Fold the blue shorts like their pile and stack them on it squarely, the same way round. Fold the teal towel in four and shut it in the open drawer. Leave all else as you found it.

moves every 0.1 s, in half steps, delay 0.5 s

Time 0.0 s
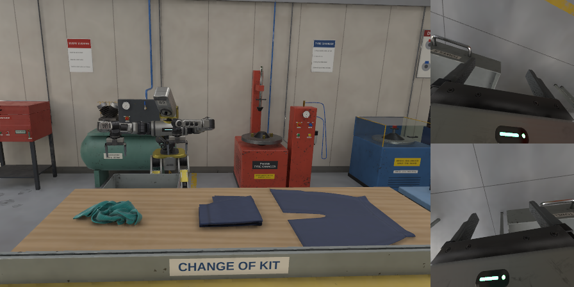C513 R330649764500600500599500516110e289608822 L436644764500600500599500516110e489599811

hold
R500496500 L500496500
R500488500e500488500 L500488500e500488500
R500476500e500474500 L500476500e500474500
R500464500e500464500 L500464500e500464500
R500456500e501460498 L500456500e500460500
R500446500e501456498 L500446500e497454500
R500452500e501456498 L500452500e497456500
R500462500e500460500 L500462500e500460500
R500464500e500462500 L500464500e500462500
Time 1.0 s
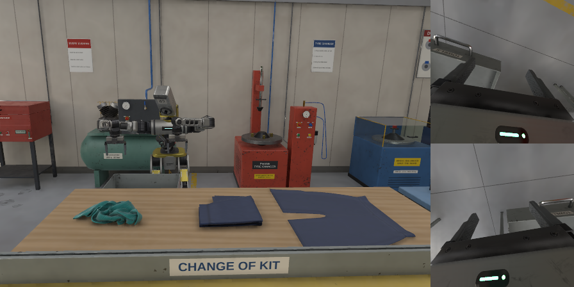C513 R330646764500600500599500516110e289605822 L436640764500600500599500516110e489596811

R500464500e500464500 L500464500e500462500
R500464500e500464500 L500464500e500464500
R500464500e500464500 L500464500e500464500
R500464500e500464500 L500464500e500464500
R500464500e500464500 L500464500e500464500
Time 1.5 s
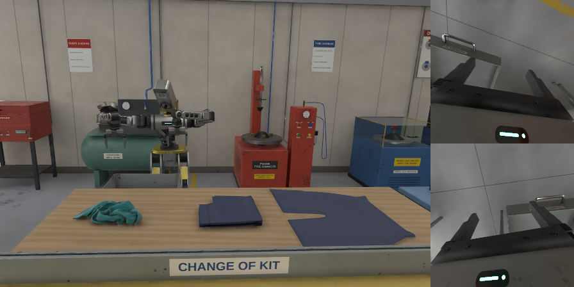C513 R330633764500600500599500516110e289594822 L436628764500600500599500516110e489584811

R500466500e500464500 L500466500e500464500
R500464500e500464500 L500464500e500464500
R500464500e500464500 L500464500e500464500
R500464500e500464500 L500464500e500464500
R500466500e500464500 L500466500e501466498
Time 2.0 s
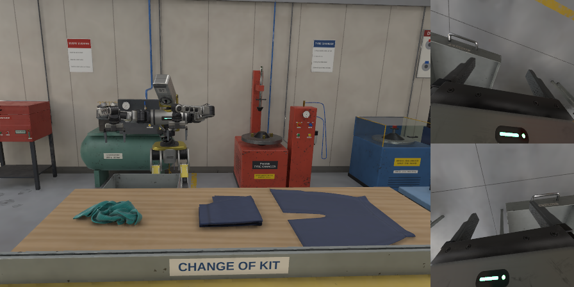C513 R330623764500600500599500516110e289584822 L436618764500600500599500516110e489574811

R500462500e500460500 L499462502e500462500
R500462500e500462500 L500462500e500462500
R500464500e500464500 L500464500e500464500
R500472500e499466502 L500472500e501466498
R500484500e499474502 L500484500e503476500
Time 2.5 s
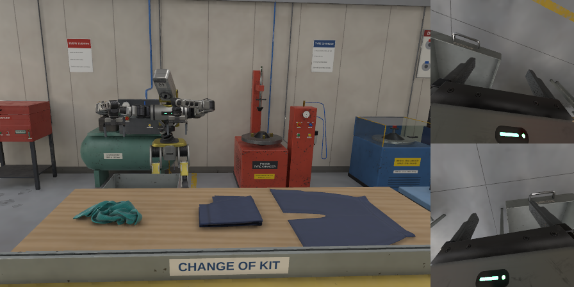C513 R330614764500600500599500516110e289574822 L436608764500600500599500516110e489565811

hold
hold
hold
hold
hold
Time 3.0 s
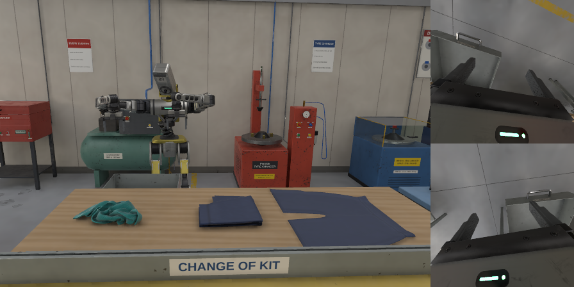C513 R330605764500600500599500516110e289564822 L436599764500600500599500516110e489555811

L514482496496500499500
L529466493493498499500
L546448492488498498500
L556438490487498497500
L560432488485498495500
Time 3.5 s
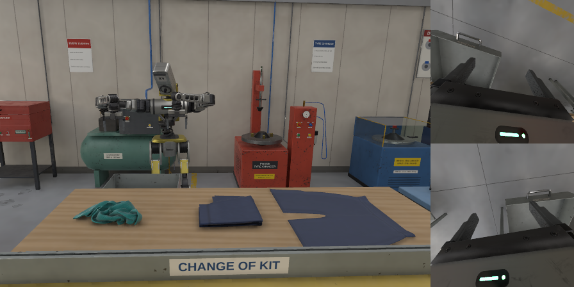C513 R330605764500600500599500516110e289563822 L436599764500600500599500516110e489554811

L562430489485498495500
L562430489486498498500
L561432487486498498500
L561432487485498495500
L560430488485498495500
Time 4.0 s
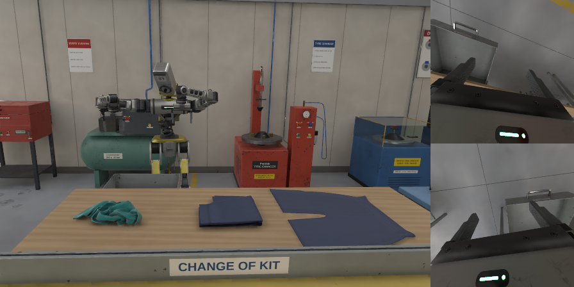C513 R330604764500600500599500516110e289563822 L446587762502600491599500517110e495549815

L559432490484498497500
L562432489484496497500
L563432488485496495500
L560430488485498495500
L560432488484498497500
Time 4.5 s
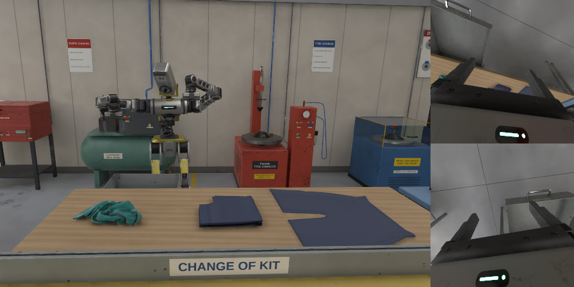C513 R330605764500600500599500516110e289563822 L463569758505597477598499519110e501543822

L560430488484498497500
L560430488484498497500
L560430488485498495500
L560432488485498495500
L559434490485498495500
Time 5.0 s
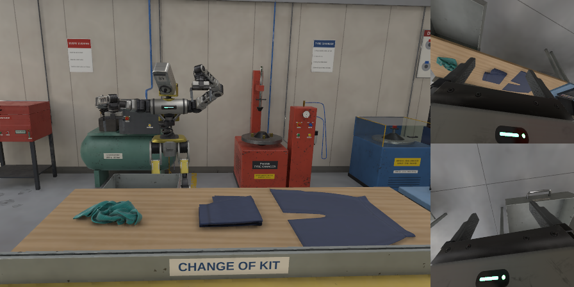C513 R330604764500600500599500516110e289563822 L479550755508593464598499521110e504537828

L550444490487496497500
L536456491490498499500
L520476496
L506492500498500499500
hold
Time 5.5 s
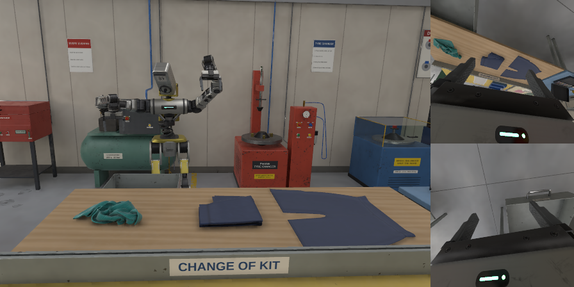C513 R330604764500600500599500516110e289563822 L496531752512587452597500523110e503531832

hold
hold
B501500504
B504500512
L501502498 B508500521
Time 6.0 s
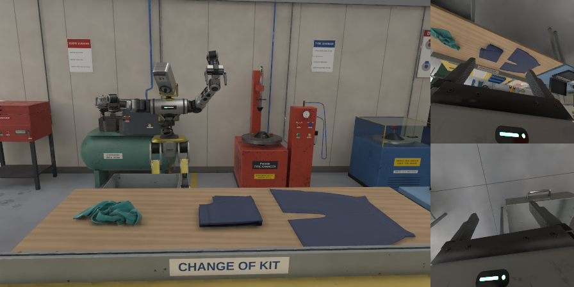C513 R330604764500600500599500516110e289563822 L502523751513584447597500524110e499527832

L504502498 B511500529
R503500497 B513501536
L502500501 B515501544
B518501551
B520501558
B523501563
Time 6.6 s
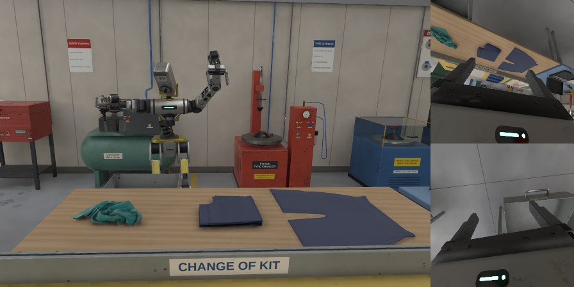C513 R334604760500600500598500519110e291563817 L506523753515584448596500527110e501527834

R502500501 L502500501500498500500 B524501569
R503500500 B526502573
B527502577
B528502580
L502502501 B529502582
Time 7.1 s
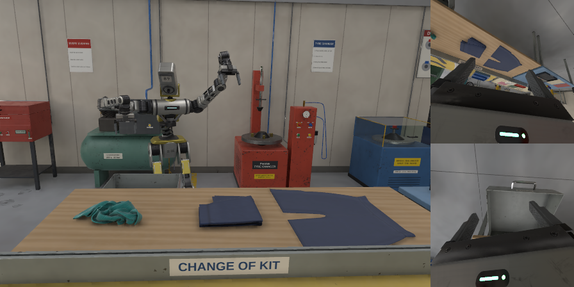C513 R358604741500600500593500536110e307562790 L530524764524584451590500543110e510527843

B530502583
B530502583
B529503583
B528503582
B528502579
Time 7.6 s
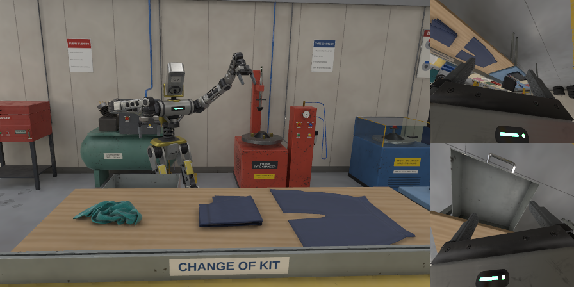C513 R403604720500600500580500560110e340562752 L561524789537584460574500567110e520527859

B527501576
B525502572
B523502567
B522501562
L498498499 B520501556
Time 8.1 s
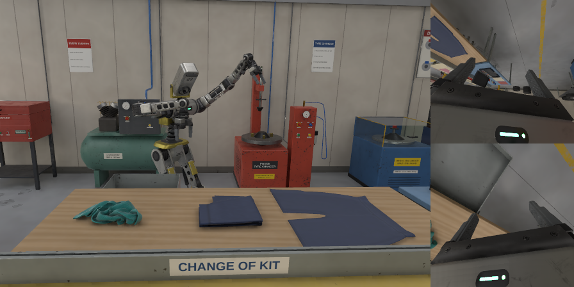C513 R458604712500600500558500582110e388562724 L587524827547584473550500587110e527527881

R498500499 B517501549
B515501542
R497498500 L500500500 B512500534
B509500526
B506500518
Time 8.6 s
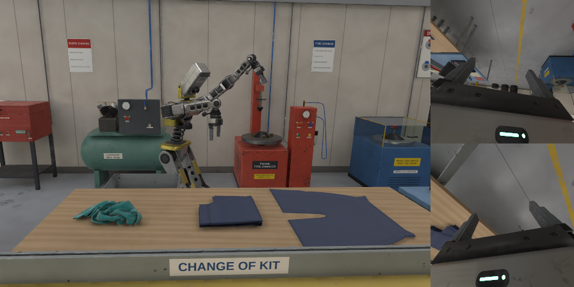C513 R504604719500600500534500594110e434562712 L599524864553584486525500597110e526527900

R497500497 L497498497500502500500 B503500510
B503500503
B508500500
B517500499
L506504500 B527500500
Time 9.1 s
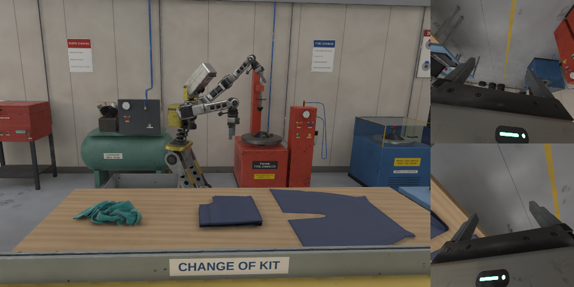C513 R529604728500600500520500598110e460562710 L602524885554584494511500599110e524527910

B536500500
B544500500
B550500500
B556500500
B561500500
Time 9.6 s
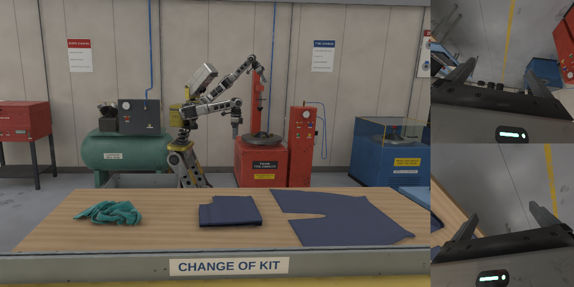C513 R533604728500600500518500598110e466563710 L603523887554584494510500599110e527527911

B566500501
B568500501
B570500500
B570500500
B570500500
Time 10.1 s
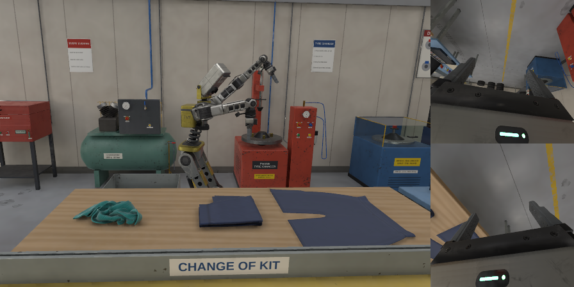C513 R558604724500600500518500598110e490563705 L628524882554584494510500599110e551527906

B568500500
B564500500
B560500500
B554500500
B548500500
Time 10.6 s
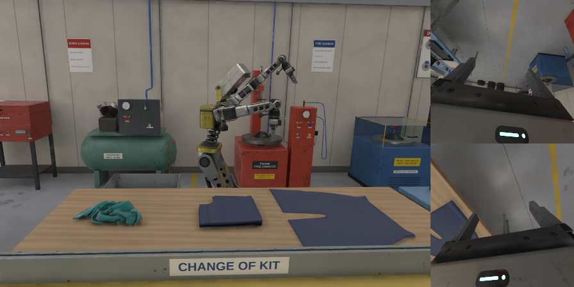C513 R595604717500600500518500598110e526563699 L665524876554584495510500600110e587527900

B541500501
B533500501
B525500500
B516500500
B507500500
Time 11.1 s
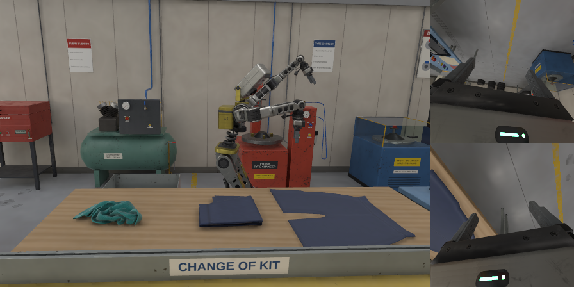C513 R625604711500600500518500598110e560563692 L695524870554584495510500600110e620527893

B503500497
B505500490
R500500500 B510500482
B516500474
L503502497 B521499467
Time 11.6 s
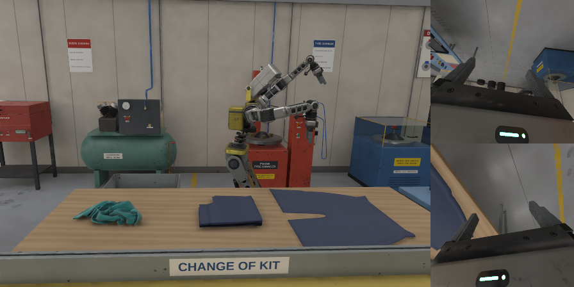C513 R645605708500600500518500598110e576563689 L715524866554584495510500600110e637527890

R498500499 B525499461
B528499454
L501500498 B532499447
B536498441
R500502497 L501500496 B539497436
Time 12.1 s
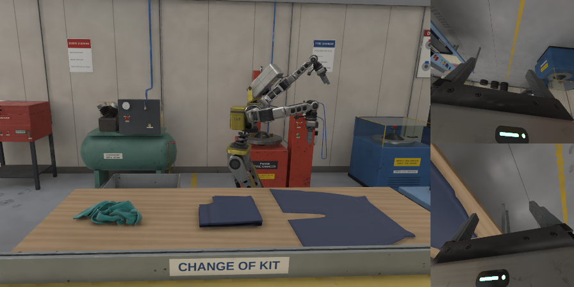C513 R643604705500600500522500598110e574563688 L719524860554584493513500599110e644527886

B541497432
B544497428
B546497424
B548497420
B549496418
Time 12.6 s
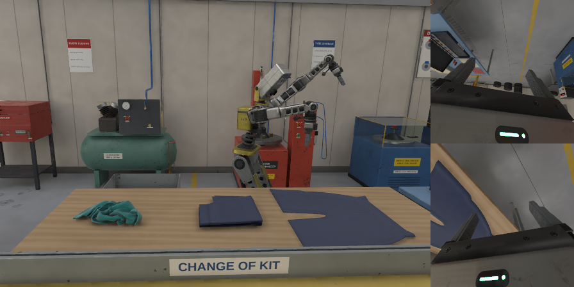C513 R636604686500600500540500592110e565563683 L740524824551584482532500595110e670527865

B551496417
B551496416
B551496416
B550496417
B550496418
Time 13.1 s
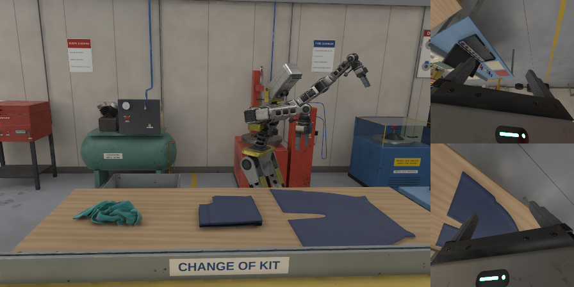C513 R619604662500600500564500577110e550563679 L758524766544584469557500582110e701527825

B549496419
B547497422
B544497426
B542497430
B540498434
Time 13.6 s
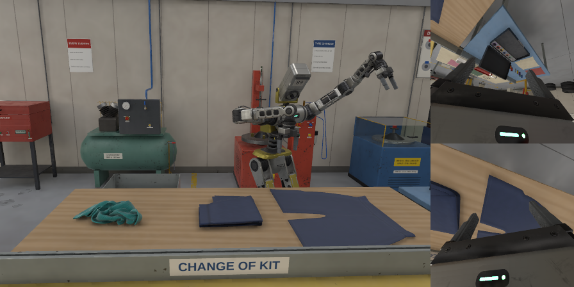C513 R594604642500600500584500554110e533563679 L757524698533584457580500561110e722527771

B537498439
B533498445
L500498503 B530499451
B526499458
R503500500 B521499465
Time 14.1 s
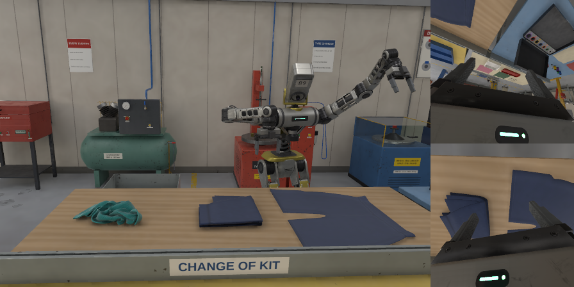C513 R566604631500600500596500527110e518563685 L739524639519584449594500535110e725527719

L502500501 B517500472
B513500479
L503500503 B508500487
R501498498 L503500503 B503500494
hold
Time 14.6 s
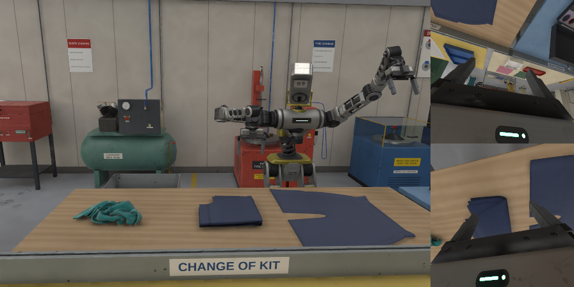C513 R545604629500600500600500508110e509563690 L716524601509584447599500516110e719527683

hold
hold
hold
R505496497498508499500 L499504502500492506500
R510490495497518497497 L496508505501484508497
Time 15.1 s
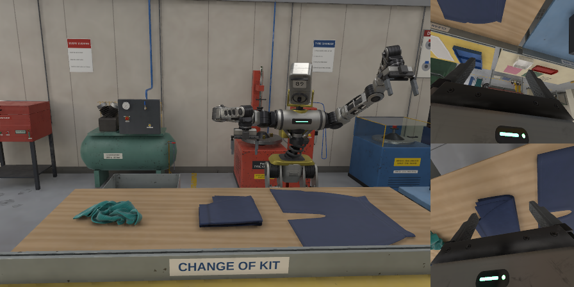C513 R538605629500600500600500501110e507563693 L706524590505584446600500509110e715527671

R513484490497528497500 L493512505501476514500
R519480487497534495500 L492514506501470517500
R520480486497536495500 L491516508503468518500
R519480487495538496496 L491516508502468520496
R519480487494538495500 L491516508500468518500
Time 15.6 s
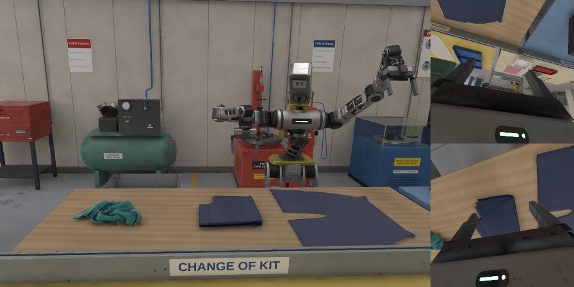C513 R538604629500600500600500499110e507563692 L707524590505584446599502511110e716527671

R519480487494536495500 L491516508500466518500
R519480487495536496500 L491514508502466520500
R517478486497538495496 L491516508503468518496
R519478487497538495500 L491516508503468518500
R519480487494536495500e507482495 L491516508502468520500
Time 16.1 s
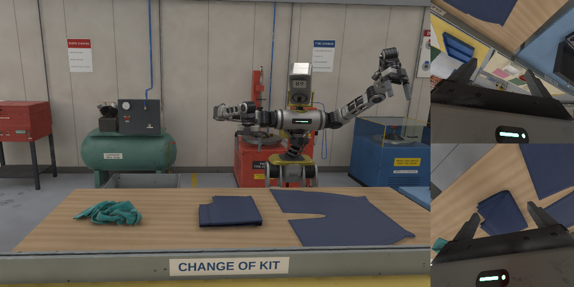C513 R543599625503600496595495468103e508561690 L704528592506586449591516537103e718529671

R519480487494536495500e508482494 L491514508500468518500
R519478487495538496496 L491516508500468518496
R517480486497538495500 L489516507502468520500
R517480486497536495500 L490516505503468518500
R517480486494536495500 L491516508503466518500
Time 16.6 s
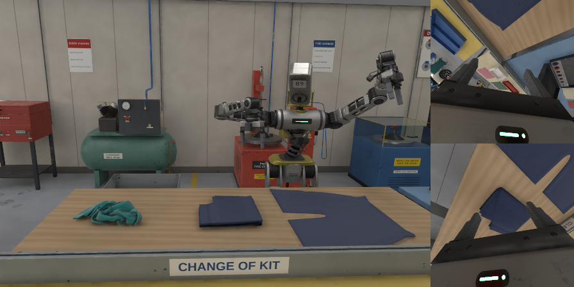C513 R548593622505599490578489438099e510559687 L702532594507587452572529563099e720531671

R519480487494536495496 L491516508502466520496
R519480487495536496500 L491516508500468518500
R517478486495538496500 L491516508500468518500
R517478486495538496500 L489514507502468520500
R516480487495538493495 L489514507502468520495
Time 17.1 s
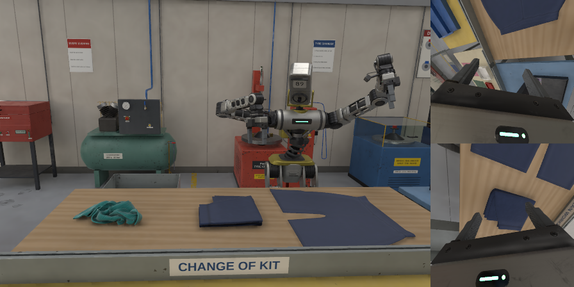C513 R553588618505599484551483416095e512555685 L699536596505589455544539581095e722533671

R519482487495536490500 L490516505500468518500
R519482487495534490500 L493516505500466518500
R522482487495534488500 L493514505499466517500
R522482487495534485495e508486497 L492512503497468519495
R519482487495534485500 L492514503496468517500
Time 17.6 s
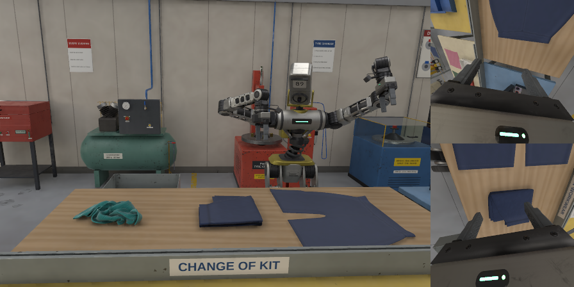C513 R558582615502597478519478404091e515551682 L697540598503590457509543590091e725535671

R519482487495534485500 L495514503496468517500
R519484487495534485500 L495514503497468519500
R520484486495534485495 L492514503497468519495
R520482486495534485500 L492514503499468517500
R520482488496534486500 L495514503499468517500
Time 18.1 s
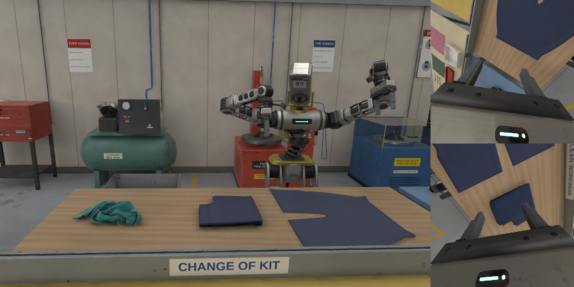C513 R563577611505596472484473405081e518548680 L694544599501590456474542587081e727537671

R519484487496534486500 L495514503496466517500
R520484486495534485495 L495514503496466517495
R519482487495534485500 L493514502497468519500e509502508
R519482487495534485500 L493514502497468519500
R519484487495534485500 L495514503496468517500
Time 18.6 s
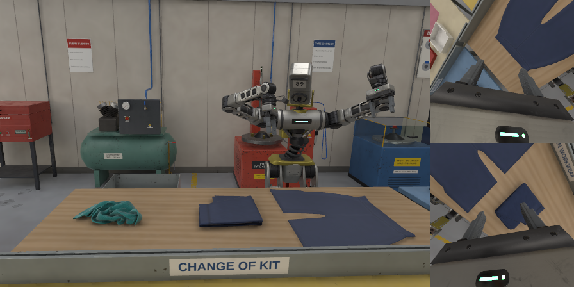C513 R568573607508594466452474417076e520546678 L693548600500589454443538573076e730540672

R519484487495534485495e513482498 L495514503497468516495
R517482486495534485500 L495514503499468517500
R519482487495534485500 L495514503497468519500
R519484487496536486500 L495514503497466519500
R519482487496534486495 L493514502497466519495
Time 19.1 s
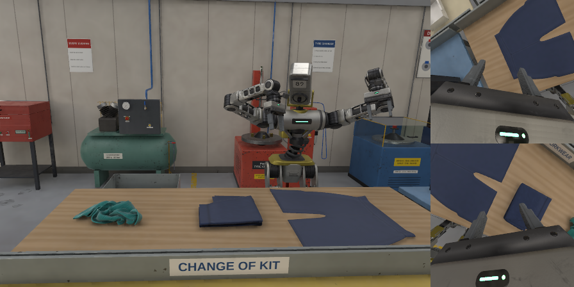C513 R573568604509591460427478435071e523544676 L691552601500587451420529553071e733541673

R519482487495534485500 L493514502496468517500
R516484487493534486500 L495514503497470516500
R515486489495528488500 L496512505498474514500
R512490492498520490500 L496508502499480510500
R505494497498510496500 L497504500499488504500
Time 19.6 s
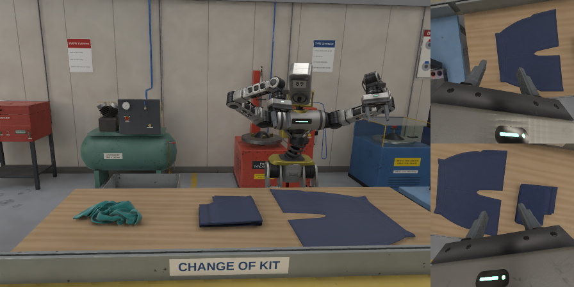C513 R579563600507588452406489466066e527540675 L689556602501586449404514522066e735543674

R501498498498504499500
hold
hold
R500502500
R500508500e499506502 L500506500e503506503
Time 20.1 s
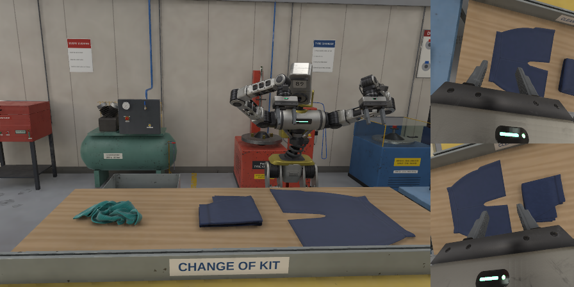C513 R583559597503585448400500493061e531537673 L688559603503585447400501496061e735545674

R500520500e500518503 L500520500e503518503
R500532500e502532501 L500534500e502534501
R500544500e500542500 L500544500e502544501
R500554500e497548500 L500554500e504548501
R497554500e497548500 L500552500e504548501
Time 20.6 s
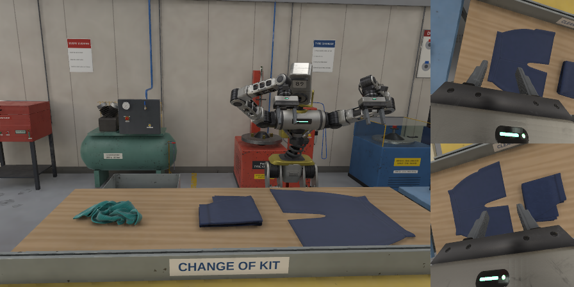C513 R583559597503585447400500495061e532536673 L688559603503585447400501494061e735545674

R497546500e500544500 L500544500e502546501
R500542500e500544500 L500542500e500544500
R502542501e501542498 L500542500e500544500
R500542500e501542498 L500542500e500542500
R500542500e500542500 L500542500e502542501
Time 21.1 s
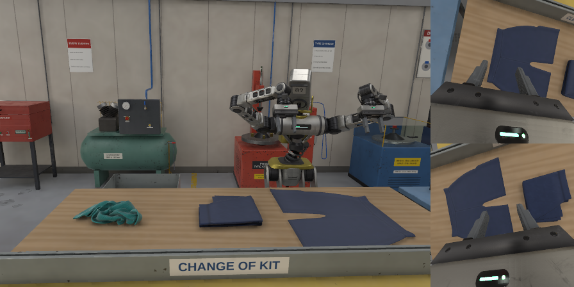C513 R583569597503585447400500495061e531545673 L688569603503585447400501495061e736553674

R500540500e500542500 L500540500e502542501
R500540500e500542500 L500540500e500542500
R500542500e500542500 L500540500e500542500
R500536500e503538500 L498536499e499538502
R500524500e504532501 L500524500e497532500
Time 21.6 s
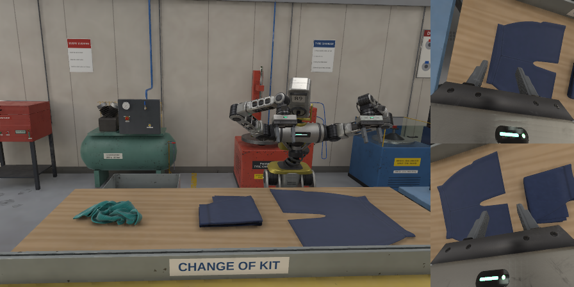C513 R583582597503585447400500495061e531557673 L688582603503585447400501495061e736566674

L500510500
hold
hold
hold
hold
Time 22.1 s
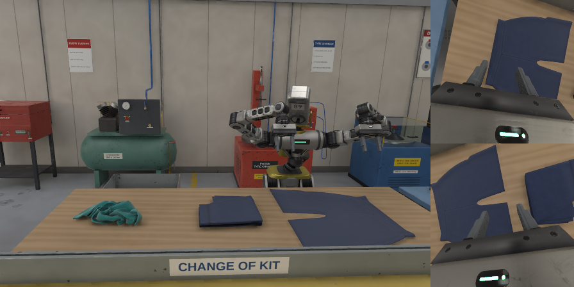C513 R583593597503585447400500495061e531568673 L688593603503585447400501495061e736577674

R500502500 B501500501
B509500507
B524500519
B540501531
R502504494 L504504495502500501500 B549502538
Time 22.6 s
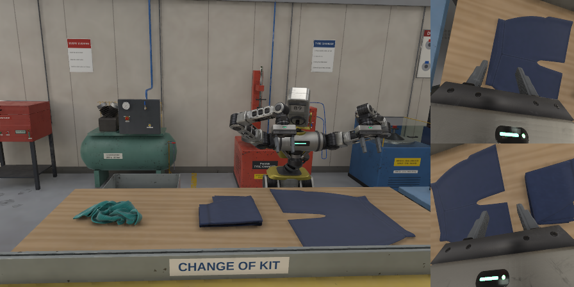C513 R583593597503585447400500495061e532570673 L688593603503585447400501495061e735578674

R503502497 B551502540
B546502536
B534501527
B517500514
R496496505 L495498503
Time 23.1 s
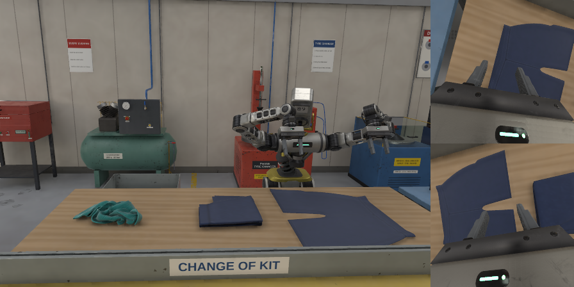C513 R592593583506585447401500488061e535570659 L697593595507585447401501488061e739579670

hold
R499500502
hold
hold
hold
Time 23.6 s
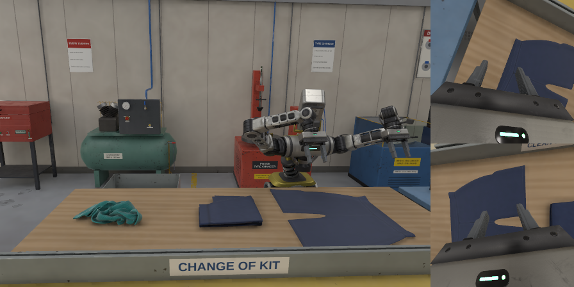C513 R609594561511585449402500479061e546570628 L712594584511585449402500478061e747579662

R498512487497502500500 L495512490
R495524472496502499500 L491526479500502500500
R494538458496502499500 L487538466503504500500
R492546448493504499500 L485546459503504500500
R491550445490504499500 L482550456502506501500
R490550444491504498500 L484552457
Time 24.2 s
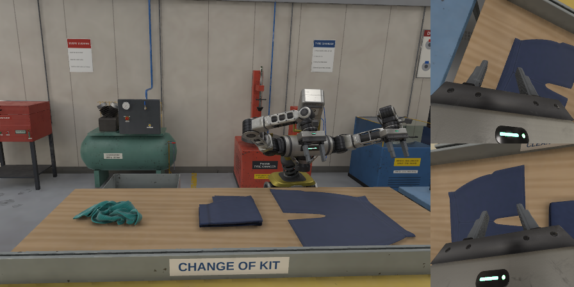C513 R608593562511585448402500479061e545570628 L711593585512585448402500478061e746579662

R490548444491506498500 L484550457500504500500
R490548444490506499500 L481550458503504500500
R491550445490504499500 L481550458503506500500
R491550445493504499500 L482550456502506501500
R491548445493504499500 L484552457500504500500
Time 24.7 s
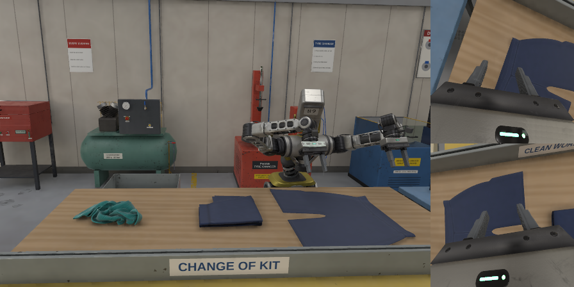C513 R606603551510581443402499482061e545576625 L707604576510586450402500482061e744582656

R491548445491504498500 L484550457500504500500
R489548446490504499500 L481550458502504501500
R489548446490506499500e520524483 L482550456502504501500
R491548445490506499500e524522484 L484550457501506498500
R491548445491504498500 L484550457501506498500
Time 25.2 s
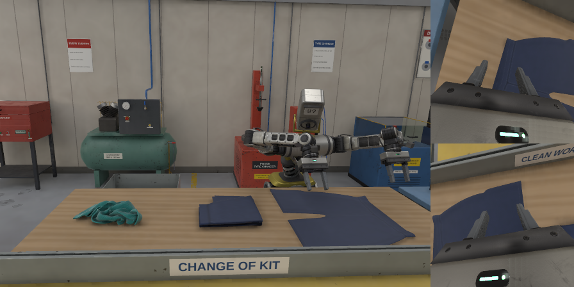C513 R604617536508577437401499486061e548583620 L702617564507587451401500486061e738588648

R491550445491504498500 L484550457502504501500
R490550447491504498500 L484550457502504501500
R492552448492504501500 L485552459502504501500
R492552451493504499500 L487554460500504500500
R495558456 L488556461
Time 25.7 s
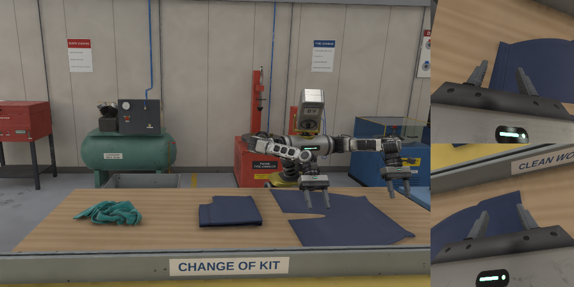C513 R601630521506571430400499491061e553590616 L698631552505588452400500490061e731594641

R496558462 L491556464
R499550470 L495546469
R500538479 L497534479
R499520489 L498518490
R500506497 L500506497
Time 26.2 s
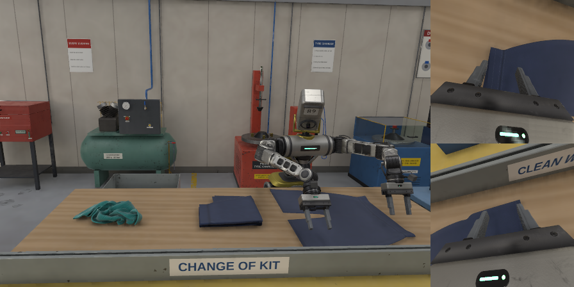C513 R599642508504567425400500494061e562600611 L694644542503588453400500494061e720601633

hold
hold
R500502500 L500502500
R500508500 L500510500
R500514500 L500518500
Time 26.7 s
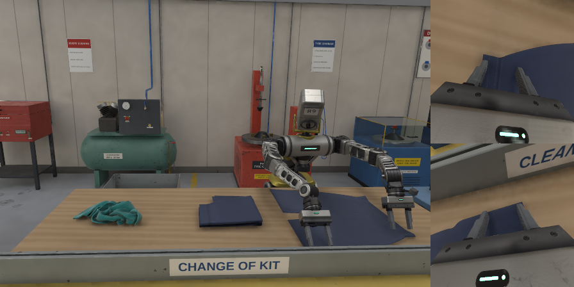C513 R598655500504566425400500495061e572609608 L692656534502588453400500495061e710607630

R500514500 L500522500
R500510500 L500522500
L500516500
R500504500 L500512500
L500510500500500500497
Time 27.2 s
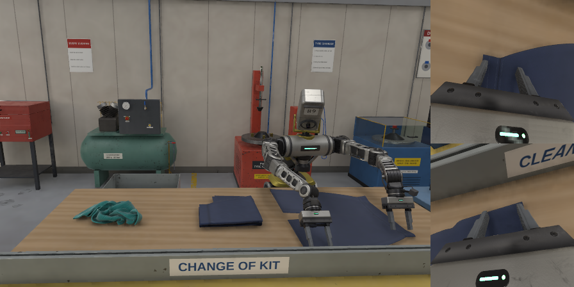C513 R598656500504566425400500495061e572610608 L692656534503588453400500495061e710608630

R500504500 L500510500
R500506500 L500512500
R498506499
R498504499 L500510500
R501504498
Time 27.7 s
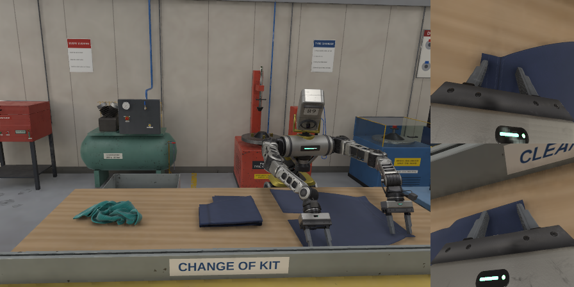C513 R598658500504566425400500495061e573611608 L692661534503588453400500495061e710610630

R501506498
R501506498500500500497
R500504500500500500509
hold
hold
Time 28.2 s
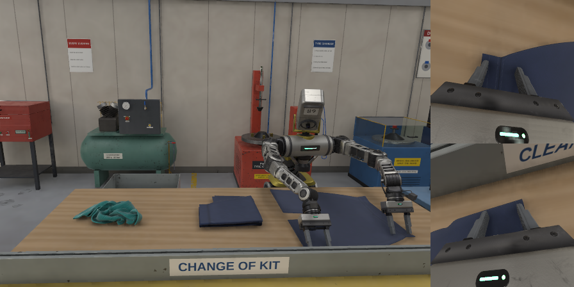C513 R598659500504566425400500495061e573612608 L692661534503588452400501494058e710610630

hold
hold
hold
R501504498
R501506498
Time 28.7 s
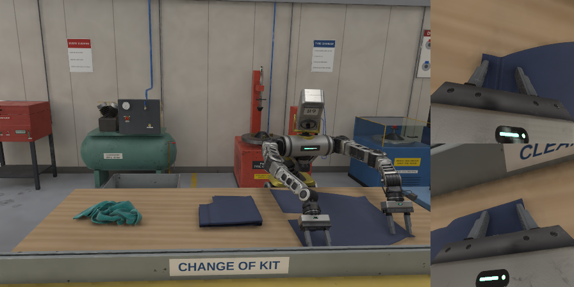C513 R598660500504566425400500495060e573612608 L692661534503588452400500494058e710610630

R501506498
R500508500
hold
hold
R501510498
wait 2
R500510500
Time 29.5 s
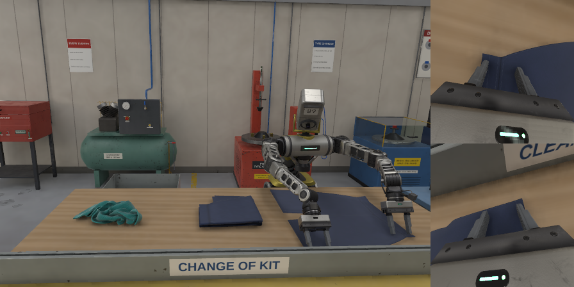C513 R598660500504565424400500495060e573612608 L692661534503588452400500494058e710610630

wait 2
R501510498502500501492 L497510500502500501495
R503510500
R504510501502500501494 L494512500502500501493
R506510500 L493512499
R507510501503500500493 L492512501503500500494
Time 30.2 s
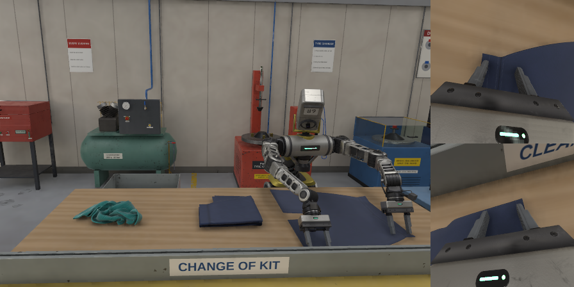C513 R598660500504565424400500495060e573612608 L692661534503588452400500494058e710610630

R507510501 L492512501
R507510501501500498494 L490512499503502503493
L490510499
R507512501502500501494 L493510499502500501494
R510512501 L492512501
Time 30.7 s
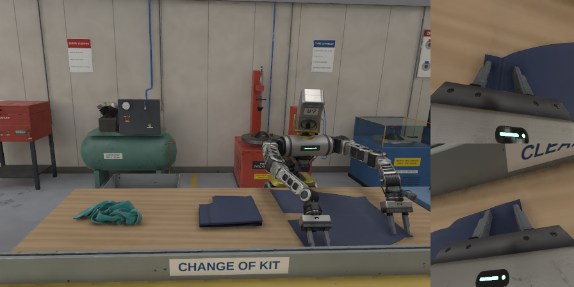C513 R599660500504565424400500495041e574612608 L692661534503588452400500494041e710610629

R510510501503500500494 L493512499502500501494
R507510501 L493512499
R506512500503500500494 L493512499503500500493
R507512501 L492512501
R507512501502500501493 L493512499502500501494
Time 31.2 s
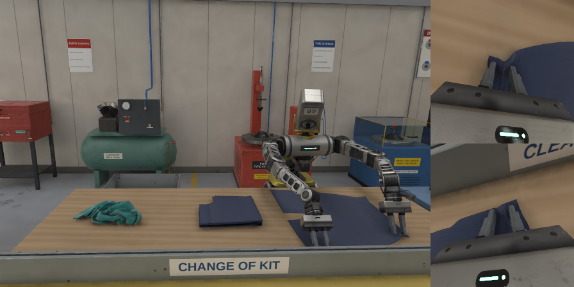C513 R600660500503565424400500495029e575612608 L690661534503588453400500494029e708610629

R509512502 L492512501
R507510501503498500496 L493512499502500501495
R507512501 L493512499
R507512501 L492512501502500501495
R510512501 L490510499502502501495
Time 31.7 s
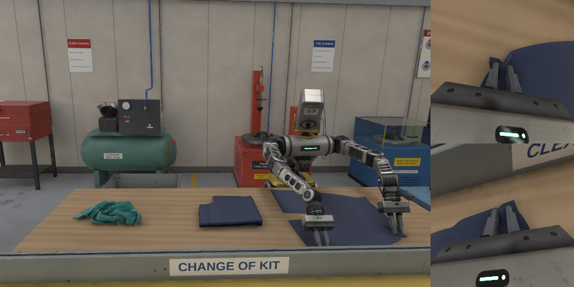C513 R602660500504565424400500495011e576613608 L688661534503588453400500494013e707610629

L493512499503502500495
L494512500503500500495
hold
hold
hold
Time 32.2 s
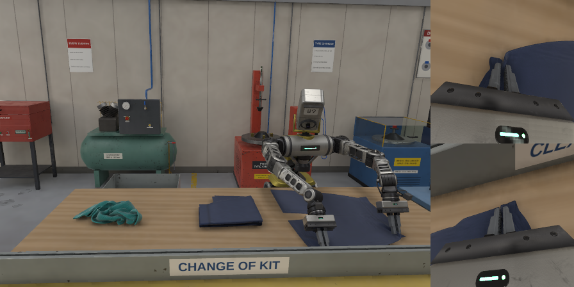C513 R603660500504565424400500495006e577613608 L687661534503588452400500494009e706610629

R505500504 L497504500
R503486508 L497496503502502501500
R501466511 L497484503
R500450513501500498495 L500474506
R500446516 L499470507
R500446518 L501470508497500500500
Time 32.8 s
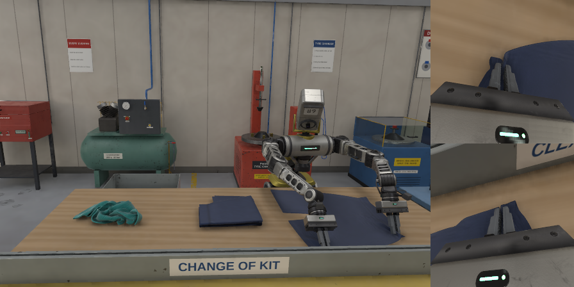C513 R604660500504565424400500495006e577613608 L687661534503588453400500494008e706610629

R500448521 L501472508496500502490
R499450523 L502472510494500500500
R499450523 L502474510496500499500
R500450524 L501476511496500499500
R503450524 L501476511
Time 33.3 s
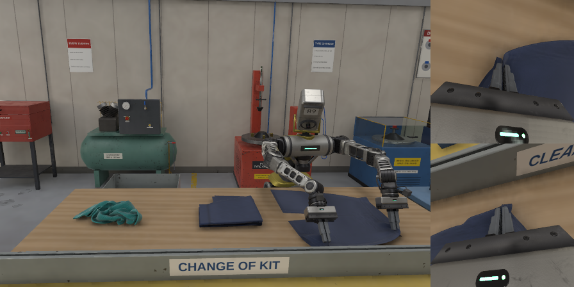C513 R604652502504566425400501495003e571606609 L686657535502588453400500495005e708607629

R500450524 L504476511496500499500
R499452526 L502476510494500500500
R499454528 L501476511494500500500
R502454531 L501476511
R503456534 L502480513496500499500
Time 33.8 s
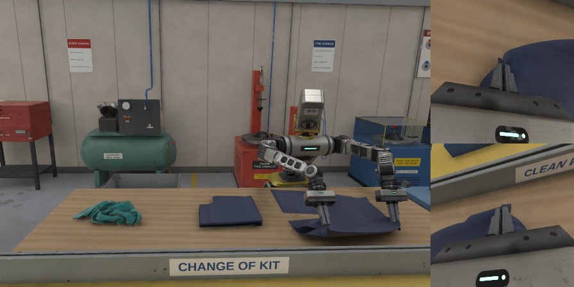C513 R604637509505566425400500494003e563597611 L686649538502586449400500495004e715603631

R501458535e483468514 L501482514
R502460538 L504482514496500499500
R502462538 L504482514496500499500
R500464540 L501484514496500499500
R502462541 L501484514497500500500
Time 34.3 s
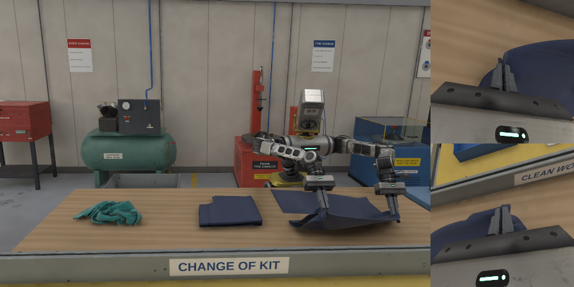C513 R605624517505566425400501494003e557590614 L687642540502584446400499495004e720600634

R502460541 L501482514497500500500
R503462539 L504480514494500500500
R502462538 L502482513
R501470533 L501486511497500500500
R500478524 L501490508
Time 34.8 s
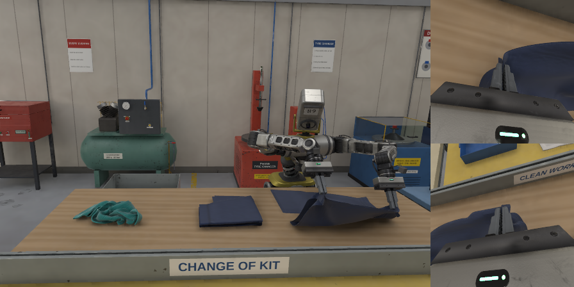C513 R605613527505566425400501494003e551583619 L687638544503582442400500495004e725598636

R500488513 L502494504498500499500
hold
hold
hold
hold
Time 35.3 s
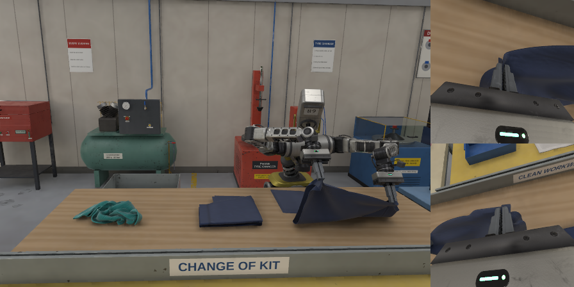C513 R606604537505566425400501494003e547578623 L688633548502580440400499496004e729596639

hold
hold
hold
hold
B499500500
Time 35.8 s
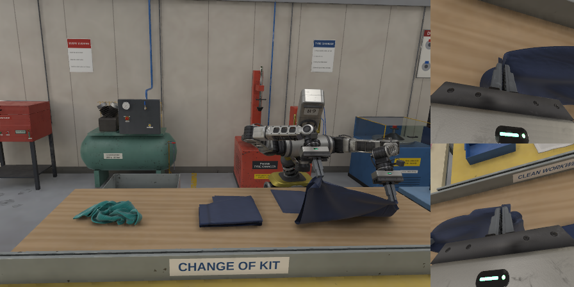C513 R606602539505566425400501494003e547577623 L688632548502579439400500496004e730596639

B492500500
L500500500 B479500500
B465500500
B453500499
B445500499
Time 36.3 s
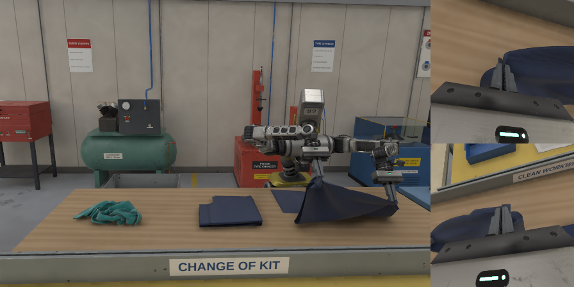C513 R606602539505566425400501494003e547577623 L688632548502579439400500496004e730596639

B440500500
B440500500
B444500500
B452500500
B463500500
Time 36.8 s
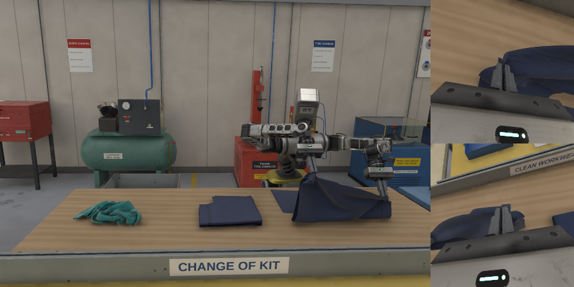C513 R603602552504566425400501495003e544577637 L686632561502579439400500496004e727596653

B477500500
B491500500
hold
hold
hold
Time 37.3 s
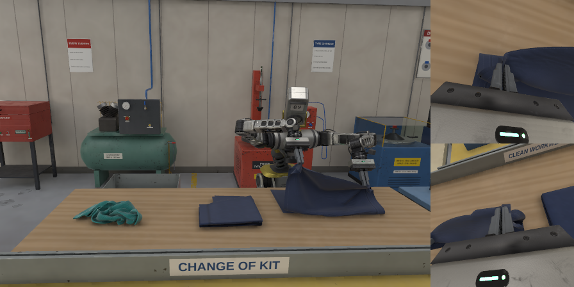C513 R598602585504566425400501495003e539577667 L680632594502579439400500496004e722596683

hold
hold
hold
hold
hold
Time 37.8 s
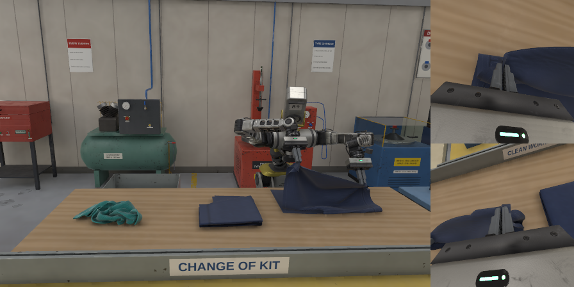C513 R597602588504566425400501495003e538577673 L679632597502579439400500496004e721596688

hold
hold
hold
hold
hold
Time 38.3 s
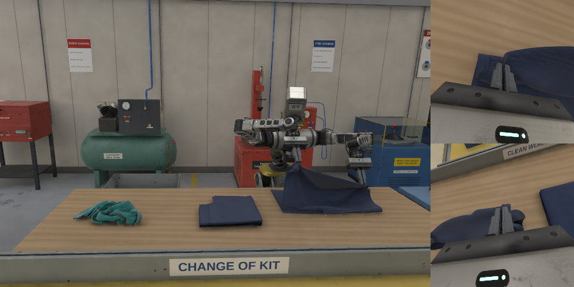C513 R597602588504566425400501495003e538577673 L679632597502579439400500496004e721596688

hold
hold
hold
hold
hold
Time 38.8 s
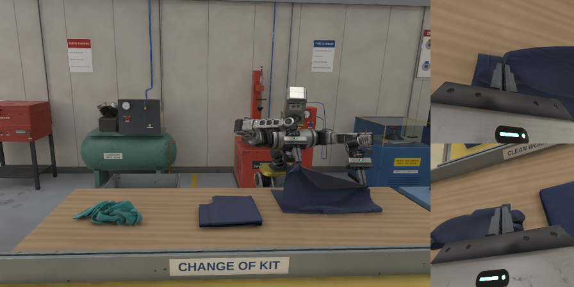C513 R597602588504566425400501495003e538577673 L679632597502579439400500496004e721596688

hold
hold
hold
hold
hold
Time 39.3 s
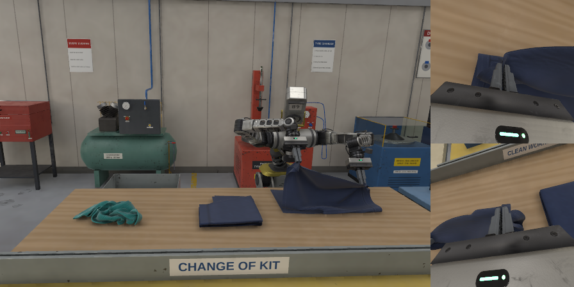C513 R597602588504566425400501495003e538577673 L679632597502579439400500496004e721596688

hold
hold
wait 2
R499506510 L502502504
R500514521 L502506507497500500500
R498522533497500500500 L504508511494500500500
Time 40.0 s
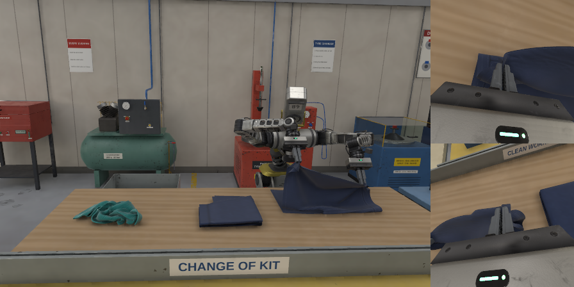C513 R597602588504566425400501495003e538577673 L679632597502579439400500496004e721596688

R499526541 L503510515494500500500
R499530544497500500500 L503512515494498498500
R499530544497500500500 L503514515494498498500
R498532543 L503512515494500500500
R499530544497500500500 L503510515494500500500
R501530543 L503510515494500500500
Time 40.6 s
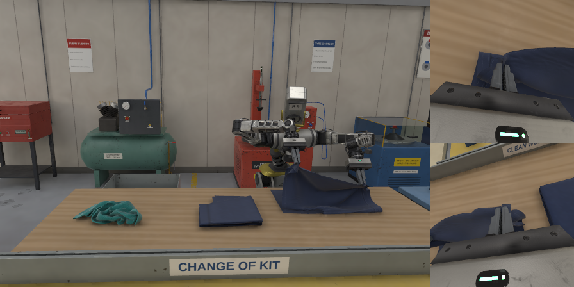C513 R597606593505565424400500494003e535578674 L680633599502578437400499496004e723596690

R499532541 L503512515494500500500
R499534541497500500500e487504510 L504514514494498500500
R500534540 L504514514494498500500
R501536535 L504514514494500498500
R500540531500500500500 L504516511494500498500
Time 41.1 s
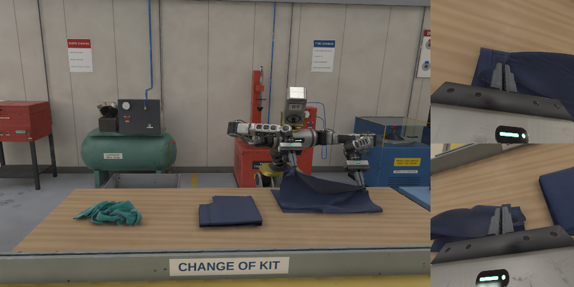C513 R597614605505563422400500494003e529581677 L681637603503574433400500495004e728598693

R498542530 L502516510494500500500
R499544528497500500500 L502516510494500500500
R502546528 L502518510493500499500
R501546527 L502520510
R499546526e502514494 L502520510494498500500
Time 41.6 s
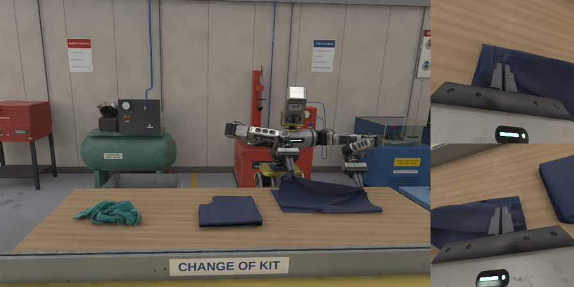C513 R597623616505562421400500494003e525584679 L681640607504570429400500495004e732600696

R499546526497500500500e504514493 L502520510493498499500
R502548525e506518490 L502520510493500499500
R502546525e506520490 L502516510494500500500
R500538521 L501514508496500499500
R498528514 L500510506
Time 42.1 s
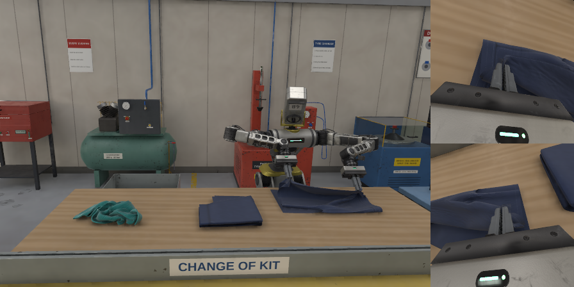C513 R597635623505560420400500494003e524589678 L682645610504566425400500495004e734604698

R499516507 L500506503
hold
L500500500499500502500
hold
hold
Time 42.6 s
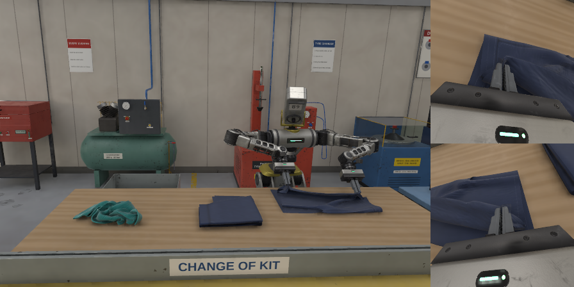C513 R597646629504559420400500494003e525593676 L682649612504562422400500495004e736607700

hold
hold
hold
L501502498
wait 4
R501488493 L501494496
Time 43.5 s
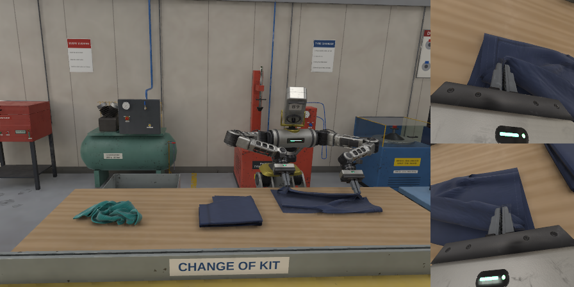C513 R597648630505559420400500494003e525594675 L682650612504562421400499495004e736608700

R501474483 L502490488
R502458470 L500484482501500498500
R503450463 L501482477e488484490
R503446460e499488504 L502480476e489482488
R504446461503500500500e506470505 L502480476502500501500
R503446460 L501482477
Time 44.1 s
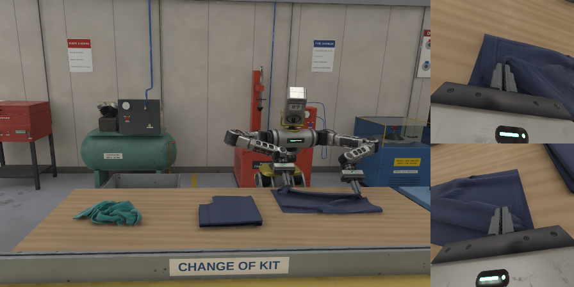C513 R597646629504559420400500494003e525594675 L682650612504562421400499495004e736608700

R504444461 L502480476
R503446460 L502482476501500498500
R503446460500500500500 L501482477503500500500
R502450457502500501500 L501482474
R502454454 L501482472
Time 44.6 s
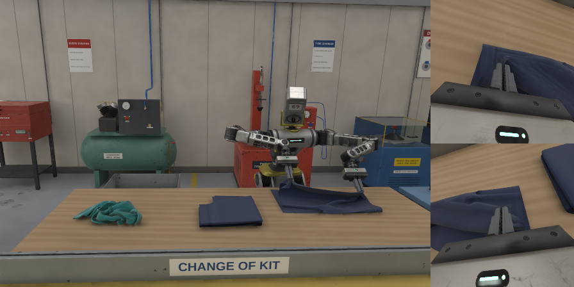C513 R598633619505560420400500495003e525589677 L683645605504563422400500495004e734605697

R504462449e522480493 L503484469501498498500
R506468444501500498500 L503486466
R505474441 L504490461503500500500
R505480439502500501500 L504492459
R505482436502500501500 L504490459
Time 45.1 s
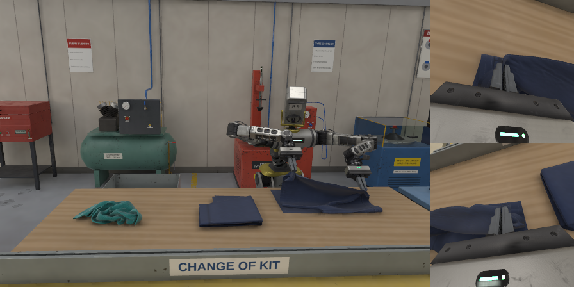C513 R598619608504562421400500495003e528583677 L683640599504564423400500495004e730602694

R505482436 L503490460
R505482436 L504490459502500501500
R504480437500500500500 L504490459
R504482440 L504492461
R503486447500500500500 L503492466501498498500
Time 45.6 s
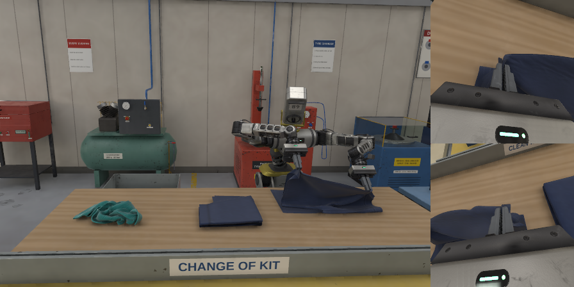C513 R600611592504563422400500495003e535580673 L684637589504565424400500495004e724601690

R503494466 L502496476
R500502487 L500500487498500499500
R500512516 L500506503
R496524536e468498512 L501510517497500500500
R494528550497500500500e459496517 L501514527497500500500
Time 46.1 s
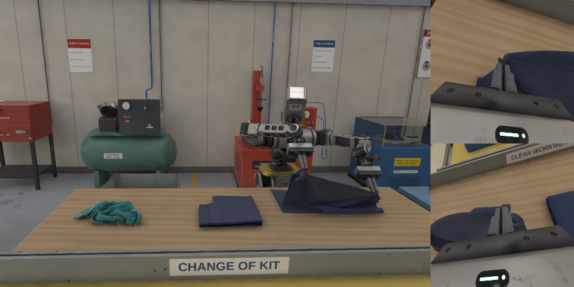C513 R601606575504564423400500494003e546581667 L685635578503566425400499495004e715601684

R494530556497500500500e458500519 L498516530496500499500
R495534559497500500500e460504519 L498516530
R495534559 L499516528497500500500e527502515
R495532559498500499500 L499516528497500500500e527500518
R493536557 L499516528497500500500e524502515
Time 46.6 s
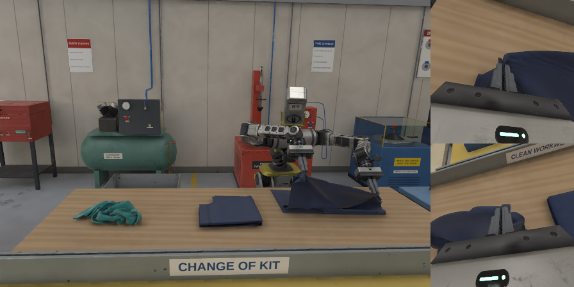C513 R601610577504563423400500494003e546581667 L685636578504565424400500495004e714602683

R493540554499500502500 L499516528497500500500
R496540551497500500500 L501518527497500500500
R497544547 L499520526496500499500
R494548544 L499520523
R495552543499500502500 L499518523497498500500
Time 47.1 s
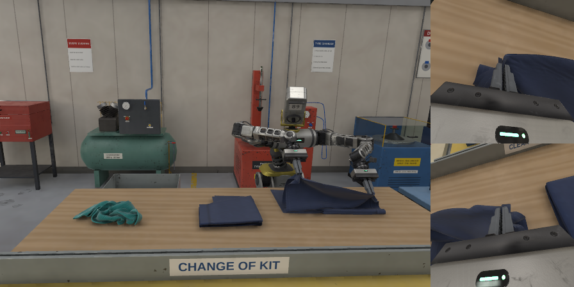C513 R599618593505561421400500494003e535582672 L684640586504563422400500495004e722603688

R495554540 L500520524
R497552540 L499522523497500500500
R495552540498502499500e492518501 L500520521
R493554542e494518500 L500520521497500500500
R495552540499500502500 L500520521
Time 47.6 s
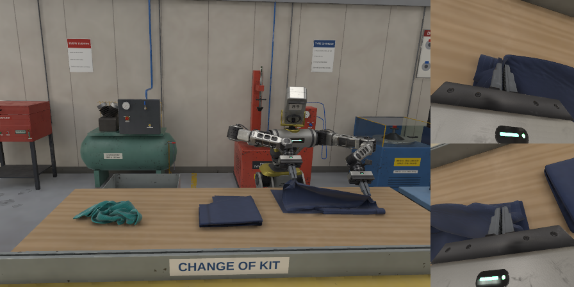C513 R598630606505560420400500494003e529587675 L684645592504560420400500495004e727605692

R496544533499500502500 L500518518498500499500
R498530524 L500512513498500499500
R498516514 L501506508
R499506504
hold
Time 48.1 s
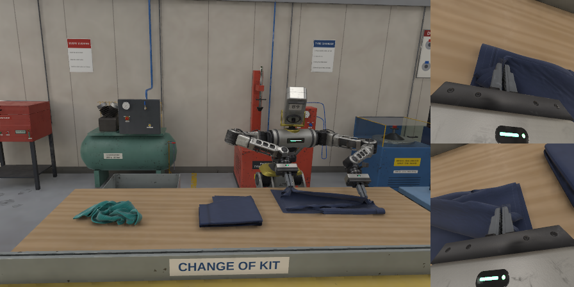C513 R597645617504558419400501495003e526593675 L684651599504558419400499495004e731609695

hold
hold
hold
R498500499
hold
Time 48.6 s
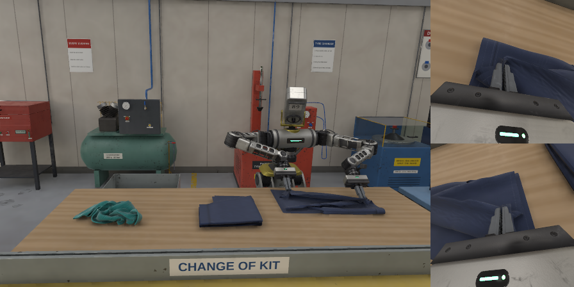C513 R596650621504558418400500495003e526596674 L684653601504558418400500495004e733610696

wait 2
R497500503500500500510 L502500501500500500510
R496500505500500500524 L503500505500500500523
R496500507 L503498508
R496500507500500500514 L503496508500498500514
R495498509 L503494508
R492494509500500500514 L505492510500500500514
R492492509 L509492511e511486509
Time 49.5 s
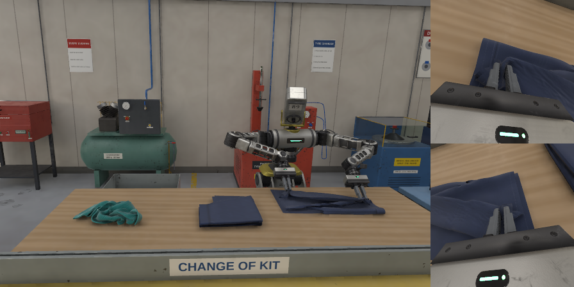C513 R596650621504558418400500495024e525597675 L684653601504558418400500495027e733610696

R492494509 L508492509e511488512
L503494505
hold
R500502500
L500500500
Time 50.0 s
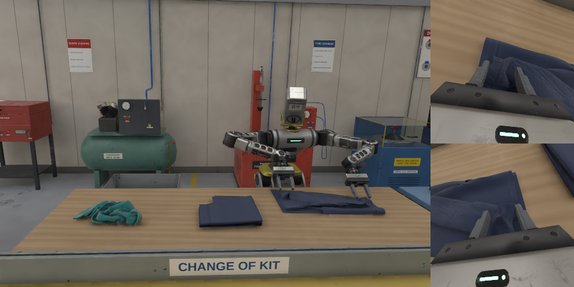C513 R594649623504558418400500495055e524597676 L686651604504558418400500495055e734610698

R500500500500500500507 L500500500500500500507
R502500494506502500500 L495500496506500500500
R508498488513504500515 L491498489513500500518
R514496480518508500500 L485496484520500501500
R517496477524510500512 L482496482524500502512
R518496476527510499500 L480496480526500501500
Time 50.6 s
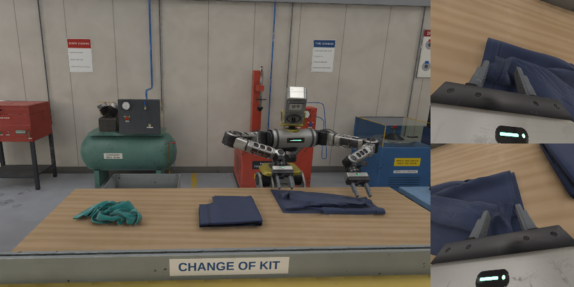C513 R594649625504558418400500495055e523596677 L686650605504558418400500495055e736608699

R518496476527510499513e534476482 L480496480526500501513
R518496476527510499500 L480496480527500502500
R519496477527510499510 L480496483527500502510
R518502479527510499500 L480500483526500501500
R517510480525510498500 L483506483524500502500
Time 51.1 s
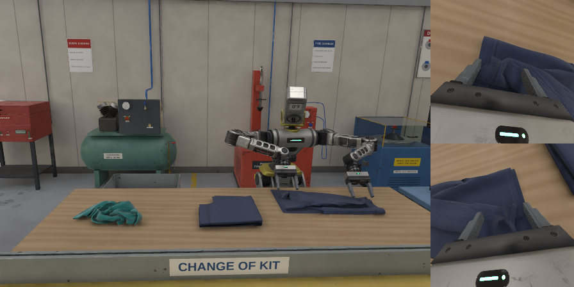C513 R596649621501566425400501499087e527593674 L684650602504566425400500495087e731605694

R516520485524508497500 L486516485521500503500
R515528489522506495500 L489524488518500500500
R509534492518504497500 L492530494514500499500
R504538495514504499500 L495534496513500500500
R503534500511502499500 L498530499
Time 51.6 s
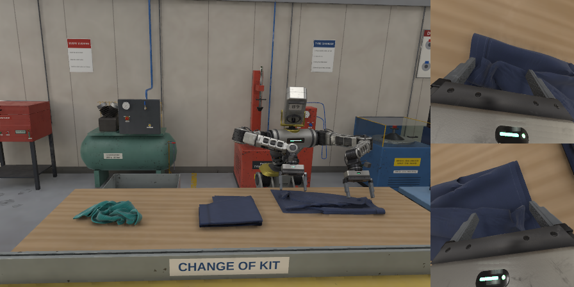C513 R601648614495584446400500510110e537589669 L678649597503584446400500495110e718602686

R500524503 L499524502504500501500
R500512503 L500514503
hold
hold
hold
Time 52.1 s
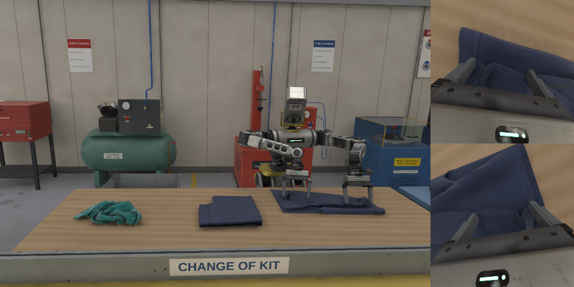C513 R604656612494593464401500516110e544593664 L676656594502592461400500495110e707605680

R498500506501500498500 L500502506501500498500
R497500513503500500500 L501502511
R499500520503500500500 L503500518503500500500
R499500526503500500500 L503502524
R498500527503500500500 L502500525503500500500
R495500527503500500500 L500500524503500500500
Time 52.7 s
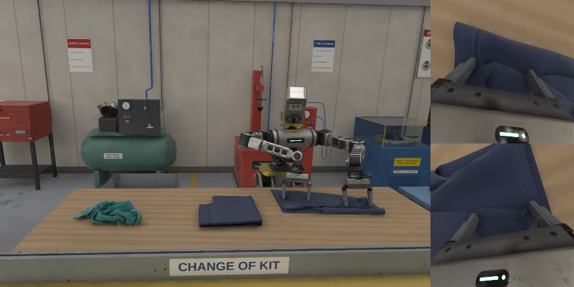C513 R604659612494594466401500516110e544595664 L675659594501593462400499495110e706606680

R495500527504500498500e489492507 L500500524503500500500
R498500527 L502502525503500500500
R499500528503500500500 L502502525504500501500
R497502529504500501500 L500502524
R496500526506500500500 L500500524503500500500
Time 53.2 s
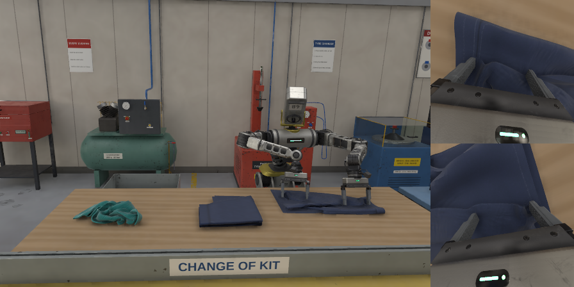C513 R604659618495595468401500516110e542594665 L676659599502593464400500495110e710606682

R496500526 L502500525503500500500
R498500527503500500500 L502500525504500501500
R498500527503500500500 L502500523
R496500523503500500500 L500500518
R497500516503500500500 L501502514503500500500e509492508
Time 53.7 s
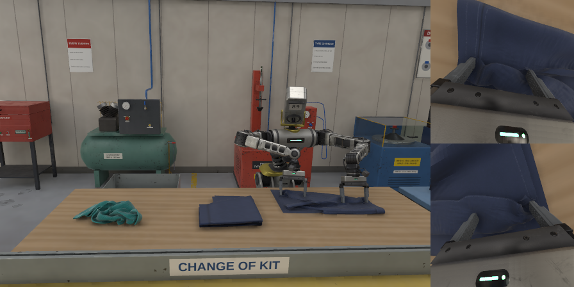C513 R603659625495596471401500516110e539593666 L676659606502594466400500495110e715605684

R501500508 L501502508
hold
R500500500
hold
hold
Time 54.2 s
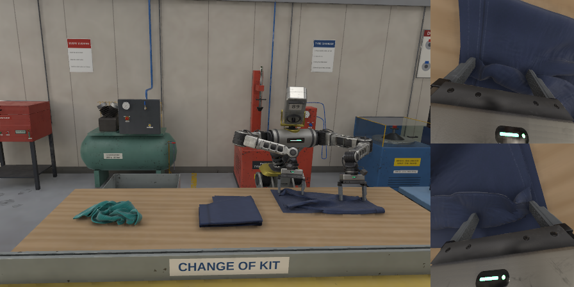C513 R602659632496596474401500516110e536593668 L676659612501595468400500495110e720604687

hold
R499502507 L501500508
R500502513503500500500 L500500516
R497504521e495494503 L500500524503500500500
R496504526504500498500 L502502528504500501500
R497502529506500500500 L502502531504500501500
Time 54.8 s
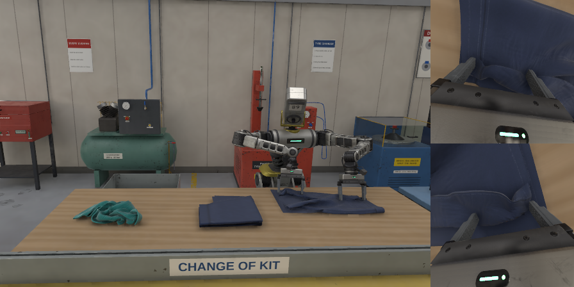C513 R602659633496597474401500516110e536593668 L676659613502595469400500495110e720603687

R498502530506500500500 L501502533506500500500
R497500531506500500500 L502500531506500500500
R496500533506500500500 L501500530504500501500
R497500531506500500500 L501502530504500501500
R497500531504500498500 L500502531504500501500
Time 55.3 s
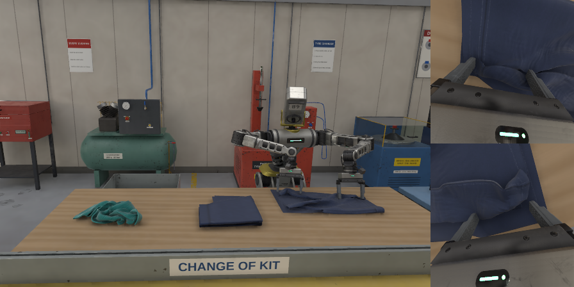C513 R601660638497597477401500516110e535593669 L677659619501596471400500495110e723603689

R497500531504500498500 L502500531504500501500
R498500533506500500500 L502500531506500500500
R498500530506500500500 L501500530506500500500
R497498529506500500500 L501498530
R498492524503500500500 L501492527
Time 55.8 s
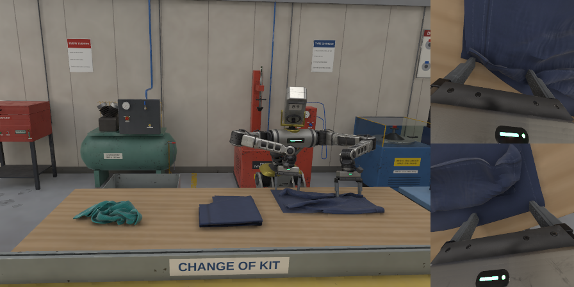C513 R600660646497598482401500516110e533593670 L677659627501597475400500495110e727602691

R497486519 L500486524
R498480514497500500500 L499482523
R499478510 L497480521497500500500
R499478510497500500500e500482506 L499478520
R499478510 L500478518
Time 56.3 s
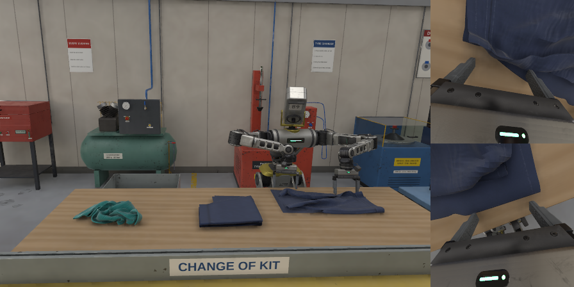C513 R600660655498599486401500516110e530593672 L677659635501598478400500495110e730602694

R501480508499500502500 L500482516498500499500
R500486506 L500488513
R500492503 L499492507
hold
L500500500
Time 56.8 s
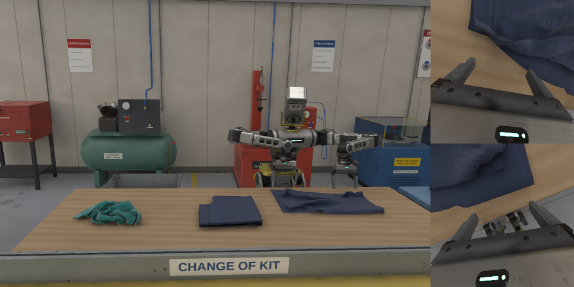C513 R599654658498599484401500516110e529590673 L677654641501597477400500495110e733600698

hold
R500500497498500499500 L500500497499500502500
R501488483494498500500 L499488486496500502500
R501474464490496502500 L498474469493500499500
R503458444486494501500 L496458452488500498500
R503448432482492500500 L495448441486500498500
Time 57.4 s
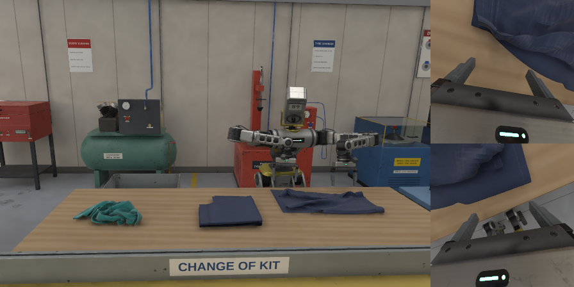C513 R599651659497599483401500516110e530588674 L677651643502597476400500495110e734598699

R504442425480492502500 L495442435484500500500
R505442423479492503500 L495442435484500500500
R504442425477492502500e512476502 L495442435483500499500
R504444427479494500500 L495442438483500499500
R502452439483494501500 L496452446486500501500
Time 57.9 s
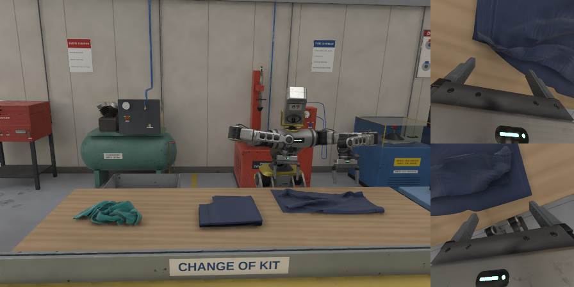C513 R600645650497597475401501512110e530587674 L676645635502595470400500495110e733597697

R502464454487494502500 L498466459489500501500
R502480476492498501500 L500482479
hold
hold
hold
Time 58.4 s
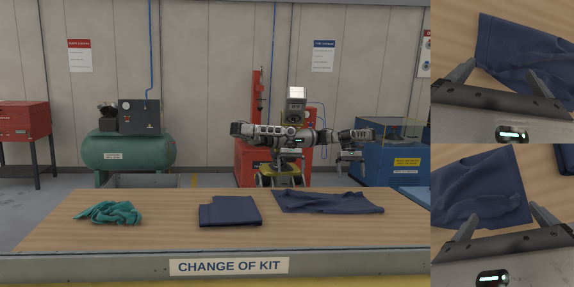C513 R601629630498590457400501505110e532582674 L675629618502590457400500495110e725591693

hold
hold
R500502500
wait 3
R505508494506500500500
R510518488511502499500
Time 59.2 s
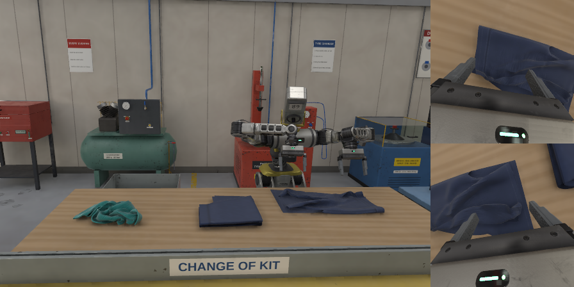C513 R601626626498588453400500504110e533581674 L675626615502588453400500495110e723590691

R517528480517506499500
R519532474521508497500
R521534473523508498500
R522534474523506498500
R522534474524506497500
R521534473522508495500
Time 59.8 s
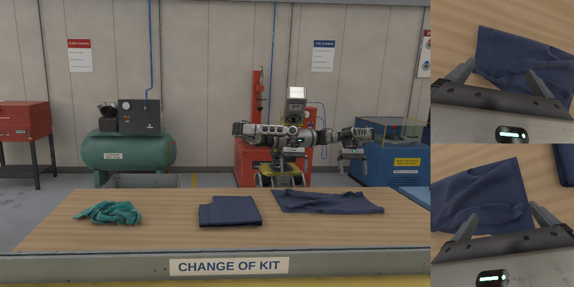C513 R603629624498591458400500505110e535581672 L675626615502588453400500495110e723590691

R521534473521508497500
R522534474523506498500
R522534477523506498500
R519536477521506497500
R514540483515506497500
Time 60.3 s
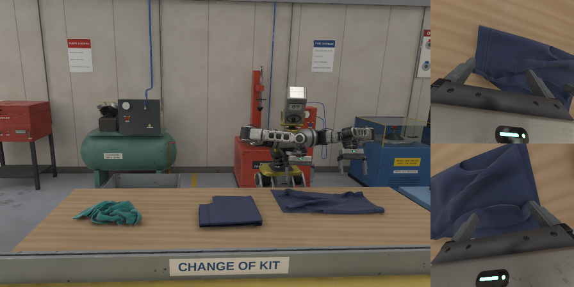C513 R608637617498597477401501511110e546586665 L675626615502588453400500495110e723590691

R509544492513502498500
R504548498510500498500
R503548500508500499500
R502542501506500500500
R502530501504500498500 L500500500
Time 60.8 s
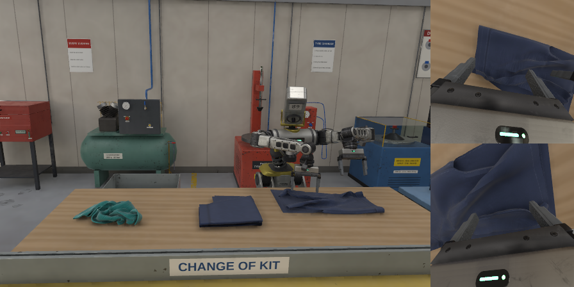C513 R614647610500600500402500518110e560592660 L675626615502588453400500495110e723590691

R500516500
hold
hold
hold
hold
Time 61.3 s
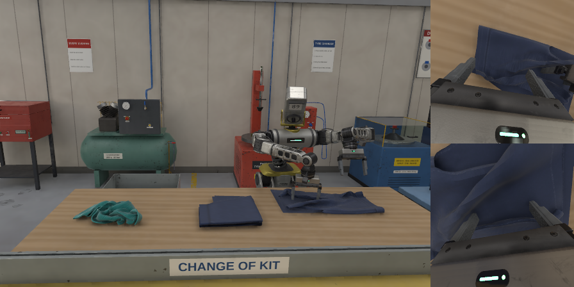C513 R615659610501600508402500519110e565600658 L675626615502588453400500495110e723590691

hold
R498500499
hold
hold
R500500500
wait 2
R499500507503500500500
R498500514506500500500
R497500521506500500500
R498498527507498498500
R497498529510498498500
R497500529510500498500
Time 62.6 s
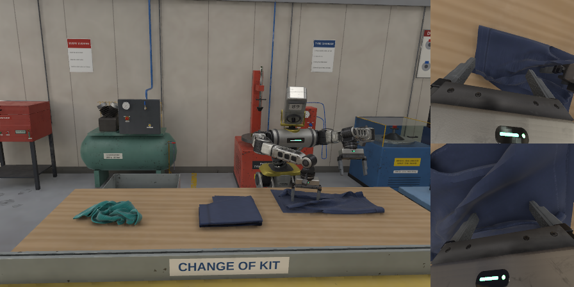C513 R615661610502600508402500519110e565601658 L675626615502588453400500495110e723590691

R497500529508500499500
R497500529508498499500
R497500529508498499500
R497500529510498498500
R497498529510500498500
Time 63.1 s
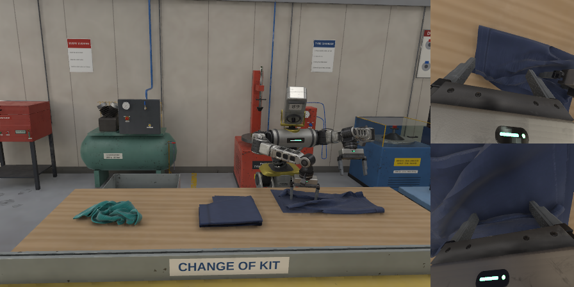C513 R614660616503599514402500518110e562601658 L675626615502588453400500495110e723590691

R497500529508500499500
R497500529508498499500
R497500529510498498500
R497500529510498498500
R498498527508498499500e488494505
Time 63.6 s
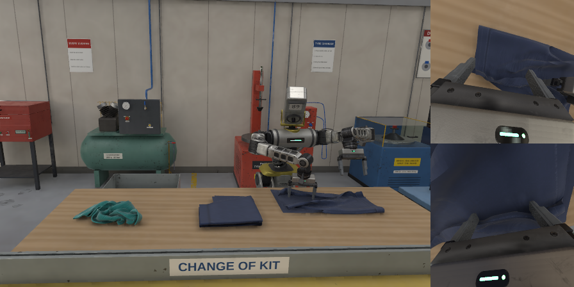C513 R613660623504597522401500517110e558602659 L675626615502588453400500495110e723590691

R499498523506500500500
R499500517506500500500
R498502509
hold
hold
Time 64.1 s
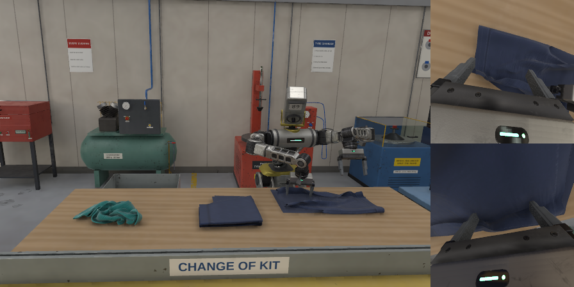C513 R612660631505595530401500516110e554603660 L675626615502588453400500495110e723590691

R500496513
R496490526
R496482536493498499500
R495476540486498501500
R492470538482496503500
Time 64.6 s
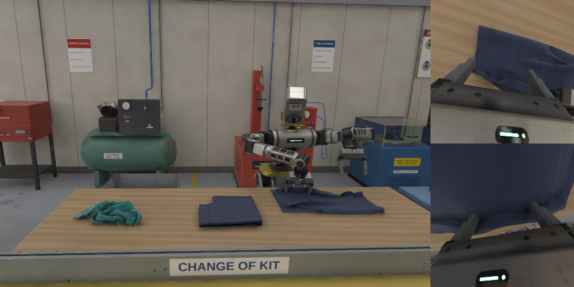C513 R612660635505594534401500516110e552602660 L675626615502588453400500495110e723590691

R491466529479494503500
R492460512476494503500
R493454496472494502500
R493450484470494501500
R493448478470494501500
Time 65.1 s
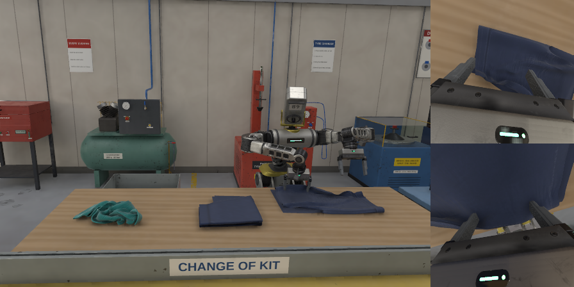C513 R612657641505595531401500515110e547599662 L675626614502588453400500495110e723590691

R494448476470494501500
R493448478469494502500
R493448478469494502500
R494448476469492502500
R494448476469492502500
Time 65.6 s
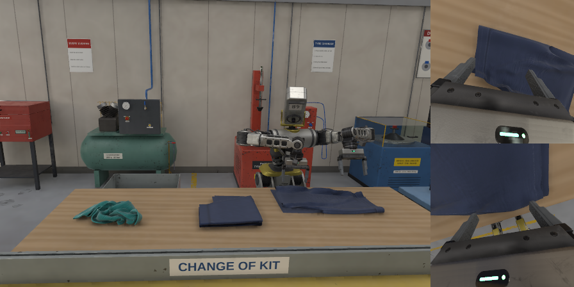C513 R609645644502600505400501509110e541591666 L675626615502588453400500495110e723590691

R494448479470494501500e490472518
R494456482476496500500
R496468486483496501500
R498482490489498501500
hold
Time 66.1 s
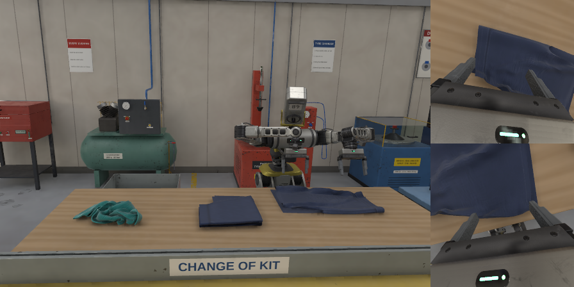C513 R607631638500597477400501503110e538584670 L675626615502588453400500495110e723590691

R500500500500500500500
hold
B502500501
B509500508
B523500522
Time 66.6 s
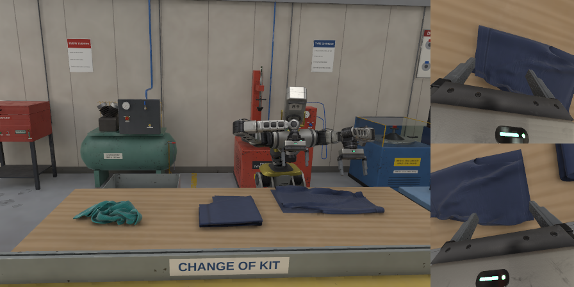C513 R606621633501591458400500498110e536579673 L675626615502588453400500495110e723590691

B538501536
L504504495 B550502547
R504502498 L504502498 B555503552
B555503552
B548502546
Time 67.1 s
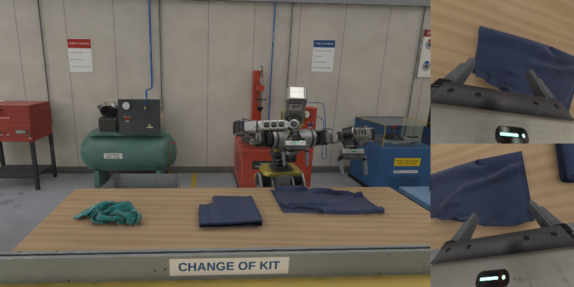C513 R607621632501591458400500498110e537579671 L676626614503588453400500494110e724590691

B537501536
B522501522
R496498502 L496498502
hold
hold
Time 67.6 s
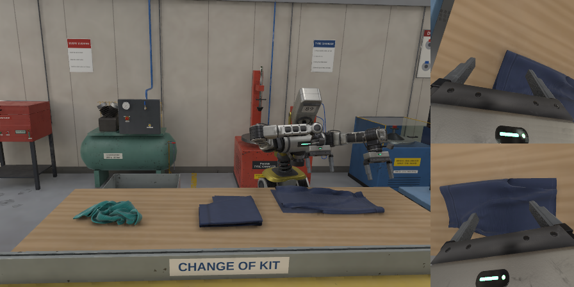C513 R635621606508591459402500481110e558579633 L706626600510588454403500477110e740590684

R500500500
hold
hold
R512504495502502501496 L495502512497502500496
R529508488503506503490 L488506524496506502490
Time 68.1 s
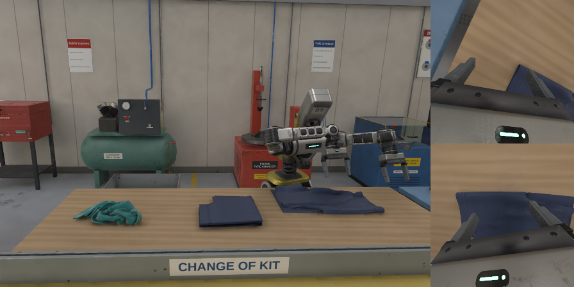C513 R647621597511591459403500474110e569579618 L718626595513588455405499470110e746590682

R544510482505508504500 L482510537493510502500
R552512479505510504494 L477512546492512501494
R556514477505510504500 L476514550490512502500
R558514476505510504493 L477514551490512502493
R558514476505512504500 L476514550490512502500
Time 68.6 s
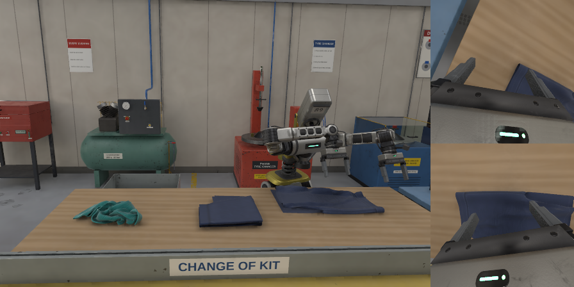C513 R648621596511591460403500474106e570579618 L718626596513588455404499471108e747590683

R558514476505512504494 L476512550492512501494
R556514477505510504500 L475514547493512502500
R555516479505510504495 L475514545492512503495
R552522482505510504500 L476518537492512503500
R551528486505508504496 L475524529493508502496
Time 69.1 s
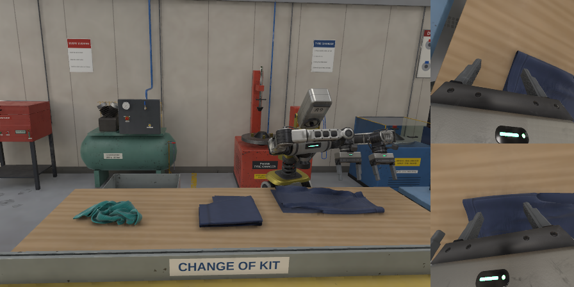C513 R662625591504593463401497483087e588579615 L712629608507584446402496481087e755593692

R549536492503504503500 L476530516e503506503
R546542495504500501496 L478532505500502503496
R544546498504500501500 L477534499
R541550501503500503496 L477538496500500503496
R541552501503500503500 L477540493
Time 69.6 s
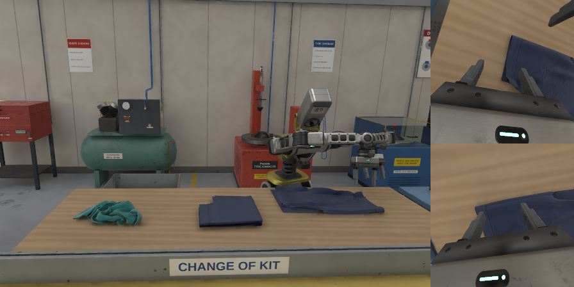C513 R675628585497595468400494492076e608582616 L706633620500580440401493492076e760597702

R541548501504500501500 L478538495500500503500
R534540500504500501500 L483530496
R526530501502500501500 L487522497
R513516500 L491514498
R504504501500500500497 L497506500500500500497
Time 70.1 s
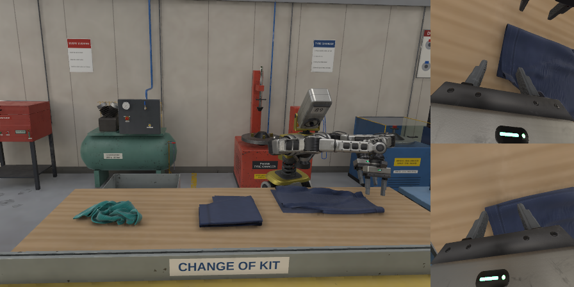C513 R689641584493596473401491495064e624590620 L699642622496578438401491495064e759601699

L500500500
R500500500
hold
hold
hold
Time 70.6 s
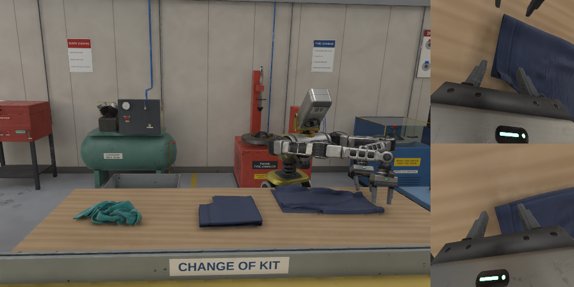C513 R697650584491597475401490495064e635597626 L695649621495578438401490495064e758605695

hold
R499500502
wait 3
R500508500 L500508500
R499520502 L498522499
R499524502 L497536495
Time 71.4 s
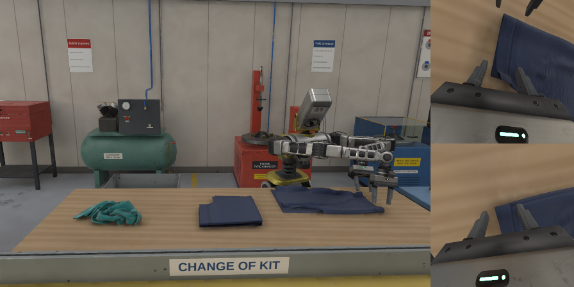C513 R697650584491597475401490495061e635597626 L695649621495578438401490495061e758605695

R497520500 L498540493
R497518500 L498538493
R497518500 L497538495
R497514500 L498530496
R499504502 L500518497
hold
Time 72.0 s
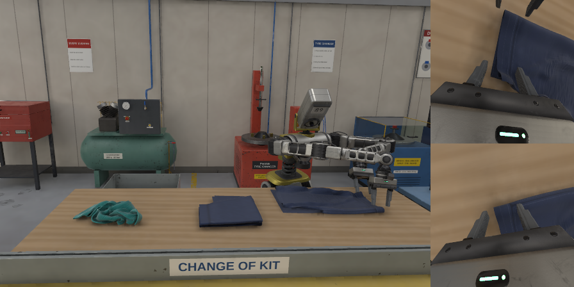C513 R696653584491597475401490495061e634599625 L694654621495578438401490495061e757607694

R501502498
R501506498 L500512497
R501506498
R500504497 L500510497
R500504497
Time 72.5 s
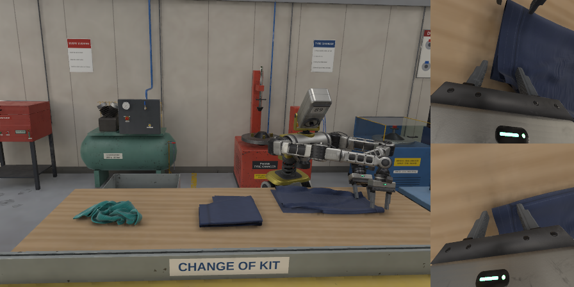C513 R696657585491597475401490495061e633600624 L694660620496578437401490495061e757611693

L500508497
R500504500
R500504500
R501506498
hold
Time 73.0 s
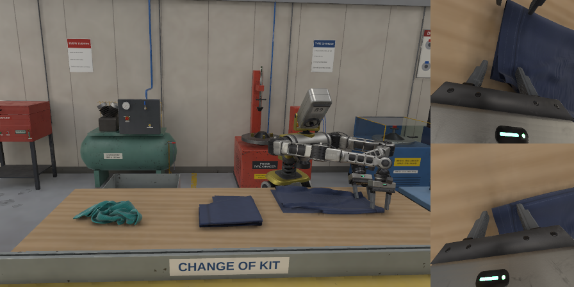C513 R696657584491597475401490495061e633600624 L694660620497578438401491494061e756611693

hold
hold
R500502500
R500508500
R498514499
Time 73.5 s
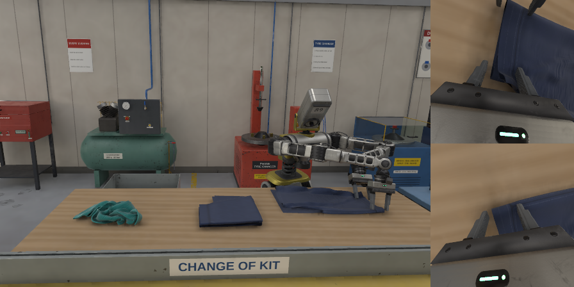C513 R696658584491597475401490495061e633601624 L694660620496578438401491494061e756611693

hold
R501504498
R501502498
R501506498
hold
R500506500
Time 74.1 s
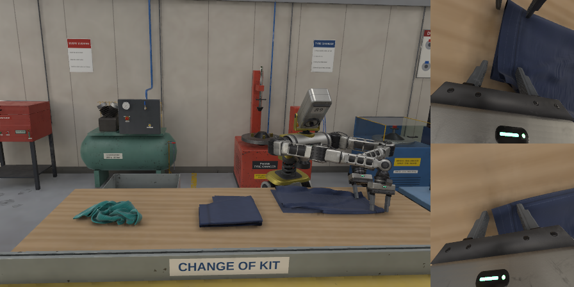C513 R696660584491597475401490495061e633602624 L694660620496578438401491494061e756611693

hold
hold
R501506498
hold
hold
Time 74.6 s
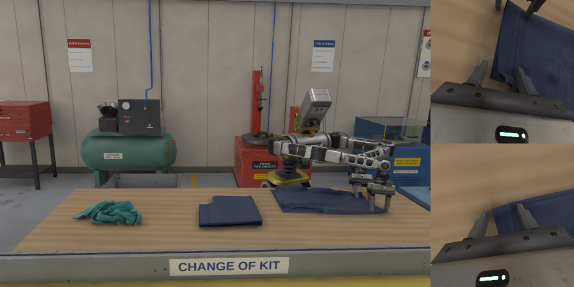C513 R696661584491597475401490495061e634602624 L694660620496578438401491494061e756611693

R497506497500500500494 L497510497500502503494
R494506498500500500487 L494510498500502503487
R493506496 L491508498
R494504498500500500490 L488508498503500503490
R491504498500500500490 L488508498503500503490
R493504499500500500495 L492508501502500501494
R493504499 L492508501
R494506498502500501492 L492508501502502501493
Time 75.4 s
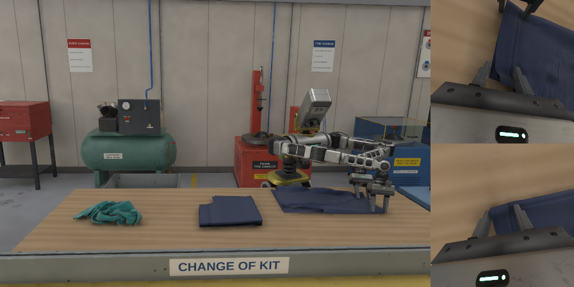C513 R695661585492597475401490495048e632602623 L694660620496578437401491494049e757612693

R491506498 L492508501
R494506498500500500494 L494508500503500500493
R494506498 L492508501
R494506498500500500492 L493510502501500498492
R491506498 L492510501
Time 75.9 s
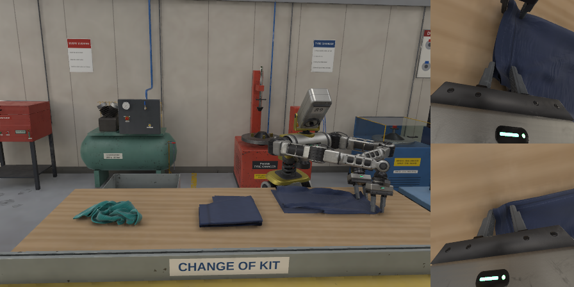C513 R694661584492596475401490495033e630602622 L692661619495578437401489494033e756612692

R491508498500500500493 L492510501503500500493
R491508498 L492510501
R494510498 L490512502504500501494
R491510498 L490512502504502501494
R491510498 L492512503
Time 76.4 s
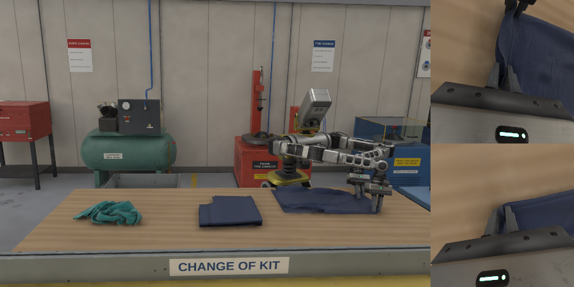C513 R692661584491596475401490494014e629601621 L690660619495577437401489495015e755612690

hold
hold
L496512505504500498500
hold
hold
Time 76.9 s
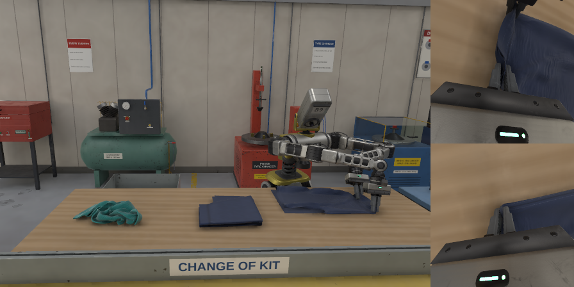C513 R690661584492596475401490494007e626600619 L689660619495577436401489495009e754613689

hold
R491498495 L492500503506502502500
R485486495 L486488504
R478470495 L477472502
R471458497 L469460502
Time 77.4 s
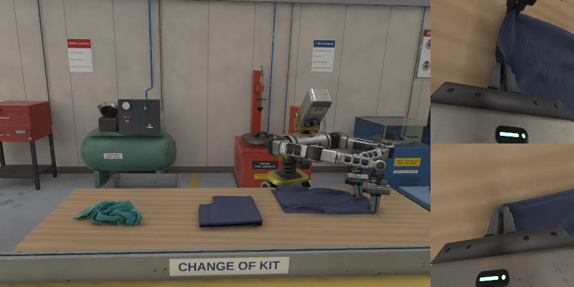C513 R690661584492596475401490494007e626600619 L688660619496577436401490494009e754612688

R466456497 L466456500
R466458497501502498500 L464458499
R464458496500500497500 L464458499501500498500e472468468
R463458497500500497500 L462458499e469462468
R462458499 L462458499500500497500
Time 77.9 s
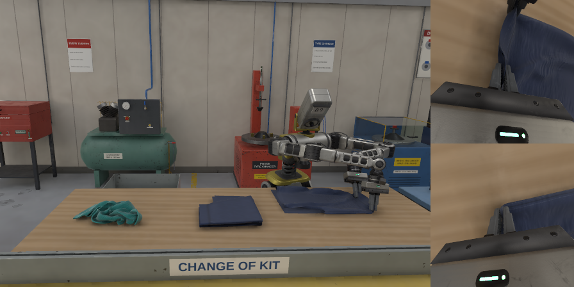C513 R687658584491597475401490494007e623598618 L686657619495578438401489495007e752611686

R463460497501500498500 L464460499
R463460497 L463458497
R463460497 L462458499501500498500
R462460499498500499500 L462460499500500497500
R460460497500500497500 L462460499
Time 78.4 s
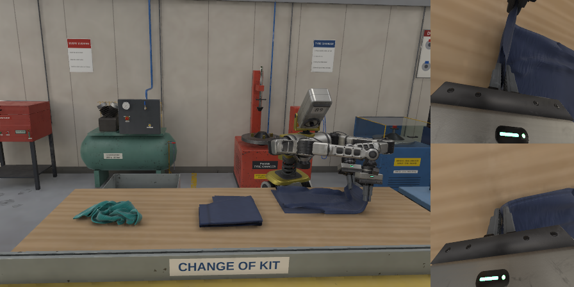C513 R678646583493597475400492495007e612591615 L676645619495579439401490495007e746603678

R461460496 L462460499
R466460497 L464460499500500497500
R470466498 L470468498
R477476499498500499500 L477476499
R488488498 L488488498
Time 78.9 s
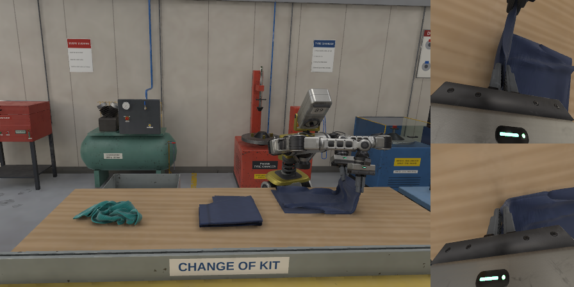C513 R668635583495597475400493495007e601585614 L666634618497579439400492495007e737596671

hold
hold
R500500500
hold
hold
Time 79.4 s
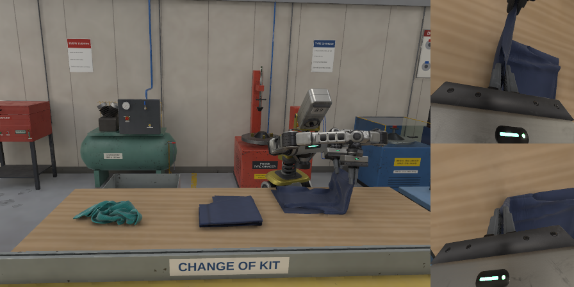C513 R659625582496597475400494494007e592582614 L657625618498579438400494495007e728589667

R494488498 L496486499
R490474494 L488472495
R484458491500500497500 L482458493500500497500
R479450490498500496500 L479452490
R476446488 L477446491498500499500
R476446488498500499500 L477446491498500499500
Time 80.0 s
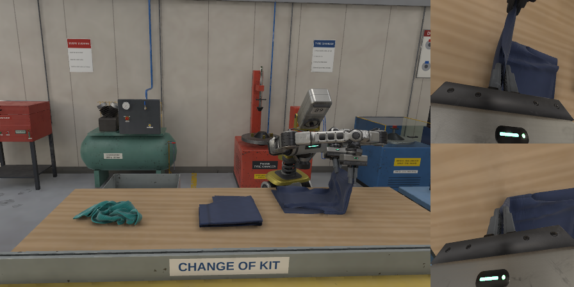C513 R658625582496597475400494494007e592582614 L657624617498579438400493495007e728589667

R478446489498500499500 L478446489
R478446489497500497500 L478446489500500497500
R479446487 L478446489498500496500
R478446489 L477446491
R478446489497500497500 L478446489498500499500
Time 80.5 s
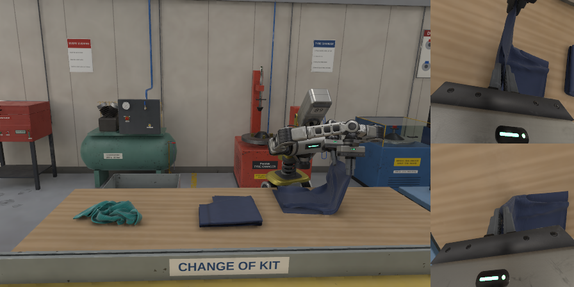C513 R653613580498597475400496494007e588578616 L652612615499578438400495495007e722583666

R478446489 L479446490498500499500
R478446489497500497500e497470516 L478446489497500497500
R481448489e499462523 L479448490
R482454490 L482456493498500499500
R487466494497500500500 L487468494
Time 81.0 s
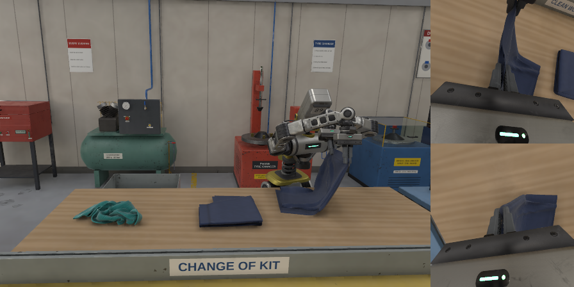C513 R647598577500596473400498494007e587573618 L645597612501578437400497495007e713575666

R493484496 L493482496
hold
hold
hold
hold
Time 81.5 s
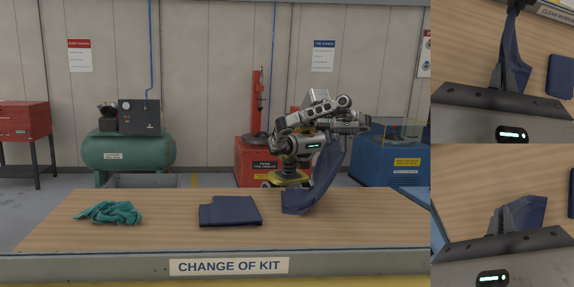C513 R642585574501596472400500494007e586565623 L640585610502577436400499495007e703568667

R500498500 L500498500
R500490500e499490502 L500490500e499490502
R500480500e499480502 L499480502e499478502
R500470500e500470500 L500470503e500468500
R501460498e500462500 L502462501e500462500
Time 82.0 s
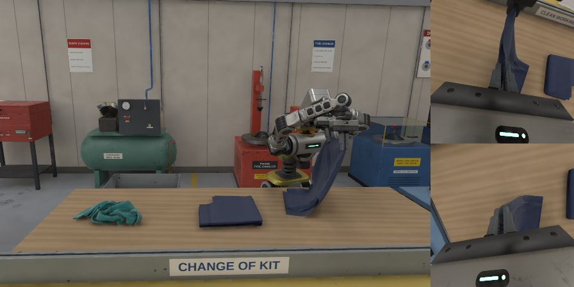C513 R641584574501596471400499494007e586565623 L640583609502577436400498495007e702567667

R501452498e502456501 L500452500e499454502
R500444500e505452504 L500444500e495450503
R500450500e503454503 L499450502e496454502
R500458500e500458500 L500456503e500458500
R500460500e498460499 L500460500e500458500
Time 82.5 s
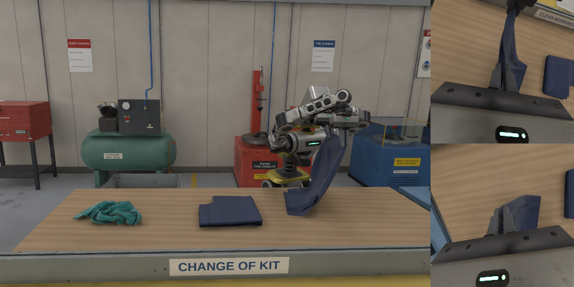C513 R641578574501596471400500494007e586561623 L640578609502577436400498495007e702563668

R500458500e497458500 L500458500e500458500
R500456500e499456502 L500456500e500456500
R500456500e500456500 L499454502e499456502
R500458500e498458499 L500458500e500458500
R500458500e498458499 L502458501e500458500
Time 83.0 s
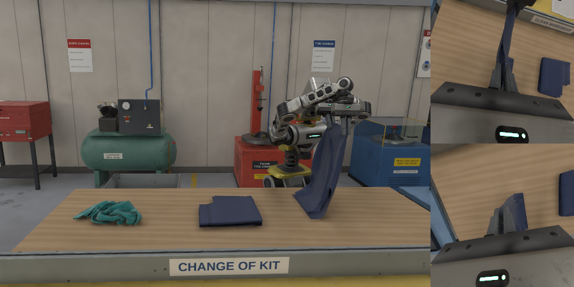C513 R641565574501596471400499494007e587548624 L640565609502577436400498495007e701551668

R500458500e497458500 L502458501e500458500
R500458500e500458500 L499456502e499456502
R500458500e500458500 L499458502e499458502
R500458500e500460500 L500458500e500458500
R500458500e500458500 L502458501e500458500
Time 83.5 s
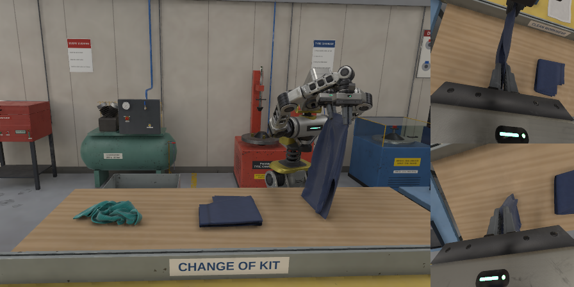C513 R641554574501596471400499494007e587537624 L640553609502577436400498495007e701539668

R500458500e497458500 L502458501e500458500
R500458500e497458500 L499458502e500458500
R500458500e498458499 L499456502e500458500
R500462500e497460500 L500460500e500458500
R500468500e494462498 L500468500e504462498
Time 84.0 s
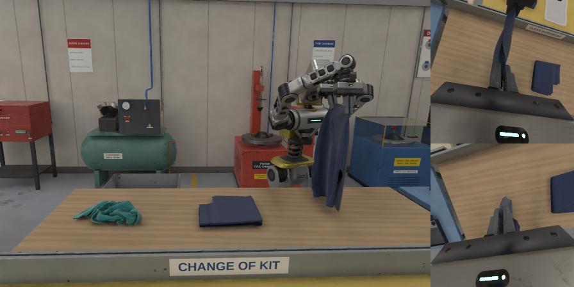C513 R641542574501596471400500494007e587526624 L640542609502577436400498495007e701528668

R500478500e494472498 L502480501e504474498
R500490500 L502490501
hold
hold
hold
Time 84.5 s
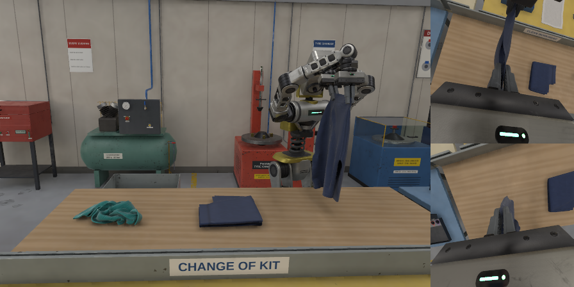C513 R641532574501596471400499494007e587514623 L640531609502577436400498495007e701516668

L499498502
hold
hold
hold
hold
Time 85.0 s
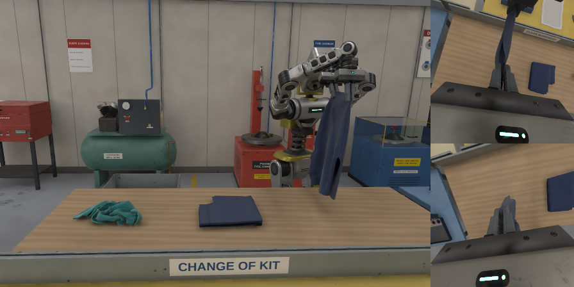C513 R641530574501596471400499494007e586511623 L640530609502577436400498495007e702513668

hold
hold
hold
hold
B498500498
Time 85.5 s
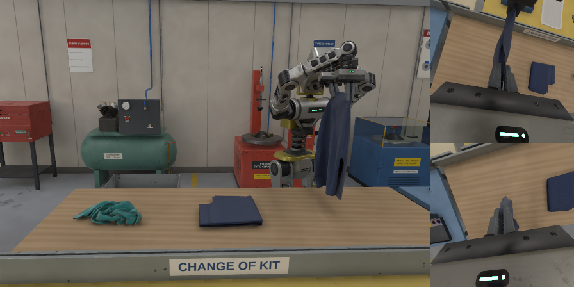C513 R641530574501596471400500494007e586511623 L640529609502577436400498495007e702513668

B492500490
B483500476
R495496503498502499500 B473501461
L493496505 B464502448
B457503438
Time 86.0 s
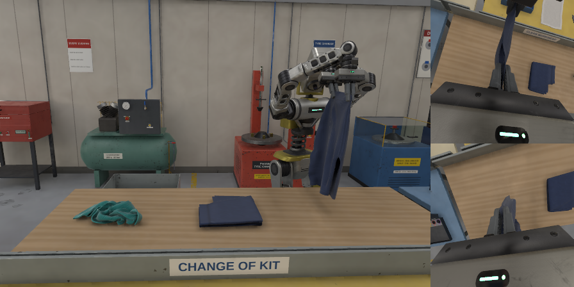C513 R641530574501596471400499494007e586511623 L640529609502577436400498495007e702513668

R497498503 B452503431
L499498504 B450503428
B450503428
L500498503500502500500 B452503432
B457503438
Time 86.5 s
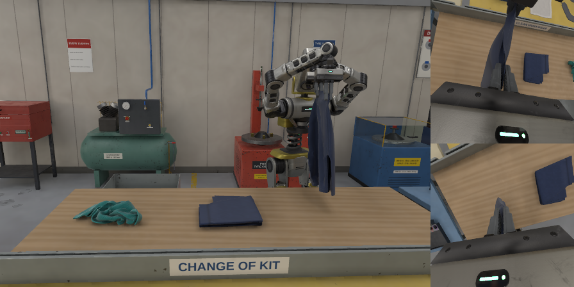C513 R618530586497596471400500508007e572511639 L621530621494577437400498508007e692513671

B465502448
R503500497 L503500497500500500500 B474501461
B483500475
R504500495 L504502495 B493500489
R505500494 L505500497 B500500495
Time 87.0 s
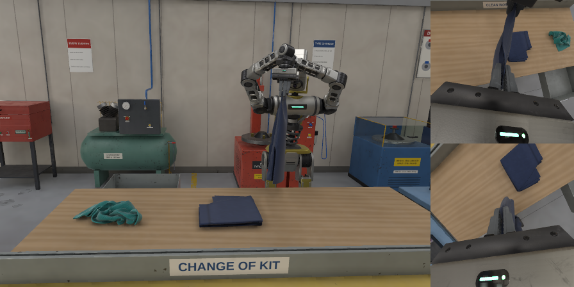C513 R576530621490596472406500534007e546511684 L588529655477577440406499534007e670513683

B502500491
R500502497 B503500482
B503500474
R496498505 L497498503 B504500466
B505500459
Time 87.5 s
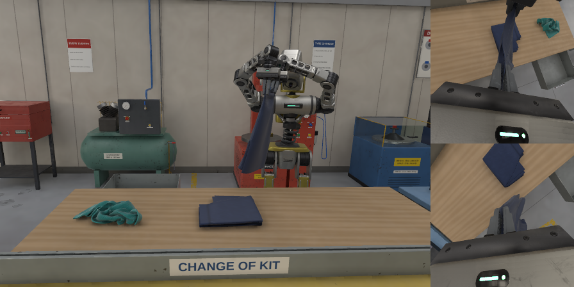C513 R563529638487595473410500544007e538511708 L578529670471577443410499544007e661513691

L499500502 B506500452
B506499446
B507499441
L499498502 B508500436
B509500431
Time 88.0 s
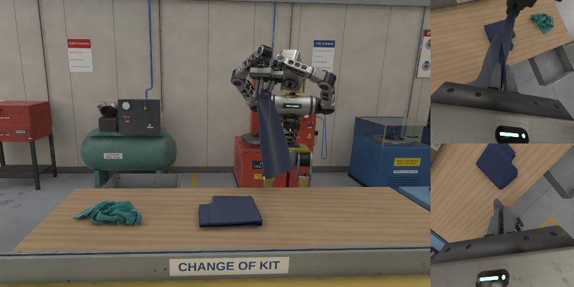C513 R552530642485596475414500552007e534511712 L570529672466577446415499552007e655513687

R500500500 B509499426
B510499423
B510499420
B510499418
R500498500 L502498501 B510499416
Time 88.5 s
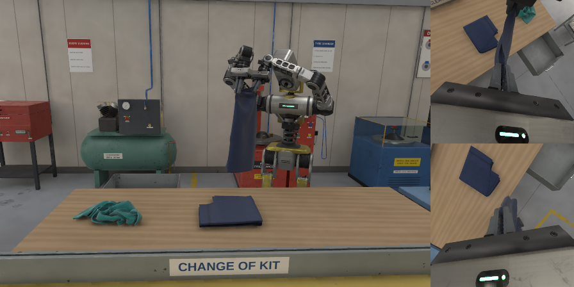C513 R528530655480596478426500567007e524511729 L552529682456577453426499567007e637513679

B511500416
B511500416
B510499417
B510499418
B510499420
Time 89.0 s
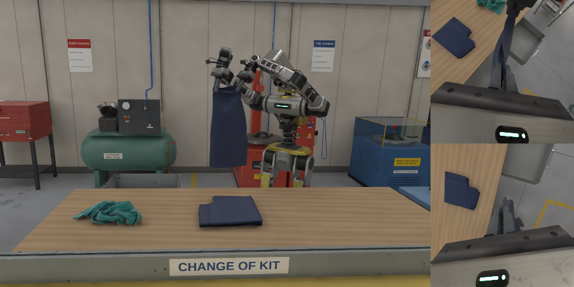C513 R499530683475596485448500586007e516511756 L529529702445577468449499586007e610513675

B510499423
B509499426
B509500430
B508500435
B507499441
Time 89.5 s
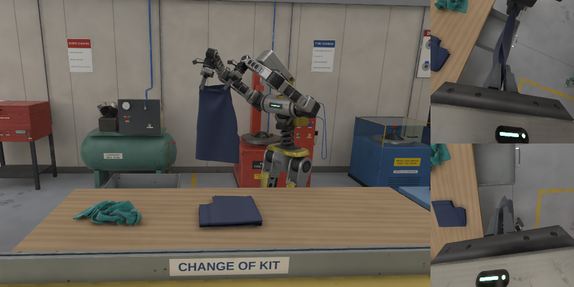C513 R477530726471596494480500598007e517511785 L512529733437577489481499598007e582513679

R501500498 B507499447
B506500453
B505500459
R501498496 L501500496 B504500466
B503500474
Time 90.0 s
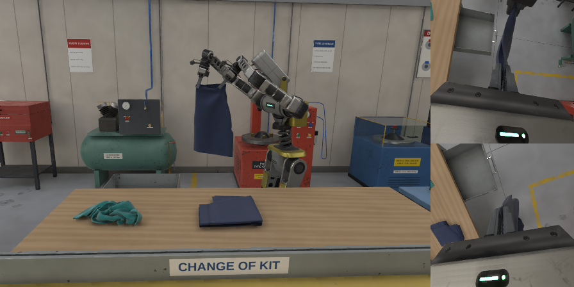C513 R471530762471596502507500600007e525511809 L506529759436577505507499600007e559513690

B502500482
B502500489
R500498497 L501498498 B502500496
B509500500
B521500501
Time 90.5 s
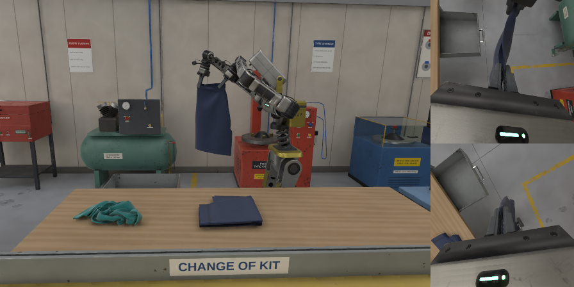C513 R472530784471596507522500597007e534511823 L506529776438577515523499597007e546513699

B534500500
B545500500
B554500501
B561500501
B564500501
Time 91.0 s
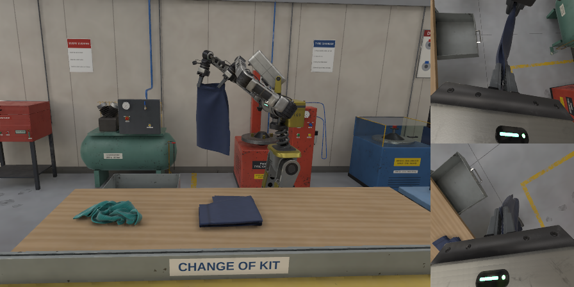C513 R470529787471595507525500597007e534511825 L505529778438577517525499597007e542513701

R497502500 B563500501
B560500501
B554500500
B545500500
B534500501
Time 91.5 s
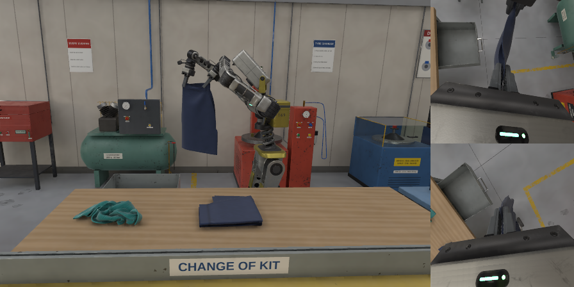C513 R446529784471595507525500597007e509511822 L481529775438577517525499597007e518513698

B523500501
hold
hold
hold
hold
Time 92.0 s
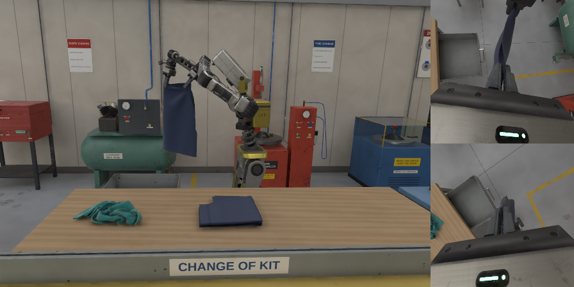C513 R413530779472596507525500597007e479511818 L447530771439577517525499597007e487513695

hold
hold
hold
hold
hold
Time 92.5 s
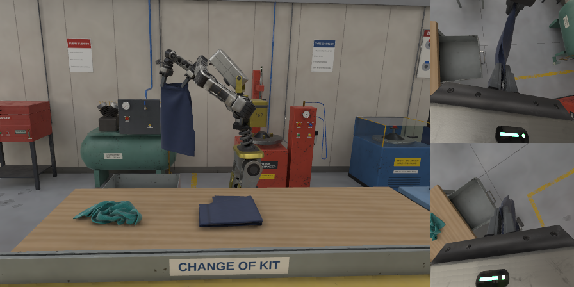C513 R410530779471596507524500597007e473511817 L444529770438577517525499597007e482513694

hold
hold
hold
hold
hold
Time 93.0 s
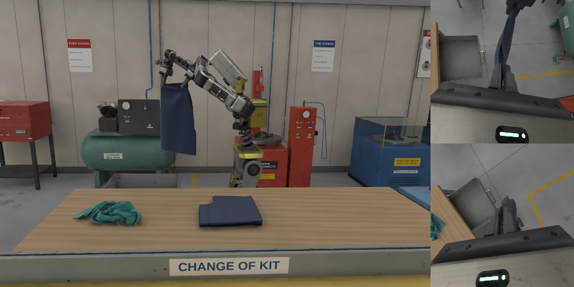C513 R409530779471596507524500597007e473511817 L444529770438577517525499597007e482513694

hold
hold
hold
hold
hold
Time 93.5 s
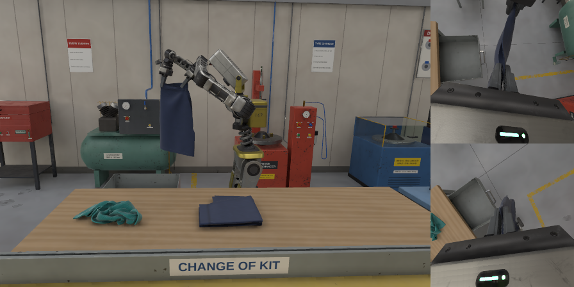C513 R409530779471596507524500597007e473511817 L444529770438577517525499597007e482513694

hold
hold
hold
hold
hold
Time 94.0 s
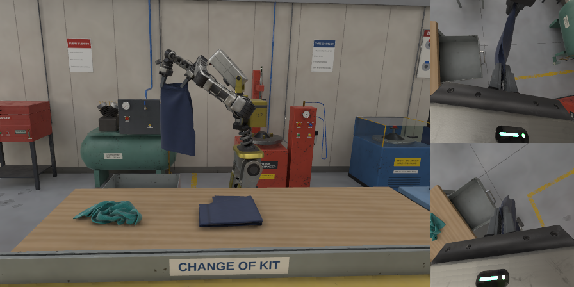C513 R409530779471596507524500597007e473511817 L444529770438577517525499597007e482513694

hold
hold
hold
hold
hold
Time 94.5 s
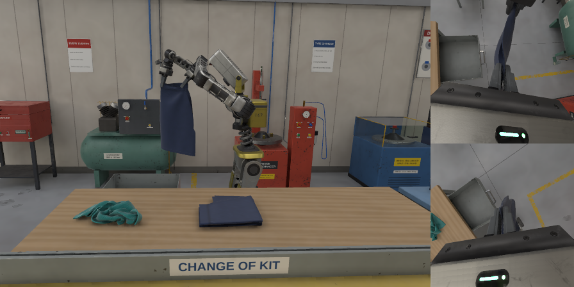C513 R409530779471596507524500597007e473511817 L444529770438577517525499597007e482513694

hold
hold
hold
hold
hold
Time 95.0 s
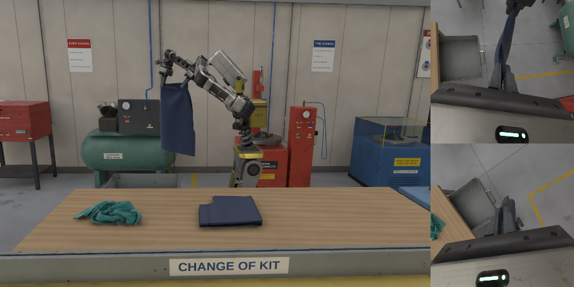C513 R409530779471596507524500597007e473511817 L444529770438577517525499597007e482513694

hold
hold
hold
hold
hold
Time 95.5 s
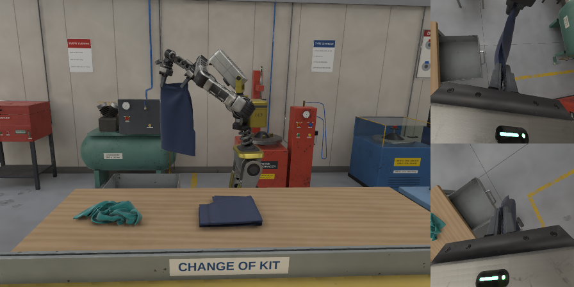C513 R409530779471596507524500597007e473511817 L444529770438577517525499597007e482513694

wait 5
B500500502
B502500508
B504500515
B506500522
B508500529
R500500497 L500500497 B510500536
L500500497 B512501543
B514501549
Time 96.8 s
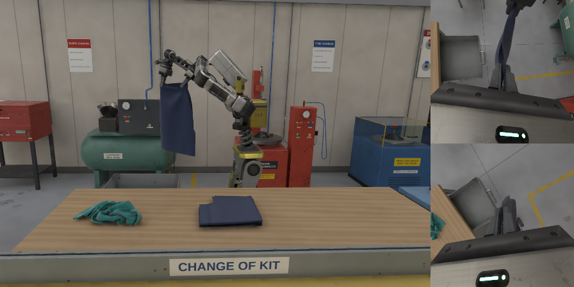C513 R408530777471596507523500597007e472511816 L443529769438577516523499597007e482513693

B515501555
B517501560
R501498498 B518501565
B519501569
B520501573
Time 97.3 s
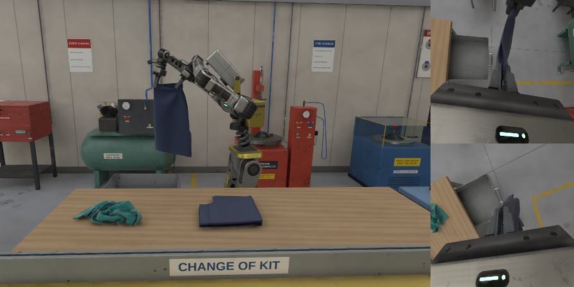C513 R400530757471596503510500599007e459511806 L435530754437577508511499599007e483513685

L501498498 B521501577
B522502580
R500500497500498500500 B523502582
B523502583
B523502584
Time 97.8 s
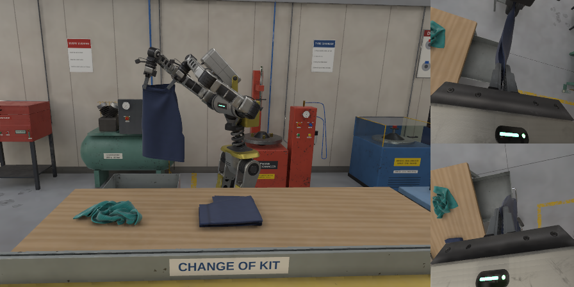C513 R392530718471596496486500599007e438511781 L427530724437577492487499599007e490513669

R502498501 B524502585
B524502585
B523501584
B522501582
B522502580
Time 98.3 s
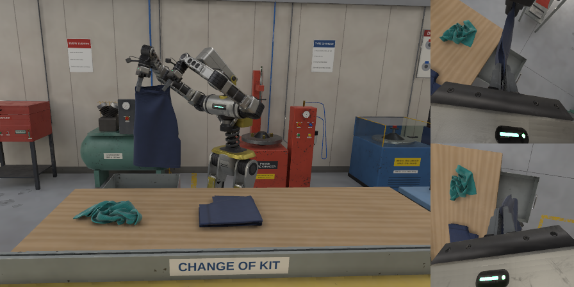C513 R394530668474596487456500590007e420511743 L426530684442577474457499591007e503513651

B522502577
B521502574
B519501571
B518501567
R500498503 B517501561
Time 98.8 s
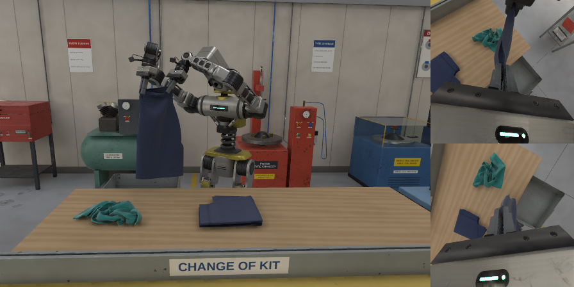C513 R413530621479596480431500572007e414511699 L438529646453577457431499573007e521513638

B516501556
B514500550
R499498502 B512500545
R497498503 B510500538
B509501531
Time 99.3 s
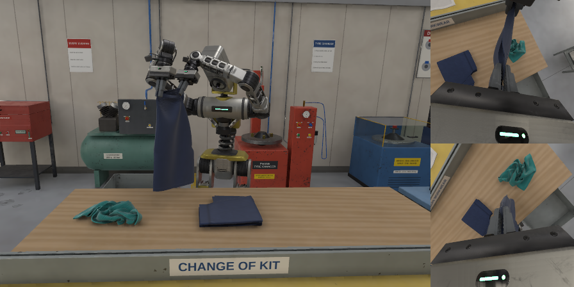C513 R440530586485596475414500551007e421511661 L458529617466577446415499552007e541513631

B507501524
L499500502 B505500518
R497500503 L497500503 B503500511
B503500504
L499498502 B509500500
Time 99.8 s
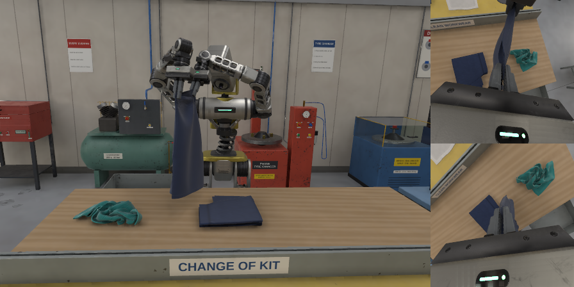C513 R461530569489596473407500536007e430511638 L474529602476577441407499537007e554513630

B516500499
B517500500
hold
hold
hold
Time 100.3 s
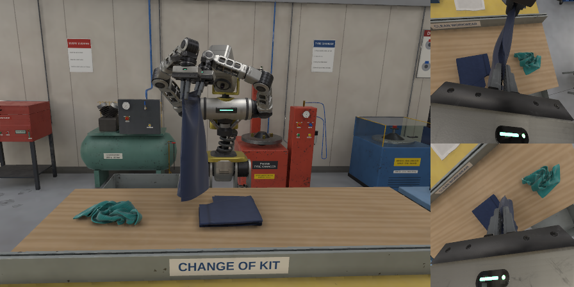C513 R468530565491596472405500531007e434511631 L479530598478577440405499532007e558513630

R500496503
hold
hold
hold
hold
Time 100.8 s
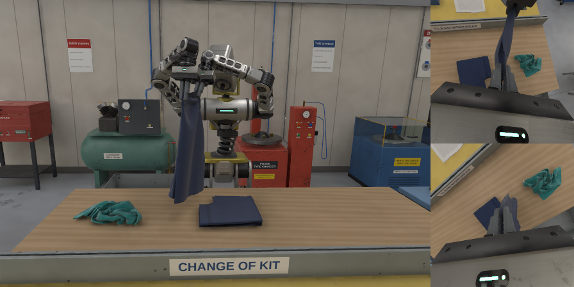C513 R468530559491596472405500531007e434511625 L479529593479577440405499532007e558513624

L500500500
hold
hold
hold
hold
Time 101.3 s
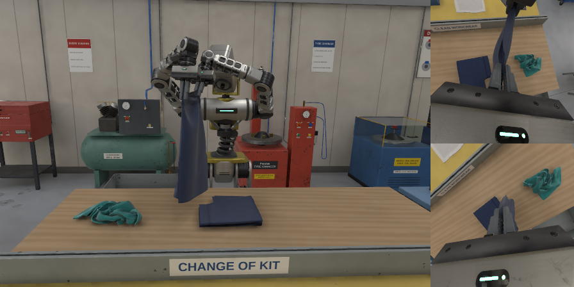C513 R468530559491596472405500531007e434511625 L479529593479577440405499532007e558513625

hold
hold
hold
hold
hold
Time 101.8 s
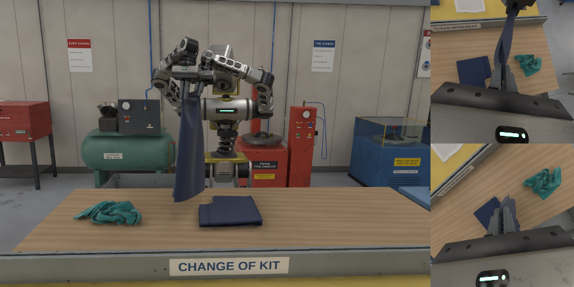C513 R468530559491596472405500531007e434511625 L479530593478577440405499532007e558513625

hold
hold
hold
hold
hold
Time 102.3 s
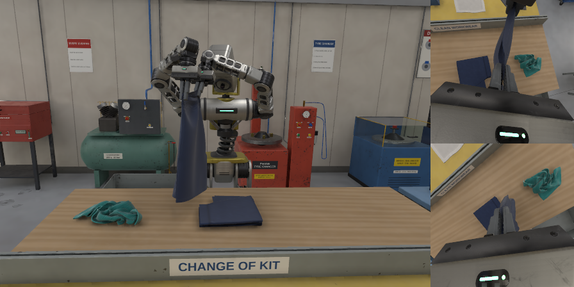C513 R468530559491596472405500531007e434511625 L479530593478577440405499532007e558513625

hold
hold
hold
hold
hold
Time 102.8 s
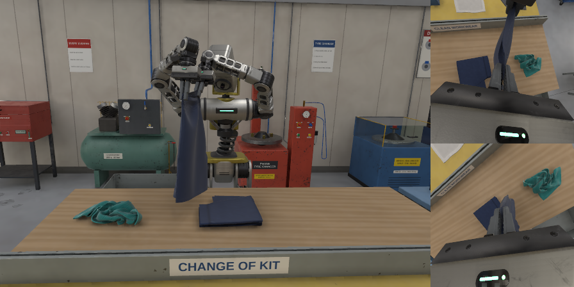C513 R468530559491596472405500531007e434511625 L479530593478577440405499532007e558513625

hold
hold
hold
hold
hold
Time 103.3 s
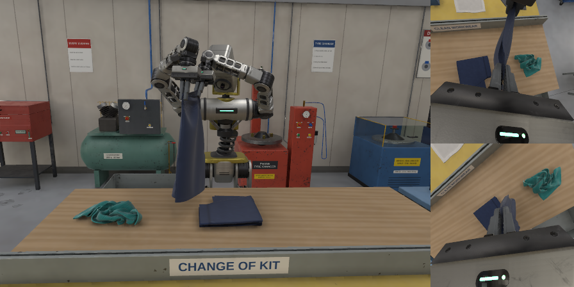C513 R468530559491596472405500531007e434511625 L479530593478577440405499532007e558513625

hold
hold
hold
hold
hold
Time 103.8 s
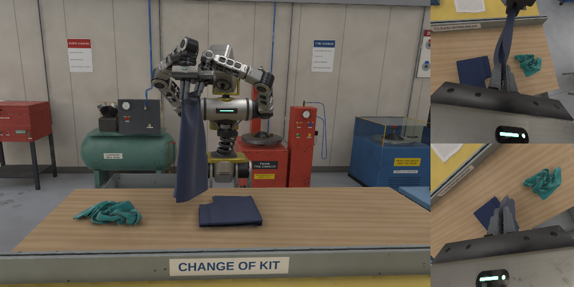C513 R468530559491596472405500531007e434511625 L479530593479577440405499532007e558513625

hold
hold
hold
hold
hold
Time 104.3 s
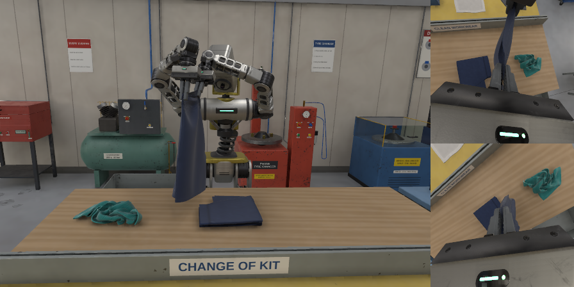C513 R468530559491596472405500531007e434511625 L479530593478577440405499532007e558513625

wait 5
R508502497500496500500 L505502497500496500500
R518504492497494500500 L511504493498494499500
R529508488497490500500 L516508490497490500500
R534510487496488502500 L519510487497486500500
R537512484494486500500 L520510486497486500500
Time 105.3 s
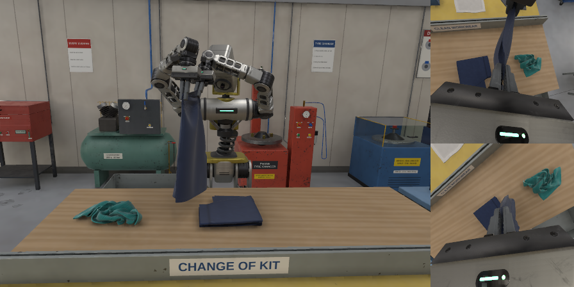C513 R468530559491596472405500531007e434511625 L479530593478577440405499532007e558513625

R537512484496486499500 L520510486497486500500
R537510484497486500500 L520510486497486500500
R536510486496486502500 L522510487497486500500
R537510484494486500500 L522510487497486500500
R534512485496488499500 L520510486496486499500
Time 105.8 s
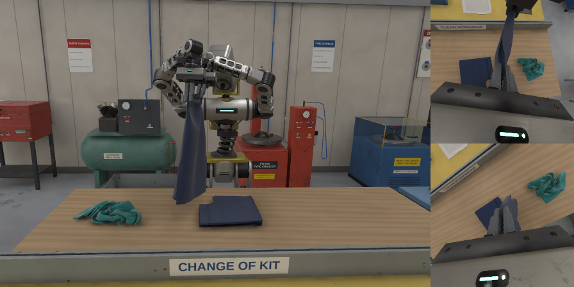C513 R474532556492595469403500524007e437511624 L482532590484576437403500524007e559513624

R536510483496488499500 L519510487496486499500
R536510486494486500500 L520508488497486500500
R539510486494486500500 L522510487497486500500
R537510484497486500500 L522510487497486500500
R536510483497486500500 L520510486497486500500
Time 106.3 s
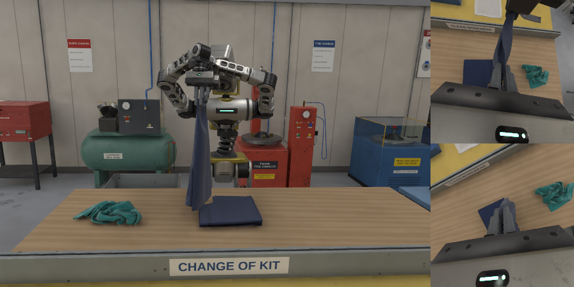C513 R484535552497594465401501511007e442513621 L488535586492574433401500512007e561514623

R536512486494488500500 L520510486496486499500
R530510489494490500500 L516508490497488500500
R521506491497492500500 L512504495497492500500
R510502495 L507502495
R504500498500498500500
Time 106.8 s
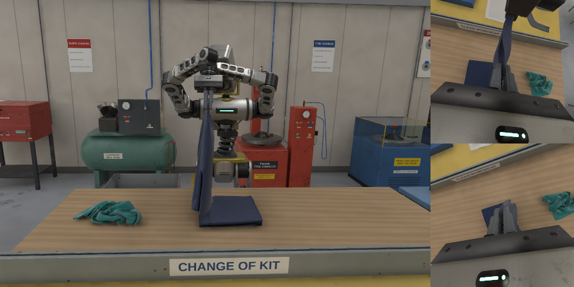C513 R494538548501592462400501499007e448515618 L493537583501572431400500499007e563515623

hold
hold
hold
hold
hold
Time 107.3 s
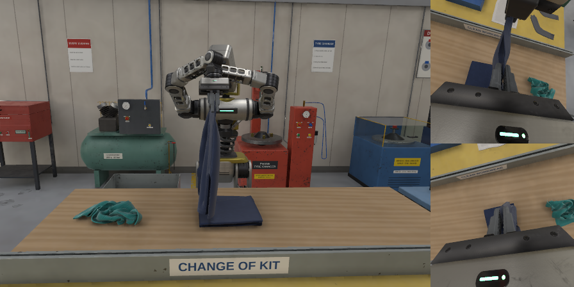C513 R500540545504591459400500492007e452516617 L497539580506570429400500492007e564515622

hold
hold
hold
hold
hold
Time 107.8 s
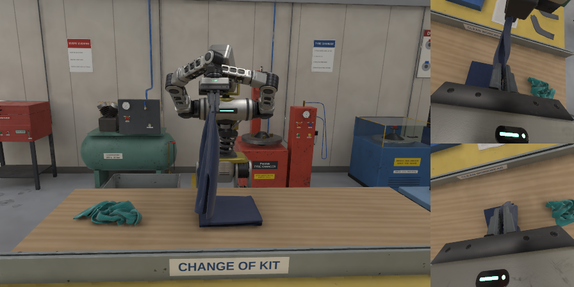C513 R500540545504591459400500491007e452516617 L497539580506570429400500492007e564515622

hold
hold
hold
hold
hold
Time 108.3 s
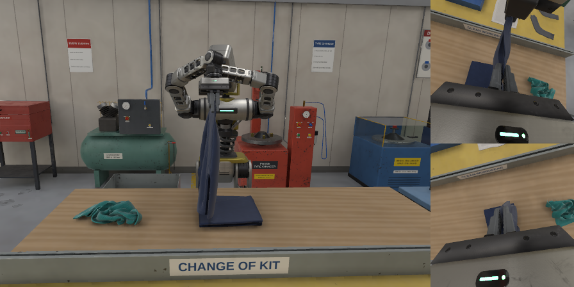C513 R500540545504591459400500491007e452516617 L496539580506570429400500492007e564515622

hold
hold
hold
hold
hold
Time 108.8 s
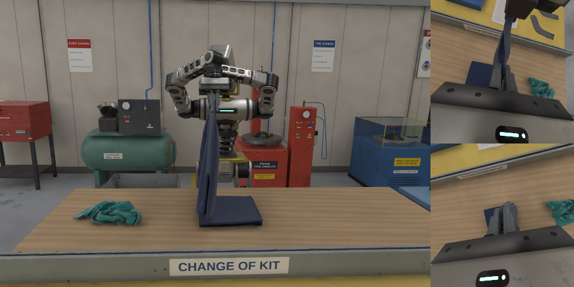C513 R500540545504591459400500491007e452516617 L496539580506570429400500492007e564515622

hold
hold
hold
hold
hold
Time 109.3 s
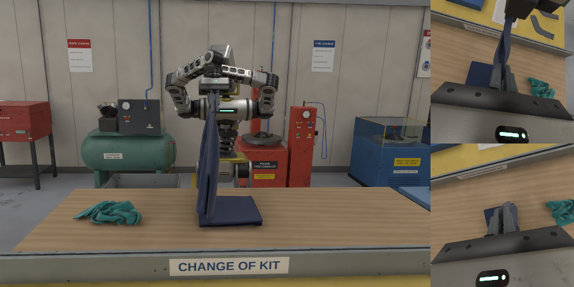C513 R500540545504591459400500491007e452516617 L496539580506570429400500492007e564515622

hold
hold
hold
R505508504 L505508504
R509518508 L509518508e512494502
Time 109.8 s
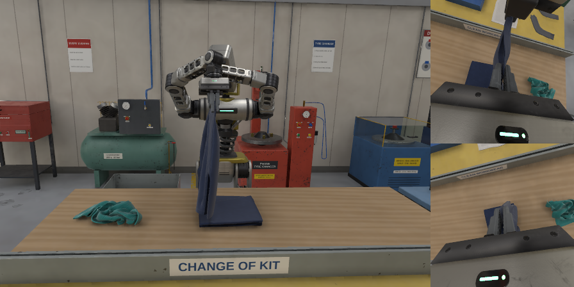C513 R500540545504591459400500491007e452516617 L496539580506570429400500492007e564515622

R512528510 L514528512e519490506
R515534513 L517532514e523496501
R521536513 L520534514
R523534509 L523534509
R527532505 L528534508
R531530503 L531532503
R531530503 L533530502
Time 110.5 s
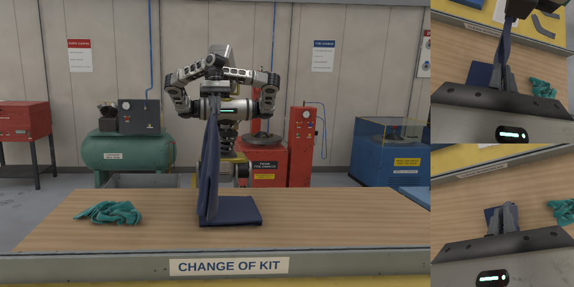C513 R501543547504591459400500491007e451517616 L498543582506570429400500492007e566514623

R531530503 L531528503
R533530502498500499500 L531528503
R533530502 L533530502
R533530502 L533530502498498499500
R531530500 L530530502
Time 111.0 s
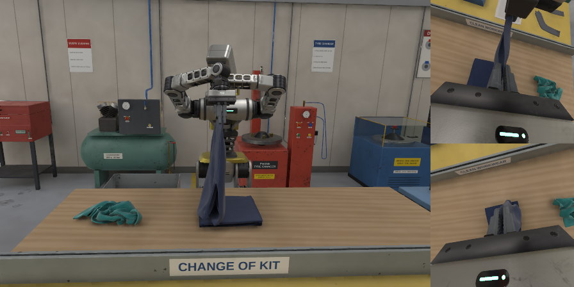C513 R508552549504591459400500491007e451520615 L505552584506570429400500492007e574517621

R530530502 L530530502
R530530502497500500500 L533530502
R533530502 L531530503
R533530502 L531528503499500502500
R531530500 L533530502
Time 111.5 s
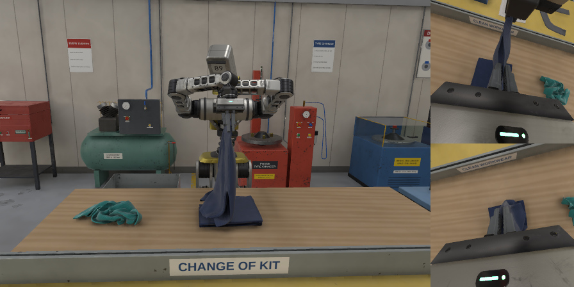C513 R516560549504591459400500491007e456523613 L513559584506570429400500492007e582521620

R530530502 L531530500
R533530502 L530530502
R531530500497498500500 L530530502498500499500
R530530502 L533530502
R530530502498500499500 L531530503e529510509
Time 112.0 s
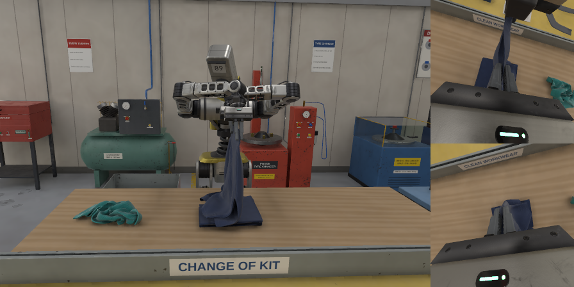C513 R525569550504591458400500492007e462527611 L522568585506570428400500491007e590525620

R531530500 L530530502
R531532500497500500500 L531530500
R531530500 L533532502
R533530502 L530530502
R530530502498500499500 L530530502
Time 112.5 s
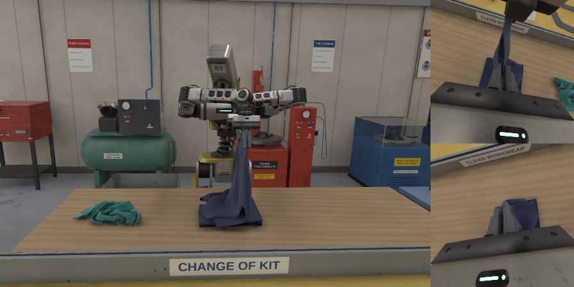C513 R533577550504590457400500491007e469531610 L530577585506569428400500492007e599530621

R530530502 L530530502
R531530500 L533530502498500499500
R531530500497500500500 L530530502
R526524501 L526524501
R518518500 L519518503
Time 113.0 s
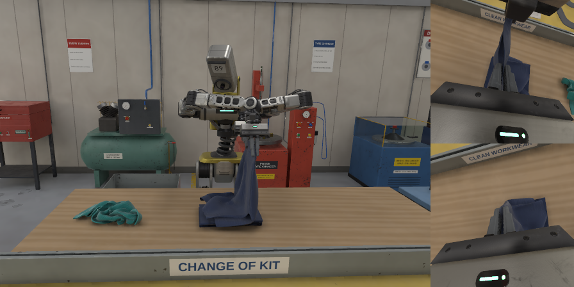C513 R541585550504590456400500491007e477536611 L538584585506569428400500492007e607535623

R510510501 L510508501
L503502500
hold
hold
hold
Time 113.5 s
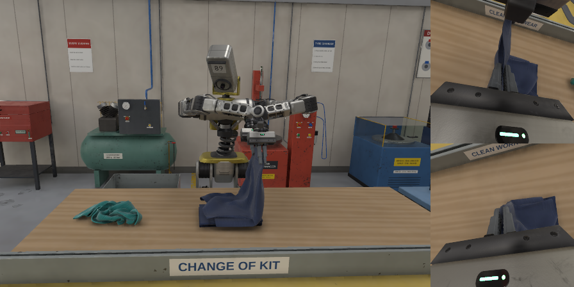C513 R550594551504589455400500492007e485541612 L547593586506568427400500492007e614540627

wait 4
Le503508500
Le504526498
R498498499 Le504534498
R492494501 L496494502
R483484504503500500500 L486486504502500501500
R471474507503502500500 L474478506502502501500
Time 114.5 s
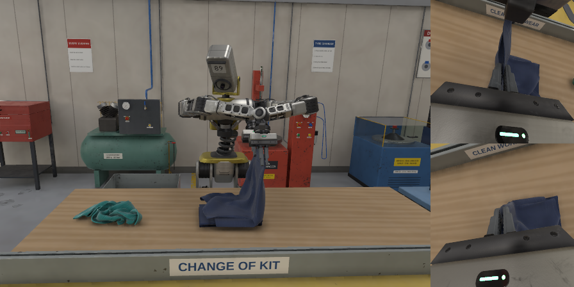C513 R551595551504589455400500492007e487542612 L548594586506568427400500492007e615541627

R462466507504502501500 L467472508503504500500
R458464509504504501500 L464470509506504500500
R458464509506504500500 L464468509506502500500
R458464509506504500500 L464468509504502501500
R458462509504502501500 L464468509504504501500
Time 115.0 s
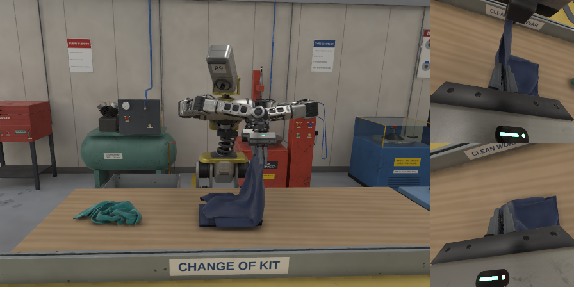C513 R550594551504589455400500492007e485541612 L547594586506568427400500492007e615545626

R460464510504502501500e463470503 L464468509504504501500
R458464509506504500500 L464468509504502501500
R457464508506504500500 L464468509506502500500
R458462509506504500500 L464468509506504500500
R458462509504504501500 L464468509504504501500
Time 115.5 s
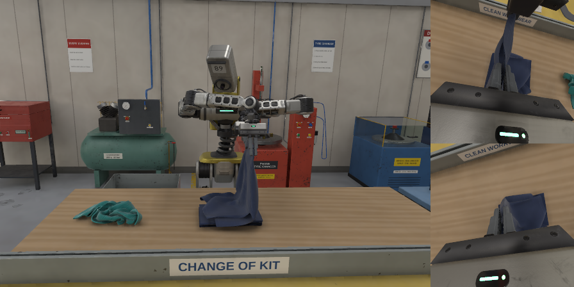C513 R538584553503591459400501495007e474534610 L537585588504572430400500495007e607540622

R460462510504504501500 L465468510504504501500
R461464512507502501500 L465468510506504500500
R461462512507502501500 L464466511506502500500
R461462512507504501500 L464466511506502500500
R461460514507504501500 L466464513507504501500
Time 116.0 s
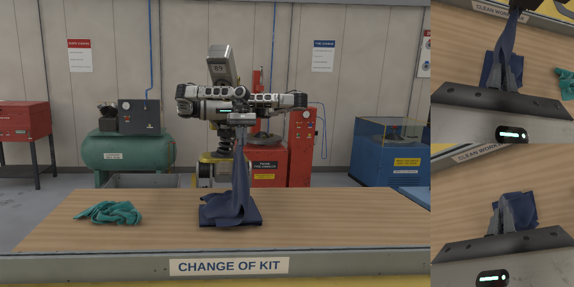C513 R527574556501593463400501498007e464527611 L528577590502575434400500498007e599535619

R463460516508502499500 L467464514507504501500
R463460516508502499500 L467464514507502501500
R461460514507504501500 L466464513508502499500e467464508
R463460513507504501500 L466464513507504498500e470452517
R464460514507504498500 L466464513506504500500e470458517
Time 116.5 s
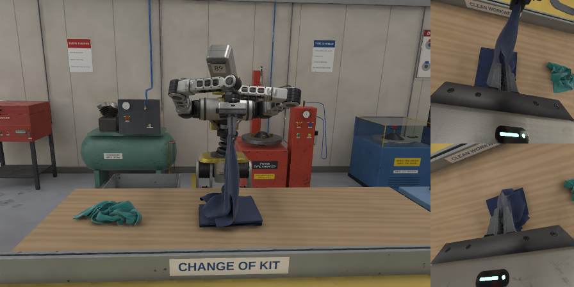C513 R516564559500595468400500501007e456523613 L518568593500578437400500501007e590530618

R463460516508502499500 L467464514507502501500
R461460514507502501500 L466462513507502501500
R463460513507504501500 L466464513508504499500e462492502
R464460514508504499500 L467464514508504499500e462494502
R463460516508502499500 L468464512507504501500e462490504
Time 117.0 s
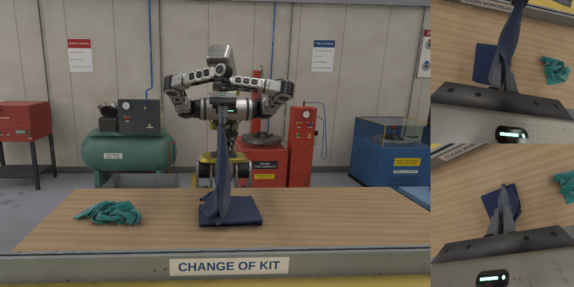C513 R506553563499597475400500504007e449518616 L509558596498582443400501504007e581521619

R461460514507502501500e487480515 L466464513506504500500
R463460516507504501500e492472522 L466464513506502500500
R461460514508504499500e495470525 L467464514507502501500
R464460514508504499500e496472523 L467464514507504501500
R468464512e499474520 L471470512506504500500
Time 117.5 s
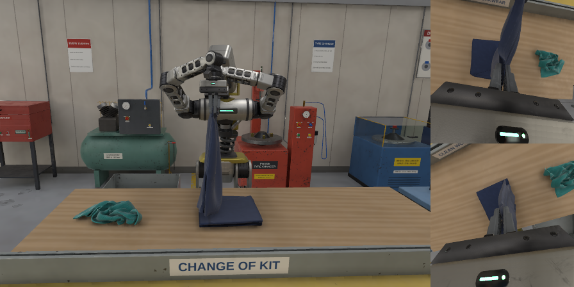C513 R496543567499598482400501507007e445515619 L500548600497586449400500507007e572517621

R477472509504502501500e502478520 L478478510506502500500e468498507
R485484505e504486511 L488486505e480504502
Re502494504
hold
hold
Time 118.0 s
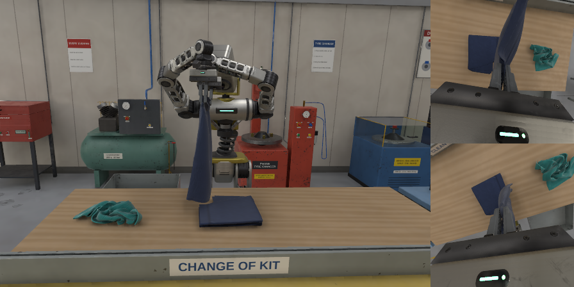C513 R486532570499599489400500509007e442508624 L491538603495589454400500510007e562512624

hold
hold
hold
hold
hold
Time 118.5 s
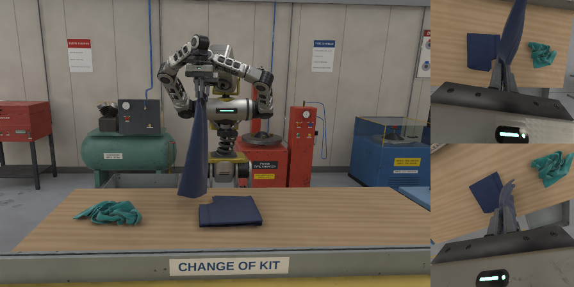C513 R483529572499600491401500510007e442505627 L487535604495590456401500511007e557512625

R500498500
hold
hold
hold
hold
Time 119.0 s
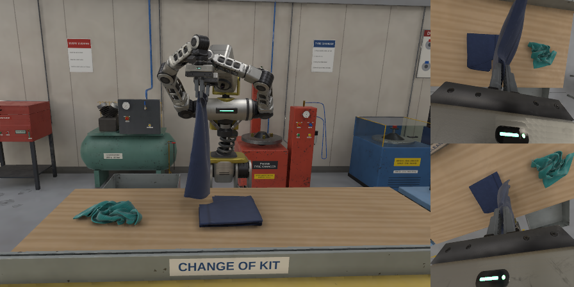C513 R483529572499600491401500510007e442505627 L487535604495590456401500511007e557512625

hold
hold
hold
hold
hold
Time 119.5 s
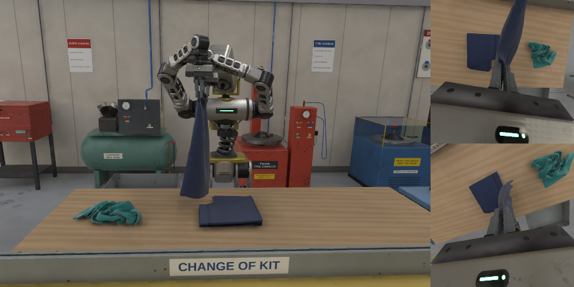C513 R483529572499600491401500510007e442505627 L487535604495590456401500511007e557512625

hold
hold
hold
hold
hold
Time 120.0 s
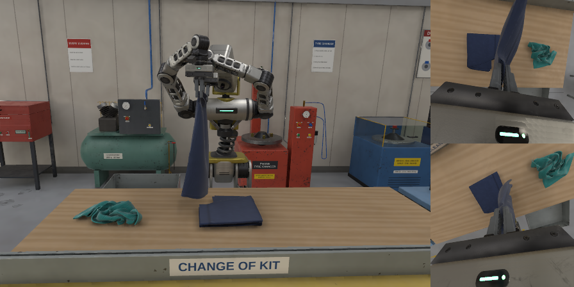C513 R483529572499600491401500510007e442505627 L487535604495590456401500511007e557512625

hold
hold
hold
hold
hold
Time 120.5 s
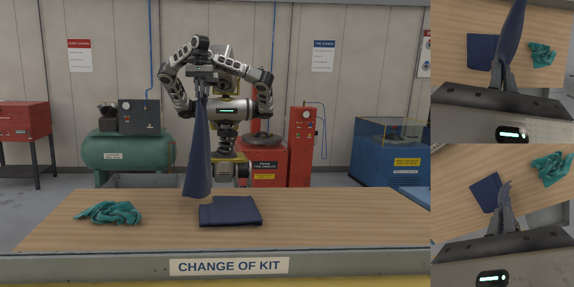C513 R483529572499600491401500510007e442505627 L487535604495590456401500511007e557512625

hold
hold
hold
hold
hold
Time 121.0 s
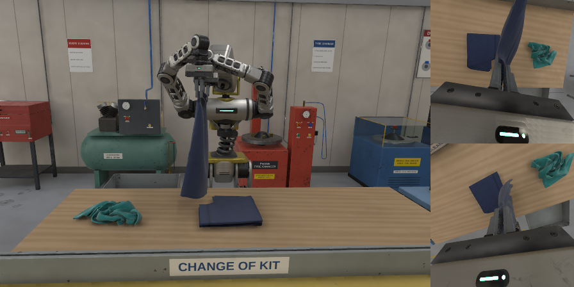C513 R483529572499600491401500510007e442505627 L487535604495590456401500511007e557512625

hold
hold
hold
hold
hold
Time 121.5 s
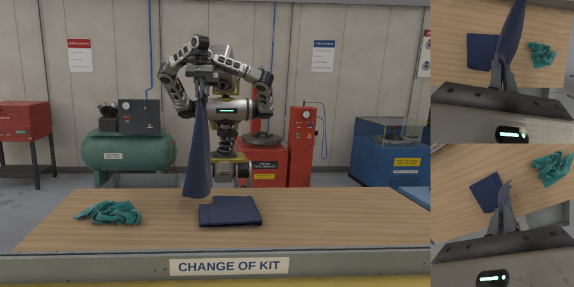C513 R483529572499600491401500510007e442505627 L487535604495590456401500511007e557512625

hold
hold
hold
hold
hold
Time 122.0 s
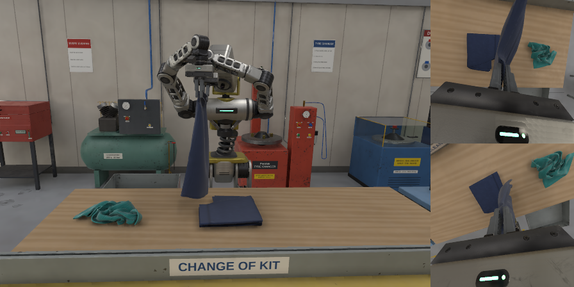C513 R483529572499600491401500510007e442505627 L487535604495590456401500511007e557512625

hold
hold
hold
R503508500 L504508501
R508518499 L507520501e514500499
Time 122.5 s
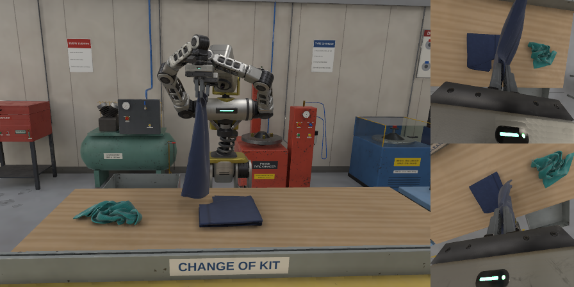C513 R483529572499600491401500510007e442505627 L487535604495590456401500511007e557512625

R513530498 L513532498e524494500
R517536496 L518536497e528492501
R521536497 L521536500e533494499
R525534498498500499500 L525534498500500500500e532500496
R529530496 L528532498497500500500
R531528495497500500500 L531530498
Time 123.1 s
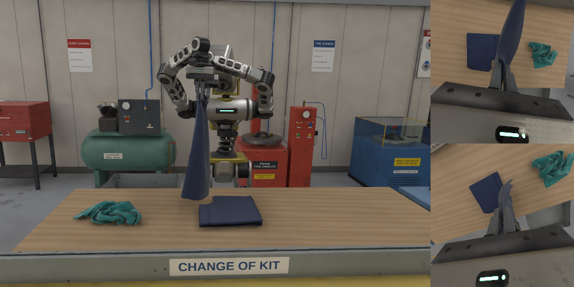C513 R484531572499600491401500510007e442506627 L488538604495590456401500511007e559512625

R534528495496500502500 L534530497497500500500
R535528496497500500500 L537530497
R534526497497500500500 L535528499497500500500
R532526496496500499500 L534528497
R532526496496500499500 L534528497497500500500
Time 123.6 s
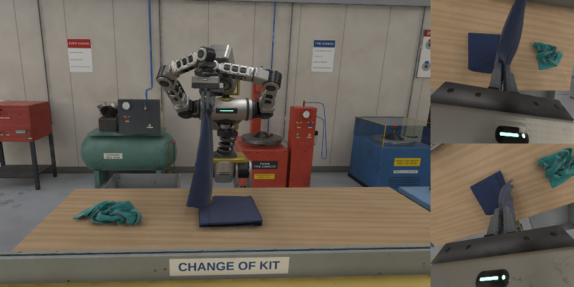C513 R490541571499599490401500510007e441509624 L495548603495589454401500511007e567512624

R534528495497500500500 L534528497
R535528493497500500500 L532528496497500500500
R533526492494500500500 L532528496497500500500
R532526493494498500500 L531528495494498500500
R532528490492498501500 L531526492493498499500
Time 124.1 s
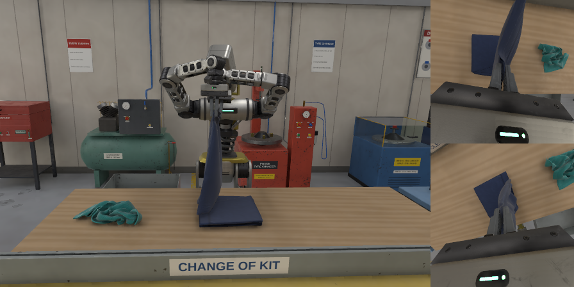C513 R499549569499599486401500510007e445510622 L504555602495587452401500511007e578516622

R532528488490498499500 L529526491493498499500
R532528488492498501500 L529526491492496501500
R532528488492496501500 L529524491492496501500
R533526489489496501500 L530524489492498501500
R533526489490498499500 L529524491492498501500
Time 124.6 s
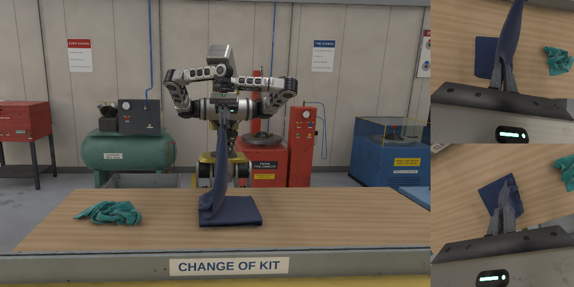C513 R508556568499598482400500509007e451513619 L513563601495585448400500510007e587520622

R532528488492498501500 L529526491492496501500
R532528488492498501500 L528524489492496501500
R532528488489496501500 L528526489492498501500
R533528489490496499500 L529524491490498499500
R533528489492498501500 L529524491490496499500
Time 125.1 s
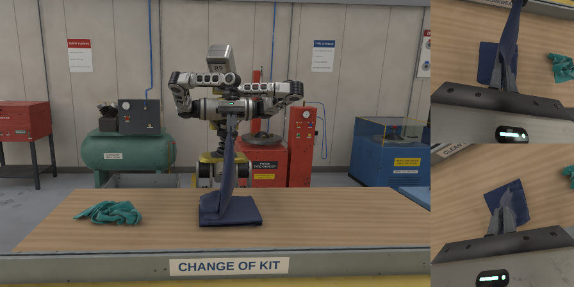C513 R517564564499596473400500507007e456515617 L521570598496581441400500508007e594523622

R532526488492498501500 L529524491492496501500
R532526488493496499500e530508499 L530524489494496500500
R532528490494496500500 L529524491496496499500
R532528490494496500500 L528524489497496500500
R533528489496496499500 L528524489497496500500e522510508
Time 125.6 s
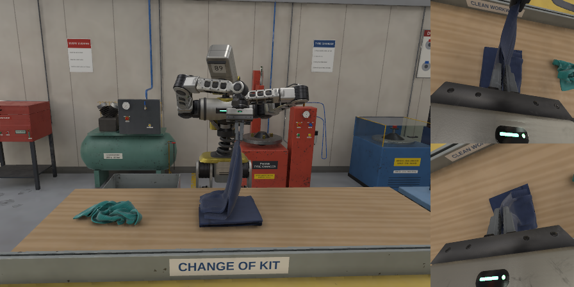C513 R526572561499594465400501504007e463518615 L529577595497575434400500505007e601528623

R533528489497494500500 L528522489497494500500
R533528489497494500500 L526520491497494500500
R532528488496496499500 L526522491498496499500
R532526488496496499500 L528524489497496500500
R533528489496494499500 L528524489497496500500
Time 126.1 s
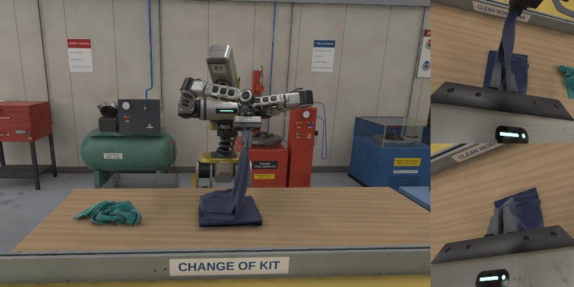C513 R534579558500592461400500501007e471522615 L536583593499572431400500501007e607533624

R535528490 L528522489497494500500
R533528489497496500500 L528522489497494500500
R533526489494494500500 L529522491497496500500
R532526490494494500500 L528522492497496500500
R526522491 L522518493497496500500
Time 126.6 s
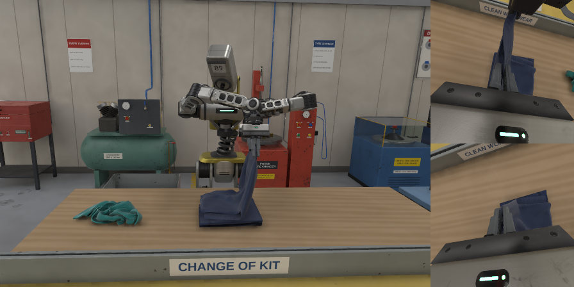C513 R544587555502591458400501497007e480528614 L544590589502570429400500497007e612537627

R519516493498498499500 L515514495498496499500
R511510496498498499500 L508508497
hold
hold
hold
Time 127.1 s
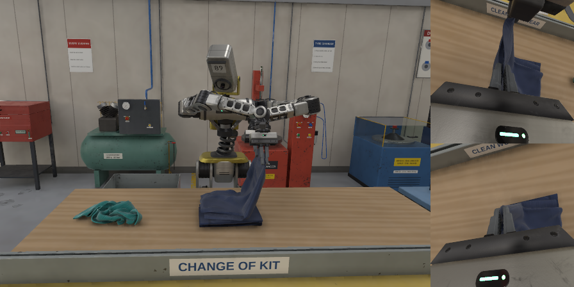C513 R552594552503589455400500492007e489536615 L550595587505569427400500493007e618541630

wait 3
R500494500 L500494500
R500488500 L500488500
R500482500 L500482500e502484504
R501480498502500501500 L502480501e500482506
R501478498 L502478501
R503478500 L503478500502500501500
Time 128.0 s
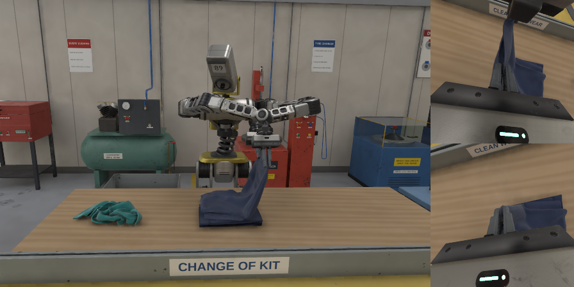C513 R554597551504589455400500491007e492539615 L553597586507568427400500491007e619543630

R503476500 L503476500
R502478501 L502478501
R500478500 L500478500
R500478500 L500478500501500498500
R501482498501500498500 L503482500
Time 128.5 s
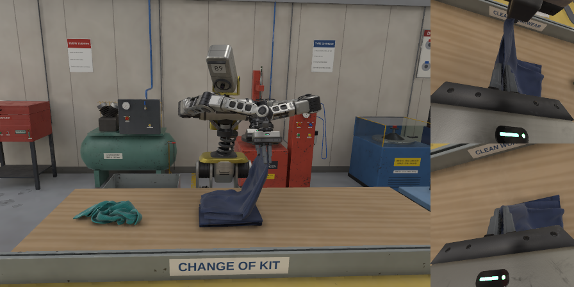C513 R555592551504589455400500491007e493537616 L553593586506568427400500491007e619540631

R501486498 L503486500
L500492500
R502498501 L500496500
hold
hold
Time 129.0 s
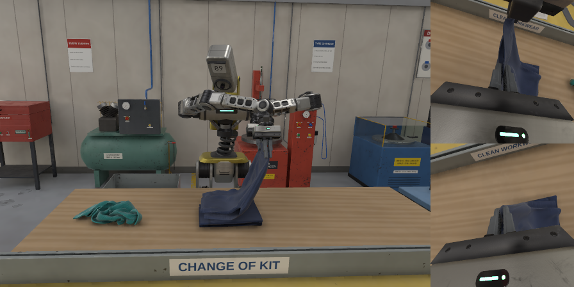C513 R555587551504589455400500491007e493535617 L553587586506569428400500492007e620537633

hold
hold
hold
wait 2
R500494500 L500494500
R500488500499500502500 L498488499
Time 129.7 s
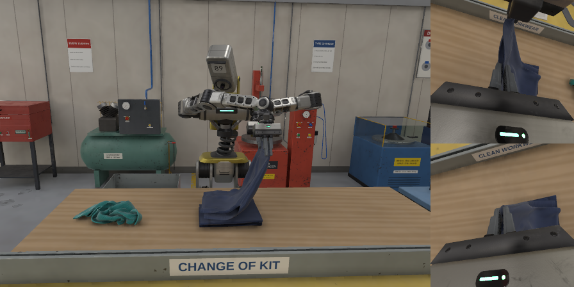C513 R555585551504590456400501491007e494535617 L553585586506569428400500492007e621536634

R500480500497500500500 L498480499
R500476500496500499500 L499476502497500500500
R498474499496500499500 L499474502
R501474498 L500474500497498500500e496482505
R501474498497500500500 L498474499497498500500
R500476500494500500500 L497476500497500500500
R498480499 L500480500
R498486499 L500484500
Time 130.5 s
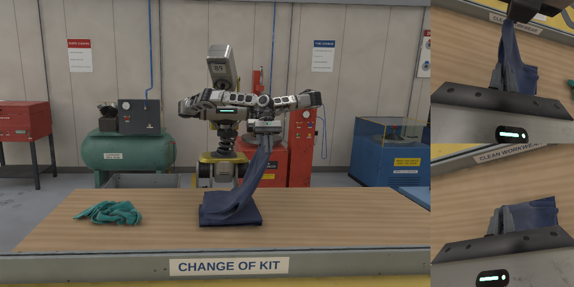C513 R555581551504589455400500492007e494533618 L553581586506569428400500492007e621535634

R500492500 L500490500498500499500
L500496500
hold
hold
hold
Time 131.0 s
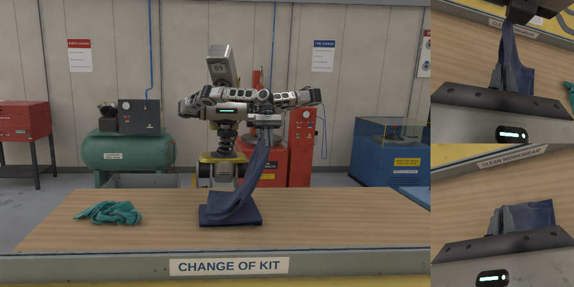C513 R555575551504587452400500492007e493530619 L553575586506567426400500491007e621531635

hold
hold
hold
hold
R500492503 L500494506
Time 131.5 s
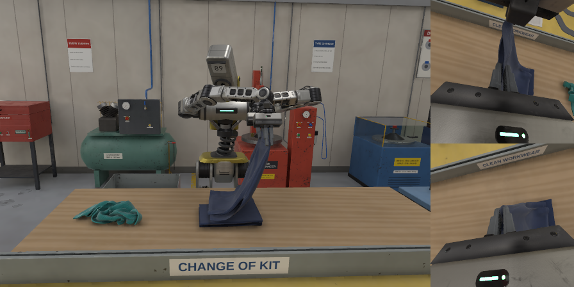C513 R555574551504588452400500492007e494530619 L553574586507567426400500492007e620531636

R499486510 L499488510502500501500
R500480516503498500500 L498484514
R497480516 L499486517503500500500
R498500509 L501502511
R499522502 L502520501
R500534497502500501500 L501532496
R501534496 L500534497
R503534497 L498532499
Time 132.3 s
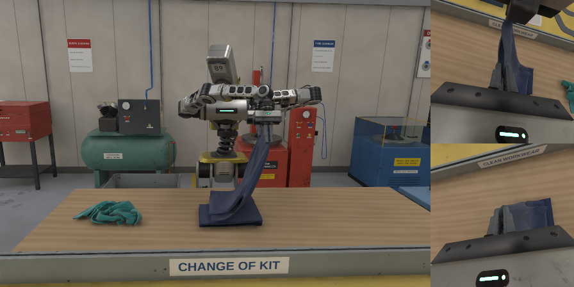C513 R555571554505588453400500491007e493528619 L552572588506568426400500492007e621530636

R501534498501500498500 L498532499e498510493
R500534497 L500532497e495508493
R498534496502500501500 L500532497
R500534497 L500532497
R501534498 L501532498
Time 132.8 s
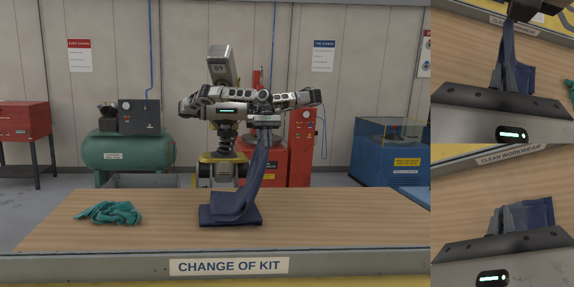C513 R555576554504589454400500491007e492529618 L553577588506568427400500492007e621532635

R500534497501500498500 L500532497502498501500
R498534499 L498532499
R497534497502500501500 L498532499
R500532497 L498532499
R501526498 L498526499501500498500
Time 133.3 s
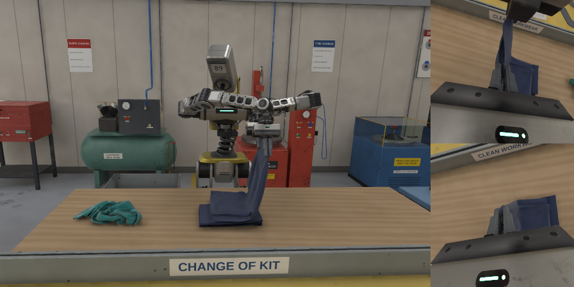C513 R555587553504589455400500491007e492533617 L553587588506568427400500492007e620536633

R501520498 L498520499
L500510500
R500504500
L502500501502500501500
hold
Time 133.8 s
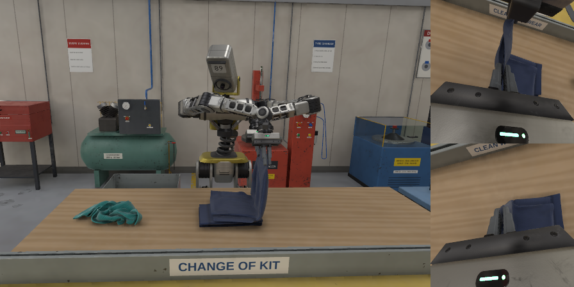C513 R555595552504590456400500491007e492538616 L552596587507569428400500491007e619541631

hold
hold
hold
hold
R497500500501500498500 L497500500
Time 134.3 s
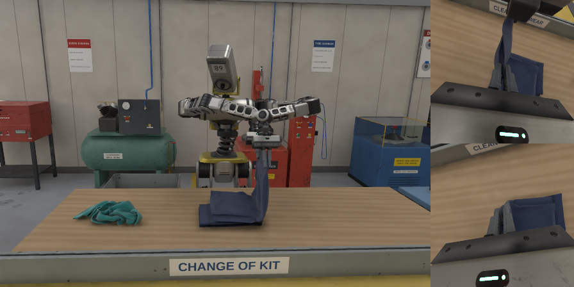C513 R555598552504590456400500491007e492540615 L552598587506570428400500491007e619543630

R487502500503500497500 L487502500e483492489
R476504498502500494500 L473504498501500496500
R460508495502500491500 L460506497502500494500
R450512494505498488500 L450508497504500493500
R446512496505498488500 L447510494504500493500
R447512497505500488500 L446512496502500491500
R450514497505500488500 L447512497501500493500
R450516497506500487500 L449514496502500494500
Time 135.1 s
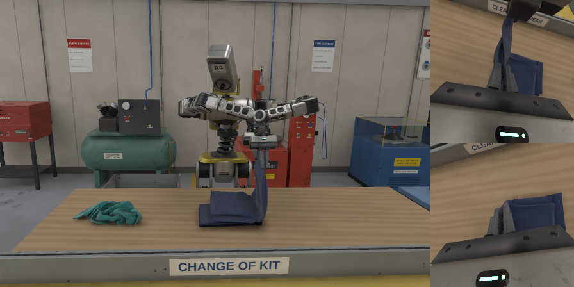C513 R551598552506590457400503491007e488538614 L548598587508570429400502491007e615541627

R450518497506500487500 L451518495504498493500e436504477
R451522495506498490500 L450520497504498493500e433504480
R451526495506498490500 L452524498504500493500
R453528497506498490500 L456528496505500494500
R456528496505500488500e449518501 L456528496504500493500
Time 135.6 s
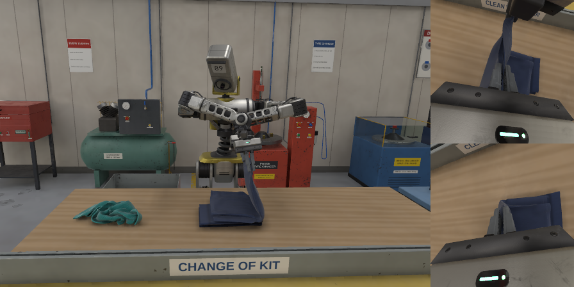C513 R537602551517590461401515491007e469536609 L534601585512571430401509492007e598543617

R456530496505500488500e453518502 L453528497504500493500
R456530496505498488500 L456530496504500493500
R456534496506498490500 L459532496505500494500
R461536496505498488500 L461536496504500493500
R466538497505500485500 L464538499504500493500
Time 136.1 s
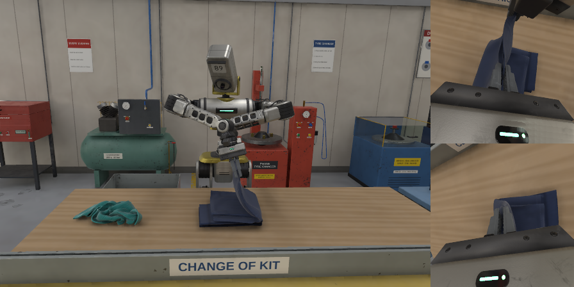C513 R525607550526590466403524491007e453540608 L523607584517572433402515491007e582546612

R467542498505500485500 L467540498502500491500
R470544498505498485500 L470542498502500491500
R471544497505498485500 L470544498502500491500
R471546497503498487500 L470546498504500493500
R473546498503498487500 L473546498504498493500
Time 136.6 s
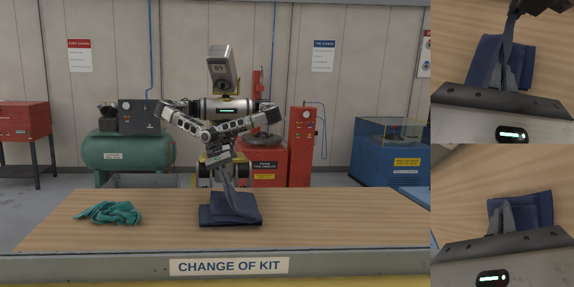C513 R513617549537588471407536492007e440547609 L510617583523574436403524492007e566552611

R476548498505498485500 L476546498502498491500
R479548497505498485500 L479548497502500491500
R480550499505498485500 L480550499502500491500
R484550500505498485500 L484550500502500491500e471552522
R486550501505498485500 L484548500502500491500e478560526
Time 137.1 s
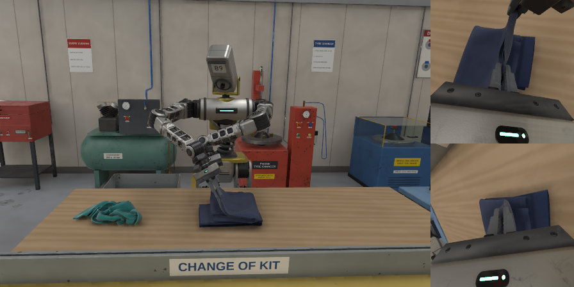C513 R505629548549584475413548492007e432559612 L502629583530573439405531492007e554560613

R489542501503498487500 L488542498502500494500e478546523
R493532499502500491500 L490532499501500496500e485538521
R497518500501500496500 L497518500e495526512
hold
hold
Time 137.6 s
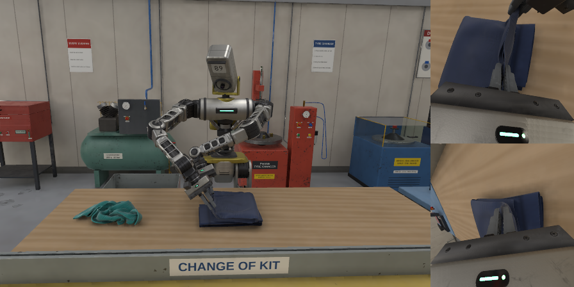C513 R499643548560577479420560493007e429573615 L497642582536572441408539492006e543571618

hold
hold
hold
hold
hold
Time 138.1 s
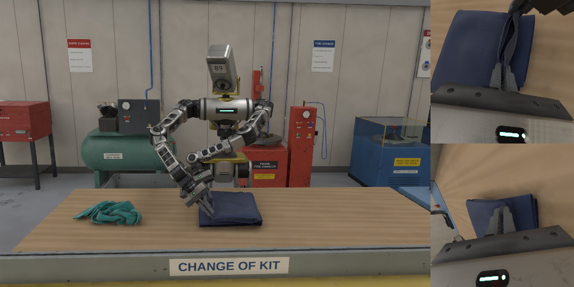C513 R498648548565574481424565493007e431580617 L495648582538571441410542492007e540579623

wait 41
R498502499500500500507 L500502500500500500507
R493506499500500506500 L494504500500500506500
R487508500500500513515 L487506500500500513516
R480508499497500519500 L479506497499500520500
R471508497498500524511 L473506498499500526510
R466506497499500526500 L470506498499500526500
R466506497498500524503 L469504497500500524503
R466502497498500524500 L467502498500500521500
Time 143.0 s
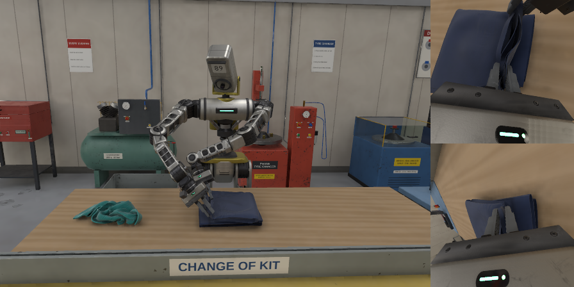C513 R497649548563575481423563494014e431580617 L495648582537572441409540492014e540580623

R467500498499500523500 L469500500500500521500
R467498498499500520500 L470498498502500520500
R467498498497500519500 L471498497502500520500
R473498498499500517500 L476498498500500516500
R480498499500500513500 L482498500500500513500
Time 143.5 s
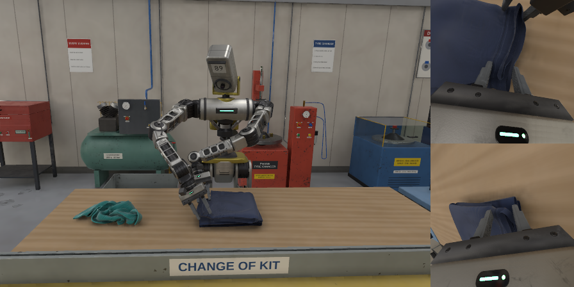C513 R490651547547586479412546492043e431573615 L488649582521578441402520492043e543580622

R490500499 L489500501
hold
L498500499
hold
hold
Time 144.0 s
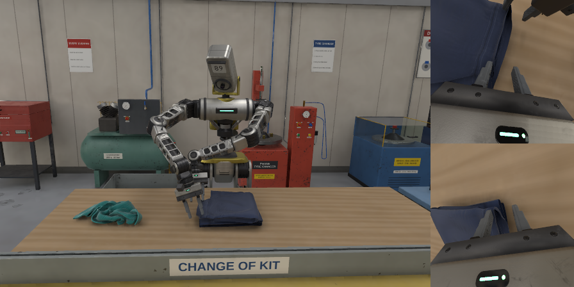C513 R481650546530593478405529492043e430567613 L480649581508581441400503491043e543581622

hold
R494482500500500503509 L500482497500500503509
R487460502499500507523 L500462497499500507523
R480442502498500512500e483450501 L505444497498500512500
R476434506500500513507e483442504 L514436499498500512507
R477430509498500509500 L528434501502500507500
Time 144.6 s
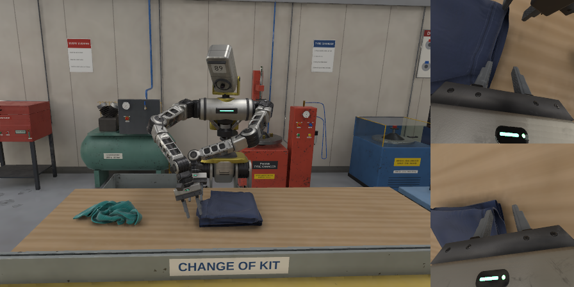C513 R480650546527594478404526492043e430567613 L478649581505581441400500492043e543581622

R477434509495500506507 L542438507504500501507
R477446515496500505500 L552444513505500497500
R479444516495502503506 L559446514504500495506
R477446517495502503500 L564448518504500495500
R479446516495500503507 L565448519505498497507
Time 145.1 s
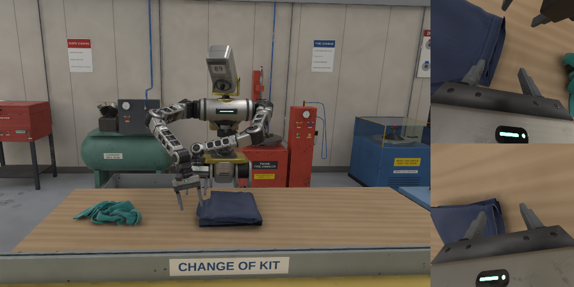C513 R476639547521595477402519491073e427557614 L480638581499580441401493492073e550576618

R479446516495500503500 L565448516505498497500
R479446516495500503507 L565448516505500497507
R479448516495500503500 L567448517504500495500
R479448516495502503507 L565448516504500495507
R477446515495502503500e477474530 L564448518505500497500
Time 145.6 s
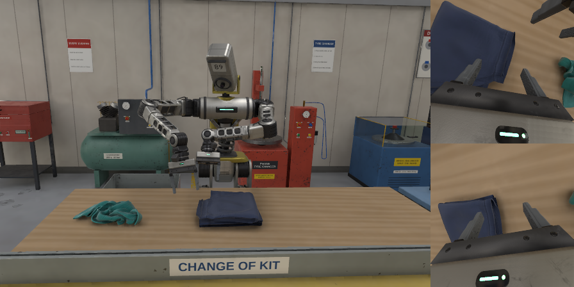C513 R470623551516595472401514492086e418547619 L494623584500583444400494492086e565567613

R479448516495500503503e480474530 L562448516505500497503
R483456514496500502500 L554456514505500497500
R487466510497500500500 L539468510
R492484503 L519486506
L506496500
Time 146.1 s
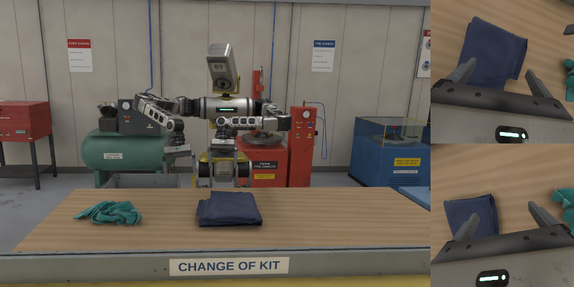C513 R464609555513593467401511491107e411540626 L511608588502585447400497492107e582559612

L500500500
L500500500
R497500503499500502500 L500500500501500498500
R484504507499502502500
R466510513499504502495
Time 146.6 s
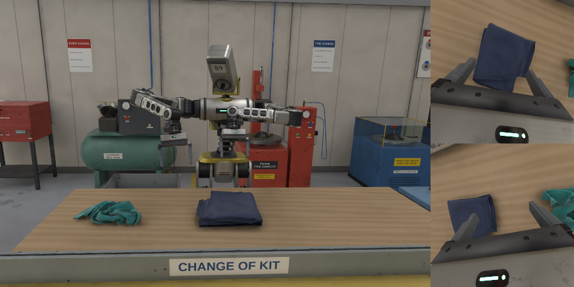C513 R460598558512592463401509491110e406536632 L523598592503586450400499492110e593554615

R445516519496504502500
R432518524496506502496
R427520527496506502500
R427520527497506503497
R427520527497506503500
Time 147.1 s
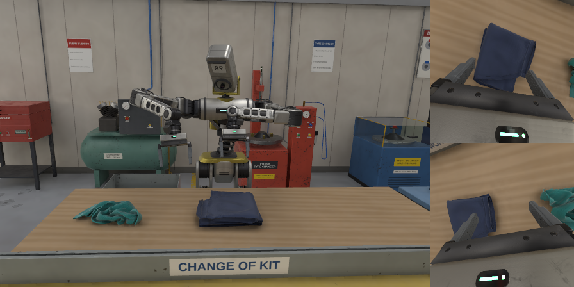C513 R459599559511592463401509492110e405536633 L524598592504587450400500492110e593554615

R428520526496506505496
R427522527495506503500
R427522527496506502496
R427520527497508503500
R428520526497508503497
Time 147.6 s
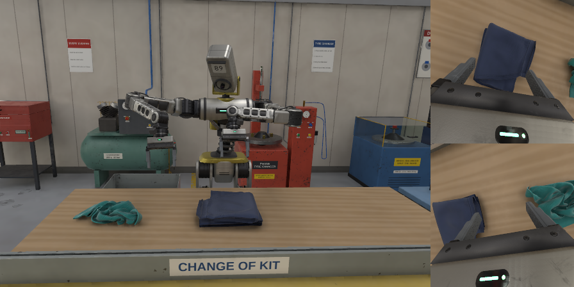C513 R443603564508591460400507496098e395542645 L523598592504587450400500492110e593554615

R427520527496506502500
R427520527495506503496
R427520527496506505500
R427520527497506503496
R425520526496506502500
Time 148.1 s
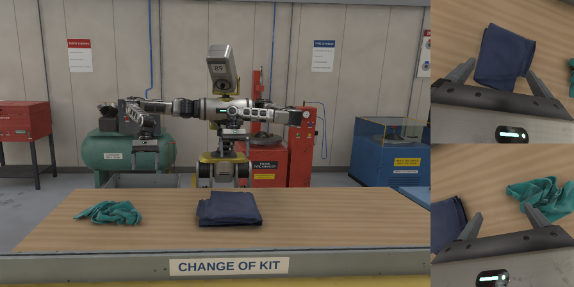C513 R422609572503590456400504502090e388549660 L523598592504587450400500492110e593554615

R428520526496506502500
R442516522497506503500
R457510516497504503500
R478506507
R492502503
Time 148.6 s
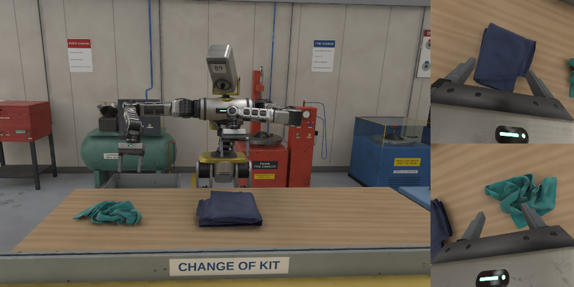C513 R404614579498588453400502507079e385556675 L523598592504587450400500492110e593554615

hold
hold
R501500498
hold
hold
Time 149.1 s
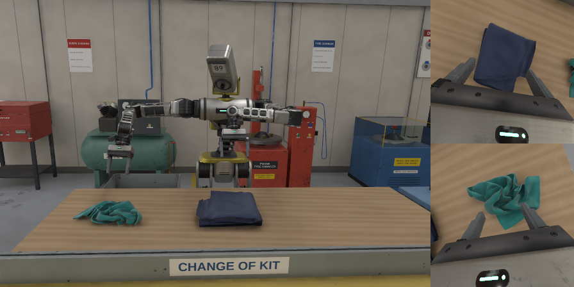C513 R388618585494586450401500511079e385559683 L523598592504587450400500492110e593554615

Re502510501 L500498500
R500498500e500516503 Le500498500
Re500516503
Re500518503 Le498506499
Re500522503 Le498508499
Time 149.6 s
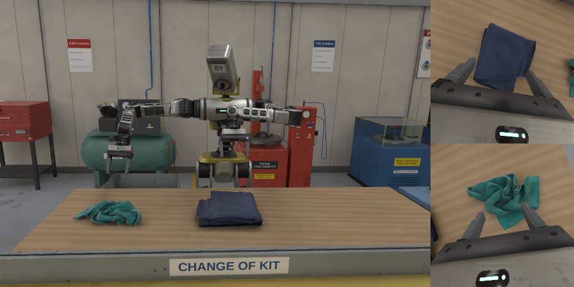C513 R388618585494586450401500511079e385559683 L523598592504587450400500492110e593554615

Re500526503 Le497510500
Re500530503 Le499514502
Re499534502 Le497516500
Re500536500 Le497516500
Re500534500 Le497514500
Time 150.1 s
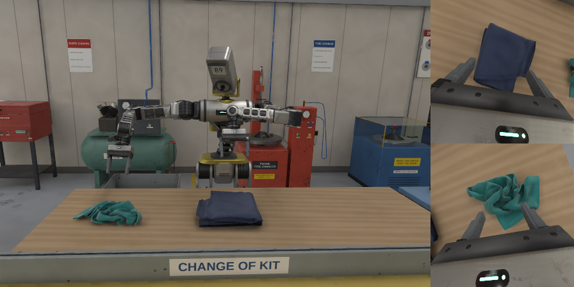C513 R388618585494586450401500512079e385562684 L523598592504587450400500492110e593555615

Re500530497 Le497514500
Re500528497 Le496514502
Re500530497 Le496514502
Re498532496 Le496514502
Re500532494 Le496516502
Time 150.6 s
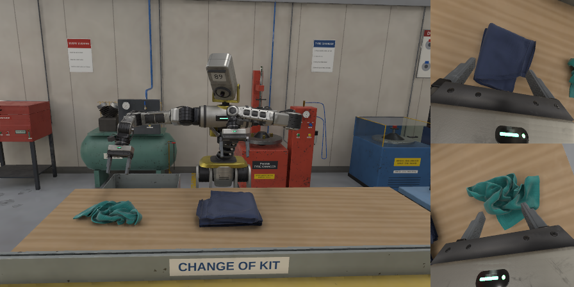C513 R388618585494587450401500511079e385571684 L523598592504587450400500492110e593558615

Re500532494 Le496516502
Re500528494 Le496514502
Re500526494 Le496514502
Re500526494 Le497514503
Re499528492 Le496514505
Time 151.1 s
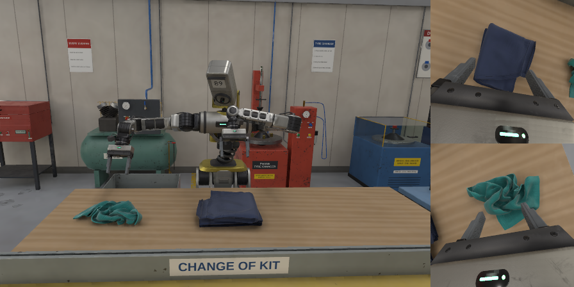C513 R388618585494586450401500511079e385579684 L523598592504587450400500492110e592562615

Re501532490 Le495518503
Re501530490 Le495518503
Re501528490 Le495516503
Re501528490 Le495516503
Re501526490 Le495514503
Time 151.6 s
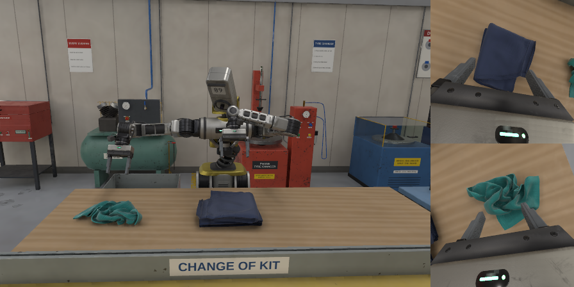C513 R388618585494586450401500512079e385587682 L523598592504587450400500492110e591566616

Re499522492 Le496514505
Re501524490 Le495516506
Re500530487 Le492520506
R498500499e502530486 Le492520506
Re501522490 L500500500e493514505
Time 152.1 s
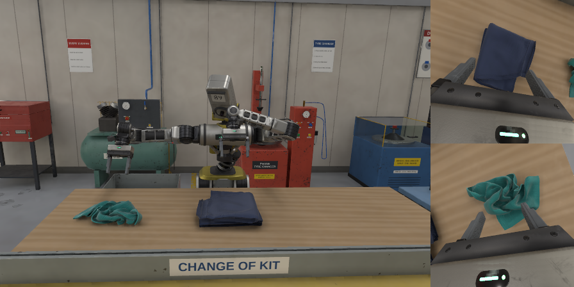C513 R388618585494587450401500512079e385595680 L523598592504587450400500492110e590571617

Re501514493 Le497510503
hold
Re500508497 Le499506502
R500502500 L500504500
hold
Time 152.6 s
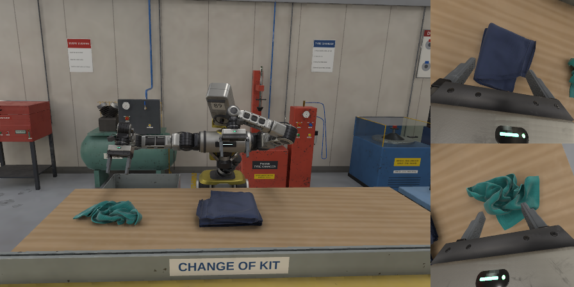C513 R388618585494587450401500512079e385602677 L523598592504587450400500492110e589576618

L500500500
hold
hold
B497500500
B486500500
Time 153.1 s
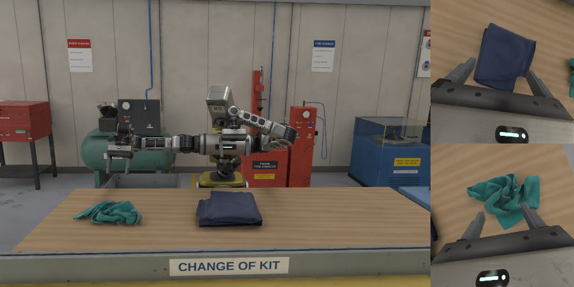C513 R388618585494587450401500511079e385605675 L523598592504587450400500492110e588578619

B470500500
B456500500
B448500500
B446500501
B451500501
B462500500
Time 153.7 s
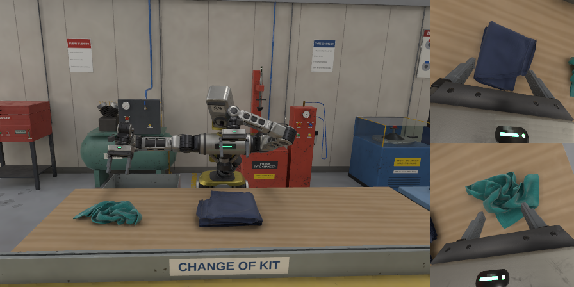C513 R388619588494587450401500511079e385605678 L523599595504587451400500492110e588578621

B478500500
B493500498
B502500488
B506500472
R497502503500502500500 L497500500 B506500457
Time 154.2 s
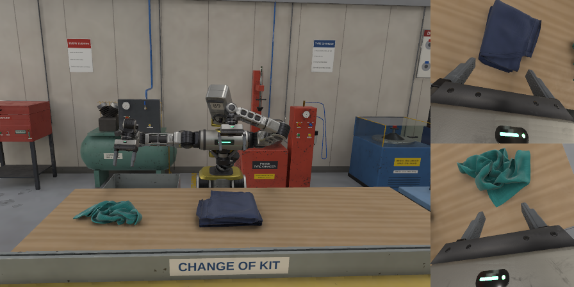C513 R387618615494586450401500511079e384605703 L522598623504587450400500492110e587578647

B507500444
B507499435
R499500502 L497500500 B508499430
B508499430
B507500433
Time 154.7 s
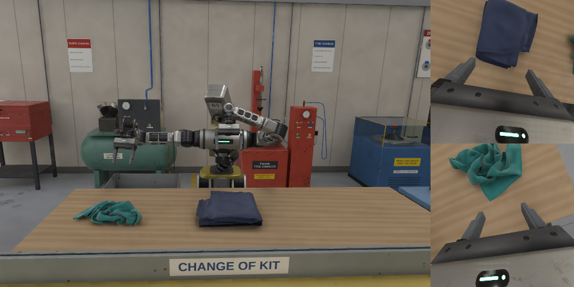C513 R381618624492586451401500517079e383605713 L516598624501587450400500497110e584578649

B506500441
B506500451
R501500498 L503500500 B505500465
B502500481
R503500497
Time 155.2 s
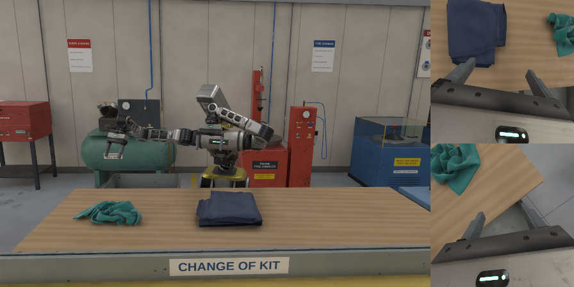C513 R358618656479586454409500541079e383605741 L489598622489587451402500522110e562577630

L503500500 B501500501
R500500497 B503500501
B504500500
B505500500
B507500500
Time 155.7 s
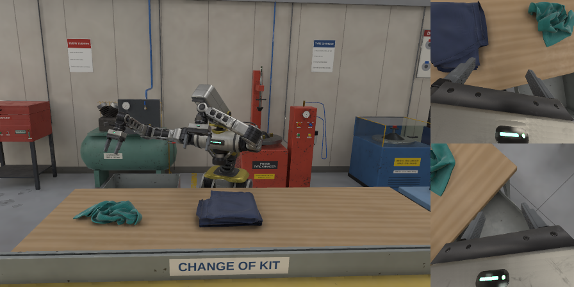C513 R350618676473586457415500553079e386605759 L475598624483587453406500535110e546577621

B508500500
B509500500
B509500500
B510500500
B510500500
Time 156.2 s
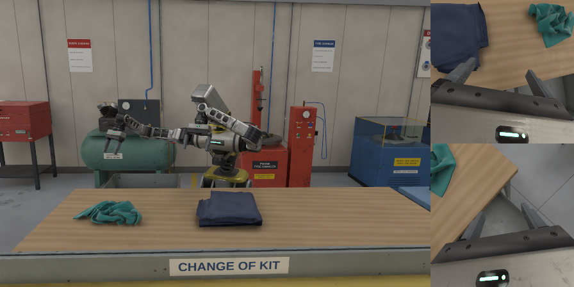C513 R350618673473586457415500553079e385605757 L475598623483587453406500535110e545578620

B511500500
B511500500
B510500500
B509500500
B509500500
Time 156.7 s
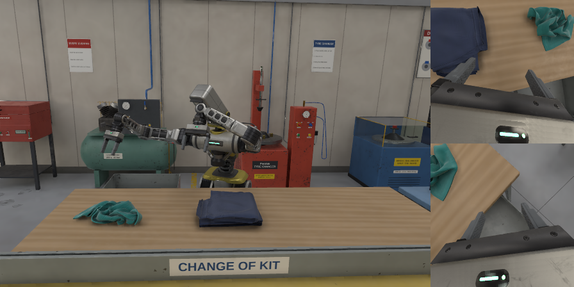C513 R348618668473586457415500553079e384605753 L473598618483587453406500535110e544578615

B509500500
B508500500
B507500500
B505500500
B504500500
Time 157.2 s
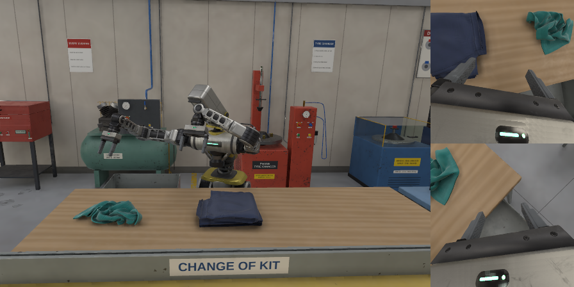C513 R346618663473586457415500553079e381605748 L471598613483587453406500535110e541578610

hold
hold
B501500500
hold
B502500500
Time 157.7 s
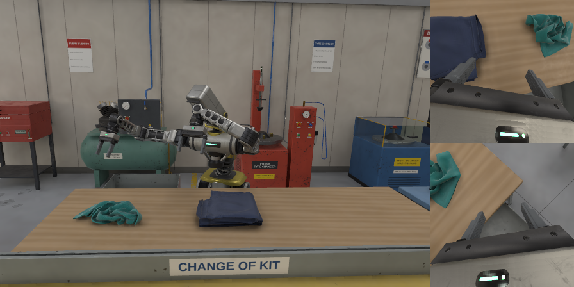C513 R344618660473586457415500553079e380605744 L470598609483587453406500535110e540578606

B503500500
B504500500
B504500500
B504500500
B505500500
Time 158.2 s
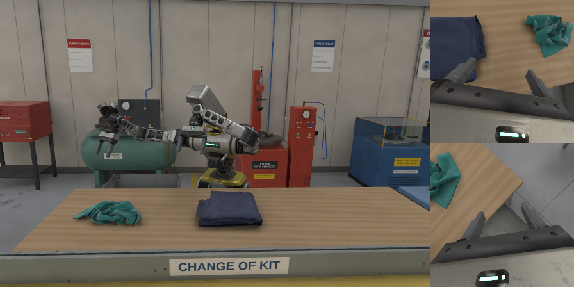C513 R344618659473586457415500553079e380605743 L470598609483587453406500535110e540578606

B505500500
B505500500
B505500500
B505500500
B504500500
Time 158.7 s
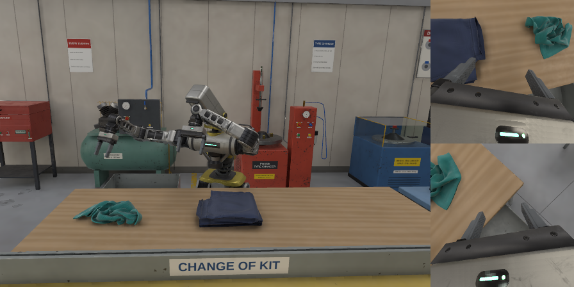C513 R343618657473586457415500553079e379605741 L469598607483587453406500535110e539578604

B504500500
B504499500
B499500500
B491500501
B487500502
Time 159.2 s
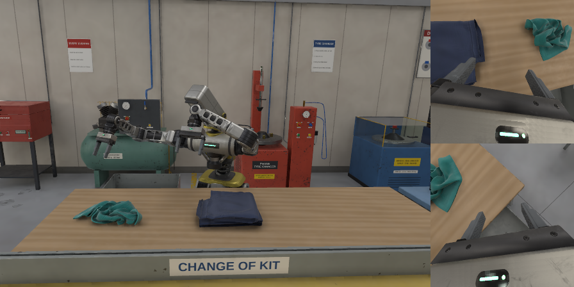C513 R342618655473586457415500553079e378605739 L468598604483587453406500535110e538578601

hold
hold
hold
hold
hold
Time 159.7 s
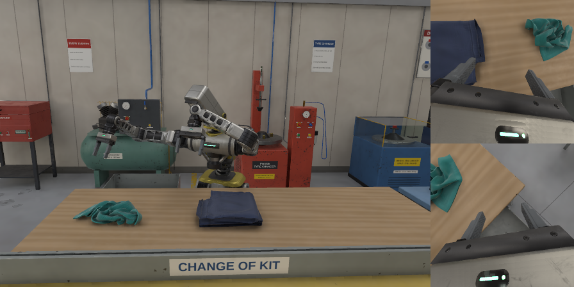C513 R343619656474587458415500553079e378605739 L468599605483587453406500534110e538578602

hold
hold
hold
hold
hold
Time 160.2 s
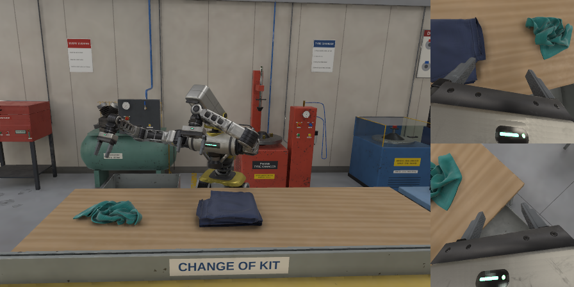C513 R343618657474586457415500553079e379605740 L469598606483587453406500534110e539578604

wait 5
R500506500 L500506500
R500520500e500518500 L500520500e500520500
R500536500e500538500 L500536500e500536500
R500546500e500546500 L500546500e500546500
R500542500e500542500 L500542500e500542500
R500534500e498536499 L500532500e499536502
R500516500e500520497 L500516500
hold
hold
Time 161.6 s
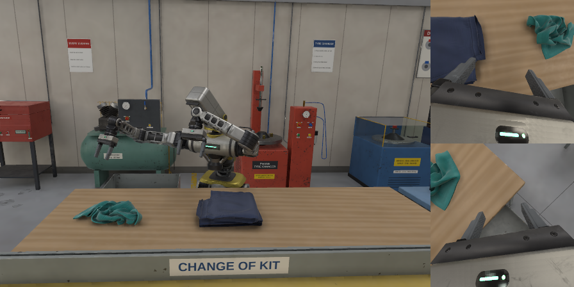C513 R343621657473586457415500553079e379609741 L469602606483587453406500534110e539582603

hold
hold
R502500486499500502497 L488502498499504502500
R503500469497498500495 L474506496499508502493e496490505
R504500449496496502500 L461510493496514502500e494484508
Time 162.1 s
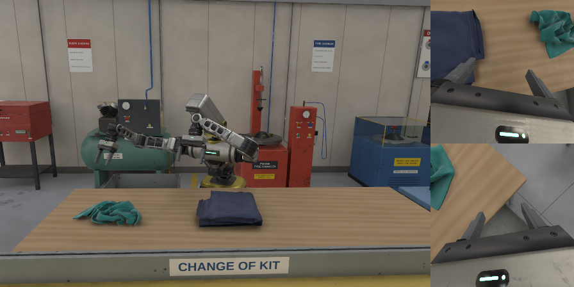C513 R343630657474586457415500553079e379616740 L469610606483587453406500534110e539589604

R505500439 L453510494495516503496e492482509
R506498434495498503500 L450510494496518505500e489484509
R506498434495496503495 L450510494496518505495e489484509
R506498434495496503500 L449510496496518505500e485496505
R507500433495496503500 L448510493496518505496
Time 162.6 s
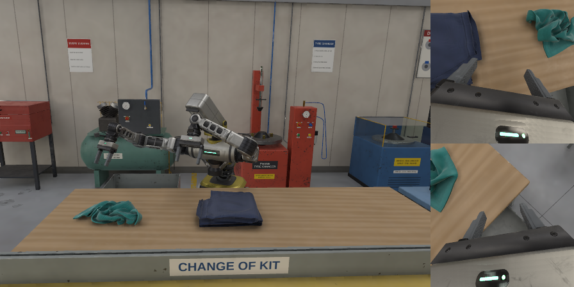C513 R344629653473586456415500552074e378615739 L467610606481586453407500537102e539588604

R507500433495498503500 L448510493495518503500
R506498434495498503496 L449510496493518505495
R506498434495496503500 L449512496495518506500
R506498434495496503497e501482453 L450512494496518505495
R506498434495496503500e502482452 L450510494496518505500
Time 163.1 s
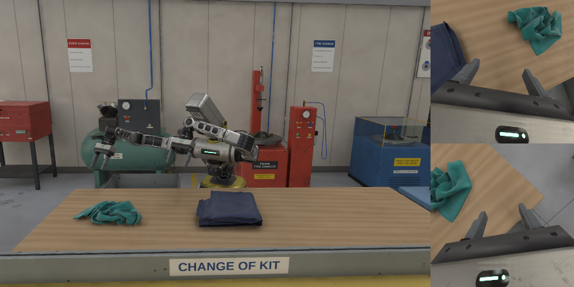C513 R345629634473583451413500549069e376609728 L452613604470583454415499553089e535585606

R506498434493496502500e503484450 L450510494495518503496
R506500434493496502500e506484450 L450510494495518503500
R506498434495498503496e509486450 L449512496496518505495
R506496434495498503500 L449512496496518505500
R506500434495496503500 L450510494495518506496
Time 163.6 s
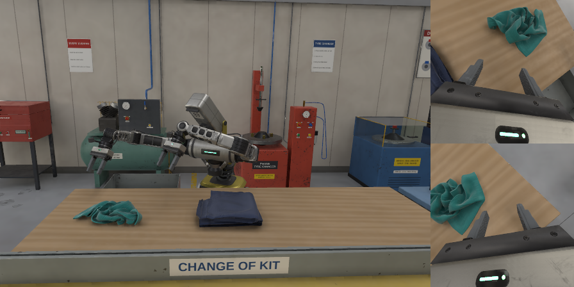C513 R347629616472580447412500547062e375604715 L438616603459580456425498566079e529588607

R505504439495496503500 L451516495493518505500
R504508440495496503496 L451520495495518503496
R504514443493496502500 L450526497496516505500
R501520446494496500500 L450532497496516505497
R500526450496494499500 L453538497495516503500
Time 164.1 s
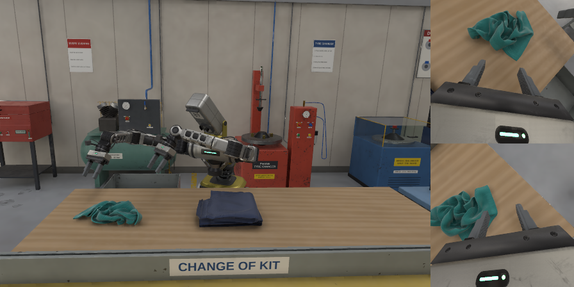C513 R349628598472577442410500544058e377601701 L424619601450577460437499578066e522592608

R501530453496494499497 L453542497496516502497
R501532453494494500500 L453546497497516503500
R501534453494494500500 L453546497496516505496
R499534455494494500500 L453546497496516505500
R499532455493494499500 L453546499495516503497
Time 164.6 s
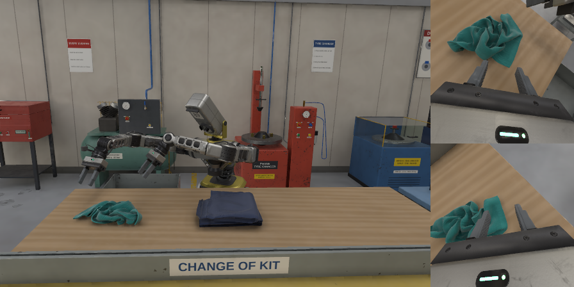C513 R350632583473574438408501540054e380602688 L411626600441573466451501587059e515598610

R498532453496494499500 L454546498495514503500
R499532455496496499497 L454544498497514503500
R501526462496496499500 L463536497497512503500
R499520473 L473526498497510503500
R499510486499498502500 L486514498
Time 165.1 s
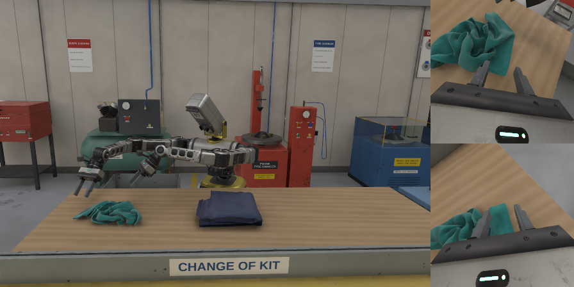C513 R350640571477571433406503535051e385607677 L399637599435571472463503593052e507607613

L494504500500502500497
hold
hold
hold
hold
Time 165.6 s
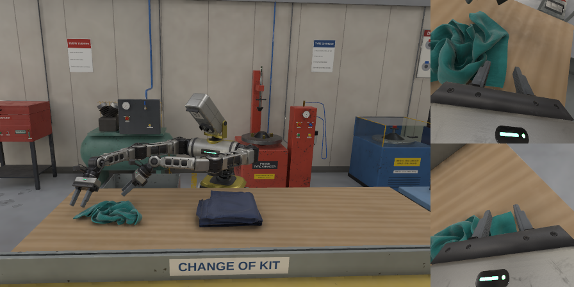C513 R350648561481569430405506531048e394613663 L389648599430568478474505596049e499615619

R499516504500500500504 L500516500
R498534506 L500534500
R499544504 L498542499
R502538501 L500536500
R499530502 L502530501
R500524500 L500524500
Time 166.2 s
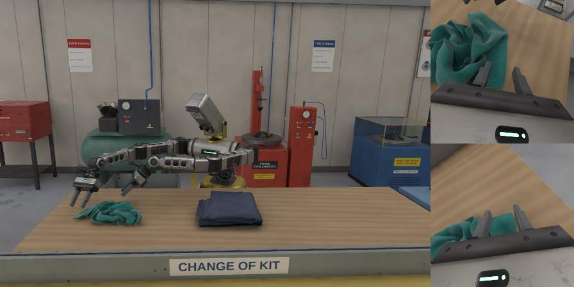C513 R350648560481568429405505531049e394613662 L388648599430568479475505597046e498615620

R501516498 L500518500
R500512500 L500514500
R500512500 L500510500
R500512500 L500508500
L500506500
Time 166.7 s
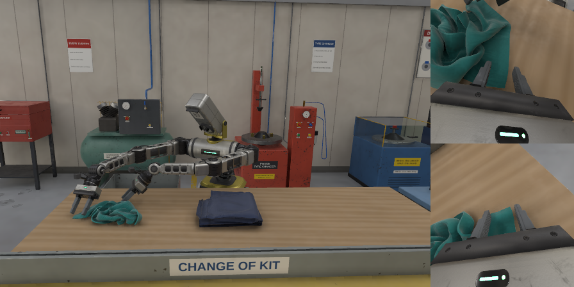C513 R349658561481568430405505531052e393618664 L388658599430568479475505597046e498620620

hold
hold
L500506500
R500510500502500501494 L498508499500500500495
L500508497
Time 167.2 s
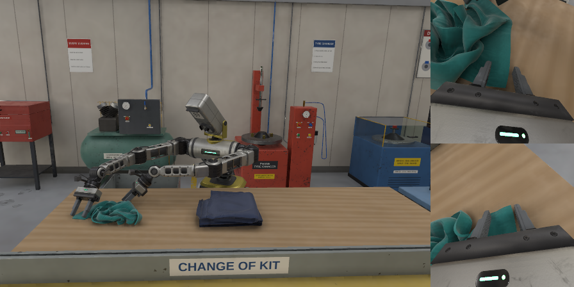C513 R349660561481568429405505531052e393620664 L388660599430568478475505597047e498622620

R504510498503500500489 L501508496501500498494
R504510498 L501508493
R507510498503500500492 L502508491501500498492
R508510497 L502508491
R507510498502500501494 L502510491501498498495
R508510497 L503510490
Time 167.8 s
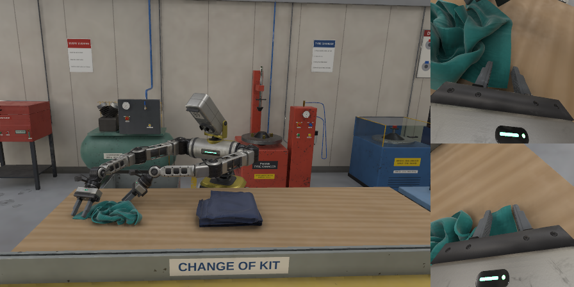C513 R350660561481567429405506531039e393620664 L388660598430567478475506597036e498622620

R507510498503500500493 L503510490501500498494
R510510498 L505510488
R507512498503500500494 L503510490503498497495
R508510497 L503510490
R508510497503498500497 L503510490
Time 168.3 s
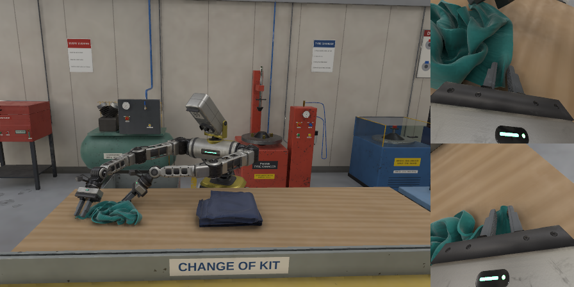C513 R351660561480567429405505531025e392619665 L388660597429567478475506597022e498622620

R510512498 L503510487500500497500
R510512498501500498495 L503510487500500497495
R508512497501500498495 L503510490501500498495
R508512497 L503510490501498498500
hold
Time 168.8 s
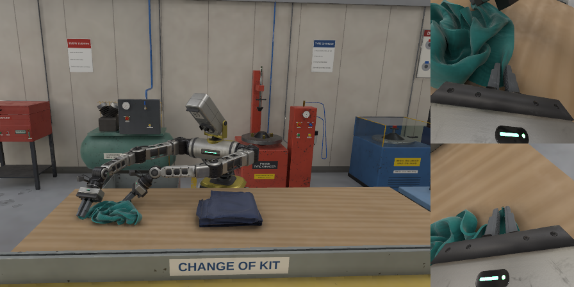C513 R353660560480567429405505531011e392619665 L389660596429567478475505597011e499622619

hold
R503512500503500500490 L502510494500500497490
hold
hold
hold
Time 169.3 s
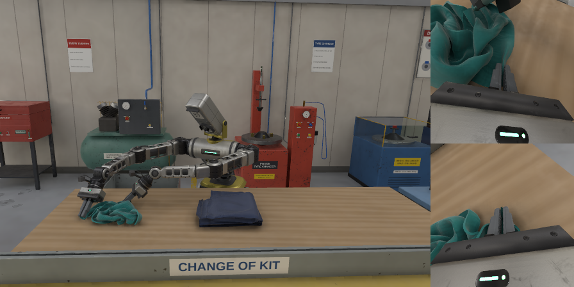C513 R354660559480567429405505531006e392619665 L389660594429567478475505597006e499622619

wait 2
R502500501503502497500 L503498497501496498500
R502486504503504497500 L506484500
R499470510501506498500 L507466504501496498500
R498454514500510500500 L509452508500494500500
R497450519501514498500 L512450510
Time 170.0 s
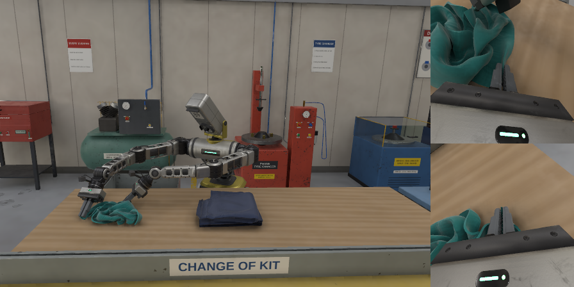C513 R354660559480567429405505531005e392619665 L389660594429567478475506597005e499622619

R496454523504520498500 L513452509503498500500
R495456527507522498500 L513456509
R494458532507526498500 L514458512503500500500
R493460533507526498500 L515458510503500500500
R494460535507526498500e500462513 L517460511503502500500
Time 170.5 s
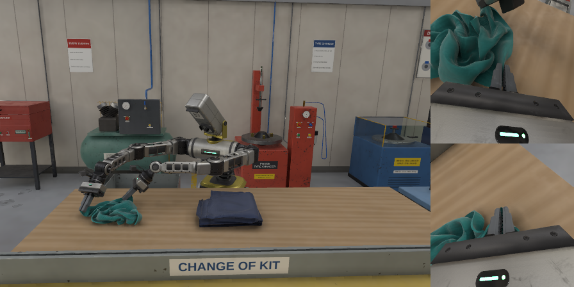C513 R354653562477568431407505537005e390614668 L391653595431568475472506596004e500618617

R493460536505526497500e500462513 L518462510503502500500
R494460535505526497500 L517460511503502500500
R494462535508526497500 L515460510503502500500
R496462536508526497500 L515462510
R496460536507528498500 L517460511503502500500
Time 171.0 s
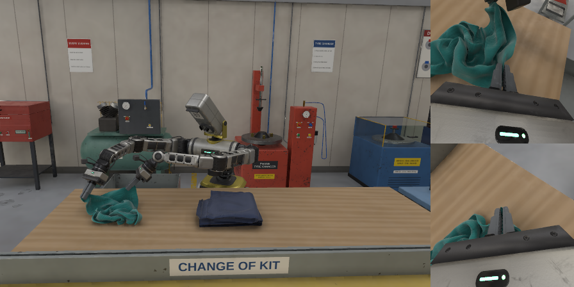C513 R353642569465572440416505554005e387605672 L394642598431569477471504596004e504611614

R496460539507528498500 L517460511
R496462539507526498500 L517462511503502500500
R496462539507524495500 L515462513503504500500
R497462540505524494500 L514462515503508500500
R499462541504524493500 L511462515501510498500
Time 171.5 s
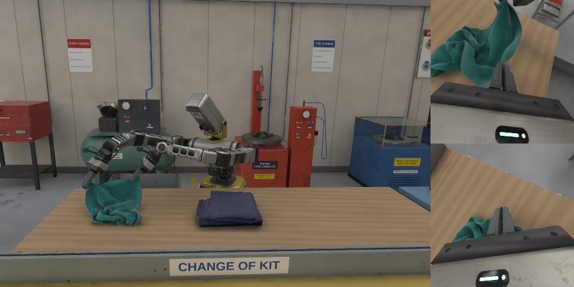C513 R352631578455576454431503572005e388596675 L399631601431569479473502596004e508606612

R501464543502524491500 L513464516501512498500
R501464543502526491500 L511464518500512500500
R499464544502526491500 L513462516500512500500
R501464543503524490500 L513462516501512498500
R499464544503524490500 L513464516500512497500
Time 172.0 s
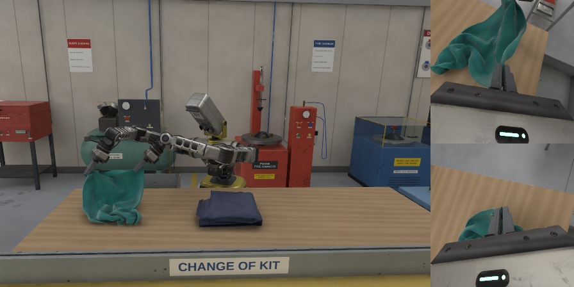C513 R351620590448580471452501588005e390590676 L404619604430570484477500597004e511601611

R502464544504524493500 L513464516500512497500
R501464543504524493500 L513464516501512498500
R501464543502524491500 L511462518500514500500
R502464544502524491500 L513464516498512499500
R502466544502524491500 L513464516501512498500
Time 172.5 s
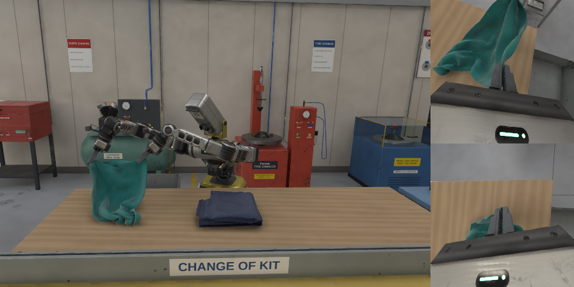C513 R351611601450585483470502596005e391585678 L407610608430570491487500599004e513597611

R501470535502520494500 L510470513501510498500
R499478526502516494500 L508478509500508500500
R500488513 L505490507
R499496504
L500500500
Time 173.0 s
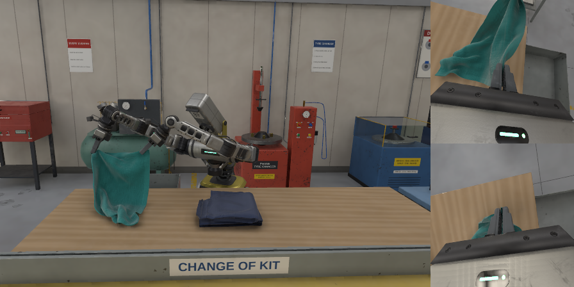C513 R351600614455589496494501600005e393580679 L410600613430572499499500600004e514592612

hold
hold
R500500500500502500500
hold
hold
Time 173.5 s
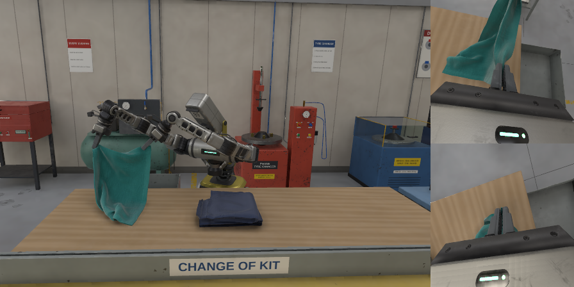C513 R351596618458591501503500600005e395578679 L412596615430572502503500600004e514590613

hold
hold
B496500500
B485500500
B470500500
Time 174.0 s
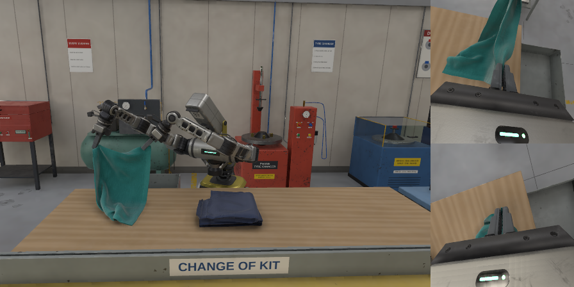C513 R351596618458591501504500600005e395578679 L412596615430572502503500600004e514590613

B456500500
B447500500
B443500500
B445500500
B453500500
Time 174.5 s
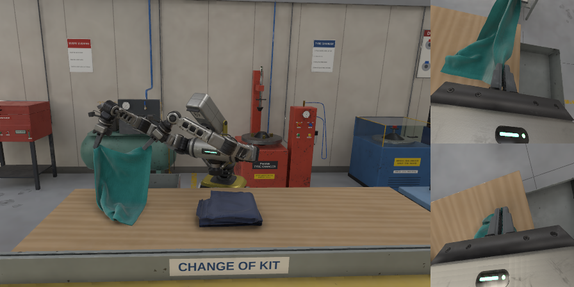C513 R352597621458591502504500600005e396578681 L413596618430572503503500600004e515590615

B465500500
B480500500
hold
hold
hold
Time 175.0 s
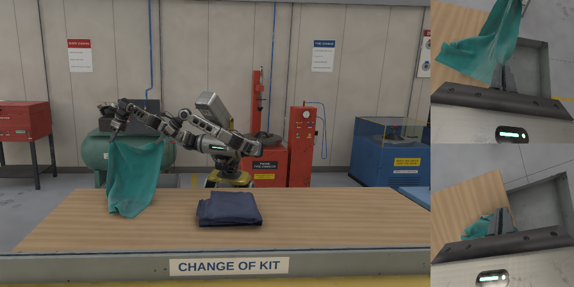C513 R363596648458591501504500600005e406578706 L424595645430572502503500600004e525590640

hold
hold
hold
L500500500
R500498500 L500498500
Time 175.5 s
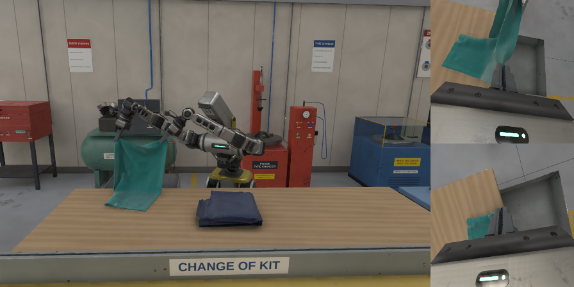C513 R366596655458591502503500600005e410578716 L427596651430572502503500600004e529590650

R500492500e500492500 L500492500e500492500
R500484500e500484500 L500484500e500484500
R500474500e499474502 L502474501e501474498
R500466500e500466500 L500466500e501466498
R500458500e501458498 L500458500e500458500
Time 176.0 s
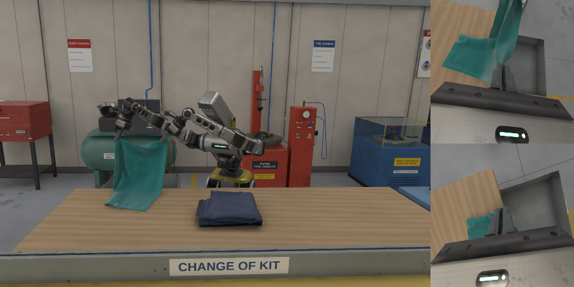C513 R366596655458591501503500600005e410578715 L427596651430572502503500600004e529590649

R500450500e505454497 L500450500e497454503
R500444500e508452494 L500446500e499450504
R502448501e505454497 L500448500e499452504
R500456500e501456498 L502454501e499456502
R499460502e500458500 L500458500e500458500
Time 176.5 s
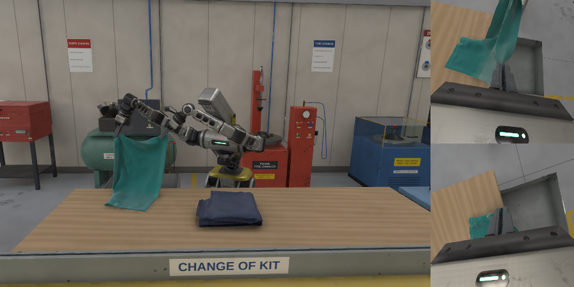C513 R366589655458591501504500600005e410573715 L427589651430572502503500600004e529585649

R500462500e499460502 L500462500e501460498
R500458500e500458500 L500460500e500460500
R500456500e501458498 L500458500e500458500
R500458500e500458500 L500458500e500460500
R500458500e500458500 L500458500e500458500
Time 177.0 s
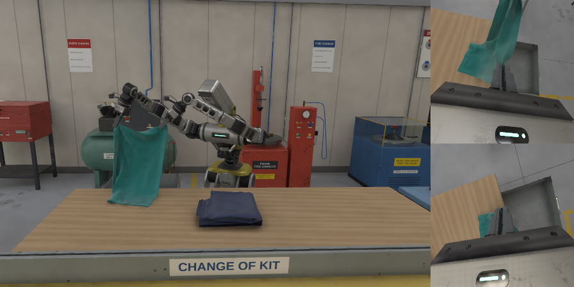C513 R366576655458591501504500600005e411560714 L427575651430572502503500600004e528572650

R500456500e500456500 L500456503e500458500
R500456500e500456500 L502454501e500456500
R500456500e500456500 L500456500e500456500
R500456500e500456500 L500458500e500456500
R500458500e499456502 L500458500e500456500
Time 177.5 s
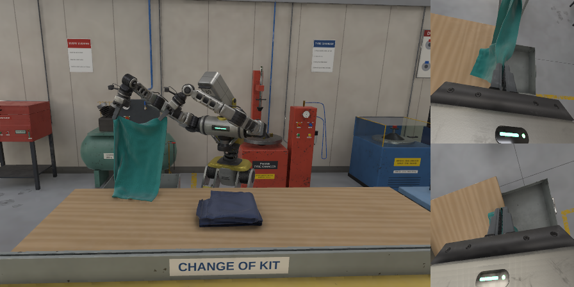C513 R366565655458591501503500600005e411549714 L427564651430572502503500600004e528561650

R502456501e500456500 L500456500e500456500
R499456502e500456500 L500456500e500456500
R500456500e500456500 L500458500e500458500
R500456500e501456498 L500456500e500456500
R500458500e500458500 L500458500e500458500
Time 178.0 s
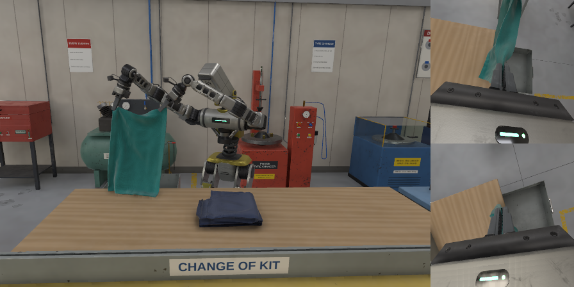C513 R366553655458591501503500600005e411537714 L427552652430572502503500600004e528549650

R500460500e499458502 L502460501e501460498
R500466500e495460506 L502466501e503462497
R500472500e492466506 L500472500e503468497
R500482500e495478503 L500482500e501480498
R500492500
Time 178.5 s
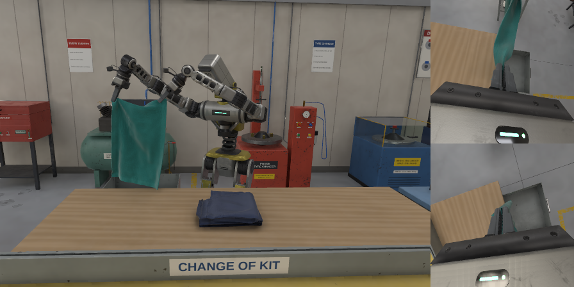C513 R366541655458591501504500600005e411525714 L427540651430572502503500600004e528537650

hold
hold
hold
hold
hold
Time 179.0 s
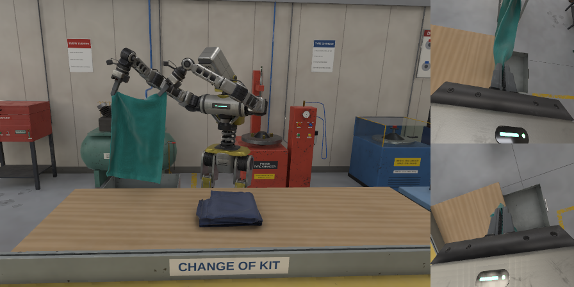C513 R366534655458591501504500600005e410516715 L427533652430572502503500600004e529528649

hold
hold
hold
hold
hold
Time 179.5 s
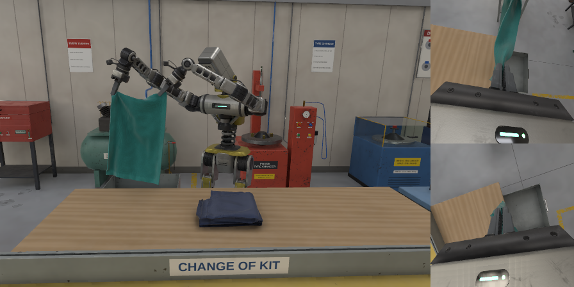C513 R366534655458591501504500600005e410515715 L427533651430572502503500600004e529528649

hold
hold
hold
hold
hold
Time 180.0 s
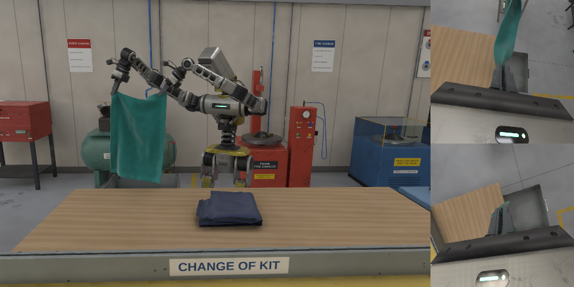C513 R366534655458591501504500600005e410515715 L427533651430572502503500600004e529528649

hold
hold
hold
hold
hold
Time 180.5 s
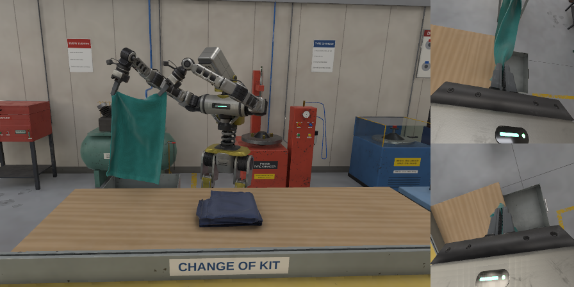C513 R366534655458591501504500600005e410515715 L427533651430572502503500600004e529528649

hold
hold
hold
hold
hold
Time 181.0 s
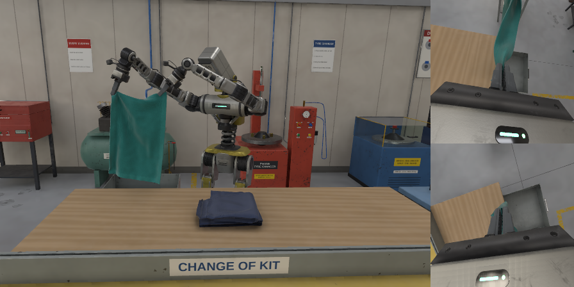C513 R366534655458591501504500600005e410515715 L427533651430572502503500600004e529528649

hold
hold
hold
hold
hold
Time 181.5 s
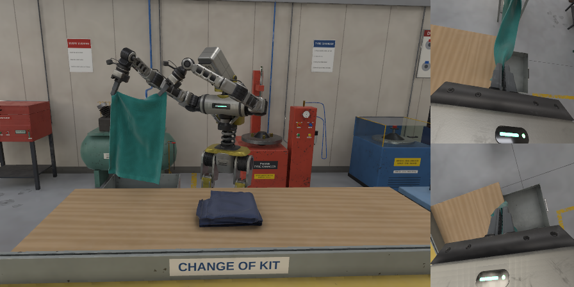C513 R366534655458591501504500600005e410515715 L427533651430572502503500600004e529528649

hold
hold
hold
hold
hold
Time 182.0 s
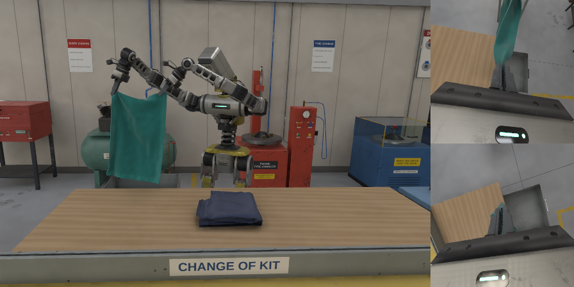C513 R366534655458591501504500600005e410515715 L427533651430572502503500600004e529528649

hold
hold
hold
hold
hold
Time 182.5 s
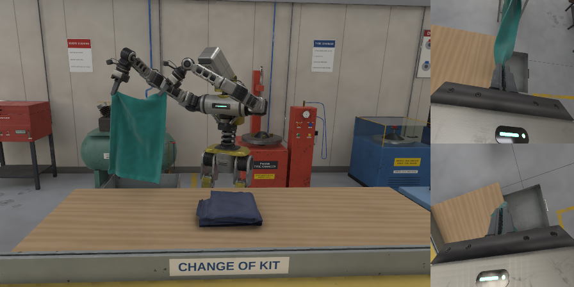C513 R366534655458591501504500600005e410515715 L427533651430572502503500600004e529528649

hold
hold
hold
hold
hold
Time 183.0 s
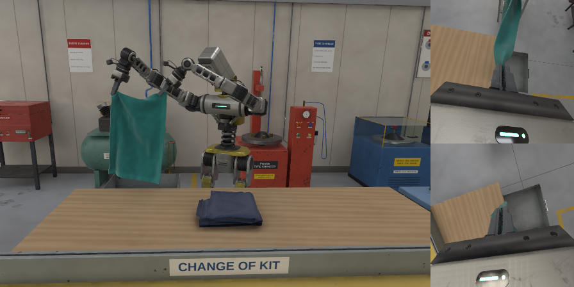C513 R366534655458591501504500600005e410515715 L427533651430572502503500600004e529528649

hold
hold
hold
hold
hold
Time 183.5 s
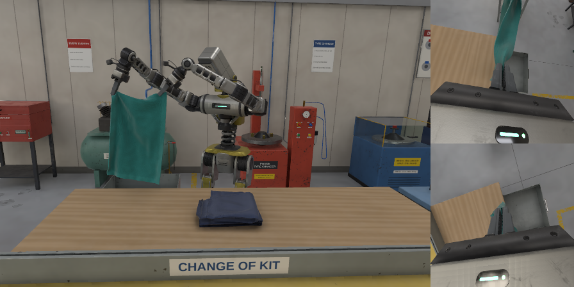C513 R366534655458591501504500600005e410515715 L427533651430572502503500600004e529528649

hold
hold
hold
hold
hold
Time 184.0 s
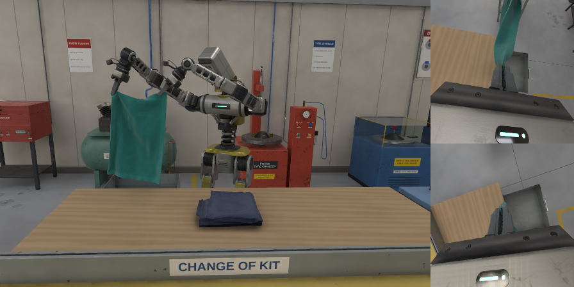C513 R366534655458591501504500600005e410515715 L427533651430572502503500600004e529528649

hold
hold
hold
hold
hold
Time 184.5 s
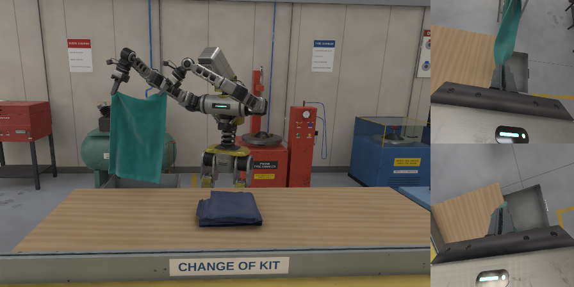C513 R366534655458591501504500600005e410515715 L427533651430572502503500600004e529528649

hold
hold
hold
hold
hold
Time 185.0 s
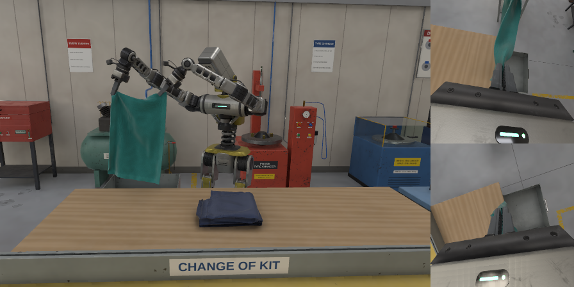C513 R366534655458591501504500600005e410515715 L427533651430572502503500600004e529528649

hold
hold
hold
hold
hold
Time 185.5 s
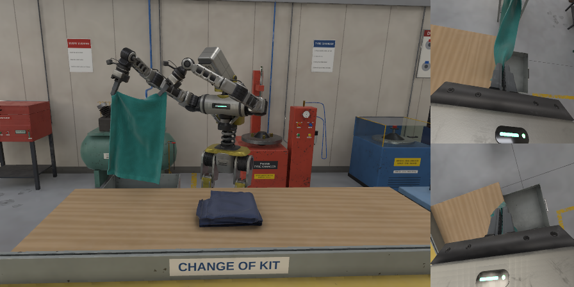C513 R366534655458591501504500600005e410515715 L427533651430572502503500600004e529528649

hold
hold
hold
R512498502500502500500 L511498496500502500500
R523496501500506497500 L523496491500506497500
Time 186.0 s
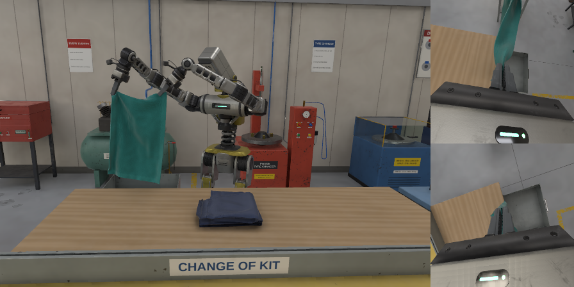C513 R366534655458591501504500600005e410515715 L427533651430572502503500600004e529528649

R536492501500508494500 L536492486500508494500
R544492501500510494500 L543490484500510494500
R547492503500510494500 L547490485500510494500
R547490503498510493500e509482508 L548492483500510494500
R547490503498510493500e513476509 L547492482498510493500
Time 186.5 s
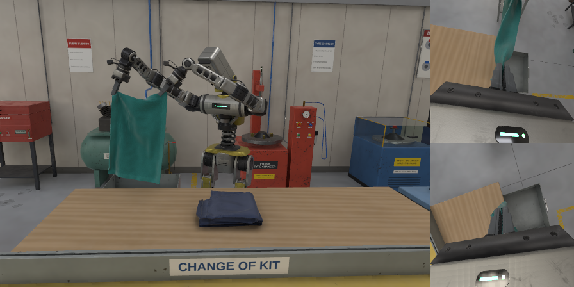C513 R367534655458591502504500600005e410515716 L428533651430572503504500600004e529528649

R547490503500510494500e516478506 L547492482498510493500
R547492503500510494500e516480506 L547490482500510494500
R546490502498510493500e516480506 L547490482500510494500
R547490503498510493500e513484503 L547490482498510493500
R547490503498510493500e514484502 L547490482498510493500
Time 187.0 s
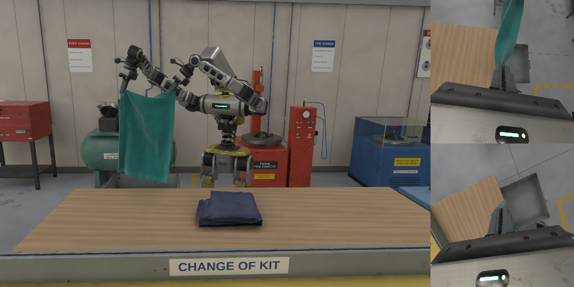C513 R379531655463593504513501599005e411513717 L440531646435575508512500599004e536528645

R546492502500510494500e517482501 L546492484500510494500
R547492501500510494500e516484500 L548492483500510494500
R547490501498510493500e513486500 L548490483498510493500
R547490503498510493500e514486502 L547490482498510493500
R546492505500510494500e519484503 L547490482500510494500
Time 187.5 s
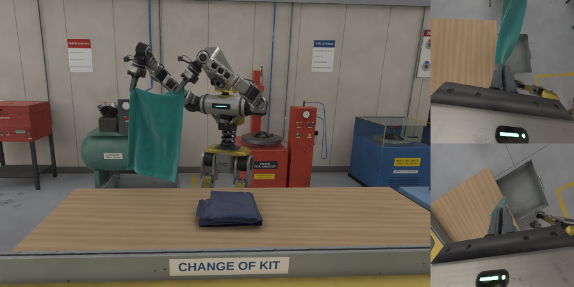C513 R392529656469595506521501598005e415507718 L453528642440579512521501598004e543527643

R546490502500510494500e520482501 L547492482500510494500
R547490501498510493500e520484501 L547492482497510495500
R546490502498510493500e519484503 L547492482497510495500
R537494503500508494500e516488500 L539492486500508494500
R527494502501506496500e511492499 L529494488500506494500
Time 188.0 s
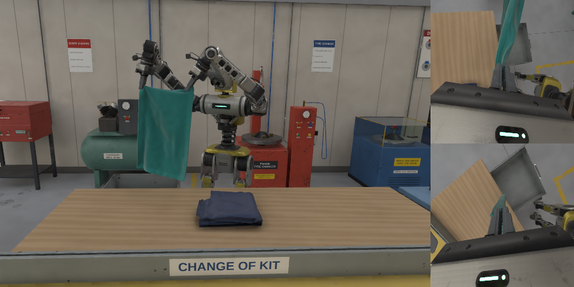C513 R404526657475596507530501595005e419503719 L465526637445582516530500596004e549526641

R512498502500504497500 L516498493500504497500
R502498501
hold
hold
hold
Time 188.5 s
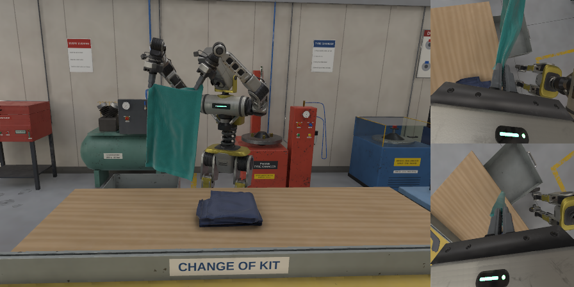C513 R416524657480598508537500593005e424499719 L477523633450584520537500593004e554525641

B499500497
B495500489
B489500476
L499498504 B482501462
R495500506 B476501449
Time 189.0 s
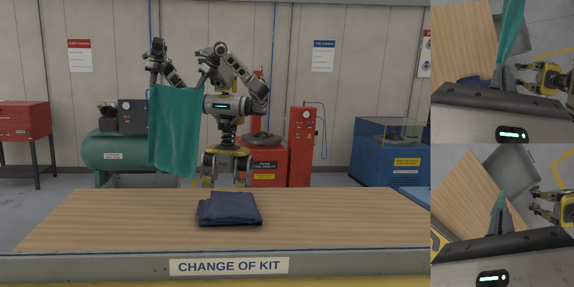C513 R417524657481598508538500593005e425498719 L478523632451585521538500592004e555525641

R495500506 L499498504 B472501440
B469502432
L499500502 B466503427
R497498503502502501500 B465503425
B465502426
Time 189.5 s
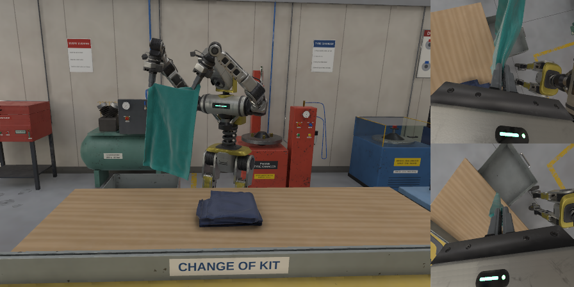C513 R413524671482598510546500589005e425498729 L471523641453585525546500589004e550525642

B467502428
B469502433
B473502442
B478501452
R500500497 B483500464
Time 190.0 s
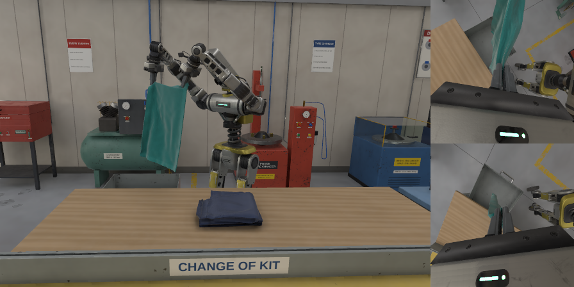C513 R407524717485598514568500574005e434498769 L455523673461585536568500574004e532525653

L498502496 B489500477
R498502496500500500500
L501502493
hold
hold
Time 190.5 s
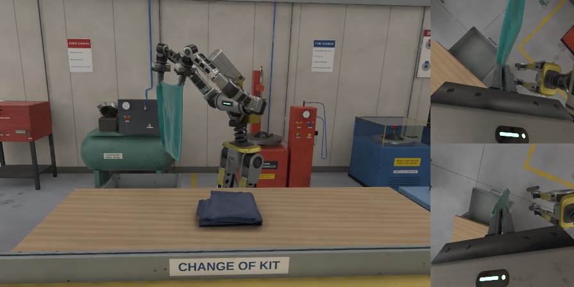C513 R411524756488598517582500557005e450498802 L449523702470585544582500557004e519525666

hold
R500498503
L500500500
hold
hold
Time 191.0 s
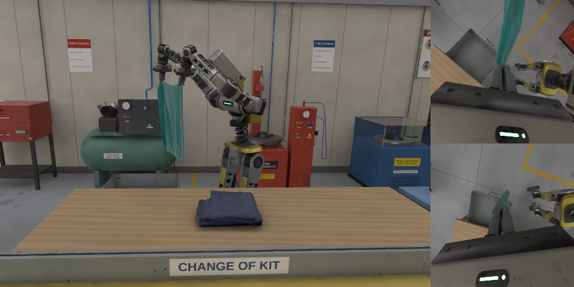C513 R412524759489598517583500555005e454498807 L449523704471585545584500555004e517525669

R500500500
hold
hold
hold
hold
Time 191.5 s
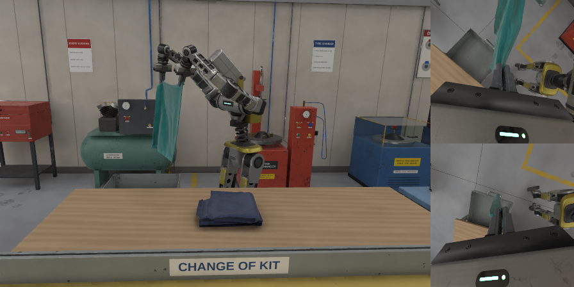C513 R412524760489598517584500555005e454498807 L449523705471585545584500555004e517525669

hold
hold
hold
hold
hold
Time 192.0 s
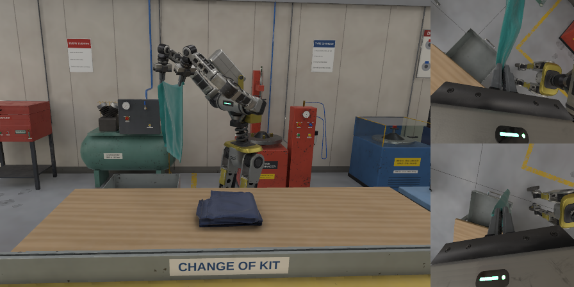C513 R412524760489598517584500555005e454498807 L449523705471585544584500555004e517525669

hold
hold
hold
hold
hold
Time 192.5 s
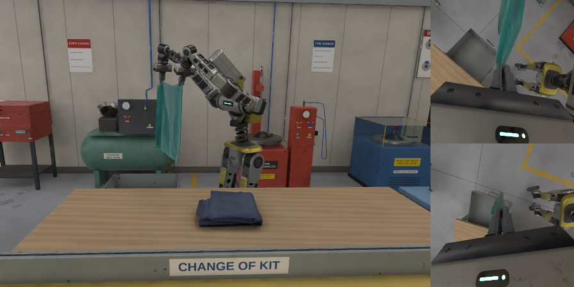C513 R412524760489598517584500555005e454498807 L449523705471585544583500555004e517525669

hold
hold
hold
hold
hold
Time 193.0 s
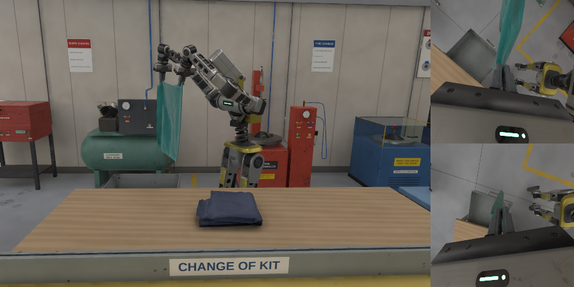C513 R412524760489598517584500555005e454498807 L449523705471585544583500555004e517525669

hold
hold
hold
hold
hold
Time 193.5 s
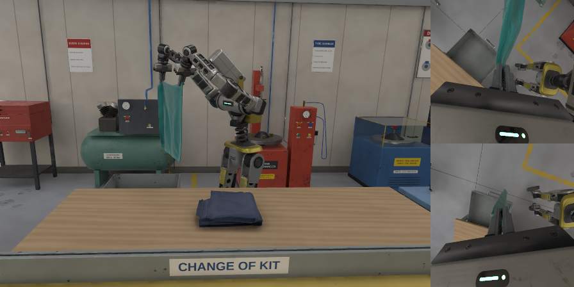C513 R412524760489598517584500555005e454498807 L449523705471585544583500555004e517525669

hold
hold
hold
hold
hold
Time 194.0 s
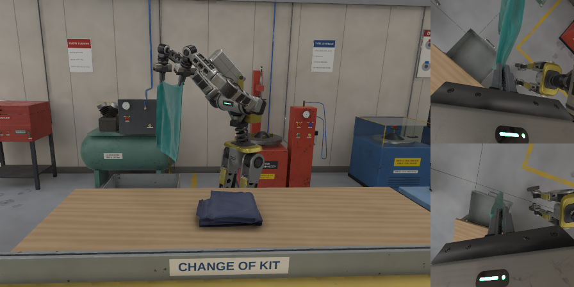C513 R412524760489598517584500555005e454498807 L449523705471585544583500555004e517525669

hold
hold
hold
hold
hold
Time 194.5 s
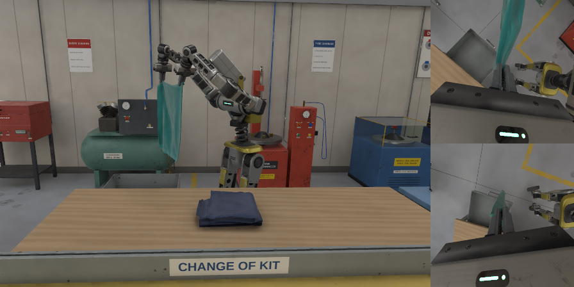C513 R412524760489598517584500555005e454498807 L449523705471585544583500555004e517525669

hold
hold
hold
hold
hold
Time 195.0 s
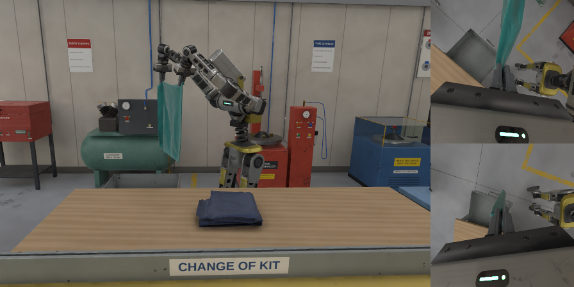C513 R412524760489598517584500555005e454498807 L449523705471585544583500555004e517525669

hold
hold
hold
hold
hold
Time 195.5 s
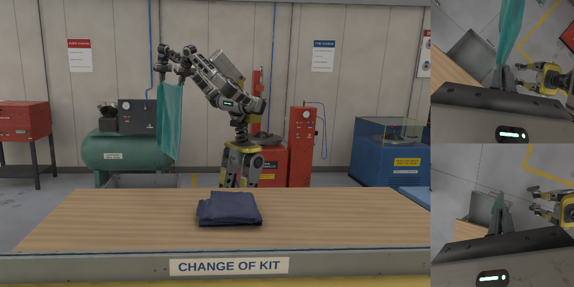C513 R412524760489598517584500555005e454498807 L449523705471585544583500555004e517525669

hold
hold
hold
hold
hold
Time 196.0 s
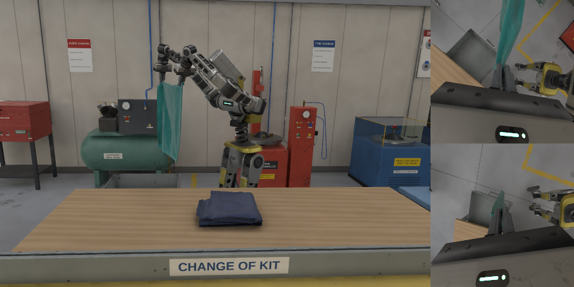C513 R412524760489598517584500555005e454498807 L449523705471585544583500555004e517525669

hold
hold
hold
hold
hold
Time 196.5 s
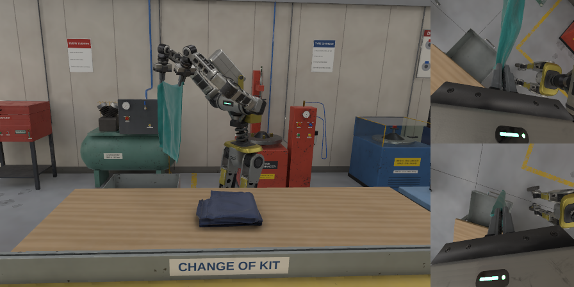C513 R412524760489598517584500555005e454498807 L449523705471585544583500555004e517525669

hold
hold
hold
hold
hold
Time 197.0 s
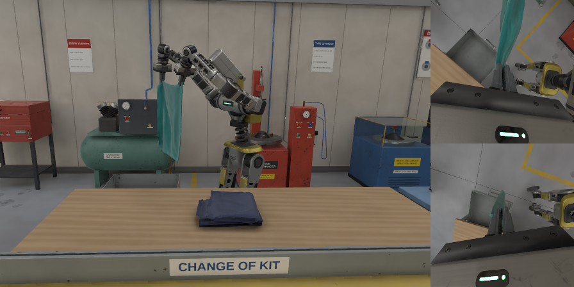C513 R412524760489598517584500555005e454498807 L449523705471585544583500555004e517525669

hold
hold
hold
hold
B497500499
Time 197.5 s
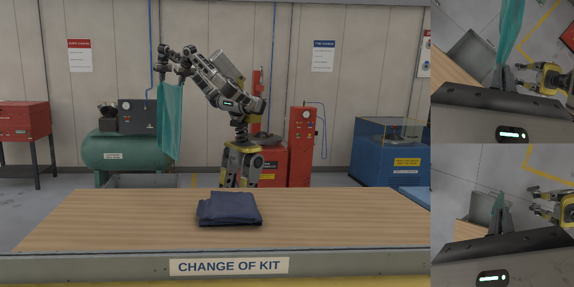C513 R412524760489598517584500555005e454498807 L449523705471585544583500555004e517525669

B491500497
B482500494
B473500492
B465500489
B458501486
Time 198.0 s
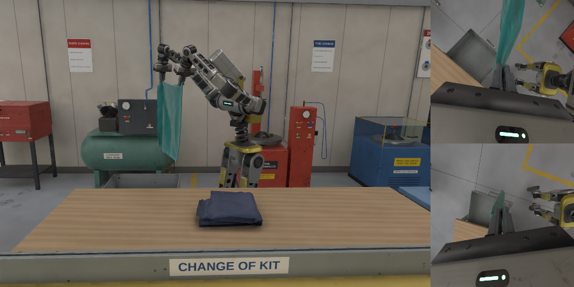C513 R412524760489598517584500555005e454498807 L449523705471585544583500555004e517525669

B451501484
B445501482
B440501481
B436501479
B432501478
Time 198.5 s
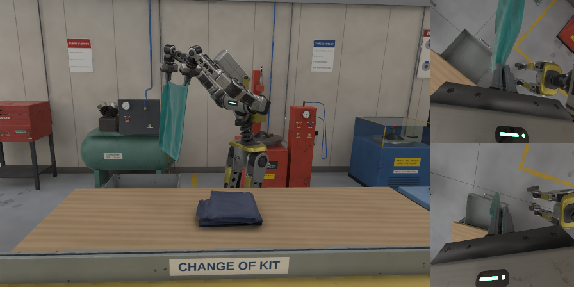C513 R423524771489598518585500552005e464498815 L458523715472585545585500553004e524525675

B430501477
R502498504 B429502477
B430502477
R500500500 B431502478
B432501479
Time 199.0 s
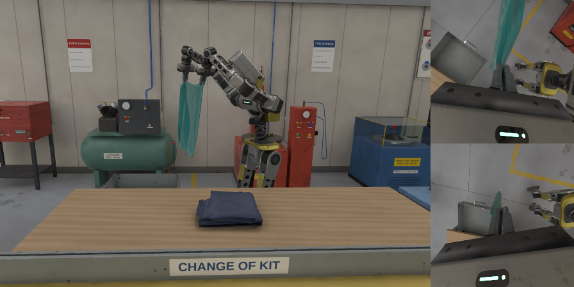C513 R450524796491598518589500546005e493498836 L481523738476585547589500546004e543525693

B435501479
B440501480
B445501482
R497500497 B451501484
B457501486
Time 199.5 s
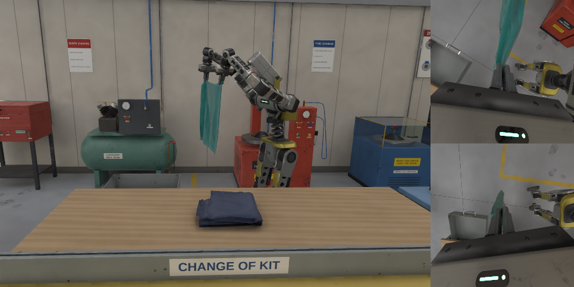C513 R485524824492598519592500539005e531498860 L511523763480585549592500539004e569525713

B465500489
B473500491
B481500494
B489500496
B497500500
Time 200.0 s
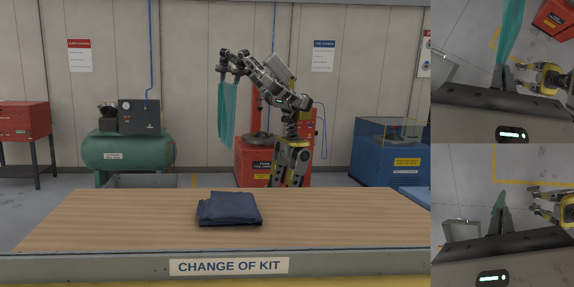C513 R515524844493598519595500532005e564498877 L536523781483585550595500532004e591525728

B502500506
B505500515
B506500523
R501500498 B508500530
R500500497 L503500497 B510500537
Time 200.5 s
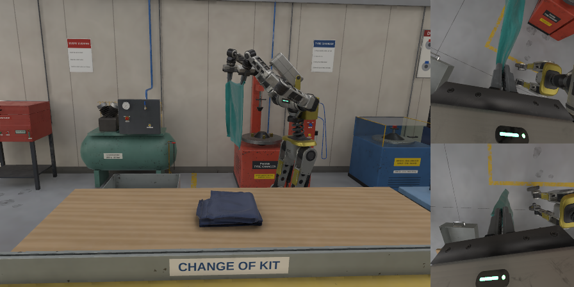C513 R527524850494598520595500530005e579498884 L546523788484585551595500530004e601525734

B512501544
B514501551
L501500496 B516501557
B518501563
R500500500500498500500 B519501568
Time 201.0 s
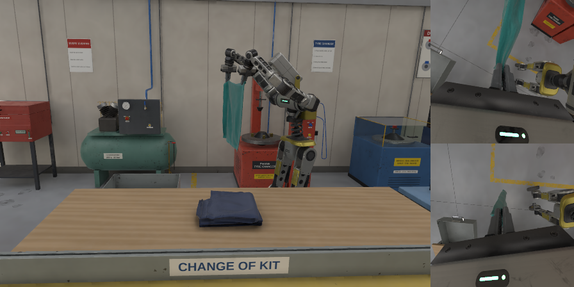C513 R522524839492598519593500537005e573498878 L546523778480585549593500537004e605525730

R500500497 B520501573
B521501576
B522502579
B523502581
B523502583
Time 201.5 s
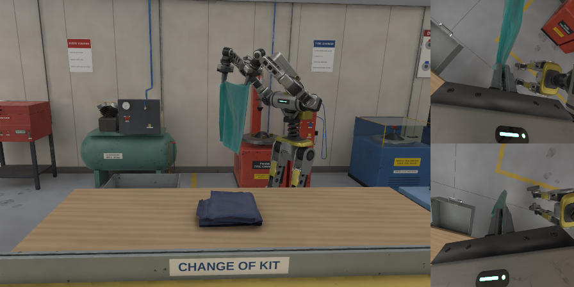C513 R514524807489598517584500555005e557498857 L551523752471585544583500555004e617525718

B523502584
B523502584
B523502583
B523502582
B522501579
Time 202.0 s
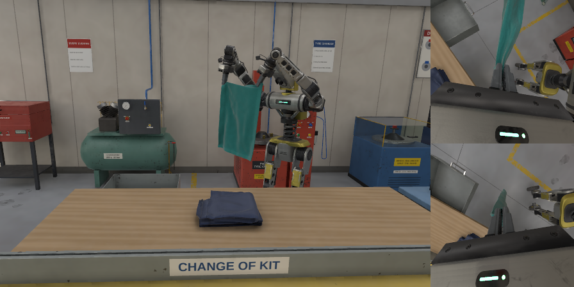C513 R515524761484598513564500577005e541498822 L566523719459585534564500577004e639525706

B521501576
B520501573
B519501569
B518501563
B516501558
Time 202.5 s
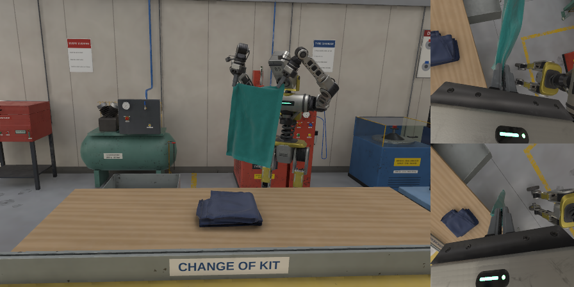C513 R530524715481598508537500593005e537498781 L592523691451585520537500593004e665525701

B514501552
B513501545
R497500503 B511500538
B508500531
L497498500 B506500523
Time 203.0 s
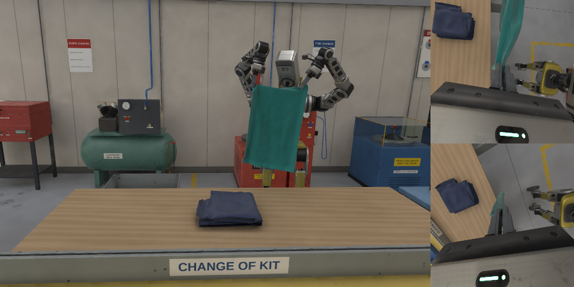C513 R553524682480598503512500599005e543498746 L619523675447585506512500599004e688525704

R497498503 L499498502 B504500515
B502500507
R497500500500500500500 B505500502
L499500502 B515500500
B528500499
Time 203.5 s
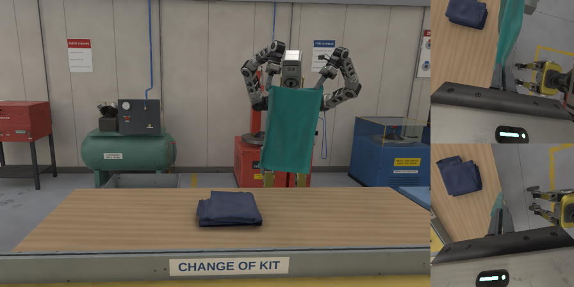C513 R570524666479598500497500600005e551498727 L636523669447585499497500600004e701525708

B540500499
B550500499
B557500500
B562500500
B564500499
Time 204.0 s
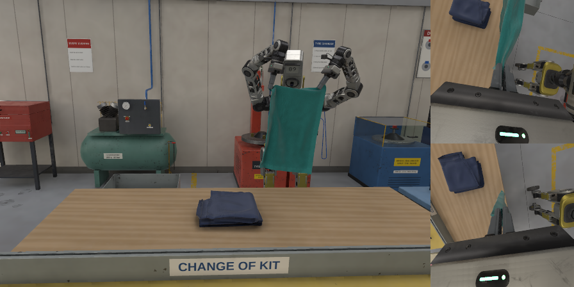C513 R572524661480598499495500600005e552498721 L638523665447585497495500600004e703525707

B563500499
B559500499
B553500500
B544500500
B532500500
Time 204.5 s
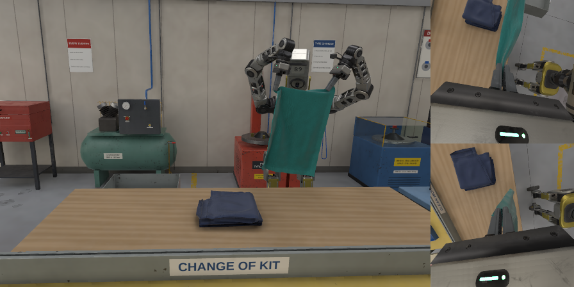C513 R574524632479598499495500600005e554498694 L639523635447585498495500600004e705525679

B519500499
B507500500
hold
hold
hold
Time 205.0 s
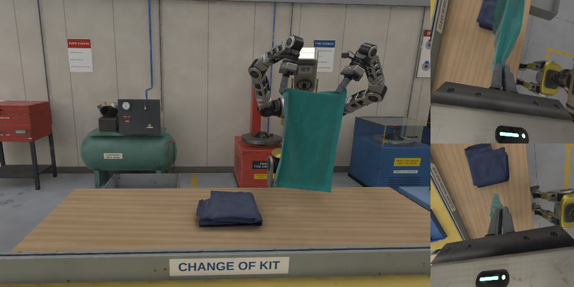C513 R575524602479598500495499600005e555498664 L641524606447585498495499600004e706525649

hold
hold
hold
R500500500500500500500
R500500500 L500500500
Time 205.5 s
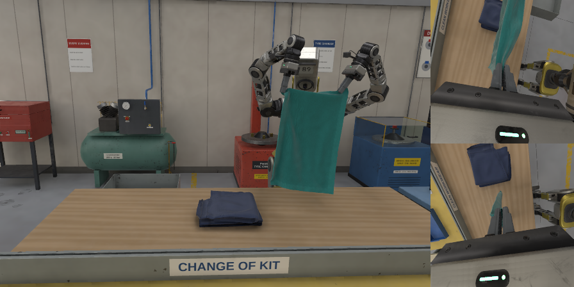C513 R575524600479598499495500600005e556498659 L641523604447585498495500600004e706525644

hold
R500500500500500500500
hold
hold
hold
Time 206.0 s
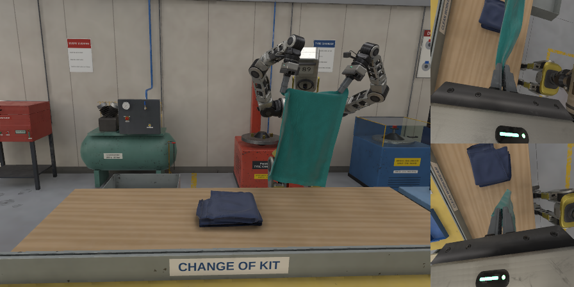C513 R575524600480598499496500600005e556498659 L641523603447585498495500600004e706525644

hold
hold
L500500500500500500500
hold
hold
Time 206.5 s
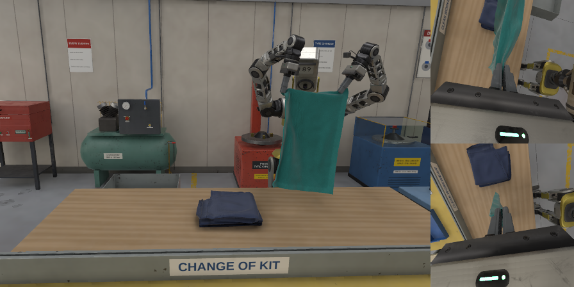C513 R575524600480598499496500600005e556498659 L641523603447585498495500600004e706525644

hold
hold
hold
hold
hold
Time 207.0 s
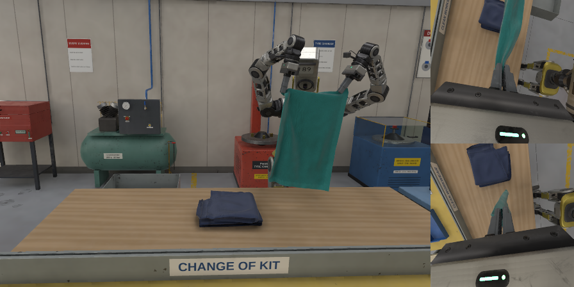C513 R575524600480598499496500600005e556498659 L641523603447585498496500600004e706525644

hold
hold
hold
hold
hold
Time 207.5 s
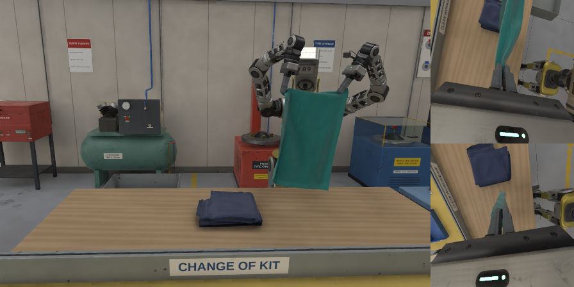C513 R575524600480598499496500600005e556498659 L641523603447585498496500600004e706525644

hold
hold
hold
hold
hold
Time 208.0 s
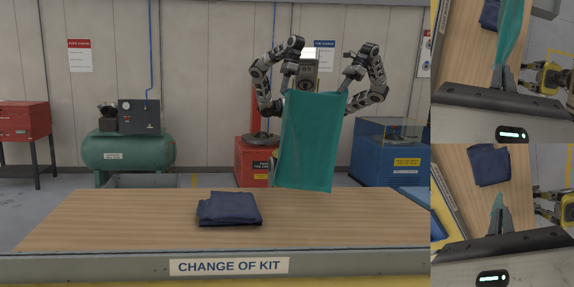C513 R575524600480598499496500600005e556498659 L641523603447585498496500600004e706525644

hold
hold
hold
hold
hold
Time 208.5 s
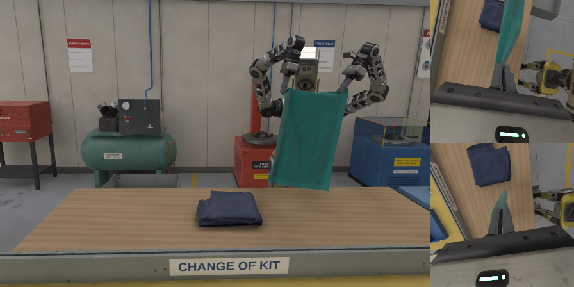C513 R575524600480598499496500600005e556498659 L641523603447585498496500600004e706525644

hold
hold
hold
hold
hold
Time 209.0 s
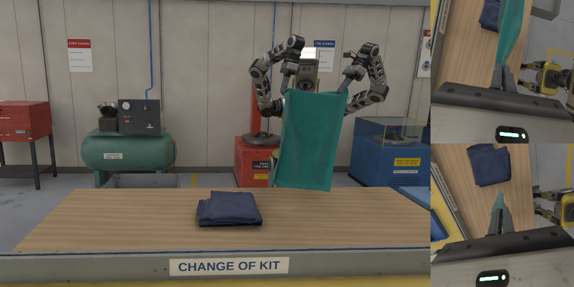C513 R575524600480598499496500600005e556498659 L641523603447585498496500600004e706525644

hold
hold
R503502508 L505502507498500499500
R510506516497500500500 L511506515
R515508523494500500500 L517508523496500499500
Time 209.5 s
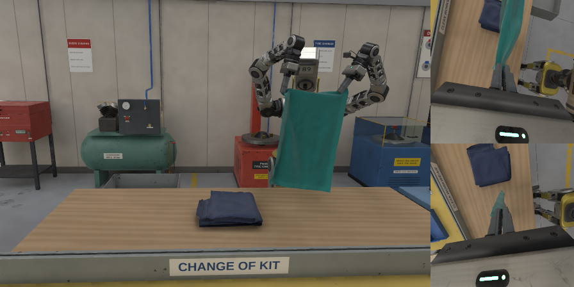C513 R575524600480598499496500600005e556498659 L641523603447585498496500600004e706525644

R519510527494498500500 L519510527494500500500
R521512528496498499500 L521512528494498500500
R521512528494500498500 L521514528494498500500
R519512530493500499500 L521512528494500498500
R519512530493500499500 L519512530494500498500
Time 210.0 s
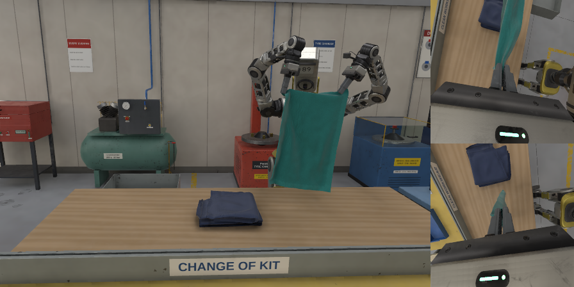C513 R577525602479598498496501600005e554498660 L642524605447585497496501600004e708526644

R519512530494498500500 L519512530494500500500
R521510528494498500500 L521512528494500500500
R521510528496500499500 L522512529494500500500
R521512528494500498500 L519512530494500498500
R519512530493500499500 L519512530494500498500
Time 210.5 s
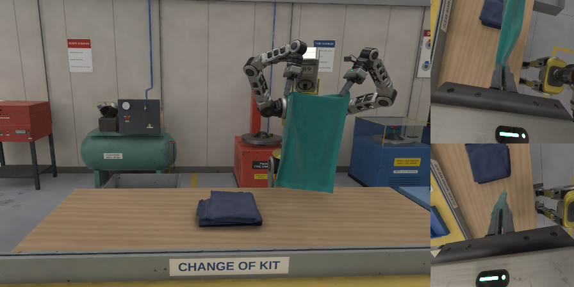C513 R582528610480598492496507600005e549496666 L647527613448585492496507600004e719530646

R518512528494500500500 L521512528494500500500
R521512528494500500500 L521512528494500500500
R521512528494498500500 L521512528493500499500
R519512530494498500500 L519512530
R519510530494500498500 L519512530496500499500
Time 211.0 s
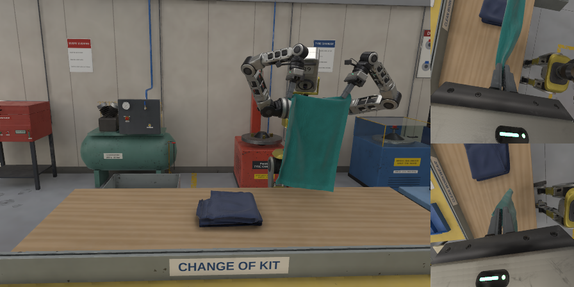C513 R587531617480597488496511599005e546495670 L652531620448584488496512599004e728534650

R521512528494500498500 L521512528493500499500
R521512528493500499500 L521512528493500499500
R521512528494500500500e504488520 L519512530494500500500
R521512528494500500500 L519512530494500500500
R519512530494500500500 L521512528493500499500
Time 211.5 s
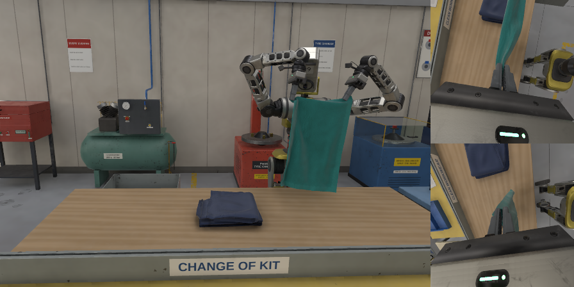C513 R593535625480596482495517598005e545494674 L658534629448584483496517598004e735538655

R521510528493498499500e499500504 L519512527494500498500
R516508524e497504495 L516510524496500499500
R510508516497500500500e497504492 L511508518
R506504508e498502496 L506504508
hold
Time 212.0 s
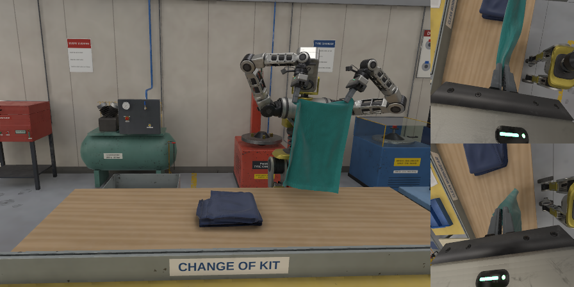C513 R599539633480595477496523597005e545491678 L663538637448582478495523597004e743541661

L500498500497500500500
hold
hold
L500500500500498500500
R500504497 L500504497
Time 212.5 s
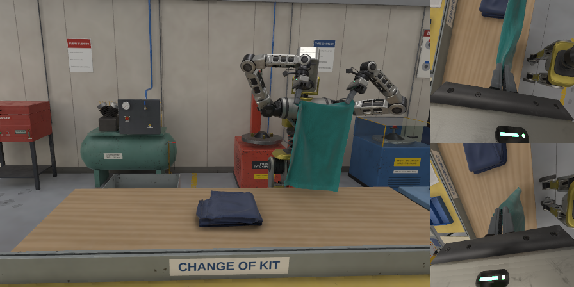C513 R602540638480595474495525597005e545491678 L667540641448582476496525597004e747543666

R499512492498498499500 L502512491
R500522484 L503522484
R501532477 L501532477
R502538473 L502540473
R502540470 L503540471
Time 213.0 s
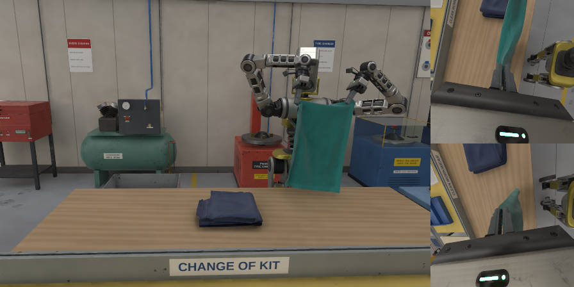C513 R602540638480595474495525597005e545492678 L667540641448582475495526596004e747543666

R502538470 L502538470
R500536469 L502536467
R501534464 L503534463
R503532463 L503532463
R501530462 L503532463
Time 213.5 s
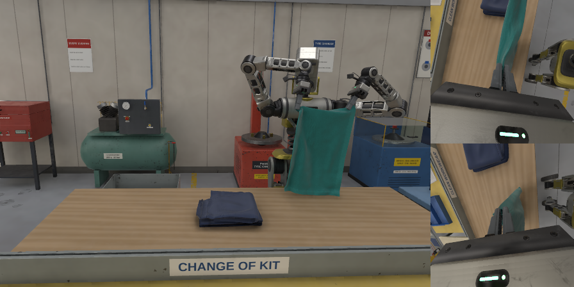C513 R602547633481595474495525597005e546493674 L667546637448582475495526597004e748547667

R501530462 L501530462
R501530462 L501530462
R503530460 L504530461
R503530463 L504530461
R503532463 L503532463
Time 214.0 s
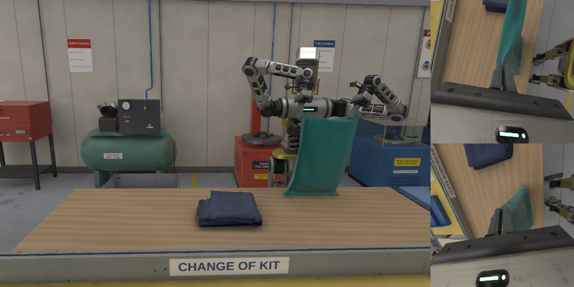C513 R603558623481595474495525597005e548496667 L667557627448582476495526597004e749553667

R501532462 L503532463
R501530462 L501530462
R501530462 L501530462
R503530463 L503530463
R503532463 L504530461
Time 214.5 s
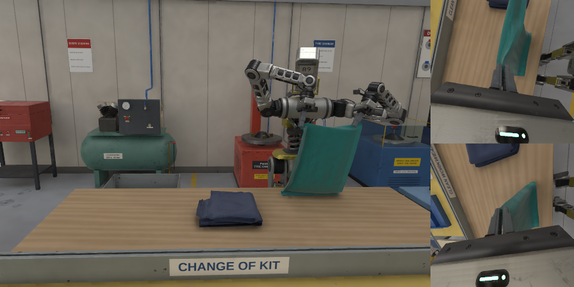C513 R603566613481595474495525597005e550500660 L668565616448582476495525597004e747557665

R501532462e520512480 L504532461
R501530462e520514480 L501532462
R503530463 L501530462
R503532463497500500500 L503532463
R501532462 L503532463
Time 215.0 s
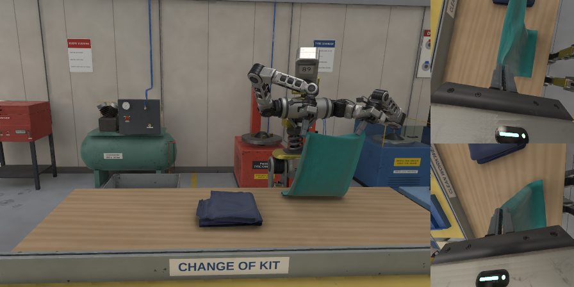C513 R604574602481595474495525597005e554504653 L668574606448582476495526597004e745561663

R501530462 L503532463e489506491
R503532463 L503532463
R503532463 L503532463
R503532463 L503532463
R501530462 L503532463
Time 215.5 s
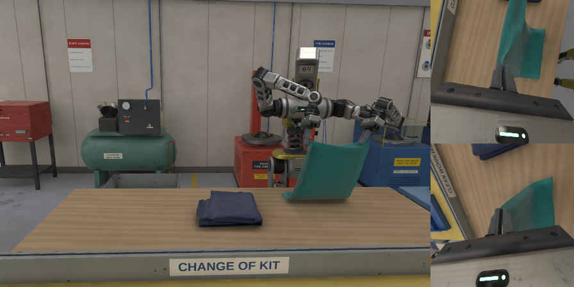C513 R604583592480594474495526596005e558509647 L669583596448582476495525597004e742565660

R500532463 L503532463
R503532463e511540478 L501530462
R503532463e508546478 L503530463
R501532462 L503532463
R501532462 L503532463
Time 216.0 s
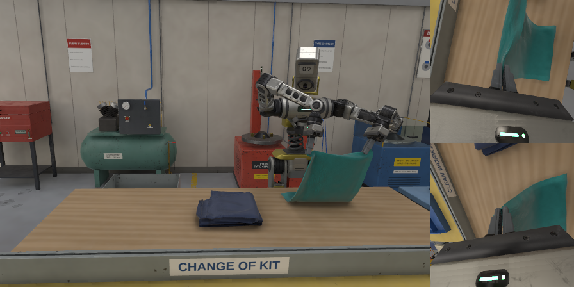C513 R605592582480594474495526596005e563516641 L670591586448582476495525597004e738567656

R503528466 L503530466
R502524473 L502526473
R500516482 L501518480
R499508492
hold
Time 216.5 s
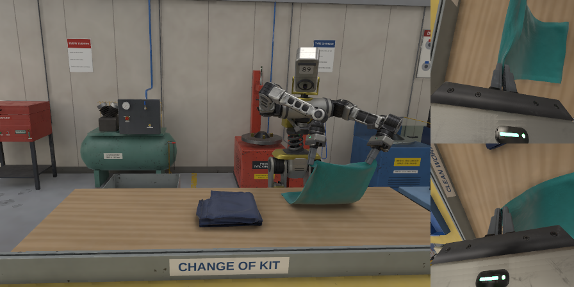C513 R605601572481594474495526596005e567526636 L670600575448582476495525597004e732570652

hold
R500498500
hold
hold
hold
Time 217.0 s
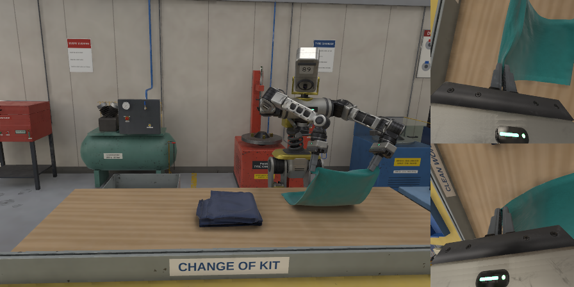C513 R605606566481594473495526596005e571532633 L670605570448582476495526597004e727572649

R500498497
hold
hold
hold
hold
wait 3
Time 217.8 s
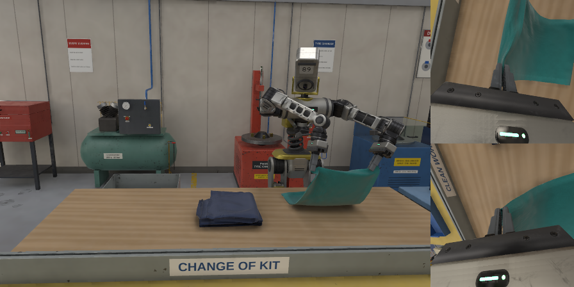C513 R606605566481594473495526596005e571532633 L670605570448582475495526596004e727571649

R496506507 L496506507
R493514515 L493514518
R488522524500498500500e473504501 L491522526
R485526530e465510501 L488524532498498499500
R487526534500498500500 L487526536500498500500
R487520536500498500500 L489522541502498501500
R490514539503498500500 L495516543
R492510543 L495512546503500500500
R492510546503500500500 L494510547503500500500
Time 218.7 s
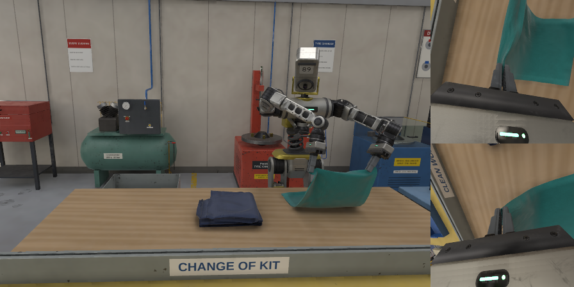C513 R604608569481594473494526596005e568532633 L669607573448582475495526596004e729573651

R492510546504500501500 L494508547503498500500
R495508546 L494508547503498500500
R495508546504500501500 L495510546504500501500
R492512546e476504506 L495512546504500501500
R494516544503498500500e473514504 L495514546
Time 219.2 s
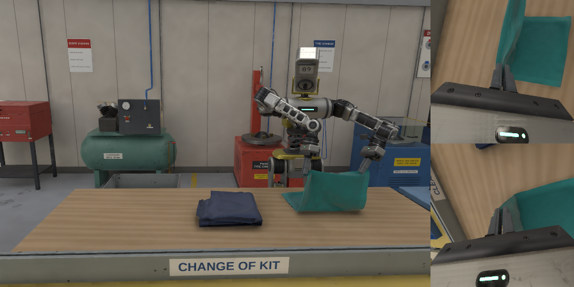C513 R601613579481595474493525597005e560532635 L667613584448582475493525597004e735577657

R495520543503498500500e479514503 L495518543503500500500
R495522540e485510503 L496522541
R493524539502500501500e483518501 L495524540503498500500
R495524540503500500500e482526500 L495524540503498500500
R495526540504498501500e484524500 L495526540
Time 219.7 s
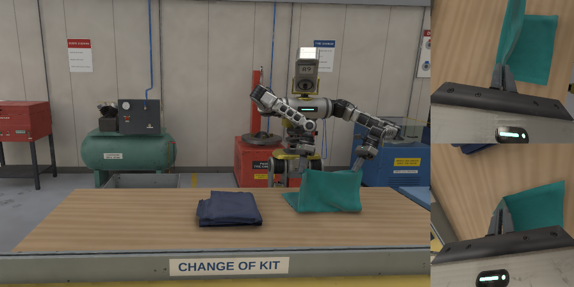C513 R600616592481596477493522597005e555530637 L665615597448583478493522597004e741578663

R493526539e480526502 L496526541503500500500
R494528537e482534500 L495526540
R496530536503500503500e483544499 L496528536502498501500
R496532533503500505500e483558499 L496534533503500503500
R495536530502500507500e480584502 L495536530503500503500
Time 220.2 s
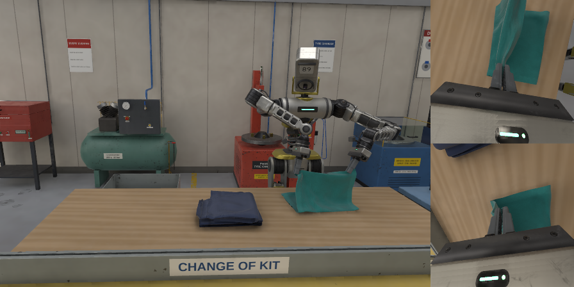C513 R598622603481596479492520598005e549535638 L663621608448583479492519598004e744580669

R494538526502500510500e485596505 L495538527503500503500e502506510
R492538525501500511500e492592509 L497540529502500504500e504510517
R494538526501502511500e499582510 L496538526502500504500
R495538527502502510500e502574513 L497538529502498504500
R495540525502500510500e505564512 L496540526503498503500
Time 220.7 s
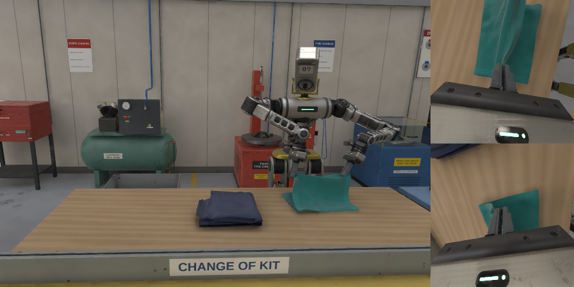C513 R597629613479596481491517598005e545546637 L662629619448583481492517598004e747582675

R496542523502500510500e509554511 L498540524505500504500
R499542520502500510500e513548509 L499542520503500505500
R499542520503500508500e516542509 L502544520503500505500
R500542518503500508500e515536507 L500544518505500504500
R499542517503500508500e519532506 L499542517506500505500
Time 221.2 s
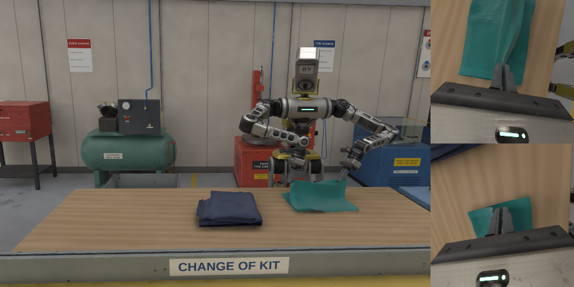C513 R595640620470594483491515599005e543569640 L661639626445582482491515598004e748585679

R498536514505500507500e516528506 L498536514
R499526510503500505500 L501526511503500503500
R499514504 L500514506
R500506503502500501500
hold
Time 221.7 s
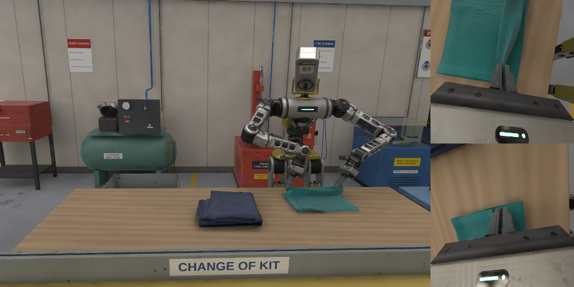C513 R595651626463592485491512599005e546582642 L660651632441580485491512599004e748589683

hold
R499502507504500501513 L501502508504500501513
R497504516507500501534 L500504516507500501535
R498504524509500502500 L500506524509500502500
R499504528510500501512 L498504530510500501511
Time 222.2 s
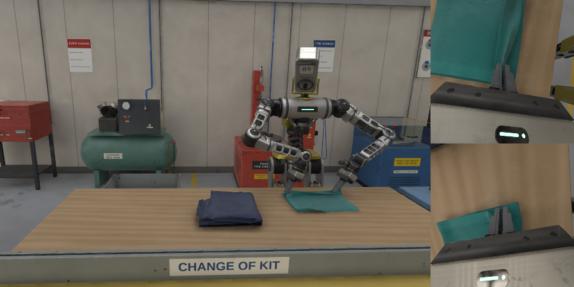C513 R595657628459590487491510599005e549586643 L660657634440579487491509599004e747591684

R500504531508500499500e497514510 L498504533508500499500
R498504533507500501500e493520515 L497504531507500501500
R497502531e493526520 L497502531
R498500530e489530525 L500500531
R498500530e489532528 L498500533
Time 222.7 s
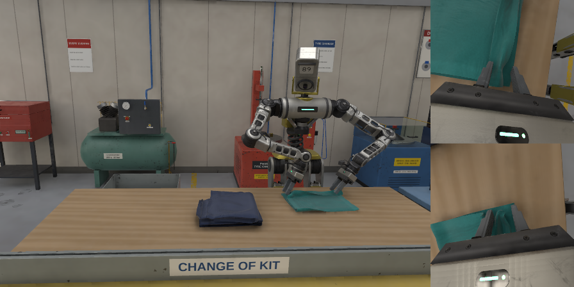C513 R594658631458590491491505599039e549587644 L660657637439578490491505599039e747591685

R498500530e491530526 L498500530
R499500526e495524522 L498500524
R500500518e496518517 L500500518
R499500510 L499500510
hold
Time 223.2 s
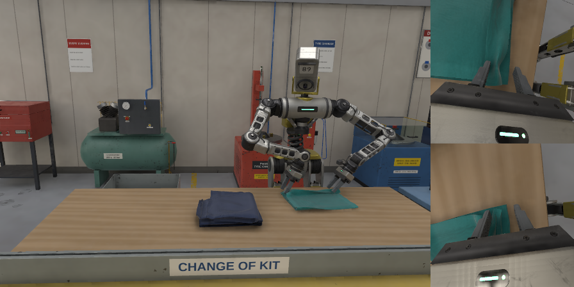C513 R594658639458591496491500600049e547592648 L660658646438579494491500600050e749590688

hold
hold
hold
hold
hold
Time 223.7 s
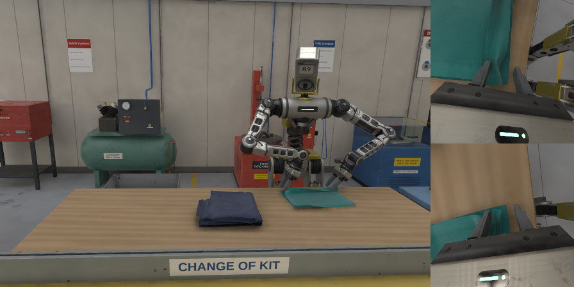C513 R594658645458591496491500600049e546598653 L659658651439579494491500600050e750589690

R500502500
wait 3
R500482497500492497503 L497484497501494496500
R501464493501484496506 L491466495502488491505
R500450487502478494500 L488452492502482488500
R499446483502474491500 L485446490502478488500
R497450476502470494500 L485448487502474491500
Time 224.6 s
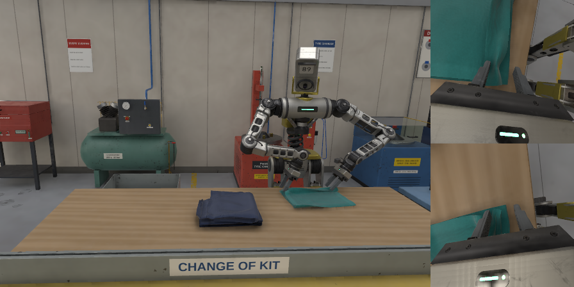C513 R594658645458590496491500600049e546598653 L659658651439579494491500600050e750589690

R498458472501470498500 L483456486504472495500
R499466467501470498500 L485466484505472497500
R497472466501468498500 L486472483504472495500
R496474465501468498500 L487476484503472497500
R496476465501468498500 L487476484503472497500
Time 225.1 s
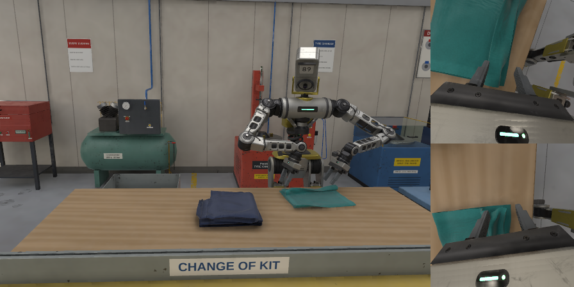C513 R594647642464593490473500596055e542593651 L656647649447584487476500597055e750590689

R497474463500470500500 L487476484505472497500
R497474463502470501500 L486474483504472498500
R497476466503468500500 L487474484503472497500
R497476466501468498500 L489474482503472497500
R497474466500470497500 L487474484503472497500
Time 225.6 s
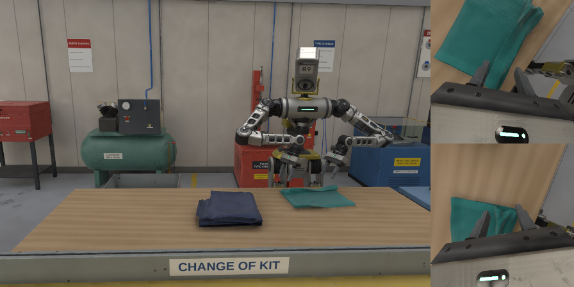C513 R593640634469593482448499586055e538585649 L653639646454586478454498589055e745594685

R497474466501470498500 L487476484504472495500
R496474465501470498500 L487474484504472495500
R497474463501468498500 L487474484503474497500
R497474466501468498500 L489476485503474497500e462502462
R499474467500468500500e487472502 L489476485505472497500e462490455
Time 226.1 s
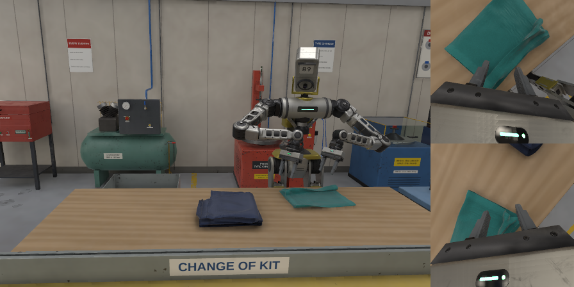C513 R592632624477594474424499565055e534578648 L649632641464588469431497572055e738599678

R497474466500470500500 L487474484505472497500e463482450
R497474466501470498500 L487474484503472497500e465476452
R497476466501470498500 L489476485503472497500e467472453
R497474466501468498500 L489474485503472497500e467470453
R499474467501468498500 L489474485504472495500e465468455
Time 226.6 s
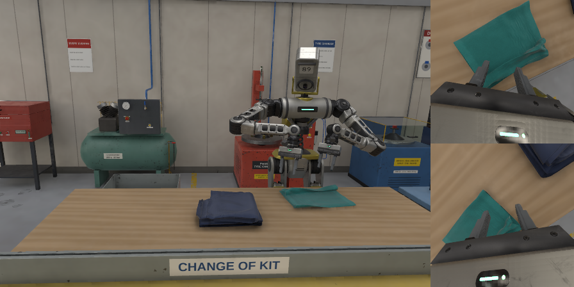C513 R591625614486594470408499540055e530571649 L646625637475590464414497552055e727602669

R498474469501470498500 L489476488505474497500e466466460
R498478475500474500500 L491480489504478498500e473472469
R498484480500480500500 L494484492501484498500e478480479
R500492487 L495490496501492498500e489488488
L498498499500496500500
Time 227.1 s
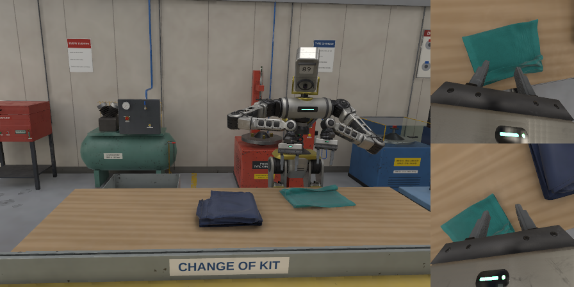C513 R591619606495595468401500515055e527565650 L643618633487592462405498530055e717596656

hold
hold
hold
hold
R511504518 L509504492503500500500e515486497
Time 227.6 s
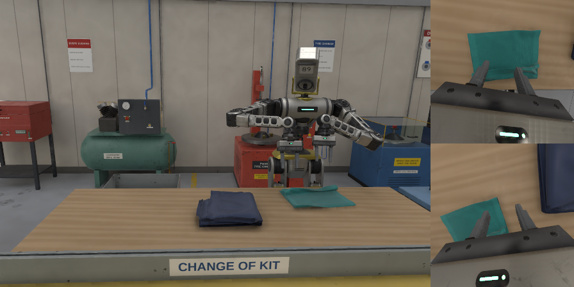C513 R590614600502595469400500495055e526562651 L641613630495593463401500512055e711590649

R524510536502498501497 L520508483506496500500e529474496
R537514555 L532512475509494502500e541468501
R545516567499498502500 L537514469510492503497e547470506
R548518573499498502500 L541516467512490502500e543480511
R551520573499498502500 L541516467512490502500
R551520573499498502500 L541516467512492502500
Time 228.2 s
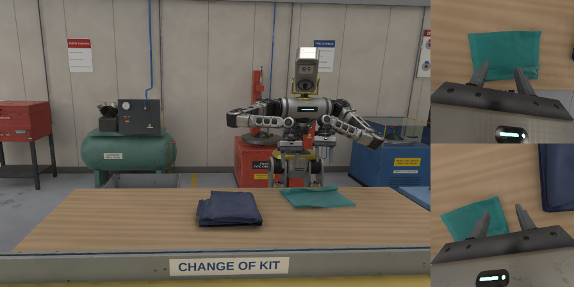C513 R592614602502595469400500495055e526563651 L642614629496593464401500511055e712589649

R550520574 L541516467512492502500
R548520573502496501500 L540516466512492502500
R550520571502496501497 L539516467512492502500
R553520567499498502500 L537518472512490502497
R556522561499498502500 L535520475512490502500
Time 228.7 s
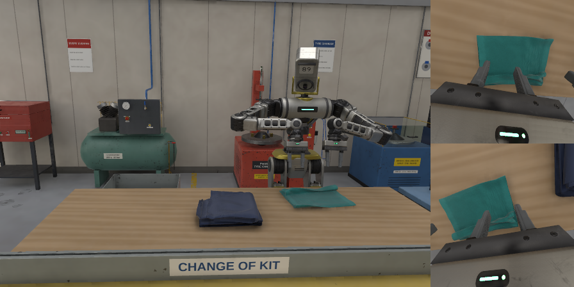C513 R605619621501595468400499493052e531567647 L653618621496596473400497503052e722582650

R561526552e585520475 L531524479509492502500
R564528542502498501500e589502473 L527528484506494502500
R568530532500498503500e591506480 L523534491
R571534524500498503500 L518538497502496501500
R576536515503498503500 L514540502
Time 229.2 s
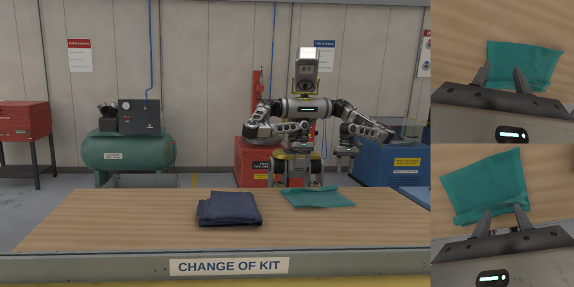C513 R617624638500595467400497491049e546575640 L662622613496598483400496495049e728582654

R579538509503498503497 L512542505499498502500
R580538505502498501500 L509542505499498502500
R581540506502498501500 L510544506499496502497
R581540506502496501500 L510544506
R579538507 L510542506499498502500
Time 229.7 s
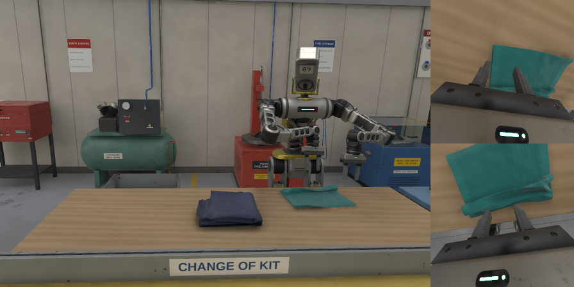C513 R635632648499595467401495489049e570579634 L669630609495599488401494490049e731584657

R566530503500498500500 L509534505
R548522502 L507526504500498500500
R527512502 L503514503
hold
hold
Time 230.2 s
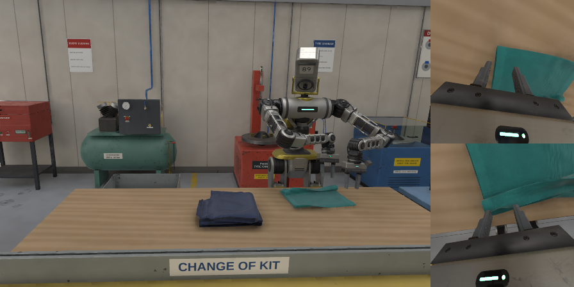C513 R658644651497595469401492487046e592586638 L672643611494599487401493487046e733588661

hold
R501516496502500501500 L497516503
R501534493 L495534506
R499544492 L495544509
R499544492 L495544509
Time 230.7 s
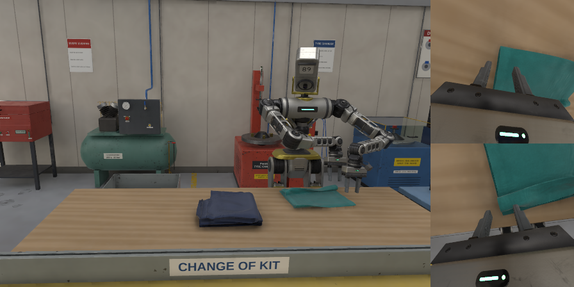C513 R667648651497595469401492486046e602588643 L673648612494599487401492486046e733590663

R500536494 L496536505
R500526497 L499526502
R500518500 L500518500
R500514500 L500514500
R502510501 L500510500
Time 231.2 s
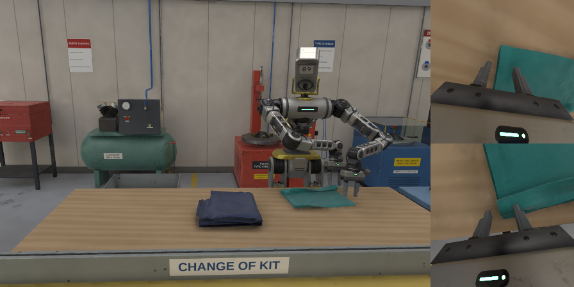C513 R667655650496595470401492486046e602590644 L673655613494599487401493486046e732593664

R500510500 L500508500
L500506500
R500508500
hold
hold
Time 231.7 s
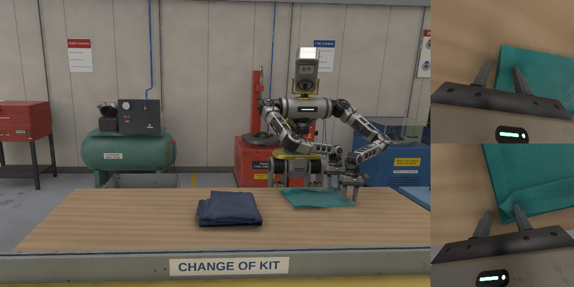C513 R667660649496595470401492486047e602592645 L672661613494599487401492486046e731595665

L501504498
L501504493
L503504487
L504504483
L504504480
L505504478
L505504478
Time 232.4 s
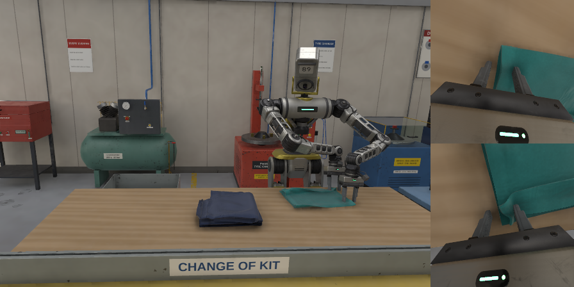C513 R667661649496595470401491486047e602592645 L672661613494599487401492486046e731595666

L507504480
L506504481
L504504483
L505504488
hold
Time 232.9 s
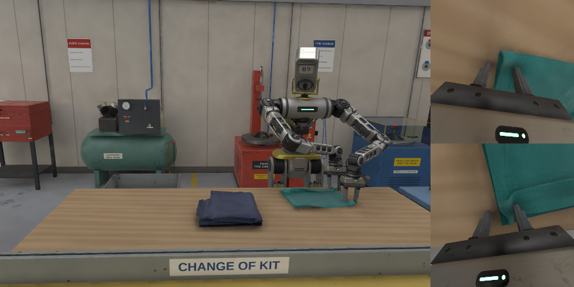C513 R667661649496595469401491486047e602592646 L672661610494599487401492487046e729595664

hold
hold
L505504491
R500506500 L506504487
R500506500502500501500 L506504484499498502500
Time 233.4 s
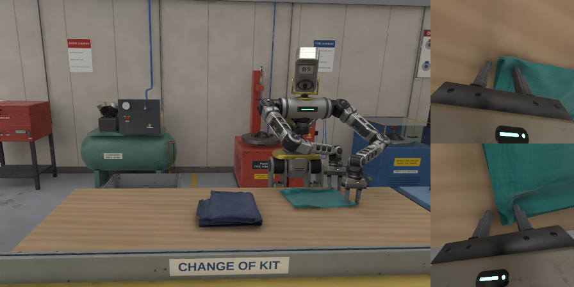C513 R667661649496595469401491486047e602592646 L673661607493599487401492487046e728595663

R500508500500500506496 L505504485497498503497
R499508502499500507500 L503504487499498504500
R497508500499500507492 L502506491499498504495
R496508502501500508500 L500506494499498504500
R494508500502502507495 L498504496498500506496
R493508499500502506500 L497506497498500506500
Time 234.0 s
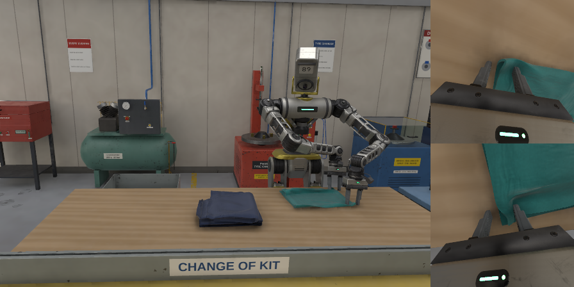C513 R667661649495595469402490486047e603592646 L673661605492599487401490487045e728595662

R493508499500500506495 L495506496499498504494
R490508499500500506500 L494506498499498504500
R492508501500500506494 L493506496499500504495
R489508501499500507500 L490506497498500506500
R490508499502502507495 L490506497499500507495
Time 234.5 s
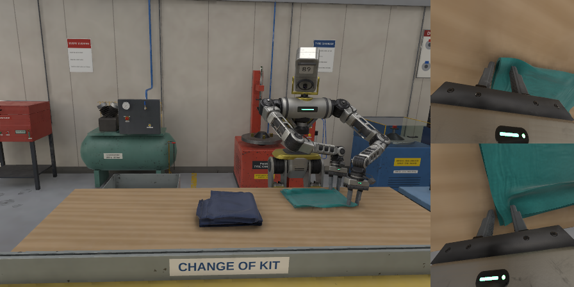C513 R667661649488594468402483486034e606592647 L673661604488598486402486487034e728595663

R488508498502502507500 L491506498499500507500
R488506498501500508493 L493504496499500507494
R488506498501500508500 L491506498499500507500
R490506499499500507494 L493504499499500507494
R490506499 L493504499498500506500
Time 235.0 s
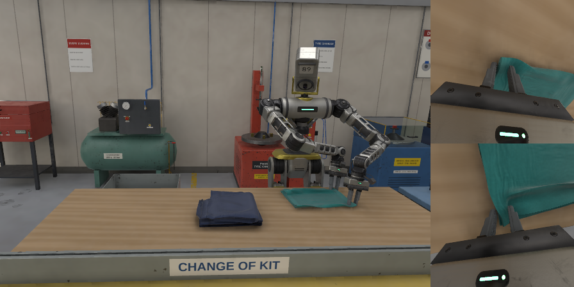C513 R666661649483593467404478486022e608592648 L672661604484598485403482486021e729595664

R490508499502500504493 L493506499499500504494
R490506499502500504493 L494504498500500503494
R492508501 L496508502
hold
hold
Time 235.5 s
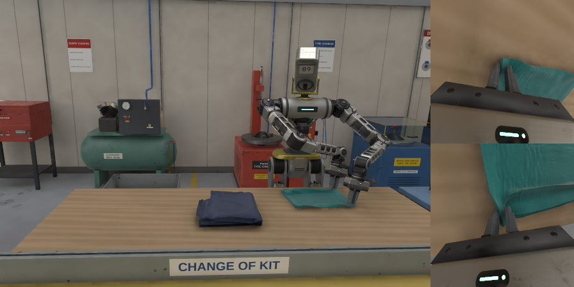C513 R664661649478592467405472486014e609591648 L670661603478596485404476487012e729596664

L500510503
hold
hold
R493490502501502498500 L499492502
R492472501 L494472500503502497500
R486450498503502497500 L487448497501502496490
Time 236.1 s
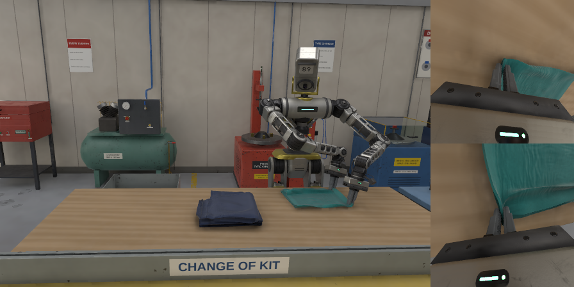C513 R663660648477591466405471486008e609591648 L669660603476596484404474487006e729596665

R481432497502502494500 L477430496500502494500
R476426498504502493500 L474426496500502494500
R474428496504502493500 L473428495501500493500
R473430495502502491500e466450466 L470430495501500493500
R471436497502502491500e472436465 L468434494501502493500
R480462499e481456479 L480460496
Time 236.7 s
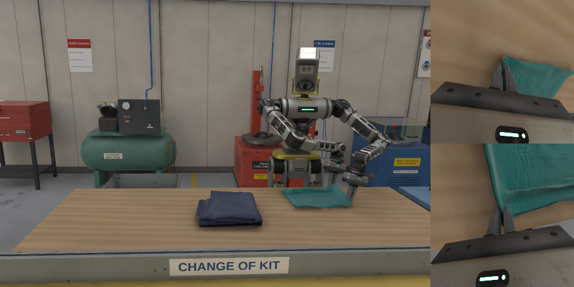C513 R661652648478592467405473487007e606589645 L667653603478596485404476488004e729594663

R493488499e495484493 L493486499
hold
R502500501
hold
hold
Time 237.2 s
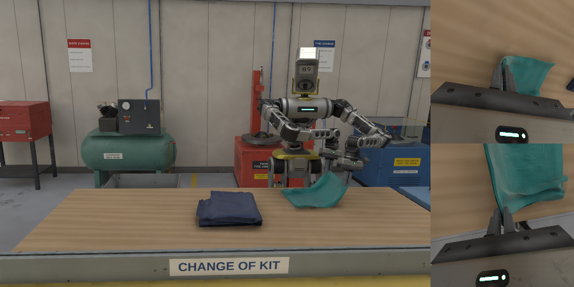C513 R654635647485594469403480488007e597577636 L660635602484598485402482489004e725588655

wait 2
R487472500503500497500e485466487 L487472497501500496500
R474442496504502493500e468430476 L473442495501500493500
R467428496503502490500e460420476 L463428494499502492500
R469430497503502490500e456438484 L464430496501502493500
R470430498504502493500e455440488 L467428496501502493500
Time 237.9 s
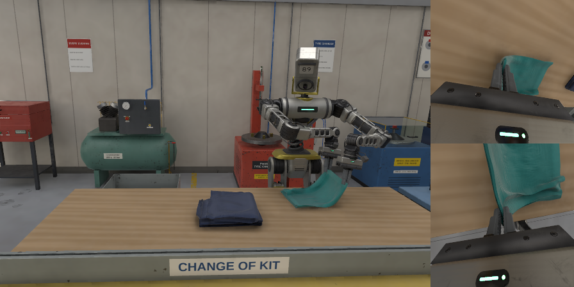C513 R654633647485594470403481488007e596575635 L659634602484598486402482489004e724587654

R471430497504502493500e457440492 L469428497501502493500
R471430497501502493500e460448497 L469430497501502493500
R471430497500504494500e459456499 L470430495501502493500e464448472
R473428495501504496500e461442503 L470428495500502494500e471426473
R474428496501502496500e459436507 L470428495500504494500e473414477
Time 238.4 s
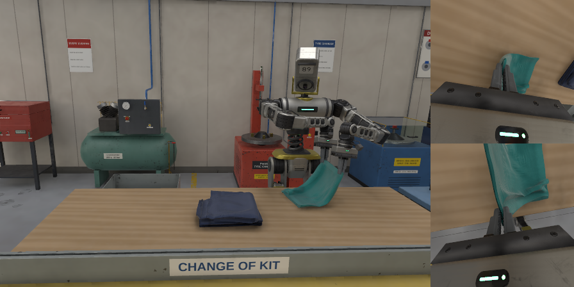C513 R647618646491596472401488489007e588561631 L651618601489599487401488490004e717581647

R476428498502502494500e458448509 L469428497500504494500e470414480
R474428496502504494500e460464510 L470428495501502493500e464422487
R473428495501504496500e460460513 L470428495501502493500e461424493
R474432496500502494500e459444520 L470432495501504496500e462424502
R480442499501502496500e463452521 L476440498500504497500e467432501
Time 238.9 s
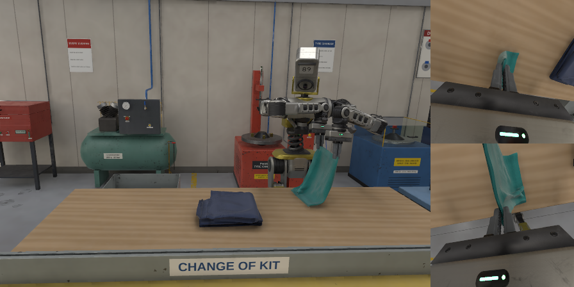C513 R640601645496596473401493491007e576546630 L644601600494599487401493491004e708567640

R486456498501502496500 L481456497500502497500e473456504
R491476498 L491478498
R498492499
L501500498
hold
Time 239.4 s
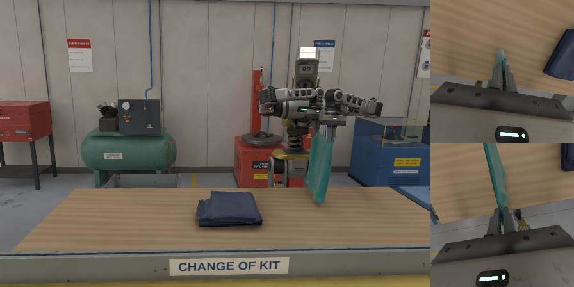C513 R632580644501596474400499494007e565532634 L635580599499599488400498494004e698545637

hold
hold
L500500500
hold
hold
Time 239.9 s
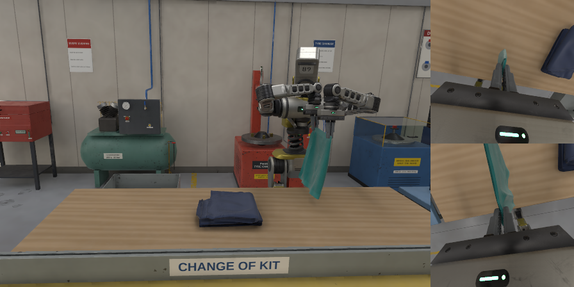C513 R631575644502597474400500494007e562529636 L633575598500599488400499495004e695539637

hold
hold
hold
hold
hold
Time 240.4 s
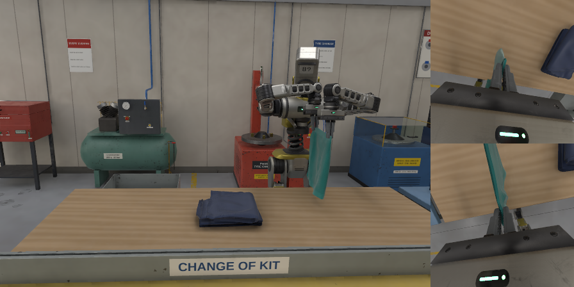C513 R631575644502597474400500494007e562529636 L633575598500599488400499495004e695539637

hold
hold
B499500499
B498500495
B496500487
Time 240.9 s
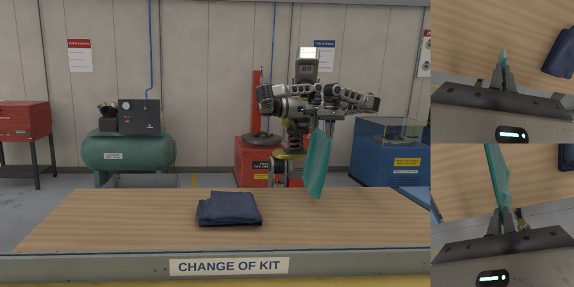C513 R631575644502597474400500494007e562529636 L633575598500599488400499495004e695539637

B494500478
B492500470
R499500502 L497500500 B489500463
R499500502 B487501456
R497500503500502500500 B485501448
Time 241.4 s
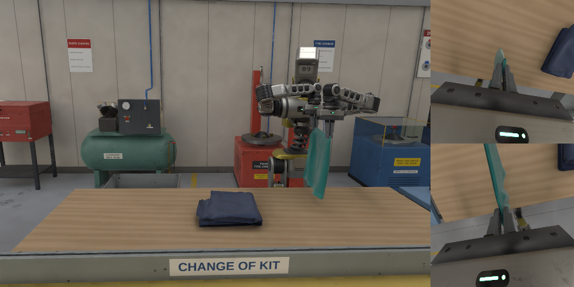C513 R630575645501597474400500495007e561529636 L632575599500599488400499496004e694539637

R499498502 L499498502498502499500 B483501442
B482501436
B480501431
B479501427
B478502423
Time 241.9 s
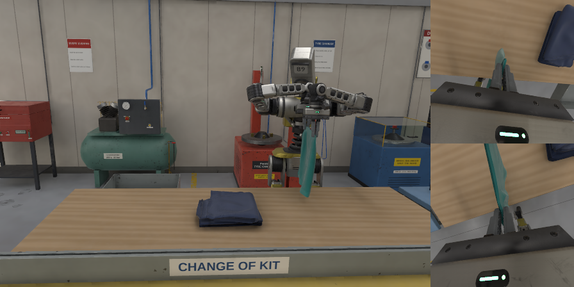C513 R620575651498597474400500509007e552529650 L615576605498599488400500509004e684539635

R499500502 B477502420
L500500500 B476502418
B476502417
B476502417
B477502417
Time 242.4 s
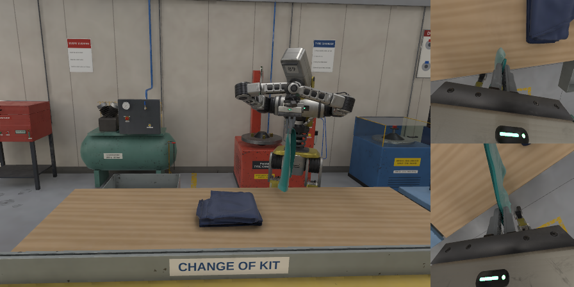C513 R604575667491597476406500534007e538529682 L588575624496599488406500534004e662539636

B477502418
B477501420
B478501423
B479501427
R501500498 B480502431
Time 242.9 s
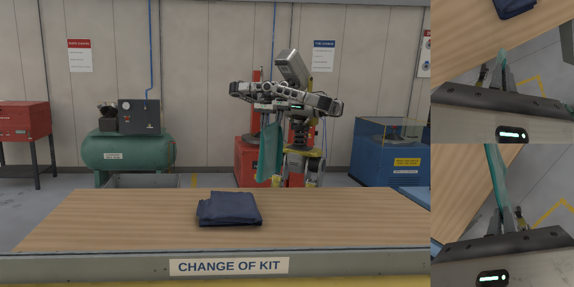C513 R590575691484597479421500561007e532529725 L562575655493599490421500561004e636539643

B482501436
B483501442
B485501449
L501500498 B487501455
B490500463
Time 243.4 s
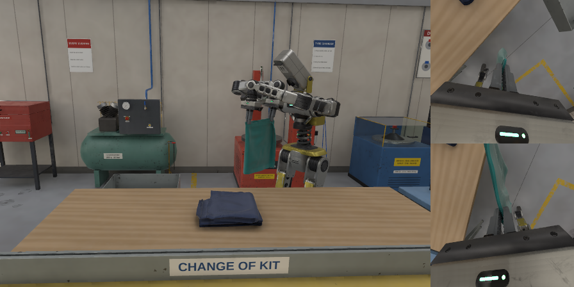C513 R584575716479597485442500581007e539529766 L547575690490599493442500582004e615539657

B492500470
L498500499 B494500478
R501500498 L500500497 B496500487
B499500495
R500500497 B503500498
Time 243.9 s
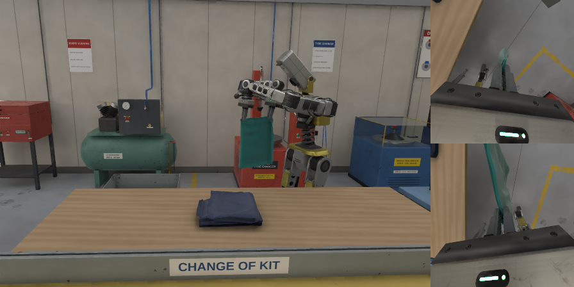C513 R585575734476597489459500591007e551529793 L544575715489599495459500591004e603539671

B510500497
B518500495
B525500493
B532500490
B539499488
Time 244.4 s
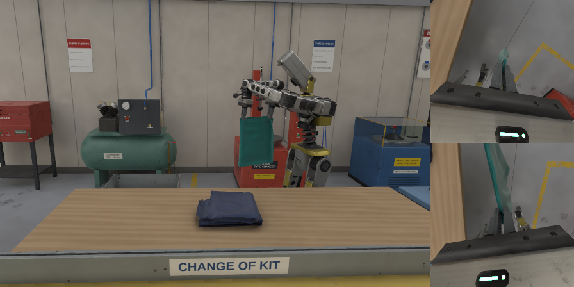C513 R586575739476597491465500594007e557529802 L543575722488599495465500594004e599539676

B545499486
B551499485
B556499483
B560499482
B564499481
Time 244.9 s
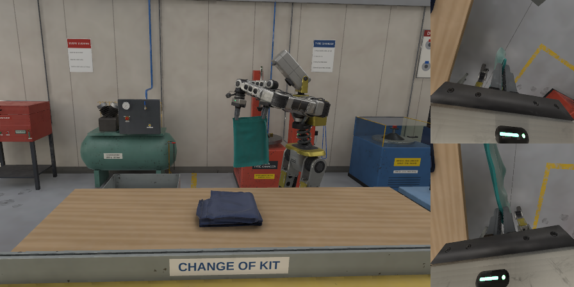C513 R574575736475597491467500594007e548529800 L531575721488599496467500594004e587539673

B567499480
B570499479
B571499478
B572498478
B573498478
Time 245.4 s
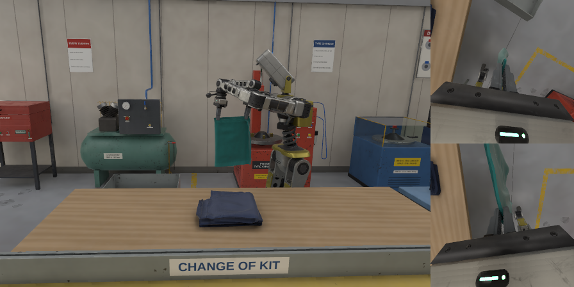C513 R545575732475597493473500596007e524529797 L500575719488599497473500596004e556539668

B572499478
B571499479
B568499480
B566499480
B562499481
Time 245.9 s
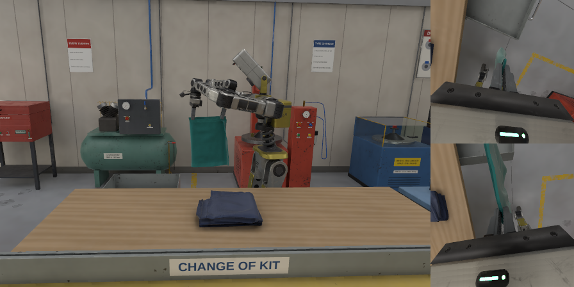C513 R506575728475597495481500598007e491529796 L461575720488599498481500598004e513539664

L500500500500500500500 B558499483
B553499484
B548499485
B542499487
B535500490
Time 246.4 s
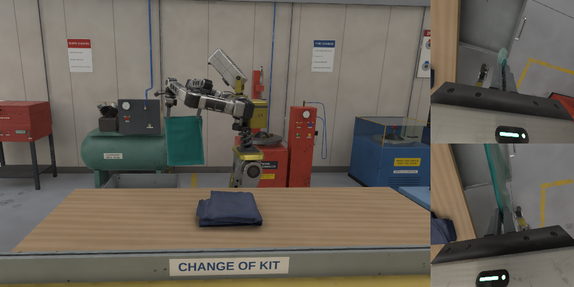C513 R469575728474597497488500599007e459529796 L423575723488599498489500599004e470539664

B528500492
B521500494
L503498500 B514500495
B507500498
hold
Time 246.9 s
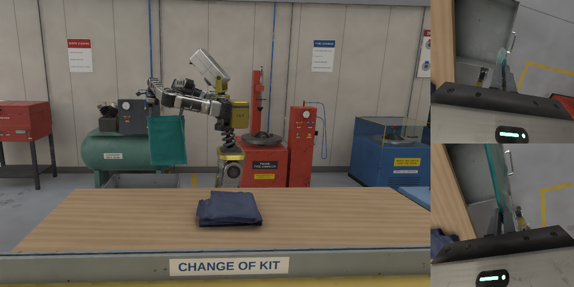C513 R442575730474597498494500600007e435529799 L396576728488599499494500600004e439539666

hold
hold
hold
hold
hold
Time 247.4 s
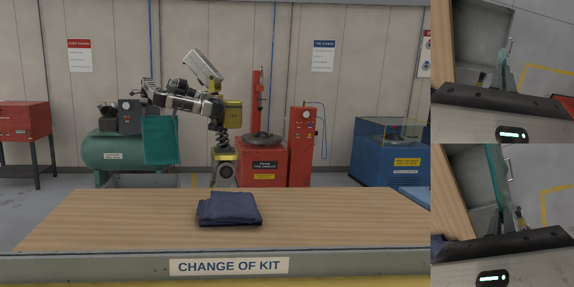C513 R434575731474597499496500600007e426529800 L388576729488599499496500600004e427539667

hold
hold
hold
hold
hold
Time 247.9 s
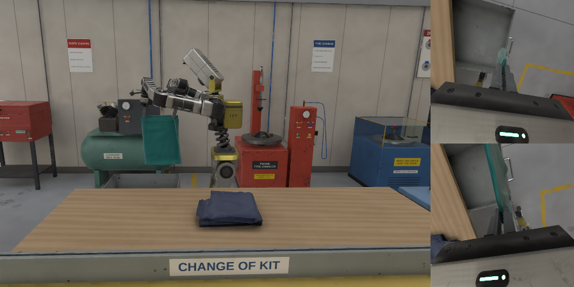C513 R434575731474597499496500600007e426529800 L389575729488599499496500600004e427539667

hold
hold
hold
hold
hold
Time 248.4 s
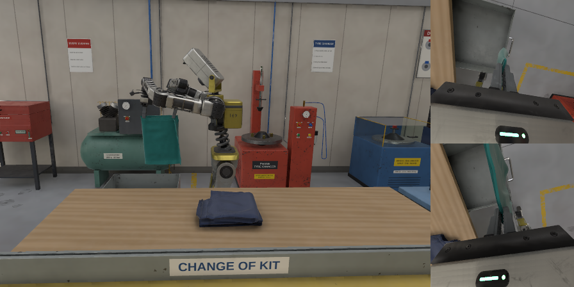C513 R434575731474597499496500600007e426529800 L389575729488599499495500600004e427539667

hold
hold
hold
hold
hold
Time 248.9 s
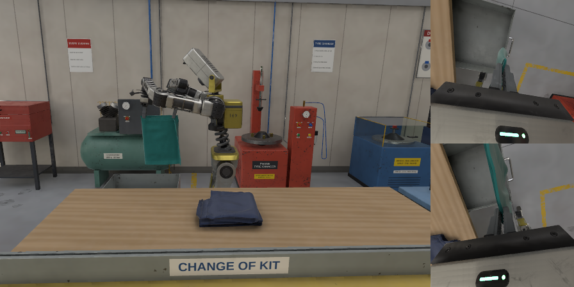C513 R434575731474597499496500600007e426529800 L389575729488599499496500600004e427539667

R493504496 L493504496
R484510491 L484510491
R475516486 L473516485500500503500
R469518484 L467520483
R469520484 L467520483500500503500
R467520483 L467520483500500503500
R467520483 L466520481499500504500
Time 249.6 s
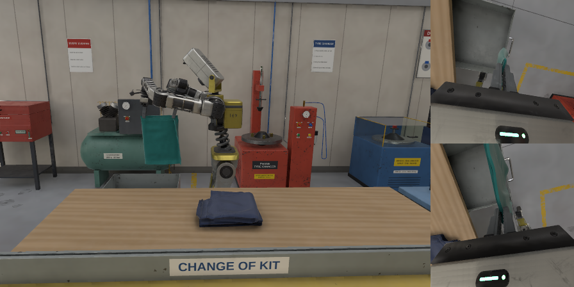C513 R434576731474597499496500600007e426529800 L388576729488599499496500600004e427539667

R467520483500498500500 L466520481
R467520483 L466520481500500503500
R469518484 L467520483500500503500
R475516486 L473516485499500504500
R482512490 L479510490
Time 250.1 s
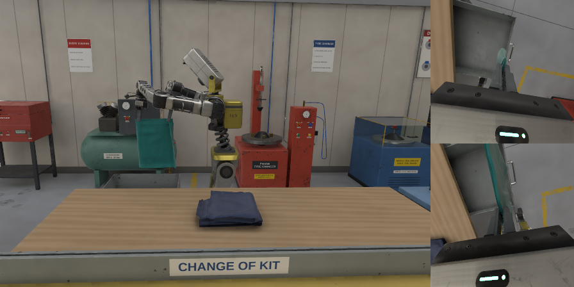C513 R427580727474597499496500600007e424533797 L381580725486599500495500600004e427542666

R491506495 L488506495
hold
R500500500
hold
hold
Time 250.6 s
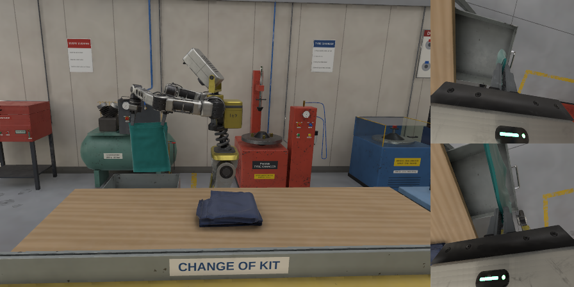C513 R417586722474597499495500600007e423536795 L372586720483599499494500600004e426544666

R500502500 L500502500
R500514500e500512500 L500512500e500514497
R502530501e500526500 L498530499e500530497
R502544501e500538500 L498544499e500540497
R500544500e500542500 L500544500e500540497
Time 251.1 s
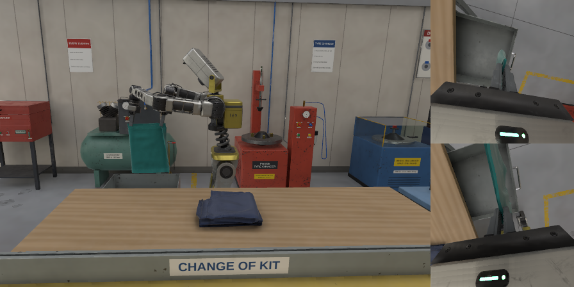C513 R416587722474597499495500600007e423537794 L370587719483599499494500600004e426545666

R501542498e500542500 L500542500e500540497
R501538498e500538500 L500538500e501540498
R500536500e500538500 L500538500e500540500
R500534500e500536500 L500536500e500538500
R500534500e500536500 L500534500e500534500
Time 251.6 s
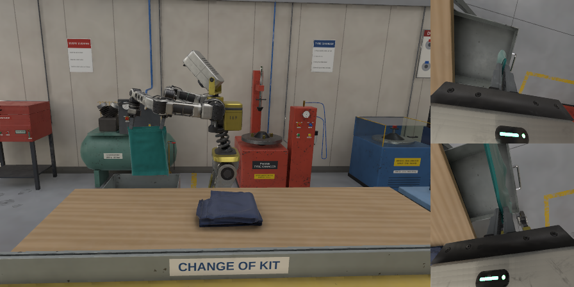C513 R416593722474597499495500600007e423542794 L370593719483599499494500600004e426550666

R502534501e500534500 L500534500e500534500
R500532500e500534500 L500534500e500534500
R500530500e501532498 L500530500e500532500
R500520500e503526500 L498520499e502526501
hold
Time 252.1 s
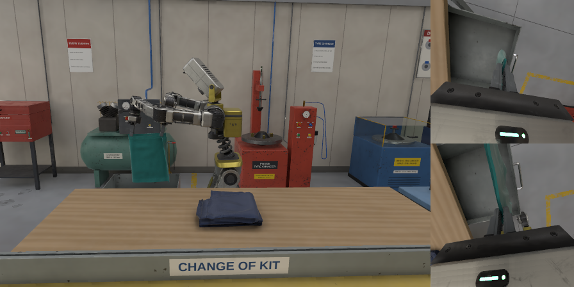C513 R416603722474597499495500600007e422553794 L370604719483599499494500600004e426561666

hold
hold
hold
L499502502
hold
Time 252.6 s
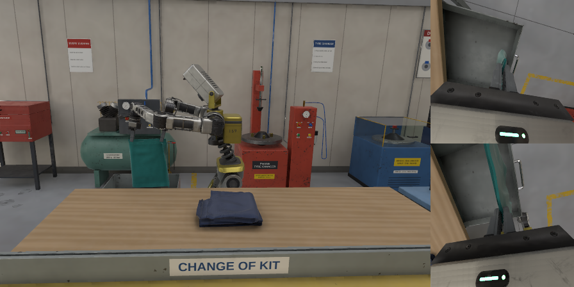C513 R416612722474597499495500600007e423561794 L370612719483598499494500600004e426570666

hold
L500500500
hold
hold
R503510497 L500510497
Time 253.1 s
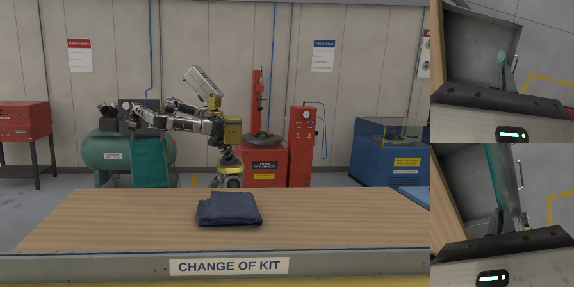C513 R416611722474597499495500600007e423561794 L370612719483599499494500600004e426570666

R502522494 L500520494502502501500
R503530487 L500530487
R503534481 L501534483
R504534474 L502534476497500500500
R505532470497500500500 L502532470
R503526466494500500500 L501528464496500499500
R503524463493500499500 L500524463494500500500
R503522460493500499500 L501522462494502500500
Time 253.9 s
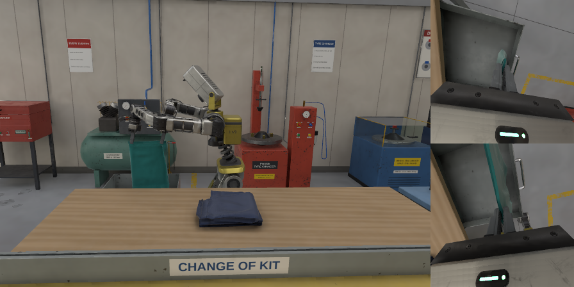C513 R416615720474597499495500600007e422563793 L370615718483598499495500600004e426572664

R503522460493500499500 L503522460494502500500
R503522460493500499500 L501522459494500500500
R504524461 L500524460493500499500
R504524461494500500500 L501526462493500499500
R503526463493500499500 L503526463494500500500
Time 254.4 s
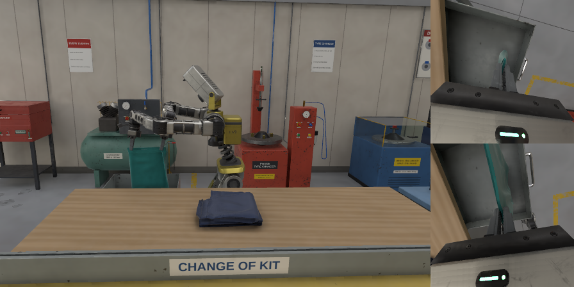C513 R417623712474597496495503600007e421568786 L371624710483598496494503600004e427576657

R503528466493500499500 L501528464494500500500
R503530466493500499500 L500530466493502499500
R503530466 L502530467494502500500
R503530466494500500500 L502530467494500500500
R503530466493500499500 L502532467494500500500
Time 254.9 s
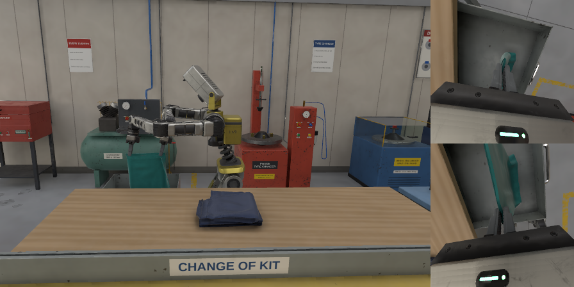C513 R418630701474596491495508600007e421572778 L371630699483598491495508600004e429578651

R503530469493500499500 L500532469494500500500
R503532469494500500500 L502530467494500500500
R503530466494500500500 L500530466493500499500
R502530467494500498500 L500530466493500499500
R502530467494500498500 L502532467494500500500
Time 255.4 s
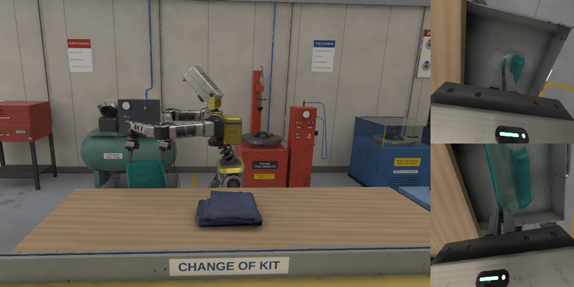C513 R418638692475596486495513599007e421578771 L372638690483598486495513599004e431582645

R503532469494500500500 L502532467494500500500
R504532467494500500500 L502532467494500500500
R503532469494500500500 L500530469494500500500
R502530467496500499500 L500530469494500500500
R503530466496500499500 L502532467
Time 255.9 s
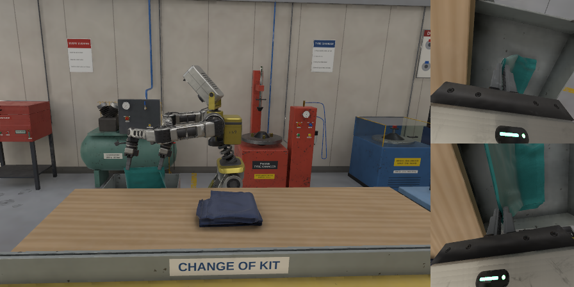C513 R418646683475595481495518598007e423584765 L372646681484597481495518598004e433585642

R502532467494500500500 L502532467496502502500
R503532469494500500500 L502532467494502500500
R503530469496500499500 L500530469494500500500
R502524473496498499500 L501524474
R503518481496498499500 L501518480497500500500
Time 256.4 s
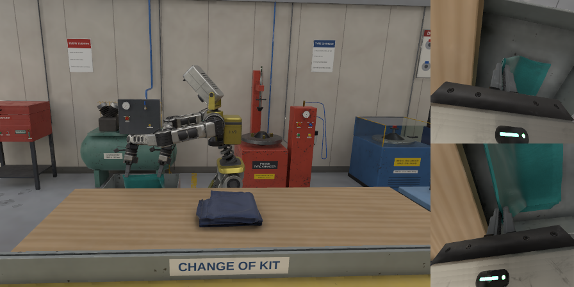C513 R419655675475594477495522597007e426590758 L373655672484596477495523597004e435588638

R502510491497500500500 L499510489
L500504497497500500500
R501500498
L499498502
hold
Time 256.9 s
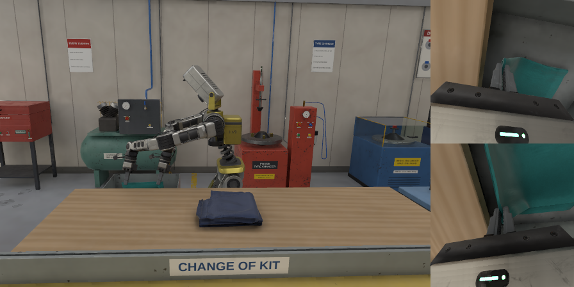C513 R419663666476593474495526596007e430596751 L373663664484595474495526596004e437592636

hold
hold
R499502510 L498502509
R500502518 L497504519
R499504528 L497504529
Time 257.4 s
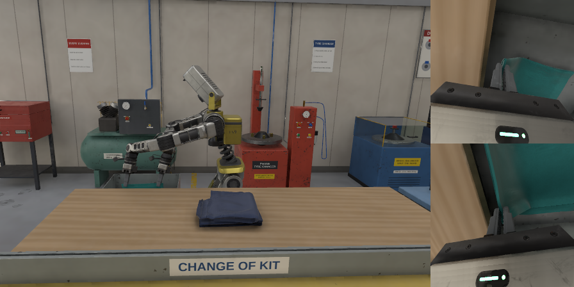C513 R420664665475593473495527596007e431597750 L373664663484595472495527596004e437592635

R500506534 L497504534
R500508537 L497506537
R499508538 L497508537
R497508537 L497508537
R499508536 L497510537502500501500
R500508537501500498500e490494531 L497510537
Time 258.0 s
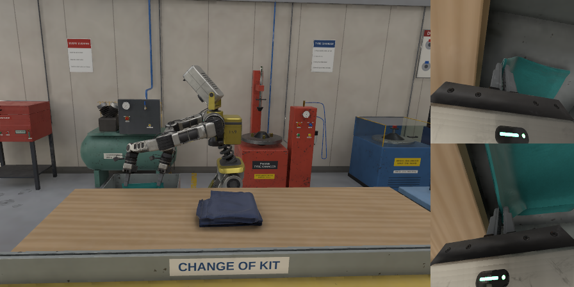C513 R419665669475593473495527596007e429597754 L373665666484595473495527596004e436593638

R500510537 L497510537
R499512536503500500500 L499512536500500500500
R499516536 L497516534
R498518533 L497518531502500501500
R500522531 L498522530
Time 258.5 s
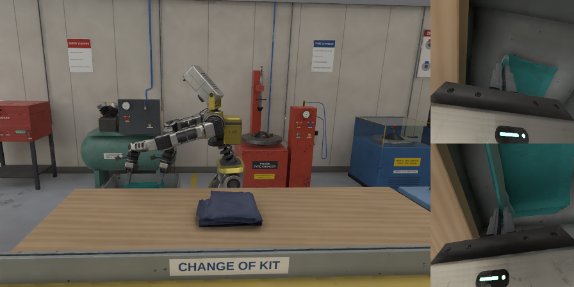C513 R419667679475593473495527596007e426597763 L372667676484595473495527596004e433595645

R499524528501500498500 L498524530502502501500
R499524528 L498524530
R498526530503500500500 L498524527
R499526528 L498526527500500500500
R499526528 L497526529503500500500
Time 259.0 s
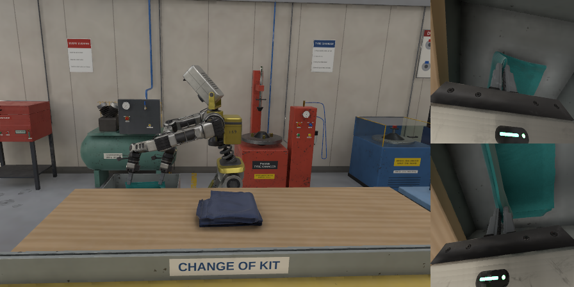C513 R418671688475593474495526597007e424597771 L372671686484595474495526597004e431597653

R499524528 L498526530
R499526528 L498526527
R499526528503500500500e500504516 L498526527
R499526528e501504514 L498526527502500501500
R499526526e503508515 L498526527
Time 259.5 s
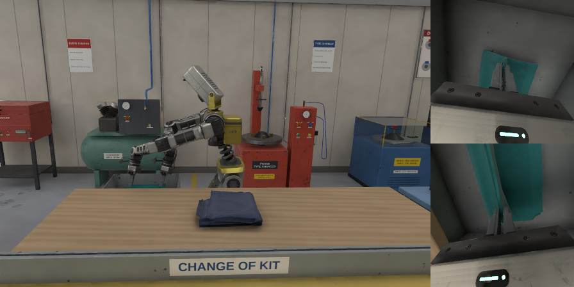C513 R418677696475594476495524597007e424600776 L372677694484595475495525597004e430601660

R500522521 L497520521
R501516517 L499516517
R502508510 L499508507
hold
R500500500
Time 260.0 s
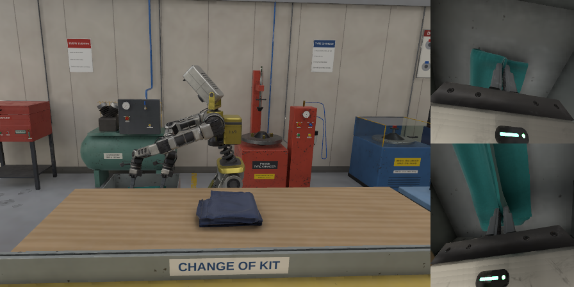C513 R417684704475594477495523597007e424602782 L371685701484596477495523597004e431606670

hold
R500500500 L499500502
hold
R500502506 L499502504
R501506511 L499506510
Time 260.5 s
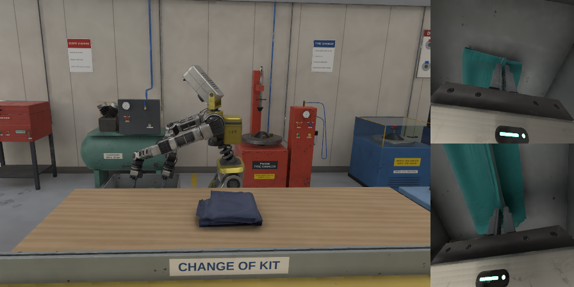C513 R417688707475594477495523597007e425604784 L371688705484596477495523597004e431608675

R500510516 L499510517
R500512516 L499512517
R501510514 L498510514
R501506511 L499506510
R500504506503500500500 L498504506
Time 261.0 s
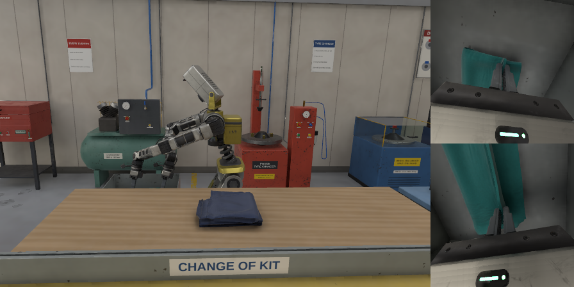C513 R417688708475594477495523597007e425604785 L371688705484596477495523597004e431608676

hold
hold
hold
hold
R502502501500500500509 L498500499503500500512
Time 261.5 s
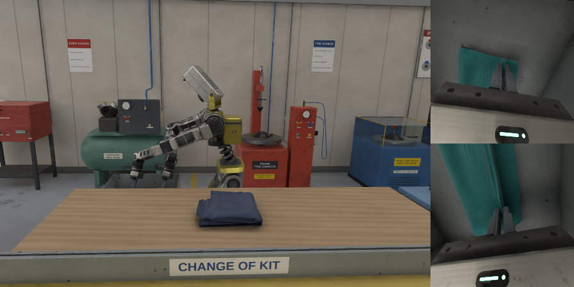C513 R417690711475594477495523597007e425605788 L371691709484596477495523597004e433609682

hold
L500500500500500500500
hold
R497498500500500500517 L502500501500500500517
L500500500
R499496502500500500516 L499498502500500500516
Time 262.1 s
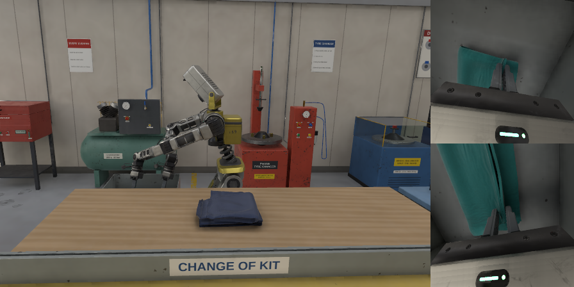C513 R417691711475594477495522597016e425605787 L371691709484596477495522597016e433609682

R500494503 L500494503
R500490503500500500506 L500490503500500500506
R500486500503500500500 L500486500503500500500
R500480500504500501500 L500478500504500501500
R500470500504500501500 L500470500504500501500
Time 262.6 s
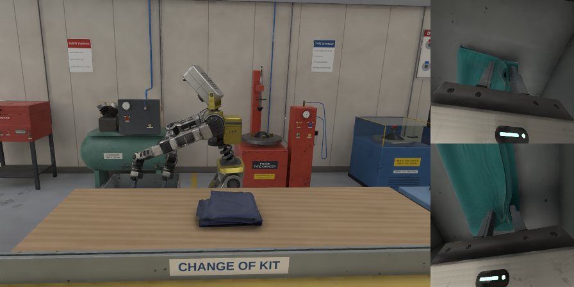C513 R417691712475594477495522597047e425605788 L371691709484596477495522597047e433609682

R500460500506500500500e490470497 L500460500506500500500
R500450500e488460495 L500450500506500500500
R500442497506498500500 L500442497506500500500
R500436500507500501500 L500436500507500501500
R500436500507500501500 L500438500508500499500
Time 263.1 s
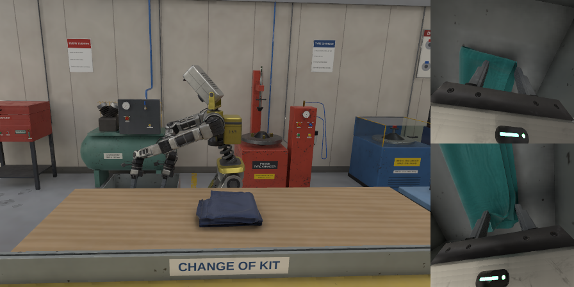C513 R417687712475595479495520598055e424603788 L371687710483596479495520598055e432607679

R500444500507500501500 L500444500506500500500
R500460500506500500500 L500460500503500500500
R500482500 L500482500
hold
hold
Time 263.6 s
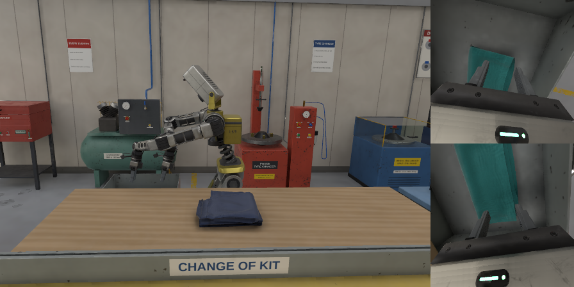C513 R417672712475595484495515599055e422593787 L371672710483597485495514599055e429600669

hold
R498494514494500500496 L505486494502500501503
R497486529487500500489 L510468485503500503506
R494480544479500500500 L512450474503500503500
R493478554473500498494e520488606 L516442469503500503505
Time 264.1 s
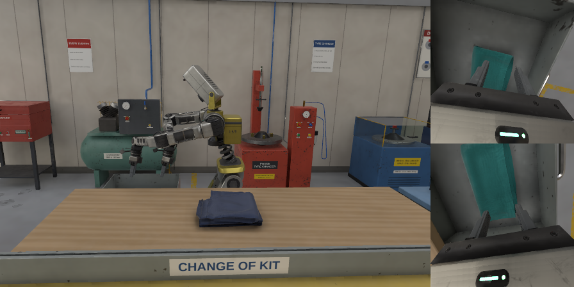C513 R417665712475596487495512599055e421588786 L371665709483598487495512599055e428596665

R495478559471500497500 L520440464503500503500
R495482559473500498494 L524442463503500503506
R495490559474500499500 L527446460503500503500
R495496559474500499494 L529450457505500504506
R496502557474500499500 L532452454505500504500
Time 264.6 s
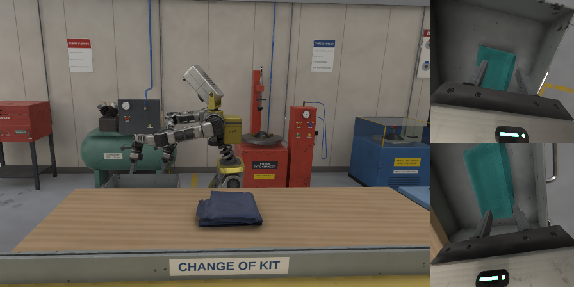C513 R417662717475594479495521598044e422588797 L372659707481598489495511599061e429593658

R494506556474500499494e561500576 L533454452503500503506
R493510554476500498500e556494561 L533458452503500503500
R494512553476500498495e552488553 L534458450503500503506
R495516546476500498500e544492540 L537460450503500503500
R496522539476500498496e530494526 L537464453503500503505
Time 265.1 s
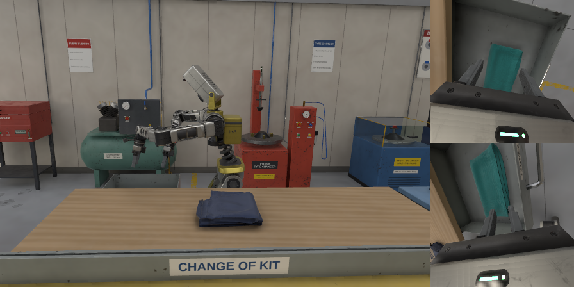C513 R415658735476585453495547588026e434587826 L380642695477597492495506600078e433587642

R498524524479498497500e512496510 L532472462503500503500
R495522515484500500500 L526480470
R494522510489500501500 L522484474500500503500
R497524510489500501500e526542512 L522484474500500503505
R498526509487500500500 L526482472502500501500
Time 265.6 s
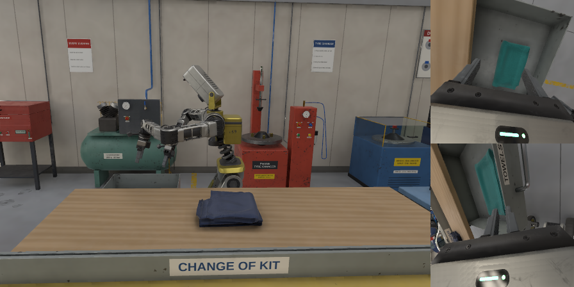C513 R414662749478573435496566575011e448586842 L389630682474596496495503600095e443582626

R499528507486500498503 L529482469502500501500
R499532507484500500496 L531482466502500504505
R499538502482498500500 L538478462502500504500
R501544493479498500500 L546476455502500504503
R501546480479500500500 L550478453
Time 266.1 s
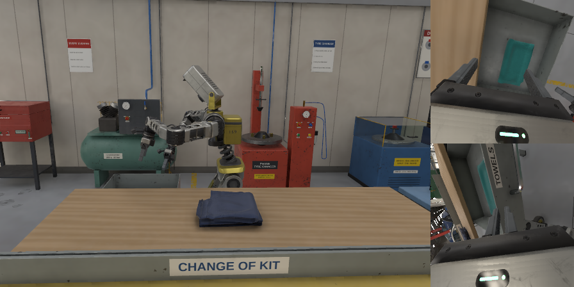C513 R413668753478563425497576565011e453590845 L396625673471596497495502600100e452580616

R502546473482502500500 L550480453500500503500
R502538470486502501500 L542484460500500503500
R502528476490500499500 L530488471500500503500
R502516486494500500500 L517494486
hold
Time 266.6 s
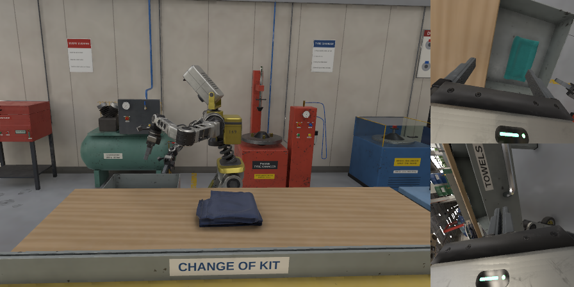C513 R412678753479550416498586551005e464610844 L407619663468595499495500600108e465578607

hold
L498500499
R498500499
R500500494
R500500487
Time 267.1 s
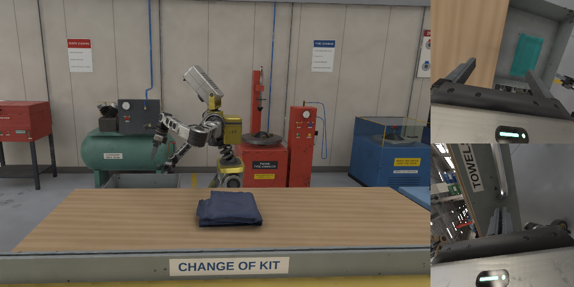C513 R413686747479541411498591542005e468623837 L415616655466594499495499600108e479577601

R501500483
R501500483
R503500481
R503500479
R501500474
R501500462
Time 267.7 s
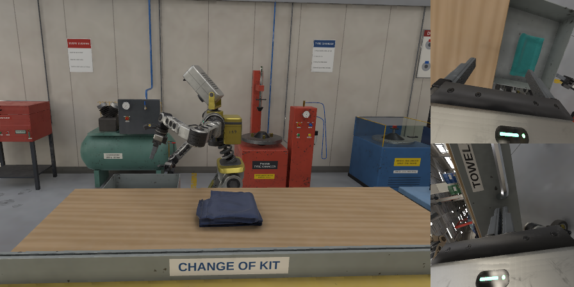C513 R413686745479541411498591542005e467624837 L415616655466594499495499600108e479577601

R502500449
R502500442
R503500434
R504500427
R504500422
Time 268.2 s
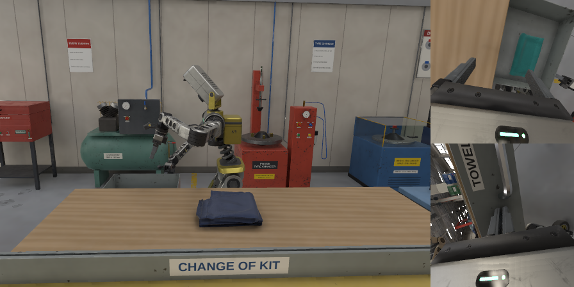C513 R413686742478541412498590543005e466624836 L415616656466594499495500600108e479577602

R504500419
R504500419
R504500419
R504500419
R504500419
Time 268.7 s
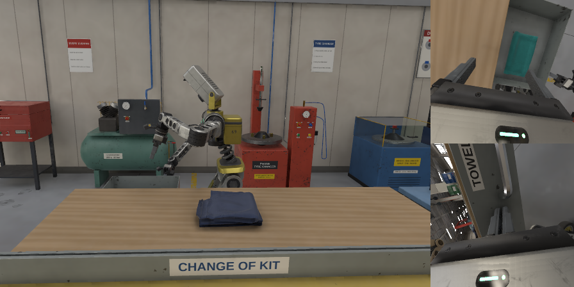C513 R414686731478541412498590543004e461627830 L415616656466594499495500600108e479577602

R504500419
R504500419
R504500419
R504500419
R504500419
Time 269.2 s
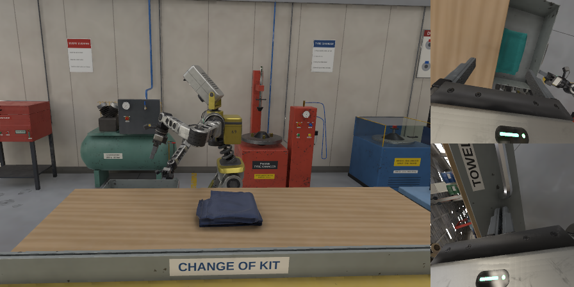C513 R414686713478541411498590543004e453629820 L415616656466594499495500600108e479577602

R504500419
R504500422
R503500426
R503500432
R502500439
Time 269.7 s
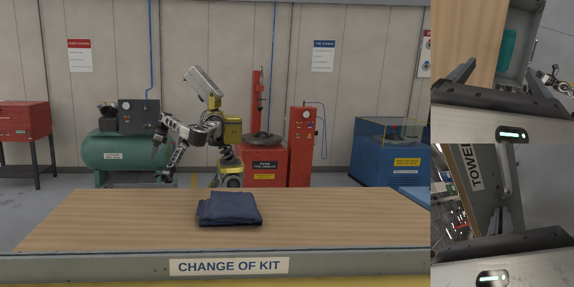C513 R415686696479541411498590543005e446630806 L415616656466594499495500600108e479577602

R503500444
R502500449
R501500453
R501500459
R500500463
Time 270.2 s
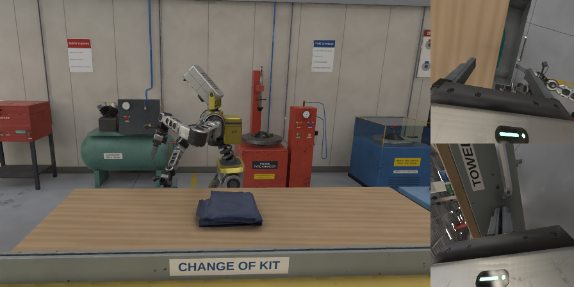C513 R416686680479541411498591542005e442631791 L415616656466594499495500600108e479577602

R502500467
R501500474
R500500482
hold
hold
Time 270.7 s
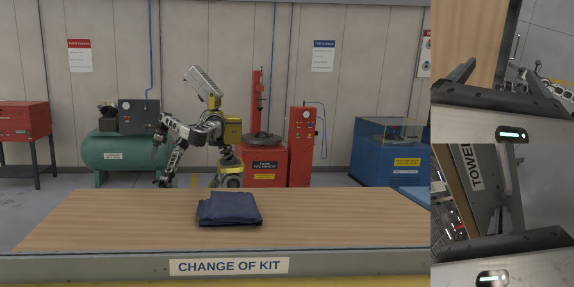C513 R417686670479541411498591542004e442631782 L415616656466594499495500600108e479577602

R499500483
R500500479
R501500474
R501500472
R499500473
R501500474
R501500474
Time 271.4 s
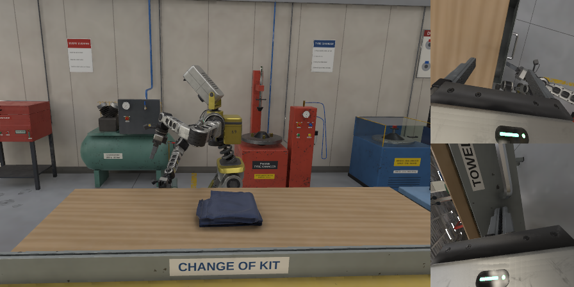C513 R417686667479541411498591542004e442631779 L415616656466594499495500600108e479577601

R499500473
R499500473
R501500474
R501500474
R501500474
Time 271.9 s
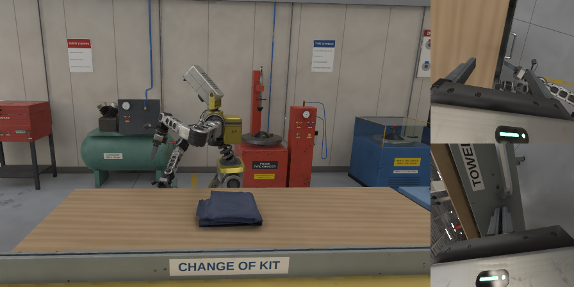C513 R417686664479541411498590542004e442631776 L415616656466594499495500600108e479577601

R501500474
R499500473
R499500473
R501500474
R501500474
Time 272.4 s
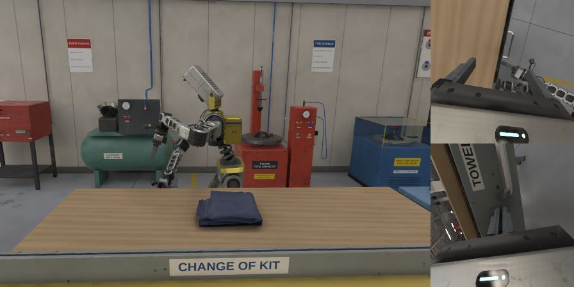C513 R417686662479541411498591542004e443631773 L415616656466594499495500600108e479577601

R501500474
R501500474
R501500474
R499500473
R499500473
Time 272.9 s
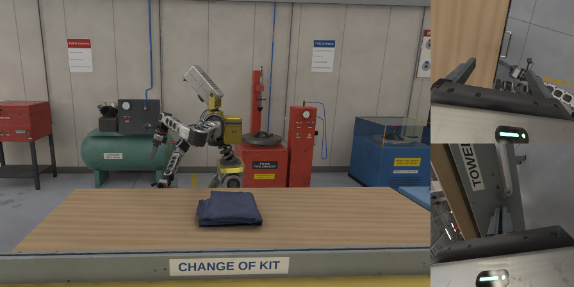C513 R417686658479541411497591542004e444631770 L415616656466594499495500600108e479577601

R501500474
R501500474
R501500474
R499500473
R500500469
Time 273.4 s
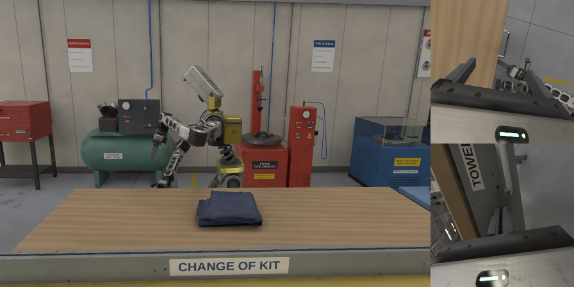C513 R418686655479541411497591542004e445631766 L415616656466594499495500600108e479577602

R498502499
hold
hold
hold
hold
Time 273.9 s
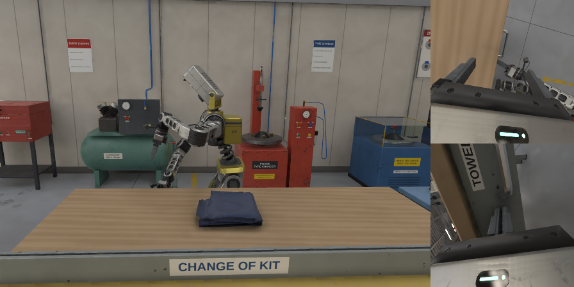C513 R418686653479541411497591542004e446631764 L415616656466594499495500600108e479577602

hold
R500496516500500500505
R499492538501500498512
R495488564
R496480573503498500512
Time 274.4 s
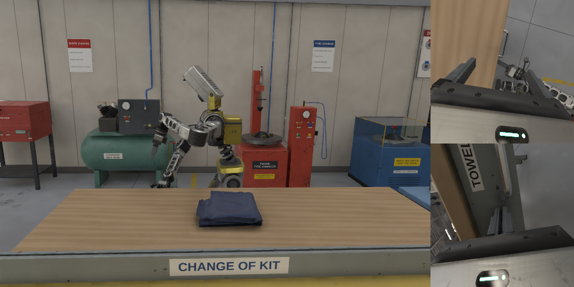C513 R417686653479541411498591542005e446631764 L415616655466594499495500600108e479577601

R495474577512500502500
R493470579520502501513
R495470580526502501500
R493468579527502502514
R493462576529502503500
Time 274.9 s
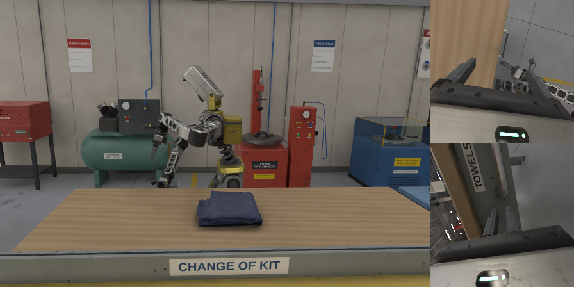C513 R417684663479542412498590543028e441629773 L415616655466594499495499600108e479577601

R495456574529502503512
R497452571529502503500
R497450568529500503512
R497446566529500503500
R498444564529502503512
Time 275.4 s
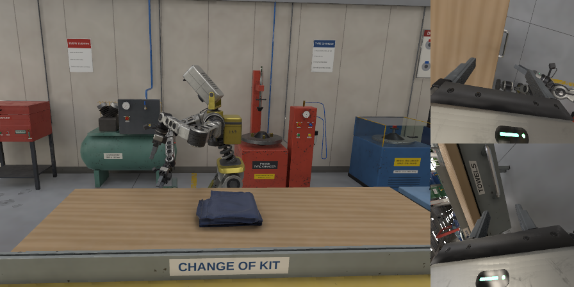C513 R416675684476558422497580560056e425605785 L415616655466594499495499600108e479577601

R499442562527502505500e529368469
R499440560527500505512
R498438561530502505500
R499438560529502503506
R500448550524502502500
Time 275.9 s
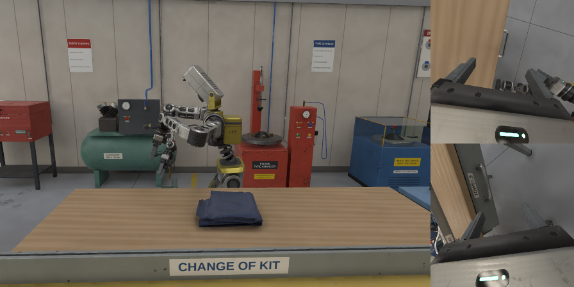C513 R415663701473573438496564577080e420571785 L415616655466594499495499600108e479577601

R499462536519500503500e555438473
R500480518e528470489
Re508490497
hold
hold
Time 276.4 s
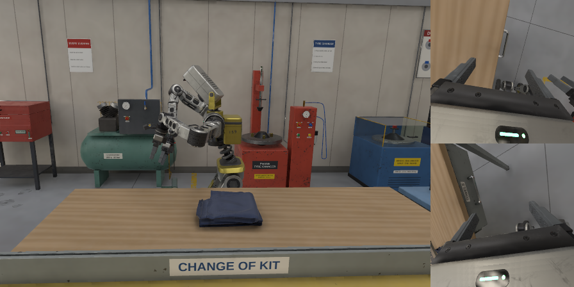C513 R415645719469586461496540591110e433537776 L415616655466594499495499600108e479577601

hold
hold
hold
hold
hold
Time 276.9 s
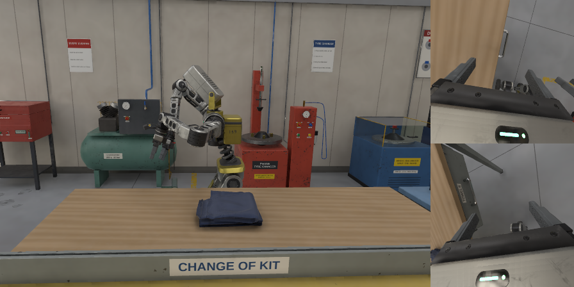C513 R415642723468588466495535594110e440529773 L415616655466594499495499600108e479577602

hold
hold
hold
hold
hold
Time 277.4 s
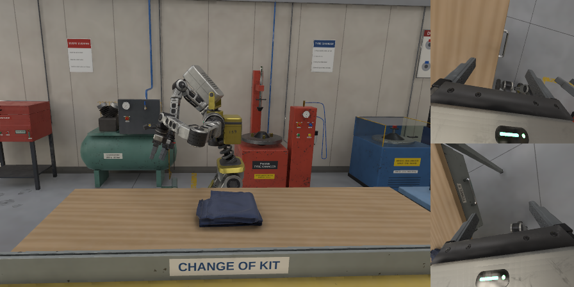C513 R415642723468588466495535594110e440529773 L415616655466594499495499600108e479577601

hold
hold
hold
hold
hold
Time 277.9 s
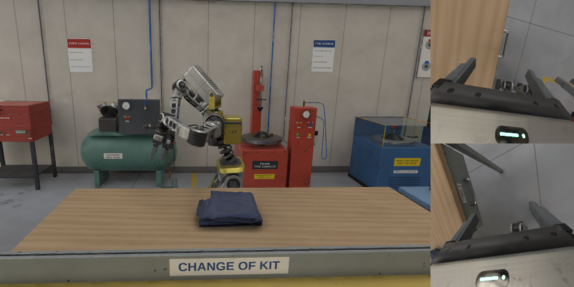C513 R415642723468588466495535594110e440529773 L415616655466594499495499600108e479577601

done
